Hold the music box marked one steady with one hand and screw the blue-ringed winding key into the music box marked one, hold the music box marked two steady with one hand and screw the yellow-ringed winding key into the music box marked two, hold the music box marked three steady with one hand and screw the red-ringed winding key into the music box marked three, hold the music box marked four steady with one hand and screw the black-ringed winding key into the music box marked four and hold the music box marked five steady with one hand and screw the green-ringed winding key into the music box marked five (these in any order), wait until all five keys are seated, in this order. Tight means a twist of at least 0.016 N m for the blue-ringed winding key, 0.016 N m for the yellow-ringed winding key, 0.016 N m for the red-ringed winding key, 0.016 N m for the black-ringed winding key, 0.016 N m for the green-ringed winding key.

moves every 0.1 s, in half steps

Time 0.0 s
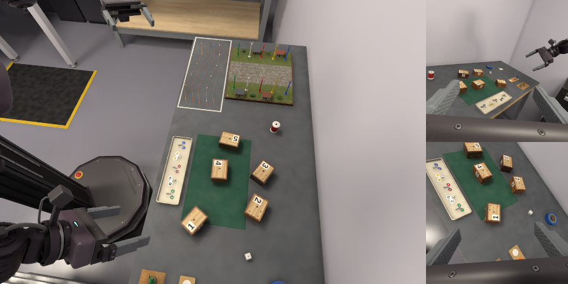C561 R459631269562573529573461444110e428519285 L442615413550507414416478450110e330615461

R497498499 L497498499
R498498495498500501500
R499494478494500501500
R503484453484502503500e510500533
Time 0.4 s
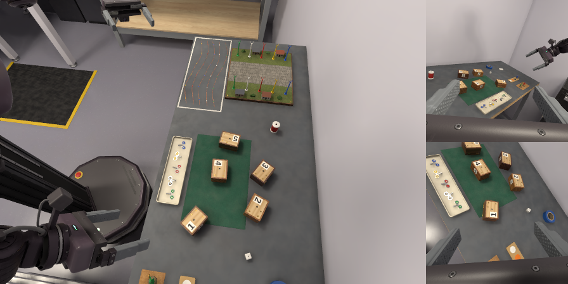C561 R459630266561575527573459446110e428518286 L442614412550507414416477450110e330615461

R507470424472502506500e519504557
R515452403464502508500e523508575 L496500502
R526428396456502509500e523516590
R540400399449500510500e524526607
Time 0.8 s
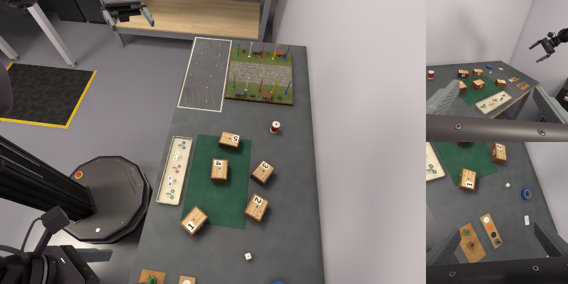C561 R464617244556583502576450458110e433520301 L442615412550507414416477450110e330615461

R554378416444498508500e524540616
R570364446442494507500e519552619
R585358484443490506500e512564620
R594366523447486504500e505572612
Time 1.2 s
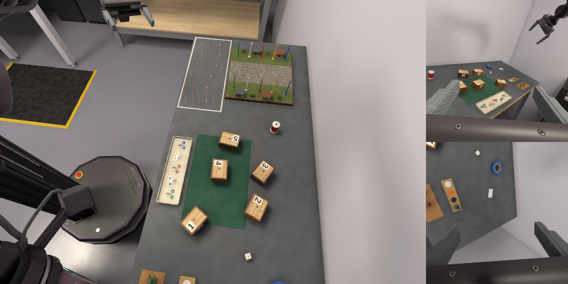C561 R480588235551580470581443486110e438531325 L442615413550507414416477450110e330615461

R597380555451484503500e496576603
R593402579457482502500e490574590
R580428589464482503500e485568575
R561452582472486502500e484556558
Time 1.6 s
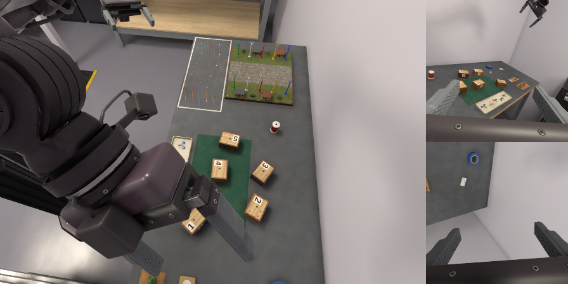C561 R500569253554570454583446514110e436546345 L442615413550507414416477450110e330615461

R540470565482488499500e487542539
R522484538489492500500
R508494512
hold
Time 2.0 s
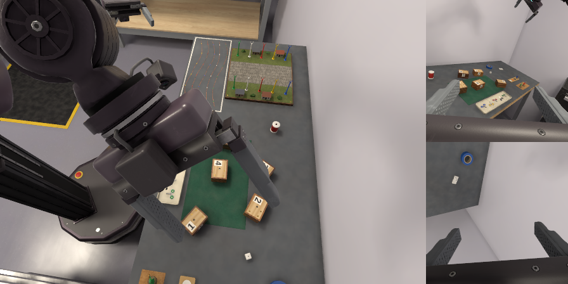C561 R505566260555567451583448522110e434551350 L441615413550507414416477450110e330615461

hold
R497500499
hold
R497490499e501494502 L497490499e506490499
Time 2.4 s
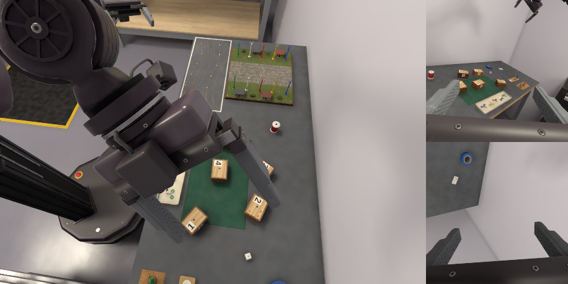C561 R505566260556567451582448522110e434551350 L441614413550507414416477450110e330615461

R497474499e501478502 L497472499e506474499
R497458497e500464500 L497458499e507460501
R497452497e500460500 L497452497e505456502
R497454497e500460500 L497452497e505458502
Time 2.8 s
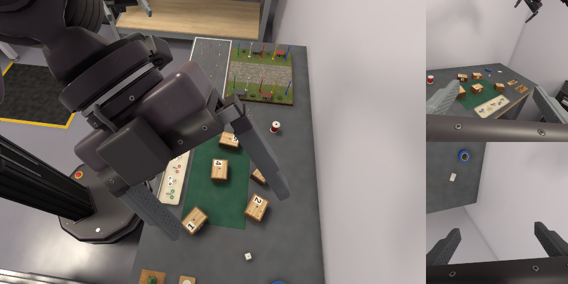C561 R505557260556567451582448522110e434544350 L441605413550507414416477450110e330607462

R497464499e499466503 L497462499e506462499
R497478499e500478504 L498480501e505470498
hold
hold
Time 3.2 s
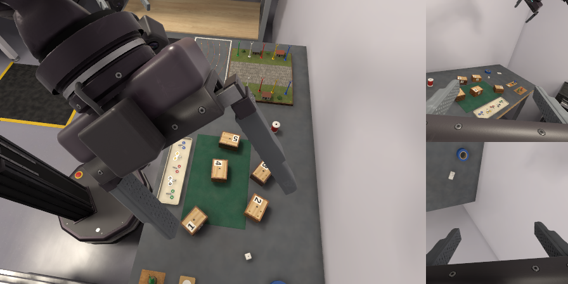C561 R505553260556567451582448522110e434538350 L441602413550507414416477450110e330601461

hold
hold
L497496497
R497498497
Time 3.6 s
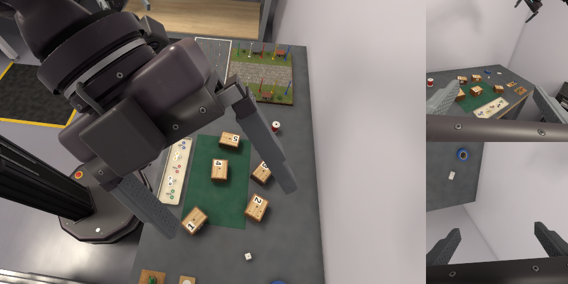C561 R505553260556567451582448522110e434538350 L441602413550507414416477450110e330602461

R498498490499502498500
R501494478496504495500e511518495
R501490464490506493500e519528489
R503486453488506492500e524534485
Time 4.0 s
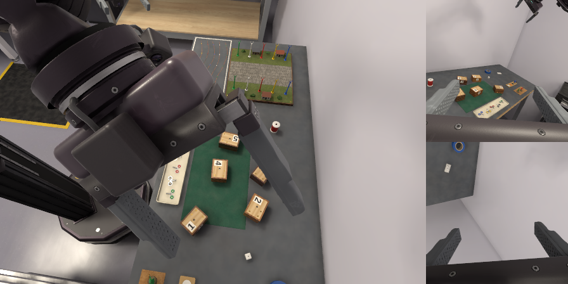C561 R506552254556563446581446522110e436541349 L441602413550507414416477450110e330602461

R500478443482508490500e530544478
R499470435478508490500e532556474
R499460430475508487500e534560467
R499448430468506488500e533568461
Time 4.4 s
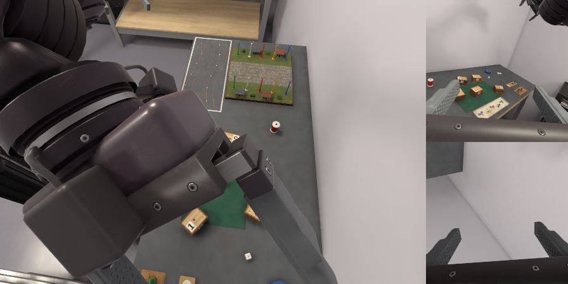C561 R506544240557547433578444527110e443552342 L441601413550507414416477450110e330602461

R500438436462504489500e531578453 Le507498501
R504430450458500490500e528586446
R509420467453496493500e523590435
R517416488448492497500e515588432
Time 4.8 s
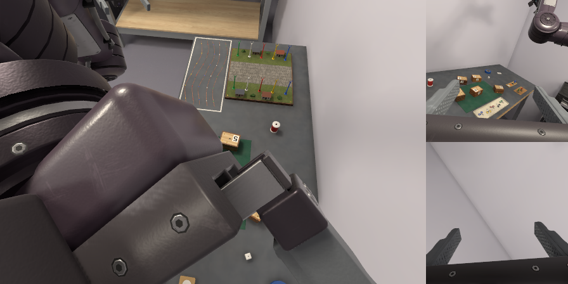C561 R508528230560520422575452545110e450569330 L441602413550507414416477450110e330602461

R525420513444486503500e507592422
R537428538441480509500e499590415
R549446564441476516500e490584410
R559472587441474525500e481576405
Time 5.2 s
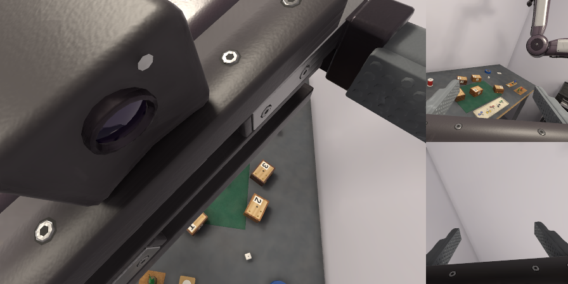C561 R518515241571494430569486571110e450587311 L441602413550507414416477450110e330602461

R565502605442474531500e473566402
R568538612445472538500e467556403
R566572613448474545500e463544405
R559602605450478549500e462530407
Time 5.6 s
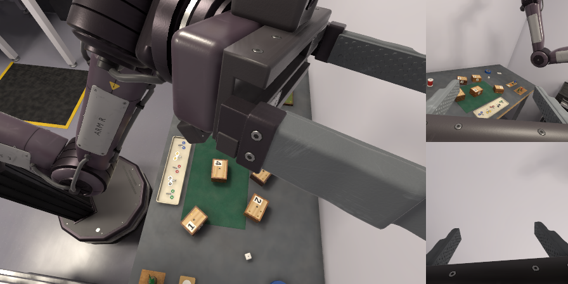C561 R534527265585494448550537578110e443599289 L442601413550507414416477450110e330601461

R546630593451480553500e460520413
R534646575456484553500e462510421
R518654554460490553500e466502430
R502656534464494551500e470494439
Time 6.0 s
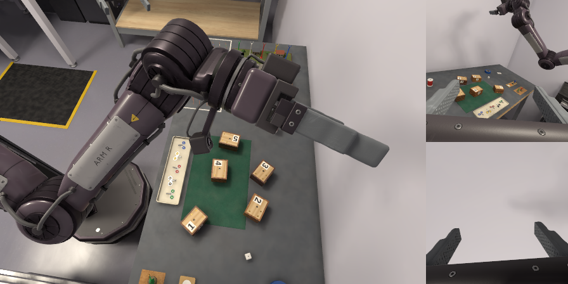C561 R541560279588515455519575563110e434602271 L441602413550507414416477450110e330602461

R490648518467496548500e472490447
R480634505469498543500e476488456
R476618495473500537500e482488464
R474596490479502531500e488488473
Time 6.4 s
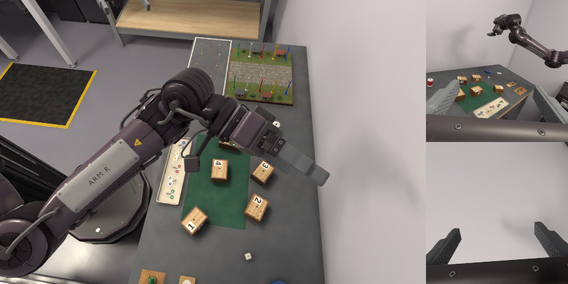C561 R537589280581531451493589545110e427599259 L441602412550507414416477450110e330601461

R475574487483504525500
R479552488488502517500
R485530491493502510500
hold
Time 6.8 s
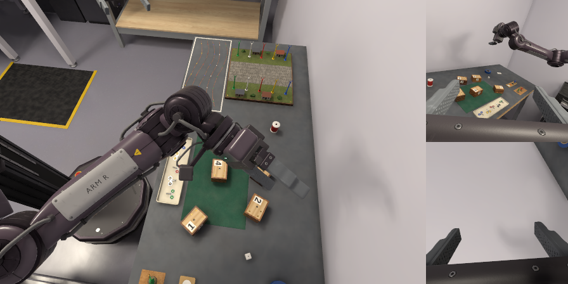C561 R534599278577536447484591538110e425597255 L442601412550507414416477450110e330602461

R496498500499500503500
hold
R496498500500500500500
hold
R499496503499498498500
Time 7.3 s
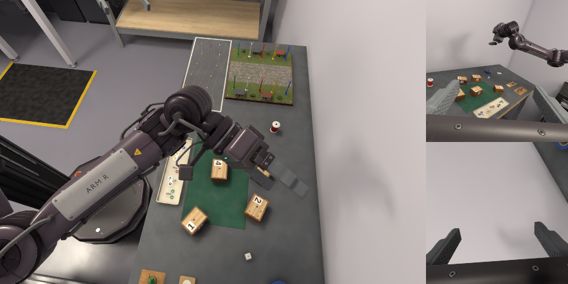C561 R534599278576536447483591538110e425597255 L442601413550507414416477450110e330602461

R503490516497494497500
R508482538492486497500
R514474564484478494500e515484504
R516472589479468492500e519478503
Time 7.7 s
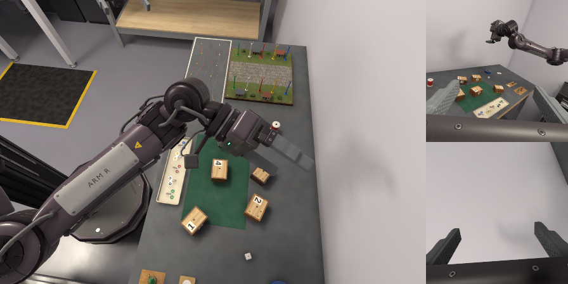C561 R537596288584529454482595527110e427595256 L442602413550507414416477450110e330602461

R516470609476460491500e518480505
R509474632474452492500e521480508
R500484649471444493500e520474506
R484500659467438495500e520472504
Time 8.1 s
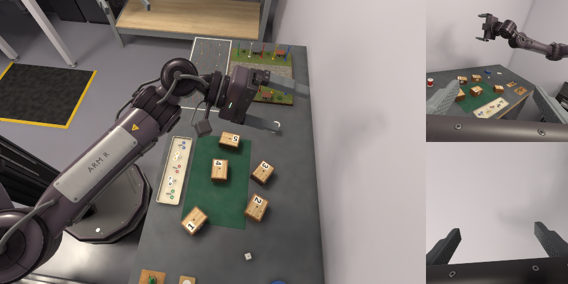C561 R540592318597518483481598499110e431589256 L442601413550507414416477450110e330602461

R468520657467436500500e516470502
R449544650468434506500e515468500
R431568634468434512500e512466497
R416590610467438519500e511462495
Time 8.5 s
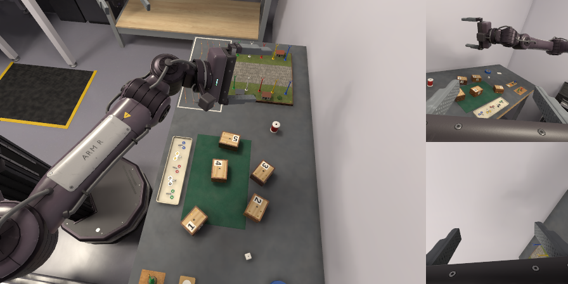C561 R529603349593525525484593466110e434582256 L441601413550507414416477450110e330602461

R407604581467442524500e508464494
R400610550469448529500e503468492
R396612523471456533500e501472493
R400606501474462534500e500476496
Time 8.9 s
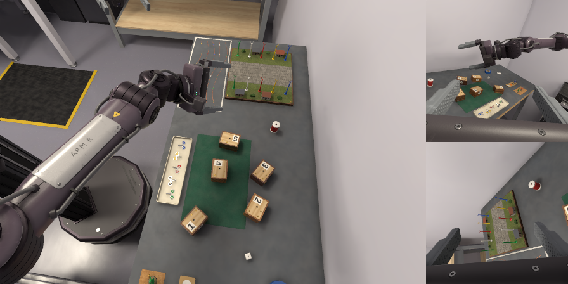C561 R508627359572552547482578441110e435574253 L441602413550507414416477450110e330602461

R408594485475470533500e499480494
R417580476478478530500e500482496
R429562475483484525500e500486496
R448542477487488519500e500494500
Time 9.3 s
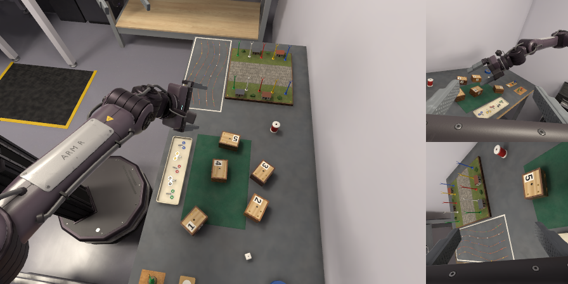C561 R492644354551571547477565427110e434570251 L441601413550507414416477450110e330601461

R468526484492492512500e501498502
R484510494
hold
hold
hold
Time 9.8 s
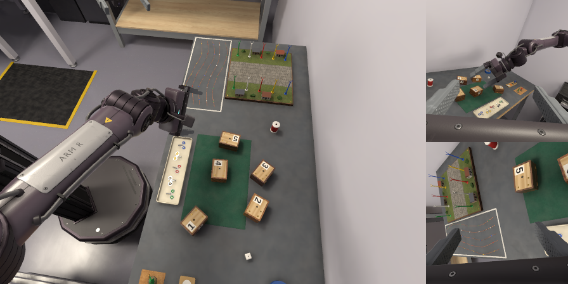C561 R489646353548574547477562425110e433569251 L441601413550507414416477450110e330602461

hold
hold
R496496500
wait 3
R483512497498500501460 L507502490494498516460
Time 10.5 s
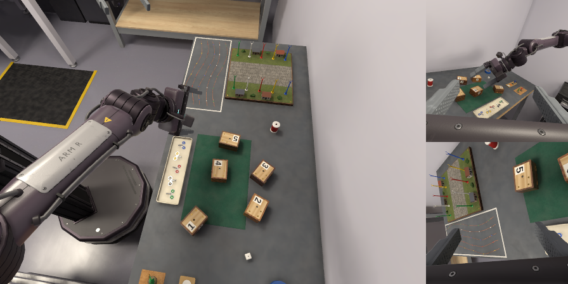C561 R489646353548574547477562425110e433569251 L441601413550507414416477450110e330602461

R465526491495498502460 L518506481485494535460
R455540487481492506460 L525510473478490554460
R452550486468482512500 L530514469471484568500
R457550487461476520460 L534514469467480577500
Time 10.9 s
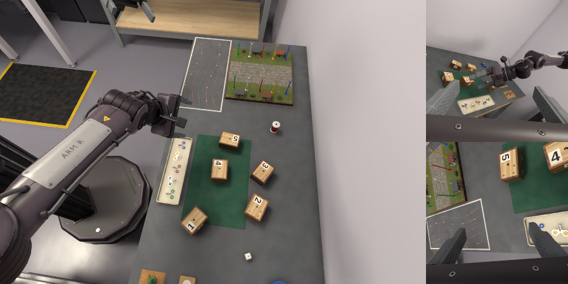C561 R480654351540582540479551416086e435571253 L447604407552514416437440451110e335605458

R465546485456474524460 L533514470464478580500
R469546485454474525460 L529514472462474581500
R470546487457472526460 L524514476460472582460
R474544490463474525472 L521512478459470580460
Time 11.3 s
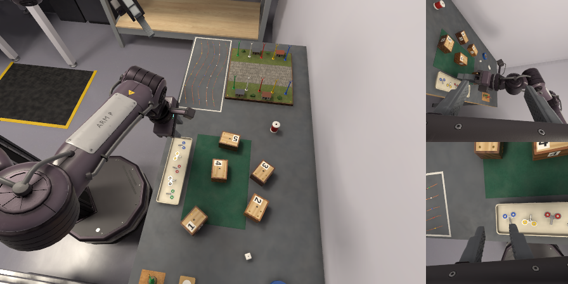C561 R473665348517597517492518402028e444575268 L454608401555525421495406467076e343608453

R478544490469476523500e531514578 L521510478459466580460e538514472
R486538493478482519500 L520510476458464578460e539512469
R491530495486488513500 L521510478459462575465e538508472
R494516496492494506500 L521510479459460574500
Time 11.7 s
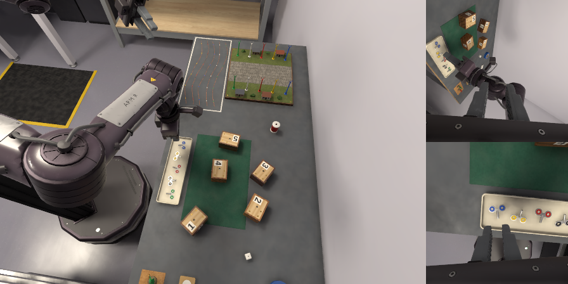C561 R470674347501600501505501400015e449578280 L460610396558536427555417503018e350611447

L520510480457456574500
L520512480458454572500
L521512479457452570500e533494481
L522512477456450568500e533490485
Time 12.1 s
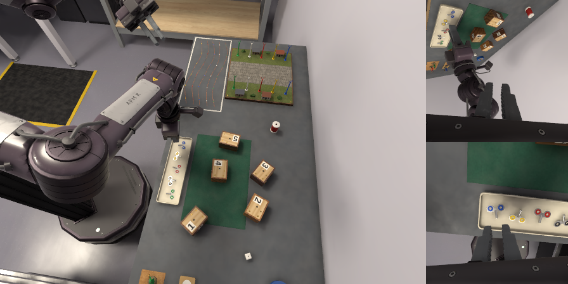C561 R470674347500600499505499400015e450578282 L465613391559546434581465547012e357612441

L524514476457446565500e536494477
L526516475456444564500
L529518472457444561500
L529518472460446553500
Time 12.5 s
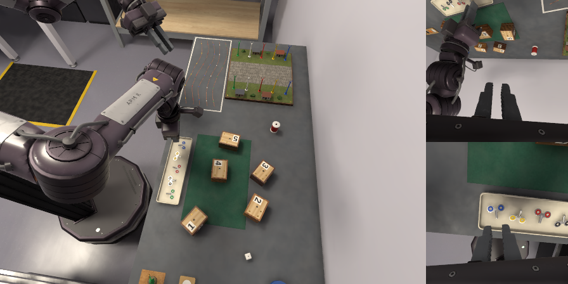C561 R470675347500600499505499400015e450579282 L472617385559556442557522579012e365611434

L526518475465452544500
L520516482475464533500
L512512488484474523500
L504506494492486510500
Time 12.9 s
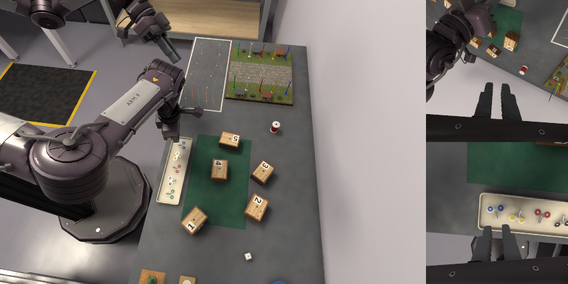C561 R470675346500600499505499400015e450579282 L477621381559562448522549584012e369611427

hold
L496498502500500500500
hold
R498502501
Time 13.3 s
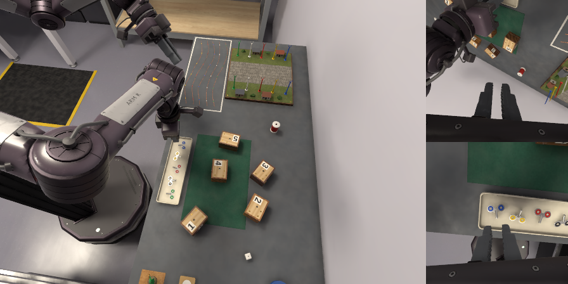C561 R470675347500600499505499400015e450579282 L477621380559562448520550584012e370611427

R497516499
R496532500
R496544500503498501500
R496548500
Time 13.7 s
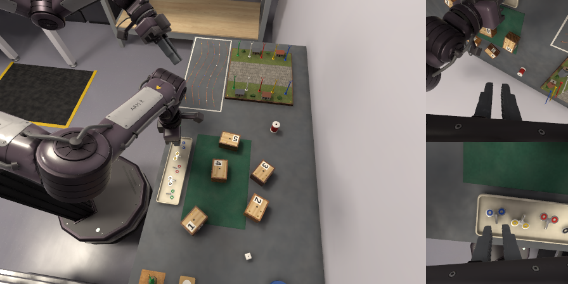C561 R470683346500600500506500400015e449581283 L477621380559562448520550584012e370611427

R496540502
R496530502
R496518502
R496508500
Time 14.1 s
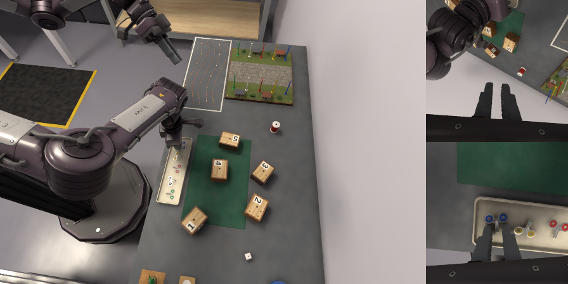C561 R470689347500600500506500400015e449585284 L477621380559562448520550584012e370611427

R498502501
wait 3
R496498500500500500485
hold
hold
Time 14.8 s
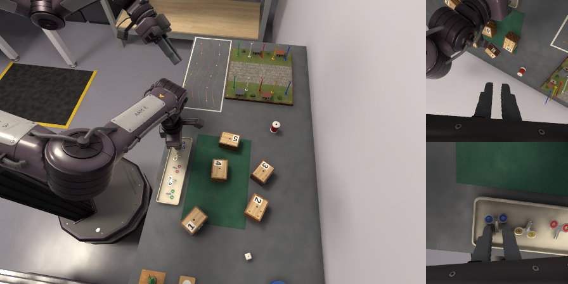C561 R470689347500600500506500400015e449585285 L477621380559562448520550584012e370611427

hold
hold
hold
hold
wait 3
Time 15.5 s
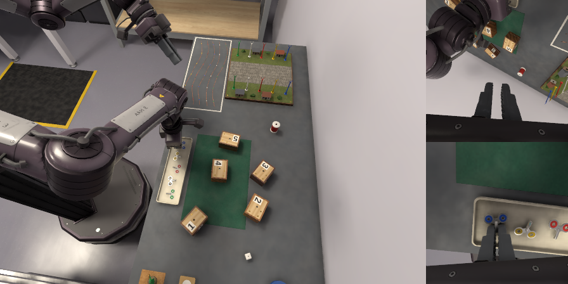C561 R470689347500600500506500400004e449585285 L477621380559562448520550584012e370611427

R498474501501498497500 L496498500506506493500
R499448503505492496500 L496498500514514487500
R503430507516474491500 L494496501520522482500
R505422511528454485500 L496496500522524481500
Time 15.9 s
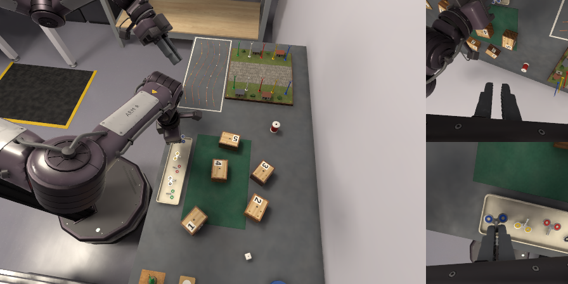C561 R471678348505599509521508402004e448580278 L477621380559561448536538585012e369611429

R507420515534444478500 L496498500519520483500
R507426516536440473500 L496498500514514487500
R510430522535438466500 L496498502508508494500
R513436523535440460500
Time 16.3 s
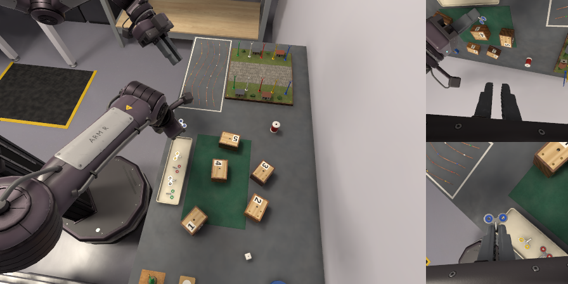C561 R473662352516591539565520427004e440573260 L477621380559562448546527585012e369609431

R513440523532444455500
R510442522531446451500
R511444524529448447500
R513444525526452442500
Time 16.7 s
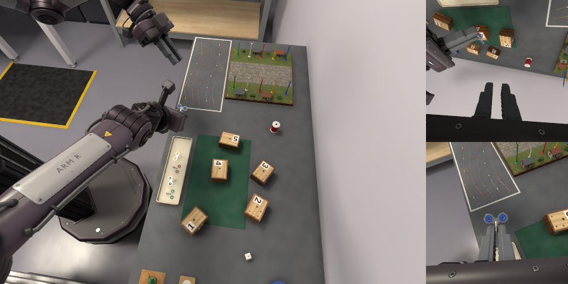C561 R477649357526571565592501462004e431568249 L477621381559562448546527585012e369609431

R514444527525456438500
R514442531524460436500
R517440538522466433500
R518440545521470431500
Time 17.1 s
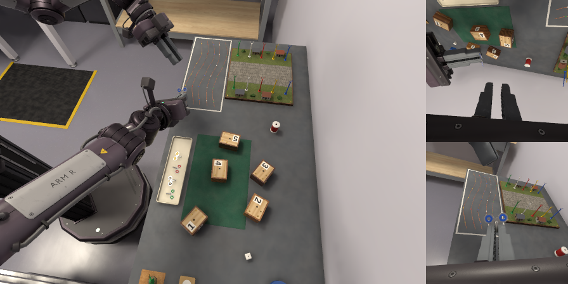C561 R481637364534543584590458486004e428568246 L477621380559562448546527585012e369609431

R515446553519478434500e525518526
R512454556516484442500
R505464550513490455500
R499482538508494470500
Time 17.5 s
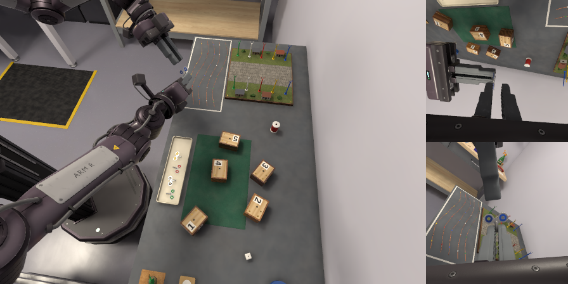C561 R484628375536521591569428489004e433572251 L477621381559562448546527585012e369609431

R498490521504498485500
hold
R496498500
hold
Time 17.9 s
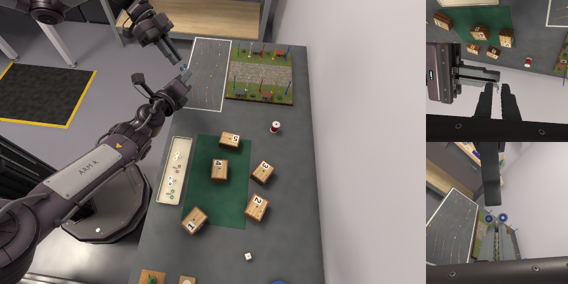C561 R484627376537518591566425488004e435574253 L477621380559562448546527585012e369609431

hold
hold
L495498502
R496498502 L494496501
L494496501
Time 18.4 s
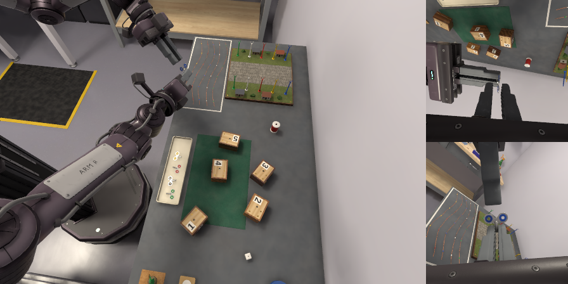C561 R484628377537518591566426488004e435574253 L477621381559562448546527585012e369609431

hold
hold
L502504499493506499500
L508508499487512499500
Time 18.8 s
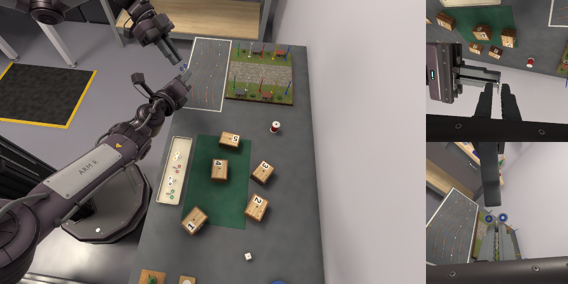C561 R484627377537518591566426488004e435574253 L477622380558560444548530582012e369609431

L513512494487514501500
L513512490492510501500
L510512489496506500500
L505508491
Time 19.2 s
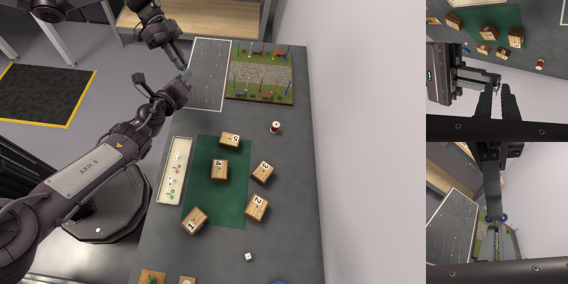C561 R484628377537518591566426488004e435574253 L481625378553557437553535577012e373607429

R496498500 L499502494500500500500
hold
L496498502
hold
L496498502500500500488
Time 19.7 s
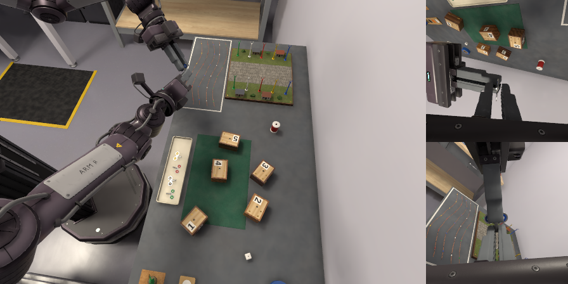C561 R484628377537518591566426488004e435574253 L481625378553557437553535577012e373607429

L496498502
hold
hold
hold
hold
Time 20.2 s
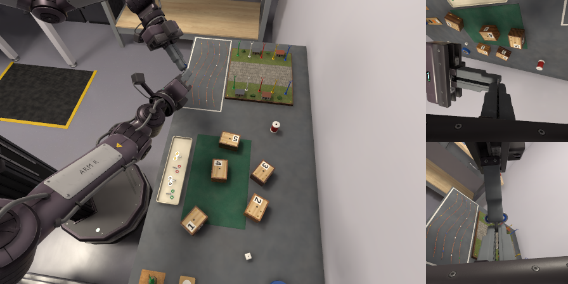C561 R484628377537518591566426488004e435574253 L481625378553557437553535577001e373607429

hold
hold
R496498502500498500510
hold
hold
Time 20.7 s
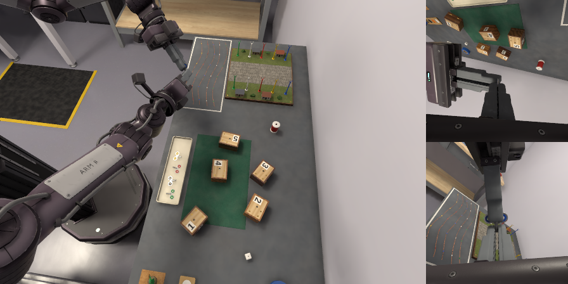C561 R484628377536518591566426489009e435574253 L481625378553557437553535577000e373607429

hold
hold
hold
hold
R497498499
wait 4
R495500478500502500540
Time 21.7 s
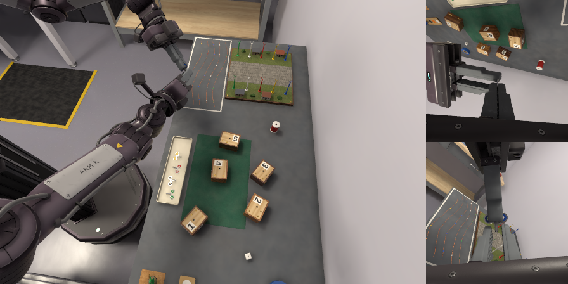C561 R484628377536518591566426489014e435574253 L481625378553557437553535577000e373607429

R493504450501502502540
R493510422500504509540
R496514403500508515540
R494520391498512521540
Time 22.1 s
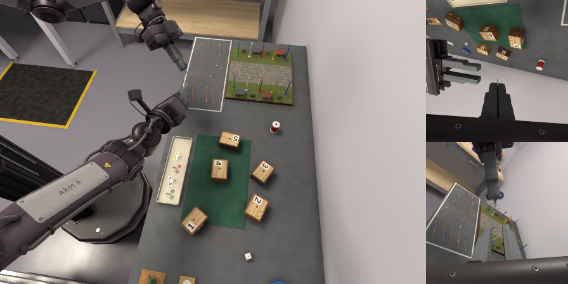C561 R483630361538521590570430486022e427568245 L481625378553557437553535577000e373607429

R496524383498514525540
R497526381501516530533
R498530380501520532500
R498532380500524535500
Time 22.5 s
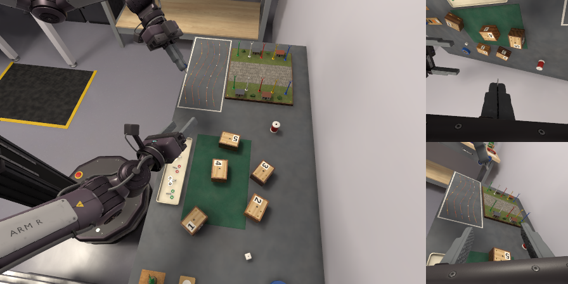C561 R482636334544530585582447476070e416559237 L481625378553557437553535577000e373607429

R497534383501526537500
R499538382502528539500e465474485
R499540382501528537500e470486487
R497544383502528534500
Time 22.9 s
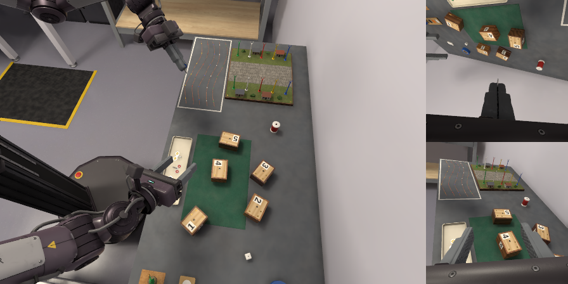C561 R482645307550542575586473458070e407553233 L481625378553557437553535577000e373606429

R498548384503528531500
R497556387503526527500
R500560397504524523500
R499564415501520517500
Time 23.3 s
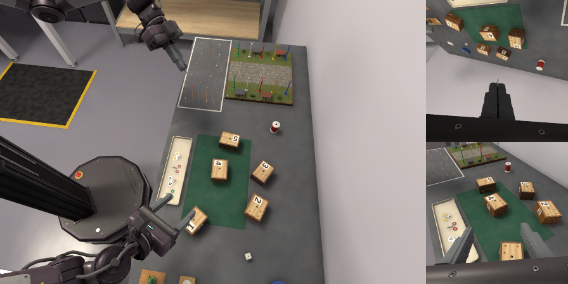C561 R482657283554551567580493440070e408553233 L481625378553557437553535577000e373606429

R497564435501516513500
R497556460501512508500
R496542482501508506500
R498522495
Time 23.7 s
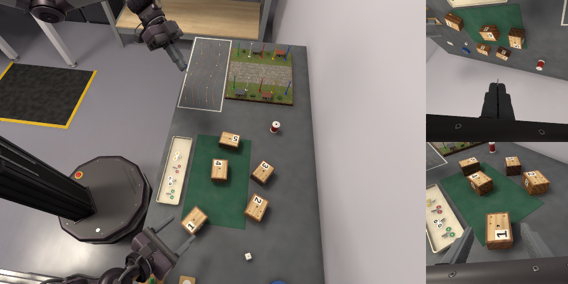C561 R481670272556555562575500433070e415560236 L481625378553557437553535577000e373606429

hold
hold
hold
hold
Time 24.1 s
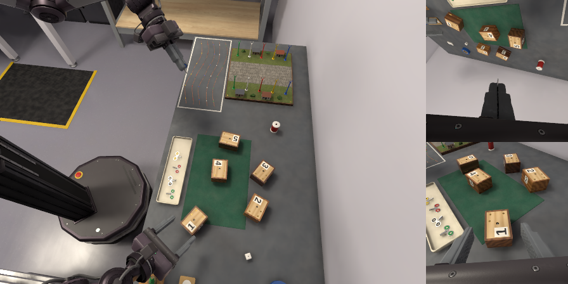C561 R481671272556555562574500433070e416561237 L481625378553557437553535577000e373606429

hold
hold
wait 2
R502508504
R507522510
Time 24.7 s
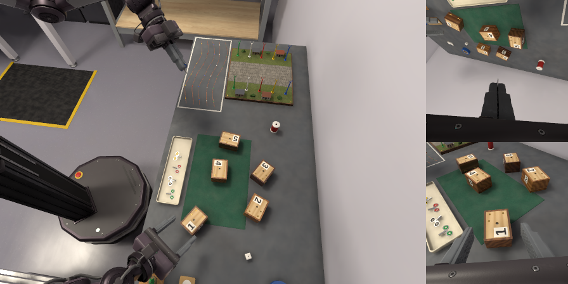C561 R482672273556555562574500433070e417562237 L481625378553557437553535577000e373606429

R509534516
R509542516
R508540512e523546522
R504532509e517540519
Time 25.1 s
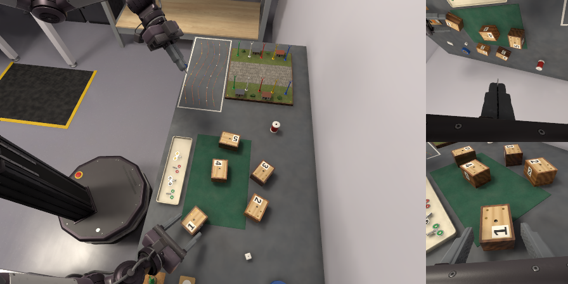C561 R485681276556555562574500433070e423570242 L481625378553557437553535577000e373606429

R500524504500500500500e515528518
R502512505e510522513
R499506503
R496502502
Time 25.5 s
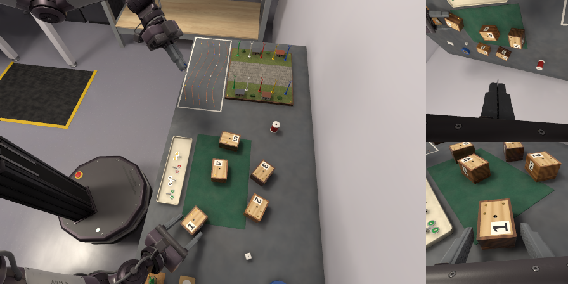C561 R485684276556555562574500433070e425575244 L481625378553557437553535577000e373606429

hold
hold
R497496499500500500462
hold
hold
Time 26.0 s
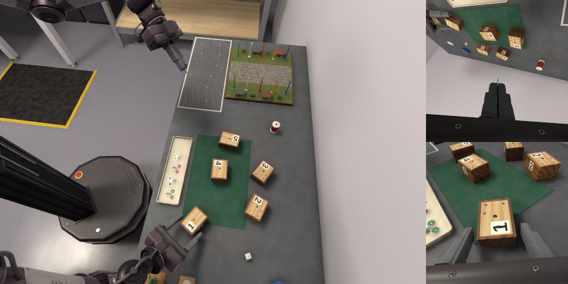C561 R485684276556555562574500433067e425575244 L481625378553557437553535577000e373606429

hold
hold
hold
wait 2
R497476503 L496498500506494499500
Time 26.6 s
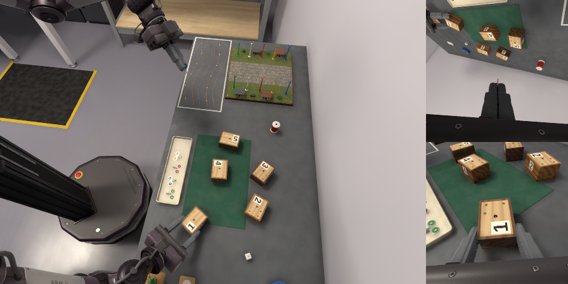C561 R485684276556555562574500433052e425575244 L481625378553557437553535577000e373606429

R498448510499500498500 L495496498510488498500
R497424523496498495500 L492496497512486497500
R495410542491496491500 L493498499510488498500
R492404565487492486500 L495498498506494499500
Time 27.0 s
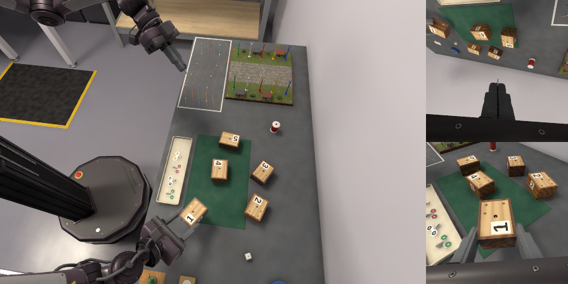C561 R485670281557555561575495434052e416561237 L481625377559561447546528584000e370609429

R493410582484490485500 L498498501
R496420594481490482500
R495428601479488477500
R493436606476486476500
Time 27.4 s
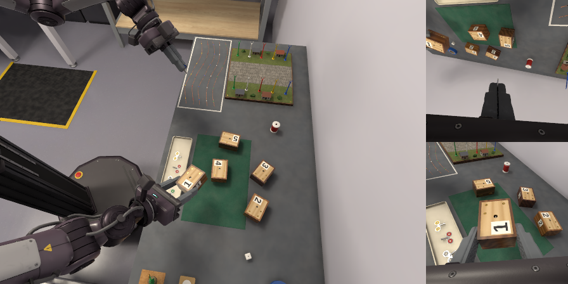C561 R485652301560556557578475442052e408552234 L481625377560562448546527585000e371609428

R494442608473486475500
R495446610471486474500
R494452613471486474500
R495458614471486476500
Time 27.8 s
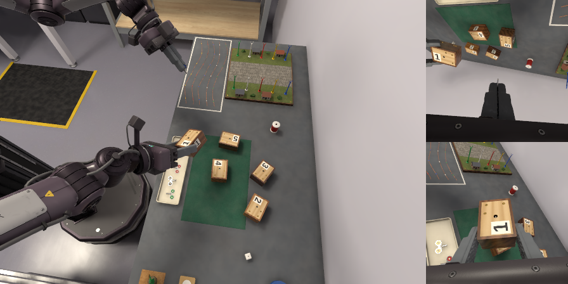C561 R485641325565556551576449459052e412555235 L481625377560562448546527585000e371609428

R495462616470486478500
R496464618474488481500
R498468617477490482500
R499476606483492486500e575550574
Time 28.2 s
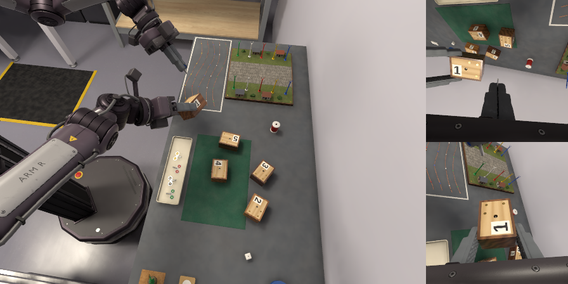C561 R485634351569556545570432479051e428567245 L481625377560562448546527585000e371609428

R500482592486494489500
R501486570490496492500
R501494546494498496500
R501496522
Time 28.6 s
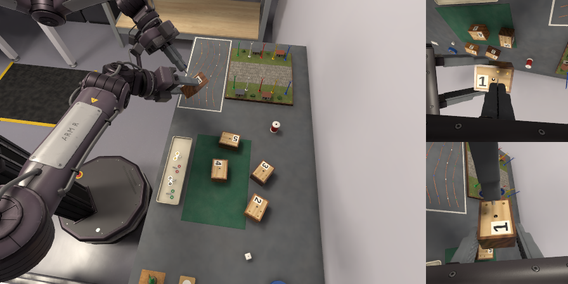C561 R486631367571556543566426487051e439574258 L481625378560562448546527585000e371609428

hold
R497498499499500498500
hold
hold
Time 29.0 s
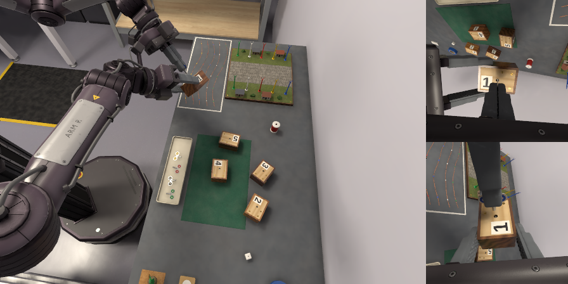C561 R486631368571556543566426488051e439574259 L481625377560562448546527585000e371609428

L500500500479480516500
L503502497458458534500
L503504492450450540500
L503506492449448543500
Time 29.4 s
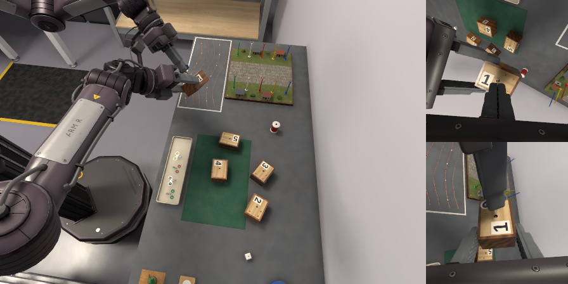C561 R486631368571556543566426488051e439574259 L482626376560561448515555582000e371612423

L502504495456454538500
L501502497465464529500
L500504500481480515500
L500502500
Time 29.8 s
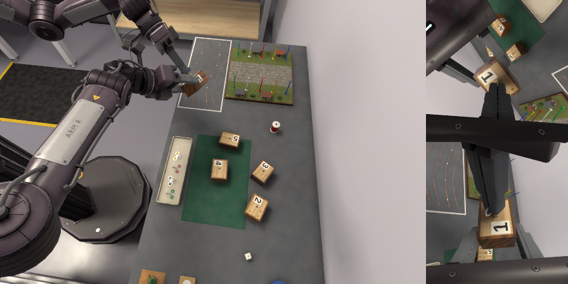C561 R486631368571556543566426488051e439574259 L483627375560561448481574565000e372614417

L499500498
L498500496
L500502496
L503504497
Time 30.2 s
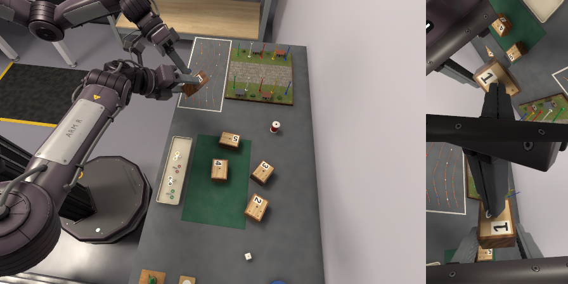C561 R487632368571556542566426488051e439574259 L484628375560561448481574565000e372614417

hold
hold
hold
L495498502498500501500
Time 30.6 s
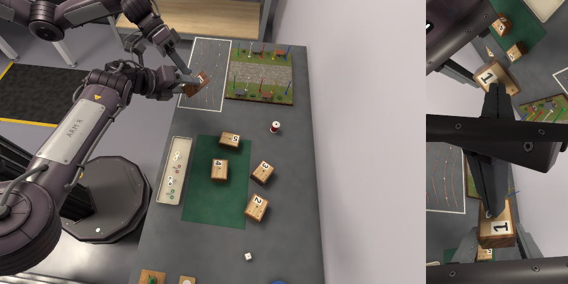C561 R487632368571556542566426488051e439574259 L484628375560561448481574565000e372613417

L491494504503504497500
L491494504524522480500
L491494504543544465500
L495494504553552456500
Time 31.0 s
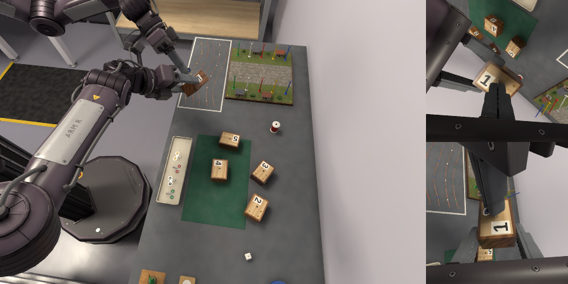C561 R486631368571556543566426488051e439574259 L483627375559561448510559580000e372612421

L497496503552552455500
L496498502541542464500
L496498500531530475500
L496498500516516486500
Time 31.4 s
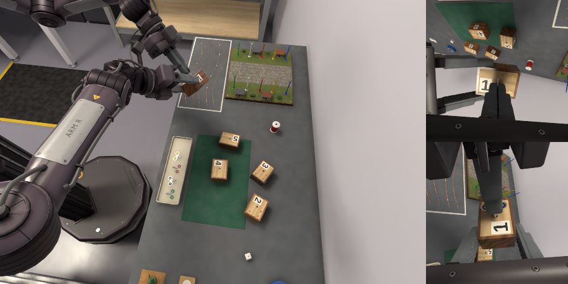C561 R486631368571556543566426488051e439574259 L483627375560561448545528585000e372609427

L496496500505506496500
hold
L496498502
L496500502496496502500
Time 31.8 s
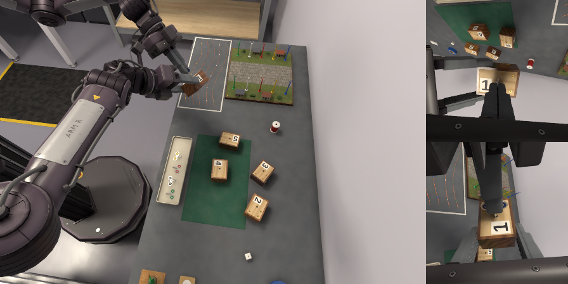C561 R486631368571556543566426488051e439574259 L483627376560561448545528585000e372609427

L496500502481480515500
L497498499461460531500
L497498497452450539500
L495500498448450541500
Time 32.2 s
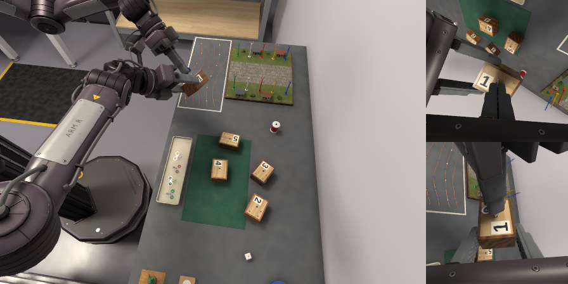C561 R486631368571556543566426488051e439574259 L483627375560561449509559580000e371612423

L496500500455456536500
L496500502467464528500
L498498501481480517500
L499498498494494505500
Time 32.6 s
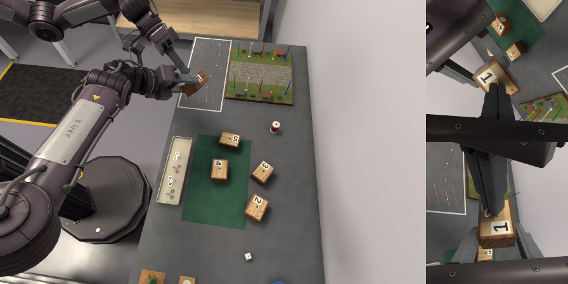C561 R486631368571556543566426488051e439574259 L483627375560561449481573565000e371614417

L499500498
L499502498
L501502497
L503504497
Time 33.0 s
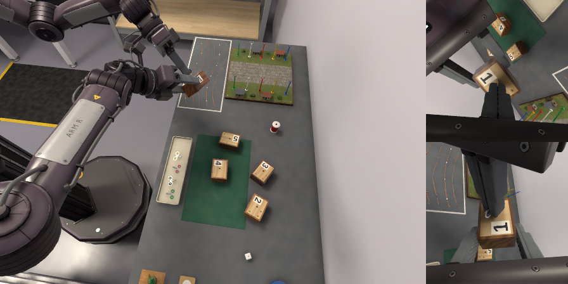C561 R487632368571556542566426488051e439574259 L484628375560561449481574565000e371614417

hold
L499502498
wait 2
L492498501
L489494505505504496500
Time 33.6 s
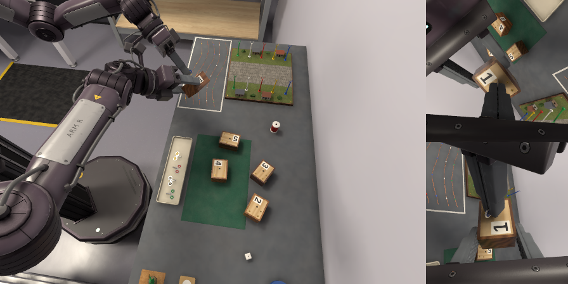C561 R487632368571556542566426488051e439574259 L484628375560561449481574565000e371614417

L489492505523524479500
L491492504543544463500
L495494502553550456500
L496496502551550457500
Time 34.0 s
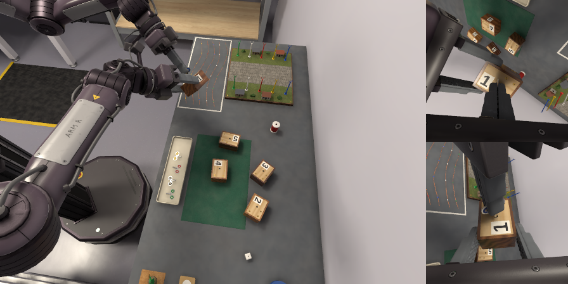C561 R486631368571556543566426488051e439574259 L483627375561561449517553583000e371612423

L496498502542542466500
L496498502531530475500
L497496499516516486500
L496498502
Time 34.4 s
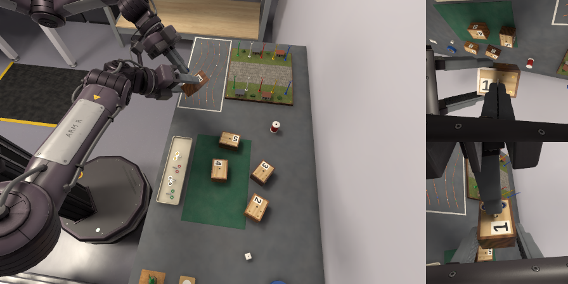C561 R486631368571556543566426488051e439574259 L483627375561561448545527585000e371610427

hold
hold
L497498499480478518500
L497500499458458534500
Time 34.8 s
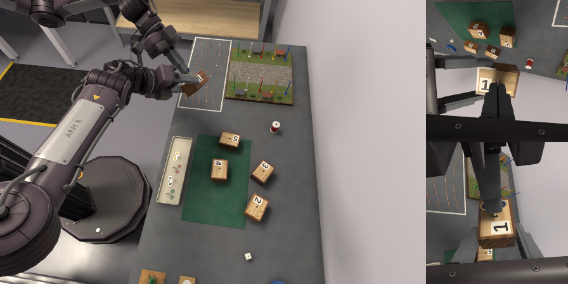C561 R486631368571556543566426488051e439574259 L483627376561561449538534586000e371610426

L497500499449450543500
L496498502447448544500
L496498502454454538500
L496500502463464530500
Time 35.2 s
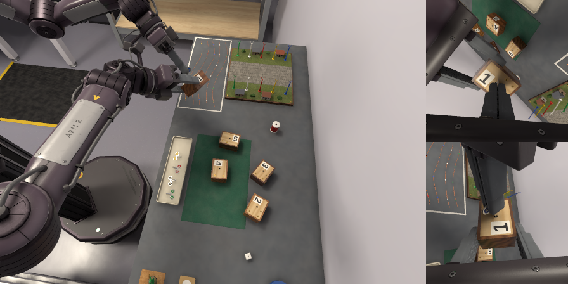C561 R486631368571556543566426488051e439574259 L483627376560561449491569572000e371613419

L498500501479480516500
L499500498
L499502498500498500500
L501502497
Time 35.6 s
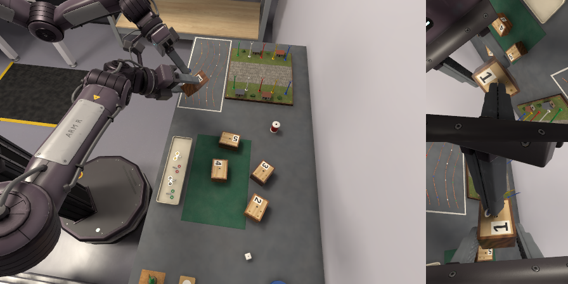C561 R486632368571556542566426488051e439574259 L483628375560561449479574563000e371614416

L500502496
L502504495
hold
hold
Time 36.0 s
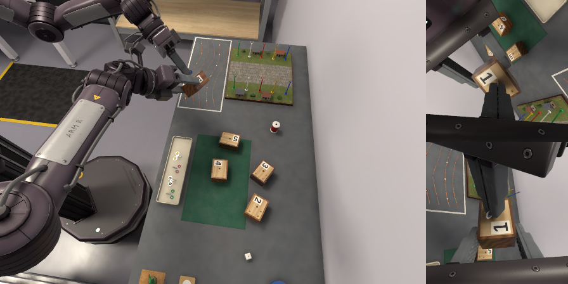C561 R487632368571556542566426488051e439574259 L484628375560561449479574563000e372614416

hold
L497500499518518485500
L497500499536536468500
L496500500552550455500
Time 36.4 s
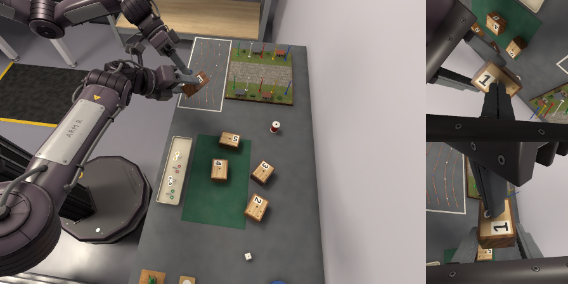C561 R487632368571556542566425488051e439574259 L484628375561561449503563578000e371613419

L496500500566562446500
L497500499570568442500
L497502499569570440500
L498502501569568440500
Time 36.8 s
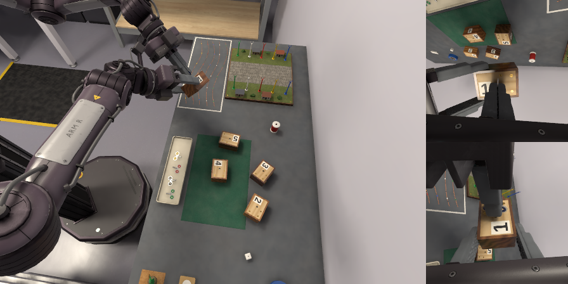C561 R487632368571556542566425489051e439574259 L484629375561560448562505579000e372608429

L496500502571568439500
L496500502571568439500
L496500502569568440500
L496500502570568442500
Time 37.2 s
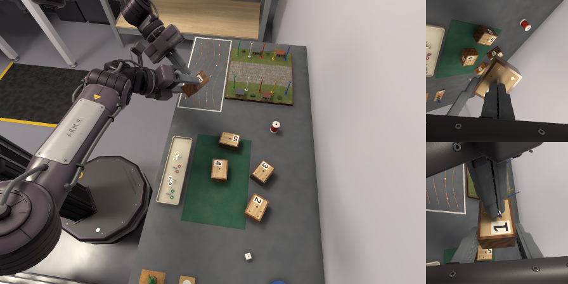C561 R487632368571556542566425488051e439574259 L484628375561559447577442525000e372601438

L496500502572568441500
L496500502569568440500
L496500502569568440500
L496500502571568439500
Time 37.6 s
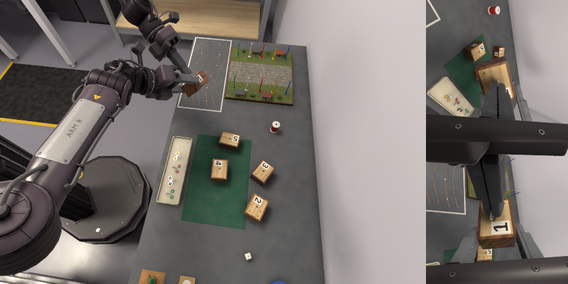C561 R487632368571556542566425488051e439574259 L484628375561559447538419454000e373592444

L496500502567566444500
L498500501551550457500
L499500503533530472500
L497500503525522478500
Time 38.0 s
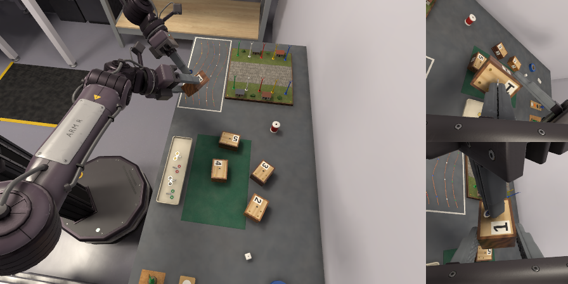C561 R487632368571556542565425488051e439574259 L484628375560559446495436423000e375584447

L497500503523522479500
L497500503523522479500
L499500503521522479500
L499500503522520481500
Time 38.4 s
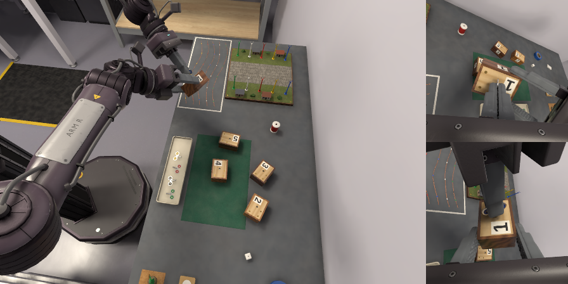C561 R487632368571556542565425488051e440574259 L484628375559560446471452417000e376580448

L499498503524520480500
L496498502523522479500
L496498502523522479500
L498498501521522479500
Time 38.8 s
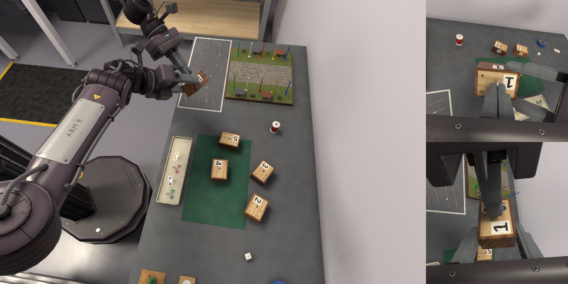C561 R487632368571556542565425488051e440574259 L484628375559560446452474417000e376576448

L499498503521522479500
L498500501523522479500
L498498501523522479500
L496498502521522479500
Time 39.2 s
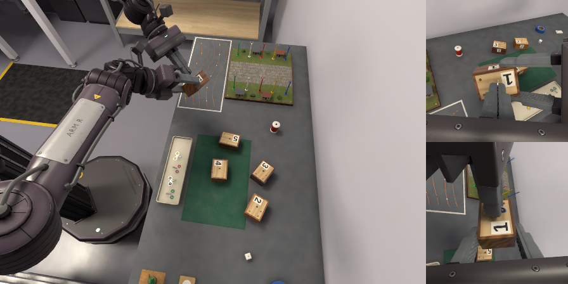C561 R487632368571556542565425488051e440574259 L484628375559561447435496424000e377573448

L496498502521522479500
L496498502521522479500
L498498501523524479500
L498498501530530473500
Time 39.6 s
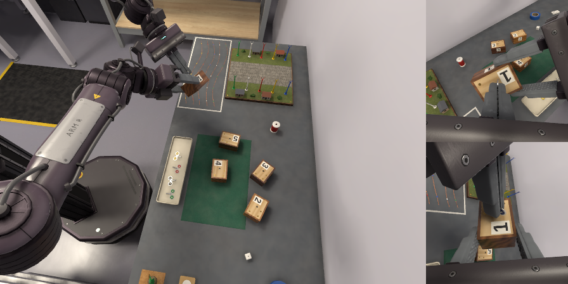C561 R487632368571556542566425488051e440574259 L484628375559561447424521439000e378569448

L498498501533532472500
L496498502522520481500
L496498502507508492500
hold
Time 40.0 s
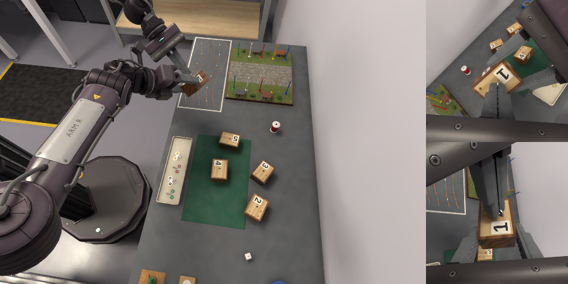C561 R487632368571556542566426488051e439574259 L484628375559561447420537453000e379565448

hold
L498498501495496502540
L498498501489490509540
L498498501465466529540
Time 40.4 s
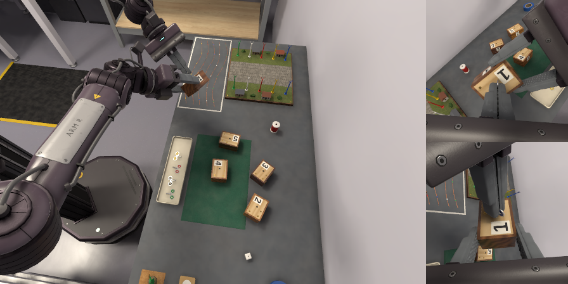C561 R487632368571556542566426488051e440574259 L484628375559561447421529446000e379566448

L496498502441442549540
L496498502429430556540
L496498500428428559527
L496498500430430558500
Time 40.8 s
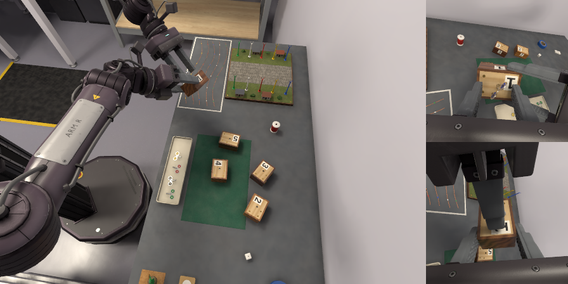C561 R486631368571556543566426488051e439574259 L484628375560560447463463415043e376577448

L496496500430430558500
L496498500429430561500
L496498500429430561500
L496498500431430560500
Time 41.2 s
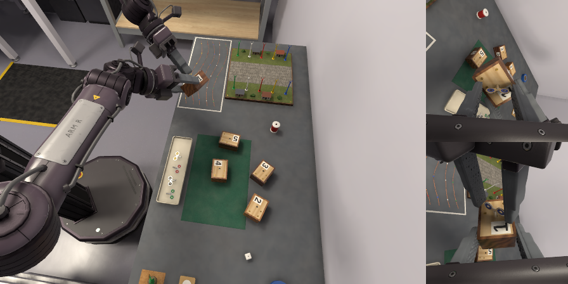C561 R486631368571556543566426488051e439574259 L484628375560560447532422447043e374588445

L496498500431430560500
L497498499431432560500
L498500501436438553500
L496498500460462533500
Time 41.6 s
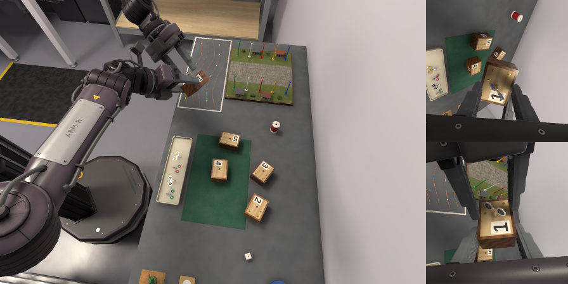C561 R486632368571556543566426488051e439574259 L484629375560560447575434510043e373597440

L496498500487486510500
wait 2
L496498502
hold
L496496500495496504460
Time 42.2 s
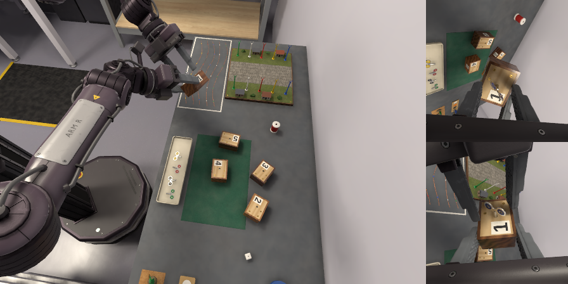C561 R486631368571556543566426488051e439574259 L484628375560560448576436513043e373598439

L497496499486488513460
L497496497481482515460
L496498500481480515500
L496498502500500500468
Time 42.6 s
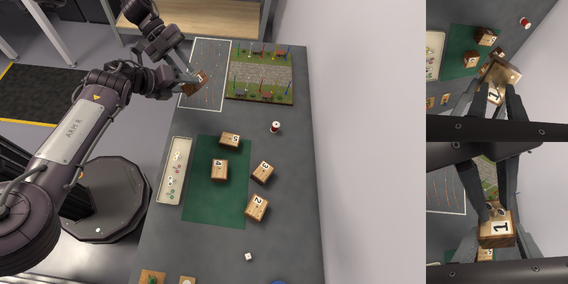C561 R486632368571556543566426488051e439574259 L484628375560560447579447530017e373600437

L496498500535536471500
L496496502558558449500
L496496502567566444500
L496498500568566443500
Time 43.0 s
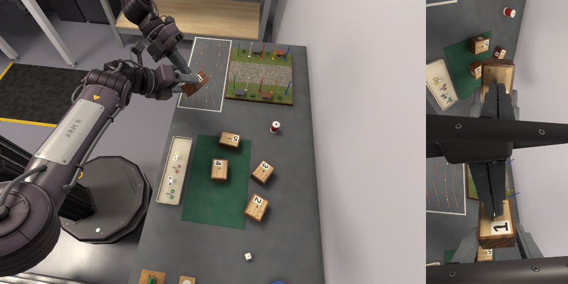C561 R486631368571556543566426488051e439574259 L484628375560561447560423479000e374594442

L496498500566566442500e510452522
L496498500567566444500
L496496502567566444500
L498498501566566442500
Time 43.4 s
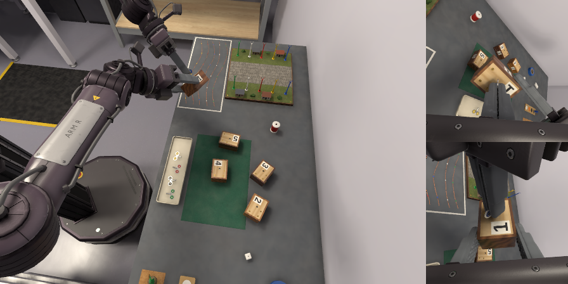C561 R486631368571556543566425488051e439574259 L484628375559561447500435424000e376583446

R496498502501502502500 L498498501566566442500
L496496502566566442500
L496496502566566442500
R496498500 L496498500568566441500
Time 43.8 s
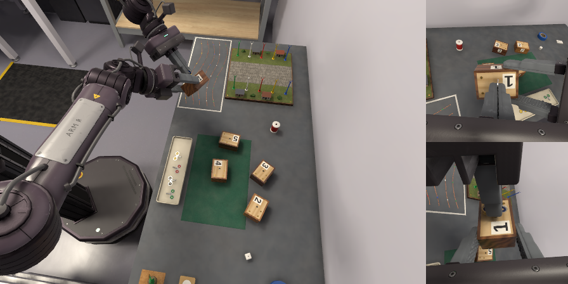C561 R486631368571556542566426488051e440574259 L484628375559561447440490421000e377573448

L497498499568566441500
L497496499552552455500
L496496502523524479500
L496498502504506494500
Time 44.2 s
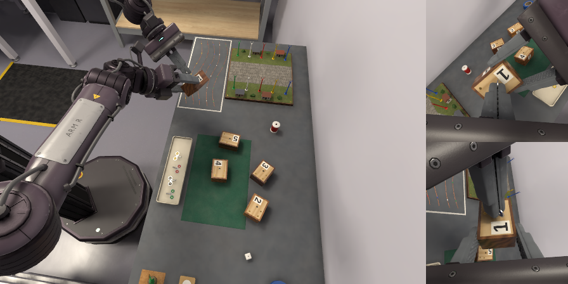C561 R486631368571556542566426487051e439574259 L484628375560561448421537452000e378565448

hold
hold
L496496500496496502540
L497496499488490508540
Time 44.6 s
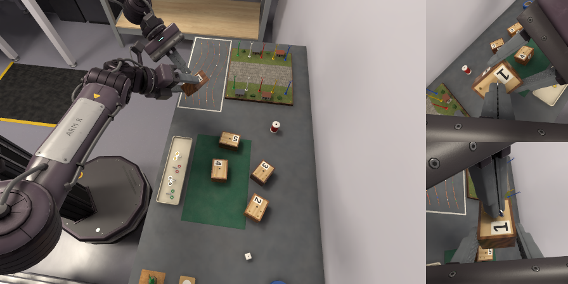C561 R486631368571556542566426487051e440574259 L484628375560561448421537451000e378566448

L497498499464466527540
L496498502441442549540
L496498502429432556540
L495498502430430558529
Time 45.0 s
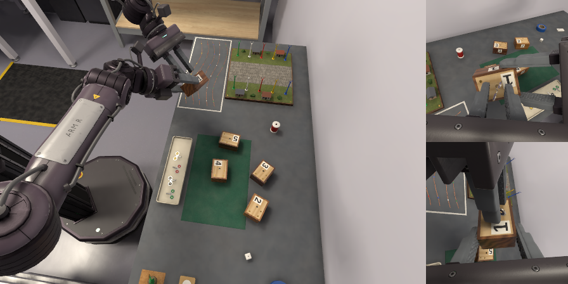C561 R486632368571556542566426487051e439574259 L484628375560560448442488420029e377574448

L495498502430430558500
L496498500428430559500
L496500500429430561500
L497498499431430560500
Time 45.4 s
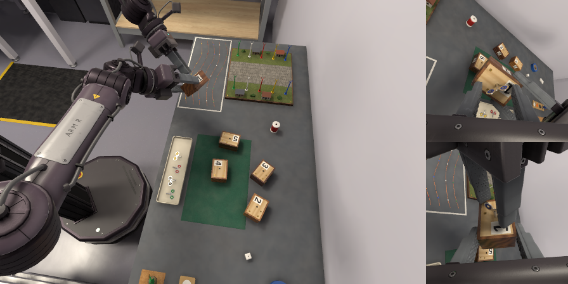C561 R486631368571556542566426487051e439574259 L484628375560560447506431428043e375585446

L498498501431430560500
L496498502429430561500
L496498500430430558500
L496500500436436553500
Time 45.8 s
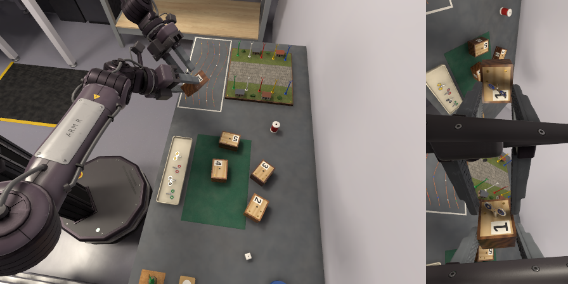C561 R486631368571556542566426487051e439574259 L484628375560561448566425489043e373595441

L496498500460462533500
L498498501488488512500
L497498499
hold
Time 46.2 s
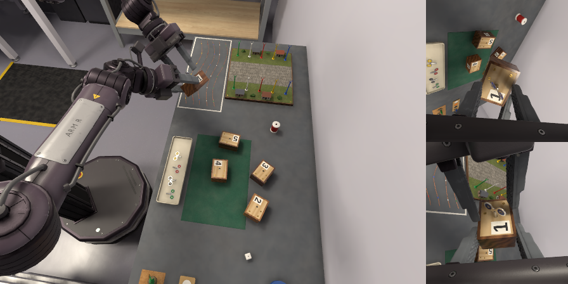C561 R486631368571556542566426487051e439574259 L484628375559561447577437513043e373597439

hold
hold
hold
L496496500
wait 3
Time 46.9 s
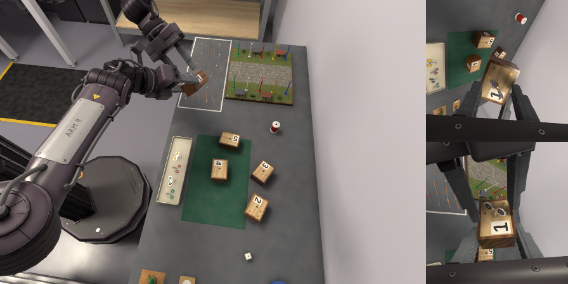C561 R486631368571556542566426487051e439574259 L484628375559561447576437513043e373597439

L497498499490490507460
L497500499480480514460
L496500500479478516460
L496498500485484511500
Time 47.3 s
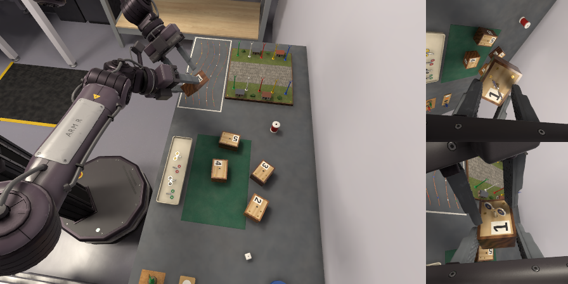C561 R486631368571556542566426487051e439574259 L484628375560560448579446528035e373600438

L496498500516516486465
L498498501549550458500
L499498503565564444500
L496498502568566443500
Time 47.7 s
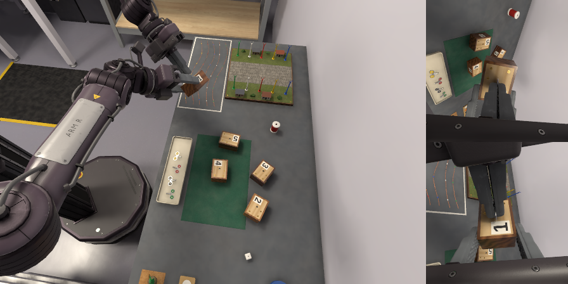C561 R487632368571556542566426487051e439574259 L484628374560560447565425489001e373595441

L496498502568566443500
L496498500568566441500
L496498502566566442500e510450517
R496498500500500500500 L498496501568566441500
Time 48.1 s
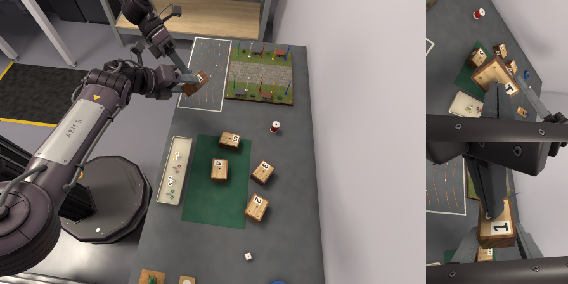C561 R486631368571556543566426488051e439574259 L484628375559560447508429430000e375585446

L498496501568566441500
L497496499566566442500
L497496499566566442500
L496496500566566442500
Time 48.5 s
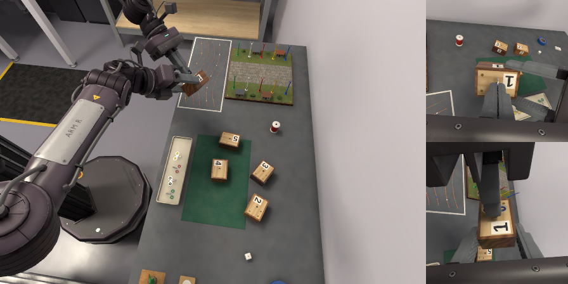C561 R487631368571556542566425488051e439574259 L484628375559561447446482418000e377574448

L496496500566568442500
L497496499560564444500
L497496499537538466500
L497496499512514488500
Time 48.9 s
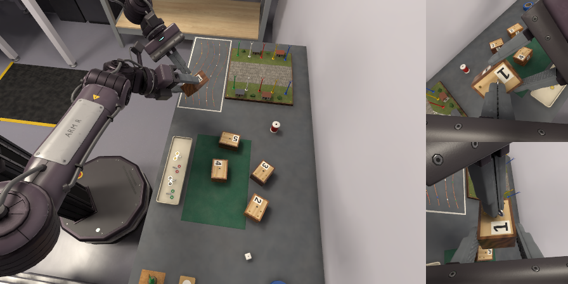C561 R486631368571556542566426487051e439574259 L484628375559561448420536451000e379565448

hold
L495496498
hold
L495496498497498499540
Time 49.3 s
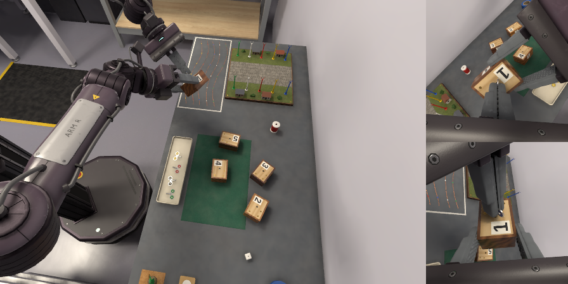C561 R486631368571556542566426487051e439574259 L484628375559561448420537453000e379565448

L497496497496496500540
L497496497488492508540
L497496497464468527540
L495496498438442548540
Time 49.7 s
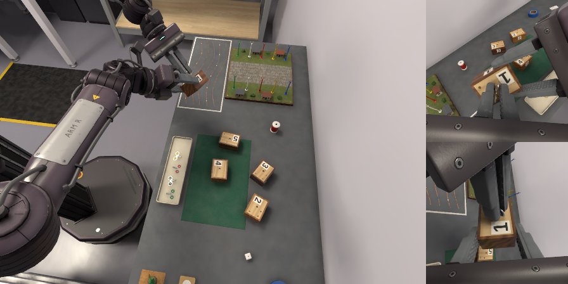C561 R486632368571556543566426488051e439574259 L484628374560560447426515434016e378568448

L495500502430430558534
L495498504429428561500
L496498502428428559500
L496500502431428560500
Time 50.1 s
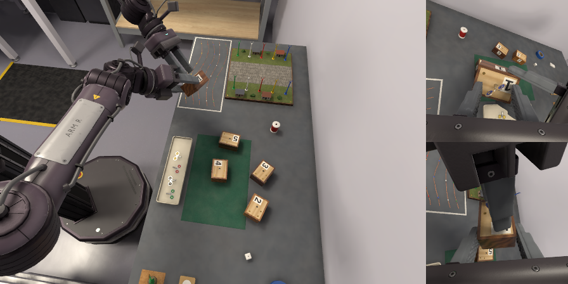C561 R486631368571556543566426488051e439574259 L484628375561560448479448417042e375580448

L496500500431430560500
L497498499430430558500
L496498500431430560500
L496498500431430560500
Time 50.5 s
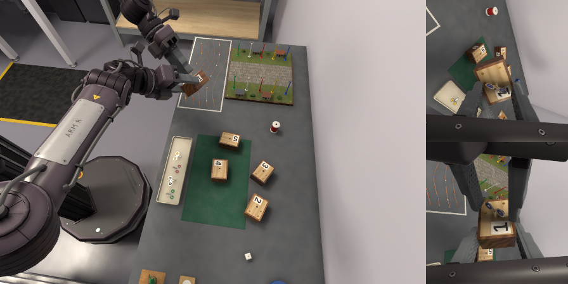C561 R486631368571556543566426488051e439574259 L484627374560561448547421461042e374590444

L496498500430430558500
L496500502436436553500
L497498499460462533500
hold
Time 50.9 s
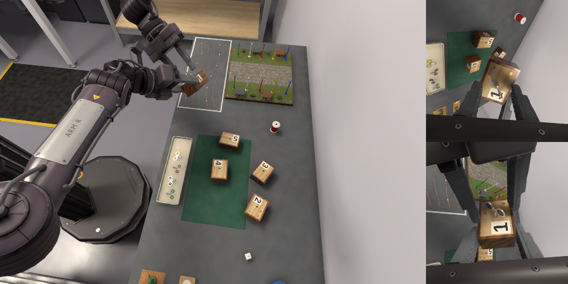C561 R486631368571556543566426488051e439574259 L484628374560561448576436513042e373598439

L496498502499498503500
hold
hold
L498500501500502496460
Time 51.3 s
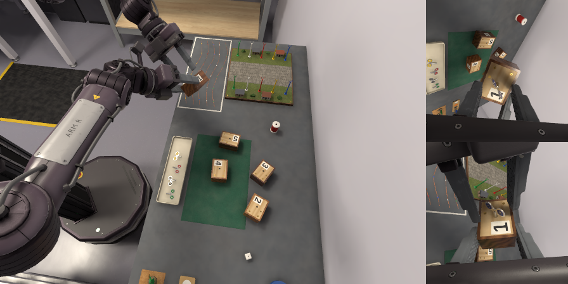C561 R486631368571556543566426488051e439574259 L484628375560561448576437513042e373597439

L498500501501502493460
L498500501502502495460
L497498499507508492500
L497498499532532473500
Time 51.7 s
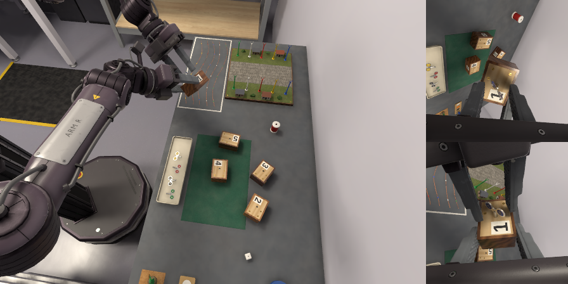C561 R486631368571556543566426488051e439574259 L484628374561560448572431504028e373598439

L496498502557558452464
L496496502570568442500
L496496502571570439500
L496496500571572439500
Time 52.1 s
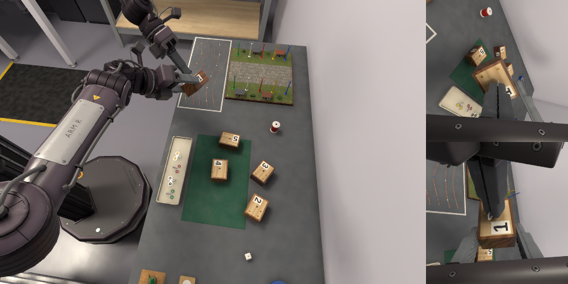C561 R486631368571556543566426488051e439574259 L484628375560560447522424438000e374589444

L496498500571572439500
L496498500569570440500
L496498500569570440500
L496496500569570440500e515446504
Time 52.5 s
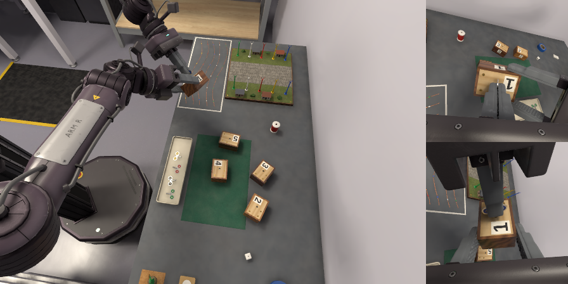C561 R486631368571556543566426488051e439574259 L484628375559561447454472416000e376578448

L496496500569570440500
L496496500569570440500
L496498500563564445500
L496498502537538466500
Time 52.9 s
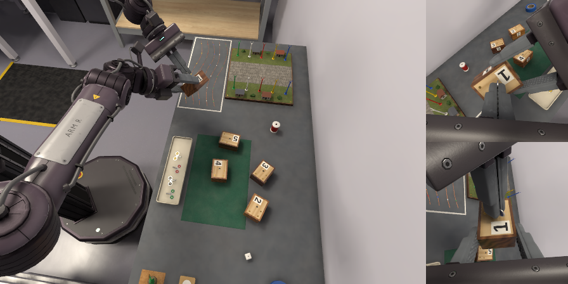C561 R486631368571556542566426488051e439574259 L484628375559561448421534450000e379566448

L496498502512514488500
hold
hold
L496498500495498502540
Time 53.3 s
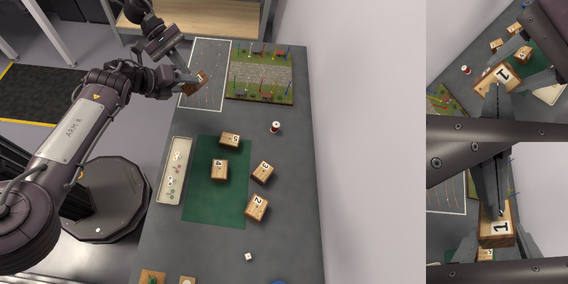C561 R486631368571556542566426488051e439574259 L484628375559561448420537452000e379565448

L496496500488490508540
L496496500464466527540
L496496502440442547540
L496498502431432555540
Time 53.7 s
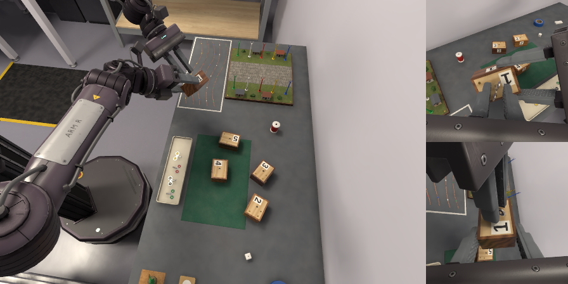C561 R486631368571556543566426488051e439574259 L484628375560560447436497424024e377571448

L495500504428430559500
L496498502428430559500
L496498502431428560500
L496498500431428560500
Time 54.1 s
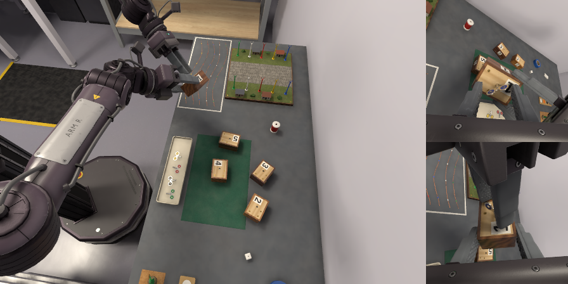C561 R486631368571556543566426488051e439574259 L484628375560560448497436423043e375582447

L496498500430430558500
L496498500430430558500
L496498500429430561500
L497500499431430560500
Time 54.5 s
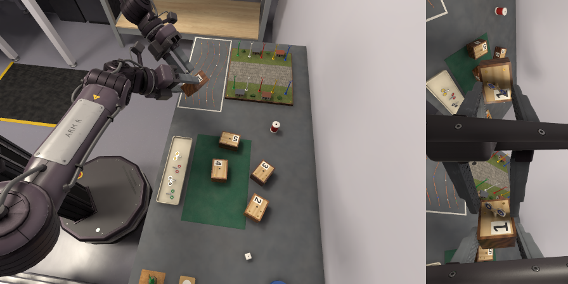C561 R486631368571556543566426488051e439574259 L484628375560561448560423480043e374593443

L498500501437436555500
L496498500462462533500
L496498502487486510500
L496496500498498501500
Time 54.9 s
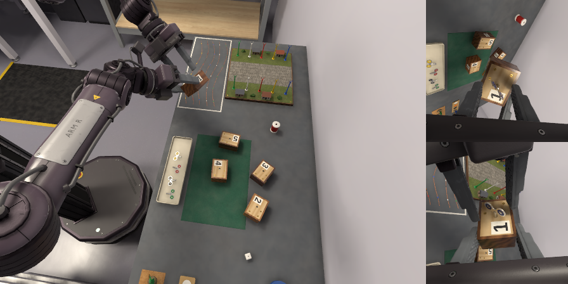C561 R486631368571556543566426488051e439574259 L484628375560561448576437513043e373598439

hold
L498498501498500501460
L499498498492494506460
L500498496485486511460
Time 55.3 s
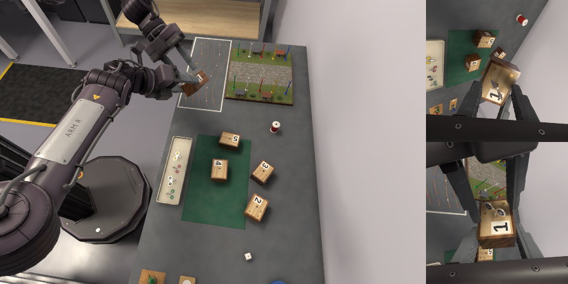C561 R486631368571556543566426488051e439574259 L484628375560561448578440519042e373598438

L498498496482482513500
L496498500487488510464
L496496502518518485500
L496498502547546459500
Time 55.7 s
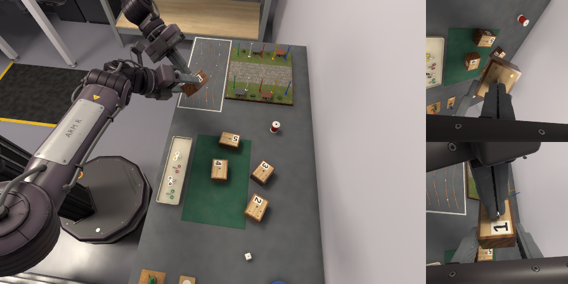C561 R487631368571556543566426487051e439574259 L484628374560561447576436512001e374598438

L496498502545546460500
L496498502530532473500
L496498502524522480500
L496498502522520481500
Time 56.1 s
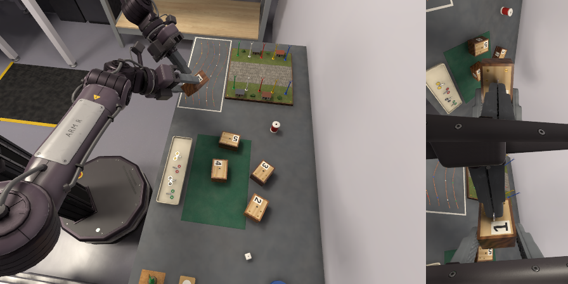C561 R487631368571556543566426488051e439574259 L484628375560561448560423478000e374594441

L498496501520522482500
L498498501523524479500
L498498501541540464500e507468515
L496496502557556450500
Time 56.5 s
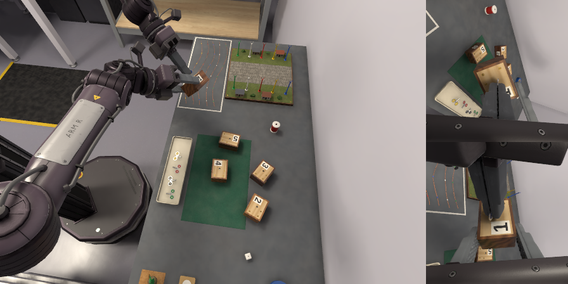C561 R487631368571556543566426488051e439574259 L484628374559561447531422445000e375589444

L496496502565564444500
L497496499567564444500
L497496499564564443500
L497496499564566443500
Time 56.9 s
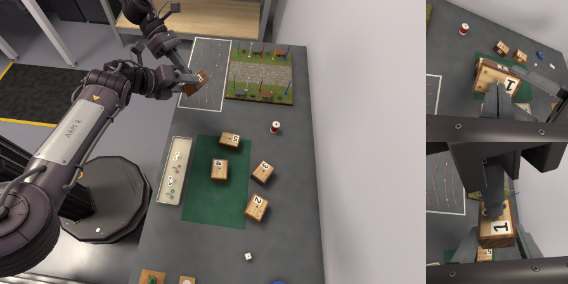C561 R487631368571556543566426488051e439574259 L484628374559561447467459415000e376579447

L498496501566566442500
L498496501564566443500
L497496499566566442500
L497494499563562445500
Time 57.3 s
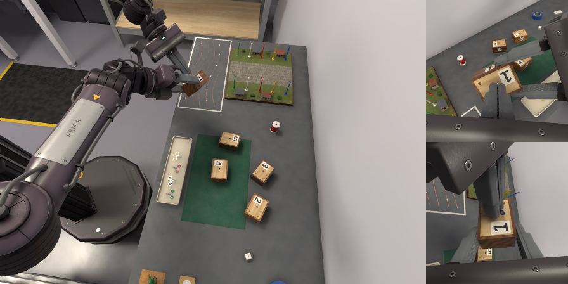C561 R487631368571556542566426487051e439574259 L484628375560562448424523440000e378569448

L496494500537540466500
hold
hold
L497496499499500498500
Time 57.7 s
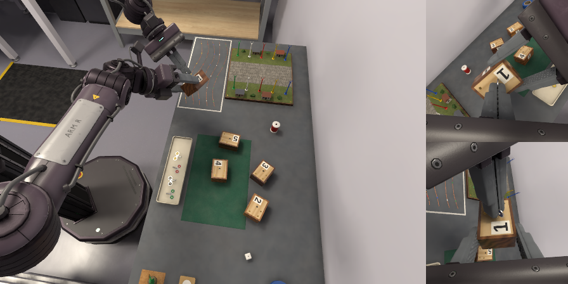C561 R486631368571556542566426487051e439574259 L484628375559561448420537452000e379565448

hold
L497496497497500499540
L497496497495498502540
L496496500488490508540
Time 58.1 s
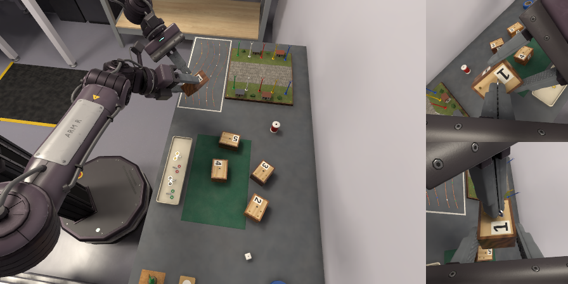C561 R486631368571556542566426487051e439574259 L484628375559562448421535450000e379565448

L496496500466466526540
L496496500440442547540
L495502502429432556529
L495500504428430559500
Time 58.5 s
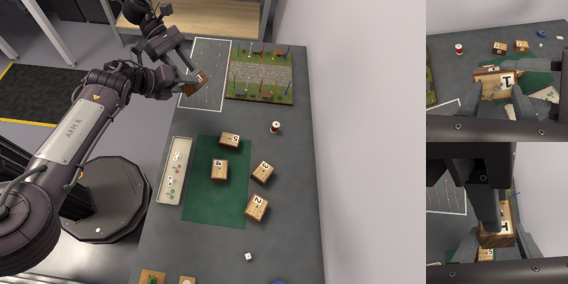C561 R486632368571556543566426488051e439574259 L484628374560560447448480417043e377574448

L496498502428428559500
L496498500430428558500
L496498500431430560500
L496498502431430560500
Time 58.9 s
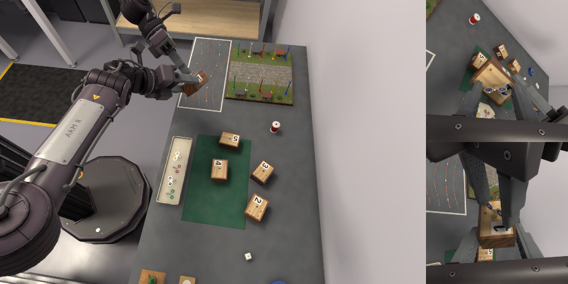C561 R486631368571556543566426488051e439574259 L484627375560561448515428433043e375585446

L496500500429430561500
L496500500430430558500
L498498501430430558500
L497498499436436553500
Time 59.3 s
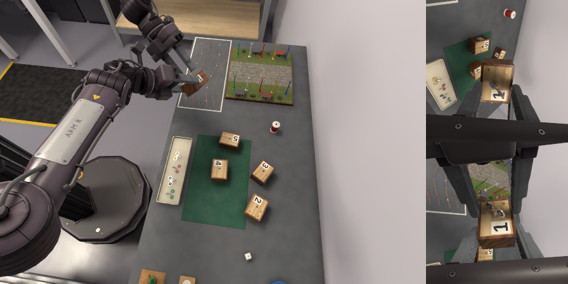C561 R486631368571556543566426488051e439574259 L484628375560561448570429497043e374595441

L496498500462462533500
L496498502488486512500
L496498502498498501500
hold
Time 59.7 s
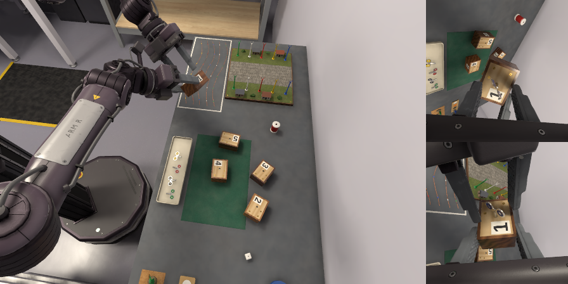C561 R486631368571556543566426488051e439574259 L484628375560561448576436513043e373598439

L496498500500502500460
L497500499501502497460
L499500498500504496460
L497500499503504497500
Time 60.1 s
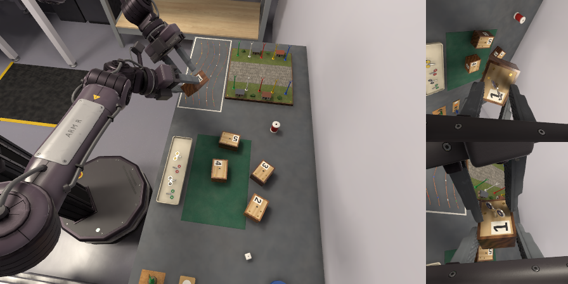C561 R486631368571556543566426488051e439574259 L484628375560560447575435512029e373598439

L496498500508508494464
L496498500532532473500
L496498500557558450500
L496498502568568443500
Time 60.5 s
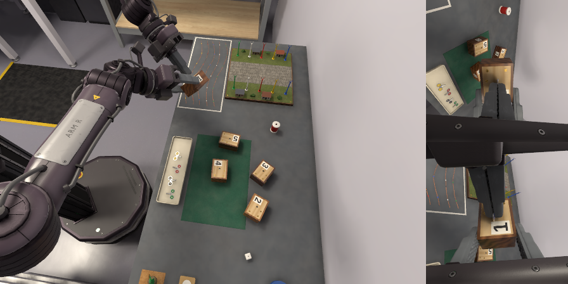C561 R486631368571556543566426488051e439574259 L484628374560560447553421470000e374594442

L496498502571570439500e513444523
L498498501571570439500
L496498502571570439500
L496498500571570439500
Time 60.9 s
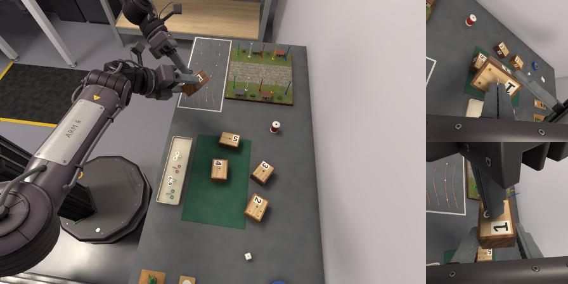C561 R487631368571556543566426488051e439574259 L484628374559561448487443419000e376582446

L497496499571570439500
L497496499569570440500
L497496499569570440500
L497496499569570440500
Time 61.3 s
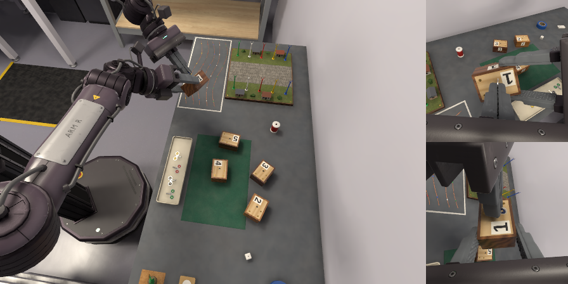C561 R486631368571556542566426488051e439574259 L484629375559562448430507429000e378571448

L497496499563564445500
L496496500537540466500
hold
L497496499501502497500
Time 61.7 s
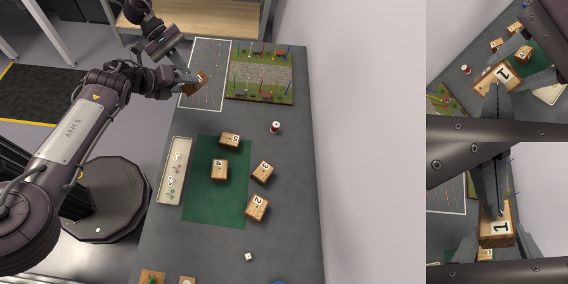C561 R486631368571556542566426488051e439574259 L484628375560562449420537452000e379565448

L497496499
L497496497497500499540
L497496497495498502540
L497496499488490508540
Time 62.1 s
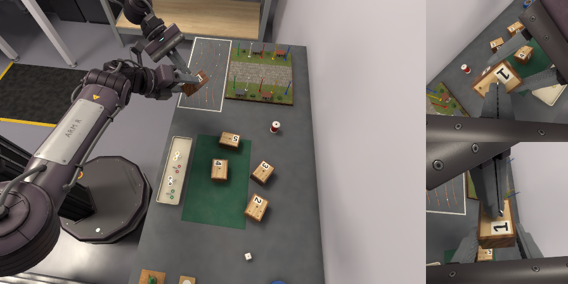C561 R486631368571556543566426487051e439574259 L484628374559562448421535451004e379565448

L496496500464466527540
L495500502440442547532
L496500502429430556500
L495500504428428559500
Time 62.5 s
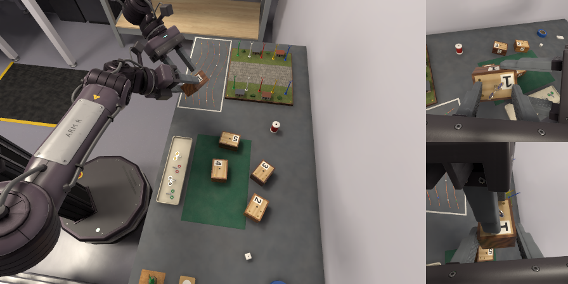C561 R486631368571556543566426488051e439574259 L484628374560560448448480417043e377573448

L496498502430428558500
L496498502430428558500
L496498500428430559500
L496498500430430558500
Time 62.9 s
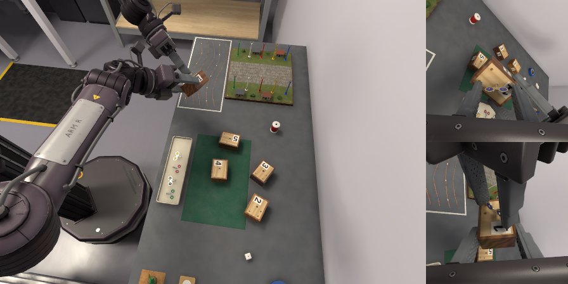C561 R486631368571556543566426488051e439574259 L484628375561560448515427433043e375585446

L496498500431430560500
L496498500431430560500
L497498499430430558500
L498498501436436553500
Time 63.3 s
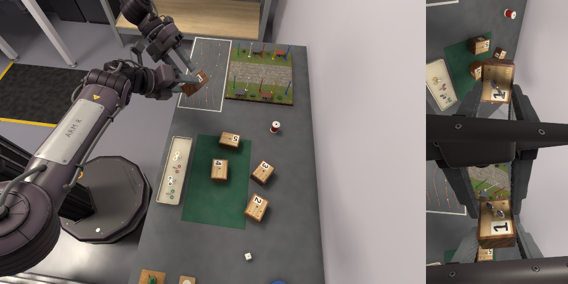C561 R486631368571556543566426488051e439574259 L484628374560561448570429498043e374595441

L496498500460462533500
hold
hold
hold
L498500501501500497460
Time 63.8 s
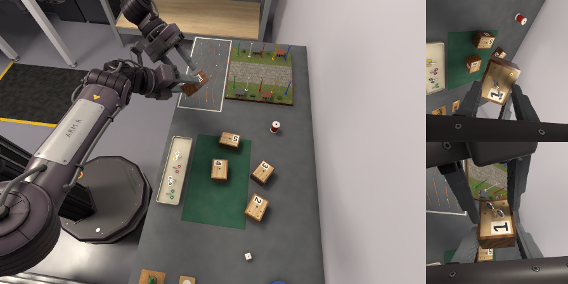C561 R486631368571556543566426488051e439574259 L484628374560561448576437513043e374597439

L498500501503502497460
L498500501503504497460
L498498501507508492500
L496498500532532473500
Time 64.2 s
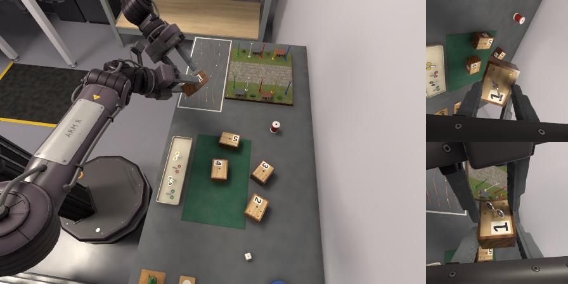C561 R486631368571556543566426488051e439574259 L484628375560561448574434508036e373597439

L496496500557558450463
L496496502568568441500
L496498502571570439500
L496498500571570439500
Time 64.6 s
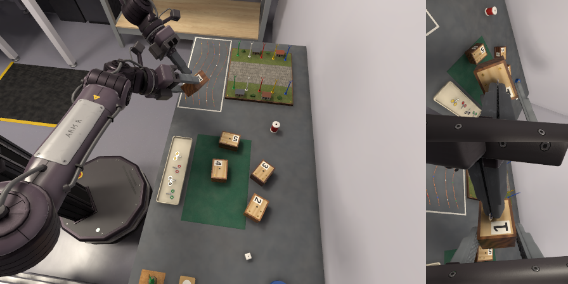C561 R487631368571556543566426488051e439574259 L484628374560560448531422445001e375589444

L496498500571570439500
L497498499570570442500
L497496499569570440500
L496496502569570440500
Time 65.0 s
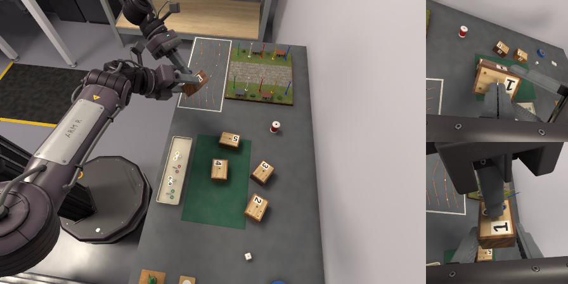C561 R487631368571556543566426488051e439574259 L484628374560561448462464415000e376578447

L496496500571570439500
L497496499569570440500
L497496499563566445500
L496496500537540466500
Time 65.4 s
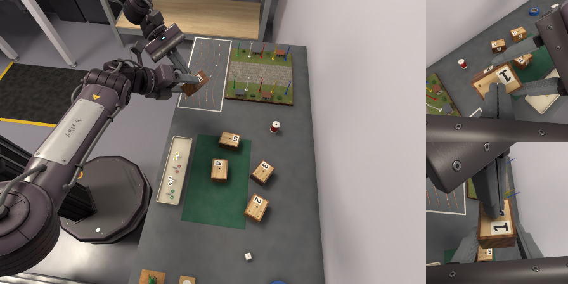C561 R486631368571556542566426488051e439574259 L484628375559561448421530446000e379567448

L496498500512514488500
hold
hold
L497498499495496502540
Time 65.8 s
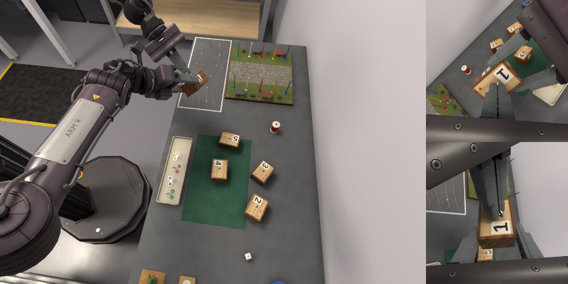C561 R486631368571556542566426488051e439574259 L484628375559561448420537453000e379566448

L497496499488490508540
L496496500466468526540
L496496500442442546540e494536501
L495500504432432557530
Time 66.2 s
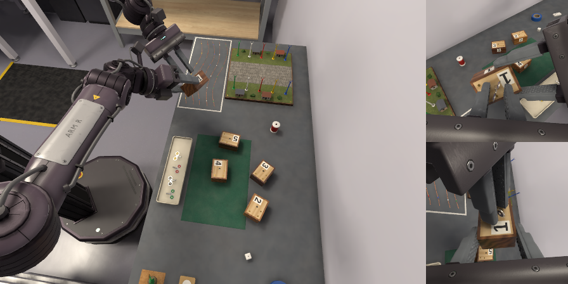C561 R486632368571556543566426488051e439574259 L484628374560561448431506428027e378571448

L496498502430430558500
L496498502430430558500
L496498502430430558500
L496498502432430557500
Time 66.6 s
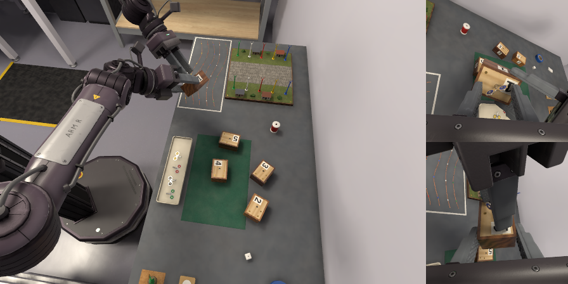C561 R486631368571556543566426488051e439574259 L484628375560560448487443419043e376582447

L496500500436436553500
L496500500460462533500
L496498502488488512500
hold
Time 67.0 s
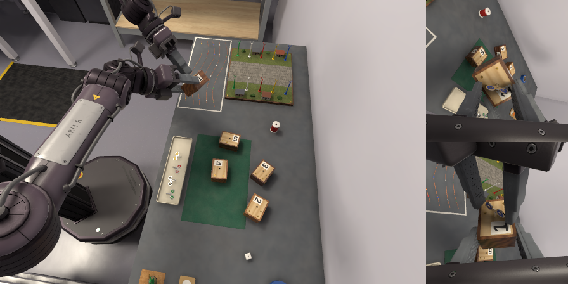C561 R486631368571556543566426488051e439574259 L484628375560561448527423442043e375588445

hold
L497498499499500498489
hold
hold
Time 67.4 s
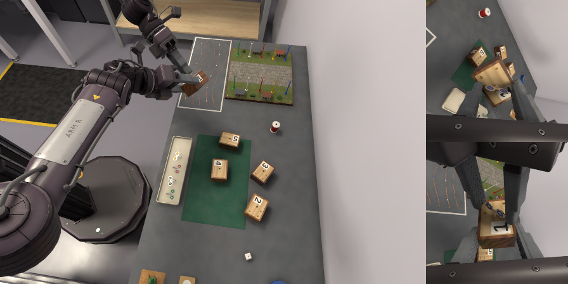C561 R486631368571556543566426488051e439574259 L484628375560560448527423442043e375588445

hold
L496498500
hold
hold
L496498500521520484500
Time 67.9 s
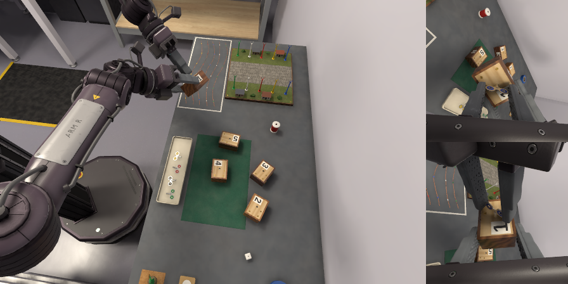C561 R486631368571556543566426488051e439574259 L484628375560560448524424440034e375588445

L496498502542540468500
L496496502550548460500
L496496502552550459500
L496498502551550457500
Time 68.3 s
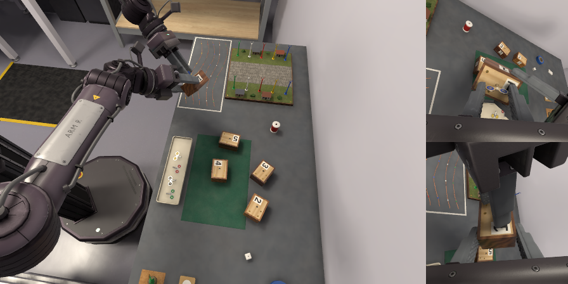C561 R486631368571556543566426487051e439574259 L484628375560562449477452415034e376580447

L496498502551550457500
L496498502551550457500
L496496502549550458500
L496496500546548462500
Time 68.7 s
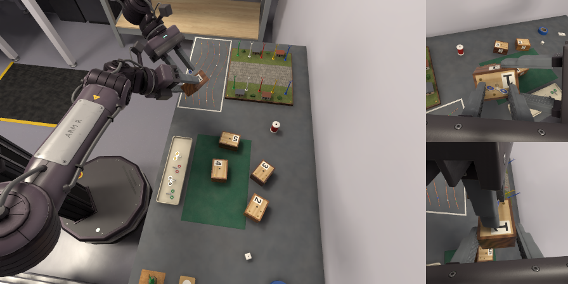C561 R486631368571556543566426488051e439574259 L484628375560561448436498423034e377573448

L496498500543542465500
L496498500537536470500
L496498502527528477500
L496496502519520483500
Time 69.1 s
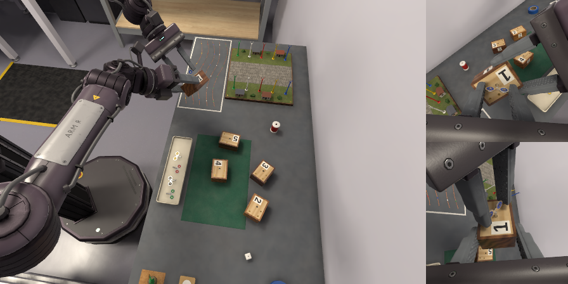C561 R486631368571556543566426487051e439574259 L484628375560561448422530445034e378567448

L496498502514514487500
L496498502508508494500
hold
hold
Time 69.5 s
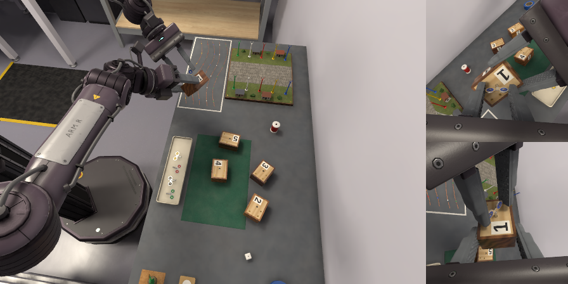C561 R486631368571556543566426487051e439574259 L484628375560561448421535450034e379566448

L496498500499500498509
hold
L496498502500500500500
hold
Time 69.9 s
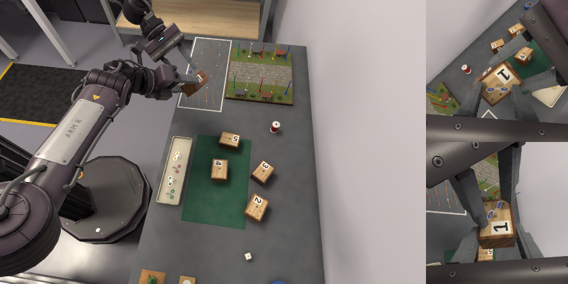C561 R486631368571556543566426488051e439574259 L484628375560561448421536450043e378566448

hold
hold
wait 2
R502506479 L481484511
R509516456503502503500 L469470523496496502500
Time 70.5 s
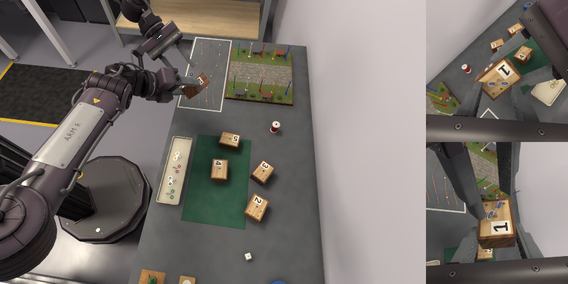C561 R487633365571556542566426487051e438574258 L482626377560561448421535450043e377565449

R508522430510504507500 L472472521482482515500
R505524410514506507500 L483484510465466529500
R506528392518506510500 L491494504453452541500
R504530386521508512500 L495496502446446546500
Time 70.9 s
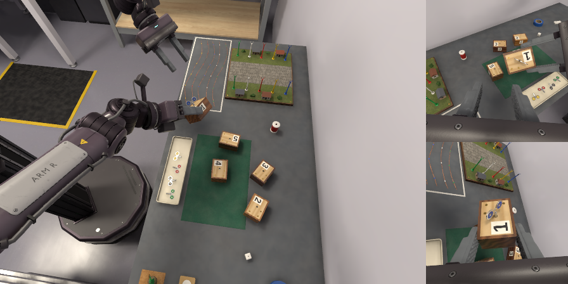C561 R489639344569556546571433476051e427567244 L479623379560561448435499424043e373568453

R500532384524510515500 L495496502443442548500
R497530387526512519500 L495498504443442548500
R495532386528512523500 L495498504443442548500
R493536387530512522500 L495496502443442548500
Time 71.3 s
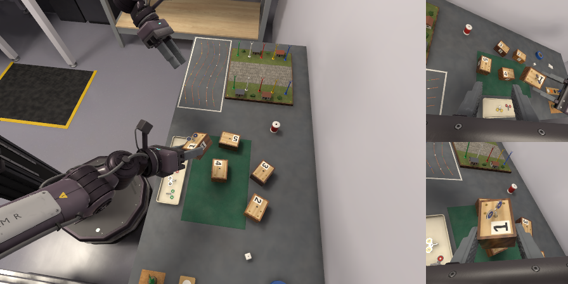C561 R488647318564556552576452457051e414556236 L479623379560561448483447417043e372576453

R494542389530514524500 L494496501443442548500e500530489
R493546391529514524500e486492493 L496498500444442547500
R492554394526512523500e497508497 L496498502444442547500
R491560399525512522500 L496498502443442548500
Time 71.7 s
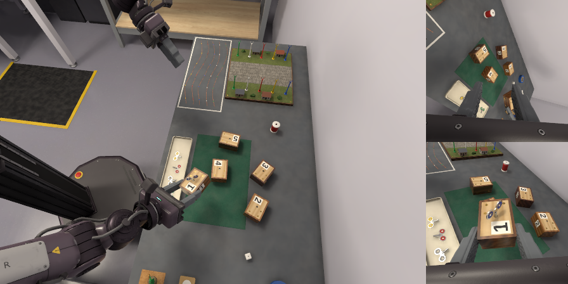C561 R487658294560555558578477442051e410554234 L478622379560562449539422452043e371584451

R491572407522510519500 L496496502442442546500
R492582418519510518500 L496498502442442546500
R493582440513508514500 L496498502443442548500
R493576461509506511500 L495498502443442548500
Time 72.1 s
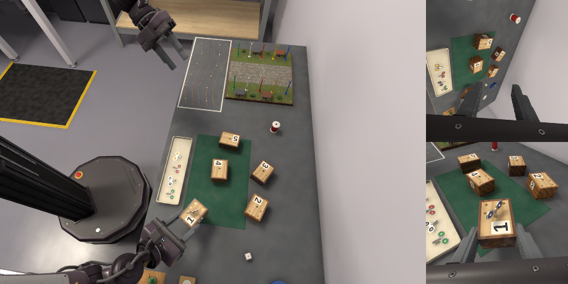C561 R485676278556555562576495435051e419564239 L478622380560561448576436511043e370592448

R496558482508504507500 L494498501443444548500
R496538495506504504500 L494496501443444548500
R497522497 L495496502443442548500
R497510499 L494496501443442548500
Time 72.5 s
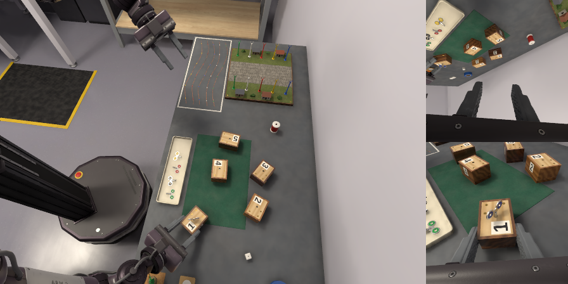C561 R485684276556554563575500433051e425575244 L478622380560561448574482565043e369599443

R498502501500500500500 L494496501443442548500
L496498502444442547500
L496498502444442547500
L496496502443444548500
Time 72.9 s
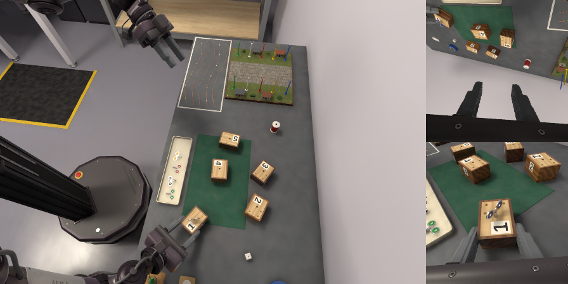C561 R485684276556554563575500433051e425576245 L477621380560561448536537586043e369605437

L496496502449448543500
L496498502457454537500e505512482
L494498501467466528500
L496496502476478520500
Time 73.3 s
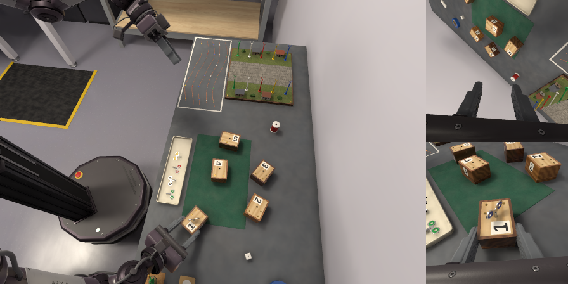C561 R485684276556554563575500433051e425576244 L477621380559562448496566575043e369608433

L498498501487488510500
L498498501496496502500
L496498500
hold
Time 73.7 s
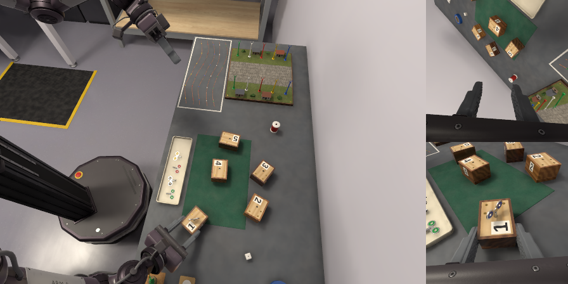C561 R485684276556554563575500434051e425575244 L477621380560561448492569572043e369609432

R498498501
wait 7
R498498501500500500515
hold
hold
hold
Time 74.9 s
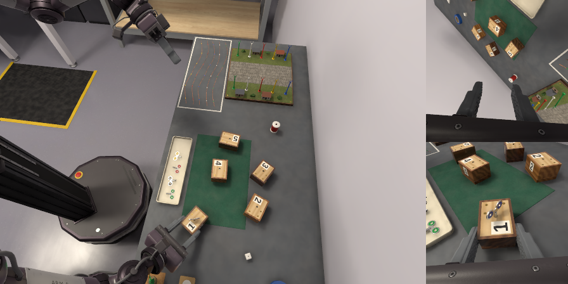C561 R485684276556554563575500434057e424575244 L477621380560561448493568573043e369609432

hold
hold
L496498502
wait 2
R496494500
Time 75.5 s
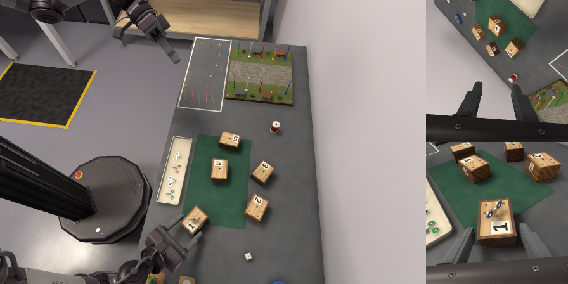C561 R485684276556554563575500434066e425575244 L477621380560561448493568573043e369609432

R491476495
R486454493498502505500
R479430496497510519500
R467414510497518532500
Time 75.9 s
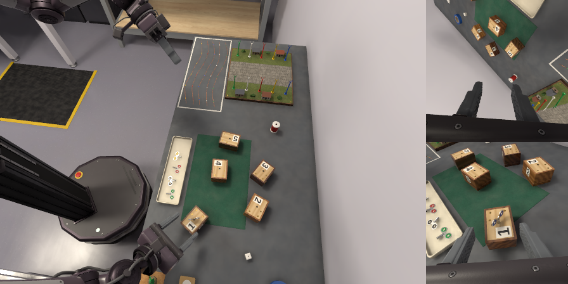C561 R482673275554560559570507429066e418563238 L477621380560561448493568573043e369609432

R461416540496524544500
R460428566493530552500
R463454583488536556500
R468478589484542558500
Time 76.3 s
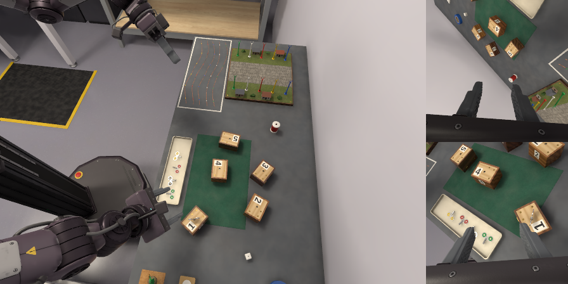C561 R474660290539581543544525414066e403547233 L477621381560561448493568573043e369609432

R471500590482548557500
R473512591478552554500
R475526595475554546500
R477538600472554541500
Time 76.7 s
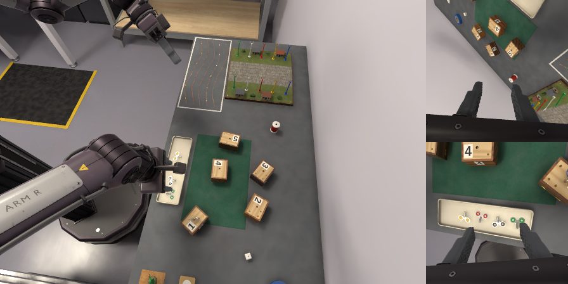C561 R469664310516597518499519402066e419560239 L477621380560561448493568573043e369609432

R478548593474546534500
R483554578478536525500e591578608
R486552552483526516500e559554587
R492542526489518509500 L495496498
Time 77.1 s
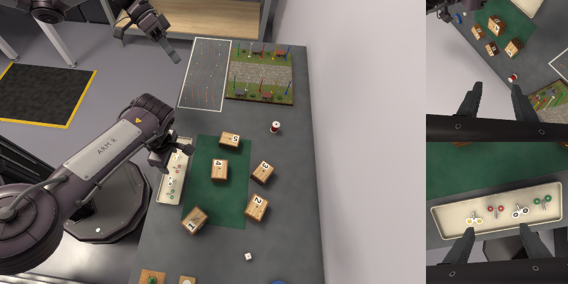C561 R467676325501600502472502404066e439577259 L477621381560561448492568572043e369609432

R493528508494510505500
hold
hold
hold
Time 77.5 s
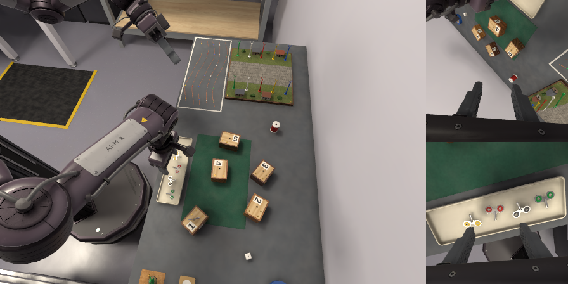C561 R466678325499600500470500405066e440580262 L477621380560561448493568573043e369609432

hold
hold
R499506503501500497460
R499516503501500497460
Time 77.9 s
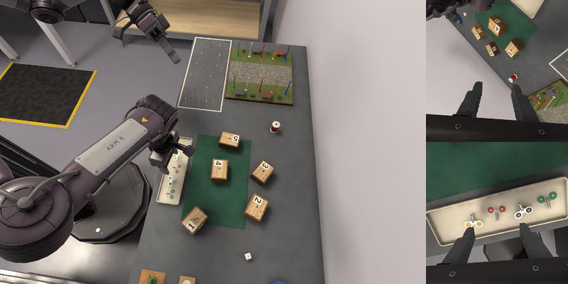C561 R467679325500600500470500405066e440580263 L477621380560561448492568573043e369609432

R498524501500500500460
R499528503
R498528501500498500463
R498524501
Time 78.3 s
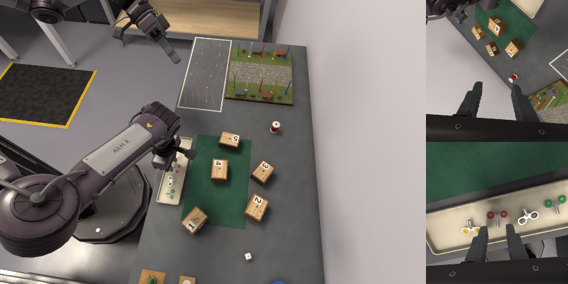C561 R467686326500600500470500404026e441582264 L477621380560561448492568573043e369609432

R496520502
R497514499
R497508499
hold
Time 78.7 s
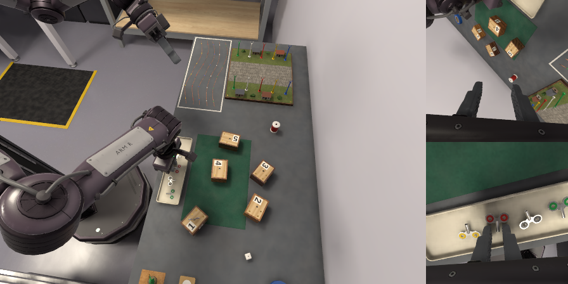C561 R467689325500600500471500404015e441584265 L477621380560561448493568573043e369609432

R496500502
hold
R498498501
hold
R498498501500500500485
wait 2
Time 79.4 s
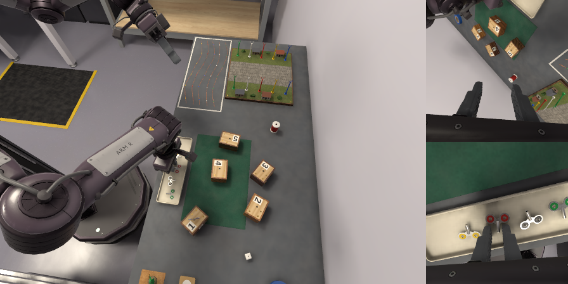C561 R467689326500600500470500404015e441584266 L477621380560561448492568573043e369609432

hold
hold
hold
hold
hold
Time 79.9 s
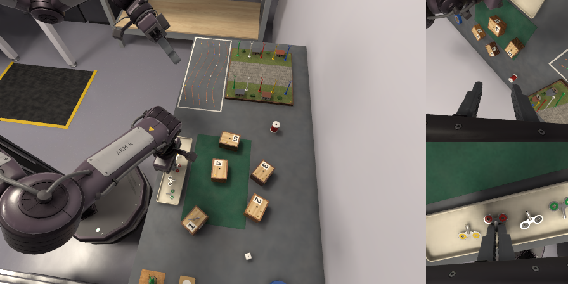C561 R467689326500600500471500404004e441584266 L477621380560561448493568573043e369609432

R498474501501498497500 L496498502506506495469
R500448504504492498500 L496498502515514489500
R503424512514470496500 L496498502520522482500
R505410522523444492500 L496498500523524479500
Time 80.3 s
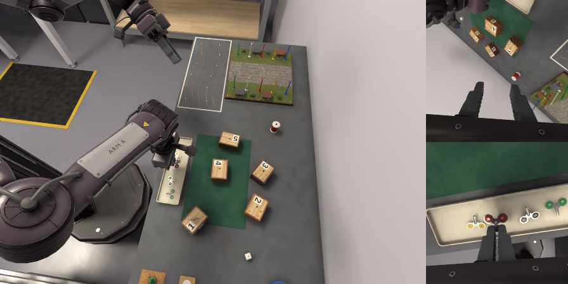C561 R468679327502600505481505402004e439580261 L477621381559562448505561579031e369608433

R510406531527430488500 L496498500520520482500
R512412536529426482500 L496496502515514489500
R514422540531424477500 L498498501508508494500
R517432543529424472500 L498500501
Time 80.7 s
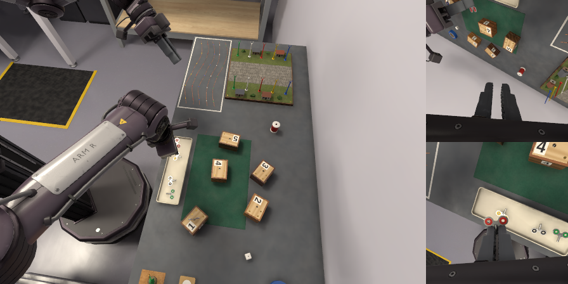C561 R471660334506596529537524410004e434571252 L477621380560562449520550584012e369606435

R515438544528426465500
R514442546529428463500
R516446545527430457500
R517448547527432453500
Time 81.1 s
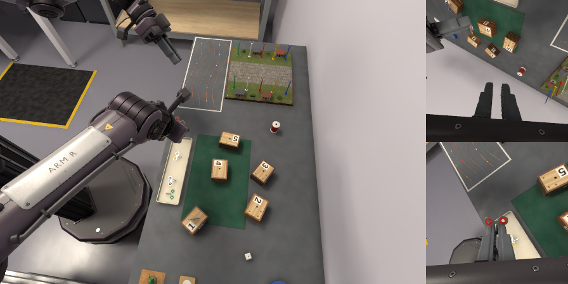C561 R475647344510585552584520450004e430567247 L477621380560562449520550584012e369606435

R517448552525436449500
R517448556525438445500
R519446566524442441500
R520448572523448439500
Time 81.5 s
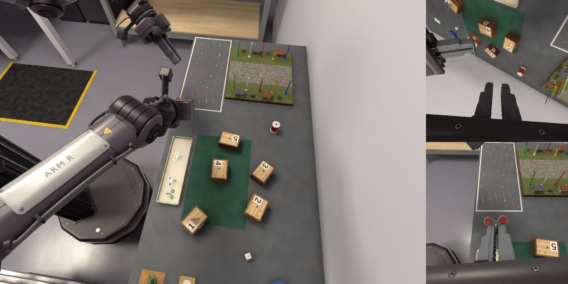C561 R480636357513569572599486496004e429567247 L477621380560562449520550584012e369606435

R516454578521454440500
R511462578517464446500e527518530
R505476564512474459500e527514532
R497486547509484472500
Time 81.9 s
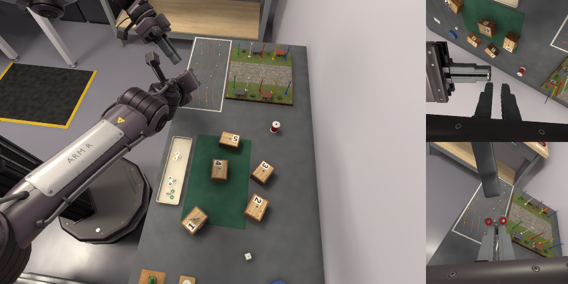C561 R483628373515554583583448519004e434570252 L477621381560562449520550584012e369607435

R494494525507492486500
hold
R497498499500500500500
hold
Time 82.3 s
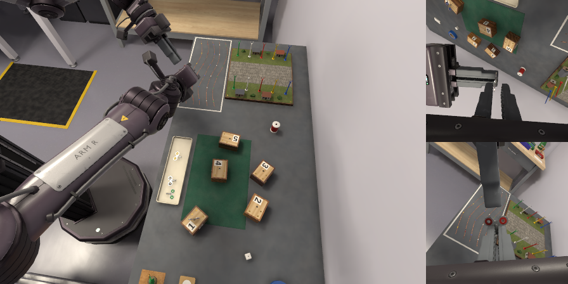C561 R483628376515550585579442520004e435571253 L477621380560562449520550584012e369607435

L498500501
L506506493502500499500
L512512483504500500500
L515514480
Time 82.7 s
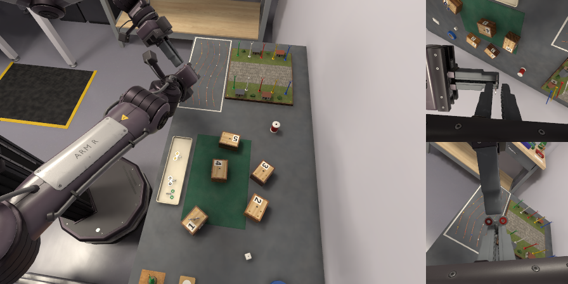C561 R483628376515550585579442520004e435571253 L479623379559563450520549585012e370606434

L513512485
L504508494
hold
L495498502
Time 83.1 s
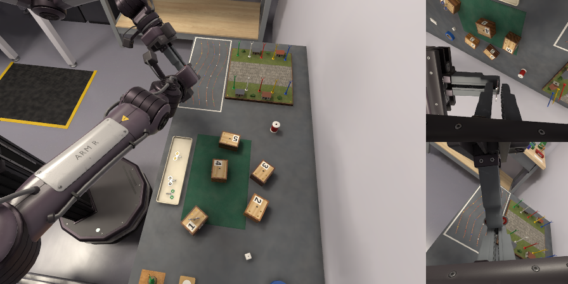C561 R483628376515550585579442520004e435571253 L481625376559563450520549585012e372606432

hold
L498498501500500500488
hold
hold
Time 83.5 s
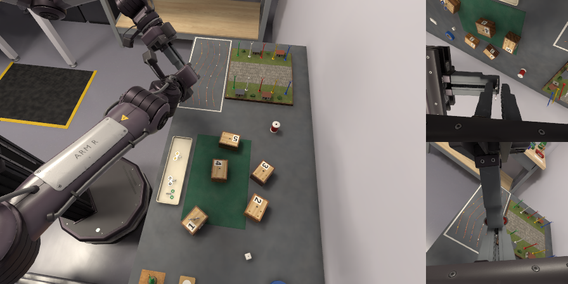C561 R483628376515550585579442520004e435571253 L481625377559563450520549585012e372606432

L496498500
hold
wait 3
R497498499500500500510
hold
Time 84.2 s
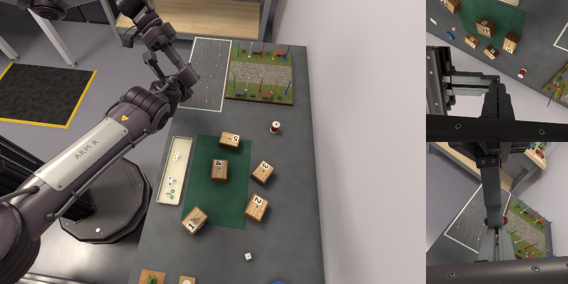C561 R483628376515550585579443520004e435571253 L481625376559563450520549585000e372606432

hold
hold
R496498502
hold
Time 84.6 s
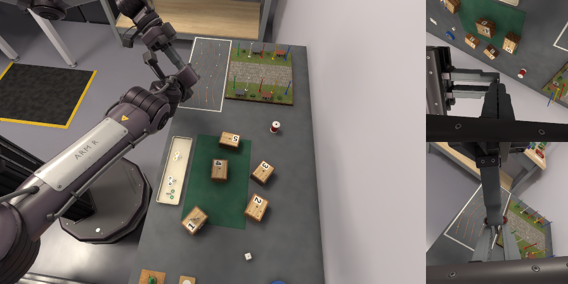C561 R483628376515550585579442520014e435571253 L481625377559563450520549585000e372606432

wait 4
R496498500
hold
R496498500
hold
hold
R504496479500500500540
R513496455500502500540
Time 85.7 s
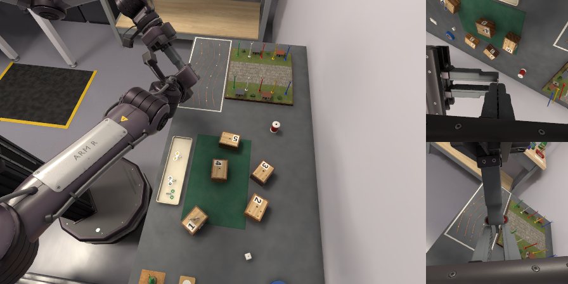C561 R484628374515551585579443520014e434571252 L481625377559563450520549585000e372606432

R529502432501510506540
R544510418499518513540
R559520412499524518539
R570528411500528520500
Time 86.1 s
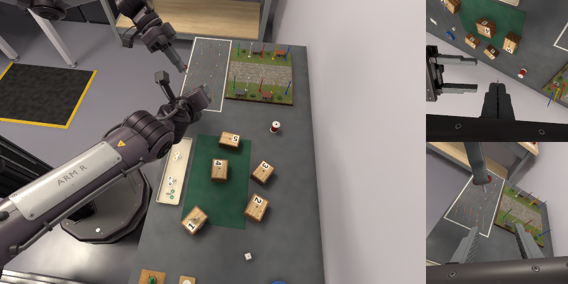C561 R493630357521552583586450510060e429567246 L481625376559563450520549585000e372606432

R575534413502534523500
R578538414503540527500
R578544416506544528500
R578546421506544528500
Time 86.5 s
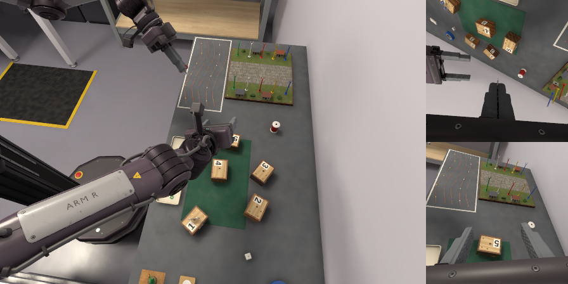C561 R511639337533555577593468482070e428568246 L481625377559563450520549585000e372606432

R577552423507544525500
R574558427509544525500
R572564430510540522500
R568570436510536517500
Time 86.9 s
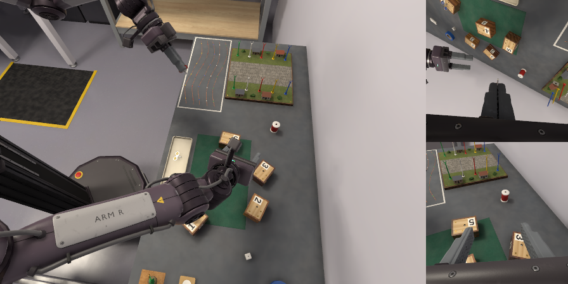C561 R528652320545557568587489452070e432574250 L481625376559563450520549585000e372606432

R554574449508530512500
R538570463506522508500
R521556479505516506500
R507540492502510504500
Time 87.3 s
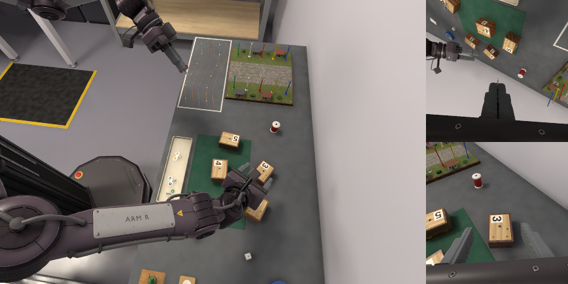C561 R538668311552558563577499437070e436584258 L481625377559563450520549585000e372606432

R499520498
R496504500500502500500
hold
R496498502
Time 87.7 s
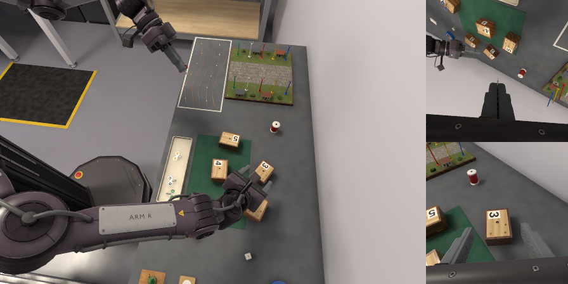C561 R538671311553558562576500435070e436586259 L481625377559563450520549585000e372606432

R497500503
R501510506
R502522510
R506534513
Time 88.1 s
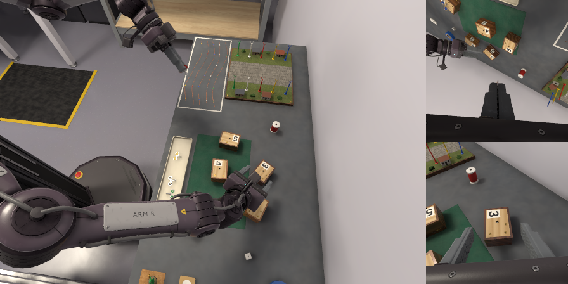C561 R539673312553558562576500435070e437588262 L481625377559563450520549585000e372606432

R507542515
R506540513
R501534508
R498522505
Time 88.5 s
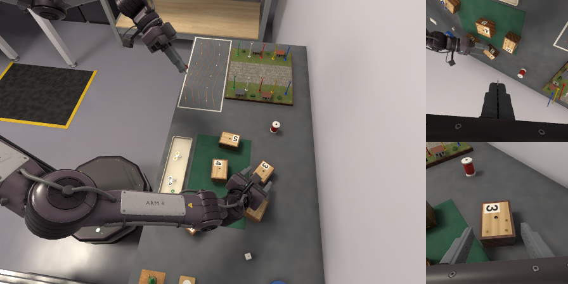C561 R541683314553558562576500435070e439596272 L481625377559563450520549585000e372606432

R497514503
hold
R496498502
hold
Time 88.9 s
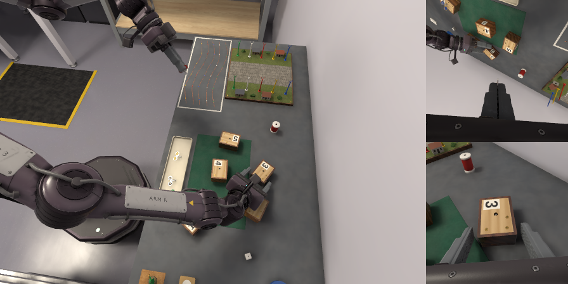C561 R541685315553558562576500435070e439598276 L481625377559563450520549585000e372606432

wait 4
R496494500
hold
hold
R494496501
hold
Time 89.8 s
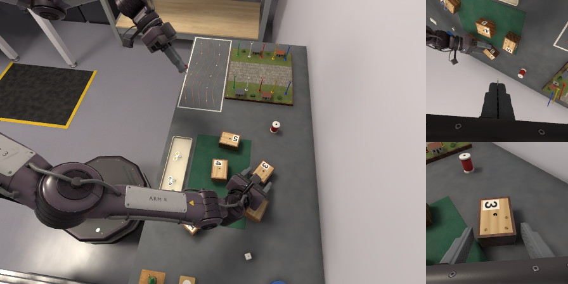C561 R541685315553558562576500435070e439598275 L481625377559563450520549585000e372606432

R494496501501500497462
hold
R494496501500500500500
R496494502
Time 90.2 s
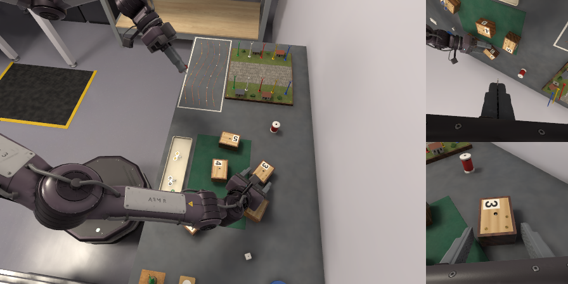C561 R541685315553557562576500435070e439598275 L481625376559563450520549585000e372606432

hold
hold
hold
hold
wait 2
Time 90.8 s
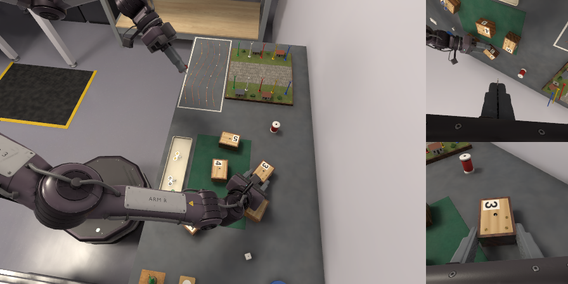C561 R541685315553557562576500435051e439598275 L481625377559563450520549585000e372606432

R492472501 L496498502506508493500
R489446505 L495498502512516488500
R481424511496498495500 L493496503517520484500
R468412521493496490500e490432434 L493494503520522480500
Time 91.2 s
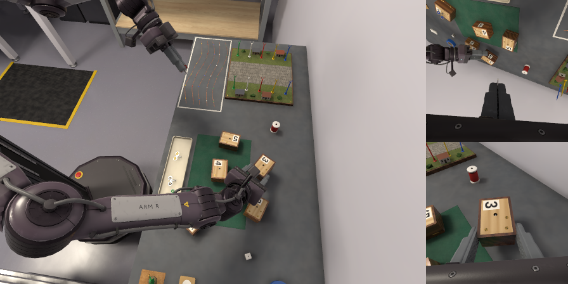C561 R539673316554558561576496435051e438590265 L481625377559562449535538586000e371605434

R451406533488494483500 L495496504519520483500
R437406546483490481500 L495498504514516487500
R427412557477488478500 L496500502507508492500
R422420561473486475500
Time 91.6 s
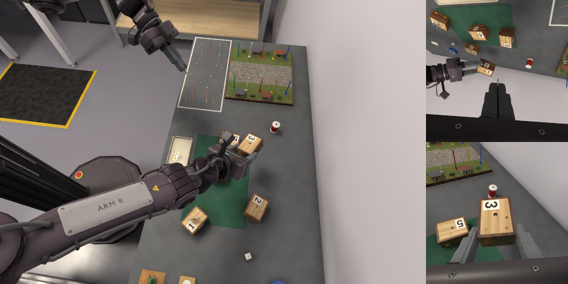C561 R525654327560558555578474443051e432574250 L481625377560562448546527585000e371604436

R416430567470484472500
R415436569469484470500
R414442572467484471500
R412448573465484472500
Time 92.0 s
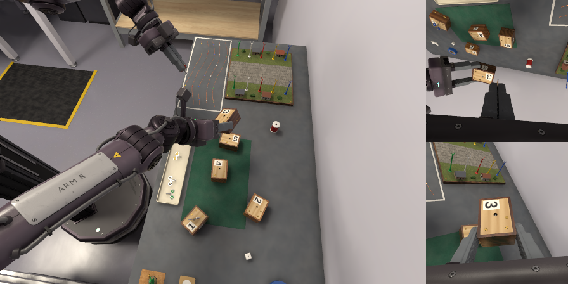C561 R507640342566558548575445462051e428568246 L481625377560562448546527585000e371604436

R412454577467486475500 L496498502
R414458581470488478500
R423466577477490482500
R434474572483492486500
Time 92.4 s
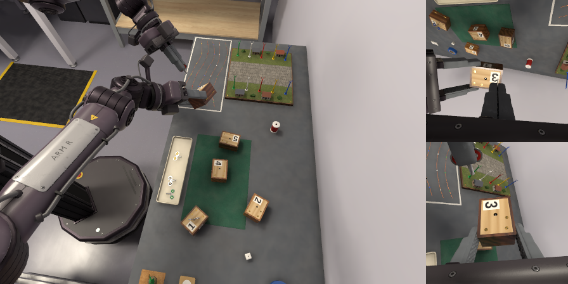C561 R490633359571557542568429482051e433572251 L481625377560562449545527585000e371604436

R455482560487494491500
R475490546491498495500e533520544
R488496527
R495498509499500498500
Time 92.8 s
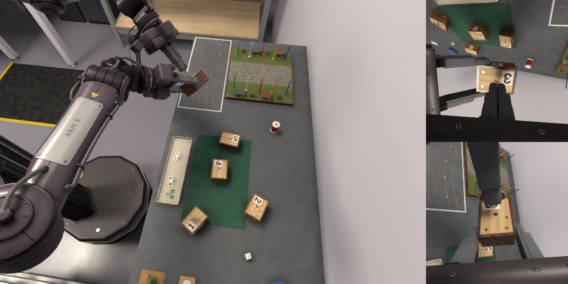C561 R486631367572557540566426487051e439577259 L481625378560562449545527585000e371604436

L496496500
hold
hold
hold
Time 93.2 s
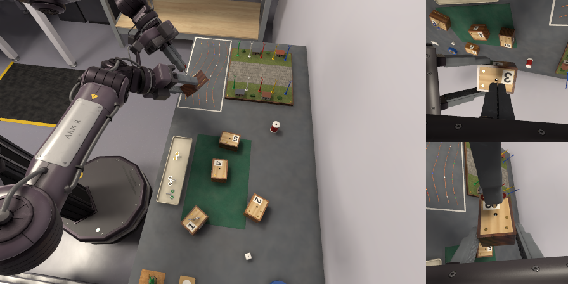C561 R486631367572557540565425487051e439577259 L481625377560562449546527585000e371604436

R497500503
R499500503 L497500503
hold
R498498501
hold
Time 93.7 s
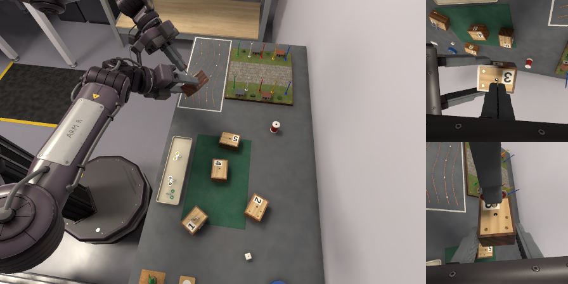C561 R486632367572557540566426487051e439577259 L481625378560562449545527585000e371604436

hold
L499502498481482515500
L503504497460460533500
L502506495451450542500
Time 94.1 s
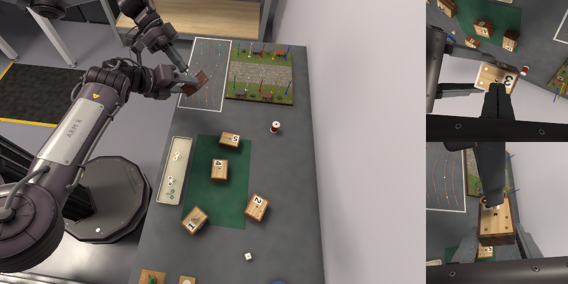C561 R486632367572557540566426487051e439577259 L482626377559562448522549584000e371606433

L501506493448450541500
L502506495455456536500
L501504497467464528500
L501500497481480515500
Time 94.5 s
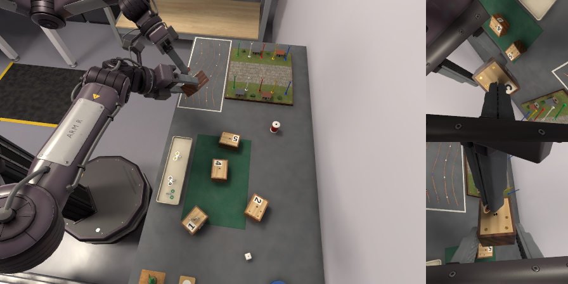C561 R486632367572557540566426487051e439577259 L483627376560561448483573567000e371610426

L501500497494494505500
L499502498
L499502498
L501502497
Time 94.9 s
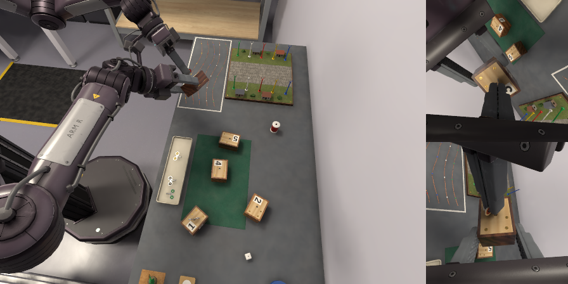C561 R486632367572557540566426487051e439577259 L484628375559561448482573565000e372610425

L502502495
hold
L497500499
R495496502
hold
L497500499503502497500
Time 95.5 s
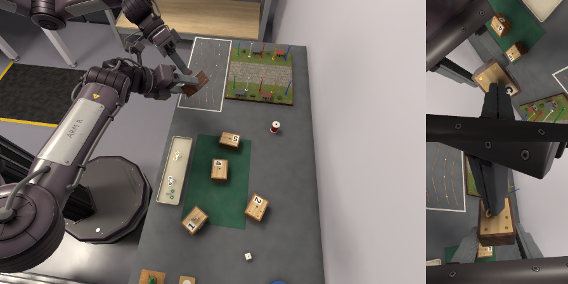C561 R486632367572557539566425487051e439577259 L484628375559561448482573566000e372610425

L497500499518516485500
L497498499533534472500
L497498499550552455500
L497498499561564446500
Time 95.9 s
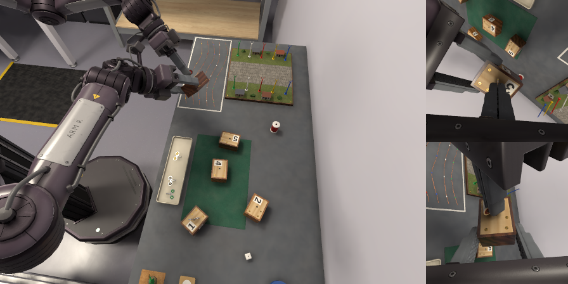C561 R486632367572557539565425488051e439577259 L484629375560561448514556582000e372607429

L497498499568568441500
L497498499568570441500
L497498499568570443500
L497496499568570441500
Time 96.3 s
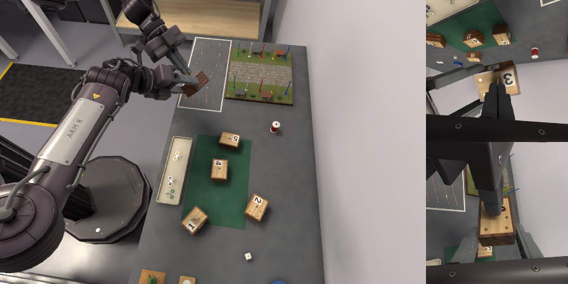C561 R486632367572557539565425487051e439577259 L484629375559561447570494572000e374600437

L495498498568570441500
L495498498568570441500e508452527
L495498498568570441500
L496496500568570441500
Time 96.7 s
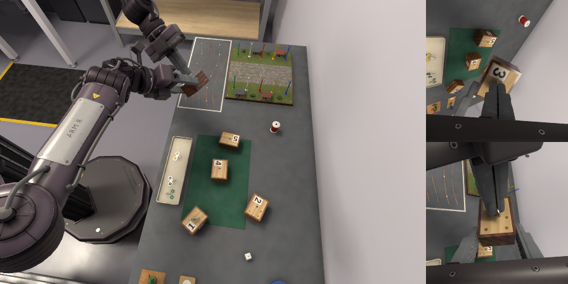C561 R486632367572557539566425488051e439577259 L484629375559561447576436511000e375590443

L495498498568570441500
L495498498566570442500
L495498498567570444500
L496498500565566444500
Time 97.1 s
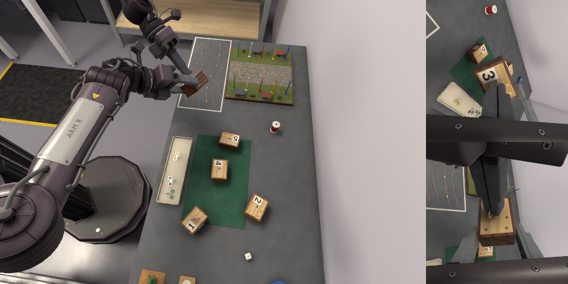C561 R486632367572557539566426487051e439577259 L484629375559562448529423443000e376580447

L496498500549552458500
L496498500532534473500
L496498500524524480500
L496498500520522482500
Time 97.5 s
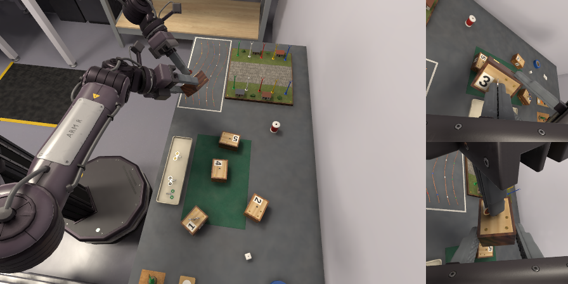C561 R486632367572557540566426488051e439577259 L484629375559562448490442419000e377574448

L496498500520524482500
L496498500522524481500
L496498500522524481500
L496498500522524481500
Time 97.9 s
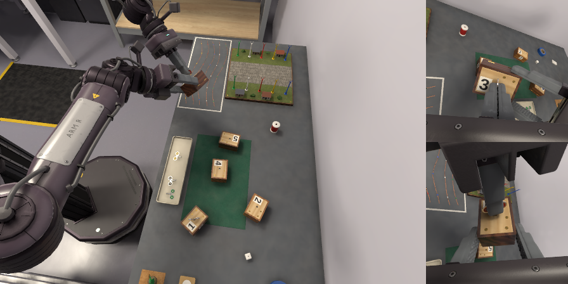C561 R486632367572557540566426487051e439577259 L484629375559562448467459415000e378571448

L496498500522522481500
L496498500522522481500
L496498500522524481500
L496498500525528478500
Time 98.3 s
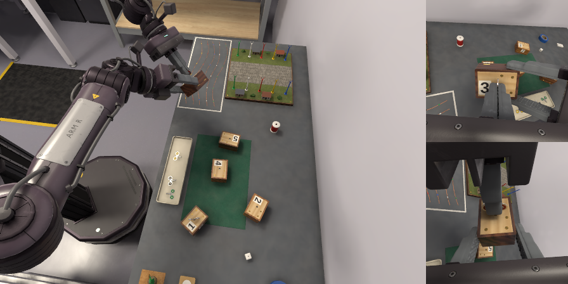C561 R486632367572557540566426488051e439577259 L484629375559562448448480417000e378567448

L496498500541544464500
L496498502557558452500
L496498502554554454500e513454485
L496498500541542464500
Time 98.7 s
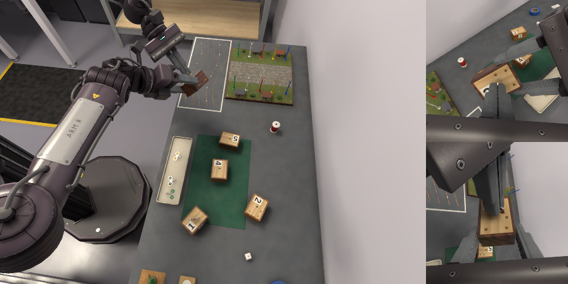C561 R486632367572557540566426488051e439577259 L484629375559562448422527443000e380559447

L496498500524524480500
hold
hold
L496498502497498503540
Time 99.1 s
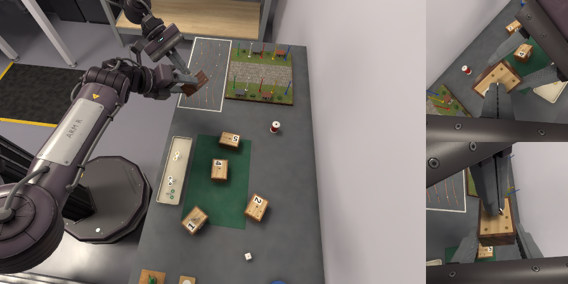C561 R486632367572557540566426488051e439577259 L484629375559562448420539455000e380556446

L496498502489490509540
L496498500467466528540
L496498500443442548540
L497498503432430557530
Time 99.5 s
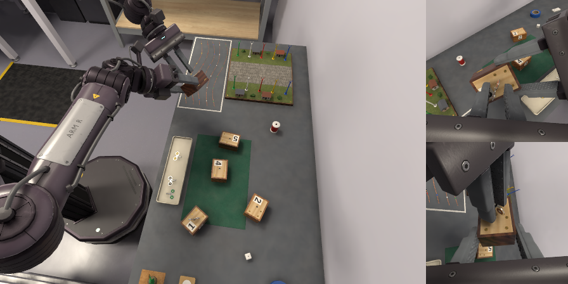C561 R486631367572557540566426487051e439577259 L484628375559562448429509430027e379562447

L497498503428428559500
L496498502430428558500
L496498502431428560500
L496498500430428558500
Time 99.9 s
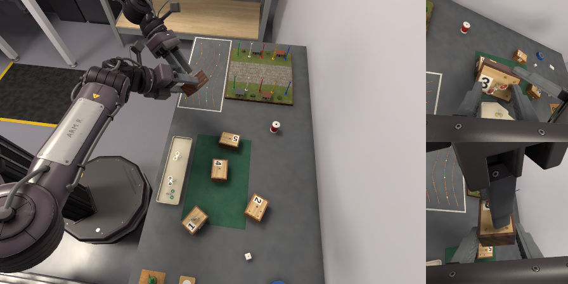C561 R486632367572557540566426487051e439577259 L484628375559561448485444418043e377574448

L496498500430428558500
L496498500431430560500
L497498499431430560500
L497498499430430558500
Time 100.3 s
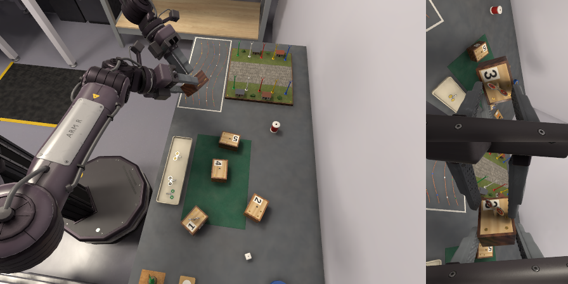C561 R486632367572557540566426487051e439577259 L483628375559561447552421467043e375585446

L498498501436434553500
L496498502462460533500
hold
hold
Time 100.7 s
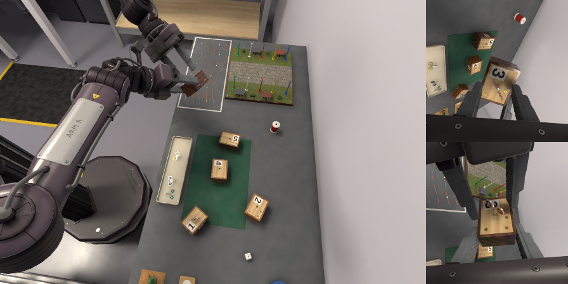C561 R486632367572557540566426487051e439577259 L483629375560561448575435510043e374591444

L497498499500500500500
hold
hold
L496496502
hold
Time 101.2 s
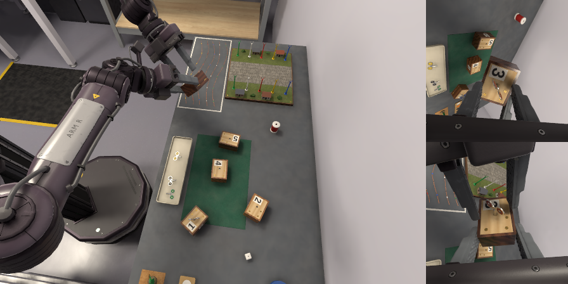C561 R486632367572557540566426487051e439577259 L484628375559561448575435510043e374591443

hold
L496496500
hold
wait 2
L496498502502502499460
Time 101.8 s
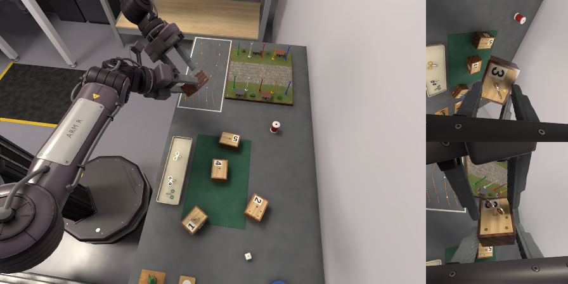C561 R486632367572557540566426487051e439577259 L483628375559561448575435510043e374591444

L496498502504502498460
L497498499503502497460
L497498499507508492500
L496498502532532473500e509472509
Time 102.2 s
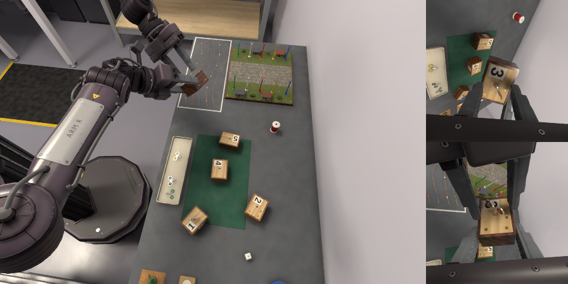C561 R486632367572557540566426487051e439577259 L484628375560561448574433505033e374590444

L496496502557558452467
L496496502568570443500
L496498500569572440500
L496498500569572440500
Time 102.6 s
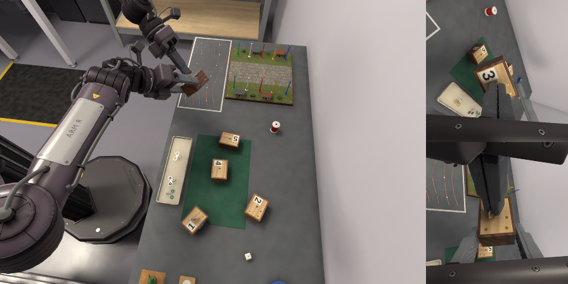C561 R486632367572557540566426487051e439577259 L484628375559561448529423443000e376580447

L496498500571572439500
L496496500571570439500
L496496500570570442500
L497496499570572442500
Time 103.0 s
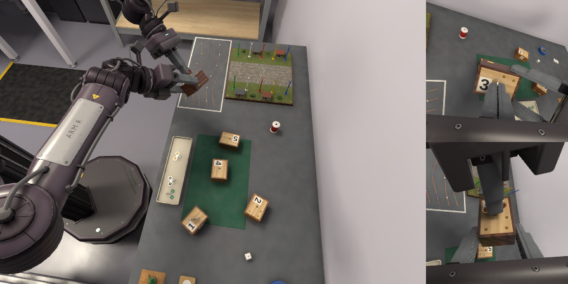C561 R486631367572557540565425487051e439577259 L483628375559562448460467415000e378569449

L497498499569572440500
L496498500568570441500e511448486
L496496500564564447500
L496496500540540467500
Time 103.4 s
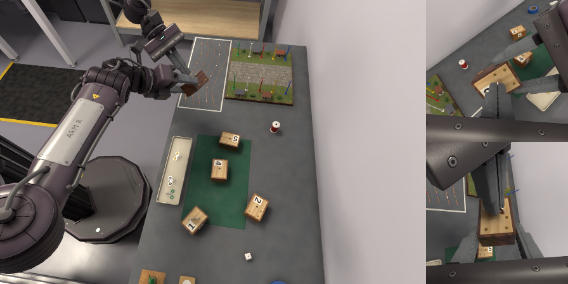C561 R486631367572557540565425487051e439577259 L484628375559562448421533448000e380558447

hold
hold
hold
L498498501496498502540
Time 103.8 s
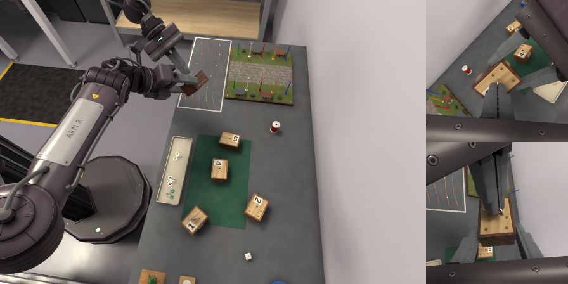C561 R486631367572557540565425487051e439577259 L483628375559562448420539455000e380557446

L497498499490490507540
L497496499467466528540
L496498502443440548537
L497500503432430557500
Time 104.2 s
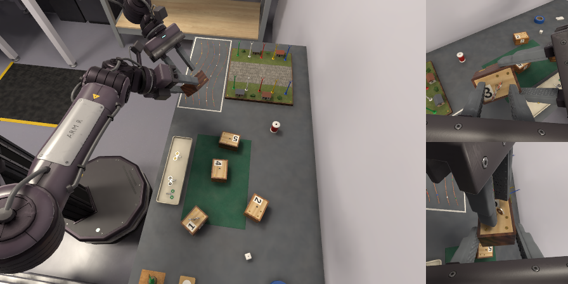C561 R486632367572557540566426487051e439577259 L484628375560562448434501425040e379562448

L496500502430428558500
L496498502430428558500
L496498500430428558500
L496500500430428558500
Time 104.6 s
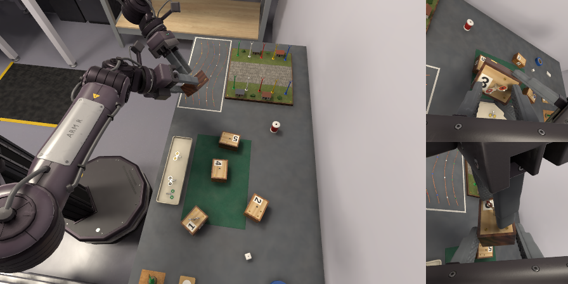C561 R486632367572557540566426487051e439577259 L484628375560561449495439421043e377574448

L496500500430430558500
L496498502430428558500
L498498501430428558500
L497498499430430558500e500538480
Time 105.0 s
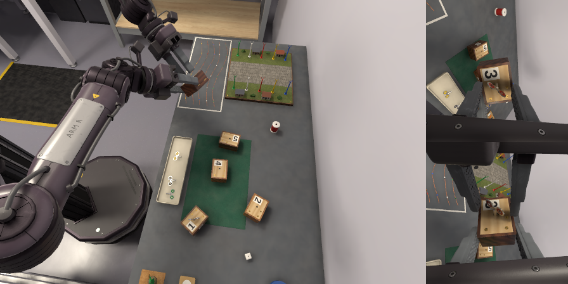C561 R486632367572557540566426487051e439577259 L484628375560561448559423477043e375585446

L496498500436436553500
L496498500462460533500
hold
hold
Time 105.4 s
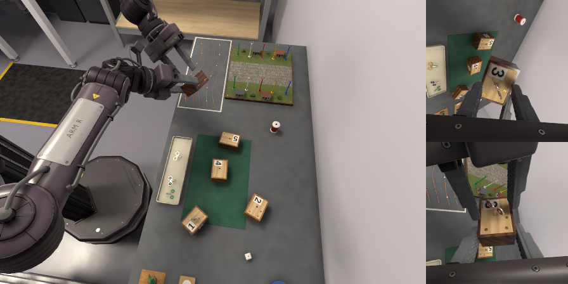C561 R486632367572557540566426487051e439577259 L484628375560562449576435510043e374590444

hold
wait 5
L498500501499502498460
L498500501501502497460
L496498500504502498460
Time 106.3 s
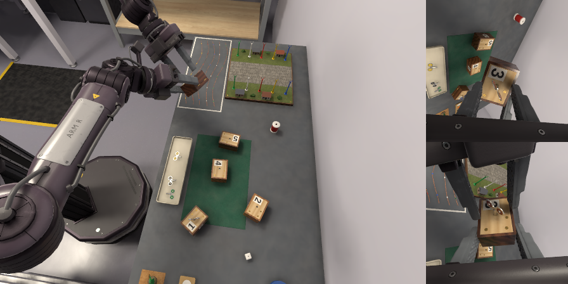C561 R486632367572557540566426487051e439577259 L484629375560561448575434509043e374590444

L496496500508508494500
L496498500532534473470
L496498502557558452500
L496498502568570443500
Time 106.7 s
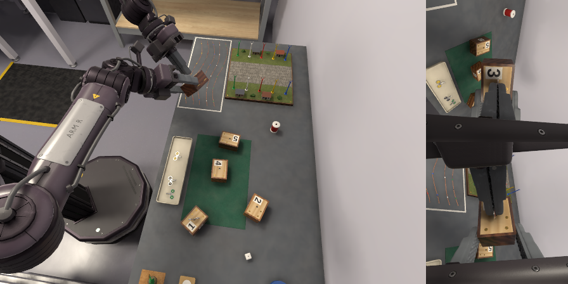C561 R486632367572557540566426488051e439577259 L484629375559562449558423475001e375586446

L496498502569572440500
L496498502570572442500
L496496502570572442500
L496496502570572442500
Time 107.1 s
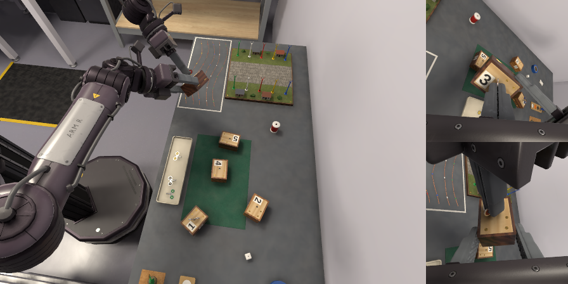C561 R486631367572557540566426487051e439577259 L484629375559562448494440421000e377575448

L496498502569572440500
L496498502569572440500
L496496502572570441500e517442490
L496496500570570442500
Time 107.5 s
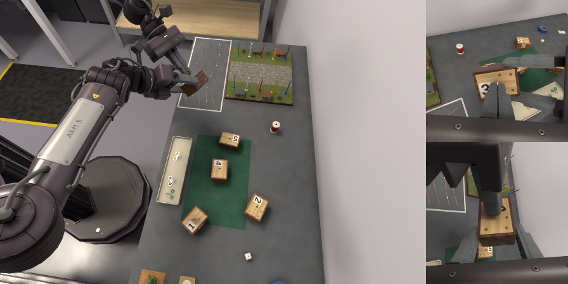C561 R486632368572557540566426487051e439577259 L484629375560562449434502425000e379563448

L497496499564564447500
L497496499538540467500
L496498502513514490500
hold
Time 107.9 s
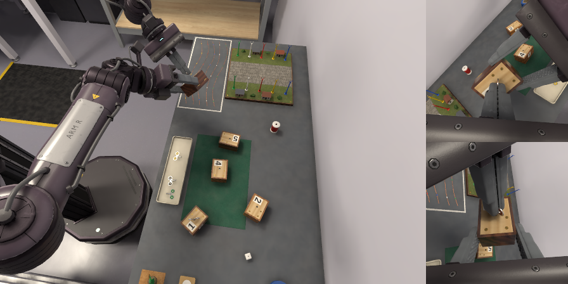C561 R486631367572557540566426487051e439577259 L484629375559562448420540455000e380557446

hold
L496498500496496502540
L496496500491488509540
L496496500467466528540
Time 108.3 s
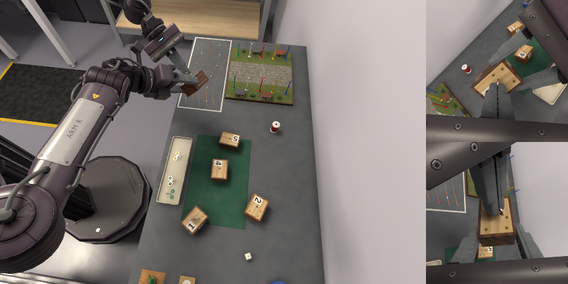C561 R486631367572557540566426487051e439577259 L484628375560562449421536451000e380558446

L496498500443442548540
L496500502432430557530
L496498502430428558500
L496498500430428558500
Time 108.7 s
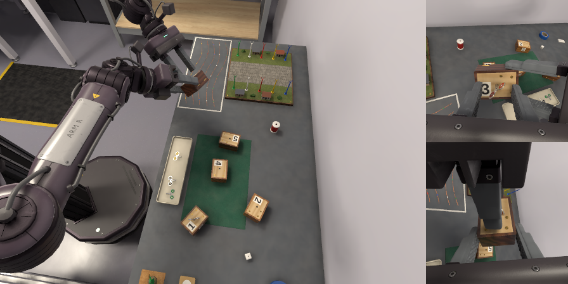C561 R486632367572557540566426488051e439577259 L484628375559562448453474415043e378568448

L496498500432428559500
L496498500431428560500
L496498500430428558500
L496500502430428558500e496542486
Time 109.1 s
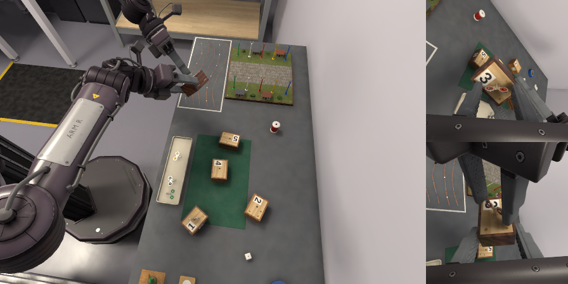C561 R486632367572557540566426487051e439577259 L483628375559562449522426436043e376580447

L496498502430428558500
L497498499432430557500
L497500499438436552500
L497498499462460533500
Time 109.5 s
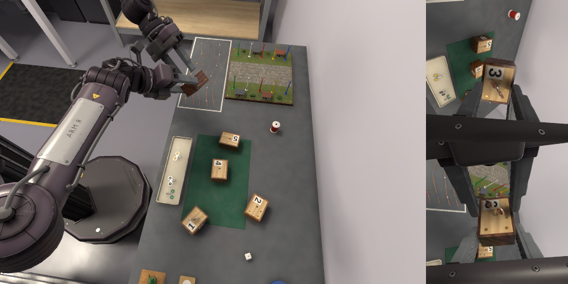C561 R486632367572557540566426488051e439577259 L484628375559562448573432501043e375589444

L496498500487486510500
L496496502498498501500
hold
L496496500500502500460
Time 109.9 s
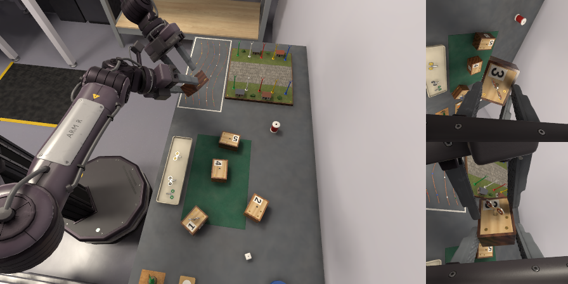C561 R486632367572557540566426487051e439577259 L484628375559562448576436510043e375590444

L496498500501502497460
L496498502503502497460
L496500502505502496500
L496498500507508492500
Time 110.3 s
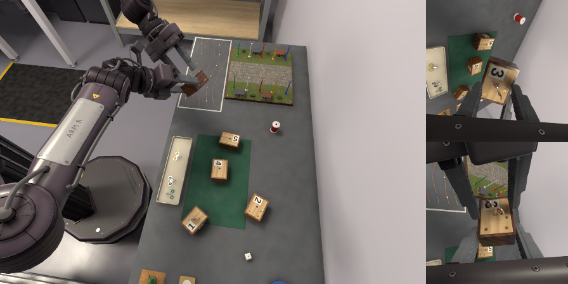C561 R486632367572557540566426487051e439577259 L484628375559562449575434507043e374590444

L496498500532532473500
L498498501557558452500
L498496501568570443463
L496498502570572442500
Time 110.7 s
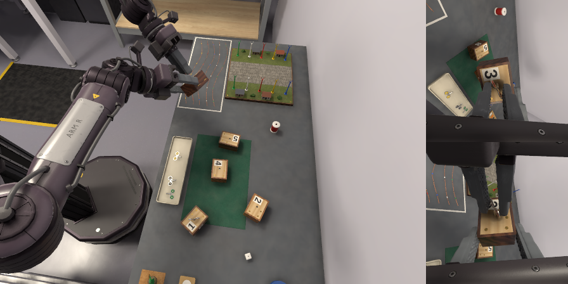C561 R486632367572557540566426487051e439577259 L484628375559562448545421457009e376583446

L496498502570572442500
L496496500570572442500
L496496500570572442500
L496496500570572442500
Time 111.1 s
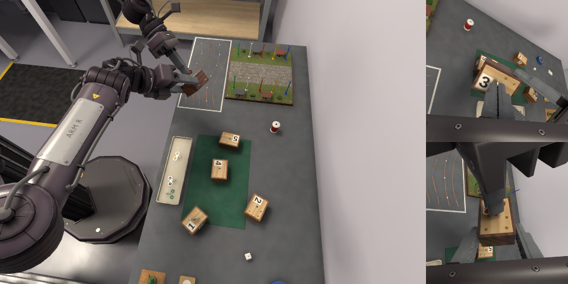C561 R486631367572557540566426487051e439577259 L484628375559562449476453415000e377572448

L496498500570572442500e513444494
L496498500570572442500
L496496500568570443500
L496496500564566447500
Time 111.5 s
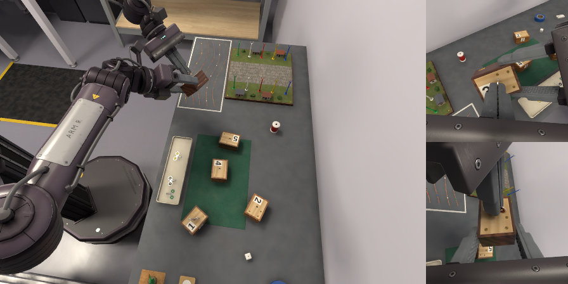C561 R486631367572557540566426487051e439576259 L484628375560562449426519436000e379560447

L496496500538540467500
L496498500513512490500
hold
L496498502500500500500
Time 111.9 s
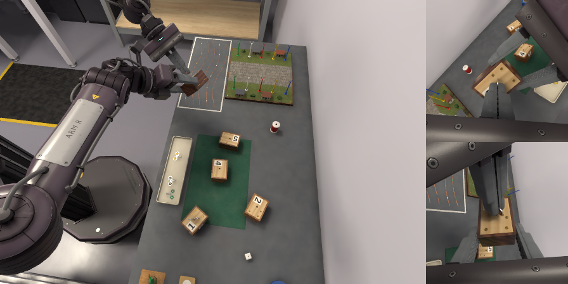C561 R486631367572557540566426487051e439576259 L484628375560562449420540455000e380557446

hold
hold
L496498500497496503540
L496498500491490509540
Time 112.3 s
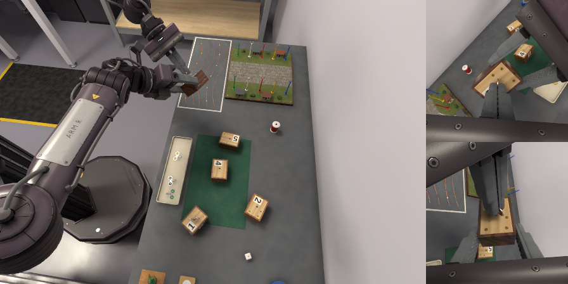C561 R486631367572557540566426487051e439576259 L484628375560562449420539454000e380557446

L497498499467466528540
L497498499443440548540
L496498502432430557540
L497498503430428558533
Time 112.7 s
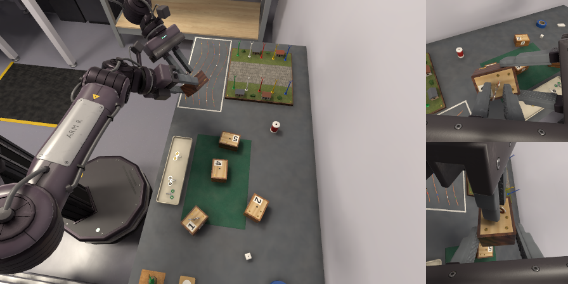C561 R486632367572557540566426488051e439577259 L484628375559562449440492421024e379565448

L496498502430428558500
L496498500430428558500
L496498500430428558500
L496498502432428557500e498542490
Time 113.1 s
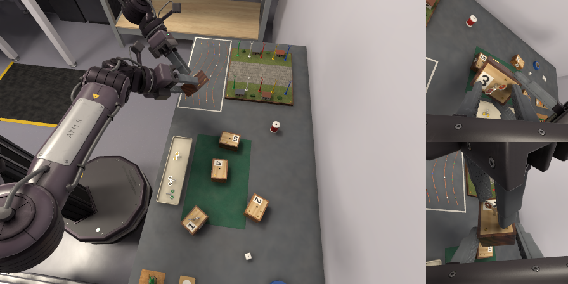C561 R486632367572557540566426487051e439577259 L484628375559562448504433425043e376577448

L496500502432428557500
L497498499430428558500
L497498499430430558500
L496498500436436553500
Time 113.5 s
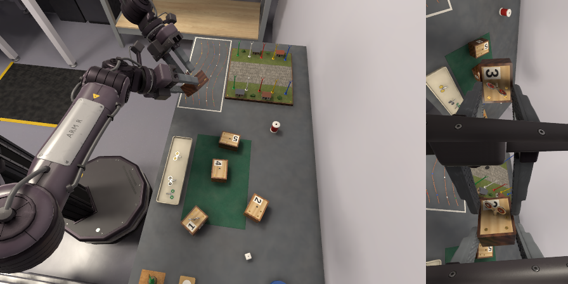C561 R486632367572557540566426487051e439577259 L484628375559562448565425485043e375587445

L496500500462460533500
L496498502487486510500
hold
hold
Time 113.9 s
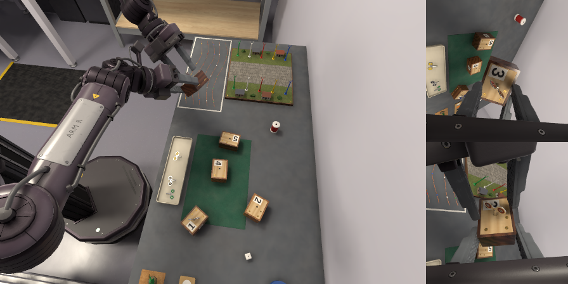C561 R486632367572557540566426487051e439577259 L484628375560562449576435510043e374591444

L498498501491488509460
L498498501480478518460
L496498500474474520460
L496498500481480515500
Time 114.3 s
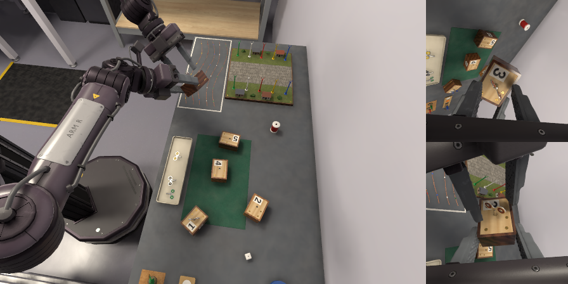C561 R486632367572557540566426487051e439577259 L484628375560562449580446528041e374593442

L496498500514514487460
L498496501551552457500
L496496502567568445500
L496496502568570443500
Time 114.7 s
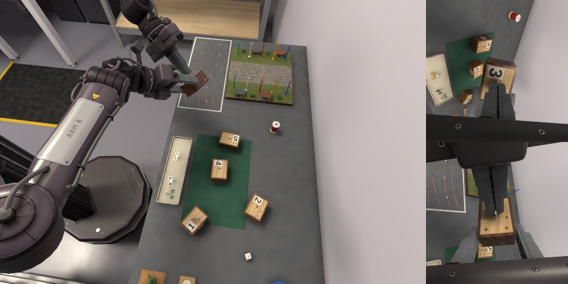C561 R486631367572557540566426487051e439577259 L484628375560562449566426488001e375588445

L496498502568570443500
L496496502568568443500e512444512
L496496502568570443500
L496496500567570445500
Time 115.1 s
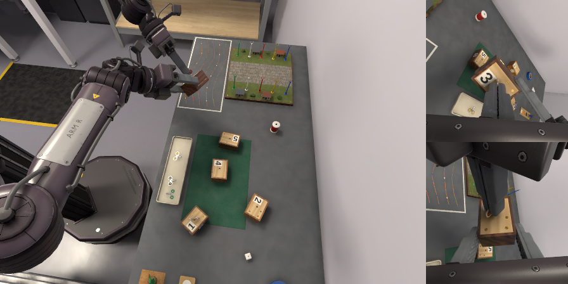C561 R486631367572557540566426487051e439577259 L484628375560562449508432427000e377576448

L496498500567568445500
L498496501568570443500
L496496502568570443500
L496496502568570443500
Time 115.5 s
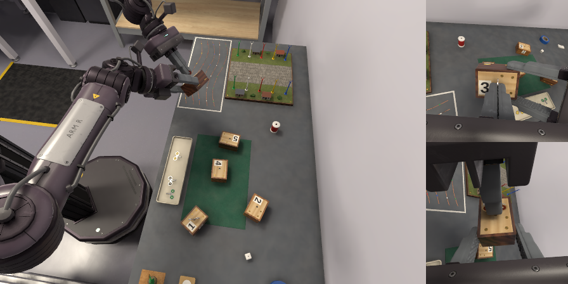C561 R486631367572557540566426487051e439577259 L484628375560562449445485418000e378566448

L496496500569570445500
L496496500565564449500
L497498499539540469500
L498498501513514490500
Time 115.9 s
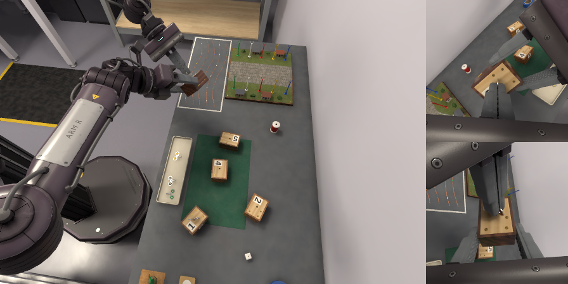C561 R486631367572557540566426487051e439577259 L484628375559562449420539454000e380557446

L496498502
hold
L496496502500498500540
L496496500498496501540
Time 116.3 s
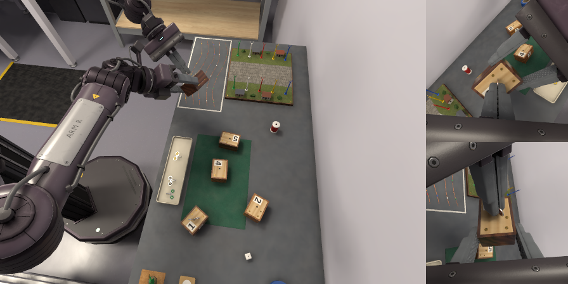C561 R486631367572557540566426487051e439577259 L484628375559562449420539455000e380557446

L497498499491490509540
L497498499467466528540
L496498502443440548539
L495500504432428557500
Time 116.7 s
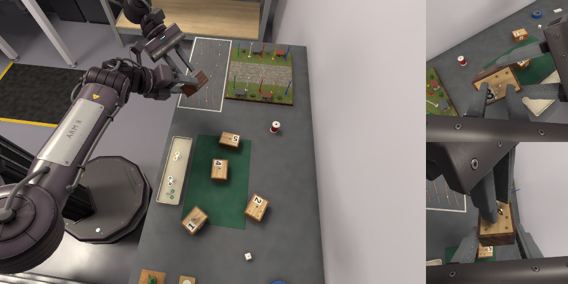C561 R486632367572557540566426488051e439577259 L484628375560562449430509429033e379562447

L496500502432428557500
L496500500430428558500
L496500500430428558500
L496500500430428558500
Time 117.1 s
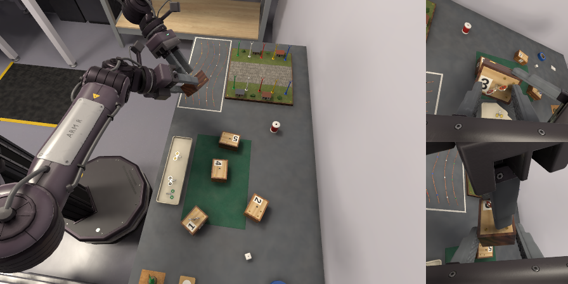C561 R486632367572557540566426488051e439577259 L484628375559562449486445417043e377574448

L497498499430428558500e499542487
L496498502430428558500
L496498502430428558500
L496500500432430557500
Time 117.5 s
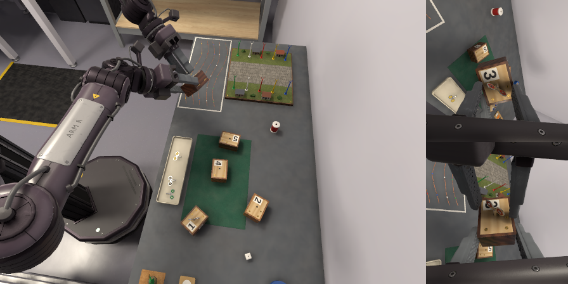C561 R486632367572557540566426487051e439577259 L484628375559562449553422467043e375584446

L497498499436436553500
L497498499460460533500
L496498500
hold
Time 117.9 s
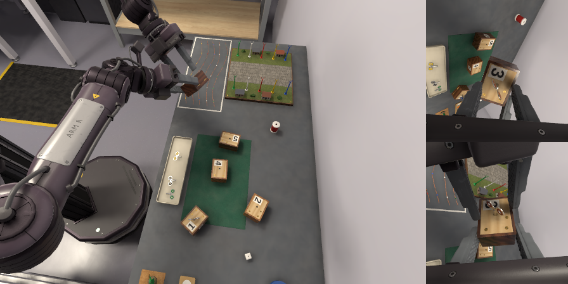C561 R486632367572557540566426487051e439577259 L484628375559562448576436510043e375590443

hold
L496496502501500497460
L496498502503502497460
L496498500505502496460
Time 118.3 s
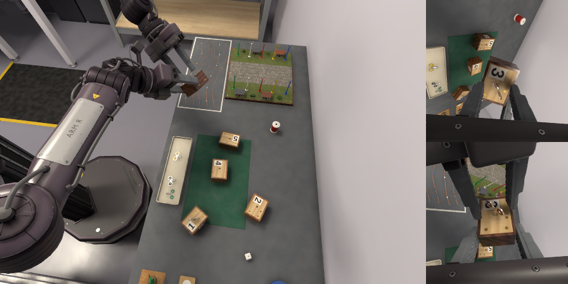C561 R486632367572557540566426487051e439577259 L484628375560562449575434508031e375590443

L496496500507508492462
L496498500532532474500
L496500502557558452500
L498498501568570443500
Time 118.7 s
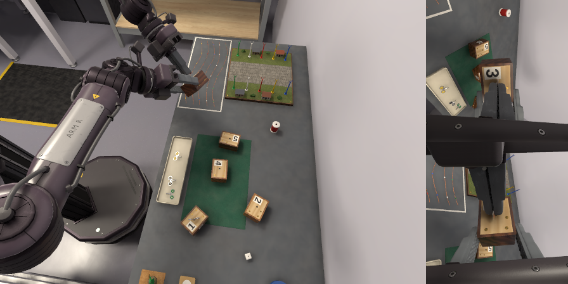C561 R486632367572557540566426487051e439577259 L484628375560562449552422466001e375586445

L496498502570572442500
L496496502570572442500
L496496500570572442500
L496496500572572441500e512442503
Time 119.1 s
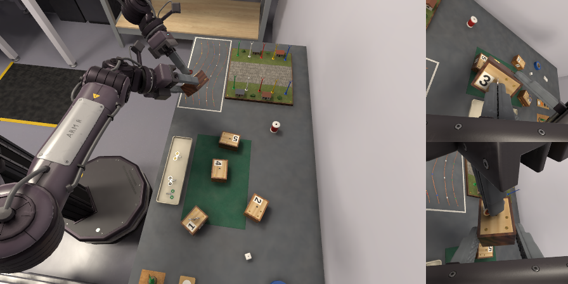C561 R486631367572557540566426487051e439577259 L484628375560562449485446417000e377575448

L497498499572572441500
L497496499570572442500
L497496499570572442500
L496496500569572445500
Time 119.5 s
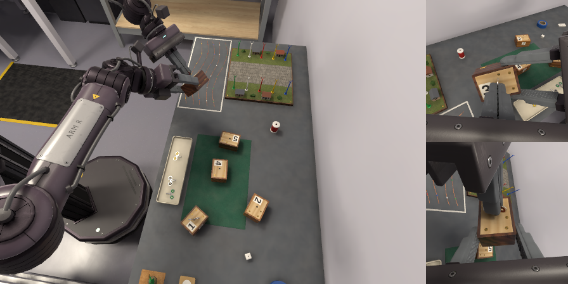C561 R486631367572557540566426487051e439577259 L484628375560562449430510430000e379564448

L496498500565566449500
L497498499540540467500
hold
L496498500502502499500
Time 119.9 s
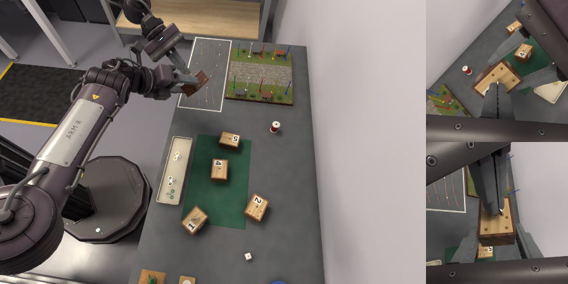C561 R486631367572557540566426487051e439577259 L484628375560562448420540455000e380557446

hold
hold
L497498499497496503540
L497498499491488509540
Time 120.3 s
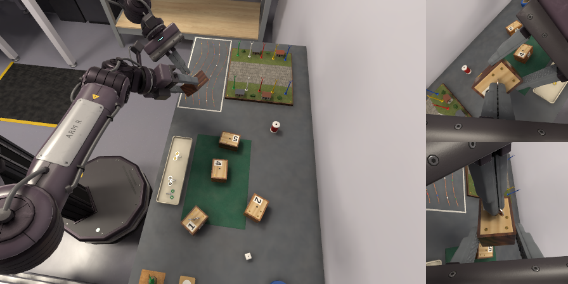C561 R486631367572557540566426487051e439577259 L484628375559562448420538453000e380557446

L497498499467464528540
L497498499441438549540
L497498499432428557540
L496500502431426560532
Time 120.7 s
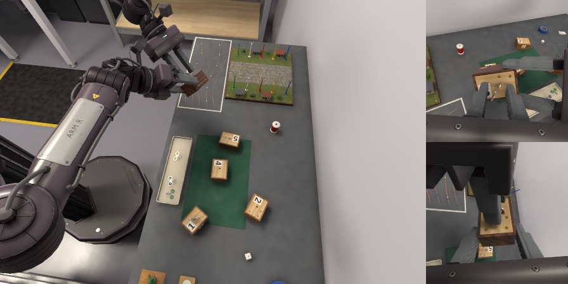C561 R486632367572557540566426488051e439577259 L484628375560562449446484417033e379565448

L496500500429426561500
L496500502431428560500e497548493
L496500502430428558500
L496498500430428558500
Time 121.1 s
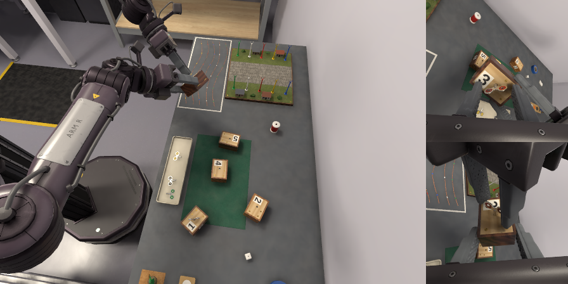C561 R486632367572557540566426487051e439577259 L484628374559562449513430430043e377576447

L496500502430428558500
L498498501432428557500
L497498499432430557500
L496498500436436553500e500534480
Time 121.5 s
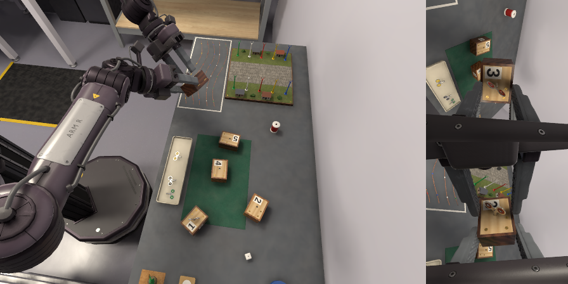C561 R486632367572557540566426487051e439577259 L484628375559562448570428493043e375588444

L496498500462460533500
L496498502487486510500
L496498500498498501500
hold
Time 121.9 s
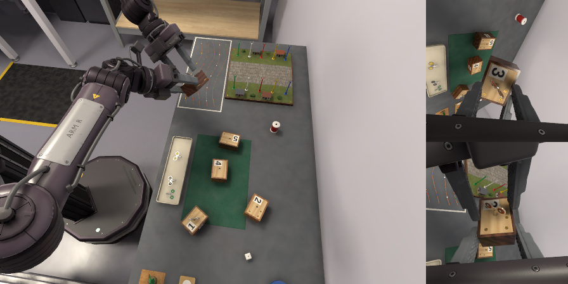C561 R486632367572557540566426487051e439577259 L484628375559562448576436510043e375590443

L497496499498498501460
L496498502490490507460
L496500502482480515460
L496498502480476518500
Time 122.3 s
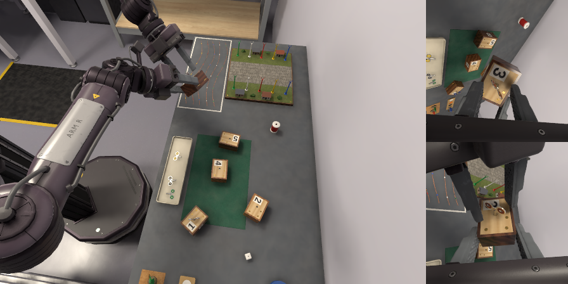C561 R486632367572557540566426487051e439577259 L484628375559562449579443523032e374592443

L496498502484482514461
L496498502514516487500
L497498499549552458500
L496498502566566446500
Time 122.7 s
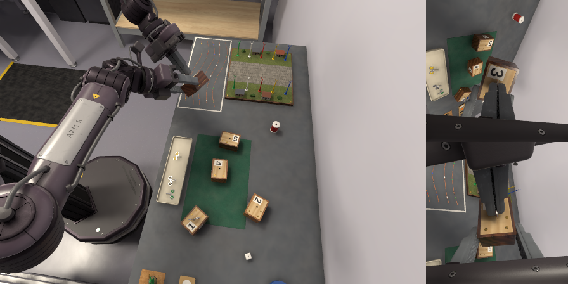C561 R486632367572557540566426487051e439577259 L484628375559562449570429495001e375590443

L496496502567568444500
L496498500567570444500
L496498500567570444500
L496496502568570443500
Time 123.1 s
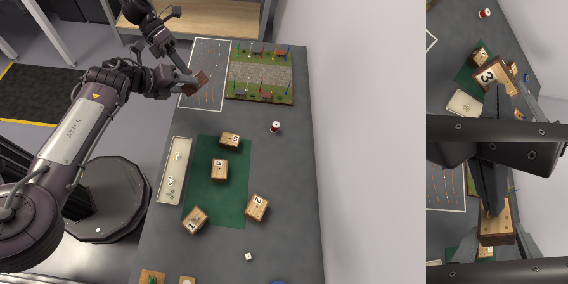C561 R486632367572557540566426487051e439577259 L484629375560562449516428432000e376580447

L496496502567568445500
L496498500567568445500
L496498500567570444500e513448499
L496496500567570445500
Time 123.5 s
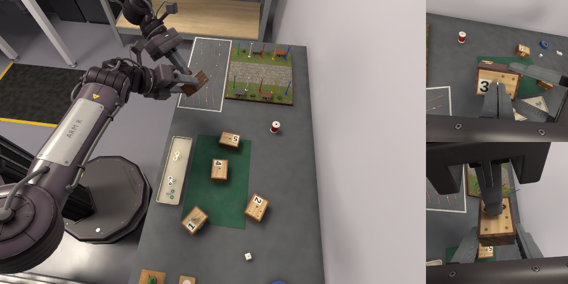C561 R486632367572557540566426487051e439577259 L484629375560562449451477416000e378569448

L496496500569570445500
L497496499568570443500
L496498500562564448500
L496498500539540469500
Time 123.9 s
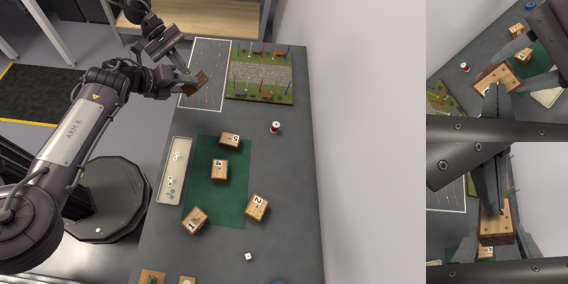C561 R486631367572557540566426487051e439577259 L484629375560562449420537452000e380559447

hold
hold
L496498502500498500500
hold
hold
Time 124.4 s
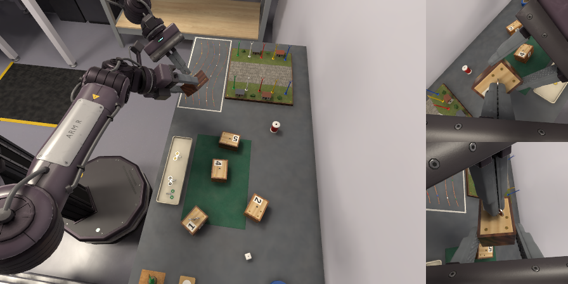C561 R486631367572557540566426487051e439577259 L484628375560562449420539455000e380557446

L497498499499498503540
L497498499491490509540
L497498499467466528540
L496498500444440547540
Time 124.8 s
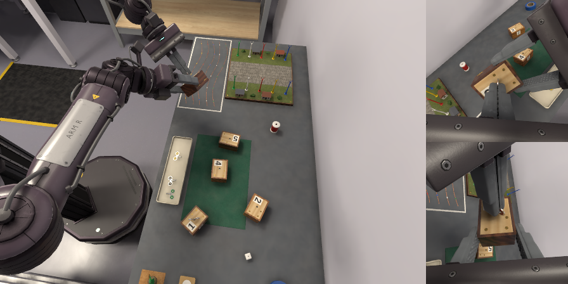C561 R486631367572557540566426487051e439577259 L484628375559562448423525442004e380560447

L495498502433430556539
L496498502432428557500
L496500502432428557500
L496500502432428557500e494544496
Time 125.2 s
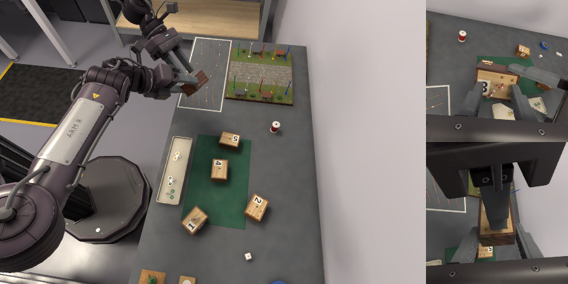C561 R486632367572557540566426488051e439577259 L484628375559562449468460414041e378571448

L496498502432430557500
L498496501435436551500
L496500500461460531500
L496500500487486510500
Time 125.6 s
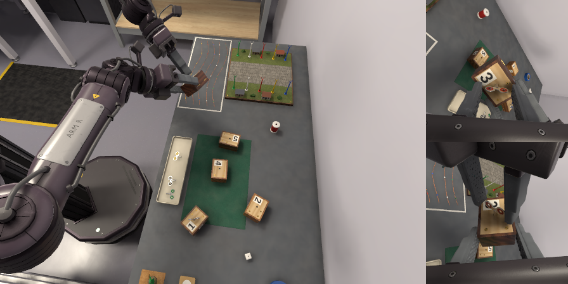C561 R486632367572557540566426488051e439577259 L484629375559562449524425438043e376580447

hold
hold
L497496499500500500489
hold
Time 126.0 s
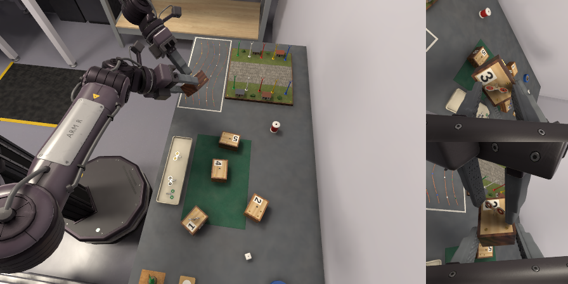C561 R486632367572557540566426487051e439577259 L484628375559562449525425439043e376580447

L496498502
hold
hold
hold
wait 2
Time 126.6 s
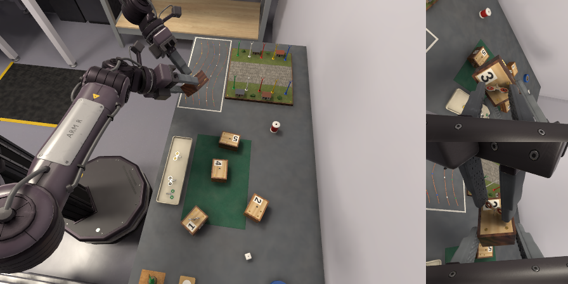C561 R486632367572557540566426487051e439577259 L484629375559562449525425439034e376580447

L498498501520520482500
L498498501541542464500
L496498502551552457500
L496498502555554456500
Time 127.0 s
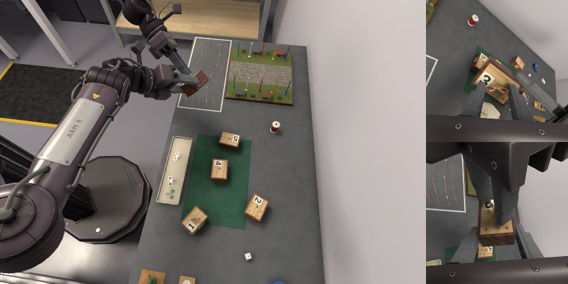C561 R486632367572557540566426487051e439577259 L484629375560562449492441420034e377575448

L496496500554556454500
L497496499554556454500
L497498499556556453500
L496498500555556456500
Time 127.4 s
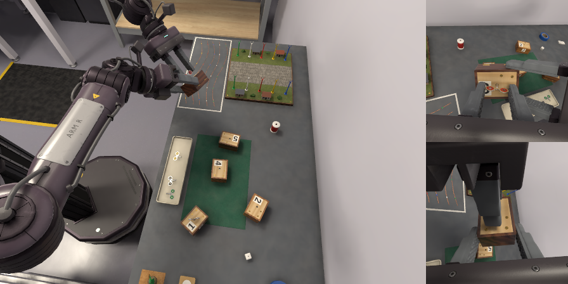C561 R486631367572557540565426487051e439577259 L484629375560561449442489419034e379566448

L496498500550550460500
L497496499543544463500
L497498499534538469500
L496498500527530477500
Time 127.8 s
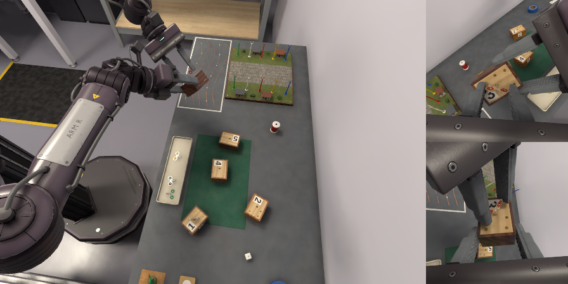C561 R486632367572557540565425487051e439577259 L484628375560561448421531447035e380560447

L496498502521520484497
L496498502515514489500
R497498499500498500500 L496498502507508492500
hold
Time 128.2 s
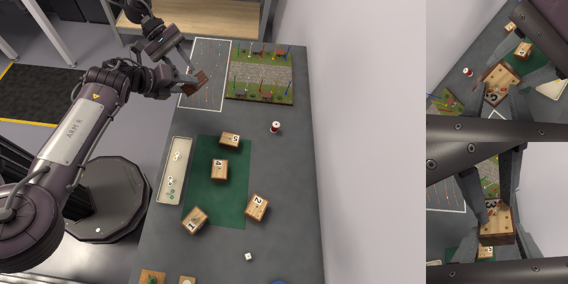C561 R486632367572557540566426488051e439577259 L484628375559562448419544460033e380557446

hold
hold
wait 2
L496498502500498500510
hold
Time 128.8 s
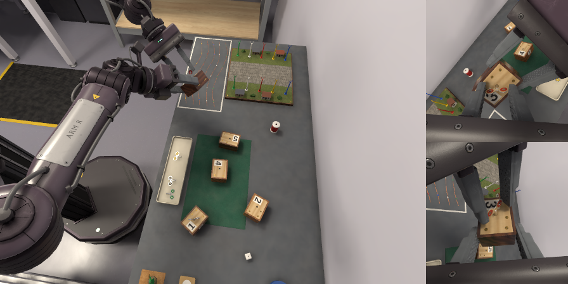C561 R486632367572557540566426488051e439577259 L484629375560562448420544460033e380557446

hold
hold
hold
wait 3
R508506483503502501500 L482484513
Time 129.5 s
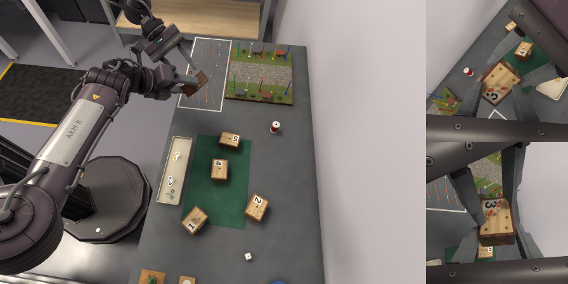C561 R486632367572557540566426488051e439577259 L483628375560562449420544460043e380557446

R523516463505502502500 L469470523496498502500e478476523
R541524444510504507500 L474472520481482515500
R557528432516506510500 L483484510464464532500
R573532423521508512500 L491492504451450542500
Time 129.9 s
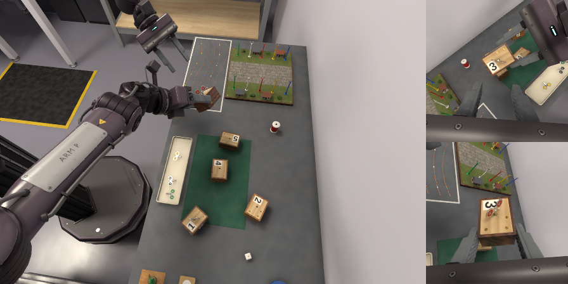C561 R497638354570557543570432478051e433573251 L479623379559562448424521438043e376555451

R581536422524510515500 L495496502444442545500
R582536424529512520500 L497498503443440548500
R581538426530512524500 L495496504441442549500
R577542428533514525500 L495496502441442549500
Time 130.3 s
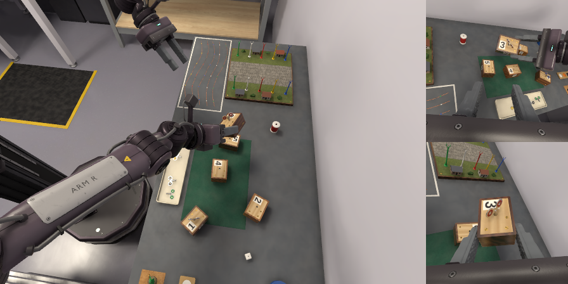C561 R516647336565558550576451458051e430571247 L479623379559561448462465415043e373565454

R576548430534514526500 L495496502441440549500
R576556435532514527500 L495496502443440548500
R573564438529514526500 L494498501443440548500
R562574448524512524500 L496498502444442545500
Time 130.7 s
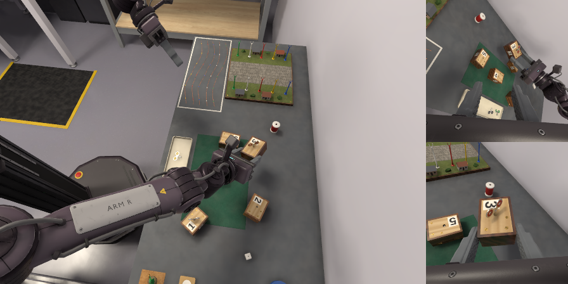C561 R533661322558558558578479442051e433577252 L478623379560561449520427435043e372574454

R552580455520510520500 L496496502445444544500
R537580466516508517500 L496496502444444545500e503530488
R525578478512508512500 L494496501443442548500
R510562489508506507500 L494496501441442549500
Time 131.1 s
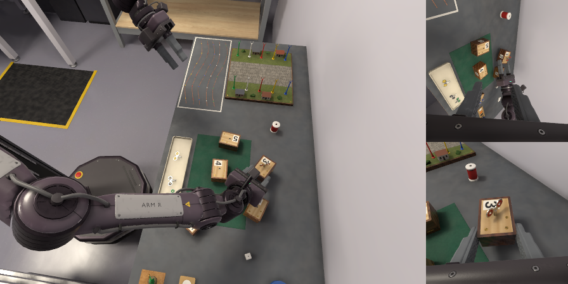C561 R541679315554557562577496436051e438591267 L478622380560562449566426487043e370581452

R501542497505504506500 L494498501441442549500
R497524499 L494498501443440548500
R496512500 L496496500443440548500
R495504498500500500500 L496496500441442549500
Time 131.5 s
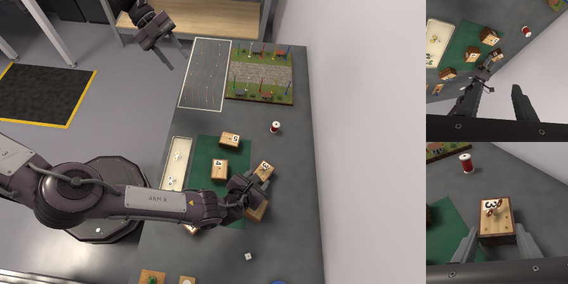C561 R541685315554557562576499435051e439598275 L478622380560562449579463548043e370590449

R494498501 L496498502441442549500e504526480
L495498502443440548500
L494496501443440548500
L496496500441440549500
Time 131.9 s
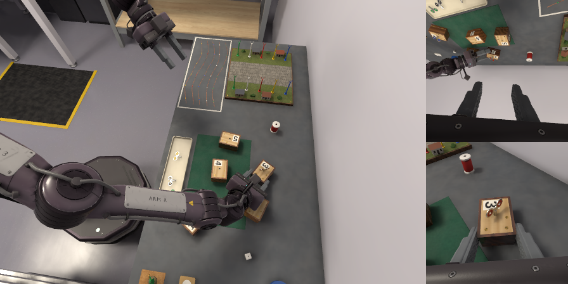C561 R541685315554557562576500435051e439598275 L478622380560562449551520584043e369597445

L496496502441440549500
L495496502445446544500
L495496502454454538500
L496498502464464532500
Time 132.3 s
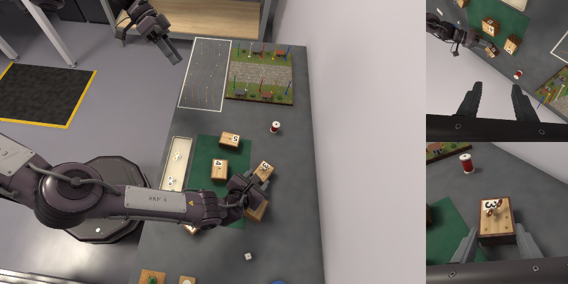C561 R541685315554557562576500435051e439598275 L477621381559562449505561579043e369603440

L496498500475474522500
L496498500485484511500
hold
hold
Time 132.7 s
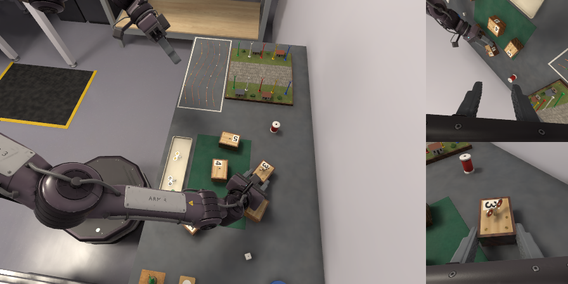C561 R541685315554557562576500435051e439598275 L477621380559562449492568573043e369604438

R496498502500500500515
hold
hold
hold
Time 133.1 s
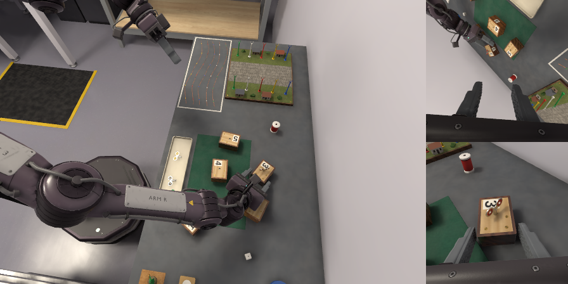C561 R541685315553557562576500435067e439598276 L477621380559562449492568573043e369604438

hold
hold
R494494501
hold
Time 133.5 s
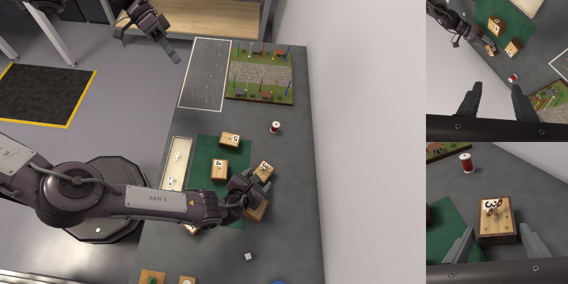C561 R541685315553557562576500435066e439598276 L477621380559562449492568573043e369604438

hold
hold
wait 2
R494492501
hold
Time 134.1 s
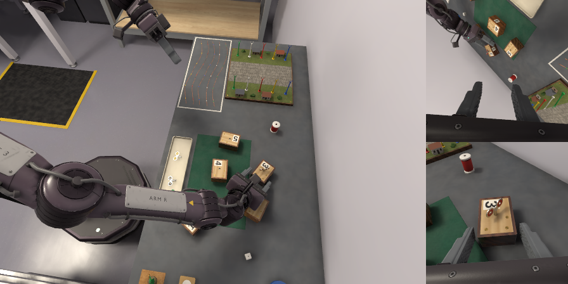C561 R541685315553557562576500435066e439598275 L477621380559562449492568573043e369604438

hold
hold
R488474497502504504500
R481450491505508511500
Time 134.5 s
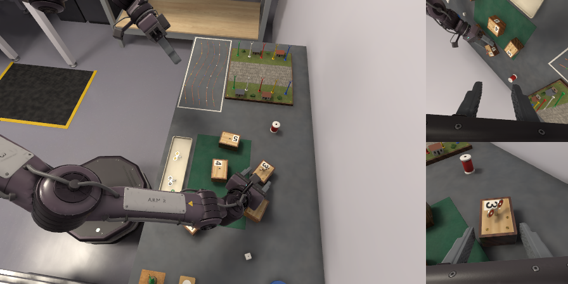C561 R540683315553558562575501434066e439596272 L477621381559562449492568573043e369604438

R471434485513524529500
R461430491522542549500
R451434498527552560500
R444444503530558566500e486450458
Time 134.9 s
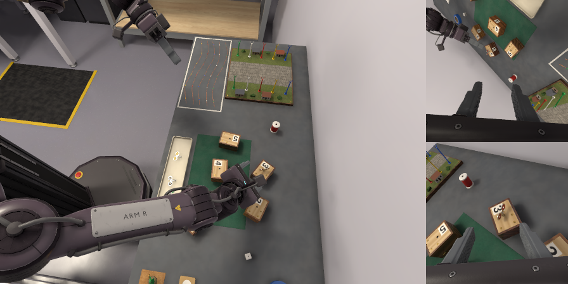C561 R533669312550565557548533419066e434583255 L477621380559562449492568573043e369604438

R444456508528564566500
R444464512526566563500
R443474515525568561500
R447482513523572560500
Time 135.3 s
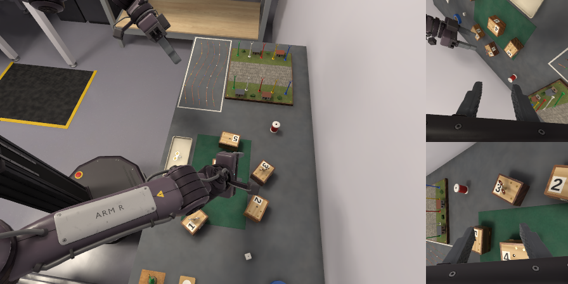C561 R521661315543577548483559421066e430575249 L477621381559562449492568573043e369604438

R447486515519574557500
R448490517518576555500
R450494516517578552500
R451496518516580550500
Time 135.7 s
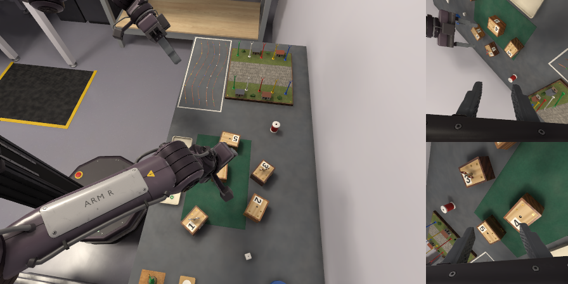C561 R510659318534586538423549458066e430574248 L477621380559562449492568573043e369604438

R451498518512582547500
R451500518510584546500
R450504520508586542500
R450506520507588539500e519520527
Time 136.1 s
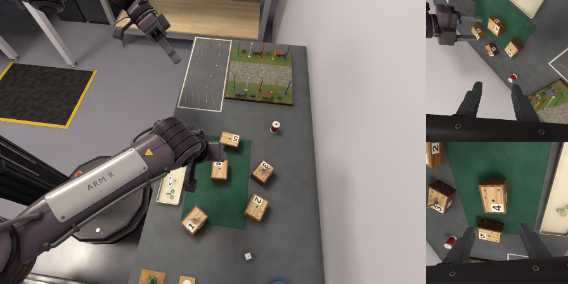C561 R500660322524593528404519520066e432577251 L477621380559562449492568573043e369604438

R450508520503588536500
R448510521502588534500
R445514523499590531500
R444518526497592528500
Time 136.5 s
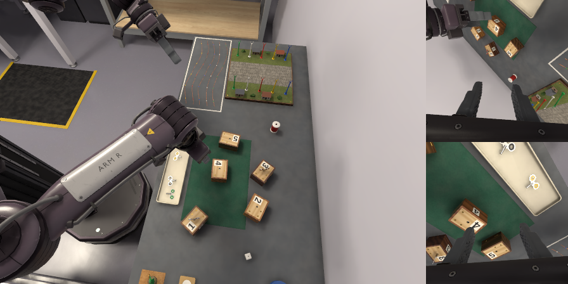C561 R489663327514598516436496577066e435582257 L477621380559562449492568573043e369604438

R441526529495592524500e521530546
R438534528493592523500e526514548
R446540527491584519500e524516548
R454544521491572515500e519520546
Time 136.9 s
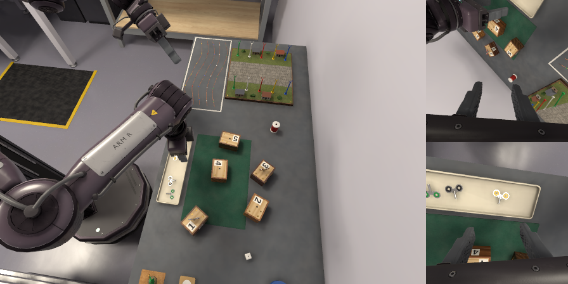C561 R477670333505600505500495600066e440587266 L477621380559562449492568573043e369604438

R468542512492554510500e513516538
R485532505494538505500e509512529
R492516501496520502500
R494504501500506500500
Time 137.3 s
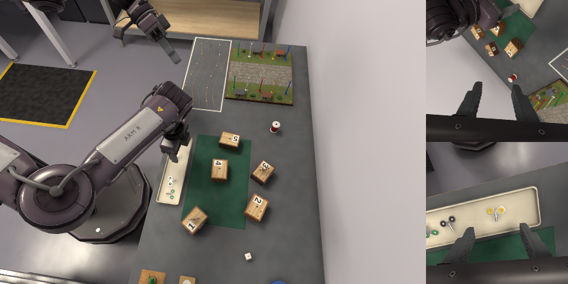C561 R473678335500600500530500595066e442589271 L477621380559562449492568573043e369604438

hold
hold
hold
hold
R500498500
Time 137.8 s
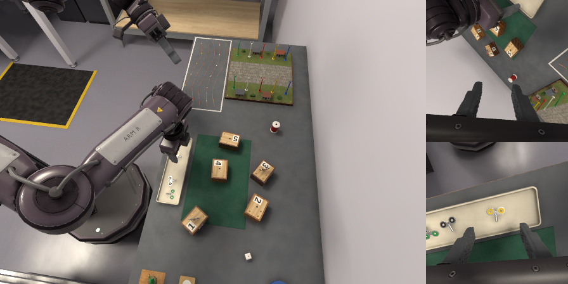C561 R473678335500600500530500595066e442589271 L477621380559562449492568573043e369604438

R500500500
hold
hold
hold
R498506501500500500460
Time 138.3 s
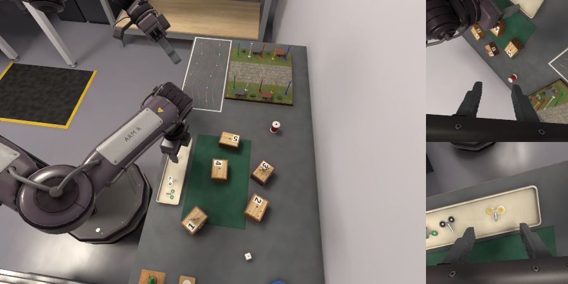C561 R474678335500600500530500595066e442589271 L477621380559562449492568573043e369604438

R499516498500500500460
R499524498500502500460
R497530499
R497530499
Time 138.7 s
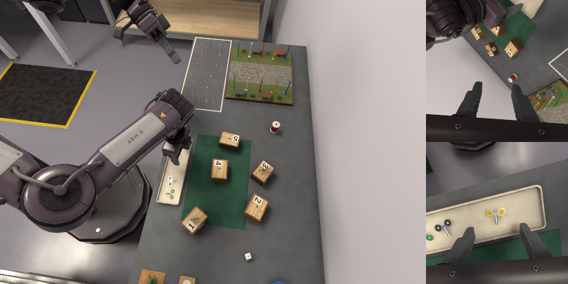C561 R474683335500600500531500595066e441591272 L477621380559562449492568573043e369604438

R497526499
R497520499
R497514499500500500463
R498508501
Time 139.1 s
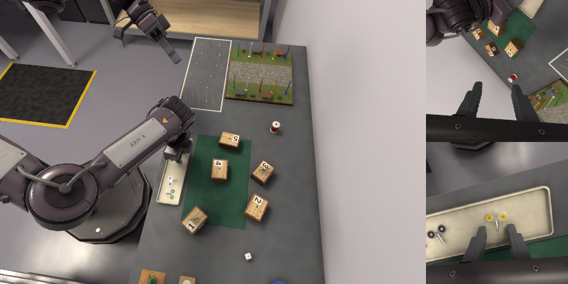C561 R474688334500600500531500595026e441593273 L477621380559562449492568573043e369604438

hold
R496500502
hold
hold
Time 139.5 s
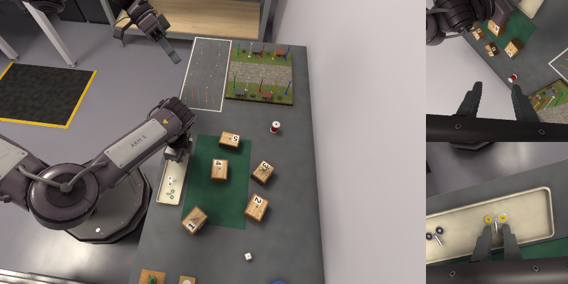C561 R474689335500600501531500595015e441594273 L477621380559562449492568573043e369604438

hold
hold
hold
R498498501499500498485
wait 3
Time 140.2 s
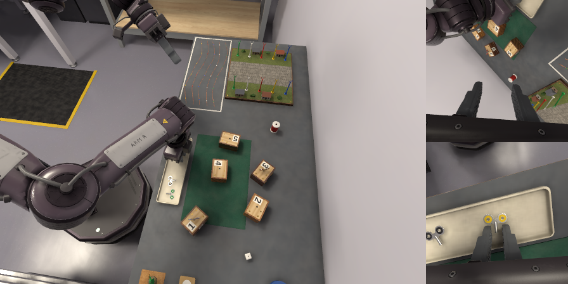C561 R474689335500600500531500595015e441594274 L477621380559562449492568573043e369604438

hold
hold
hold
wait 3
R497474499500494500500 L496498502500500500469
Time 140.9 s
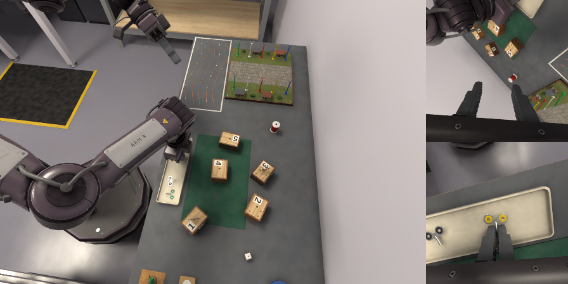C561 R474689335500600500531500595004e441594274 L477621380559562449492568573043e369604438

R498452501503486501500
R501446506507460501500
R499448507509434500500
R500448509513418499500
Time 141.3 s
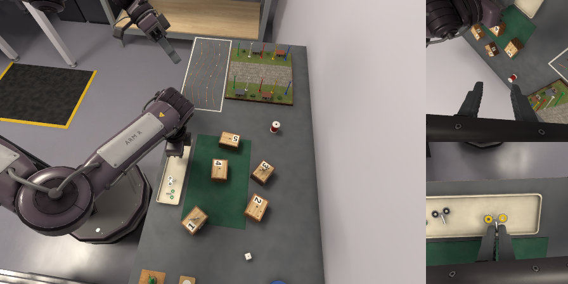C561 R474679336499600505501495600004e441589270 L477621381559562449492568573033e369604438

R501448513515410495500
R502450514516408493500
R502454514516408491500e503472488
R504458514517408488500
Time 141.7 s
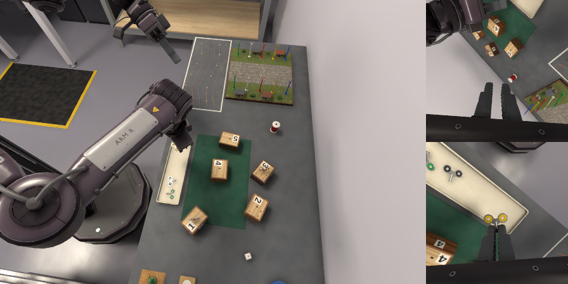C561 R475668338498599515437486576004e441583265 L477621380559562449492568573012e369604438

R504462514518408485500
R502464514519410483500
R503464516520412480500
R503466516521410478500
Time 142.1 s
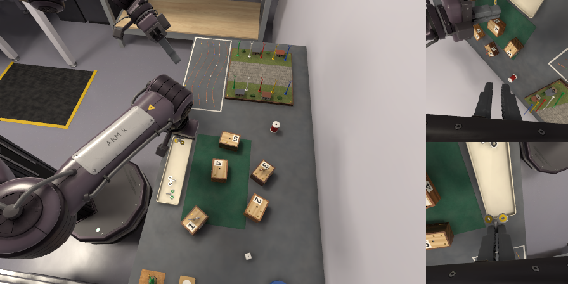C561 R477660341496596527402491516004e440578262 L477621381559562449492568573012e369604438

R503468516520410476500
R503470516520412471500
R503470516521414469500
R503472516522416466500
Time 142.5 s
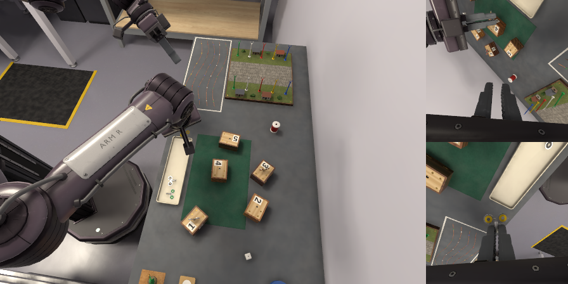C561 R478654345494592538414514451004e439576260 L477621381559562449492568573012e369604438

R504472518523416463500
R502472519522416461500e504488500
R504470518522418461500e505486502
R505470520523420459500
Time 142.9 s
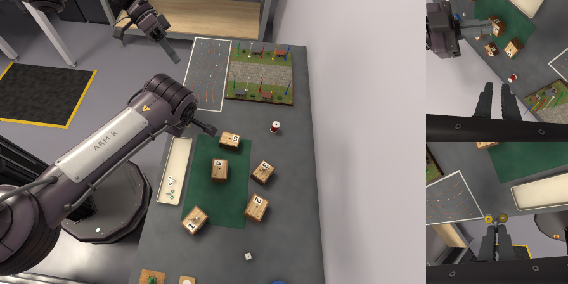C561 R480648349492587548467543416004e439573258 L477621381559562449492568573012e369604438

R503472521523420454500
R503474521524422452500
R503472521526424451500
R504470523525426449500
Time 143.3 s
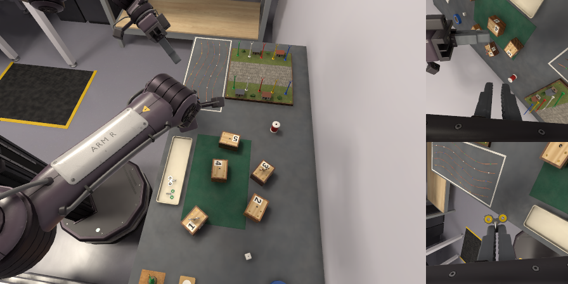C561 R481642353490581558535558426004e438571257 L477621381559562449492568573012e369604438

R504470524524426447500
R506472528525428445500
R505472531526430442500
R504470533527432439500
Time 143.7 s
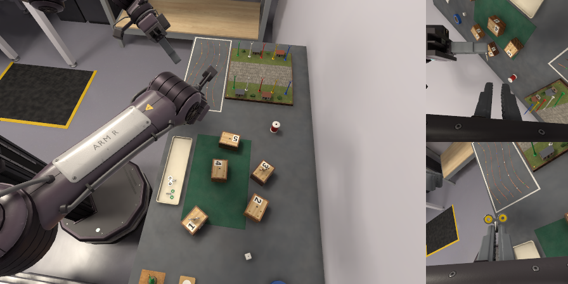C561 R483636359489573567587540471004e439571258 L477621381559562449492568573012e369604438

R503470536527434437500
R501470541527436437500
R501472546527440437500
R496478546526446440500
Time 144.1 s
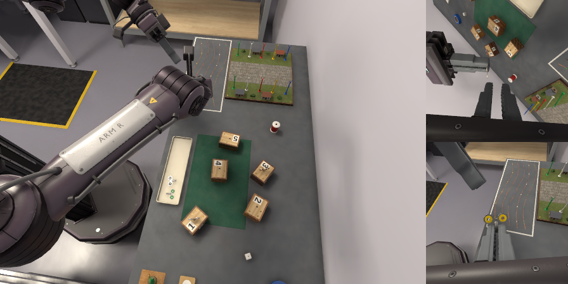C561 R484630368487565575598495521004e441571261 L477621380559562449492568573012e369604438

R491484544522454446500e516496521
R489492534517466459500
R490496522512478473500
R492498510507490486500
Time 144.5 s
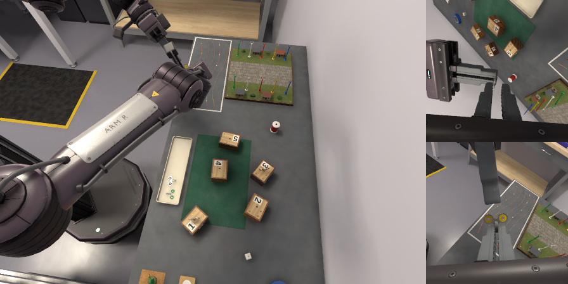C561 R483628376486559579581462543004e443570263 L477621381559562449492568573012e369604438

R495498502502496495500
hold
R496498502
hold
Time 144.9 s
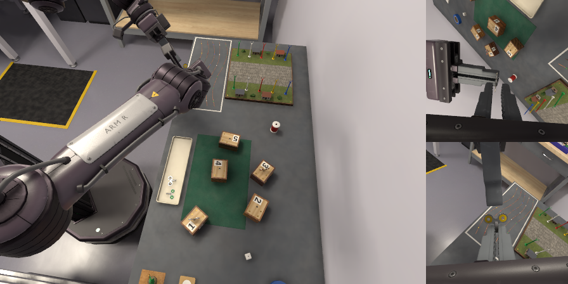C561 R483628376486559579580459545004e443570263 L477621380559562449492568573012e369604438

hold
L503504492504500498500
L510512484506500495500
L514514483506500495500
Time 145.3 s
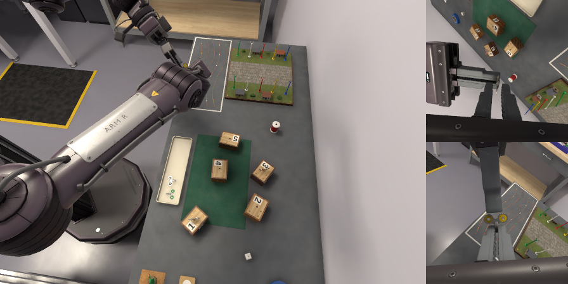C561 R483628376486559579580459545004e443570263 L479623379560562450493566575012e370604437

L510512489
L505506496
hold
hold
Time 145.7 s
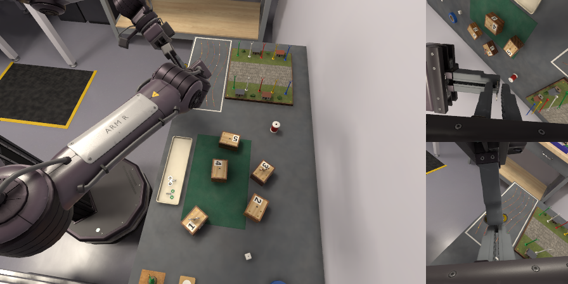C561 R483628376486559579580459544004e443570263 L481625377561562451494565576012e371604435

hold
L496498500500500500488
hold
hold
hold
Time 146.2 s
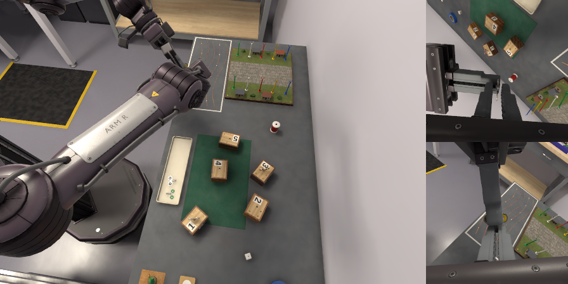C561 R483628376486559579580459544004e443570263 L481625377561563451494565576010e371604435

hold
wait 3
R496498502500500500510
hold
hold
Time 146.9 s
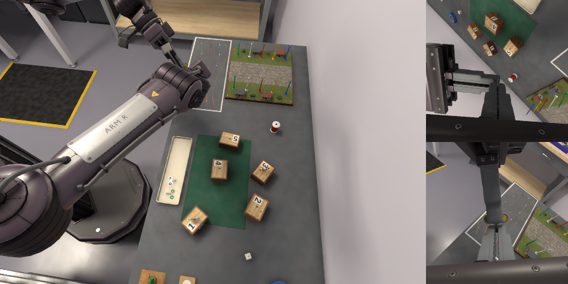C561 R483628376486559579580459544004e443570263 L481625377561563451494565576000e371604435

hold
hold
R497498499
hold
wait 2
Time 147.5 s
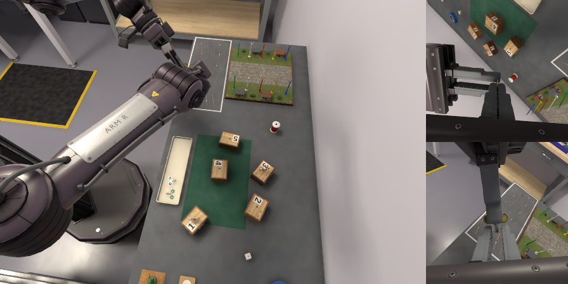C561 R483628376486559579580459544014e443570263 L481625377561562451494565576000e371604435

R506496480498502501540
R518494457496506502540 L496498502
R530500431486522508540
R543510415476542515540
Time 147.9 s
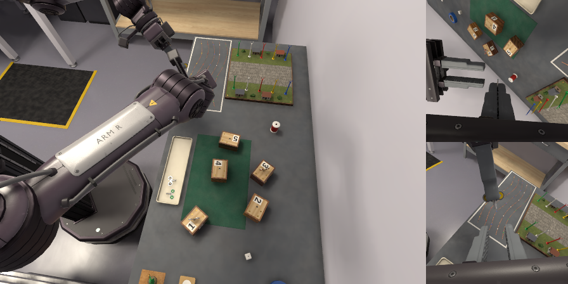C561 R489628365492564576587467537031e440569259 L481625377561563451494565576000e371604435

R549518410471556518540
R549524410469564518540
R546526418472568517535
R543528426478570514500
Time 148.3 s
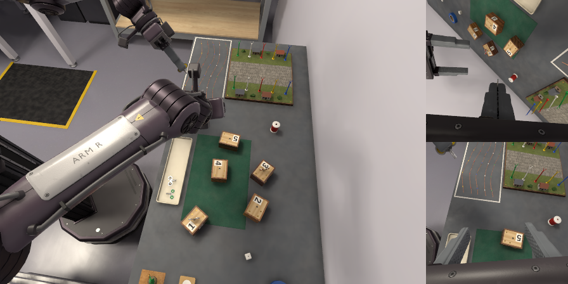C561 R500634345516579559599484495087e435566252 L481625377561563451494565576000e371604435

R539528432481572511500
R537526435484572507500
R536524438488574503500
R534524439491576500500
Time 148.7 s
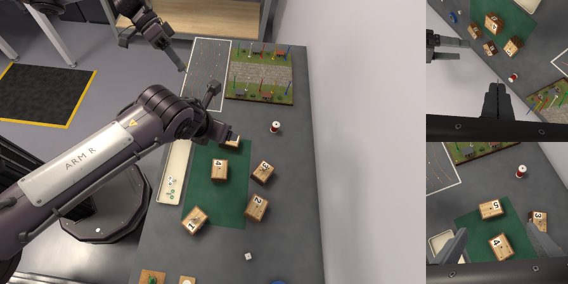C561 R508640330538586535582486444088e433566250 L481625377561563451494565576000e371604435

R533526441494574496500
R532526444498574490500
R531528442501574487500
R530530440503572483500
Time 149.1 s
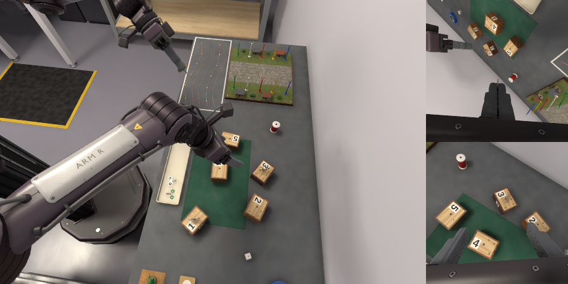C561 R516647317556582507538481409088e434568252 L481625377561563451494565576000e371604435

R531534438505572478500e518516525
R534538434506570473500
R537542435508568468500
R532554435511564466500
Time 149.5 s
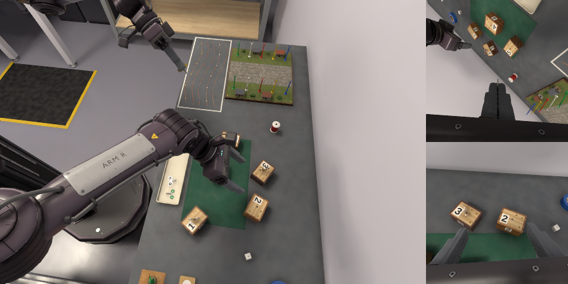C561 R524656303568570477483485403088e438573257 L481625377561563451494565576000e371604435

R528562441511556466500
R522562451509546467500
R511552471506534473500
R502540486505522482500
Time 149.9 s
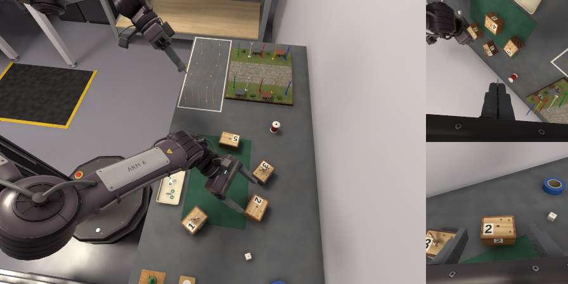C561 R528669293571556458451498413088e440582264 L481625377561563451494565576000e371604435

R498520496502510490500
hold
R496498502
hold
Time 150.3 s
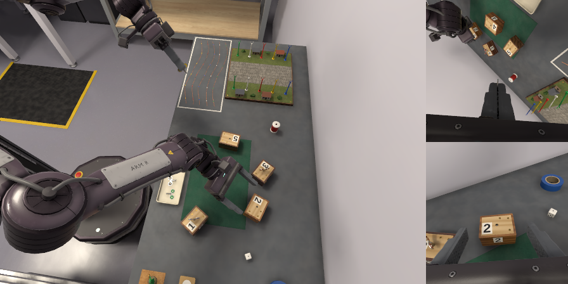C561 R528671293572555457449500414088e441585266 L480625377561563451494565576000e371604435

R498500501
R504510498
R507522497
R511534495
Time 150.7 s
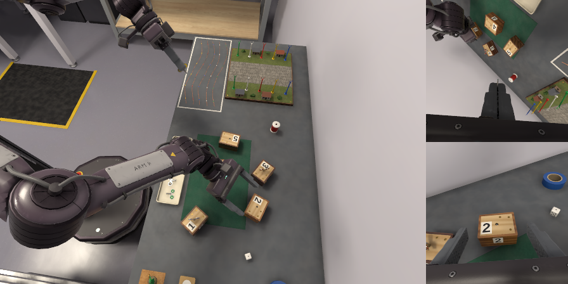C561 R530675292572555457449499414088e441586268 L481625377561563451494565576000e371604435

R513540494502498499500
R510538493
R505532496
R501522497
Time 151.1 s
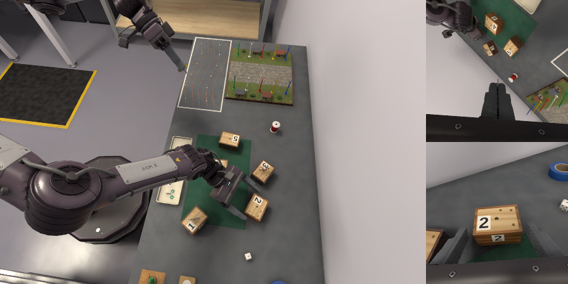C561 R533683291572555458449500414088e442590273 L481625377561563451494565576000e371604435

R501514497
hold
hold
hold
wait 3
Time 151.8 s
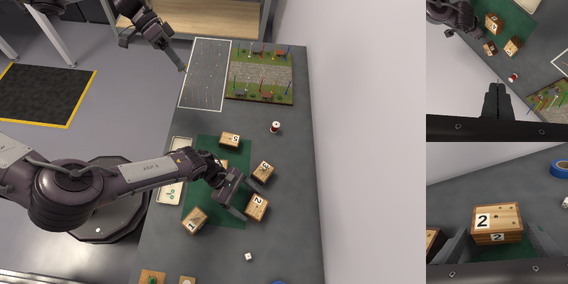C561 R533685291572555458449500414088e442591274 L481625377561563451494565576000e371604435

hold
R496496500500500500463
hold
hold
hold
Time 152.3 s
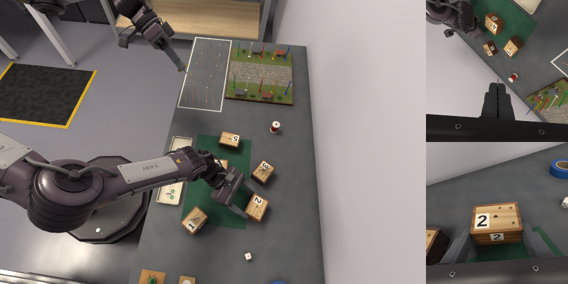C561 R533685291572555458449500414070e442591274 L481625377561563451494565576000e371604435

hold
hold
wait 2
R496474502 L496498502508510494500
R493448508 L496498502518520485500
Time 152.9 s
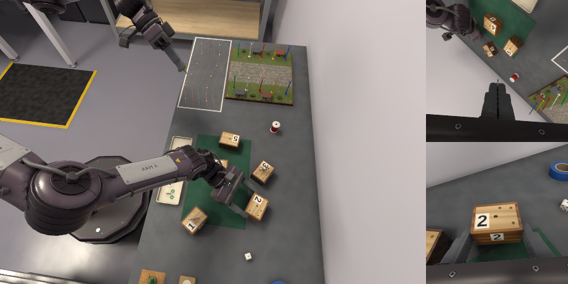C561 R533681291572555458449500414070e442590273 L481625377560563451500562579000e371604436

R484426518495490504500 L496498502525528478500
R475412531489478509500 L494498501532536473500
R465406549483468512500 L495498502533538472500
R455410564480458514500 L496498502530534473500e507474516
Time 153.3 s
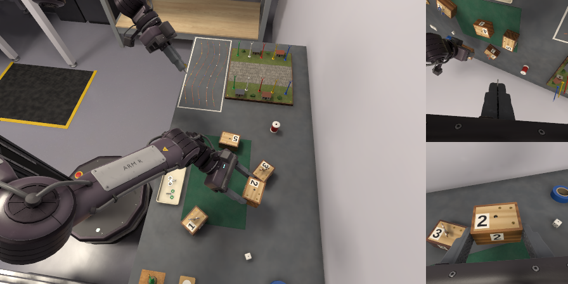C561 R527663300575557467467489406070e440580263 L481625377560562449532540586000e371601439

R444420576474446516500 L497500503523526479500
R440428582470438516500 L497500503518518485500
R440438586468432512500 L496498500508510494500
R440444586466428507500
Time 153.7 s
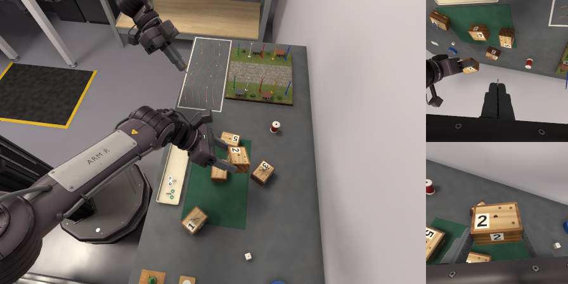C561 R515648318579561491516466407070e437571255 L481625378559562448546527585000e371598442

R438450587464426503500 L497498499500500500500
R436454592464426499500
R435458595466428493500
R433460599467430491500e504490505
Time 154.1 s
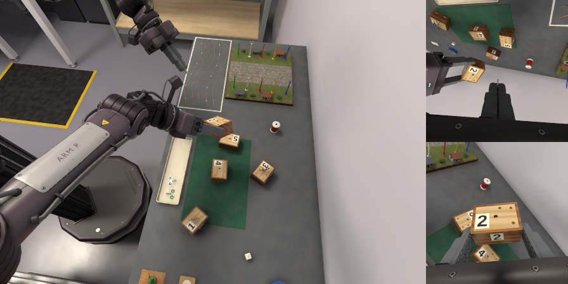C561 R501639338577561518558444441070e434567251 L481625377559562448546527585000e372597441

R434462602472436486500e514492516
R435466604476442485500e522498525
R442472594480454485500
R454478582485464487500
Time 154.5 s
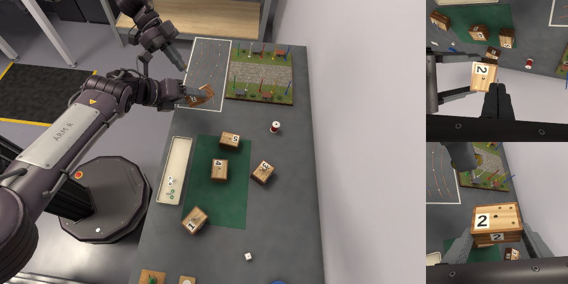C561 R489632359572558538568430478070e438566255 L481625377559562448545527585000e372597441

R471486566491476491500
R484494547495484494500 L496498500
R493498523
R496498506499498498500
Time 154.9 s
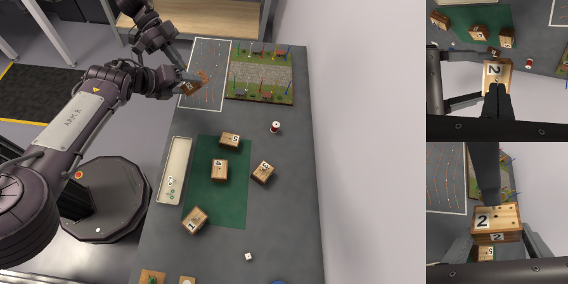C561 R487632368570557543567426488070e442567261 L481625377559562448545527585000e372597441

hold
hold
hold
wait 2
R498500501
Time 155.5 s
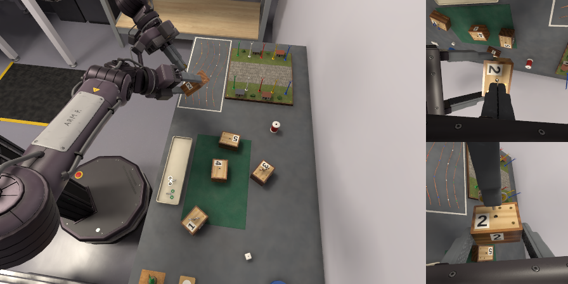C561 R487632368570557543566426488070e442567261 L481625377559562448545527585000e372598441

hold
hold
hold
L499500498479482516500
L503504497458460532500
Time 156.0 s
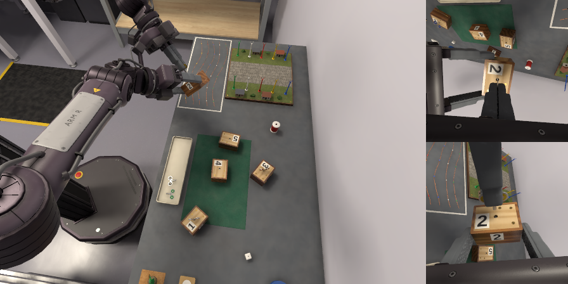C561 R487632368570557543566426488070e442567261 L481625377559562448539535585000e372598440

L505506496448450541500
L505506496447450544500
L504506494453456537500
L502504495464464527500
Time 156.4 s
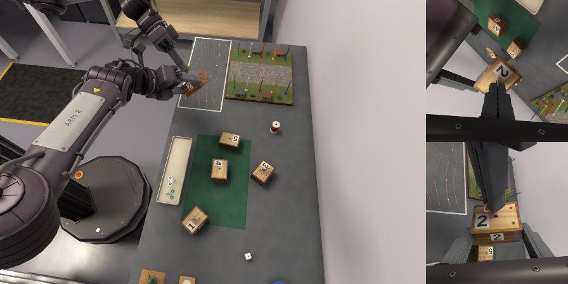C561 R487632368570557543567426488070e442567261 L483627376559560446493570571000e372604434

L499502498481480515500
L499500498494494505500
L499502498
L501502497
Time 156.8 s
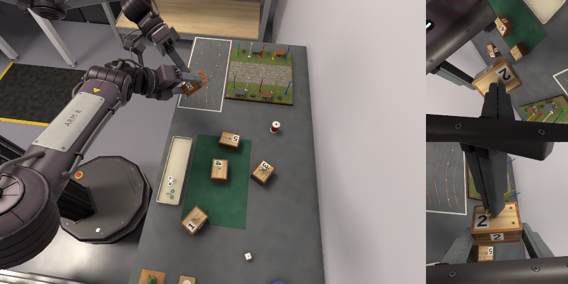C561 R487632368570557543566426488070e442567261 L483628375560560446481575563000e372606432

L501502497
L502502495
hold
R495496502
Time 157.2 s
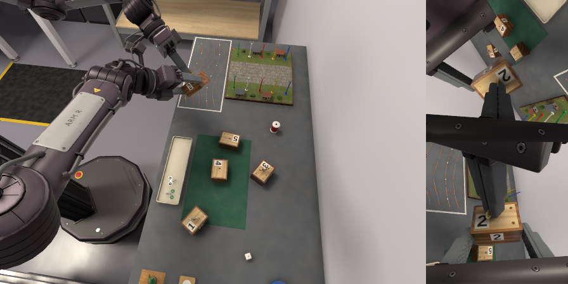C561 R487632368571557542566426488070e442567261 L484628375559560446481575563000e373606431

hold
hold
L498498501515516484500
L498498501534536467500
L498498501551552453500
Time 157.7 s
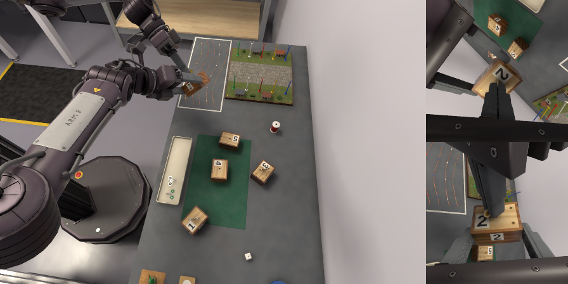C561 R487632368571557542566426488070e442567261 L484628375559559446506564577000e373604433

L498498501562562443500
L497498499565566440500e508458532
L497498499567568439500
L497498499568568436500
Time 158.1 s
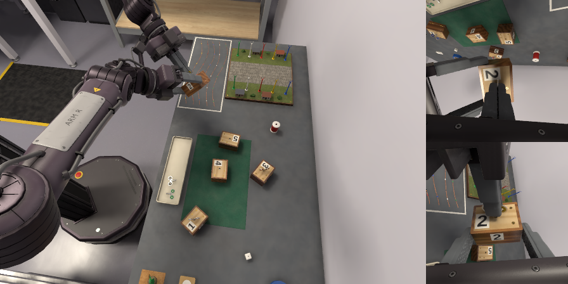C561 R487632368571557542566426488070e442567261 L484628375559559445565506576000e374596440

L497498499566568437500
L498496501567568439500
L498496501567568439500
L497496499566568437500
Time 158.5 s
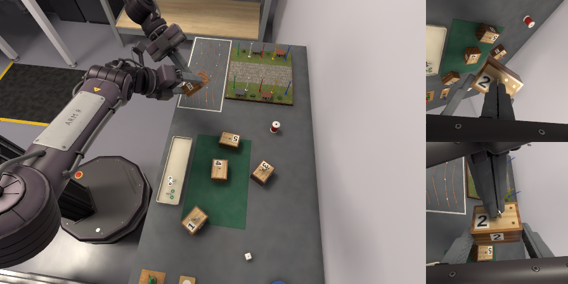C561 R487632368571557542566426488070e442567261 L485628375558559444579443522000e375587445

L497496499566568437500
L497496499566568437500e515444509
L497496499567568439500
L496496500567568439500
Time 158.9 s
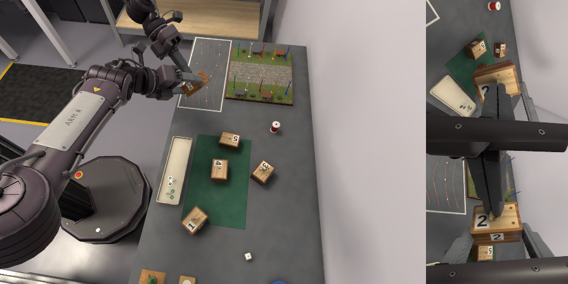C561 R487632368571557542566426488070e442568261 L484628375557560444537420452000e377575448

L496496500564568438500
L496496500566568437500
L496496500564566443500
L497496499548550456500
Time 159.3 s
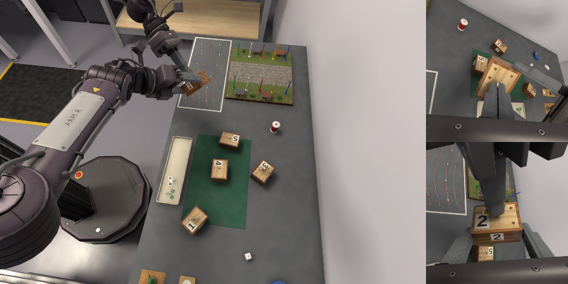C561 R487632368571557543567427487070e442568261 L484628375557561445472451417000e379565447

L497496499531532471500
L497498499523524479500
L497498499521522479500
L496496500521522479500
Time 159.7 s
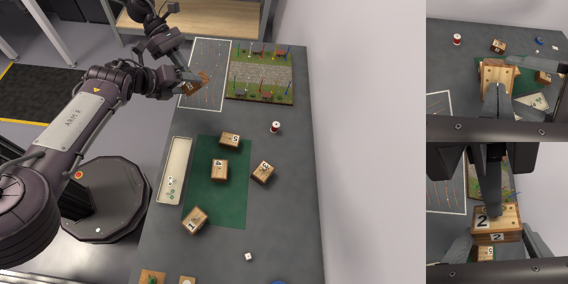C561 R487632368571557543566426488070e442568261 L484628375557561445449474418000e380561447

L496496500522522481500
L497496499521522479500
L497498499520522480500
L497498499521522479500
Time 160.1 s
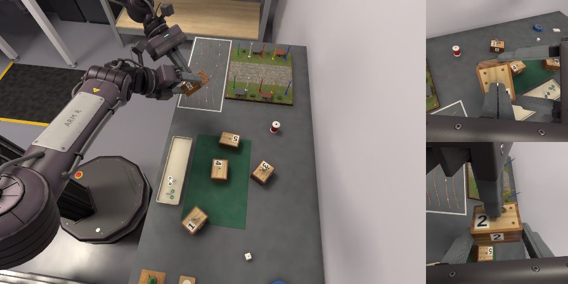C561 R487632368571557543566426488070e442568261 L484628375557561445433496426000e381557446

L497498499521522479500
L497496499521522479500
L497496499523524479500
L497498499528530474500
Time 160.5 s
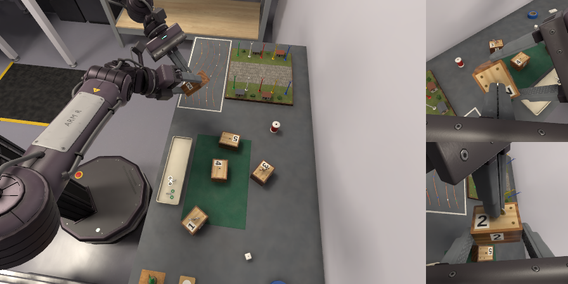C561 R487632368571557543566426488070e442568261 L484628375557562446422520441000e381554444

L497498499533534470500
L497498499521522479500
hold
hold
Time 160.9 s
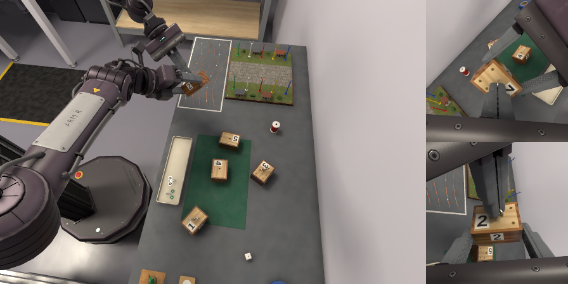C561 R487632368571557543566426488070e442568261 L484628375558562446419537455000e382551443

L496496500496496502540
L496496500489490509540
L497498499466466531540e500524504
L497498499442442551540
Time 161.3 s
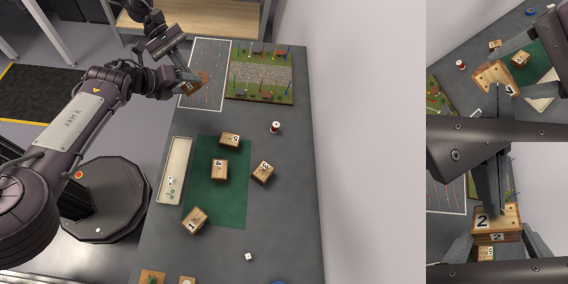C561 R487632368570557543567426488070e442567261 L484628374557561446424515437007e382553444

L496498502431430560540
L496500506430428563529
L495500504431428562500
L495500502431428562500e495548504
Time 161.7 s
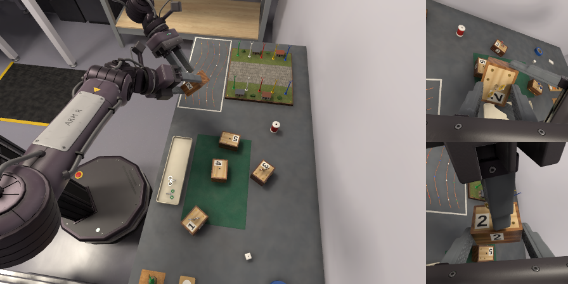C561 R487632368570557543567426488070e442567261 L484628375558561445477448418043e379564448

L496498500431430562500
L496498500431430562500
L496500502431430562500
L496500500431430562500
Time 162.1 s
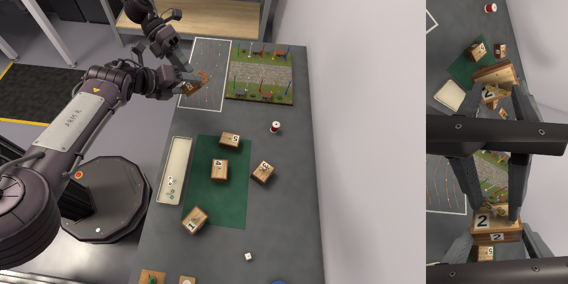C561 R487632368570557543567426488070e442568261 L484628375558560445546420461043e377575448

L496498500433432561500
L497498499438438557500
L498498501463462534500
L496498500488486512500
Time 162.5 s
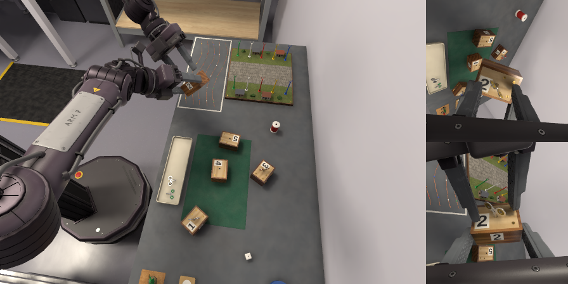C561 R487632368570557543567426488070e442568261 L484628375558560445576436511043e376584446

hold
hold
L496496502492492506460
L496496502482484515460
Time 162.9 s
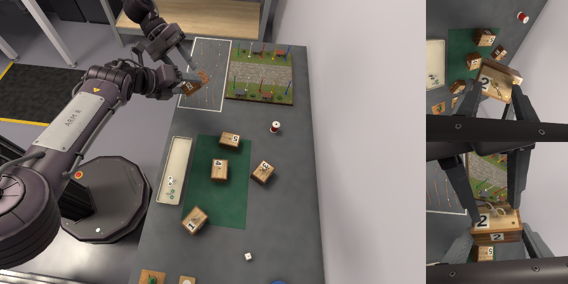C561 R487632368570557543566426488070e442568261 L484628375558560445578440518043e375585446

L496498500481482517460
L496500500488486512464
L496498500515516484500e505482502
L496498500548550456500
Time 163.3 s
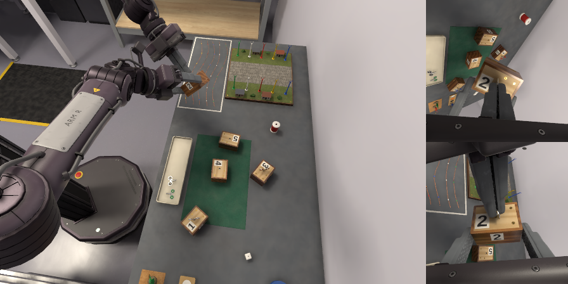C561 R487632368570557543567426488070e442568261 L484628375558560445577437512001e375585446

L496496502562564443500
L496498502565568440500
L496498500565568440500
L496496502565566440500
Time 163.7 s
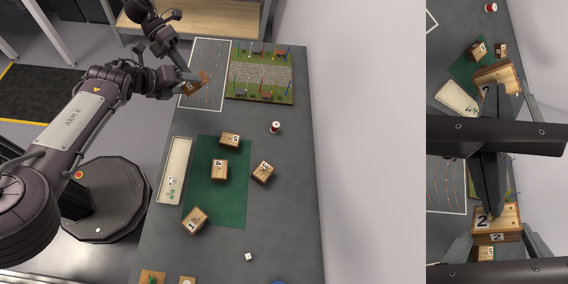C561 R487632368570557543567426488070e442567261 L484628375558561445531422446000e377575448

L496496500564566443500
L496496500564566443500
L496496500563568441500e514448492
L496498500564568443500
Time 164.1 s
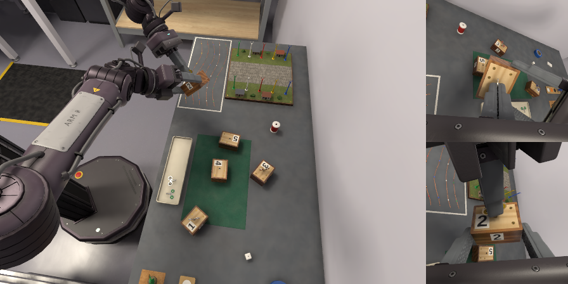C561 R487632368570557543567427488070e442567261 L484628375558561445464458416000e379564448

L496496500566566442500
L497496499565566440500
L497496499565568440500
L496496500561564446500
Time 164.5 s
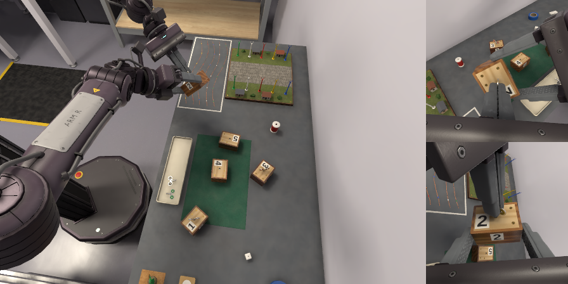C561 R487632368570557543566426488070e442567261 L484628375558561446422523442000e381554445

L496496500537538466500
L496496500512512488500
hold
hold
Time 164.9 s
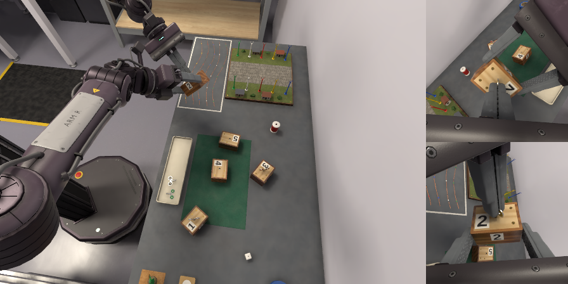C561 R487632368570556543567426488070e442567261 L484628375558561446419537455000e382551443

L497498499496498502540
L497498499489490509540
L496496500466466531540
L496496500443442550540
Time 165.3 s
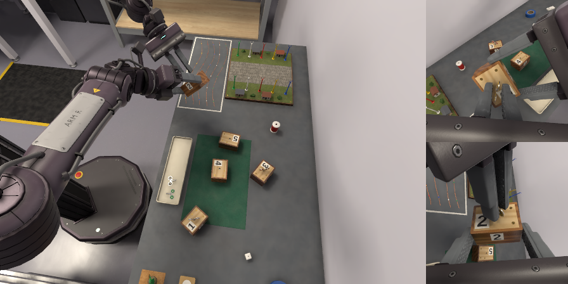C561 R487632368570557543567426488070e442567261 L484628375558561445425514436020e381553444

L497500503432432559530
L497500503431430562500
L496500502431430562500e492544506
L496498502431428562500
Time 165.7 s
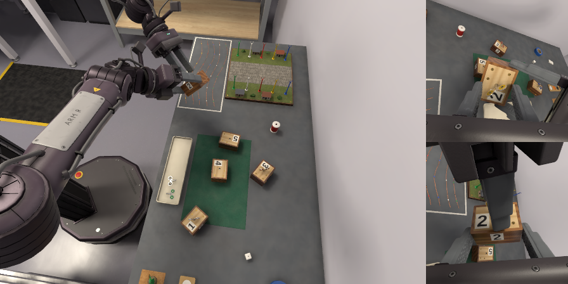C561 R487632368570557543567426488070e442567261 L484628375558560445477448418043e379564448

L496498500431430562500
L496500500431430562500
L496500502431430562500
L496498502431430562500
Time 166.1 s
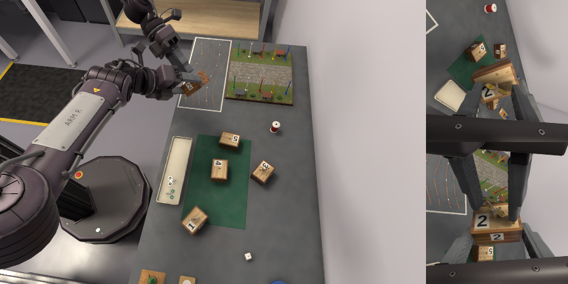C561 R487632368570557543567426488070e442567261 L484628375558560445546420461043e377575448

L496498502433430561500
L497498499440436556500
L497498499463462534500
L496498500486488513500
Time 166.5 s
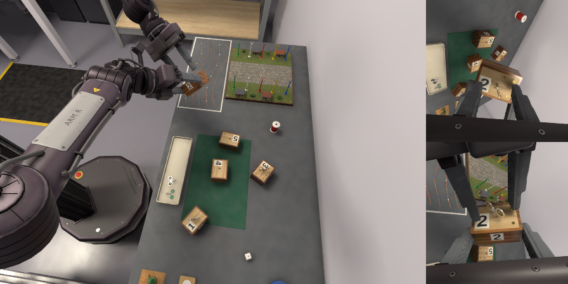C561 R487632368570557543567426488070e442567261 L484628375558561446576437511043e375584446

hold
hold
L497498499503502497460
L497498499505502496460
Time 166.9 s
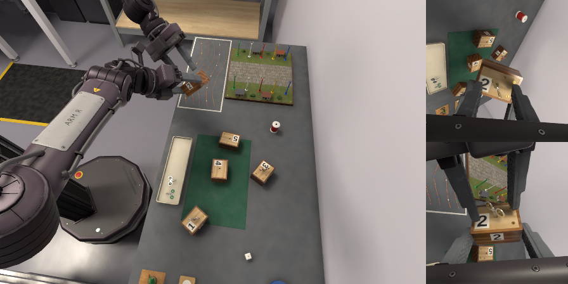C561 R487632368570557543566426488070e442567261 L484628375558561446576436510043e375584446

L496498500503502497460
L496498500507508492500
L496498502531532471500e510470507
L496496502557558450467
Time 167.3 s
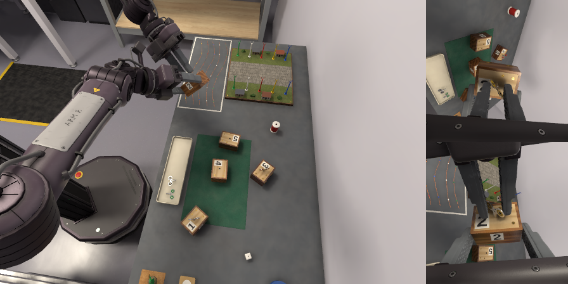C561 R487632368570557543567426488070e442567261 L484628375558561446565425486012e376581447

L496496502568568441500
L497498499569570438500
L496498500569572438500
L496498502569572438500
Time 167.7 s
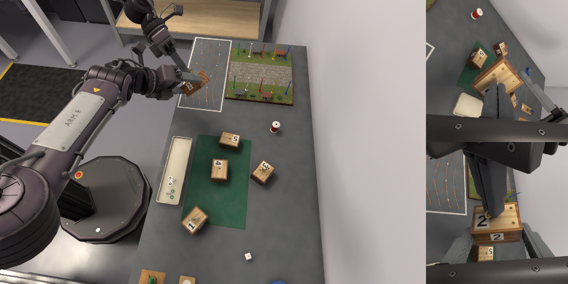C561 R487632368570557543567427488070e442567261 L484628375558561446503432427000e378570448

L496496500569570438500
L496496500569570438500
L497496499569572438500
L497496499569572438500
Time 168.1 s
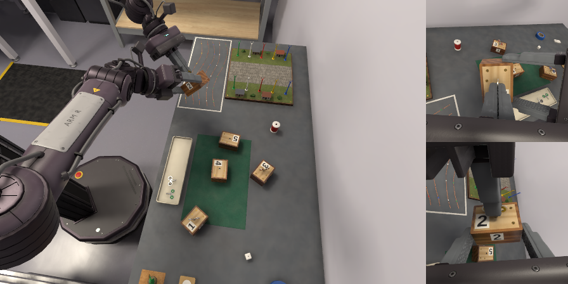C561 R487632368570557543567427488070e442567261 L484628375558561446438490422000e380560447

L497496499567570439500e517448475
L496498500563564445500
L496496500538538467500
L497496499512512488500
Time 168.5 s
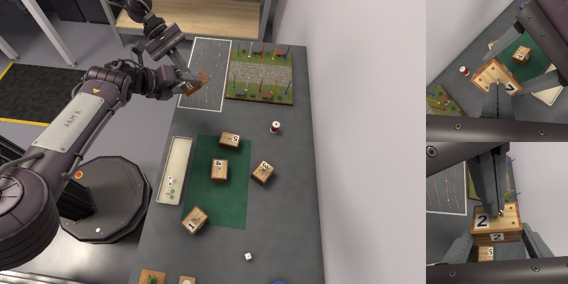C561 R487632368570556543567426488070e442567261 L484628375558561446419537455000e382550443

hold
L496498500500500500500
hold
L497496499498498501540
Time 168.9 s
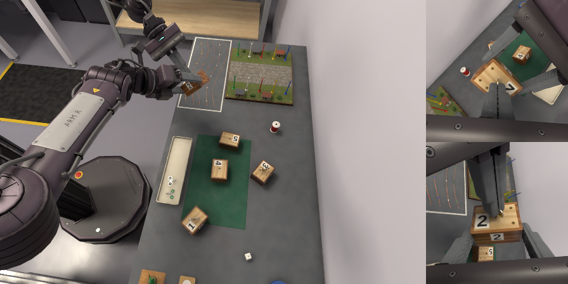C561 R487632368570557543567426488070e442567261 L484628375558561446419538455000e382550443

L497496499495496504540
L497496499489490509540
L497498499467466530540
L495502502444440552532
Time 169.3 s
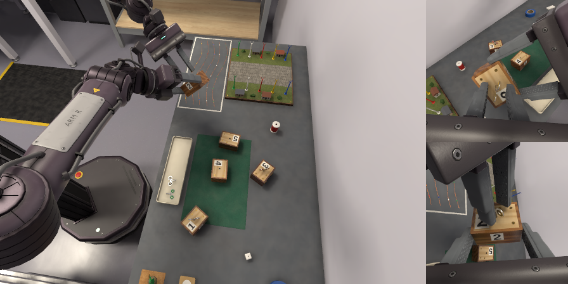C561 R487632368570557543567426488070e442567261 L484628375558561446424515436033e382553444

L495500502433430561500
L496498502431430562500
L498498501431430562500
L498498501431428562500
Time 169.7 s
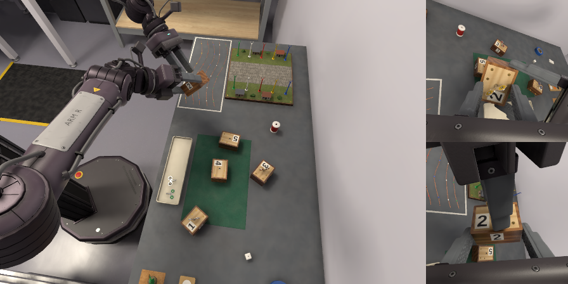C561 R487632368570557543567426488070e442567261 L484628375558561446477448418040e379564448

L496498500431428562500
L496500500431430562500
L496500502431430562500e497544493
L496498502431430562500
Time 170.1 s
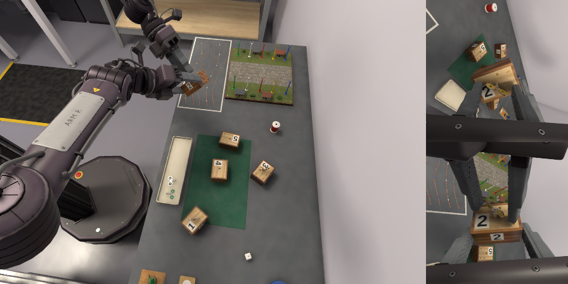C561 R487632368570557543566426488070e442567261 L484628375558561445546420461043e377575448

L498496501433430561500
L496498500438436557500
L496498500462460533500
L496498500487486510500
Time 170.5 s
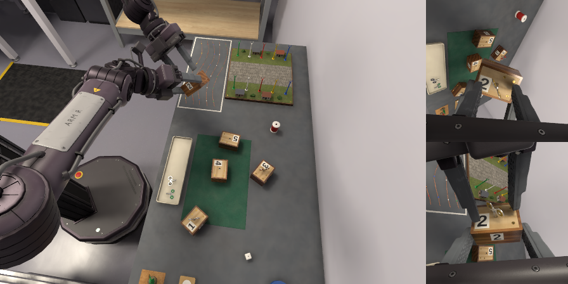C561 R487632368570557543567426488070e442567261 L484628375559560446576436511043e375584446

L497498499
hold
L496498500502502499460
L496498502504502498460
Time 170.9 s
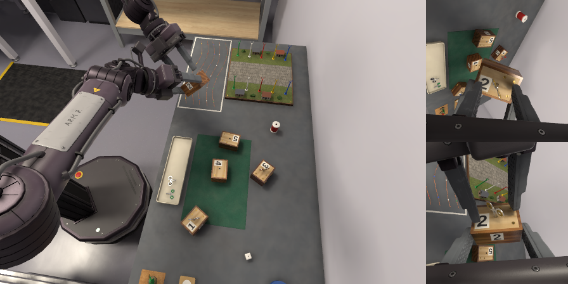C561 R487632368570557543567426488070e442567261 L484628375558561446576436511043e376584446

L496498502504502498460
L496498502503504497500
L496498502507508492465
L496498502532532473500
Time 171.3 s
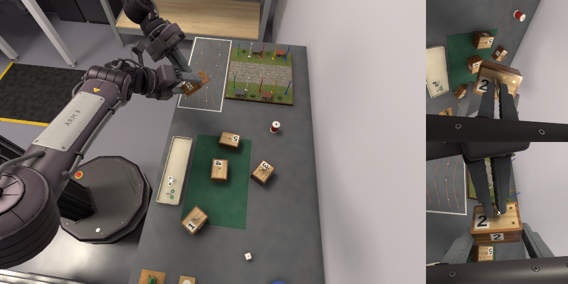C561 R487632368570557543567426488070e442567261 L484628375558561446573432501001e376583446

L496498500557558450500
L497496499567568439500
L496496500569570438500e511450504
L496496500569572438500
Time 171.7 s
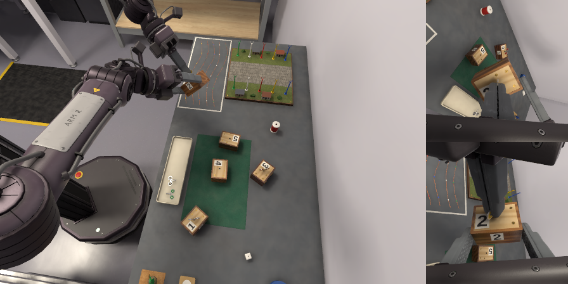C561 R487632368570557543567426488070e442567261 L484628375558561447521425437000e377573448

L496498500569572438500
L496498502569572438500
L496498502569570438500e515446489
L496498500569570440500
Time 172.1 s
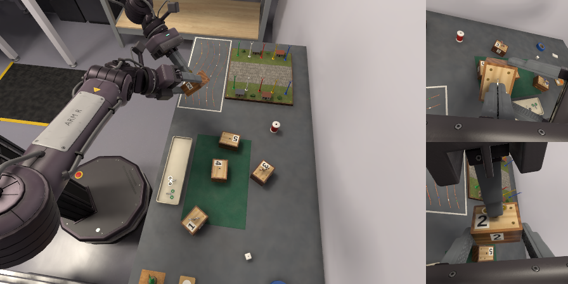C561 R487632368570557543567427488070e442567261 L484628375559560446452473417000e379562448

L496496500567568444500
L496496500549550458500
L496498500532532473500
L496498502523524479500
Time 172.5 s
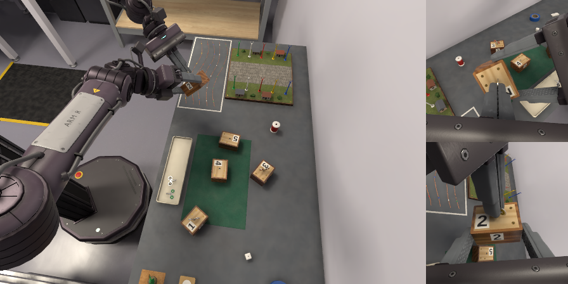C561 R487632368570557543567427488070e442567261 L484628375559561446424517437000e381554445

L496498502522522481500
L498498501522522481500
L497498499520520482500
L496498500515512489500
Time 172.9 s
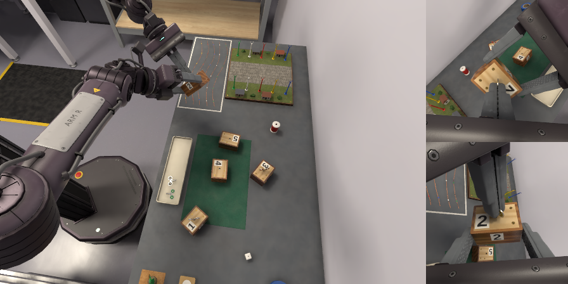C561 R487632368570557543567426488070e442567261 L484628375559560446419537453000e382551443

hold
hold
L496498502
L496498502500500500540
L498498501497496503540
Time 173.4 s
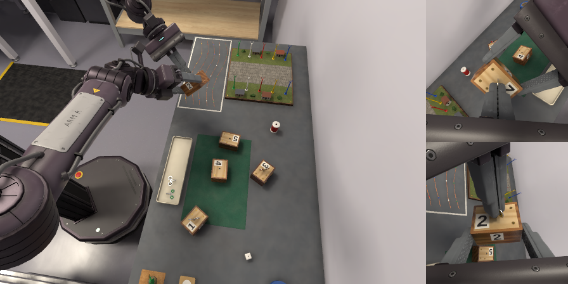C561 R487632368570557543567426488070e442567261 L484628375559561446419538454000e382551443

L498498501491490509540
L496498500467466530540
L496498502444442552540
L496498502433432561530
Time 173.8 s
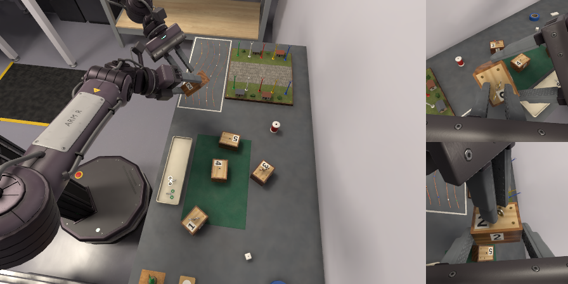C561 R487632368570557543567426488070e442567261 L484628375558561446429506430027e381556445

L496498502431428562500
L496500502431428562500
L496500502431428562500e495546502
L496498500431430562500
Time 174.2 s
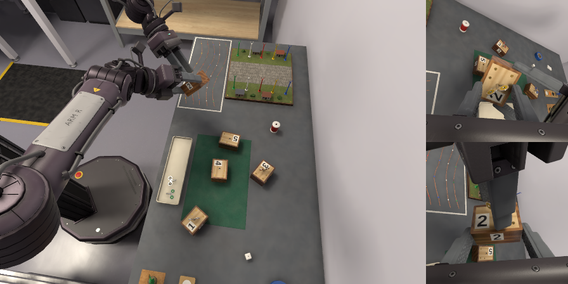C561 R487632368570557543567426488070e442567261 L484628375558561446487442420043e379567448

L496496500432430559500
L496498502433428561500
L496500502431428562500
L497498499432430559500
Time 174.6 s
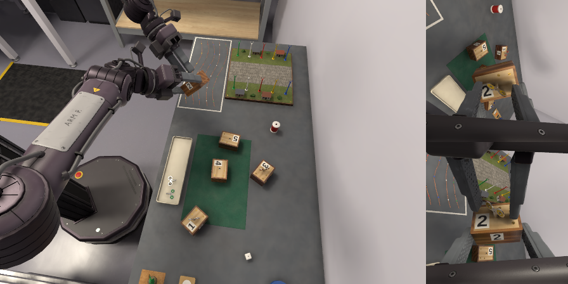C561 R487632368570557543567426488070e442567261 L484628375558561446554422469043e377578448

L497498499439436554500
L496498500460462533500
L496498500485488511500
hold
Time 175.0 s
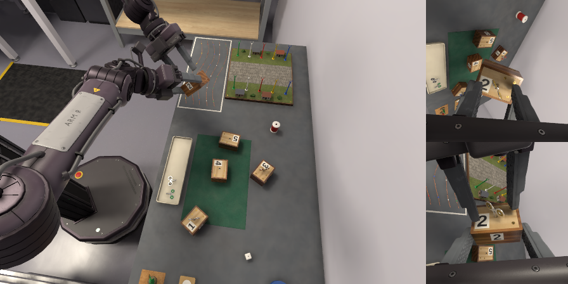C561 R487632368570557543567426488070e442567261 L484628375558561446577437511043e375584446

L497498499502500499500
hold
hold
L496498500502502499460
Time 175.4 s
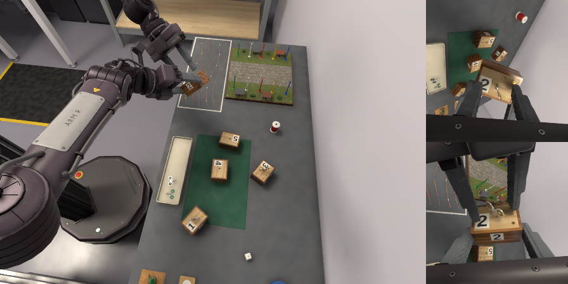C561 R487632368570557543567426488070e442567261 L484628375558561446577437511043e376584446

L496498500503502497460
L496498500503502497460
L496498502507508492500
L496496502532532473460e509470505
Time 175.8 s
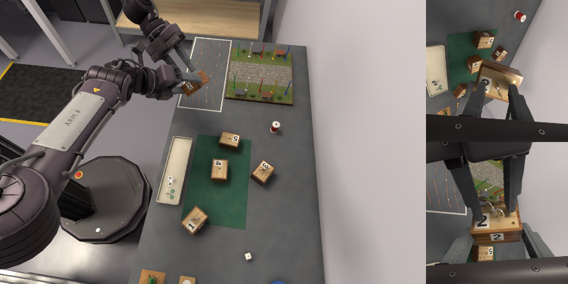C561 R487632368570557543566426488070e442567261 L484628375559561446575434506026e376584446

L496498502557558450500
L496498502567568439500
L496498502569570438500
L496496502569570440500
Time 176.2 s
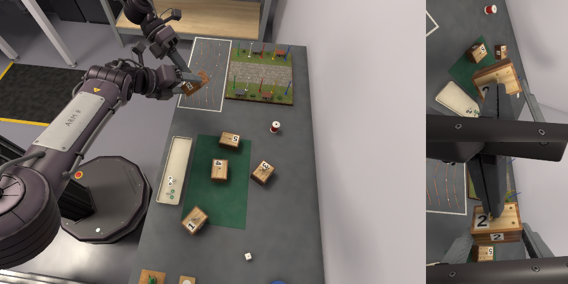C561 R487632368570557543567426488070e442568261 L484628375559561446529422444000e377574448

L496496500569570440500
L496498500569572438500
L497498499569572438500e516444486
L498496501571572439500
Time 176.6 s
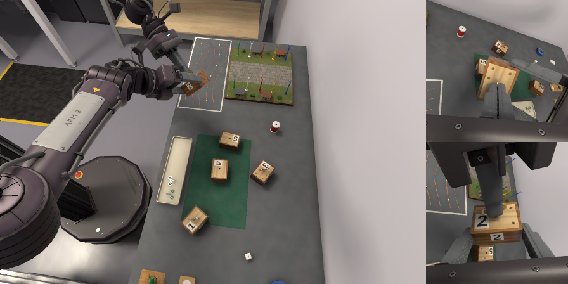C561 R487632368570557543567427488070e442567261 L484629375559560446460464416000e379562447

L496496500571570439500
L496498500568570441500
L496496500563564445500
L496496500539538465500
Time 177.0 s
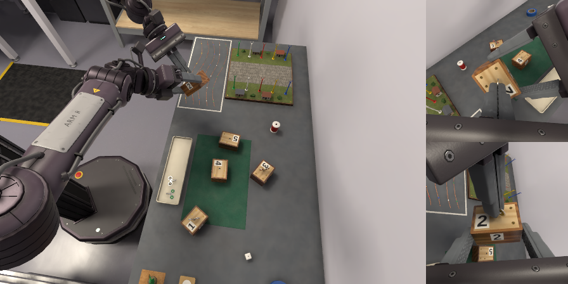C561 R487632368570557543567427488070e442567261 L484628375559561446421531447000e382552444

L497498499513514490500
L497498499502502499500
hold
hold
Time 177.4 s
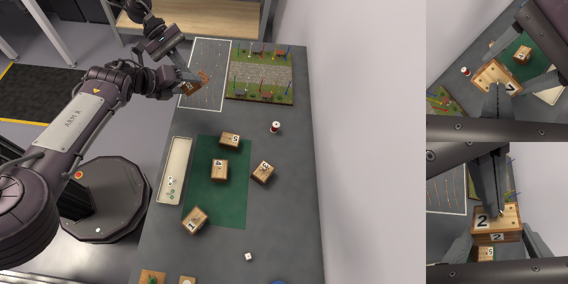C561 R487632368570556543567426488070e442567261 L484628375559561446419538454000e382551443

L496498500497496503540
L496498500489490509540
L497498499467466530540
L497496499444442552540
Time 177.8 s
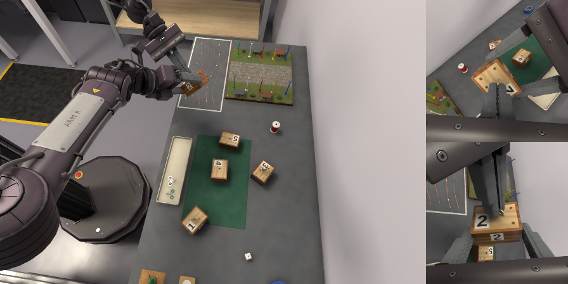C561 R486632368570557543567426488070e442567261 L484628375558561446422523441009e381553444

L496498502433430561534
L495500504431428562500
L496500502431428560500
L496498502431428560500
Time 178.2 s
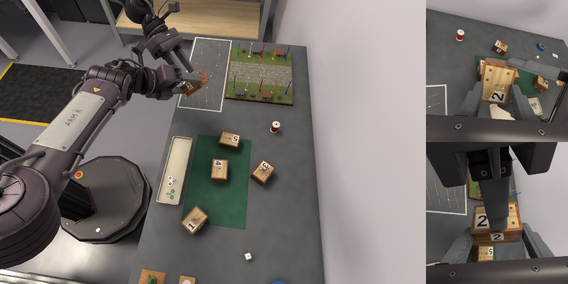C561 R487632368570557543567426488070e442567261 L484628375558561446469456416040e379564448

L496498500431430562500e495548498
L496498500431430562500
L498500501431430560500
L496500502431428560500
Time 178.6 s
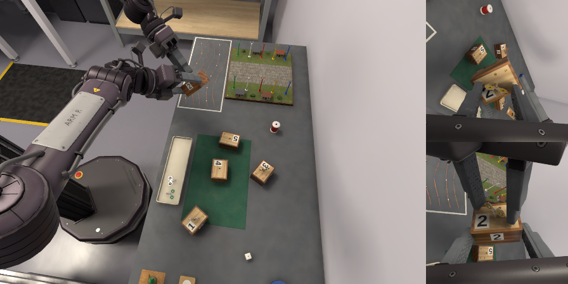C561 R487632368570557543567426488070e442567261 L484628375558561446539421453043e377576448

L496498502432430559500e498542490
L496498500437436555500
L497498499463462534500
L497496499488488512500
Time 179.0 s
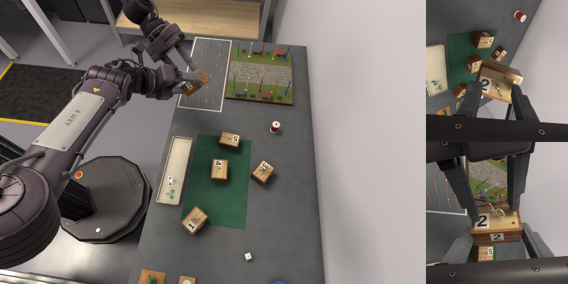C561 R487632368570557543566426488070e442568261 L484628375558561446576436510043e376584446

hold
L496498500
L496498500501500497460
L496498502501500497460
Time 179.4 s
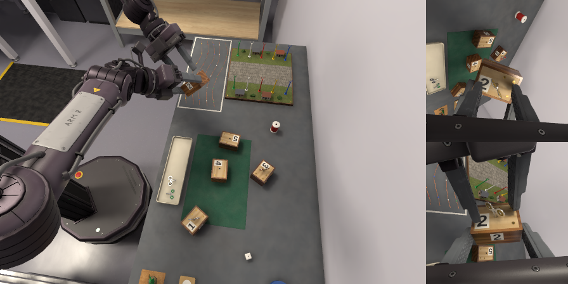C561 R487632368570557543566426488070e442568261 L484628375559561446576436511043e376584446

L495498502503502497460
L495498502503504497500
L496498502507508492469
L496498502532532473500
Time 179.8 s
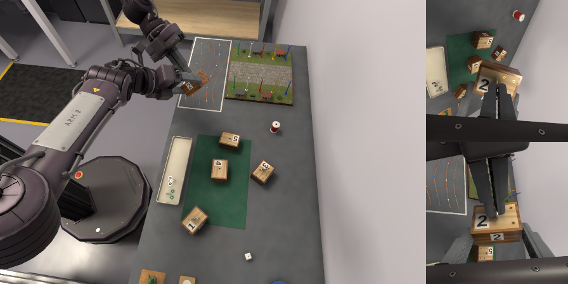C561 R487632368570557543567426488070e442568261 L484628375559560446572431502001e375583447

L496498500557558450500
L496496500568568441500
L496496500569570438500
L496496500569572438500
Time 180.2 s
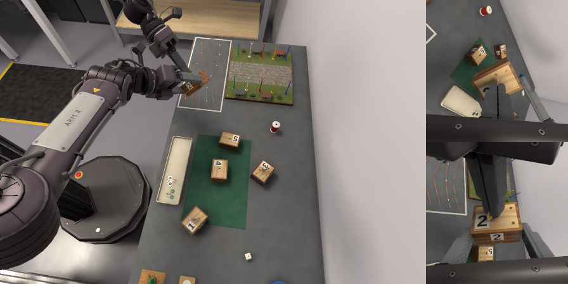C561 R487632368570557543567426488070e442568261 L484628375559560446521424438000e377574448

L496498500569572440500e515446493
L496498500569572440500
L496498500569572440500
L496498500569570440500
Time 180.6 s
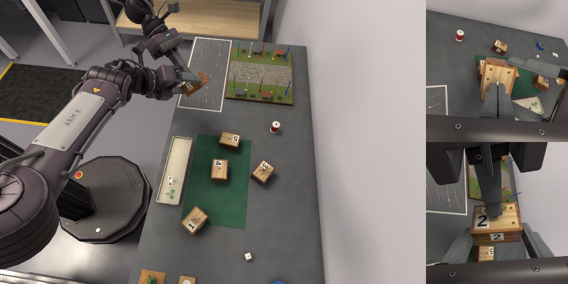C561 R487632368570557543567427488070e442567261 L484628375558561446452473417000e379563447

L496496500569570438500
L496496500568570441500
L496496500564564447500e516452473
L496496500540540467500
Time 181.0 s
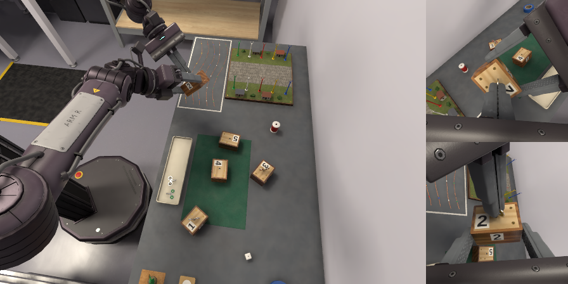C561 R487632368570557543567427488070e442567261 L484628375558561447420535452000e382552444

hold
hold
hold
L496498502497496503540
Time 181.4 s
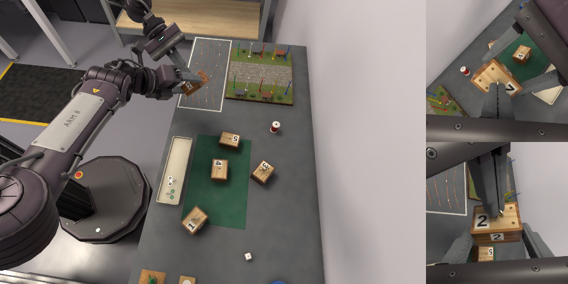C561 R487632368570557543567426488070e442567261 L484628375558561446419537454000e382551443

L497498499491490509540
L497498499467466528540
L497498499443442550540
L496498502433430561540
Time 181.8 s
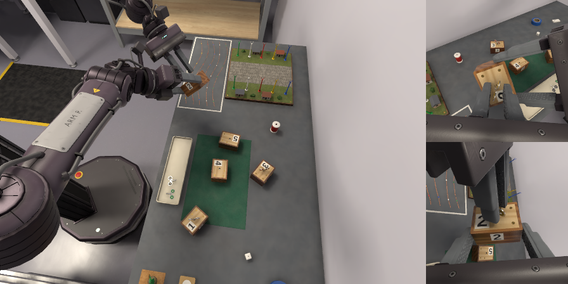C561 R487632368570557543567426488070e442567261 L484628374558561446434497425024e381556445

L497500503431428562500
L496500502431428562500
L496500502433428561500e496544502
L496498500432428559500
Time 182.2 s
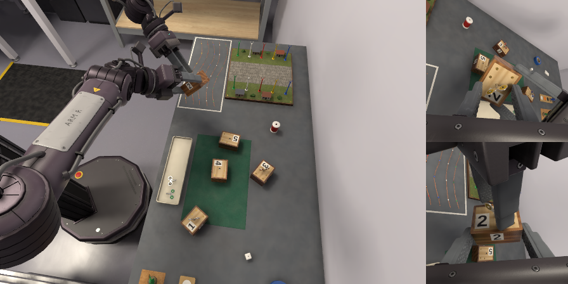C561 R487632368570557543567426488070e442568261 L484628375558561447495437422043e379567448

L497498499431428560500
L496498502431428562500
L496500502431430562500
L496500500432430559500
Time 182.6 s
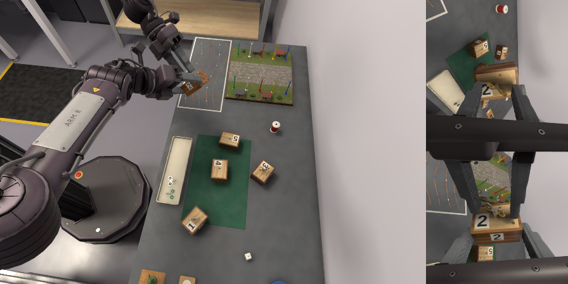C561 R487632368570557543567426488070e442568261 L484628375558561447560423477043e377578447

L496498500437436555500
L497498499462460533500
L497498499487486510500
hold
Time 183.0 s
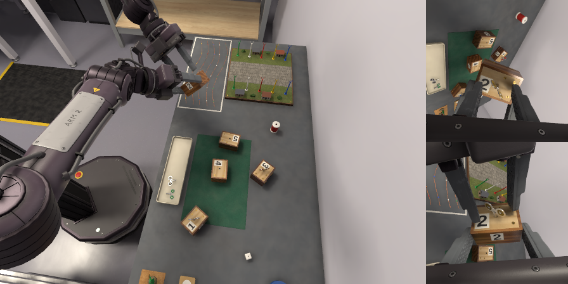C561 R487632368570557543567426488070e442568261 L484628375559561447577437512043e376585446

hold
L496496502494494505460
L496496502486486513460
L496498502483482516460
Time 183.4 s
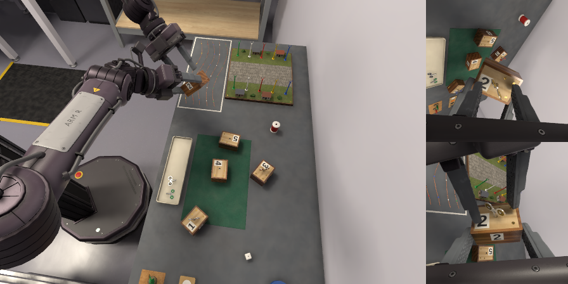C561 R487632368570557543567426488070e442568261 L484628375558561447579443521043e376585446

L496498500487488510500
L496498500517518484500e505480502
L496498502548550456469
L496496502563564445500
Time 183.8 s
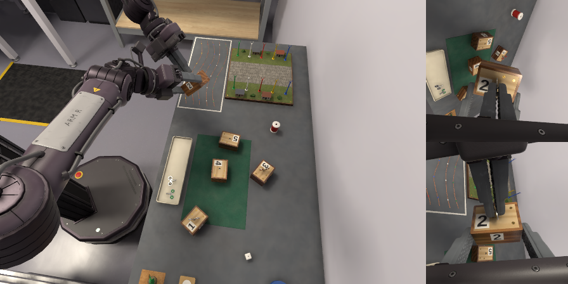C561 R487632368570557543566426488070e442567261 L484628375558561446569428492001e376582446

L496498502565566444500
L498496501564566443500
L496496502564566443500
L496496502564566443500
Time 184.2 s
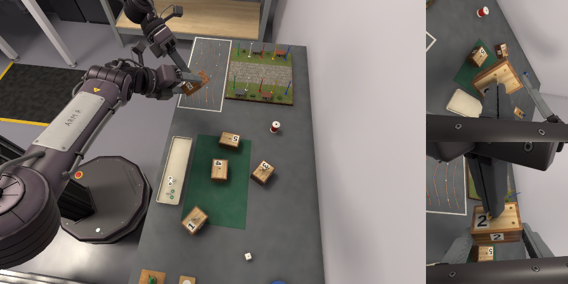C561 R487632368570557543567427488070e442567261 L484628375558561447514428432000e378572448

R496498500 L496496502564566443500
L496496500565566444500
L496496500565566444500e517448488
L497496499565568444500
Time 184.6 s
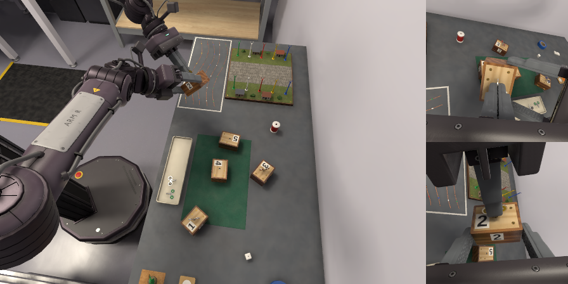C561 R487632368570557543567427488070e442567261 L484628375559561447451475417000e379562447

L498496501566568442500
L496496502566568442500
L496496502561562446500
L496496500538538467500
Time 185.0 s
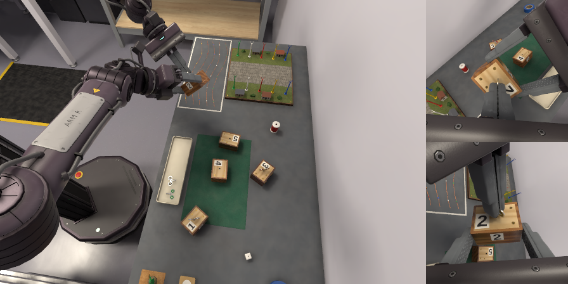C561 R487632368570556543567426488070e442567261 L484628375559561447420535451000e381552444

L496496500513512490500
hold
L496496502500500500500
hold
L498496501500498500540
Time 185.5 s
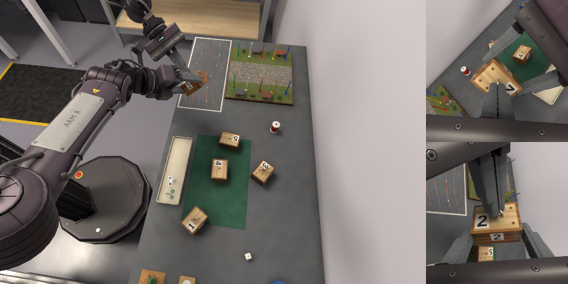C561 R487631368570556543567426488070e442567261 L484628375558561447419537454000e382551443

L498496501496496502540
L496498500491490509540
L496498500468466527540
L498498501445442549540
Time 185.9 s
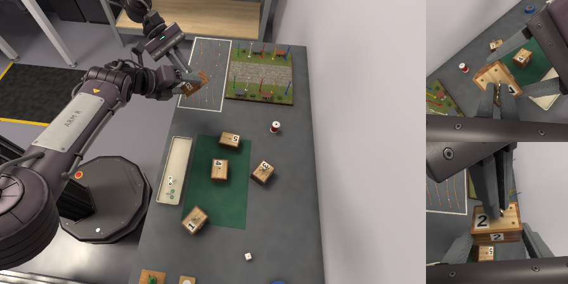C561 R486632368570557543567426488070e442567261 L484628375559561447423523441016e381553445

L496502502432432559527
L496500502431430560500e495544509
L496500500432430559500
L496498500433430561500
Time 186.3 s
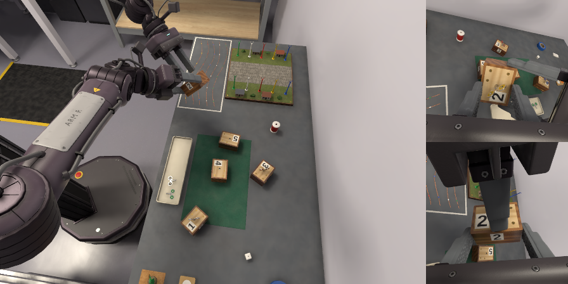C561 R487632368570557543567426488070e442568261 L484628375559561447468457416043e379563447

L496500500432430559500
L496498502437436555500
L496498502463460534500
L496498502488486512500
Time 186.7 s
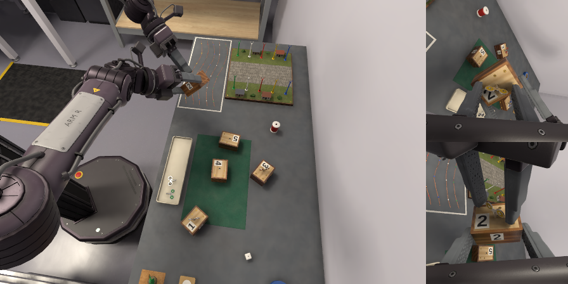C561 R487632368570557543567426488070e442568261 L484628375558562447525424440043e378572448

hold
hold
L497498499501502497489
hold
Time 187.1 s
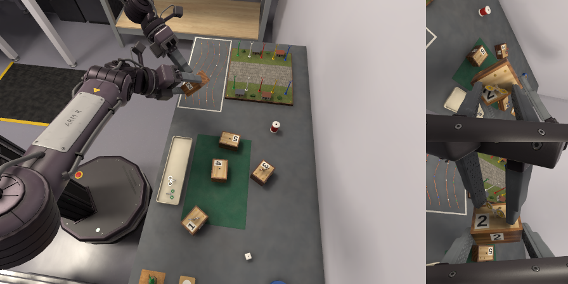C561 R487632368570557543566426488070e442568261 L484628375558561447526424440043e378573448

L496498502500500500500
hold
hold
hold
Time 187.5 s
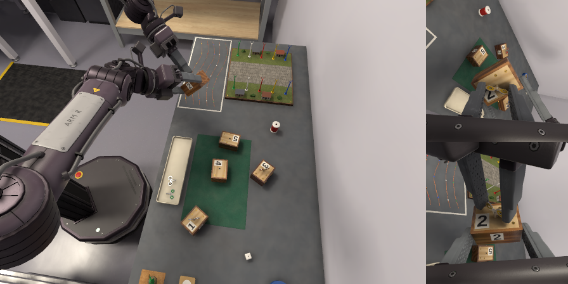C561 R487632368570557543566426488070e442568261 L484628375558562447526424440034e378573448

L496498500520520480500
L495500498538542463500
L495500498546550457500
L496498500548550456500
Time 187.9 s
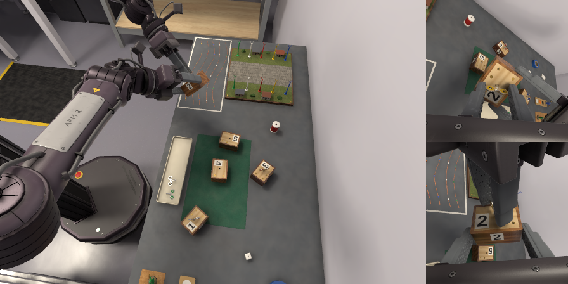C561 R487632368570557543567426488070e442568261 L484629375559561447486442419034e378568448

L496498500548552456500
L496498500548552456500
L496498500548550456500
L496498500548550456500
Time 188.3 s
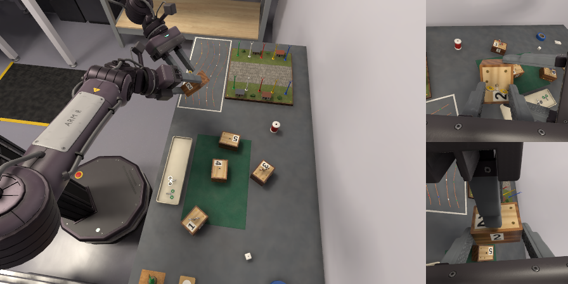C561 R487632368570557543567426488070e442568261 L484629375558561446441486420034e380561447

L496498500547548459500e512464483
L496498500543544463500
L496498500534536469500
L496498500527528477500
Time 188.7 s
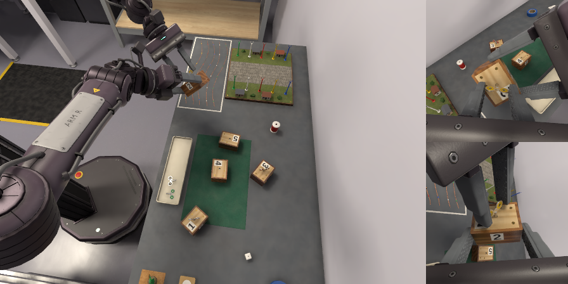C561 R487632368571557543566426488070e442568261 L484628375558561446422525443034e381554444

L496498500519520483500
L496498500512514488500
L496498500507508492500
hold
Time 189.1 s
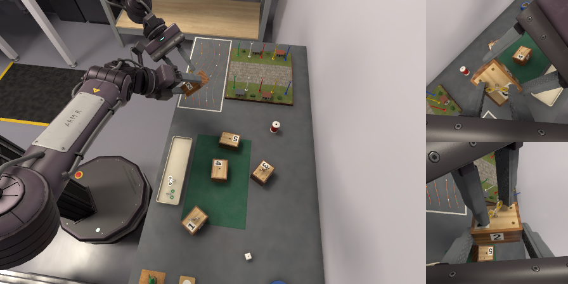C561 R487632368570557543566426488070e442568261 L484629375558561446419536453034e382552443

hold
L496498500500500500509
hold
hold
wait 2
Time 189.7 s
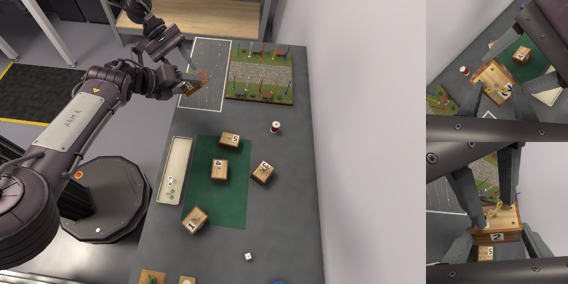C561 R487632368570557543566426488070e442567261 L484629374558561446419536453043e382551443

hold
hold
hold
R507506481503504501500 L484484514
R519516460503508503500 L471470524497498503500
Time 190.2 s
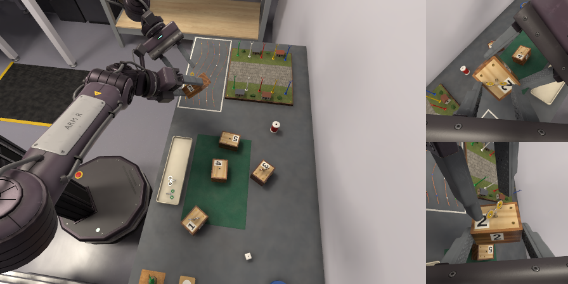C561 R488633365571557542567427486070e441568260 L482627377558561446419536453043e381551445

R532522439508518507500 L472472521481482517500
R542524424513530509500 L482484513466464531500
R554528410518540511500 L490494507453452541500
R559530403521548512500 L496496502446446546500
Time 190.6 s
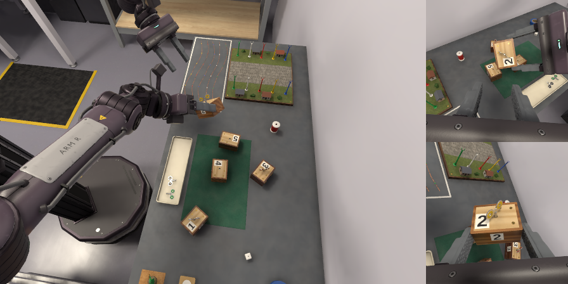C561 R499639347575559530566435461070e436567253 L479623379558561446433499426043e376552450

R563532401523556512500 L497498503445442549500e495532509
R561534402526562510500 L495496504443442550500
R557534404532566508500 L495496502443442550500
R554536405534570502500 L495498502445442549500
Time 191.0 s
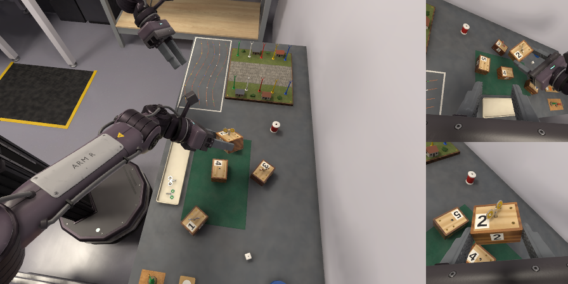C561 R513648325580560506541453422070e434568252 L479623379558561446480446418043e374560453

R553540408534572498500 L495496502445442549500
R554544410534570493500e522522530 L494496501443442550500
R553552413534566489500 L496496502443442550500
R551558418533562485500 L496496502443442550500
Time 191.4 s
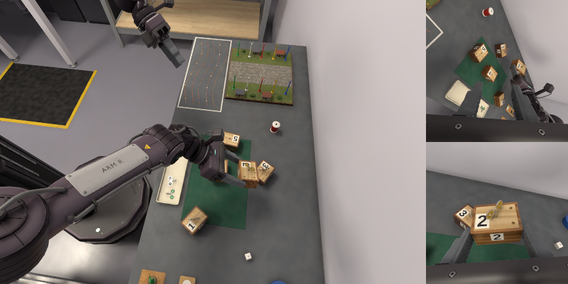C561 R525659305579557479492476403070e438573257 L479623380559561447538421452043e372569454

R542572424528556485500 L496496502445442549500e499532494
R535578436524550485500 L494498501444442547500
R523578454519540485500 L494496501443442548500
R512572473514528487500 L495496502443442550500
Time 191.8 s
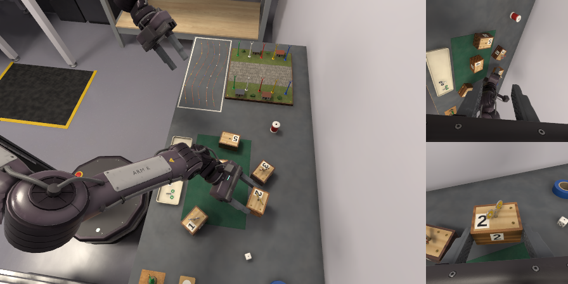C561 R532677292575554461457495410070e441585267 L478622380559561447576435510043e371577453

R503554488508518490500 L496496502443442550500
R498536496506512493500 L496498500443440548500e501530488
R497520499503508497500 L494496501443440548500
R496510500 L495496502444442547500
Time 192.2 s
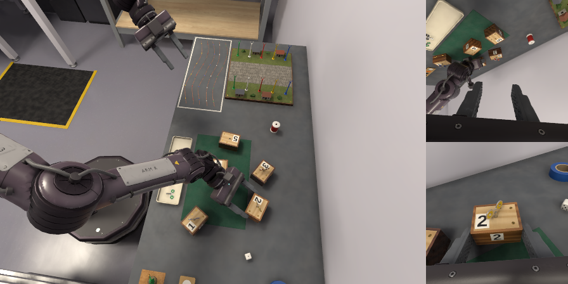C561 R533685291574552457449500414070e441592273 L478622380560561448575482564043e370585452

R496502502502500499500 L495496502443442550500
L495496502443442550500
R496500502500500500500 L496498500443442548500
L496498502444442547500
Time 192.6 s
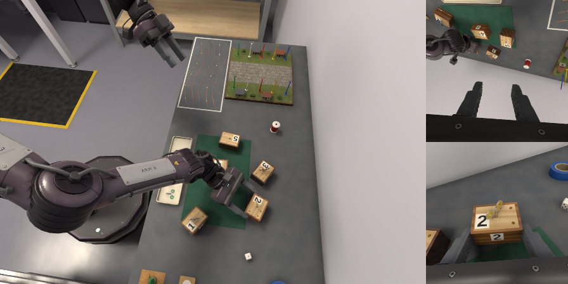C561 R533685291574552457449501414070e441593274 L477622380559562448535538586043e369593448

L496496502449448543500
L496496500457456537500
L494498501467466528500
L496496502478476519500
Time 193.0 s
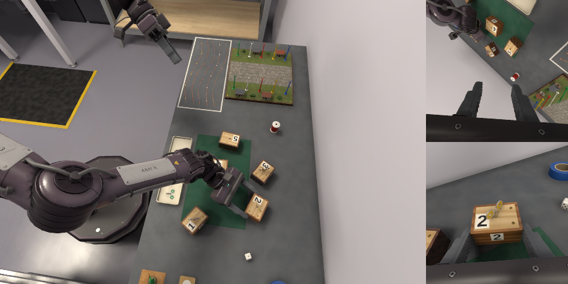C561 R533685291574552457449501414070e441593274 L477621381559562448496566575043e369598444

L496498502489488509500
L498498501496496502500
hold
hold
R498496501500500500500
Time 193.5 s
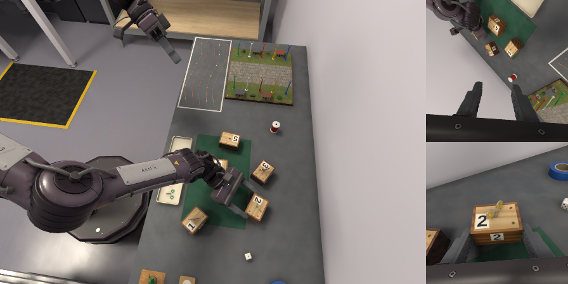C561 R533685291574552457449501414070e441593274 L477621381560562449492568573043e369599443

hold
hold
hold
R496498500499500498515
hold
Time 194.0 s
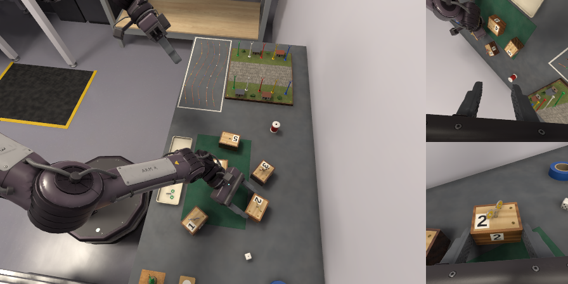C561 R533685291574552457449501414070e441593274 L477621381560562449492568573043e369599443

R496498500500500500500
hold
L496498500
R498496501
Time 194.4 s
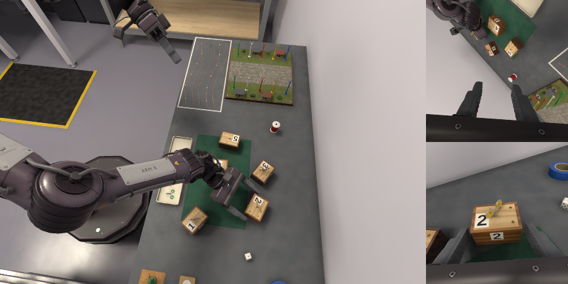C561 R533685291574552457449501414085e441593274 L477621381560562449492568573043e369599443

hold
hold
hold
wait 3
R496496500500498500500
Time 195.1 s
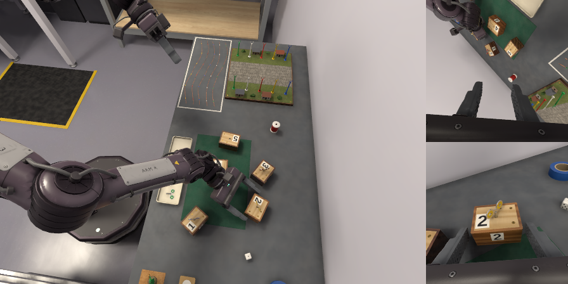C561 R533685291574552457449501414085e441593274 L477621381560562449492568573043e369599443

hold
hold
hold
R489476505503502501500
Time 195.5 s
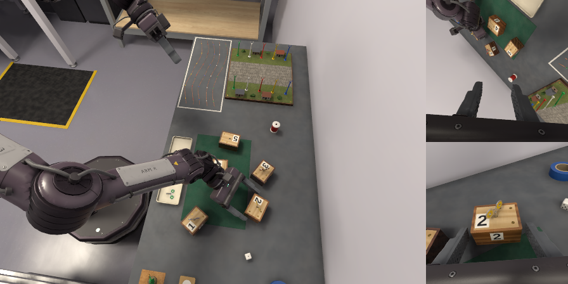C561 R533684291574552457450501414085e441592273 L477621381560562449492568573043e369599443

R478456510509506500500
R459438512530514499500
R441430511554524498500
R427430504566528496500
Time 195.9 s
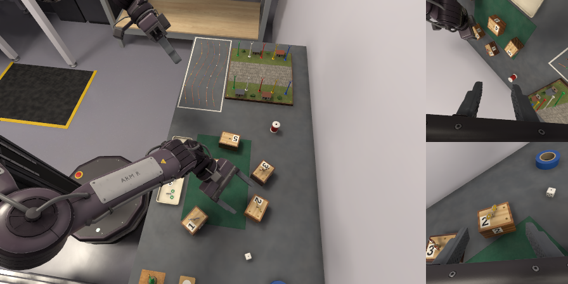C561 R523671293570562465439526425085e437586260 L477621381560562449492568573043e369599443

R417440500573528498500
R412454496576528503500
R415468497576530507500
R419482501572536514500
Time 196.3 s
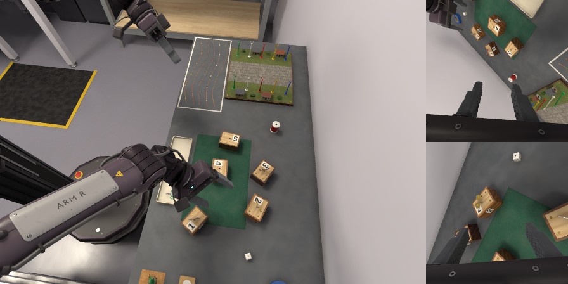C561 R505662293564577490426557465085e425570244 L477621381560562449492568573043e369599443

R424490506569542521500
R431498513563552527500
R440504523553562531500
R450506531542570534500
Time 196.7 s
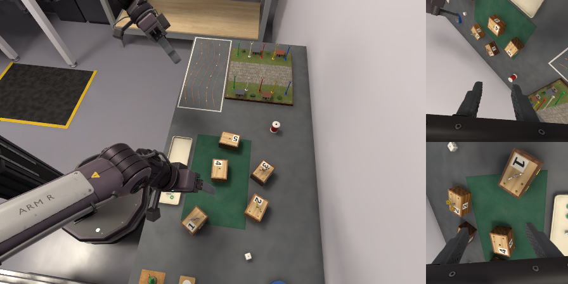C561 R491661297547588503414545523085e421560240 L477621381560562449492568573043e369599443

R455508536533574534500
R456512539524576533500
R455514542517578534500
R451520542513580534500e544558548
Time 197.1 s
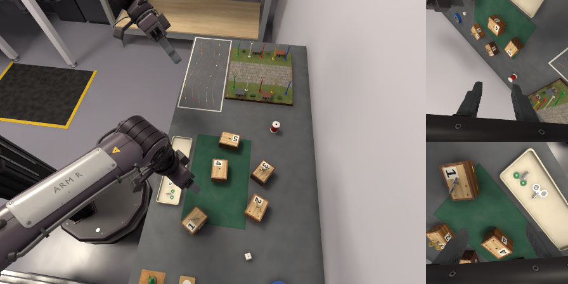C561 R482664306524597500436516575085e427570245 L477621381560562449492568573043e369599443

R448528541510580531500
R448538535508572527500
R451548527508562523500
R465548516506548517500
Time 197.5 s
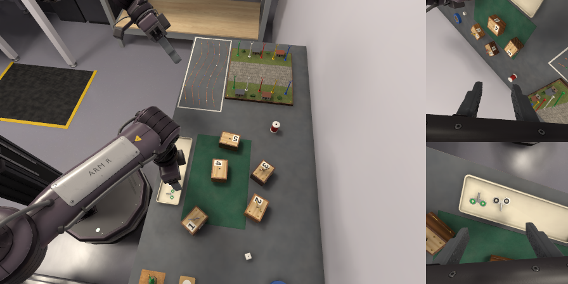C561 R472674312504600499480502598085e433580253 L477621381560562449492568573043e369599443

R479538507505532511500
R490522502502516505500
hold
hold
hold
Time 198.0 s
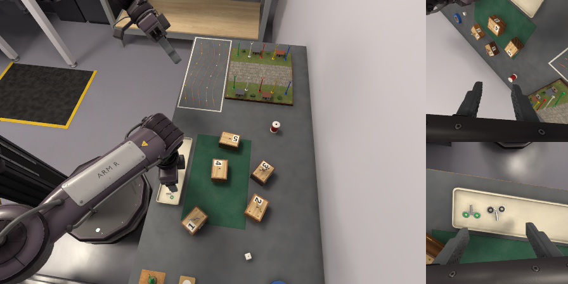C561 R471678313500600500491500600085e433583255 L477621381560562449492568573043e369599443

R498504501502500499460
R498512501502500499460
R496518500500500500460
R496520502
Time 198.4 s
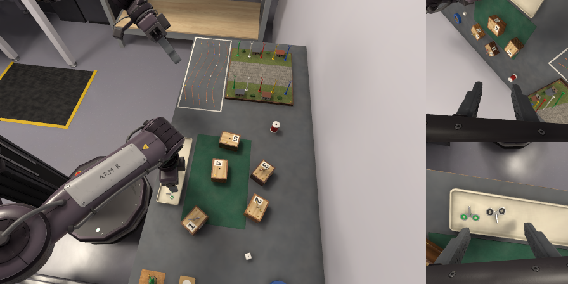C561 R470681313500600500491499600073e433584255 L477621381560562449492568573043e369599443

R496522502499500498460
R496522502499500498460
R497520499500500500463
R498518501
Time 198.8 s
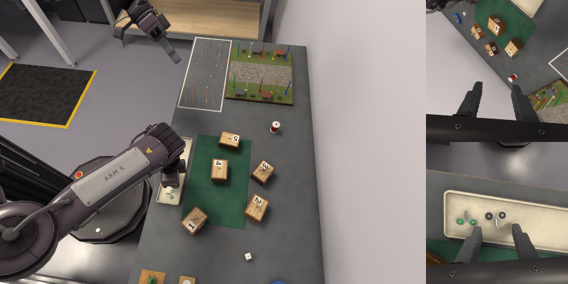C561 R471686313500600500491500600042e433586256 L477621381560562449492568573043e369599443

R498514501
R498510501
R496506502
hold
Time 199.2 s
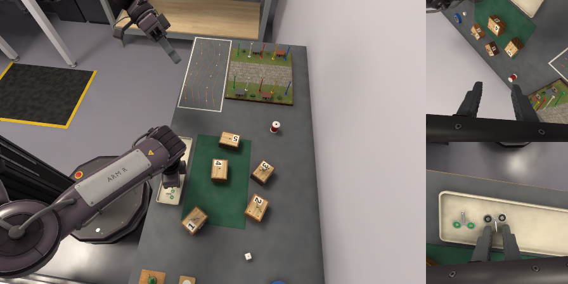C561 R470689313500600500491500600015e433588257 L477621381560562449492568573043e369599443

hold
R497498499
hold
hold
R498498501500500500485
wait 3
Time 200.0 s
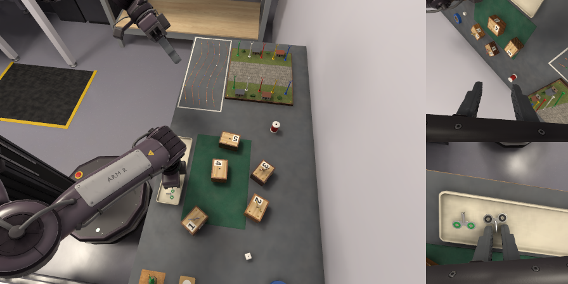C561 R471689313500600500491500600005e433588257 L477621381560562449492568573043e369599443

hold
hold
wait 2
R498476501502496499500 L496498502500500500469
R498452505502486499500
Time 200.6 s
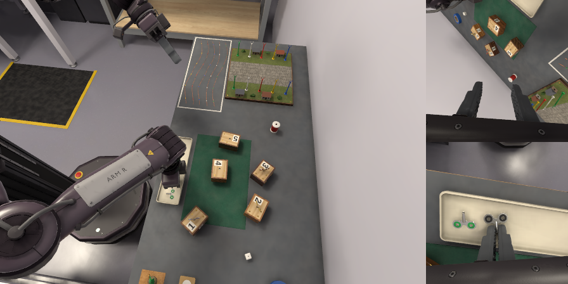C561 R471687313500600501490499599004e433587256 L477621381560562449492568573043e369599443

R500438511506462499500
R502436514511434500500
R503436521514418498500
R503438525518412496500
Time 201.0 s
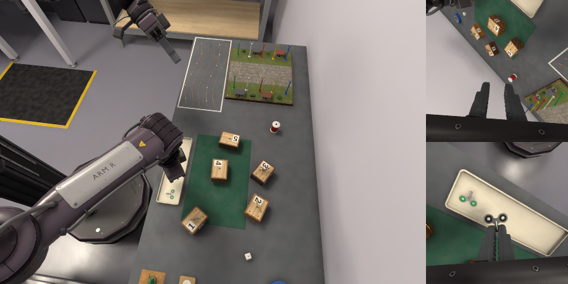C561 R472674317499600508448492585004e433580253 L477621381560562449492568573014e369599443

R506442528518410492500
R507448530517408490500
R505454531518408487500
R504458529519410485500
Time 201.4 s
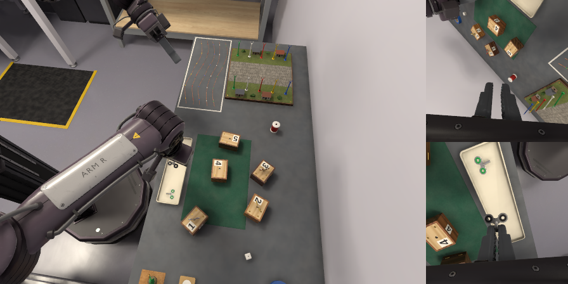C561 R474662323496598521405490530004e432576251 L477621381560562449492568573012e369599443

R507460530520410482500
R507464530521412478500
R505466531522412475500
R504468529521412473500e507492506
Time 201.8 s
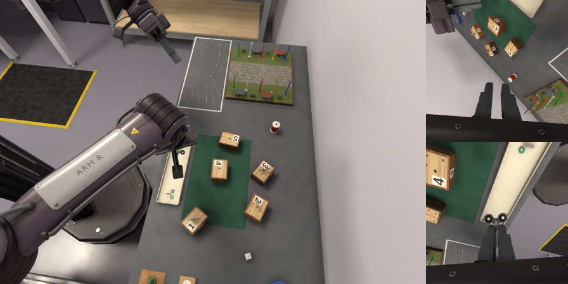C561 R476655329494594533407507463004e433575251 L477621381560562449492568573012e369599443

R505468531522414470500
R505470531523416468500
R505470531524416465500
R505470531525416462500
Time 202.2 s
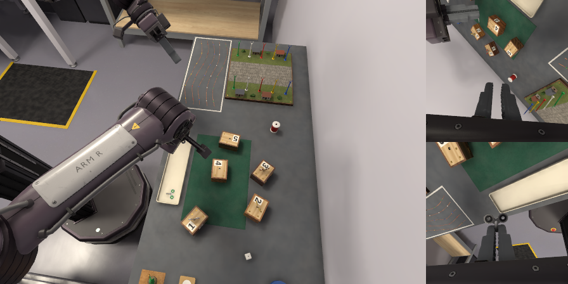C561 R477648336492590543453535419004e433573252 L477621381560562449492568573012e369599443

R506472532524418461500
R506474532525420458500
R506474532526422455500
R504474533525424454500
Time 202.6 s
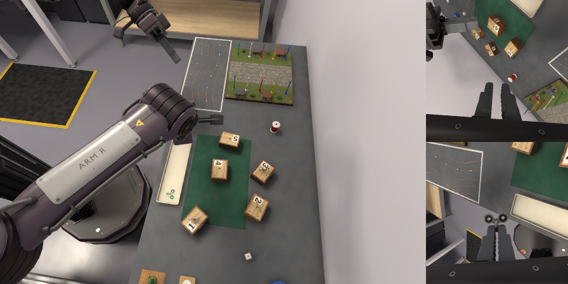C561 R480642343489584554521555419004e435573253 L477621381560562449492568573012e369599443

R506472537526424451500
R505472540528426450500
R506474541527428448500
R506474541527430444500
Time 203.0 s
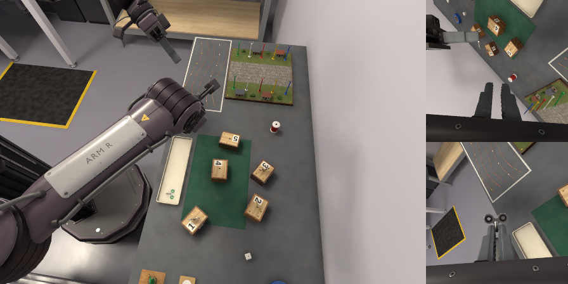C561 R482637351487577563578547458004e437574255 L477621381560562449492568573012e369599443

R505472546528432441500
R505472550530434440500
R505474555529436438500e521502528
R501474561528438437500e522500530
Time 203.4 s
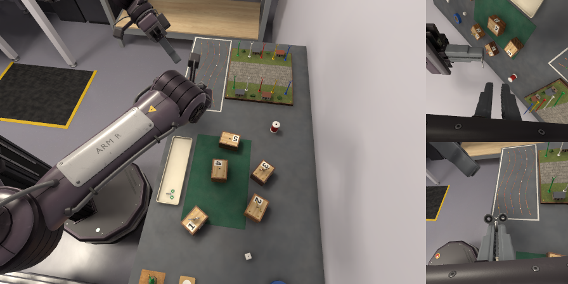C561 R484631362486568572599508512004e439574259 L477621381560562449492568573012e369599443

R499478560526446442500
R494484555523454450500
R491490544518466461500
R489496529512478473500
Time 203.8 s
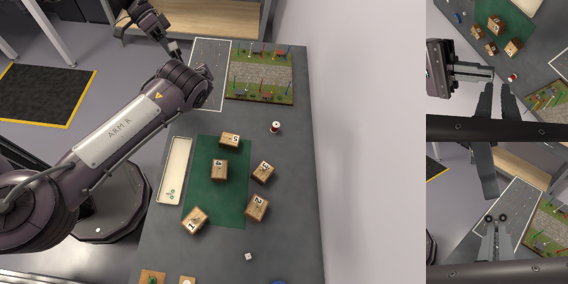C561 R484628374484561577584467543004e443575264 L477621381560562449492568573012e369599443

R491498515506490484500
hold
hold
R496498500500500500500
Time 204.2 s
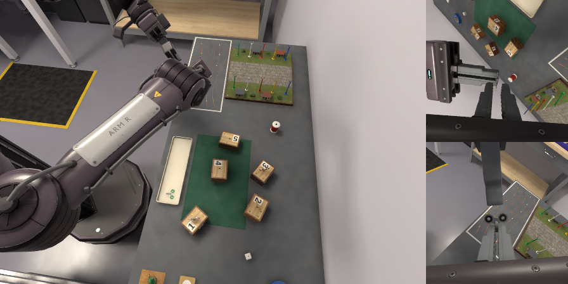C561 R483628376485560578580460546004e443575264 L477621381560562449492568573012e369599443

L497500499
L504506494
L511514486
L513516485
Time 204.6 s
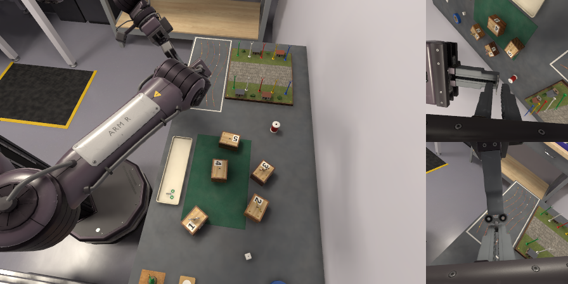C561 R483628376485560578580460546004e443575264 L479623379559562449492568573012e370599442

L509514487
L504508494
hold
hold
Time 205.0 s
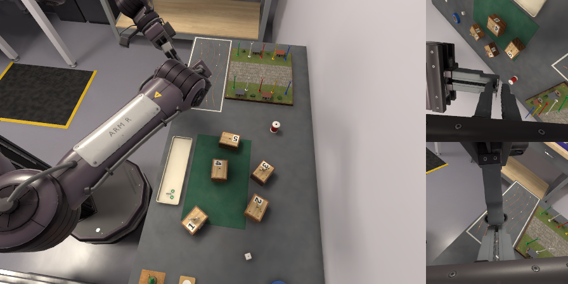C561 R483628376485560578580460546004e443575264 L481625377559562449492568573012e371600440

hold
L496498500500502500488
L497498499
hold
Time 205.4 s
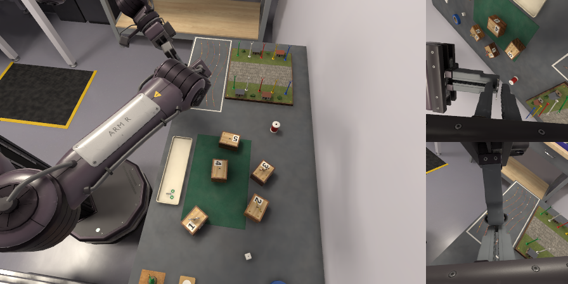C561 R483628376485560578580460546004e443575264 L481625377559562448493568573009e372599440

hold
hold
hold
hold
hold
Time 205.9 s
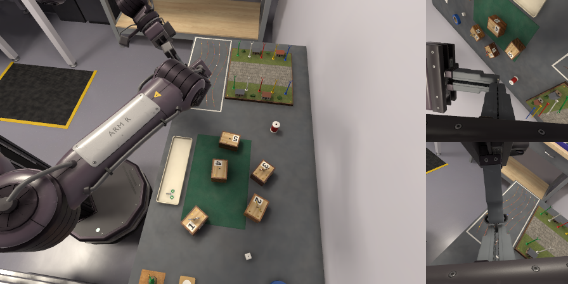C561 R483628376485560578580460546004e443575264 L481625377559562448493568573000e372599440

R496498502500498500510
hold
hold
hold
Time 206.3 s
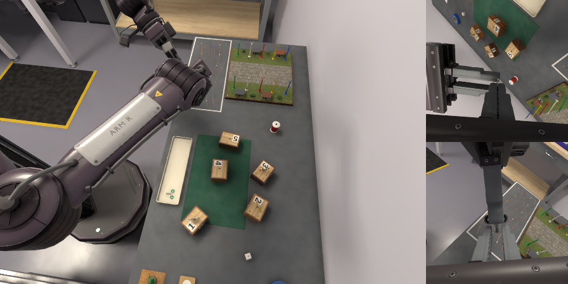C561 R483628376484560578579460546014e443575264 L481625377559562448493568573000e372599440

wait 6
R497498499
hold
hold
hold
R504496479500502500540
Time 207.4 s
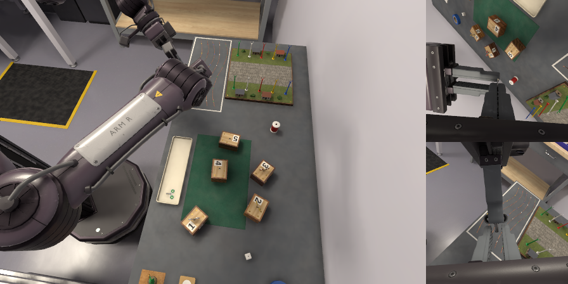C561 R483628376485560578579460546014e443575264 L481625377559562448493568573000e372599440

R513494455496508502540
R520502434490528507540
R525516420482550513540
R525528419480562514540
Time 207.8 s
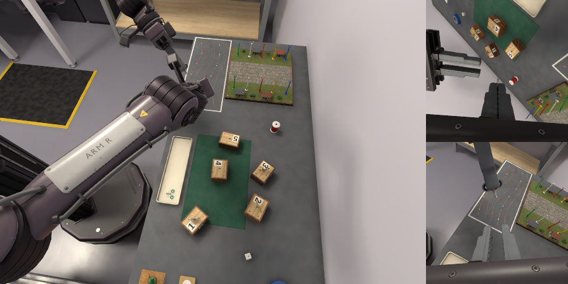C561 R489630360501567574592470526014e437572255 L481625377559562448493568573000e372599440

R523532426482568513540
R519538434486572513540
R518538442491574509540
R516538447494574507540
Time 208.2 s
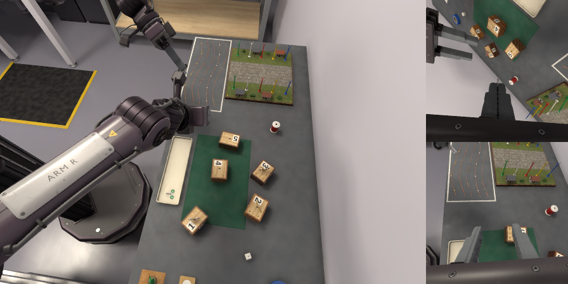C561 R493639345532575558595479476051e429568246 L481625377559562448493568573000e372599440

R515536450500576504540
R514536452504576500530
R510538454507574497500
R508542455511572495500
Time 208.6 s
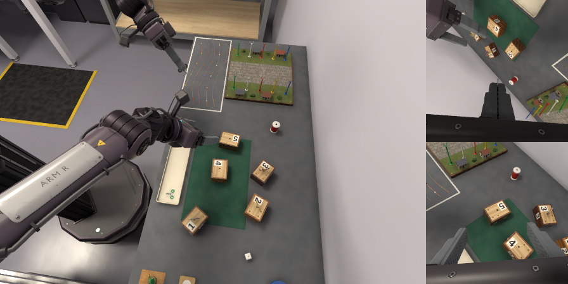C561 R496648335559573535566482427088e427568244 L481625377559562448493568573000e372599440

R509544456516572491500 L496498502
R511552456518572485500
R509558456520570482500
R504564461520562480500e518560536
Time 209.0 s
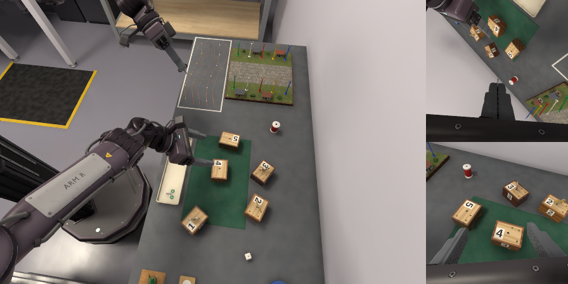C561 R499660325578563508518490402088e429576248 L481625377559562448493568573000e372599440

R503564468518552481500
R503552481514538483500
R498540490509524487500
R497518497505512491500
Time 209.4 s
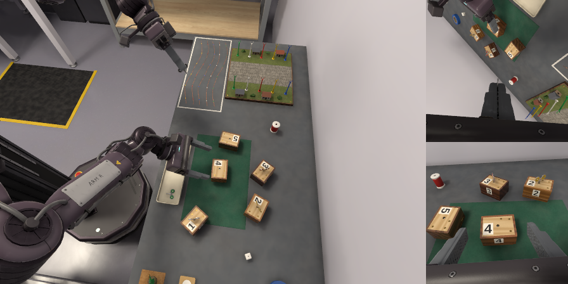C561 R499671321584554493491500400088e432588256 L481625377559562448493568573000e372599440

R498504501
R498498501
hold
R498500501
R507516501
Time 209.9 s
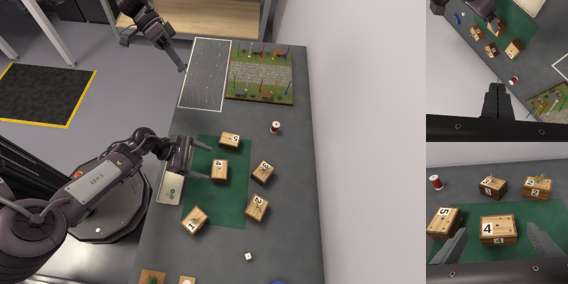C561 R499671321584553492491500400088e432589257 L481625377559562448493568573000e372599440

R515534500
R520546500
R517548499
R509538500
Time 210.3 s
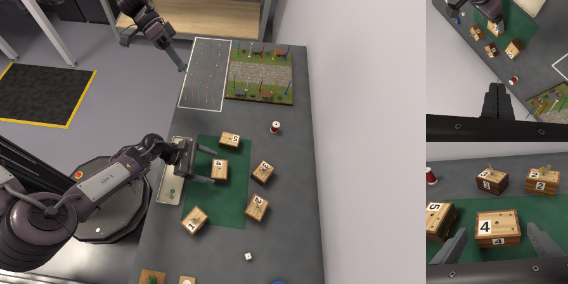C561 R504681321584553492491500400088e433594261 L481625377559562448493568573000e372599440

R503526501
R500512500
hold
hold
R496496502500500500462
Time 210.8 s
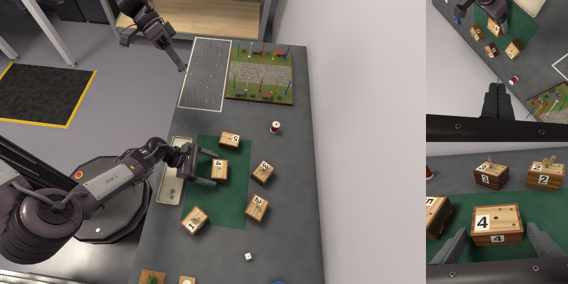C561 R505685321584553492491500400088e433596263 L481625377559562448493568573000e372599440

hold
R497498499
hold
hold
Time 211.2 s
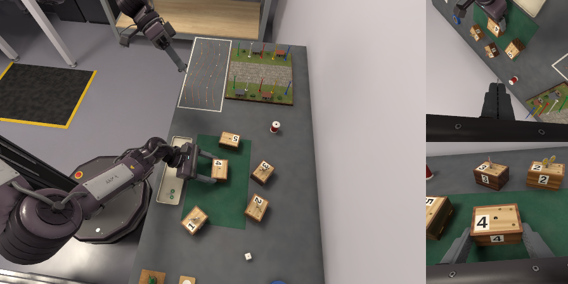C561 R505684321584553492491500400070e433596263 L481625377559562448493568573000e372599440

hold
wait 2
R496476502 L496498500507508492500
R495450504498498501500 L496498500517518484500
R492424512492490501500 L496496502528528474500
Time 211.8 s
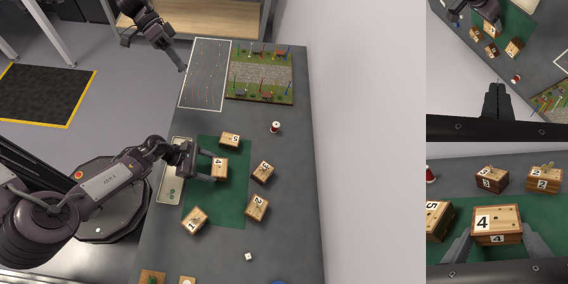C561 R505680321584554492491499400069e433593261 L481625377559562448501564577000e371598441

R488408521483478501500 L496496502534536469500
R481398535472462502500 L496496502536536468500
R474400549463448501500 L496498502533534472500
R469408558456440500500 L496498500526526480500
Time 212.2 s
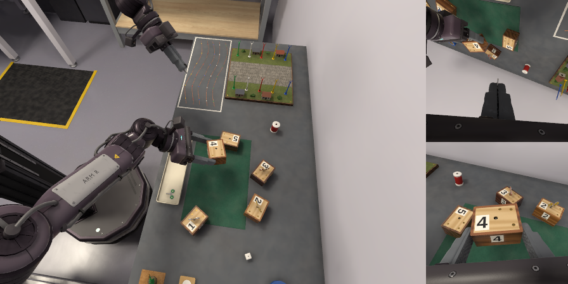C561 R501659328583555504519479404069e432581253 L481625377559561448536538585000e372594444

R467416563453436497500 L496498500518518485500
R466426570453432493500 L496498500509510491500
R463436574455432487500
R460440582458434484500
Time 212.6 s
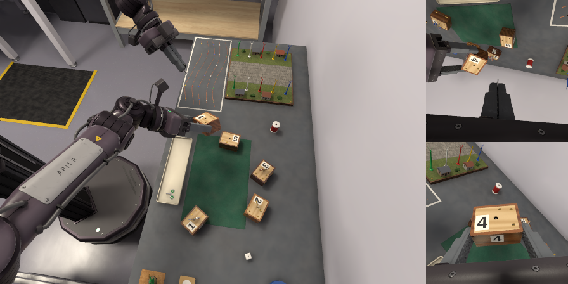C561 R494643343578557525558448438069e431573249 L481625377559561448546528585000e372593445

R458442591459436483500
R464452591466448483500
R472466583476460485500
R484480567486472489500
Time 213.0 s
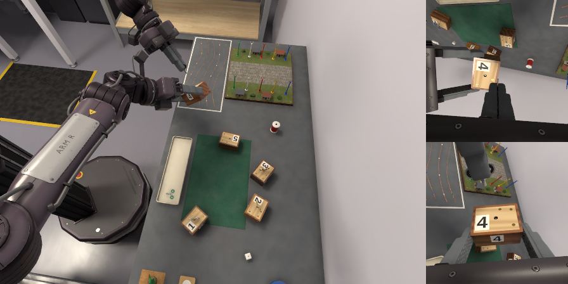C561 R487633362572556541567429480069e436575254 L481625377559561448545528585000e372593445

R495490546492482493500
R497496523
hold
R496496500500500500500
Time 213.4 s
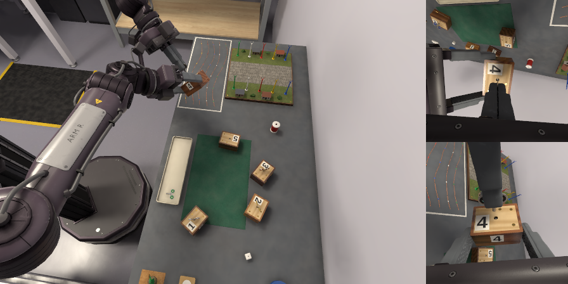C561 R487632369570556545566426488069e438577258 L481625377559561448545528585000e372593445

hold
hold
L500502500481480517500
L503504497461458535500
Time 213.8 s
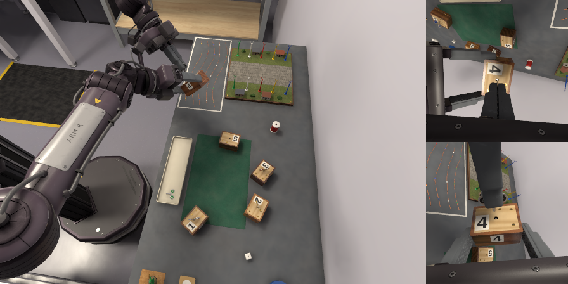C561 R487632369570556545567426489069e438577258 L481625377559562448539535585000e372594444

L505506491451450542500
R497498499 L506506493449448543500e512520473
Re504498505 L502504495456454539500
L501504497466466531500
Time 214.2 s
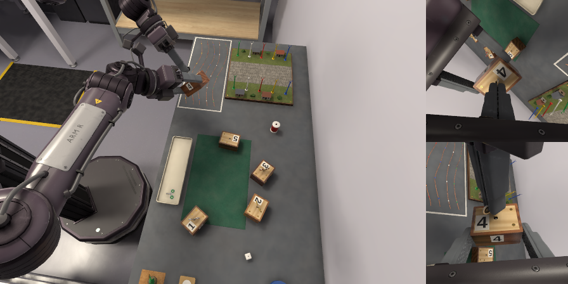C561 R487632368570556545567426489069e438576258 L483627376558563448491569572000e373599438

L501502497481480515500
L499502498494494505500
L499500498
L499500498
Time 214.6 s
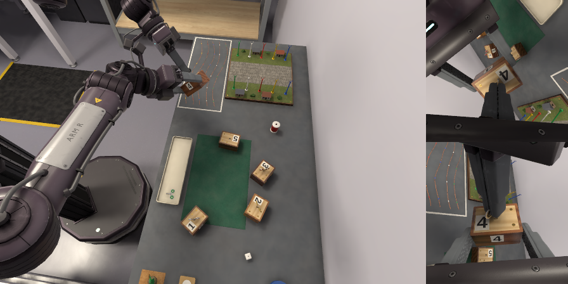C561 R487632369570556545567426489069e438576258 L483627375558562448479573565000e374600436

L501504497
L502504495
hold
L497500499
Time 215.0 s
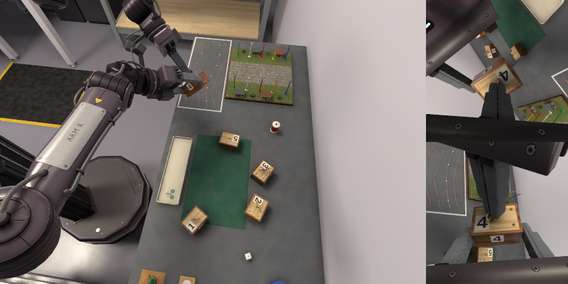C561 R487632368570556544567426489069e438576258 L484628374558562448480573565000e375600436

hold
hold
L497498499516516486500
L497498499534536469500
L497498499552554455500
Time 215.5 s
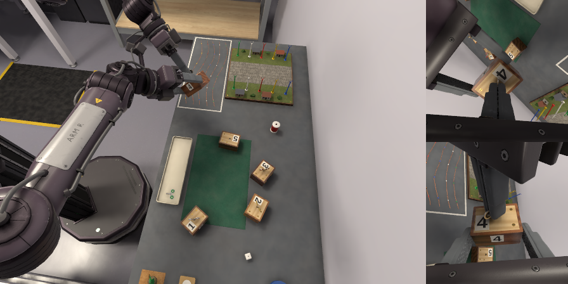C561 R487632368570556544567426489069e438576258 L484628374558562448504562578000e375598437

L497498499563564445500
L497498499566570442500
L497498499568570441500
L497498499568570441500e509452520
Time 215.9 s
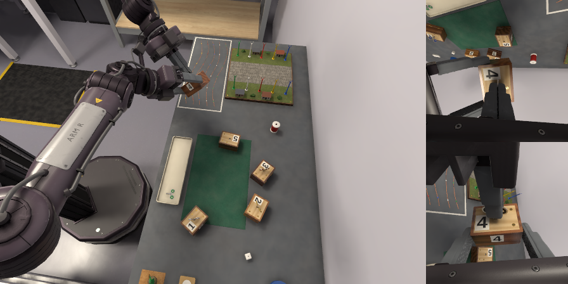C561 R487632368570556544566426489069e438576258 L484628374559562448563505577000e375590442

L496498500568570441500
L496498500568570441500
L496498500568570441500
L497498499568570441500
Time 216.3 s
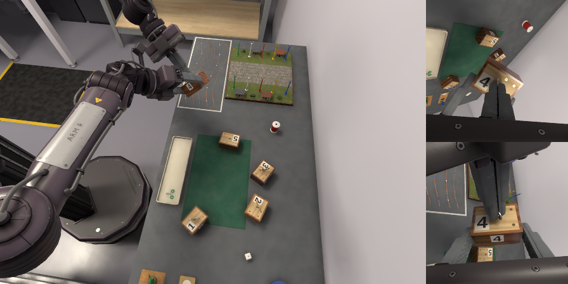C561 R487632368570556544566426489069e438576258 L484628374559562448579443522000e377580447

L497498499566570442500
L496498500566570442500e513450501
L496498500565568444500
L496498500549552458500
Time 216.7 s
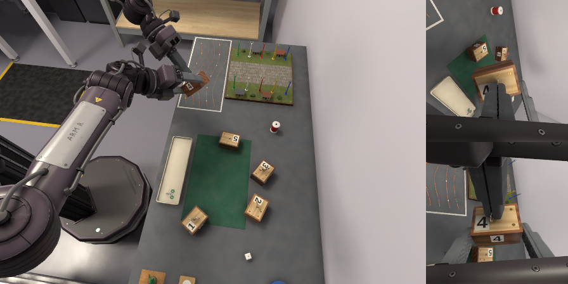C561 R487632368570556544567426488069e438576258 L484628374559562448542422454000e378569448

L496498500530534473500
L496498500521524479500
L496498500520524482500
L497498499522524481500
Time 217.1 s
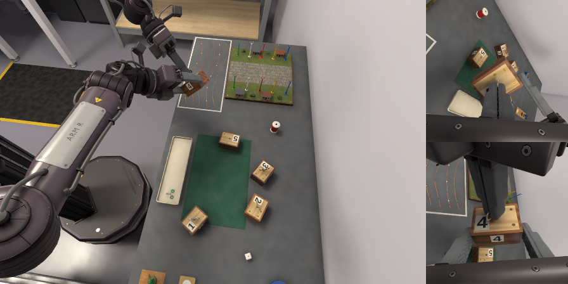C561 R487632368570556544567426488069e438576258 L484628374559561448518427434000e379565448

L497498499522524481500
L496498500522524481500
L496498500522524481500
L496498500520524482500
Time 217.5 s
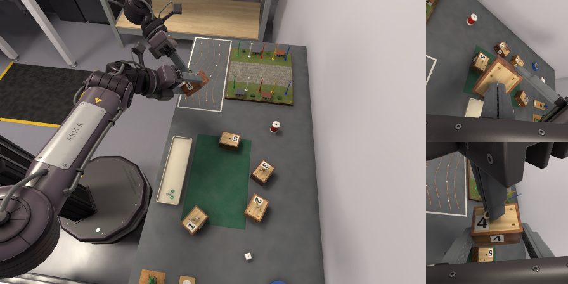C561 R487632368570556544567426488069e438576258 L484628374559562448495438421000e380562447

L497498499520524482500
L496498500522524481500
L496498500525526478500
L496498500541544464500e510468484
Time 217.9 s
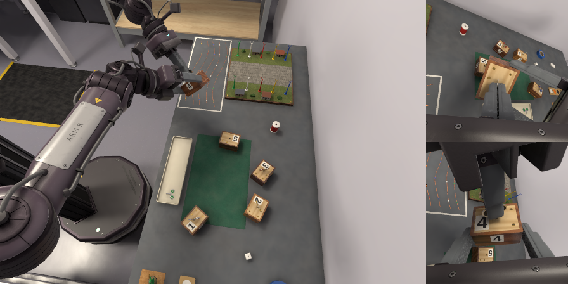C561 R487632368570556544567426489069e438576258 L484629374559561448468458415000e380558446

L496498500556558453500
L497496499545548460500
L497496499530532473500
L496498502524526480500
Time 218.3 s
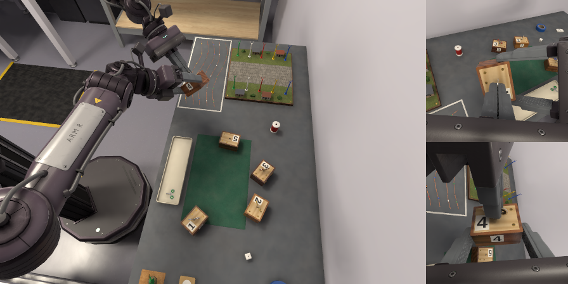C561 R487632368570556544566426489069e438576258 L484628374559562447435497424000e382551443

L496498502522524481500
L498498501522524481500
L497498499521524479500
L496498500528530474500e504498494
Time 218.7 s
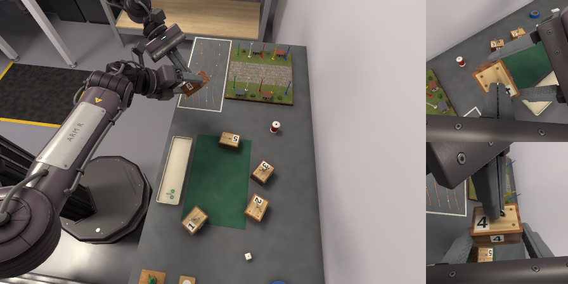C561 R487632368570556544566426489069e438576258 L484629375559562447423521439000e383548441

L496498500533534472500e505504496
L496498500520522482500
L496498502506508495500
hold
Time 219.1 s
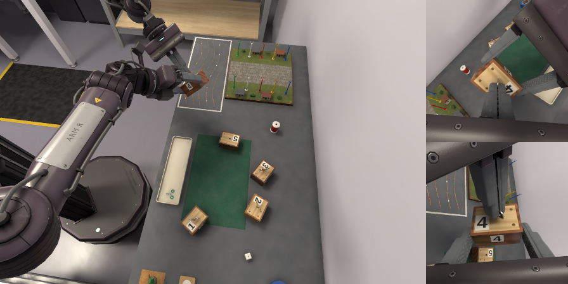C561 R487632368570556544567426488069e438576258 L484628375558562448419537454000e383547441

hold
L497498499496498502540
L497498499490490507540
L496498500467466528540
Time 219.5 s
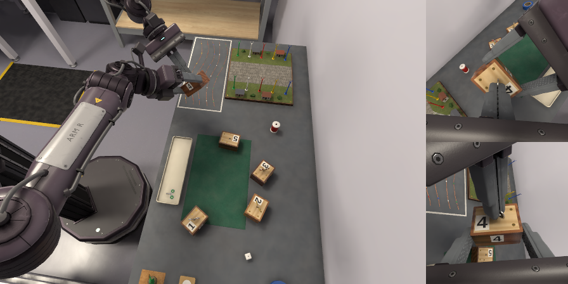C561 R487632368570556544567426488069e438576258 L484628374558562448421529446001e383548441

L496498500443440548540
L497498503432428557536
L495498504431428560500
L495498502432428559500
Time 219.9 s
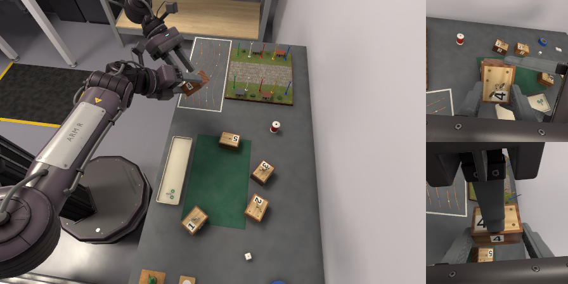C561 R487632369570556545567426489069e438576258 L484628375559562448462464415040e380558446

L496498500432428559500
L497498499431428560500
L496498500430428558500e497548499
L496498502431428560500
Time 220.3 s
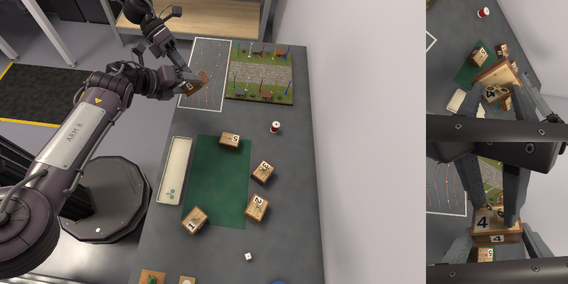C561 R487632368570556545567426489069e438576258 L484628375559562448532423445043e378569448

L496498502432428559500
L496498502434428558500
L496498500436434553500
L497498499462460533500
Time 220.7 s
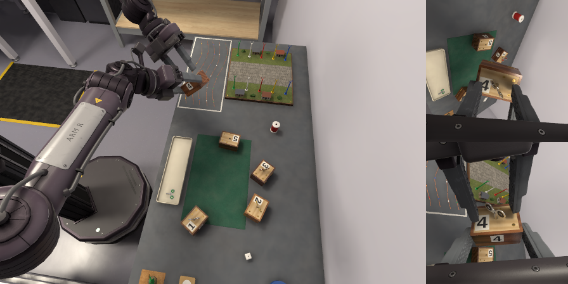C561 R487632369570556545567426489069e438576258 L484628375559562448576435508043e376580447

L496500502488488512500
L498496501498498501500
hold
hold
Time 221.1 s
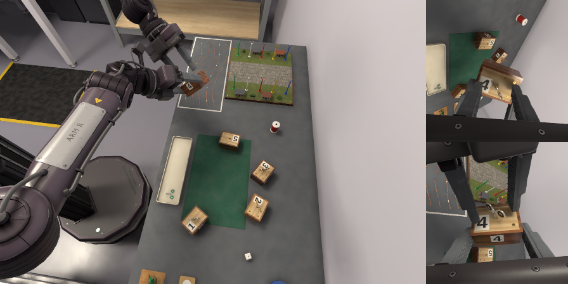C561 R487632368570556545567426489069e438576258 L484628375559562448577437511043e376581446

L497496499501502497460
L497496497503504497460
L497496497503504497460
L497496499507508492500
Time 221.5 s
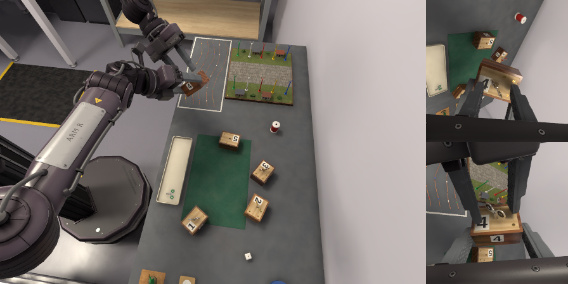C561 R487632368570556545567426489069e438576258 L484628374559562448576435508032e377581446

L496498500532532473461
L496498502557558450500e510454507
L496498502566570442500
L496496502569572440500
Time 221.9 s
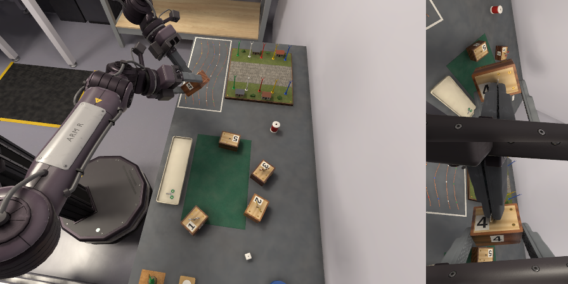C561 R487632368570556544567426488069e438576258 L484628374559562448539422451000e378573448

L496496502569572440500
L497496499569572440500
L497496499569572440500
L497496499569572440500
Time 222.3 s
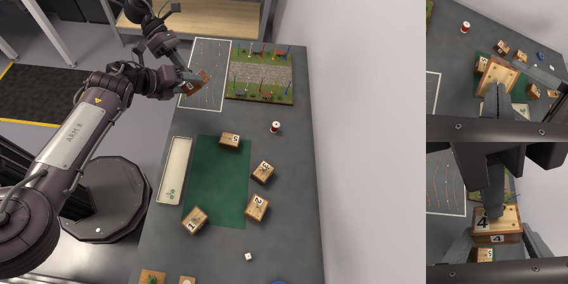C561 R487632368570556545566426488069e438576258 L484628374559562448469458415000e380562447

L497496499569572440500e513446481
L497494499569572440500
L497494499568572441500
L497496497561566446500
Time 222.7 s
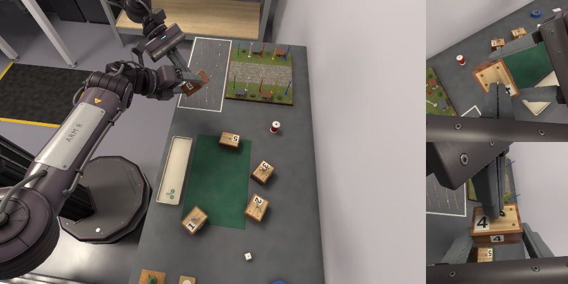C561 R487631368570556544566426488069e438576258 L484628375558562448423524441000e382550443

L497496497538540467500
L497494497512514488500
hold
hold
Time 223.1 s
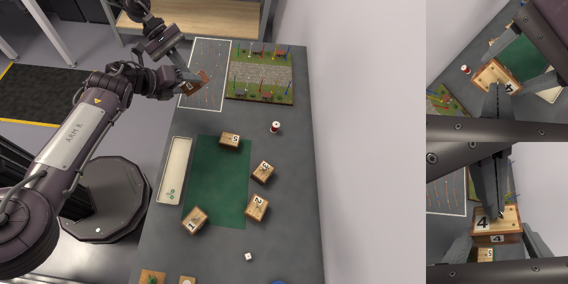C561 R487631368570556545566426488069e438576258 L484628375558563449419538455000e383547441

L497496497495496502540
L497496497486488508540
L497496497464464527540
L497496497441440549540
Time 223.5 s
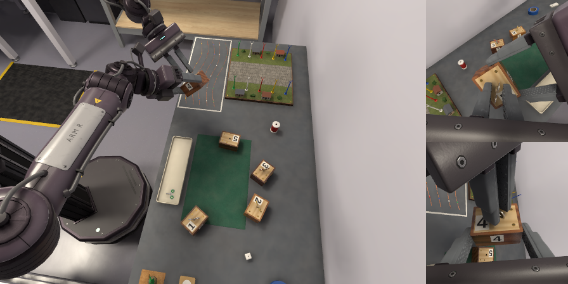C561 R487632368570556545567426489069e438576258 L484628374559562448426516435023e382549442

L495500502430428558527
L495498504428426559500e490550518
L496498502430428558500
L497498499432428557500
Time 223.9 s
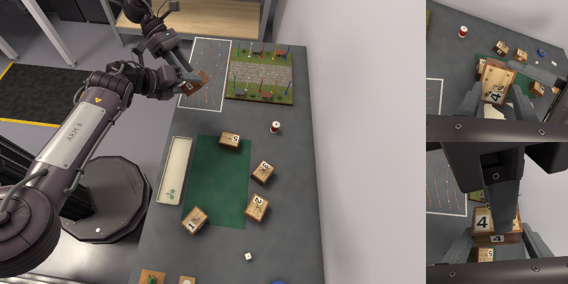C561 R487632369570556544567426489069e438576258 L484627374559562448479450416043e380560447

L496498500432428559500
L496498502431428560500
L496498502430428558500
L496500502432428557500
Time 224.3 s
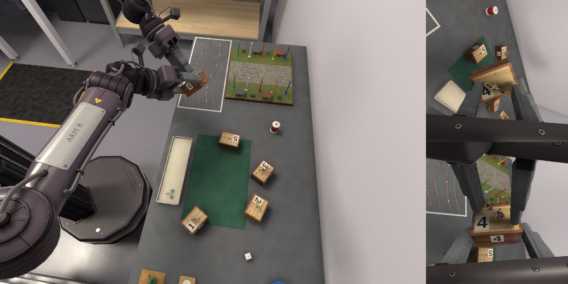C561 R487632368570556545567426489069e438576258 L484627374559562449547421460043e378572448

L496498502432428559500e498542490
L496498500437434555500
L497498499462460533500
hold
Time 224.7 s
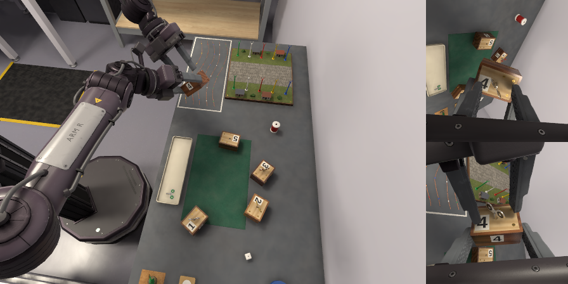C561 R487632368570556545567426489069e438576258 L484628374559563449577437511043e377580447

L496498500498498501500
hold
hold
L496500502501502497460
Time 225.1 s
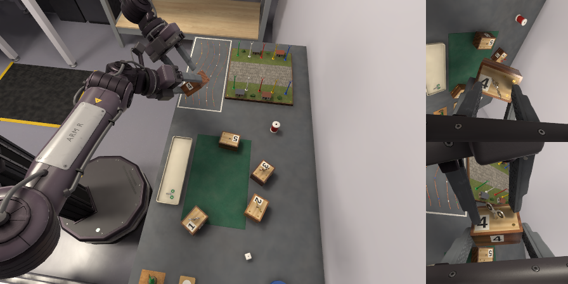C561 R487632368570556544567426489069e438576258 L484628374559563449577437511043e377580447

L496500502503504497460
L496500502503504497460
L498498501507510492500
L496498500532534473500
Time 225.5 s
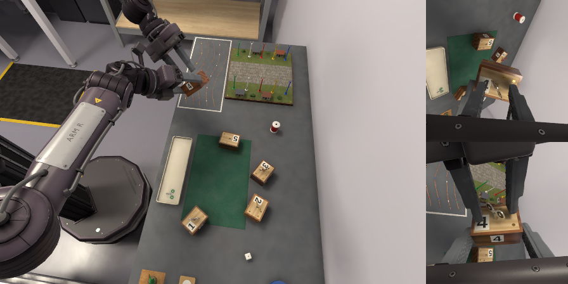C561 R487632369570556545567426489069e438576258 L484628374559562448573432501027e377580447

L496498500556558453466
L496498502567570444500
L496498502569572440500
L496496500569572440500e514444496
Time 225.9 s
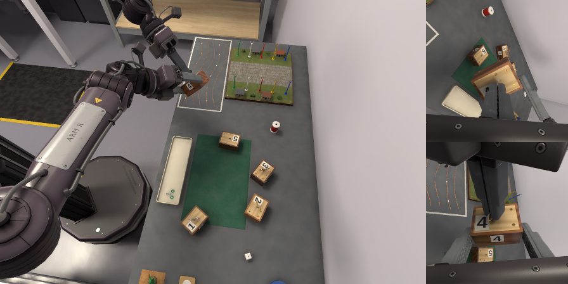C561 R487632369570556545567426489069e438576258 L484628374559562448522426437000e378571448

L496496500570572442500
L496496500570574442500
L496496500568574441500
R496498502499500498500 L496496500568572441500
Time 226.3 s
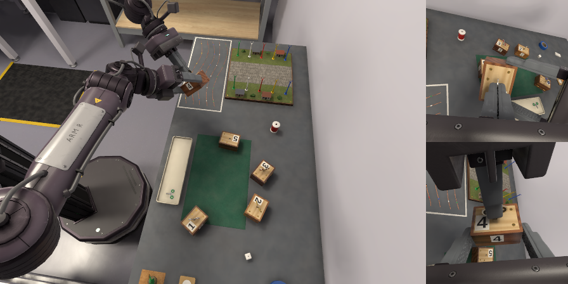C561 R487632368570556545567426488069e438576258 L484628375559562448454474416000e380559446

L496496500570572442500
L497496499568572443500
L497496497562566448500e514458472
L497496499538540467500
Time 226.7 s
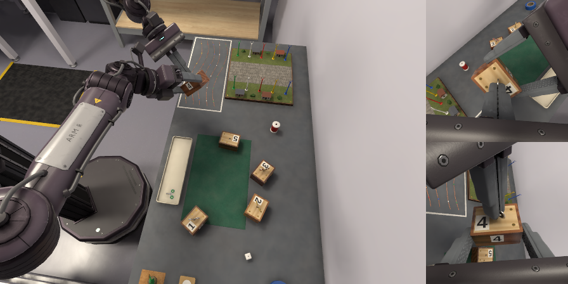C561 R487632368570556545566426488069e438576258 L484628375559563449420535451000e382548442

L496498500513514490500
R496500502 L496498500502502499500
hold
L496496500498500501540
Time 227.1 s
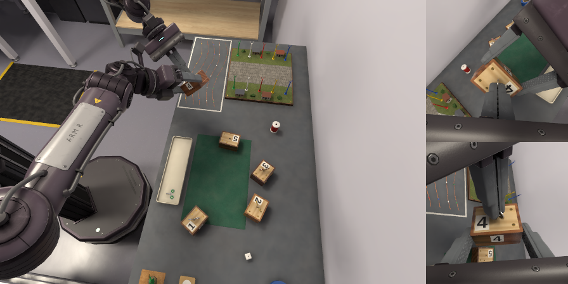C561 R487632369570556545566426488069e438576258 L484628375559563449420538454000e383547441

L497496497496498502540
L497496497490490507540
L496498500467464528539
L497500503443440548500
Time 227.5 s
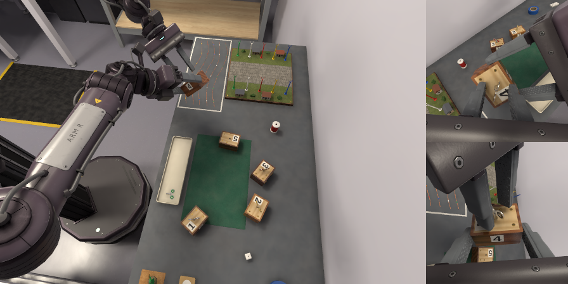C561 R487632368570556544566426489069e438576258 L484628374559563449426516435040e382549442

L497500503432428557500
L495498504430426558500e494548511
L496498502430428558500
L496498500432428557500
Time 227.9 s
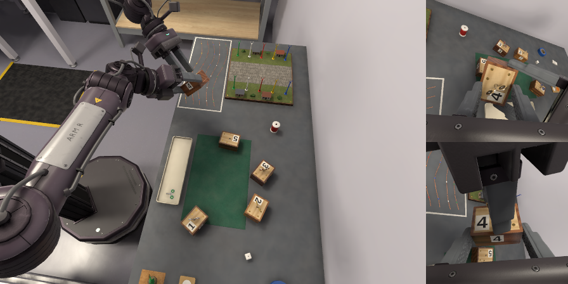C561 R487632369570556544566426489069e438576258 L484628374559562448479450416043e380560447

R497498499 L496498500432428559500
L496498500432428557500
L496498502430426558500
L496498502431426560500
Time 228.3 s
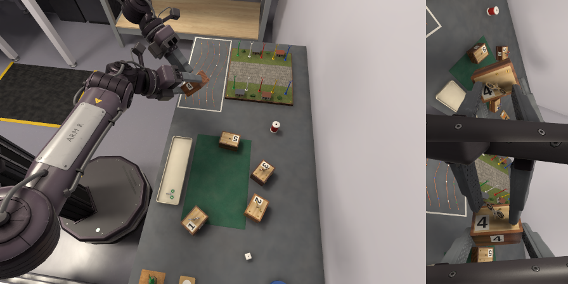C561 R487632368570556544566426489069e438576258 L484628375559562449548422460043e378572448

L498498501432428557500
L497500499438436552500e499540487
L496500500462460533500
hold
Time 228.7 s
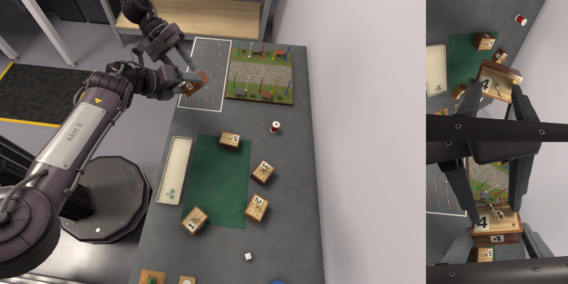C561 R487632369570556544566426489069e438576258 L484628375559563449577437511043e377580447

hold
hold
L496498500502502499460
L497498499501504497460
L498498501503504497460
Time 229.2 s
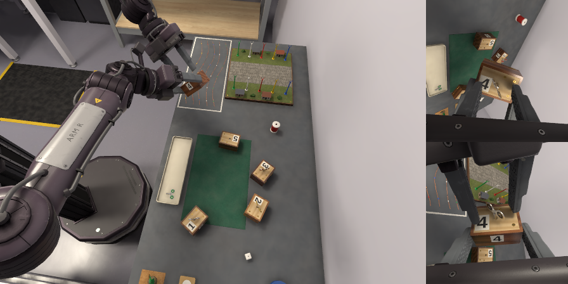C561 R487632369570556544566426489069e438576258 L484628374559563449577436510042e377580446

L496498502508508494500
L496498500532534473472
L496498500556560453500
L496496502567570444500
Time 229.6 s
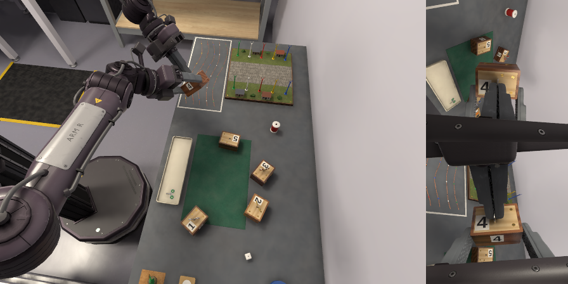C561 R487632369570556544566426488069e438576258 L484628374558563449561424476001e377576447

L496496502568572441500
L496496502569574440500e514444496
L496496502570574442500
L498496501570574442500
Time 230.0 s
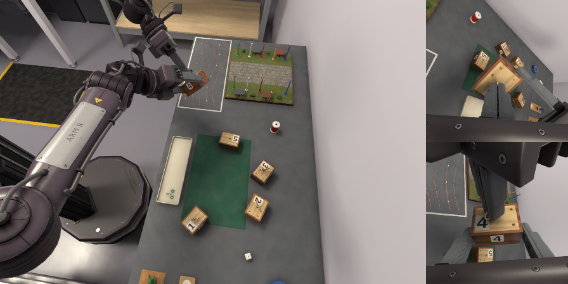C561 R487632369570556544567426488069e438576258 L484628375559563449496439421000e379564447

L497496499565570444500
L496496500549552458500
L496496500532534474500
L496496500526526480500
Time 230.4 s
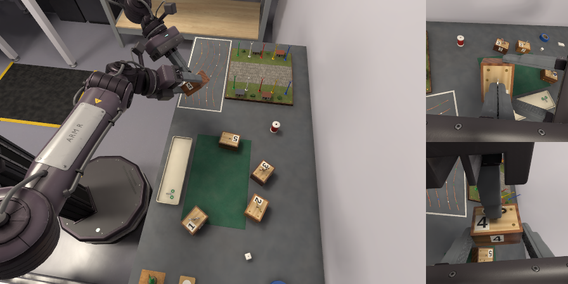C561 R487632368570556545567426488069e438576258 L484628375559563449448481417000e381556445

L496496500524524480500
L497496499522524481500
L497496499526528480500
L497496499542544466500
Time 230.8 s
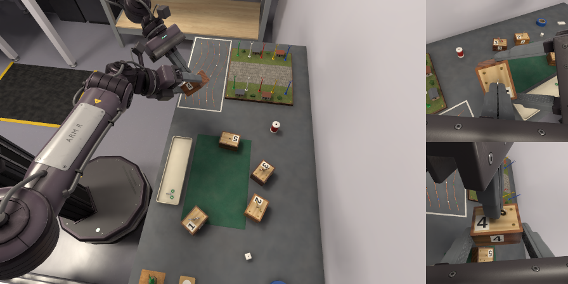C561 R487632368570556545566426488069e438576258 L484628375559563449431505428000e382552444

L497496499553556456500e514462472
L496496500537538470500
L496496500514514487500
hold
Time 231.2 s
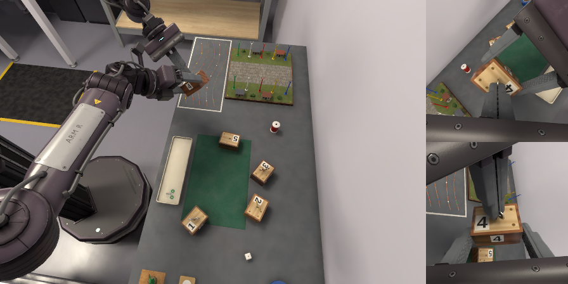C561 R487632368570556545566426488069e438576258 L484628375559563449420538454000e383547441

hold
L497496499495496504540
L497496499489488509540
L497496497467464528540
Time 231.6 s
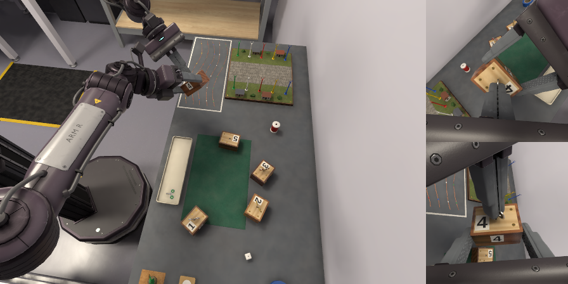C561 R487632368570556545567426488069e438576258 L484628374559563449420534450006e383547441

L496498500443440548537
L495500504432428557500
L495500504430426558500
L496498502432428557500e493546510
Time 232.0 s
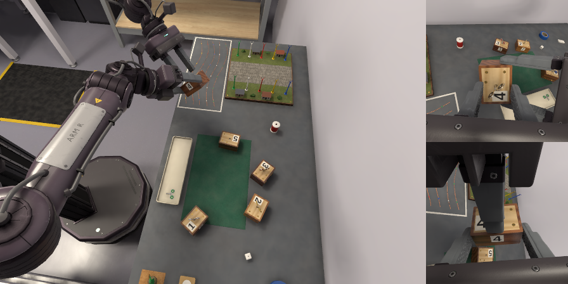C561 R487632369570556544566426489069e438576258 L484628374559563449455473415040e380558446

L497498499432428557500
L497498499432426557500
L496500500430426558500
L496498502430428558500
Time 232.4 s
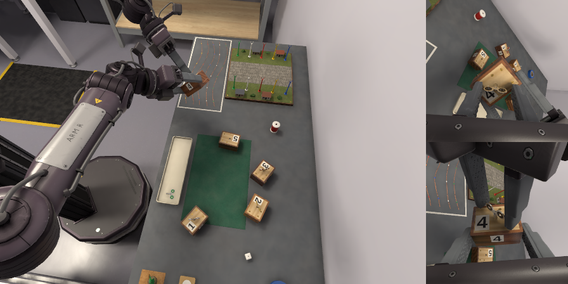C561 R487632368570556544566426489069e438576258 L484628374559563449524426437043e378569448

L496500502432428557500
L496498502433428556500
L496498500438434552500e500538489
L497498499460460533500
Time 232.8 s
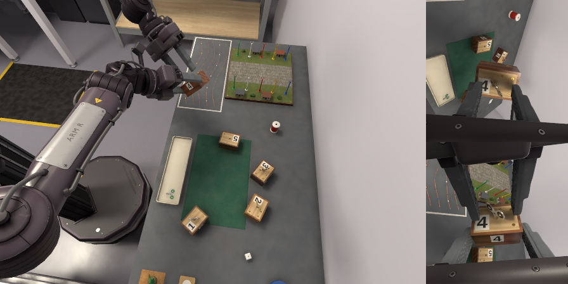C561 R487632369570556544566426489069e438576258 L484628375559563449574433502043e377579447

L497498499
L496498500498498501500
L496498500
hold
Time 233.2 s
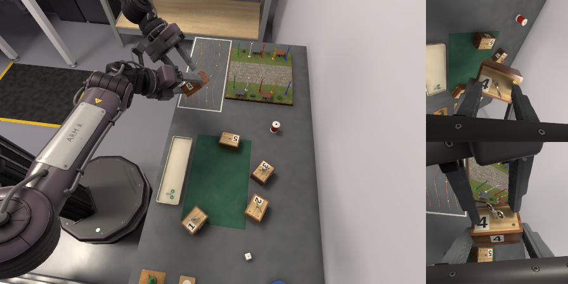C561 R487632369570556544566426489069e438576258 L484628374559563449577437511043e377580447

hold
hold
L496498502502502499460
L496500502504502498460
L496500502503502497460
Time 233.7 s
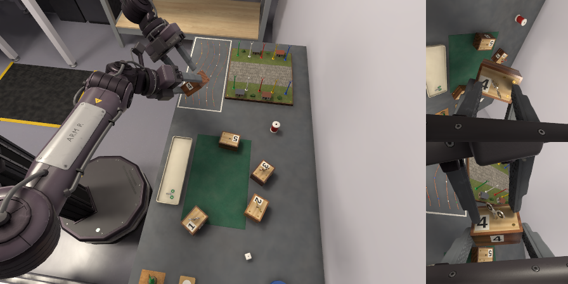C561 R487632369570556544566426489069e438576258 L484628374559563449576436509043e377580446

L496498502507508492500
L496498502532534474461
L497496499557560452500
L497496499567572444500
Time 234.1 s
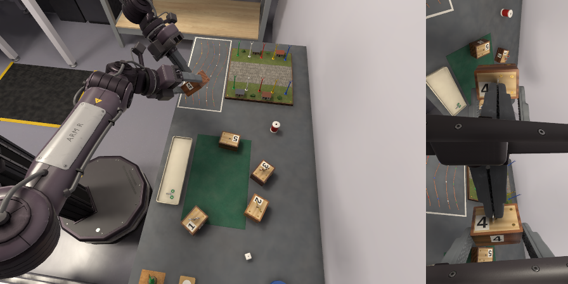C561 R487632368570556544566426488069e438576258 L484628375559563449554423467001e378575447

L496496500568574443500
L496496500568574443500
L496496500568574443500e514448492
L496496500570574442500
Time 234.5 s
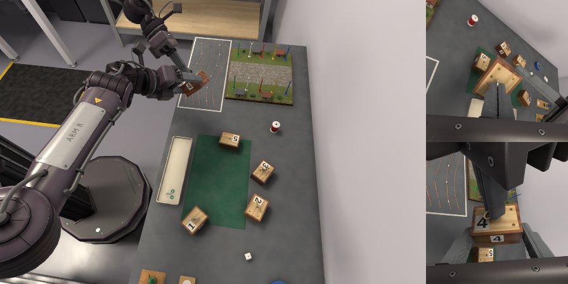C561 R487632368570556544567427488069e438576258 L484628375559563449487445417000e379564447

L496496500567570444500
L496496500549552458500
L496496502532534474500
L496498502525526482500
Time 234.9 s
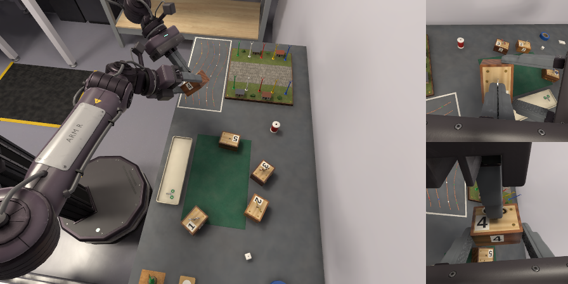C561 R487632368570556545567426488069e438576258 L484628375559563449446484417000e381557446

L498498501523524483500
L498498501522524481500
L496496500528528479500e509476485
L496496500542544466500
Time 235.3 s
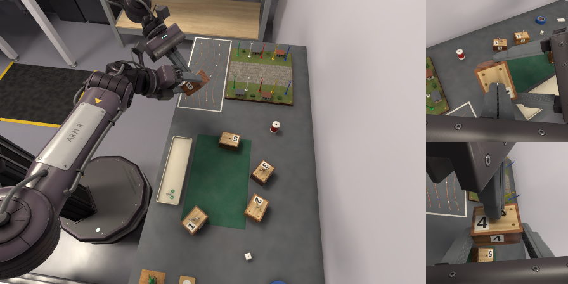C561 R487632369570556545567426488069e438576258 L484628375559563449429511431000e382552444

L496496500553556456500
L496498500537538470500
L498496501515514489500
hold
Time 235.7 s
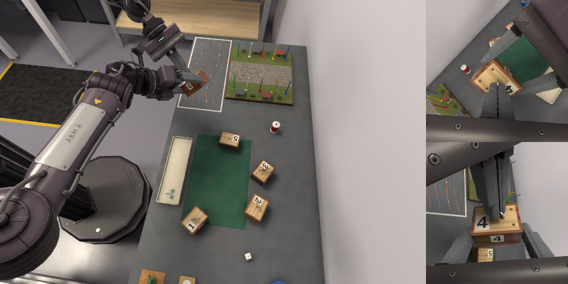C561 R487632368570556545566426488069e438576258 L484628374558563449419538454000e383547441

hold
L496498502
hold
L496496500498498501540
L496496500495494502540
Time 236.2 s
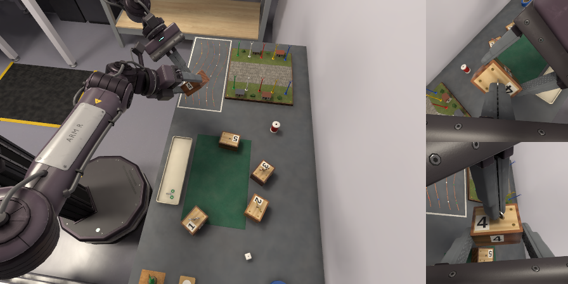C561 R487632369570556545566426488069e438576258 L484628375559563449420536453000e383547441

L497498499479478516540
L496500502454450538537
L495500504438432552500
L495500502432428557500e495546513
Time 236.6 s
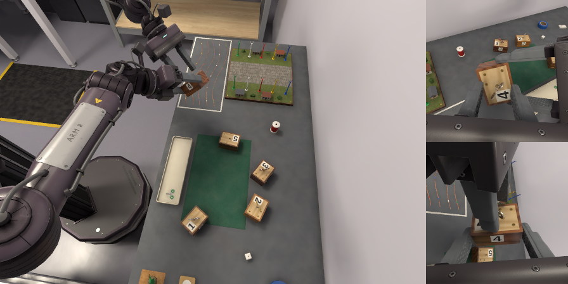C561 R487632369570556544566426489069e438576258 L484628375559563449441490419040e381554445

L496500502432428557500
L498498501432426557500
L496498500430426558500
L496500500430428558500
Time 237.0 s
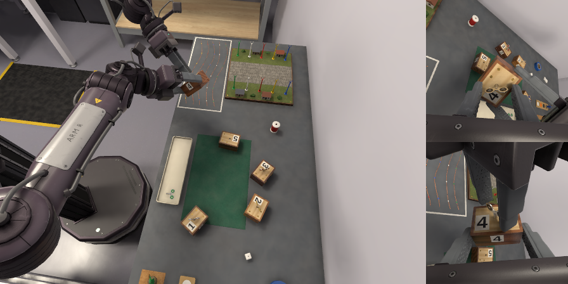C561 R487632368570556544566426489069e438576258 L484628375559563450507434425043e379564447

L496500500430426558500
L496498500432426557500
L496498502432428557500
L496498502432430557500e499544487
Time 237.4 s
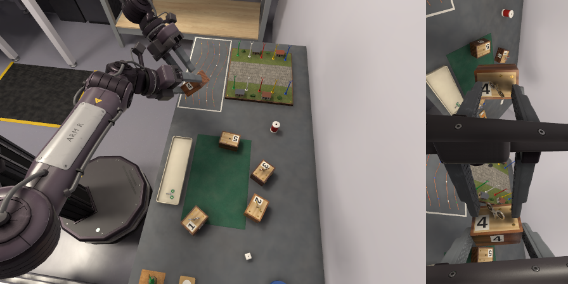C561 R487632369570556544566426489069e438576258 L484628375559563449567427486043e377576447

L497498499449446543500
L497498499476474520500
hold
hold
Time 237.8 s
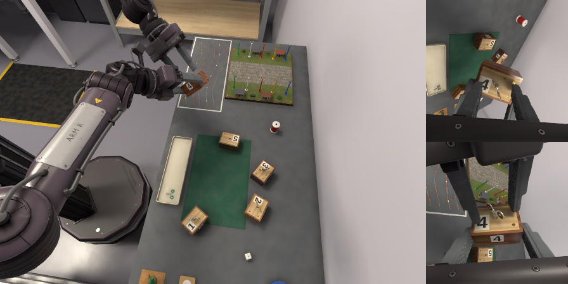C561 R487632368570556544566426489069e438576258 L484628375558563449577438511043e377581446

L496498500503502497460
L496498500503502497460
L496498500503504497460
L496496500508510494500
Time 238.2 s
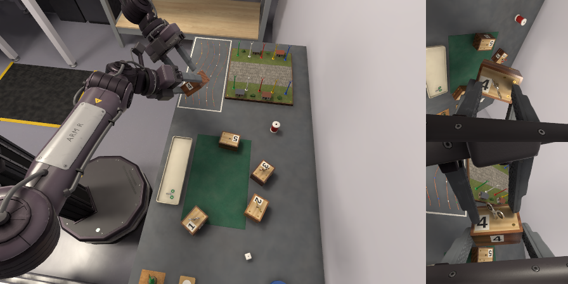C561 R487632369570556544566426489069e438576258 L484628375559563449576435507043e377581446

L496496502532534474500
L496498500556560453500
L496498502567570444500e511448504
L496498502568572441467
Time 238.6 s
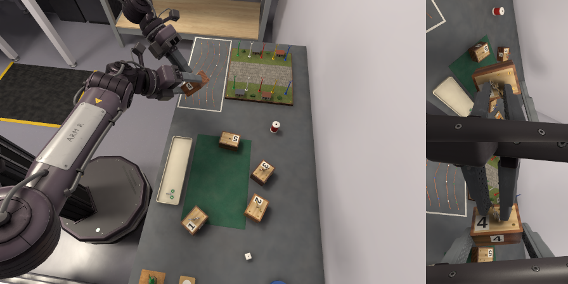C561 R487632369570556544566426489069e438576258 L484628375559563450540423450011e378572447

L496496500569574440500
L496496500568574443500
L497498499568574443500
L497498499570574442500
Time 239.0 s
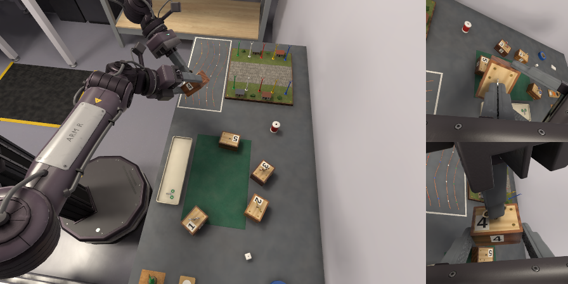C561 R487632368570556544567426488069e438576258 L484628375559563449470459414000e380562447

L496498500570574442500e513446481
L496496500568574443500
L496496500569572445500
L496498500565566449500
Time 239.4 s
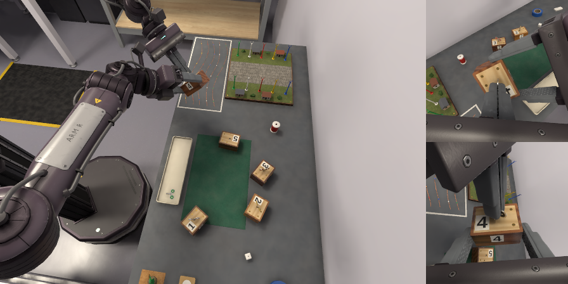C561 R487632368570556545567426488069e438576258 L484628375559563450423524441000e382550443

L496498500539540469500
L496498500513514490500
hold
hold
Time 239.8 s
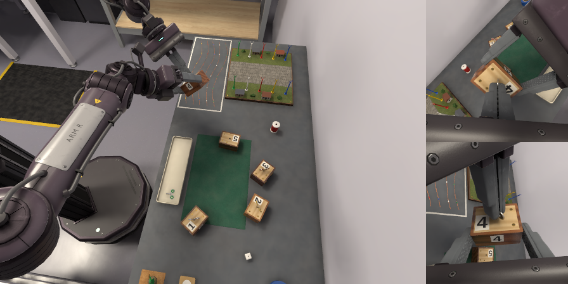C561 R487632368570556545567426488069e438576258 L484628375559563449420538454000e383547441

L497498499497496503540
L497498499491490509540
L497498499467464528540
L496498502443438548536
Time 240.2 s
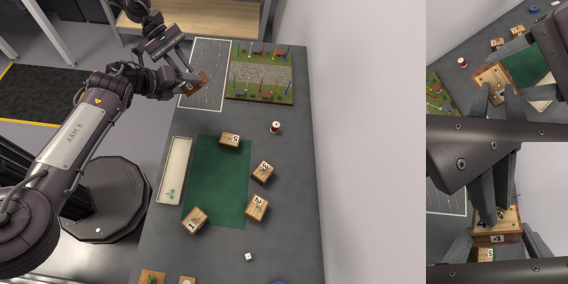C561 R487632368570556544566426489069e438576258 L484628374559563449426516434029e382549442

L497500503433428556500
L497500503432426557500e493548514
L496500502432426557500
L497498499432428557500
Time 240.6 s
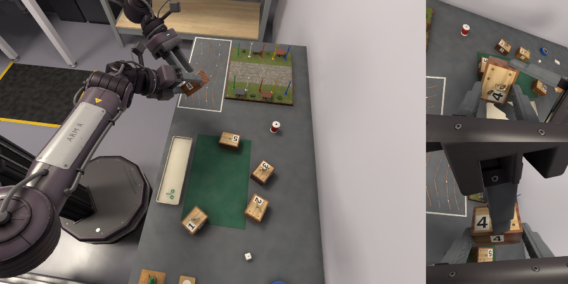C561 R487632369570556544566426489069e438576258 L484628375558564449480451415043e380560446

L497498499430428558500
L496500502432426557500
L496498502432424557500
L496498500432426557500e497548493
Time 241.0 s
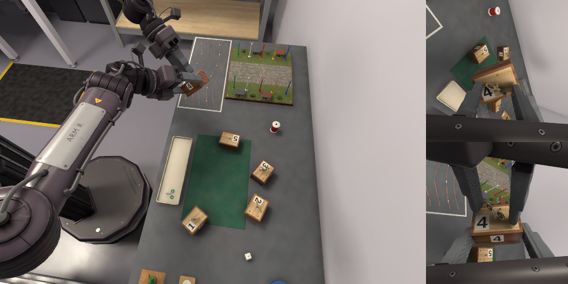C561 R487632369570556544566426489069e438576258 L484628374559563449549423459043e378572447

L496498500431428555500
L496498500437434550500
L496500502462460533500
L497498499488486512500
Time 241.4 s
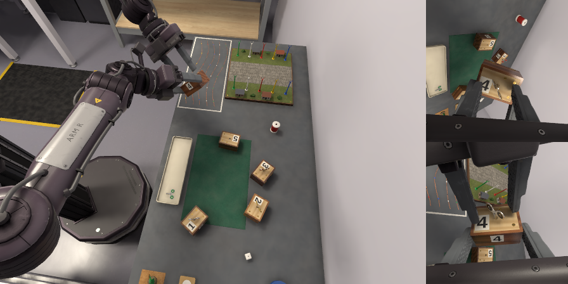C561 R487632369570556544566426489069e438576258 L484628375558563449577437511043e377581446

hold
hold
L496496502501502497460
L496496502503502497460
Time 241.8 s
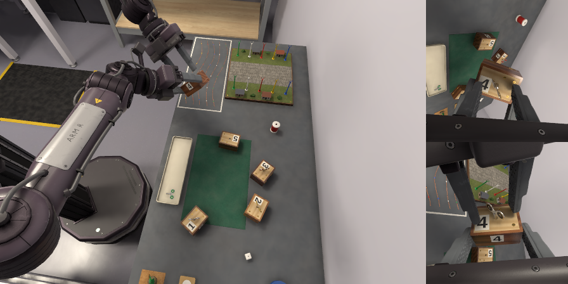C561 R487632368570556544566426489069e438576258 L484628374559563449577437510043e377581446

L496496502505504496460
L496496500507508492500
L496498500530532473464
L497498499556560453500e511454504
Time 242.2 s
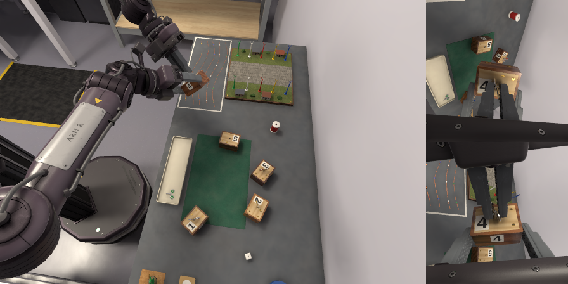C561 R487632369570556544566426488069e438576258 L484628374559563449566426486001e377579447

L498496501568572443500
L496496502570574442500
L496496500570574442500
L496496500568574443500
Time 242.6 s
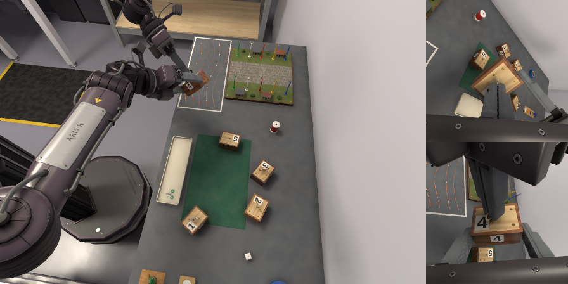C561 R487632368570556544567426488069e438576258 L484628374559563450505435425000e379567448

L496496500568574443500
L497496499570574442500
L497496499571574444500e516444477
L497496499569574445500
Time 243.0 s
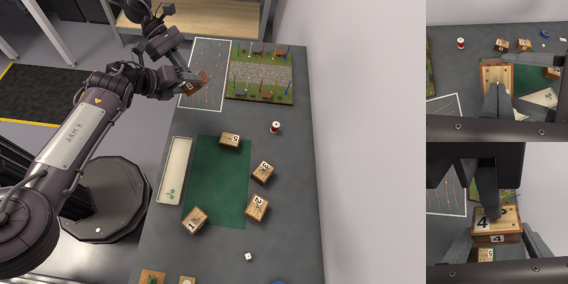C561 R487632368570556545567426488069e438576258 L484628375559563450441492420000e381556445

L497496499567572445500
L496496500562566448500
L496496500538542467500
L497496499515514489500
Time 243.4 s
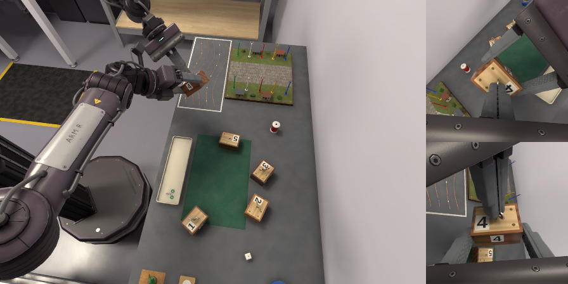C561 R487632368570556545566426488069e438576258 L484628375558563449420538454000e383547441

hold
hold
L497496499495496502540
L497496499489488509540
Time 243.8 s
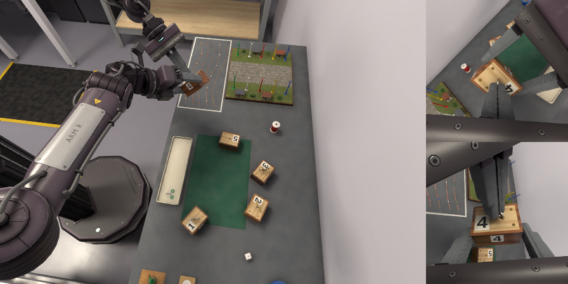C561 R487632368570556545566426488069e438576258 L484628375559564450420536452000e383547441

L497496499467464528540
L497496497442440546540
L497496499431428555540e493550519
L495500504430424558534
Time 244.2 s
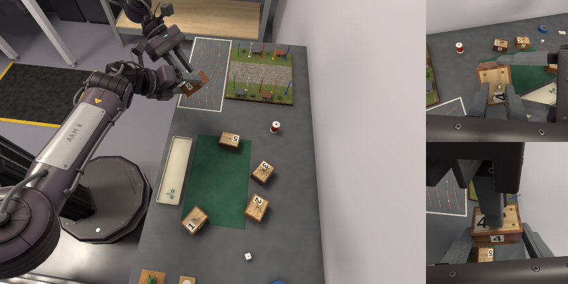C561 R487632369570556544566426489069e438576258 L484628374559563449447483417030e381554444

L496500502432426557500
L496500502432428557500
L496500500432428557500
L496500502438432552500e497544499
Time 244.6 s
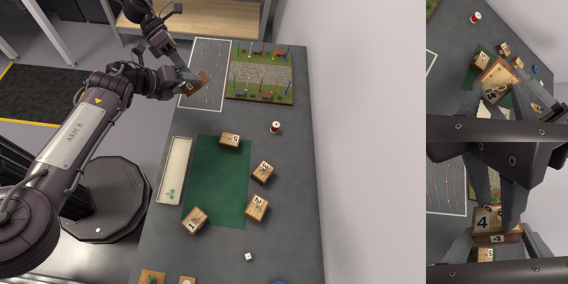C561 R487632368570556544566426489069e438576258 L484628374558563449513431429043e379566447

L496498502463458530500
L496498502487486510500
hold
hold
hold
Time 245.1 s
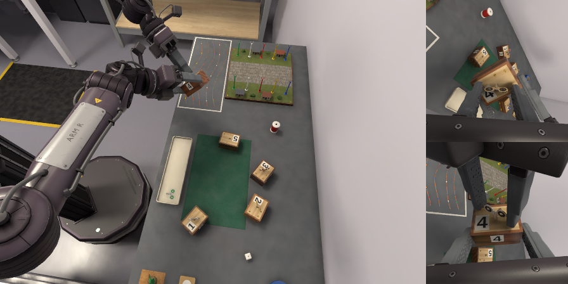C561 R487632368570556544566426489069e438576258 L484628374559563450528426439043e379569447

hold
L496498500500500500489
hold
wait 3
L497496499
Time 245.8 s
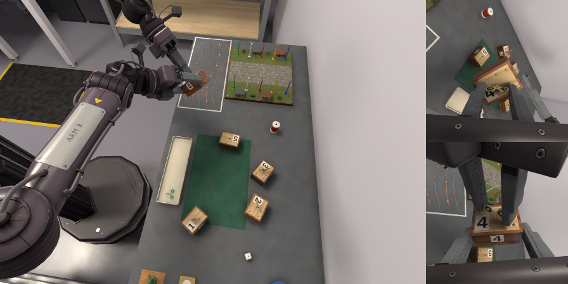C561 R487632368570556544566426488069e438576258 L484628374559564450528426439034e379569447

hold
hold
L497496499518522481500
L497498499538544463500
L497498499548554456500
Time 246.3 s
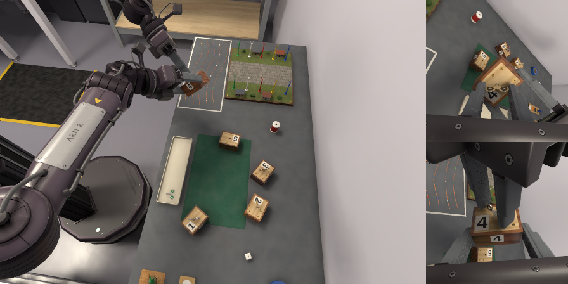C561 R487632368570556544566426488069e438576258 L484628374559563449501436423034e379567447

L497496499552556455500
L497496499554556454500
L497496499554558454500
L496496500554558454500e510458484
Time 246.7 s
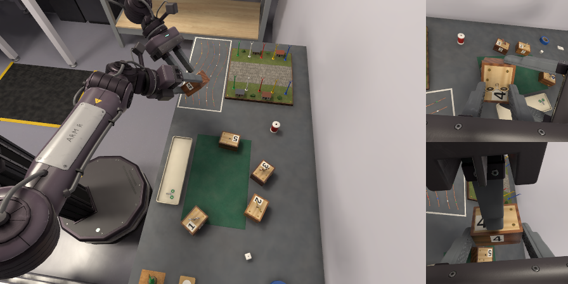C561 R487632368570556544566426488069e438576258 L484628374559563449449480417034e381558446

L496496500552556455500
L497496499547552459500
L497496499543546463500
L497498499534538469500
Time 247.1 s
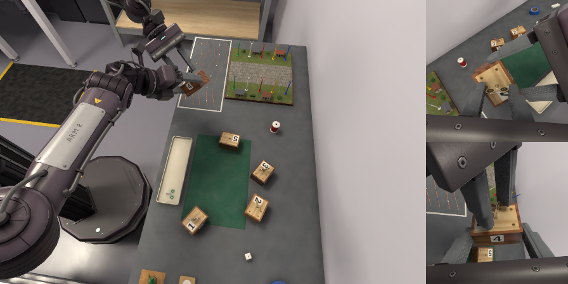C561 R487632368570556544566426488069e438576258 L484628374559563449422526443034e382550442

L496500500527528477500
L496500502519520485500
L496498502513514490500
L496498502508508494500
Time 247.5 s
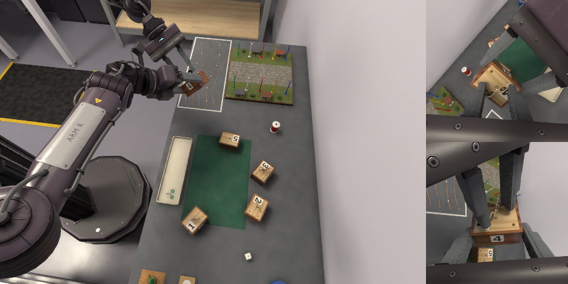C561 R487632369570556544566426489069e438576258 L484628374558563448419541459032e383547440

hold
hold
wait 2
L496498502496498502511
L496498502492492506500
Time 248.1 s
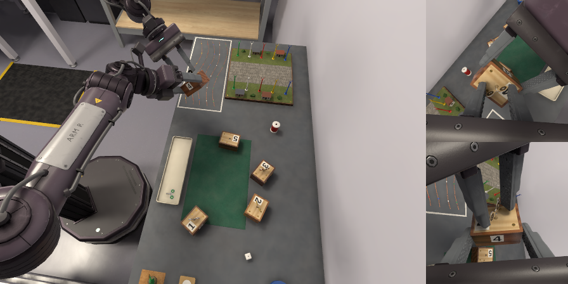C561 R487632369570556544566426489069e438576258 L484628374558563448419541459032e383547440

L496498502481480515500
L496498502468466526500
L497500503452448539500
L496500502444442547500
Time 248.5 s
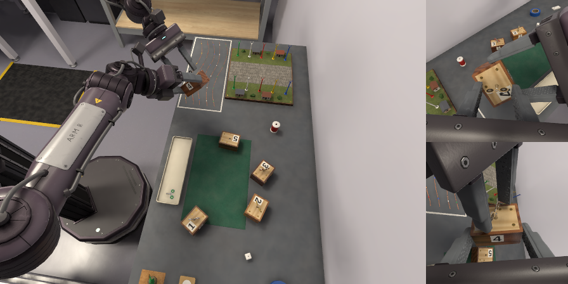C561 R487632368570556544566426489069e438576258 L484628374559562448428512432043e382552444

L497498503463460530500
L496498502487486510500
hold
hold
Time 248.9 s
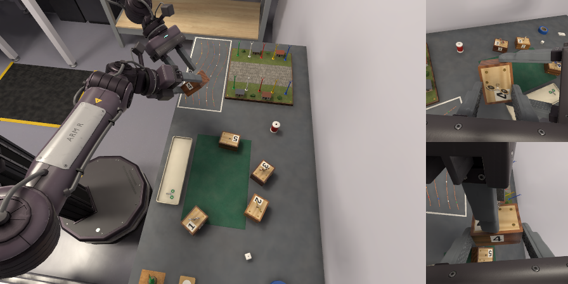C561 R487632369570556544566426489069e438576258 L484628375559562448441490420043e381556445

hold
hold
L496498502500500500489
hold
hold
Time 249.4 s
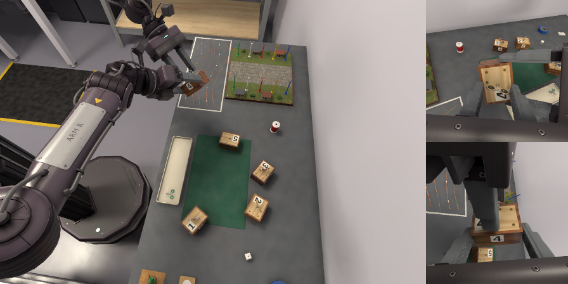C561 R487632369570556544566426489069e438576258 L484628375559562448441490420034e381556445

hold
hold
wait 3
L497498499507506492500
L497498499514514487500
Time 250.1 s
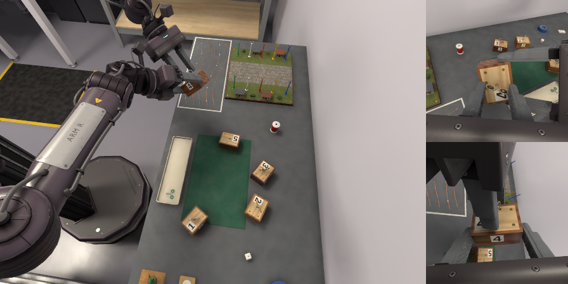C561 R487632369570556544566426488069e438576258 L484628375559562449438495422033e381556445

L496498500516516486500
L496498500516514486500
L496496500512512488500
L497498499509510491500
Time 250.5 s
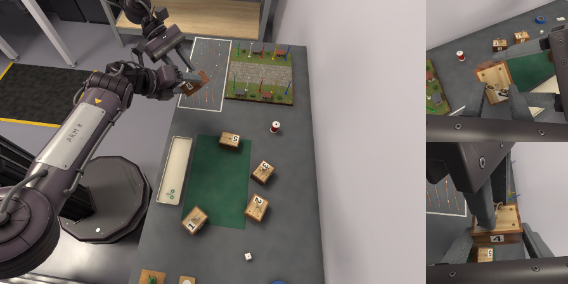C561 R487632368570556545566426488069e438576258 L484628375559562449430509429033e381553444

L497498499506508495500
L497498499505506496500
hold
L496498500
hold
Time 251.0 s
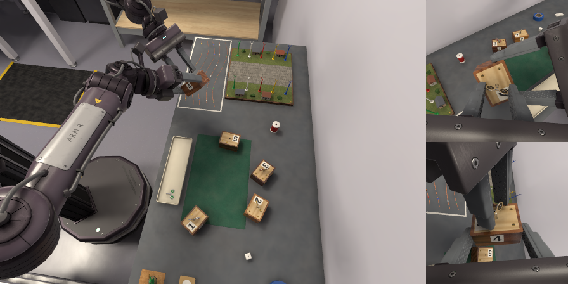C561 R487632368570556544566426488069e438576258 L484628374559562449428512432033e382553444

hold
L496498500498498501510
L497498499492490506500
L497498499471470524500
L496498502451450542500
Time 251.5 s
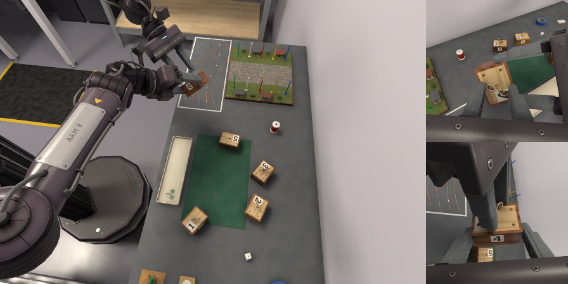C561 R487632368570556544566426489069e438576258 L484628374559562449436499424033e381555445

L496500502441440549500e495540509
L496500502439438550500
L496498502439438550500
L496498502442438551500
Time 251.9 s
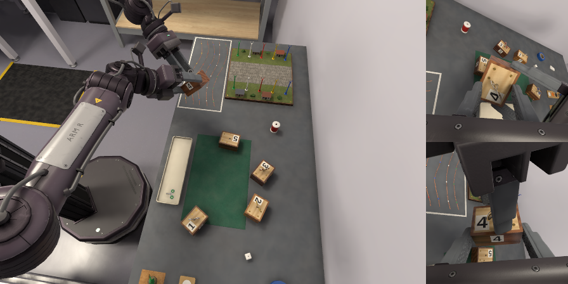C561 R487632369570556544566426489069e438576258 L484628374559562448486445418043e379564447

L496498502442438551500
L496498500442438551500
L496498502442438551500
L497498499439438550500
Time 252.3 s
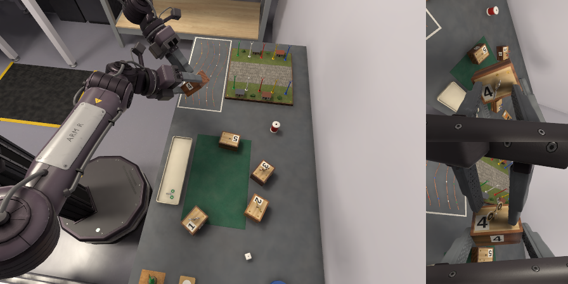C561 R487632368570556544566426489069e438576258 L484628374559563449546422457043e378574447

L497500499439438550500e498538490
L496498500442438551500
L496496500442438551500
L496498500440438551500
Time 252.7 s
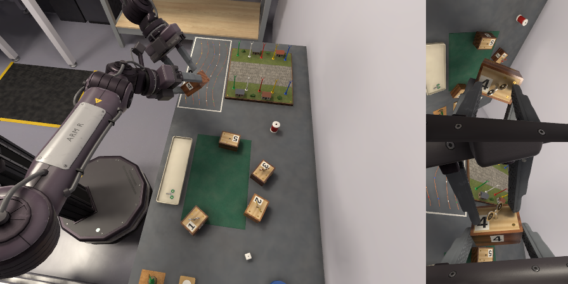C561 R487632369570556544566426489069e438576258 L484628374559563449579443520043e376583446

L497500499438436552500
L498498501440436551500
L496498502462460533500
L496498500487488510500
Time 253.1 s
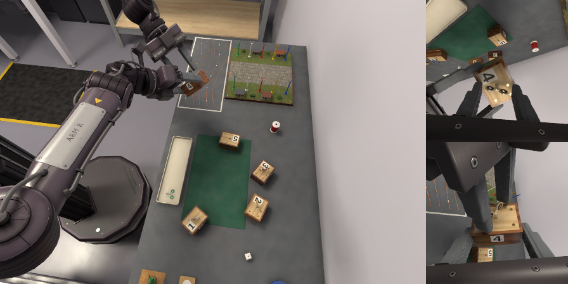C561 R487632368570556544566426489069e438576258 L484628374558563448573488567043e375591442

L496498500498498501500
hold
L496498502502500499489
hold
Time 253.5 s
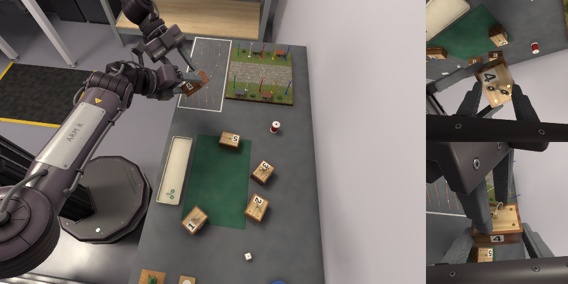C561 R487632369570556544566426489069e438576258 L484629374558563448572489568043e375591442

hold
hold
hold
hold
L497496499518522481500
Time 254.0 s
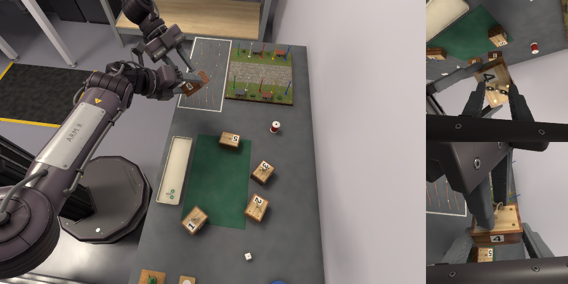C561 R487632368570556544566426489069e438576258 L484629374558563449572489568034e375591442

L497494499538544463500
L496496500550554455500
L496496502557560450497
L496498502560564449500e510450513
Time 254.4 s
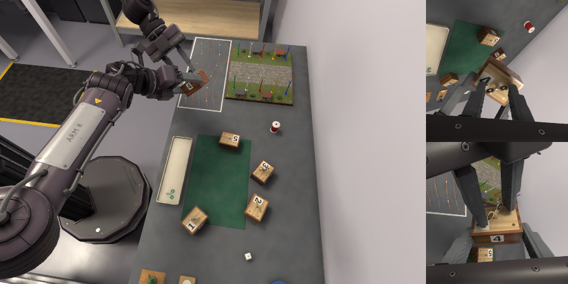C561 R487632369570556544566426488069e438576258 L484628374558562447580446526033e376585445

L496498502562564448500
L496498502557558450500
L496498502533534472500
L496498502511512491500
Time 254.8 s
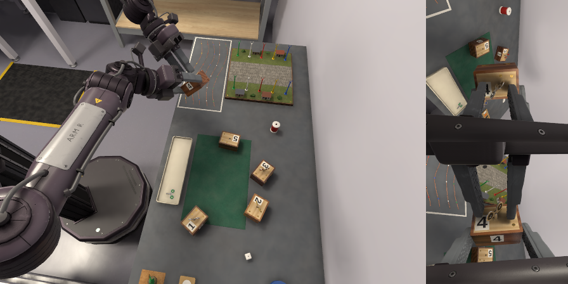C561 R487632369570556544566426489069e438576258 L484628374558563448558423472032e378576447

L496498500
hold
L496498502500500500511
L496498502498498501500
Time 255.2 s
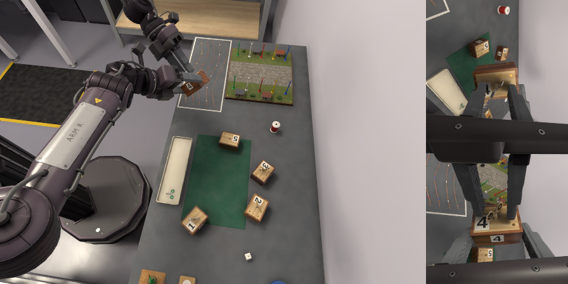C561 R487632369570556544566426489069e438576258 L484628375558562448556423471032e378576447

L496498500494494505500
L496498500474474520500
L496498502452448539500
L496500502440436551500
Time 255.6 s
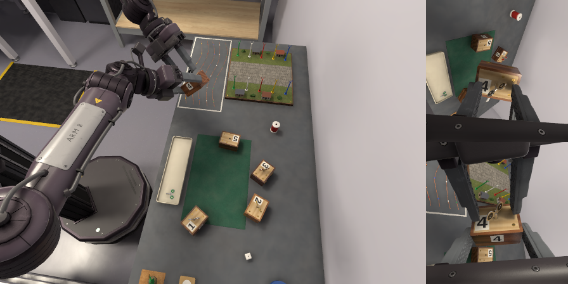C561 R487632368570556544566426489069e438576258 L484628375559562448575435507043e376580447

L496500500436434553500
L496500500436432553500
L495498498437434555500
L496498500457456537500
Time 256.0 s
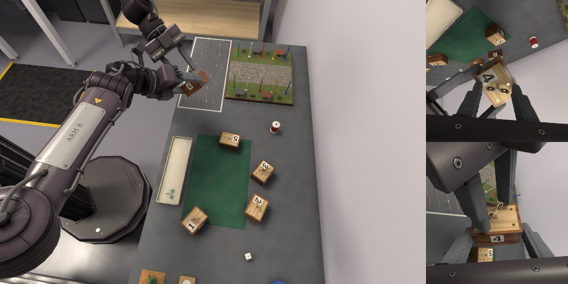C561 R487632369570556544566426489069e438576258 L484628374559562448574484566043e375591443

L497498499484482514500
hold
hold
L496498502500500500489
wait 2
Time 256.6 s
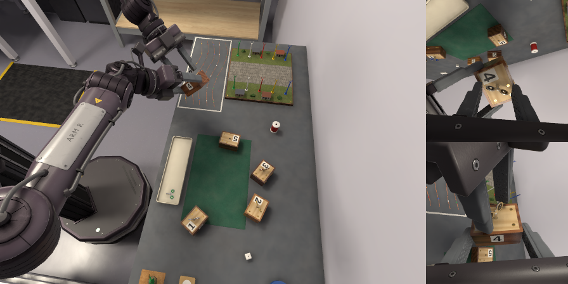C561 R487632369570556544566426489069e438576258 L484628374559562449571489569043e375592442

hold
hold
hold
L496496500507508492500e503490503
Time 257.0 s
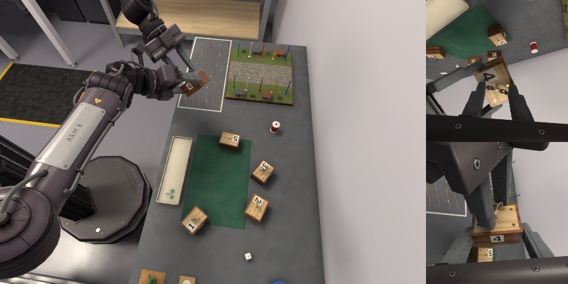C561 R487632368570556544566426488069e438576258 L484628374559562449572488569033e375592442

L496496500514516487500
L496496500516518486500
L496496500514516487500
L496498500512514488500
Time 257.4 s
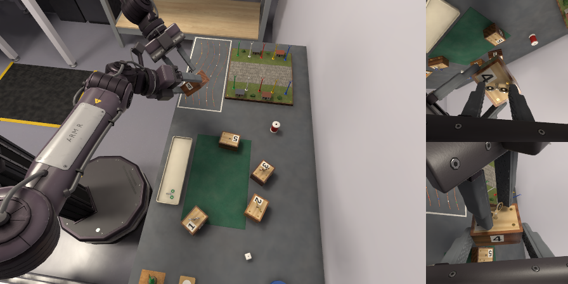C561 R487632369570556545566426488069e438576258 L484628374559562448578473557034e375589443

L496498500511512491500
L496498500508508494500
L496498500505506496500
hold
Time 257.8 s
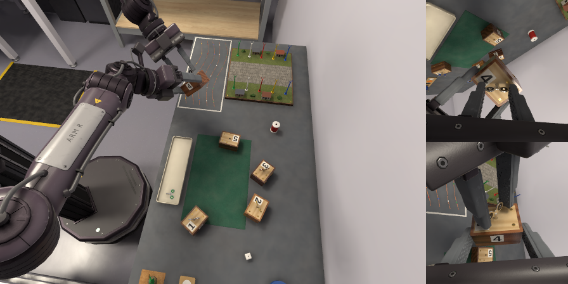C561 R487632368570556545566426488069e438576258 L484628374559562448579467551034e375588444

hold
L496498502500500500509
hold
hold
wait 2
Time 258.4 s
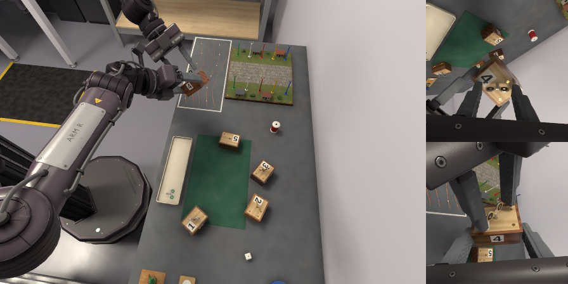C561 R487632369570556544566426489069e438576258 L484628374559562448580467551043e375588444

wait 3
R505506482503504501500 L484486509
R514518463506510504500 L473474519498498501500
R522528442512520508500 L472472521487486510500
R529534423518532511500 L477478517475474522500
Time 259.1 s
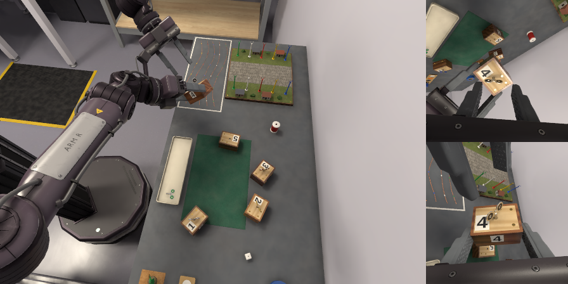C561 R490636361572556541568429479069e435575254 L480624378559562448578472556043e372588447

R534542410526544514500 L483488512464462532500
R537550407533554516500 L490492507457454537500
R532556411540560515500 L494496505454452538500e498520490
R527560420543564512500 L494494505454452538500
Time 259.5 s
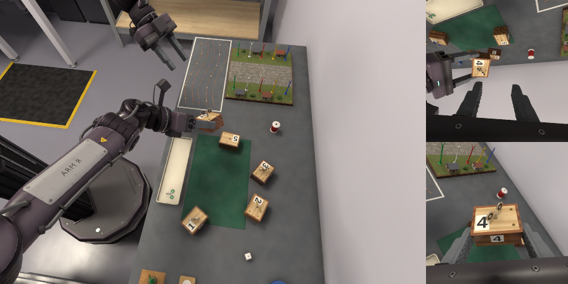C561 R498647341578557526559447438069e431574249 L478622379559562449557512581043e370593447

R524566428544564509500 L492494506457456535500
R519572436545564506500 L491494504463462530500
R516584442545562502500 L493494503471470524500
R512594453540556497500 L493494503481480515500
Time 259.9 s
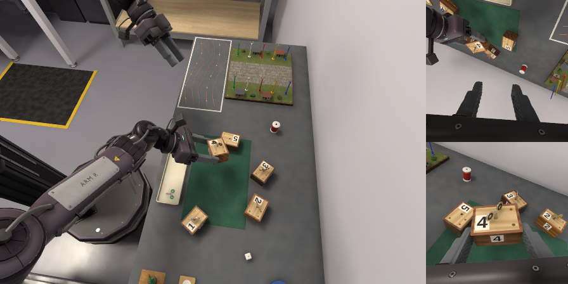C561 R503664326583555505521478405069e432583253 L477621380559562449525546585043e369597444

R506590469531544497500 L495498502490490507500
R501574482523532496500e506554543
R497554493516522497500 L496498502500500500500
R497534499510512498500
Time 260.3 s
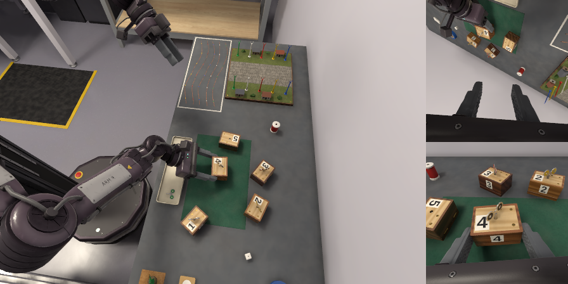C561 R505681321585553493494497400069e433595261 L477621381560562449520550584043e369598444

R496520500506506499500
R496510500504504498500
R498502501
hold
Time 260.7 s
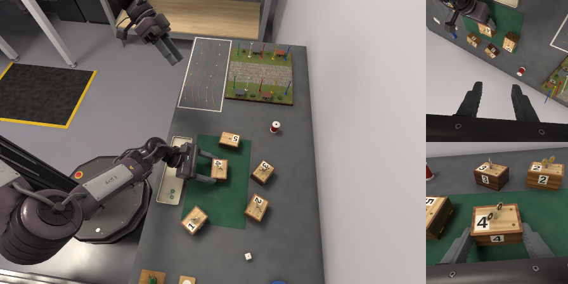C561 R504684321585553492491500400069e432597263 L477621380560562449520550584043e369598444

hold
R498500501500500500515
hold
hold
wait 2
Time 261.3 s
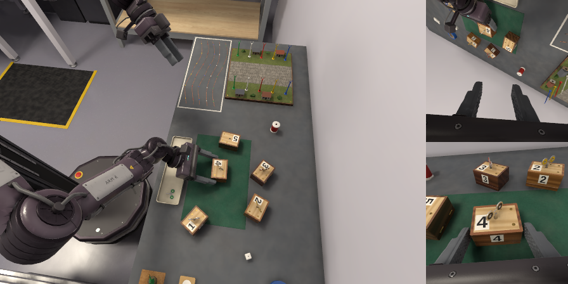C561 R505685321585553492491500400085e432597263 L477621381560562449520550584043e369598444

hold
hold
hold
hold
R489476500498500501500
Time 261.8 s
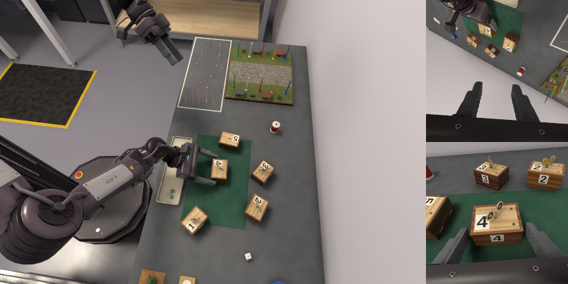C561 R505685321585553492491500400084e432597263 L477621381560562449520550584043e369598444

R480454500500500504500
R471444498501500513500
R463442495501500522500
R461442496501500526500
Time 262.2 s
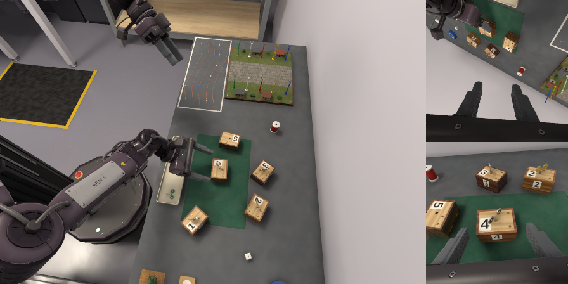C561 R499674320579561492491500400084e430589255 L477621381560562449520550584043e369598444

R461450491502498528500
R461462487502498528500
R460466485502500530500
R454468481501500532500
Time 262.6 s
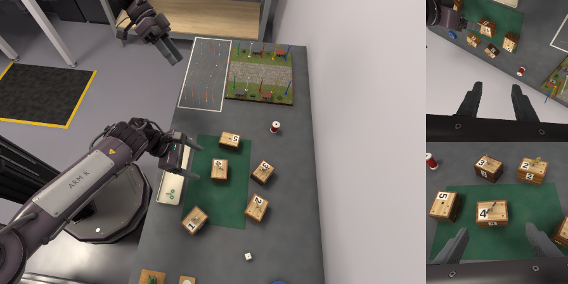C561 R491664319565575495493500400084e427582248 L477621381560562449520550584043e369598444

R438472469500500544500
R419484453501500556500
R410508442504502562500
R412534441503502560500
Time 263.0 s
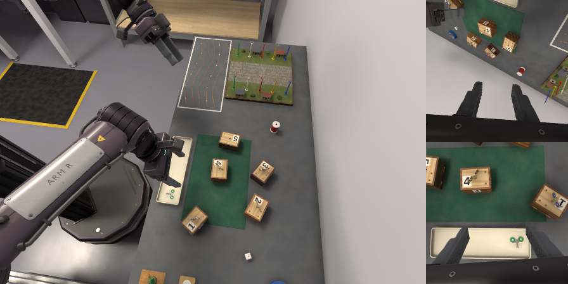C561 R475662310533594498493500400084e426574245 L477621381560562449520550584043e369598444

R429556451502500552500
R449568464503500540500
R469560481502500528500
R483542492500500515500
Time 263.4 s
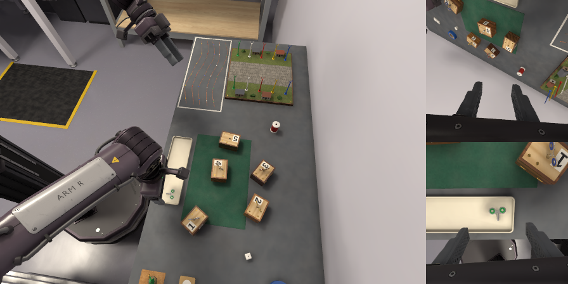C561 R464675302503600500494500400084e425576245 L477621380560562449520550584043e369598444

R491520500501500506500
hold
hold
hold
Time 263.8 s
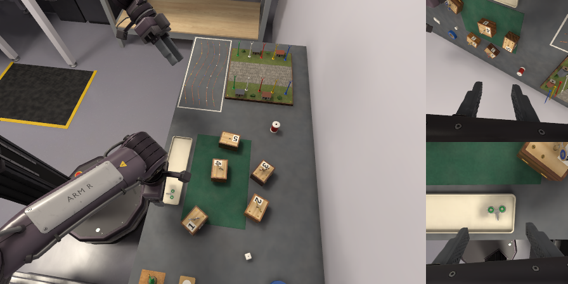C561 R463678302500600500494500400084e425578245 L477621381560562449520550584043e369598444

hold
hold
R500498500
hold
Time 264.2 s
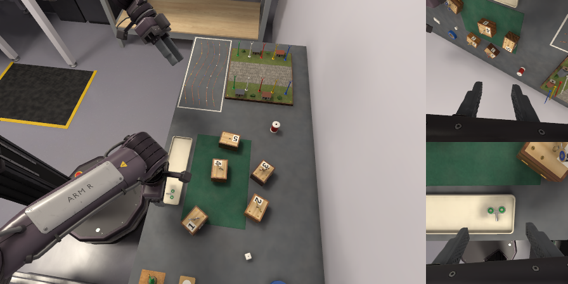C561 R464678302500600500494500400084e425578246 L477621381560562449520550584043e369598444

hold
R498498501500500500460
R497504499500500500460
R496512500500500500460
R496518500
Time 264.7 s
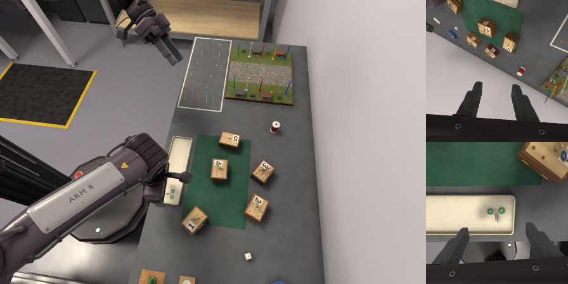C561 R464679302500600500494500400084e425579246 L477621381560562449520550584043e369598444

R496520500
R496522500500500500460
R496524500500500500460
R498522501499500498471
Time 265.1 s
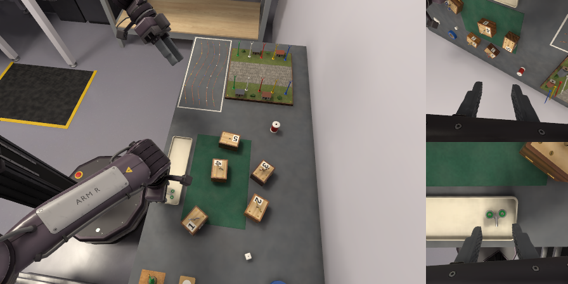C561 R463685302499600500494500400044e425582247 L477621381560562449520550584043e369598444

R498518501
R497514499500500500500
R496510500
R496506502
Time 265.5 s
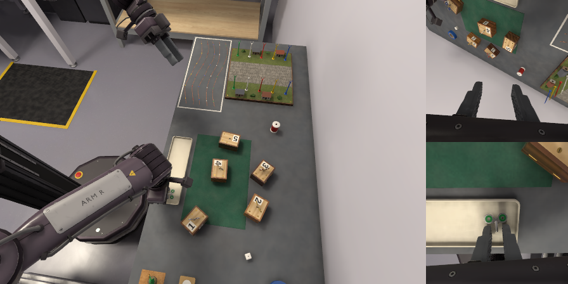C561 R463688302500600500494500400015e425584248 L477621381560562449520550584043e369598444

hold
hold
R497498499
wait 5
R496498500
hold
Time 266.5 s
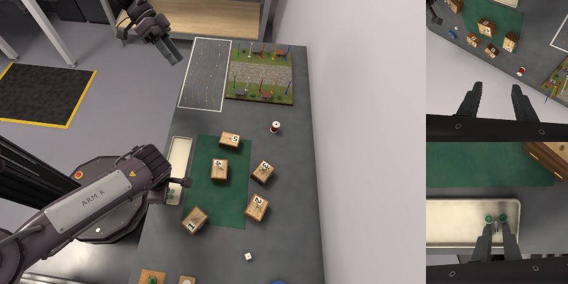C561 R463689301500600500494500400015e425584248 L477621381560562449520550584043e369598444

hold
hold
R498498501500500500485
hold
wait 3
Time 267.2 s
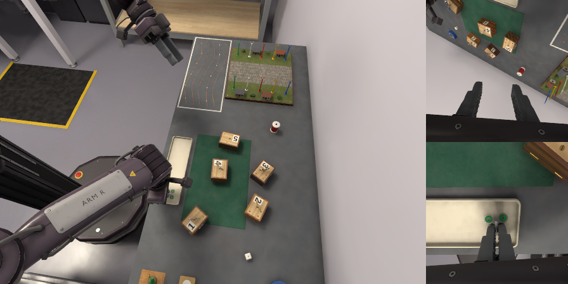C561 R463689302499600500494500400004e425585248 L477621381560562449520550584043e369598444

hold
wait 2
R497474503502498499500 L496498500500500500469
R499446507504492498500
R505420520512474497500
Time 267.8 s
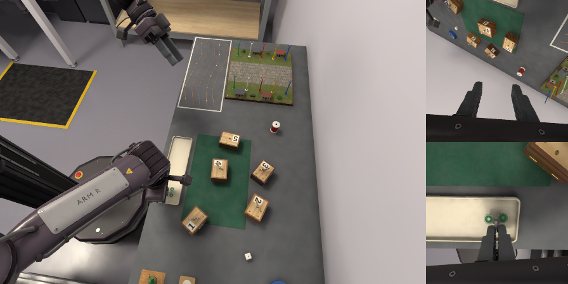C561 R463683302500600501496501400004e425581246 L477621380559562449520550584043e369598444

R510406537524456494500
R516400554531442490500
R520402568535430484500
R523414575538426476500
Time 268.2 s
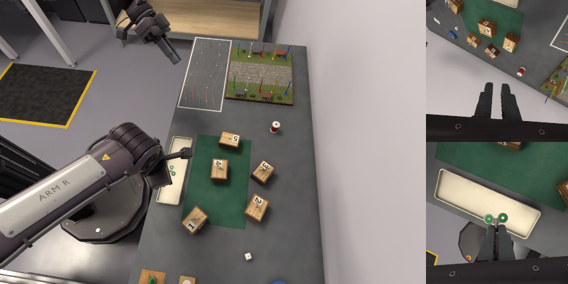C561 R467662313503597523539520410004e424567242 L477621380559562449520550584012e369598444

R521428576538428472500
R520438574537430466500
R520444574536432462500
R520448574535436456500
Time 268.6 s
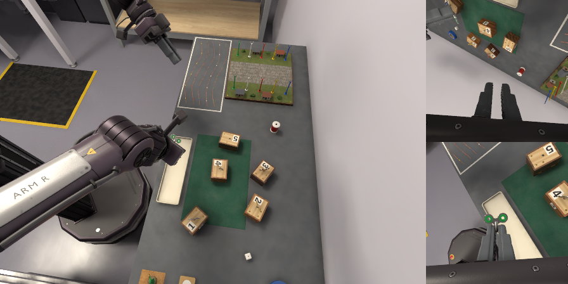C561 R473648330506586551584523451004e422561241 L477621380559562449520550584012e369598444

R521448576535438451500
R521450580535442447500
R522452587535446442500
R521452596533450437500
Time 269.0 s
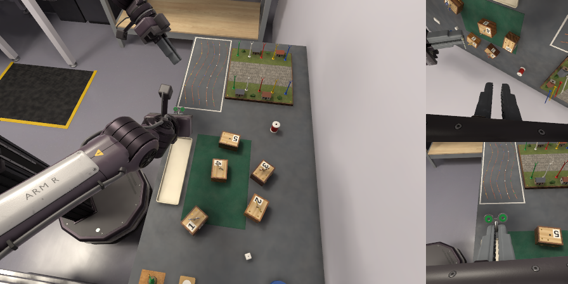C561 R478638347509566574600491496004e424566242 L477621380559562449520550584012e369598444

R521452605530456436500
R517458602527466444500
R510468594522474453500
R500480572515484465500
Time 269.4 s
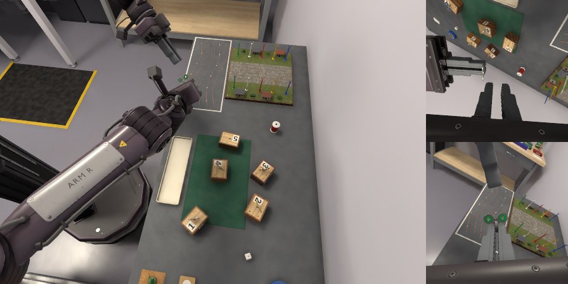C561 R483629369511545588585449516004e428582249 L477621381559562449520550584012e369598444

R496488550509490476500
R495492524505496487500
hold
R495498498500500500500
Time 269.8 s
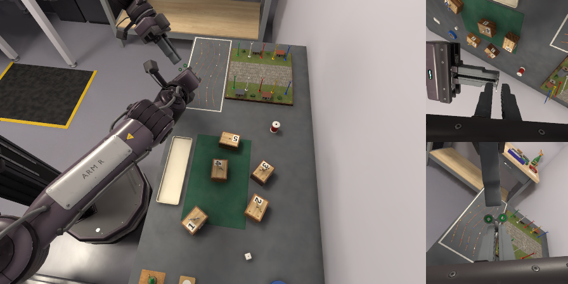C561 R483627376512540591577439517004e430586252 L477621381559562449520550584012e369598444

hold
L500500500
L506506495
L512512488
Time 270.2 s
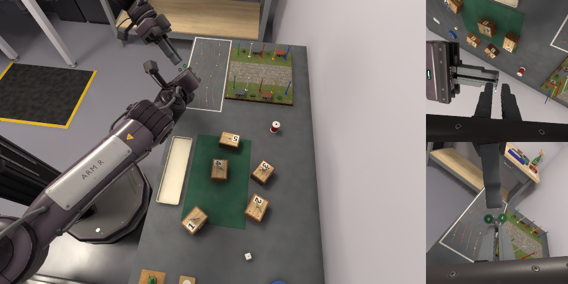C561 R483628376512540591577439517004e430586252 L478622380559562449520550584012e370598443

L514514487
L510510489
L504506494
R496498502
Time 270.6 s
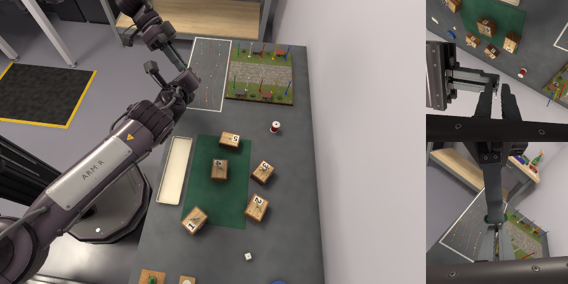C561 R483628376512540591578439517004e430586252 L481625377559562449520550584012e372598441

hold
hold
L496498502502500499488
hold
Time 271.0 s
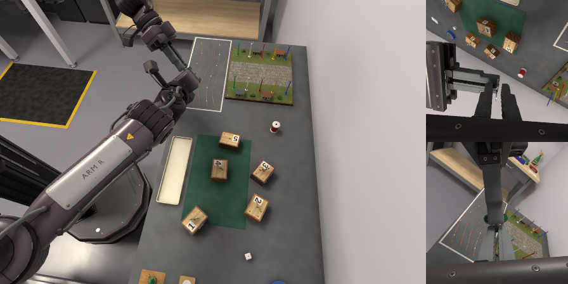C561 R483628376512540591577439517004e430586252 L481625377560562449520550584012e372598441

hold
hold
hold
hold
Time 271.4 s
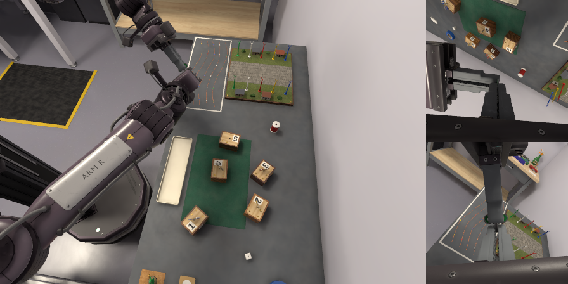C561 R483628376512540591578439517004e430586252 L481625377560562449520549585000e372598441

hold
hold
R496498500500500500510
hold
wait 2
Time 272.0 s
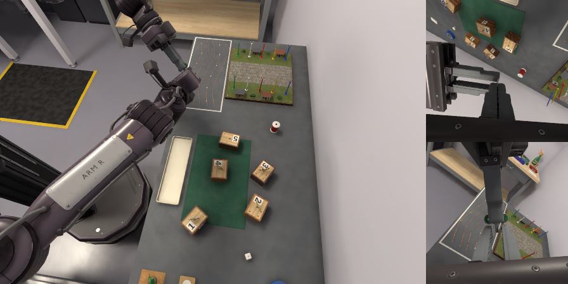C561 R483628376512540591578439517014e430586252 L481625377560562449520549585000e372598441

hold
hold
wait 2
R504498479498502501540
R511502456497508503540
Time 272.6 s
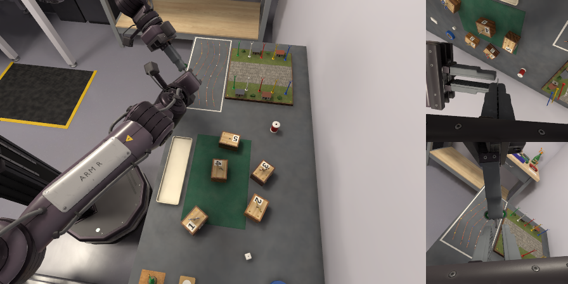C561 R484628373513541590578440516014e429585251 L481625378560562449520549585000e372598441

R523512444493526514540
R534526445489544525540
R539536456489556529540
R540542467490564531500
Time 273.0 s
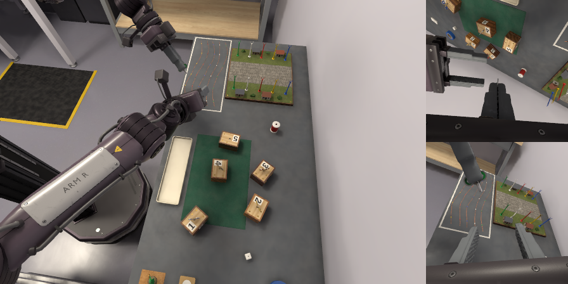C561 R492635362534552579590457490054e426579247 L481625377560562449520549585000e372598441

R538544476493568527500
R535542480495568524500
R529542482501570522500
R527540486504572518500
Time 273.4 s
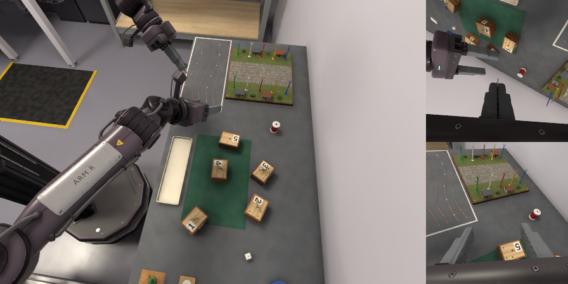C561 R500644357559561554579473445070e427587250 L481625378560562449520549585000e372598441

R523538487506572513500
R521538488509572509500
R519542489511572504500
R519542489513572499500
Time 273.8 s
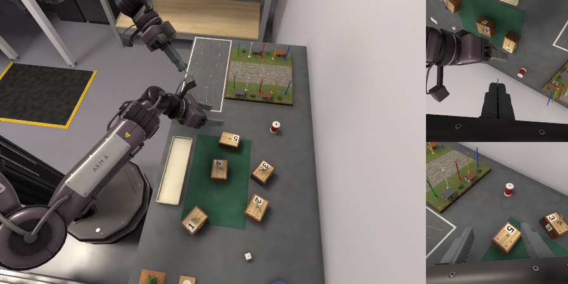C561 R506653354575562521539483410070e426602260 L481625377560562449520549585000e372598441

R517546490515572495500
R514552492517570490500
R510554493516562486500
R508550494513554485500
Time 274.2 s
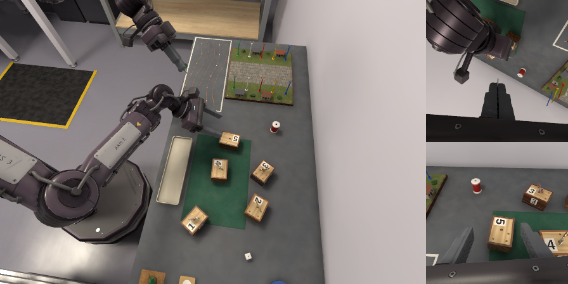C561 R509666352582556488490494401070e432608277 L481625378560562449520549585000e372598441

R505538496509540487500
R501526497506526489500
R497512497504514494500
R496502500
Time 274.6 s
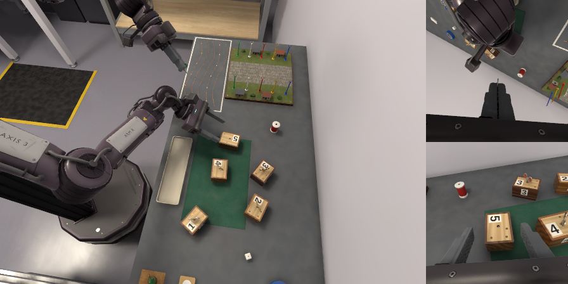C561 R510671351582552476472500404070e435610288 L481625378560562449520549585000e372598441

hold
hold
R505518498
R514536496
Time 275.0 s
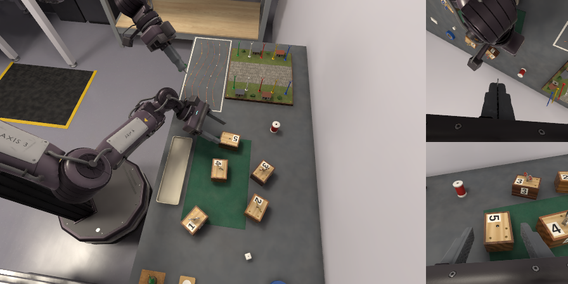C561 R511674351582552476472500404070e434611289 L481625377560562449520549585000e372598441

R515546495
R515548495499500498500
R509540496
R504524498
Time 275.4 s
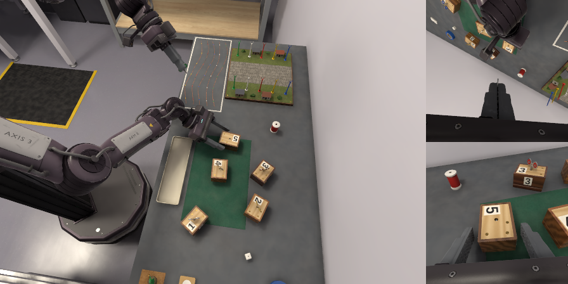C561 R514684350582551476472500404070e431615294 L481625377560562449520549585000e372598441

R499510498
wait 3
R498496501500500500463
hold
hold
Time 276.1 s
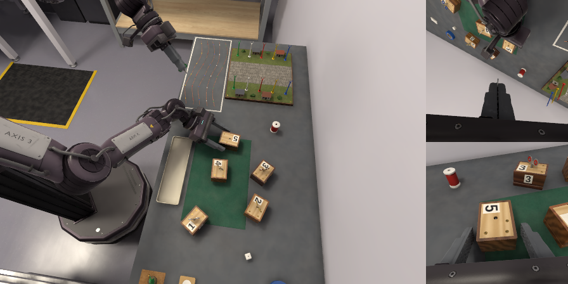C561 R515685350582552476472500404070e431615294 L481625377560562449520549585000e372598441

hold
hold
hold
hold
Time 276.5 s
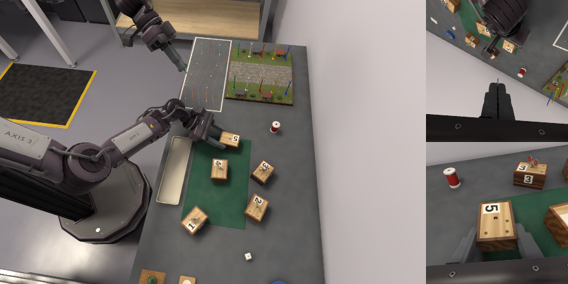C561 R515685350582552476472500404052e431615294 L481625377560562449520549585000e372598441

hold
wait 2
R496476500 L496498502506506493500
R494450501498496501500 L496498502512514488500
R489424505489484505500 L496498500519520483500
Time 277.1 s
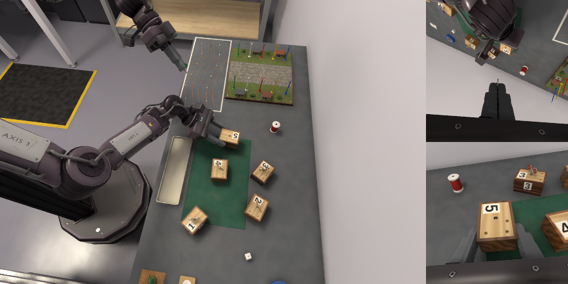C561 R514678350582552478475498403052e432613291 L481625378560562449529543586000e372598441

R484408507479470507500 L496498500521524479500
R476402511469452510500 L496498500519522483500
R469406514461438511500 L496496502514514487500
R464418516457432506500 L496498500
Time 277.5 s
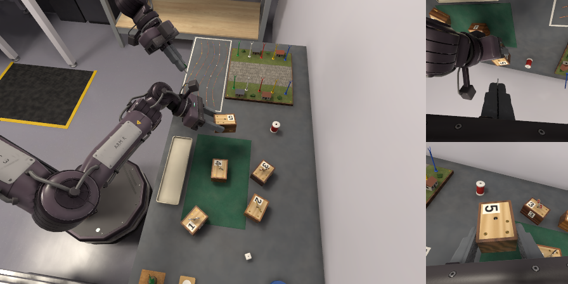C561 R509658352583555497514473405052e435604274 L481625377560561449545528585000e371596443

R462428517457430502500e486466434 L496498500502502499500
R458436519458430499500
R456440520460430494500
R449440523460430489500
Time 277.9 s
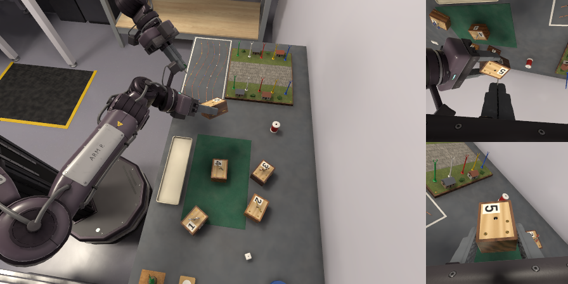C561 R500644356579557522556446437052e432594260 L481625377560561448545527585000e372596443

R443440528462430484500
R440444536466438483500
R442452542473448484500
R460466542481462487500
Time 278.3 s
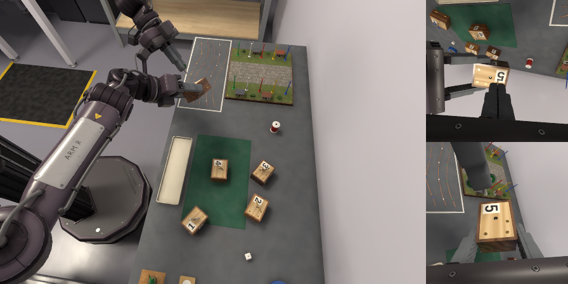C561 R488633365572555542567428480052e432584254 L481625377560561448545527585000e372596443

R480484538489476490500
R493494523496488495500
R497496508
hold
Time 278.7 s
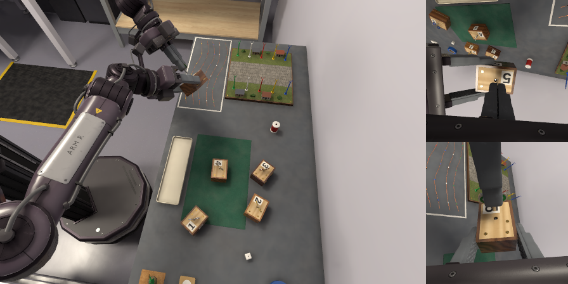C561 R487632369570555546566426488052e433585256 L481625378560562448545528585000e372596443

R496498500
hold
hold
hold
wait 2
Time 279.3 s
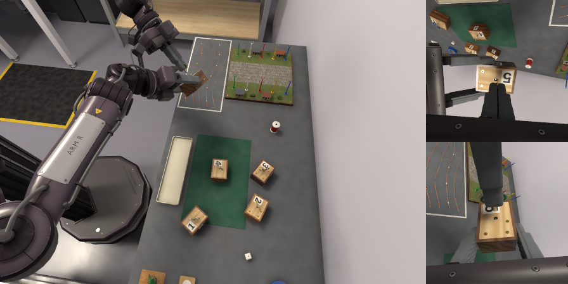C561 R487632369570555546566426488052e433585256 L481625377560561448545527585000e372596443

R496498502 L498500496481480515500
L500502496460460533500
L500506496453452541500
L502506495451450542500
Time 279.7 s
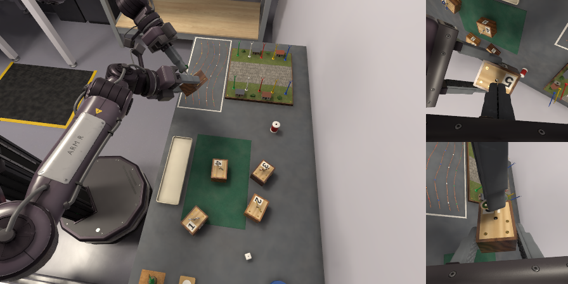C561 R487632369570555546566426488052e433585256 L481626377559562448516554583000e372600439

L502504495457454537500e506516475
L500502496467464528500
L498500496481480515500
L499500498
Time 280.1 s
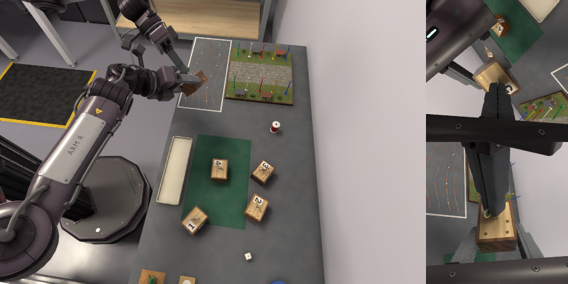C561 R487632369570555546566426488052e433585256 L482627375559562449481573566000e372603435

L500500500
L501502497
L503502497
R497498499 L502502495
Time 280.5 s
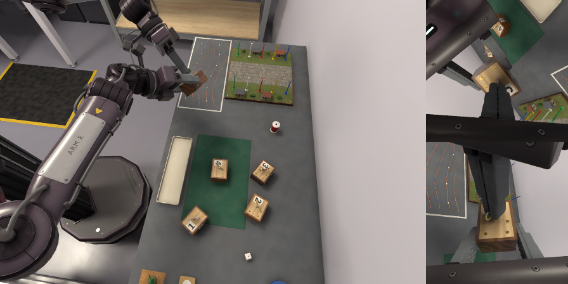C561 R487632369570555546566426488052e433585256 L483628375559562449481573566000e373603434

hold
L497500499
hold
hold
L497500499516516486500
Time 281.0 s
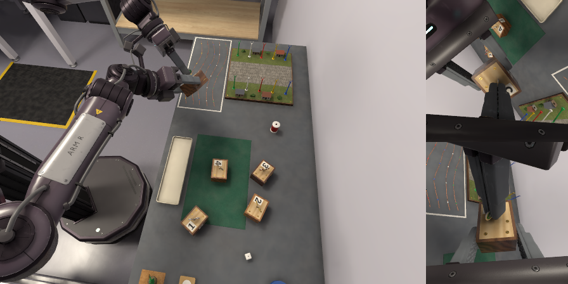C561 R487632369570555546566426488052e433585256 L484628375559562449481573566000e373603434

L497498499534536469500
L497498499552554455500
L497498499564564447500
L497498499567568444500
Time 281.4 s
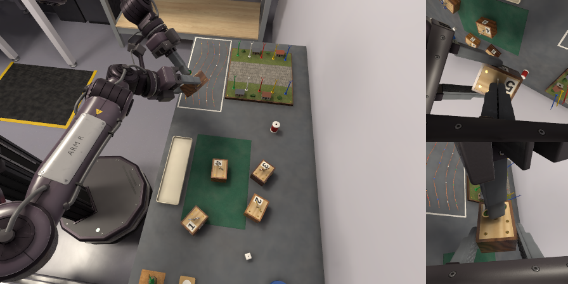C561 R487632368570555546566426488052e433585256 L484628374559562449530543585000e374597439

R495496502500498500500 L497498499568570443500
L497498499568570443500e511452524
L497498499568570441500
L496498500568570443500
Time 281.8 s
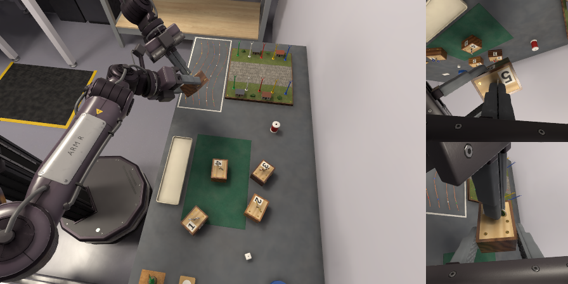C561 R487632368570555546566426488052e433585256 L484628374559562448576477561000e375588445

L496496500568570443500
L496498500568570443500
L496498500568570443500e510446508
L496498500568570443500
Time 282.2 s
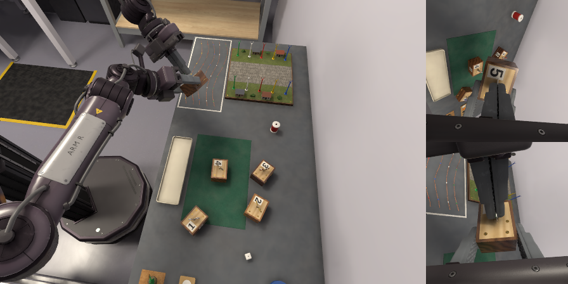C561 R487632368570555546566426488052e433585256 L483628374559562448569428493000e377577448

L496498500568572443500
L496498500568572443500
L496498500566570442500
L496498500566570442500
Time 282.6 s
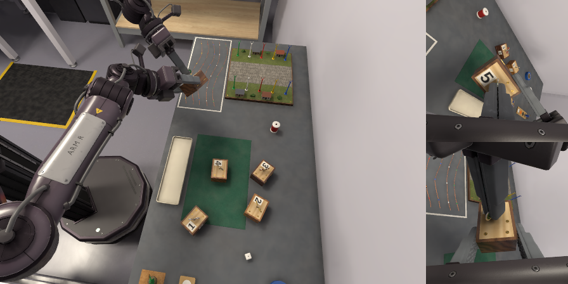C561 R487632369570555546566426488052e433585256 L483628374559562448512430430000e378567448

L496496500566568446500
L497496499550550460500
L497498499532532473500e508472490
L496498502524526480500
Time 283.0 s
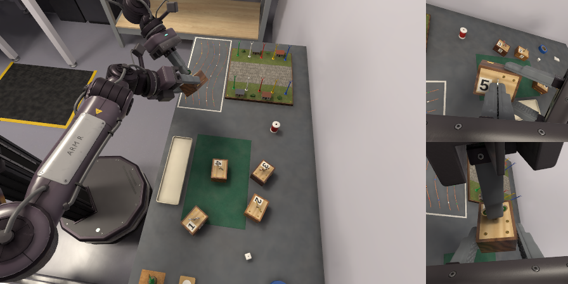C561 R487632369570555546566426488052e433585256 L483628374559562449463464414000e380558447

L496498502522524481500
R496498502 L496498500520522482500
L496498500522522481500
L497498499522524481500
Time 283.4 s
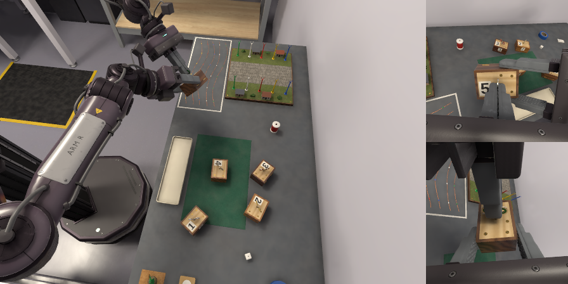C561 R487632369570555546566426488052e433585256 L483628375559562449444486418000e380555446

L497498499522524481500
L497498499522524481500
L496498502522524481500
L496498502522522481500
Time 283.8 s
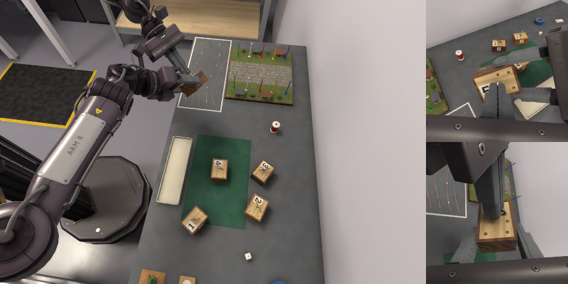C561 R487632369570555546566426488052e433585256 L483628375559562448429508430000e381551444

L497498499522522481500
L497498499519518485500
L497496499515516489500
L496498500513514490500
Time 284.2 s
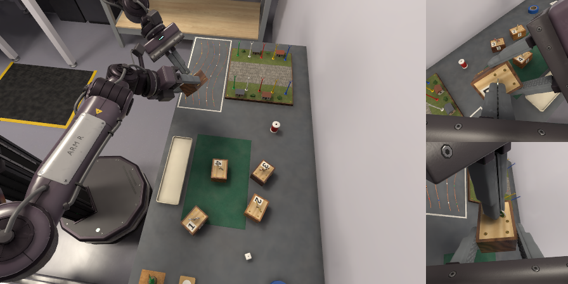C561 R487632369569555546566426488052e433585256 L483628375559562448422526443000e382548442

L496498500513512490500
L496498502513512490500
L497498499511512491500
L497498499507508492500
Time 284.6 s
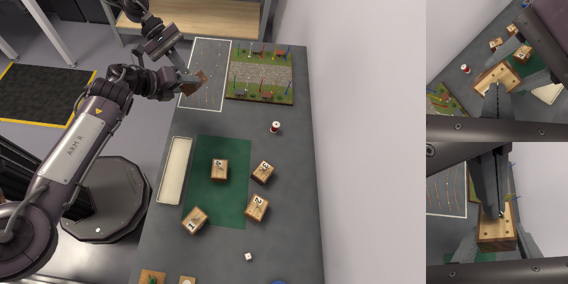C561 R487632369569555546566426488052e433585256 L483628375559562449420538453000e382547441

hold
L496498502500500500500
hold
L498498501498500501540
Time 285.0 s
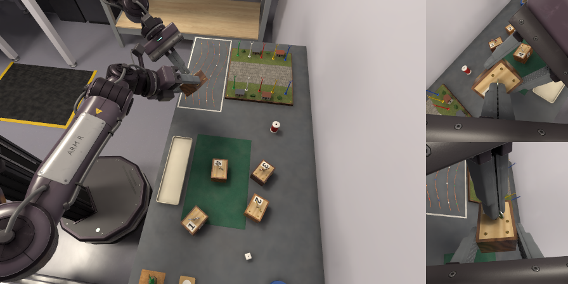C561 R487632369570555546566426488052e433585256 L483628375559562448420539455000e382546441

L497498499497498503540
L497498499491490509540
L497496499466466526540
L496498500443440548540
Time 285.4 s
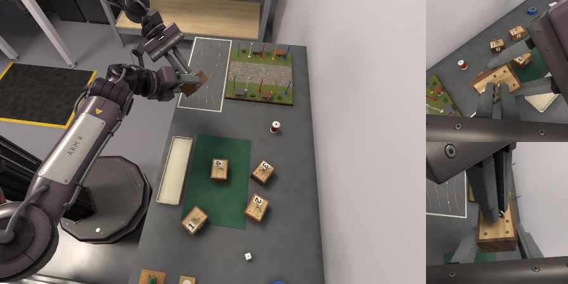C561 R487632369569555546566426489052e433585256 L483628374559562448425517436017e382549443

L495500502432428557533
L495498504430428558500e490546518
L496498502430428558500
L497496499430428558500
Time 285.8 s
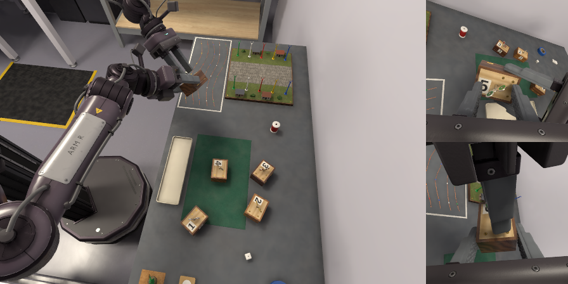C561 R487632369570555546566426489052e434585256 L483628375559562448477451416043e379559447

L496498502430428558500
L496498502430428558500
L496500502430428558500
L496498502430428558500
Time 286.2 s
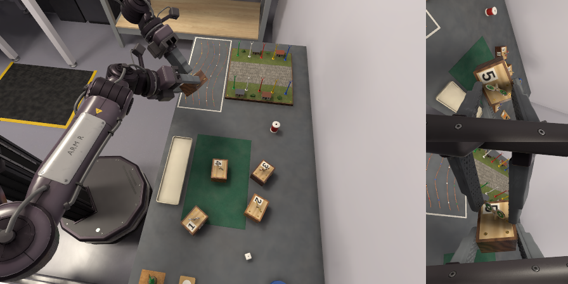C561 R487632369570555546566426489052e434585256 L483628375560561449546421459043e377572449

L496498500432430557500e496546491
L497498499436436553500
L497498499460460533500
hold
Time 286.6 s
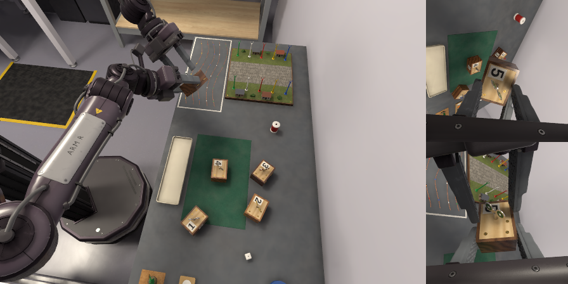C561 R487632369570555546566426489052e433585256 L483628375560562449576435510043e376580448

hold
hold
L496498500502502499460
L496498500504502498460
L496498500505502496460
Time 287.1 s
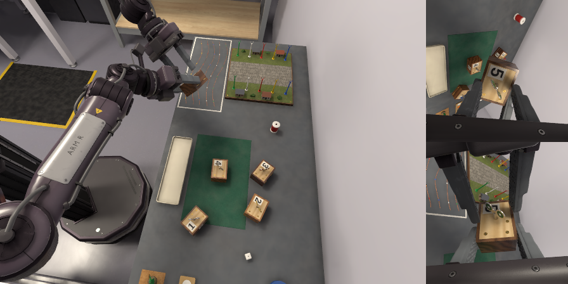C561 R487632369570555546566426489052e433585256 L483628375560562449575435509042e376580447

L496498500507508492500
L496498502532532473472
L496496502557558452500
L496496502569570445500e513446501
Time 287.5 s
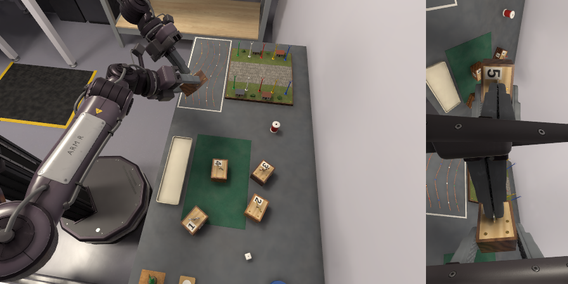C561 R487632369570555546566426489052e433585256 L483628375560562449558423475001e376576448

L496496500570572442500
L496498500570572442500
L496498500570572442500
L496496502570572442500e514442487
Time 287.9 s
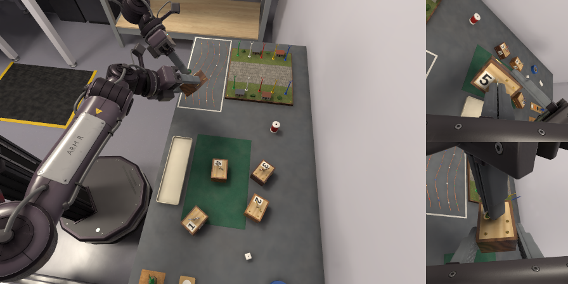C561 R487632369569555546566426488052e433585256 L483628375560562449494440420000e378564448

L496496502570572442500
L496496500570572442500
L496496500570572442500
L496496500570572442500
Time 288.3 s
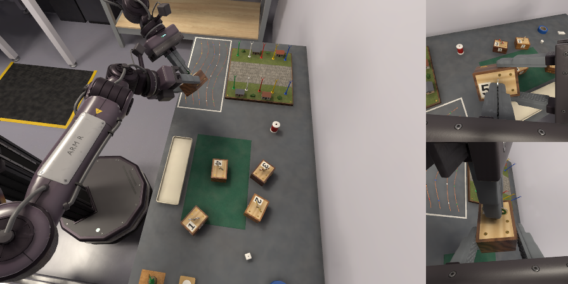C561 R487632369569555547566426488052e433585256 L483628375560562449434501425000e381552445

L496496500564564447500
L496496500541540468500
hold
L496498502502502499500
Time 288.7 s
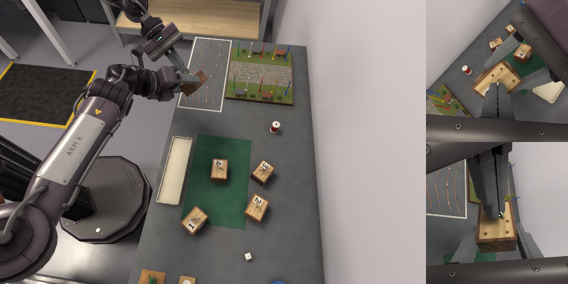C561 R487632369569555547566426488052e433585256 L483628375559562449420539455000e382546441

hold
hold
L496496500496496502540
L496496500490488507540
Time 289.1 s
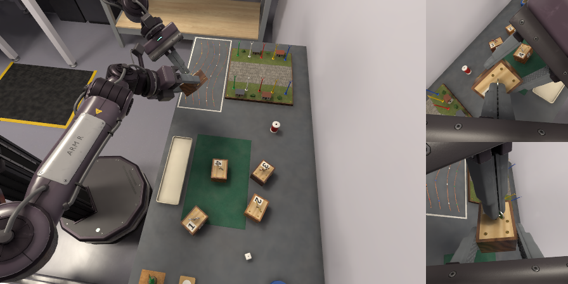C561 R487632369569555547566426488052e433585256 L483628375560562449420539454000e382547442

L496496500467464528540
L496498500443440548540
L496498502433430555540e493548519
L497500503430428558527
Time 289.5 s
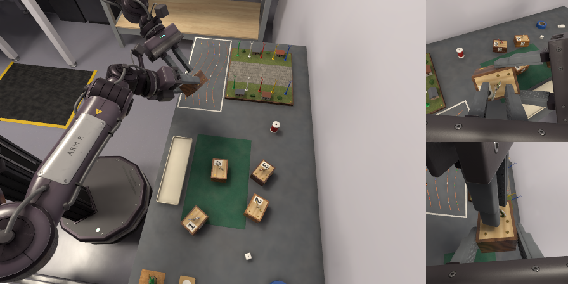C561 R487632369569555546566426489052e433585256 L483627374560562449440492420030e380554446

L496498502430428558500
L496498500430428558500
L496498500430428558500
L496500500430428558500e497548499
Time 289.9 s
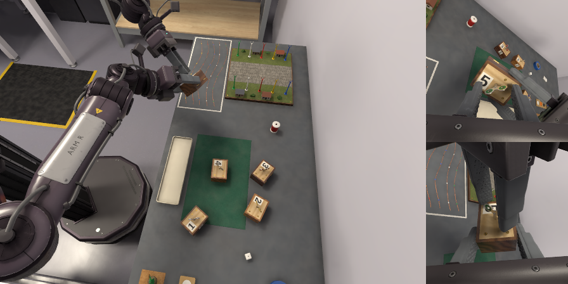C561 R487632369570555546566426489052e433585256 L483627375560562449504434425043e378566449

L496500502430428558500
L496498502430428558500
L496498502432430557500
L496498500436436553500
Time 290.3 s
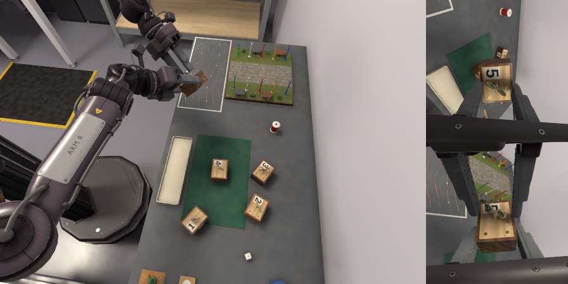C561 R487632369570555546566426489052e433585256 L483627375559562449565426485043e376576448

L495498498462460533500
L497498499487486510500
hold
hold
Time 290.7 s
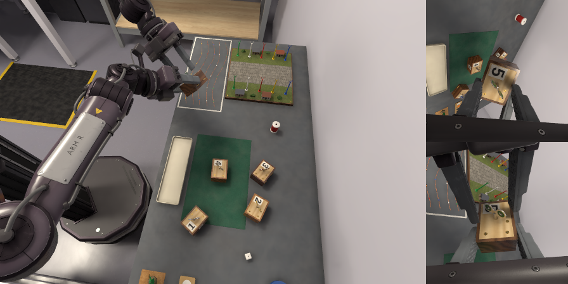C561 R487632369570555546566426489052e433585256 L483628375559562449576436510043e376580447

L496498502494492505460
L498500501483482512460
L498500501481480515460
L496500502487486510463e505502496
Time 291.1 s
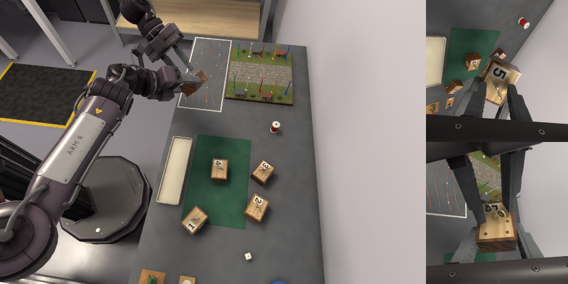C561 R487632369570555546566426489052e433585256 L483628375560562449579444524023e375583447

L496498502518518485500
L496496502550552460500
L496498502564566447500
L496498502567568444500
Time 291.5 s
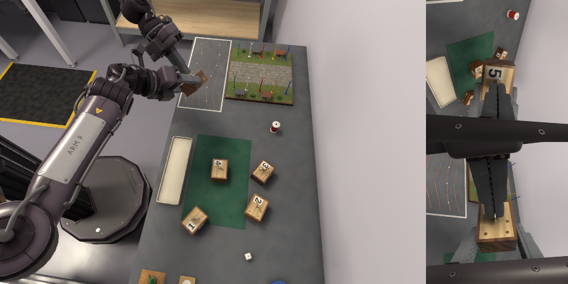C561 R487632369569555546566426488052e433585256 L483628375559562449564425483000e377576448

L496498502567568445500
L496498500567568445500
L496498500566568446500e515450493
L496498500566568446500
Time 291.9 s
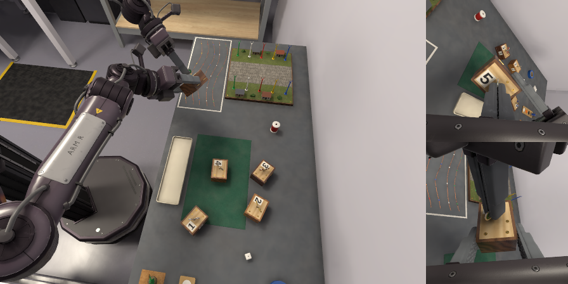C561 R487632369569555546566426488052e434585256 L483628375560562449506433426000e378566448

L496496502567568445500
L496496502566568446500
L496498500566566446500
L496498500567568445500e515450476
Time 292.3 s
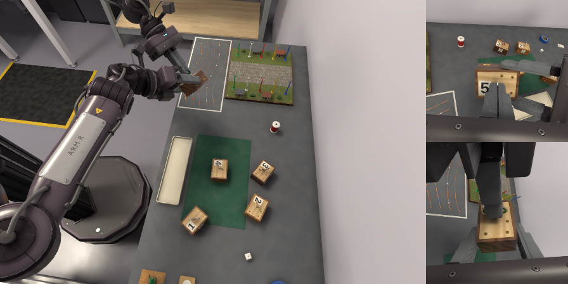C561 R487632369569555547566426488052e434586256 L483628375560562449445486418000e380555446

L496498500567568445500
L496498502563564450500
L496500502541540468500
hold
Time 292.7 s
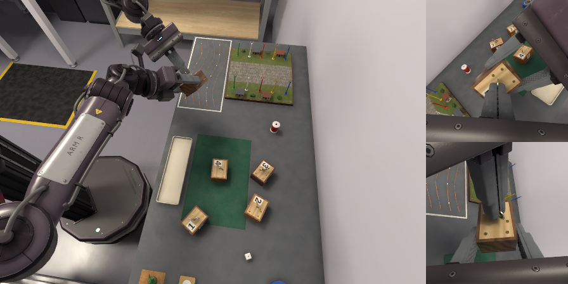C561 R487632369569555547566426488052e433585256 L483628375560562449420539454000e382547441

hold
hold
L496498502499496503540
L496498500491490509540
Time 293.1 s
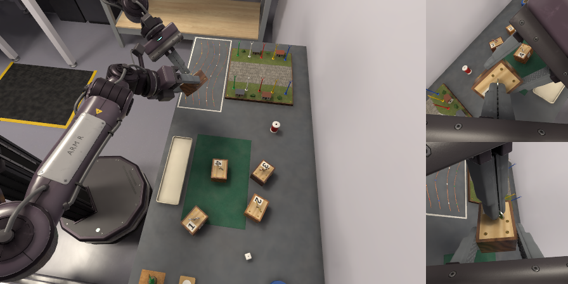C561 R487632369569555547566426488052e433585256 L483628375560562449420539454000e382546441

L496498500467464528540
L496498502443440548540
L496498502433430556540
L496498502430428558533e493546514
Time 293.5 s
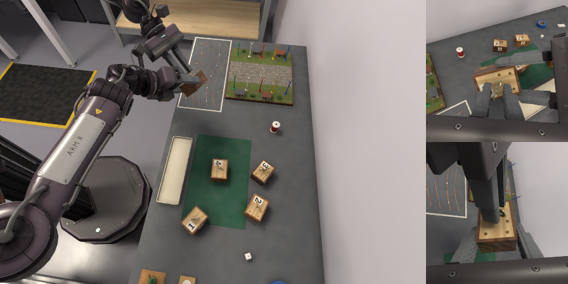C561 R487632369570555546566426489052e433585256 L483628375559562449440492420024e381554445

L496498502430428558500
L496498500430428558500
L496498500430428558500
L496498500430428558500
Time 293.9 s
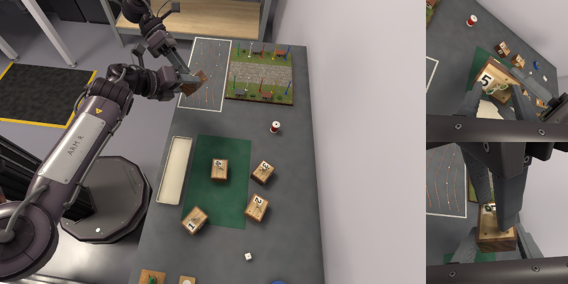C561 R487632369570555546566426489052e433585256 L483628375559562449504434425043e378565448

L496498502430428558500
L496498502432428557500
L496498500432430557500e500546489
L497498499436436553500
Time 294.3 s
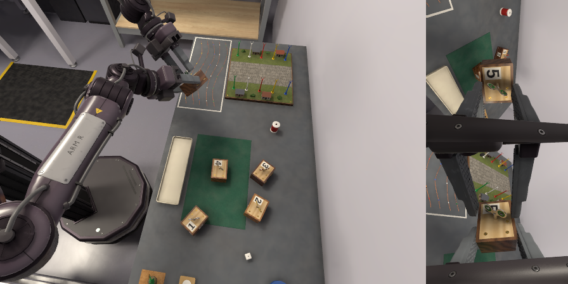C561 R487632369570555546566426489052e433585256 L483628375559562449565426485043e376577448

L497500499462460533500
L496500500487486510500
L496496502498498501500
L496498502
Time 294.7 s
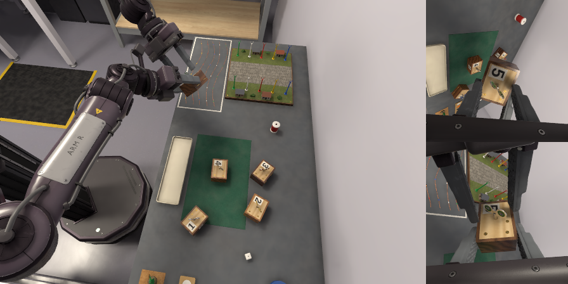C561 R487632369570555546566426489052e433585256 L483628375559562449576436510043e376580448

L497498499498498501460
L496498500491488509460
L496498500481478515460
L497496499476474520461
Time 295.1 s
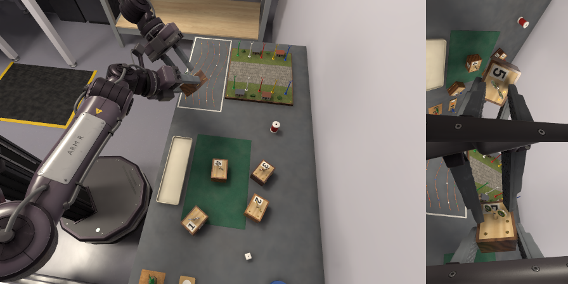C561 R487632369570555546566426489052e433585256 L483628375560562449579442521025e375582447

L496498502481482515500
L496498502514516487500
L496498502549552458500e510462507
L496498502566568446500
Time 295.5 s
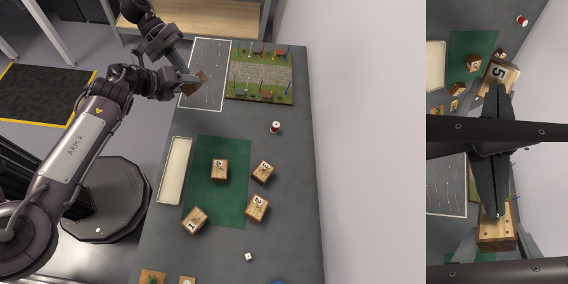C561 R487632369570555546566426489052e434585256 L483628375559562449575434507000e376580448

L496498502568570443500
L496498502568570443500
L496498502569570445500e512446497
L496498502569570445500
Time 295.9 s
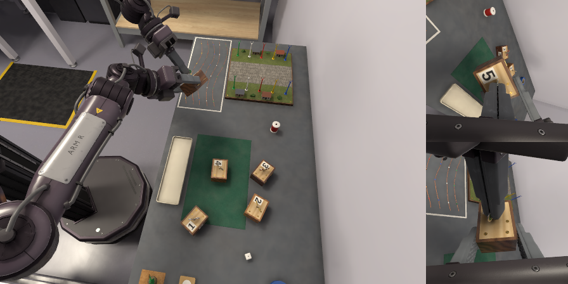C561 R487632369570555546566426488052e434585256 L483628375559562449526425439000e378569449

L496496500568570443500
L496496500567570444500
L496496500567570445500
L497498499569570445500e514446478
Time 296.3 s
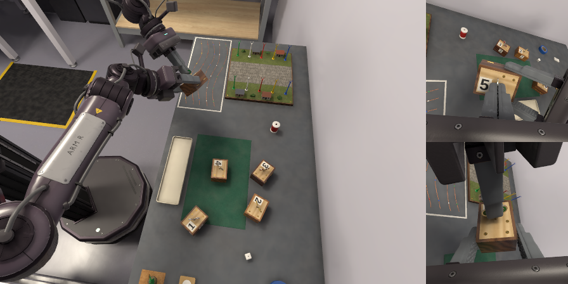C561 R487632369569555546566426488052e433585256 L483628375560562449459469414000e380558447

L497498499568570443500
L497496499569570445500
L496496500563564450500
L496496500538540467500
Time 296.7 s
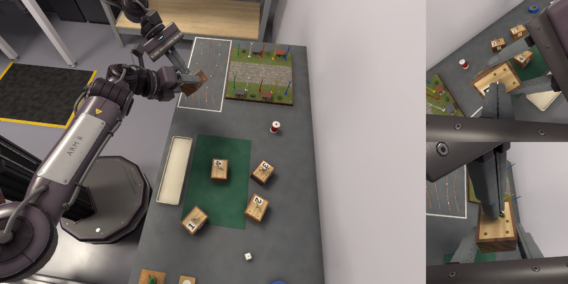C561 R487632369569555547566426488052e433585256 L483628375560562449421533448000e382547442

L496498500513514490500
hold
L498498501500498500500
hold
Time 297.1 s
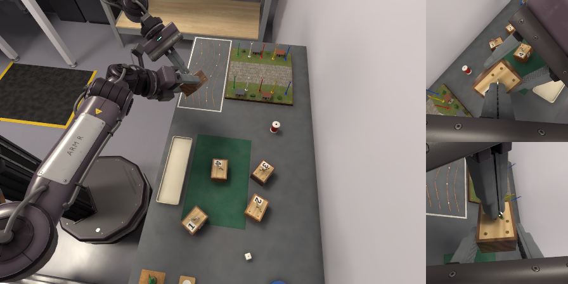C561 R487632369569555547566426488052e433585256 L483628375560562449420540455000e382546441

hold
L496496500497496503540
L496496500491490509540
L497498499466466526540
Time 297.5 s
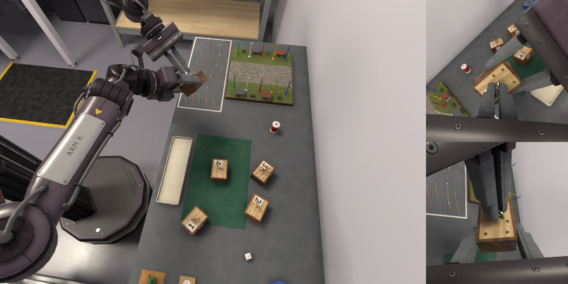C561 R487632369569555546566426489052e433585256 L483627374560562449421532447013e382547442

L496500502443440548537
L496500502433428556500e491546519
L496498502430426558500
L496500500430428558500
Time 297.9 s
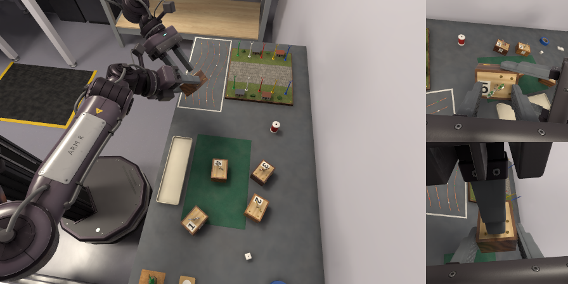C561 R487632369570555546566426489052e433585256 L483628375560562449462466414043e380557446

L497500499429428556500
L498498501429428556500e495548504
L496498502430428558500
L496498502432428557500
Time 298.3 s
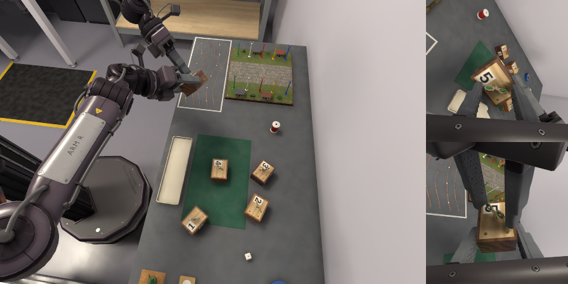C561 R487632369570555546566426489052e433585256 L483628375560562449531424443043e378568449

L496500500430428558500
L496498502431430555500
L496498502435436551500
L496498500461460531500
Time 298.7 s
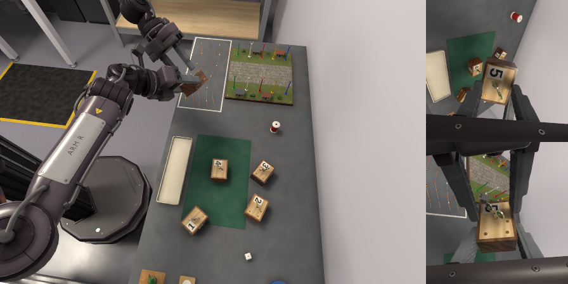C561 R487632369570555546566426489052e433585256 L483628375560562449574434507043e376579448

L497498499487486510500
hold
hold
L496498500502502499460
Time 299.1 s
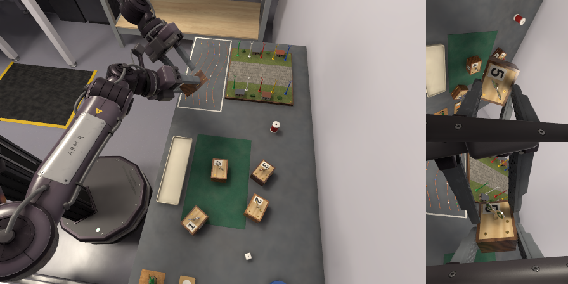C561 R487632369570555546566426489052e433585256 L483628375560562449575435510043e376581447

L496498500504504498460
L496498502505504498460
L496498502508508494500
L496498500532532473461
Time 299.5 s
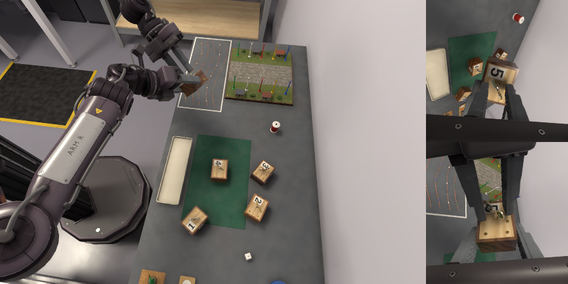C561 R487632369570555546566426489052e433585256 L483628374559562449572431500017e376580447

L496498502557558452500e507454506
L496498502568570443500
L496498502570572442500
L496496502570572442500
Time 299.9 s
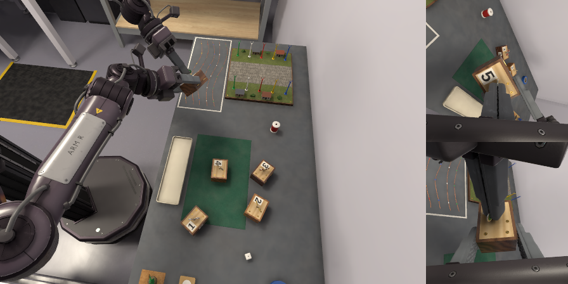C561 R487632369569555546566426488052e434585256 L483628375560562449521427435000e378569449

L498496501570572442500
L497496499572572441500
L496496500569570445500
L496496500552552459500e512458483
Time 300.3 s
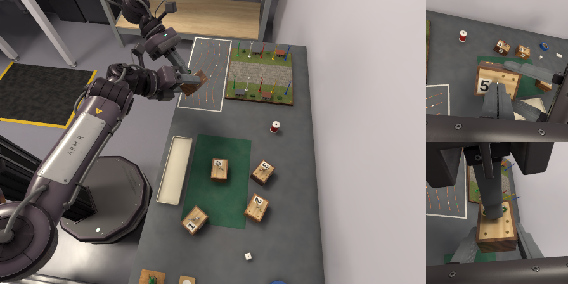C561 R487632369569555547567426488052e433585256 L483628375560562449456473414000e380559447

L496496500532534474500
L496496500524526480500
L498496501524524480500
L498496501524522480500
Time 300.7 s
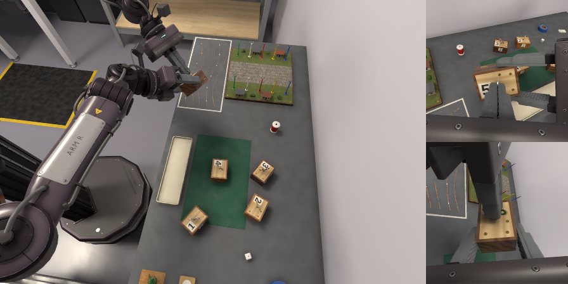C561 R487632369569555547566426488052e433585256 L483628375560562449437498423000e381553445

L497496499526526480500
L496496500542542468500
L496496500555554456500
L497496499539538469500
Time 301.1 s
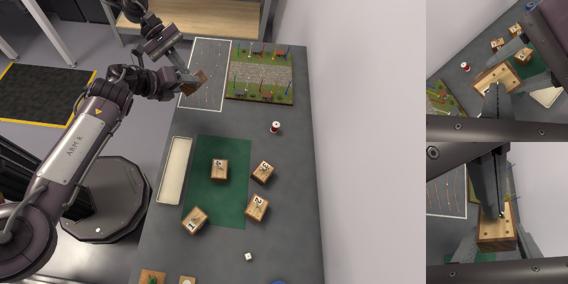C561 R487632369569555547566426488052e433585256 L483628375560562449421537451000e382548442

L497498499515514489500
hold
hold
L496496502497496503540
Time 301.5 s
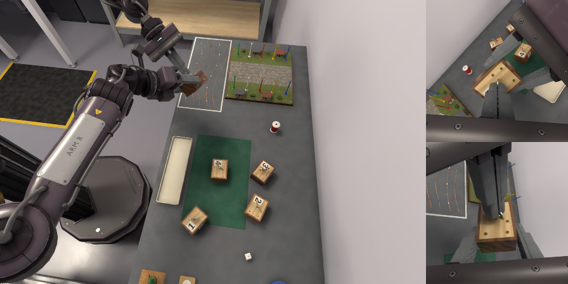C561 R487632369569555547566426488052e433585256 L483628375560562449420540455000e382546441

L496496500489488509540
L497496499464464527540
L497498499441440549540
L496496500432428557540e493548519
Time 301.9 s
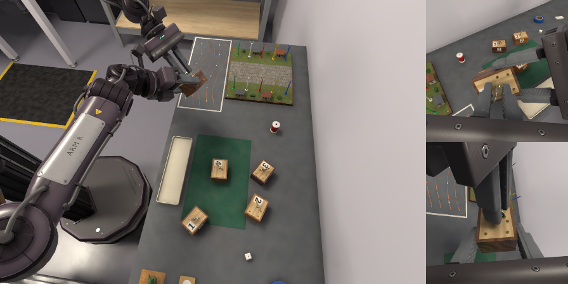C561 R487632369569555546566426489052e433585256 L483627374559562449434501425021e381551444

L495500502430426558529
L495500502428426559500
L496500502428426559500e494548507
Re499506503 L496498502430428558500
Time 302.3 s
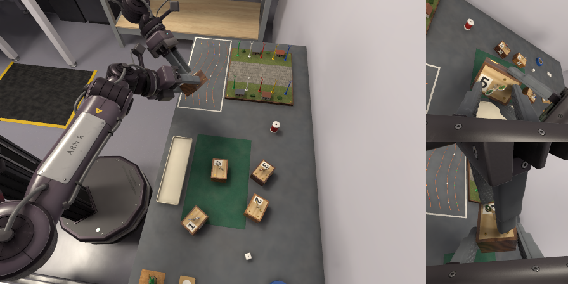C561 R487632369570555546566426489052e433584256 L483627374560562449496439421043e379562448

L496500500430428558500
L496500502430428558500
L498496501431428555500
L496500502432430557500
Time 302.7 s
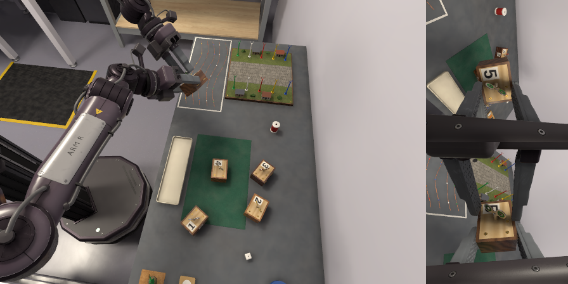C561 R487632369570555546566426489052e433585256 L483628374560562449559423476043e377574448

L496498500436436553500e498540490
L496498500461460531500
L497498499487486510500
hold
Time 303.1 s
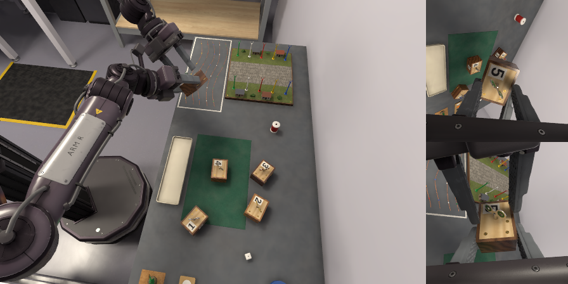C561 R487632369570555546566426489052e433586256 L483627374559562449576436510043e376580447

hold
L496498502492492506460
L497498503484482514460
L496500502481478517460
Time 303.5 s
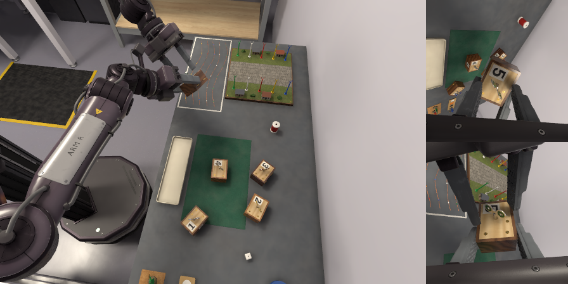C561 R487632369570555546566426489052e433586256 L483628375560562449579442521043e376581447

L496498500487486510500
L496498500518518485500
L496498502549550458500
L496498502564566447500
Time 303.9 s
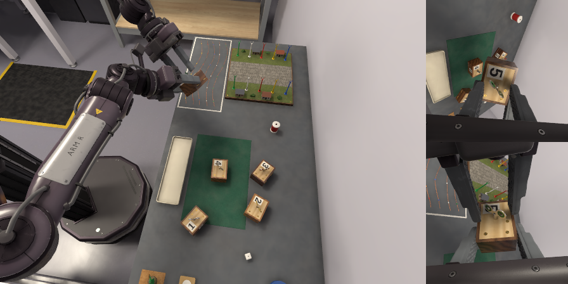C561 R487632369570555546566426489052e433586256 L483628375560562450569428492031e376579448

L496498502566568446462
L497496499566568446500e511448500
L497496499567568444500
L496496500567570444500
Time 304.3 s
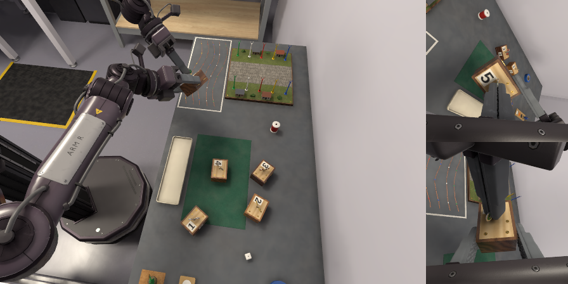C561 R487632369569555546566426488052e433585256 L483628375560562449515429431000e378568448

L496498500566568446500
L496496500566568446500
L496496500566568446500e514446483
L497496499567568445500
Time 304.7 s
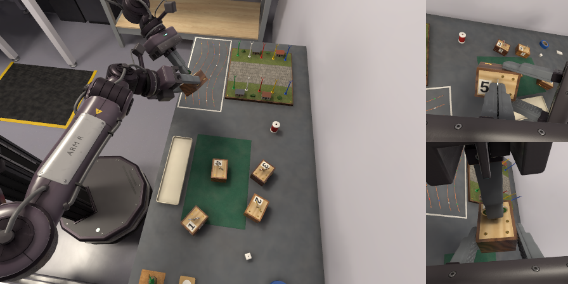C561 R487632369569555546566426488052e433585256 L483628375560562449452478415000e380557447

L497496499567568445500
L496496500567570445500
L496498500563564450500
L496498502538540467500
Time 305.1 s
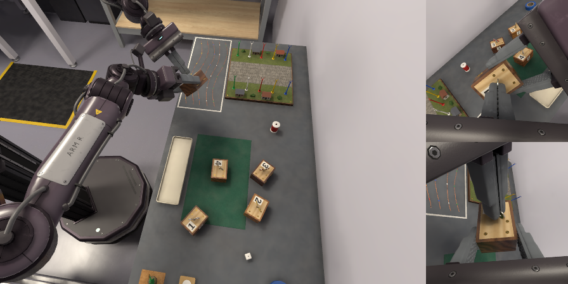C561 R487632369569555547566426488052e433585256 L483628375560562449421537452000e382547442

L496498502513514490500
hold
hold
L497496499498496501540
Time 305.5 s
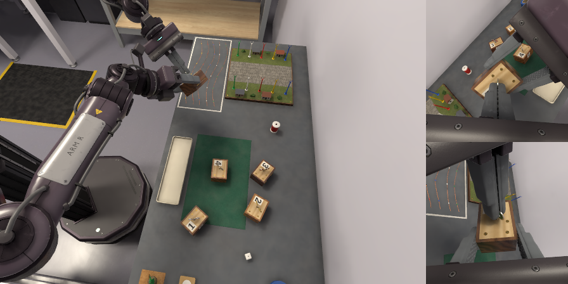C561 R487632369569555547566426488052e433585256 L483628375560562449420539454000e382546441

L497496499491490509540
L496498500467466528540
L496498502443440548540
L495500502432428557534
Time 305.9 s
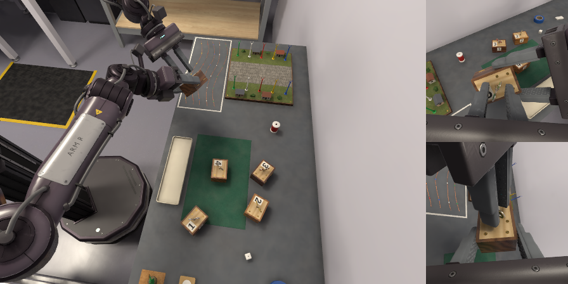C561 R487632369569555546566426489052e433585256 L483627374560562449435501424030e381551444

L497500503430426558500e493546514
L496500502430428558500
L497498497430428558500
L496500500431428560500
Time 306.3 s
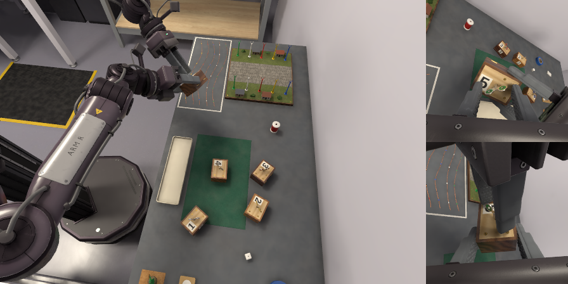C561 R487632369570555546566426489052e433586256 L483628374559562449496439421043e379562448

L496500502430428558500
L496498502430428558500
L496498502432428557500
L496498500432428557500
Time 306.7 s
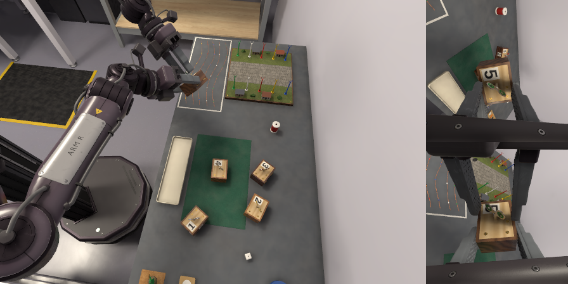C561 R487632369570555546566426489052e433586256 L483628375559562449560424476043e377574448

L496498500436434553500e498538490
L497498499461460531500
L497498499487486510500
hold
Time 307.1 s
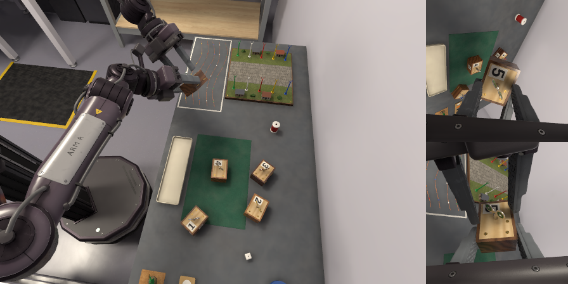C561 R487632369570555546566426489052e433585256 L483628374559562449576436510042e376580447

hold
L496496502501502497460
L497496503503504497460
L497498503505504496460
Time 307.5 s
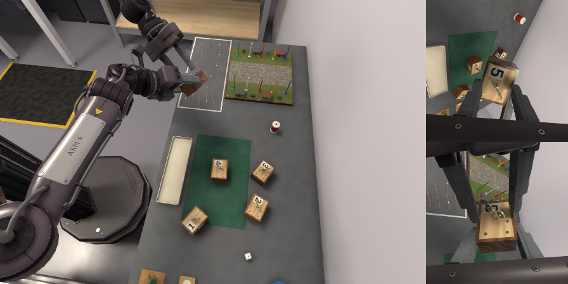C561 R487632369570555546566426489052e433586256 L483628375559562449575435508042e376579448

L498498501507508492500
L497498499532532473500
L496498500557558452466
L496496500569570445500
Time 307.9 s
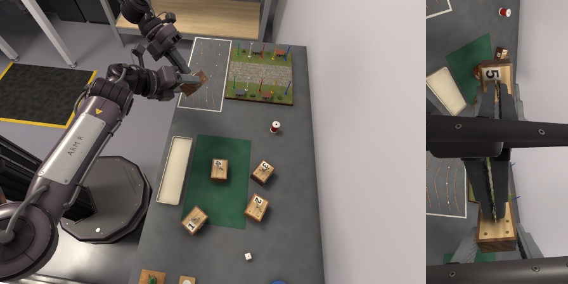C561 R487632369570555546566426488052e433585256 L483628375560562449552422466001e377575448

L496496502570572442500
L496496500570574442500
L496498502570572442500
L496496500570572442500e513446490
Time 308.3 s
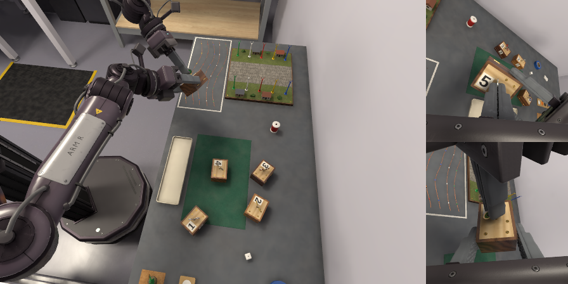C561 R487632369569555546566426488052e433585256 L483628375560562449486446417000e379564448

L496496502570572442500
L497496499570572442500
L496498500571572444500
L496498502571572444500
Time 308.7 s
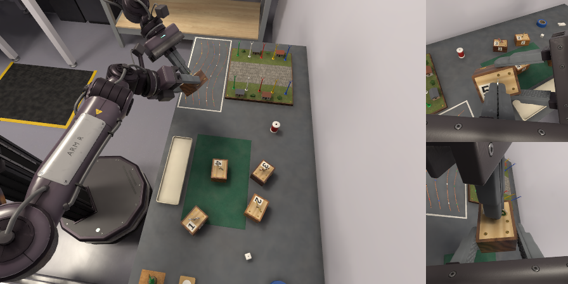C561 R487632369569555547567426488052e433585256 L483628375559562449429510430000e381553445

L496496502564566447500e515454469
L496496502539540469500
L498496501513512490500
hold
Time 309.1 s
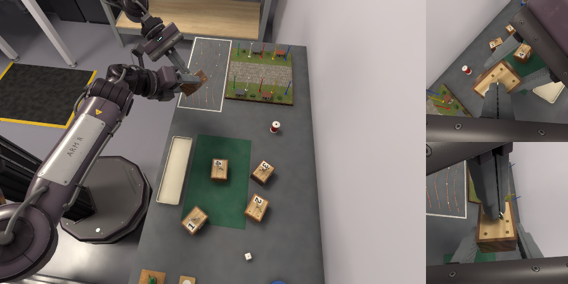C561 R487632369569555547566426488052e433585256 L483628375559562449420539455000e383546441

L496498502
L496498502500498500540
L496498502499496503540
L498496501491490509540
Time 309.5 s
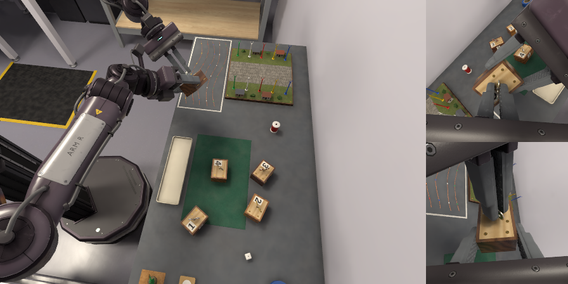C561 R487632369569555546566426489052e433585256 L483627375560562449420537452014e382546441

L496498500468466527536
L496500500444440547500
L496500502433430555500
L497500503431428555500
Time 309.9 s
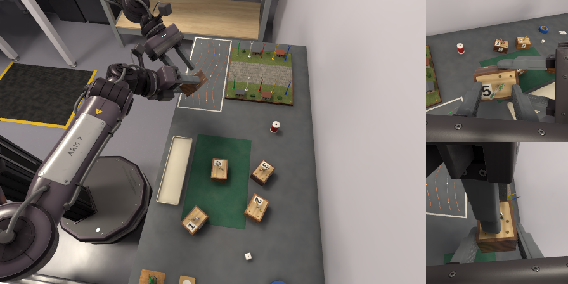C561 R487632369570555546566426489052e433586256 L483628375560562450446484417043e381554445

L496500500432428557500
L495500498432430557500
L496498500431430555500e495548504
L496498502435434551500
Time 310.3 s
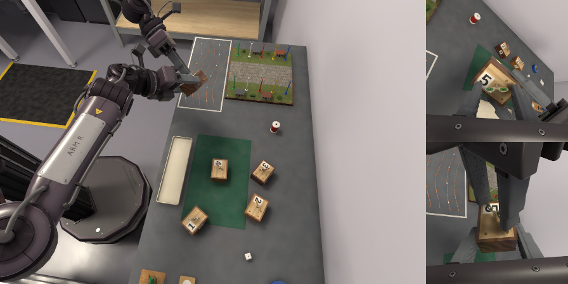C561 R487632369570555546566426489052e433585256 L483627375559562449511431428043e379565448

L496498502461460531500
L496500502487486510500
hold
hold
hold
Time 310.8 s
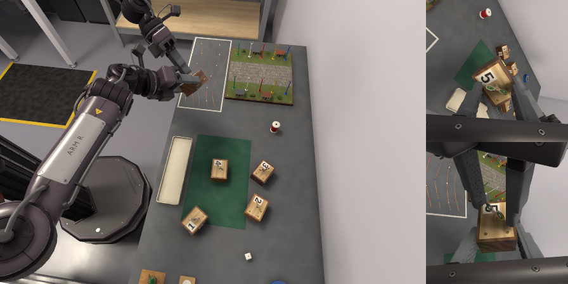C561 R487632369570555546566426489052e433585256 L483628375559562449526425439043e378569448

hold
L496498500500500500489
hold
hold
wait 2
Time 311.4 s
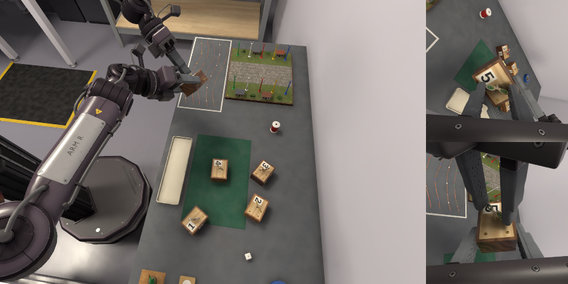C561 R487632369570555546566426489052e433585256 L483628375559562449526425439033e378569448

hold
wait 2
L496498500520522482500
L497500499539542465500
L497498499545548460500
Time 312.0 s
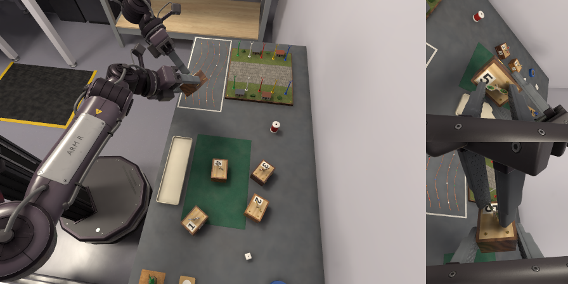C561 R487632369570555546566426489052e433585256 L483628375560562449506433426033e378566448

L496498500548548461500
L496498500548550461500
L496498500546550462500
L496498500546548462500
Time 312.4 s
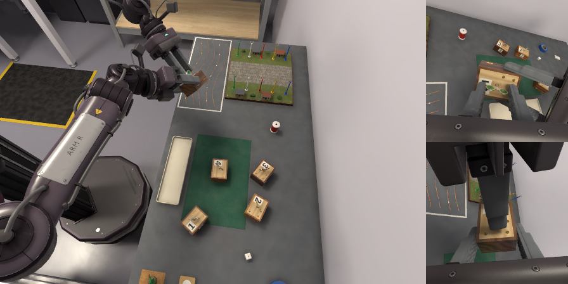C561 R487632369570555546566426489052e433585256 L483628375559562449459468414033e380559447

L496498502548548461500e513464481
L498498501544546462500
L497498499542542466500
L496498500535536471500
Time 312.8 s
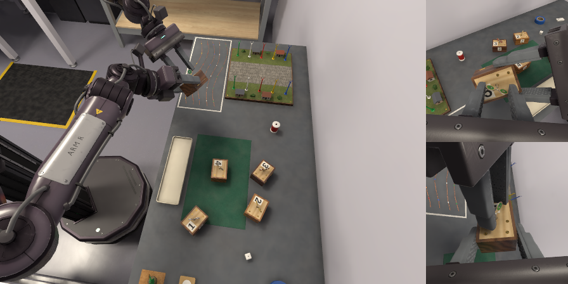C561 R487632369570555546566426489052e433585256 L483628375560562449428512431033e381551444

L496498500527528477500
L496498500519520483500
L496498502515514489500
L496500502508508494500
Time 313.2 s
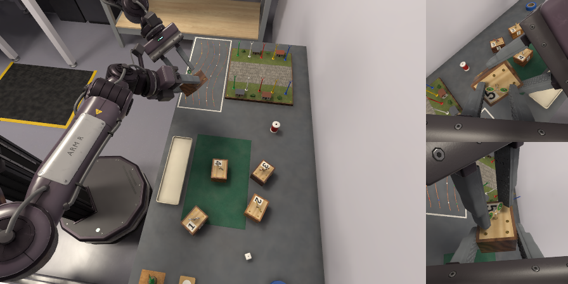C561 R487632369570555546566426488052e433585256 L483628375560562449421533448034e382548442

hold
hold
hold
L496498500500500500509
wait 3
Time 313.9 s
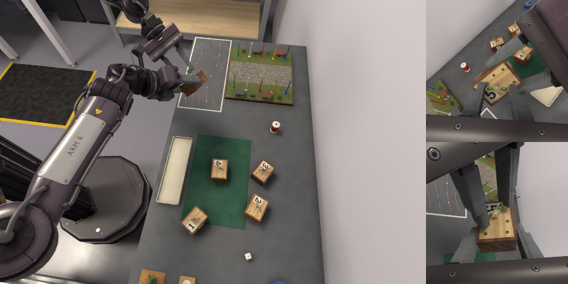C561 R487632369570555546566426489052e433585256 L483628375560562449421534449036e382548442

hold
hold
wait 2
R506508484503506501500 L489486509
R520520467506514504500 L475474518
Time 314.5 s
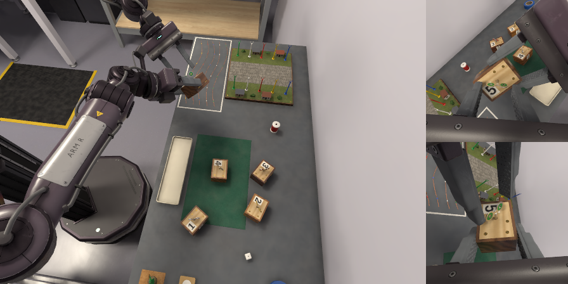C561 R489634366571555545567427485052e433585255 L482626376560562449421534449043e382547443

R539534456513526509500 L464464527
R553546452522542514500 L458458532
R560556458529556515500 L457456535
R559560467533564516500 L460460533e462468524
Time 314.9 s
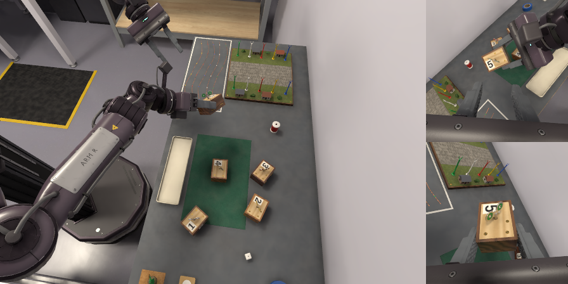C561 R501645356577556529563440450052e432589256 L473618383560562449421534449043e373540450

R552560474536566512500 L468470527
R541562479537566510500 L477478517
R533564485539568504500 L485488507
R527566488539568500500
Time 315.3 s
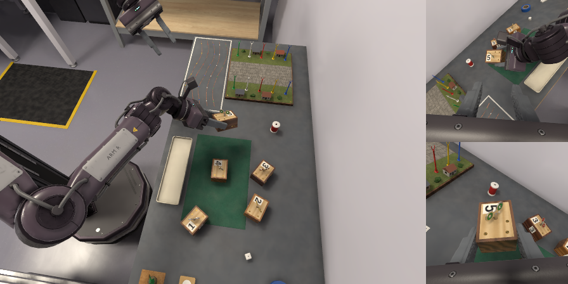C561 R510660352583556504529464411052e432602267 L470614386560562449421534449043e368536453

R522572490540566495500
R518580492541564493500
R511580495534554489500 L496498502
R505570496526542488500
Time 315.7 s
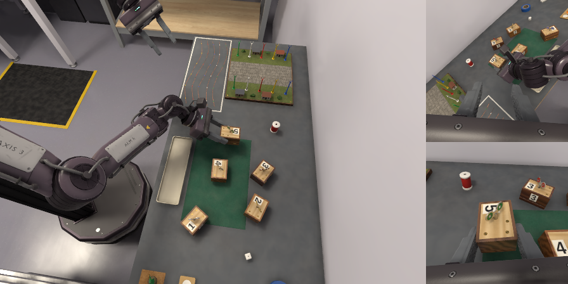C561 R515678350583553482485490402052e431613285 L470614386559562449421534449043e368536453

R499552498518530492500
R496534500511518495500
R496520500507510497500
R496510500
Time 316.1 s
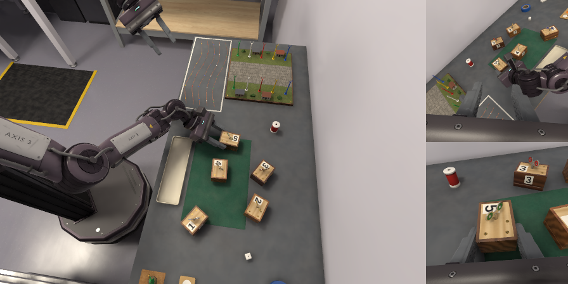C561 R515685349582552476472499404052e429617295 L470614386559562449421534449043e368535453

R496502502502502499500
hold
hold
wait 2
R497500499498500501514
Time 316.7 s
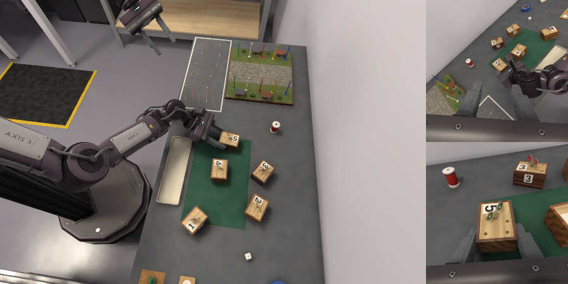C561 R515685350582552476472499404052e429618296 L470614386559562449421534449043e368536453

hold
hold
hold
hold
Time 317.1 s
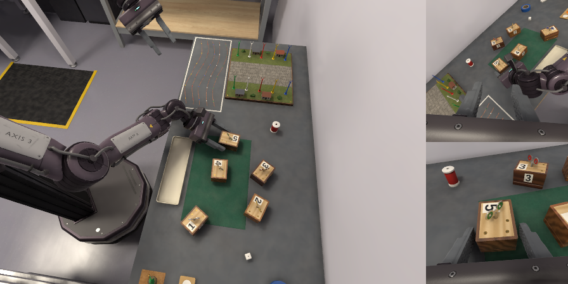C561 R515686350582552475472499404066e429618296 L470614386559562449421534449043e368536453

hold
hold
R497496499
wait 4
R499496498
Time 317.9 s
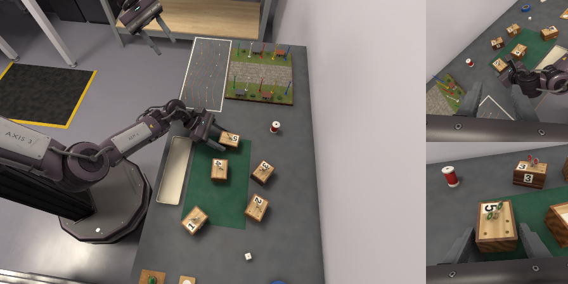C561 R515685349582552475472499404066e429618296 L470614386559562449421534449043e368536453

hold
hold
hold
R488480503
R478460505
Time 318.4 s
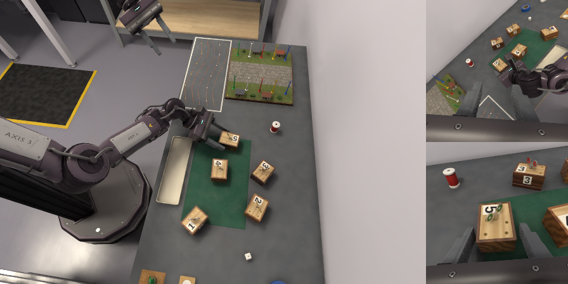C561 R514683350582552475472499404066e429617295 L470614386559562449421534449043e368536453

R469442510
R461432511
R456432513
R453440512
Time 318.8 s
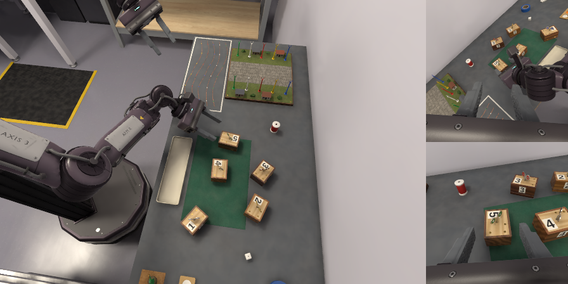C561 R505669352582552476472499404066e434611290 L470614386559562449421534449043e368536453

R461454511
R473468508
R486482504
hold
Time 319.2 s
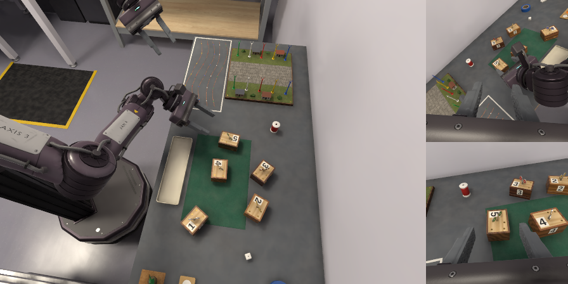C561 R501664354582552475472499404066e439606290 L470614386559562449421534449043e368536453

hold
hold
hold
hold
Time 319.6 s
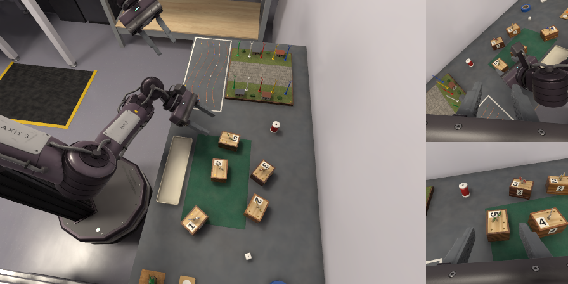C561 R501664354582552475472499404066e439606290 L470614386559562449421534449043e368536453

hold
hold
hold
hold
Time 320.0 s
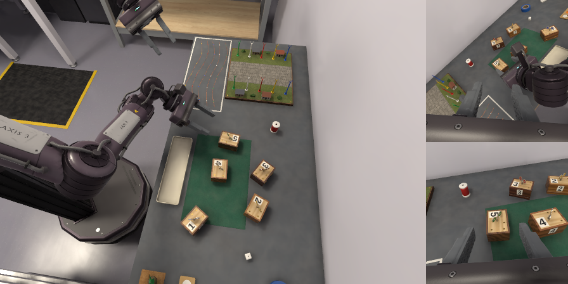C561 R501664354582552475472499404066e439606290 L470614386559562449421534449043e368536453

hold
hold
hold
hold
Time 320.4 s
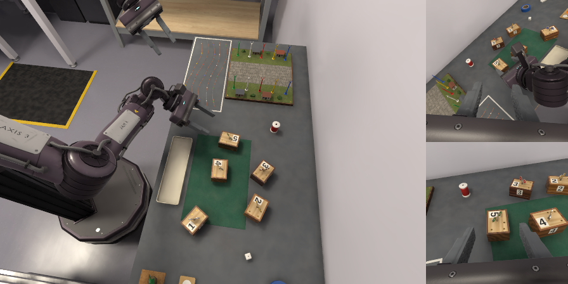C561 R501664354582552475472499404066e439606290 L470614386559562449421534449043e368536453

hold
hold
hold
hold
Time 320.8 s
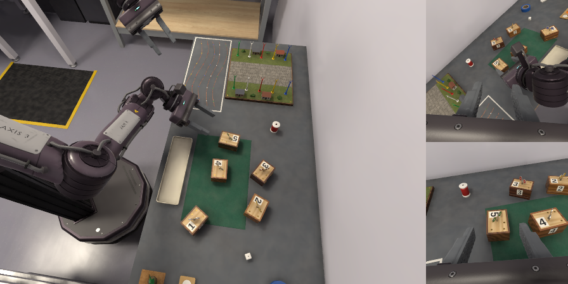C561 R501664354582552475472499404066e439606290 L470614386559562449421534449043e368536453

done
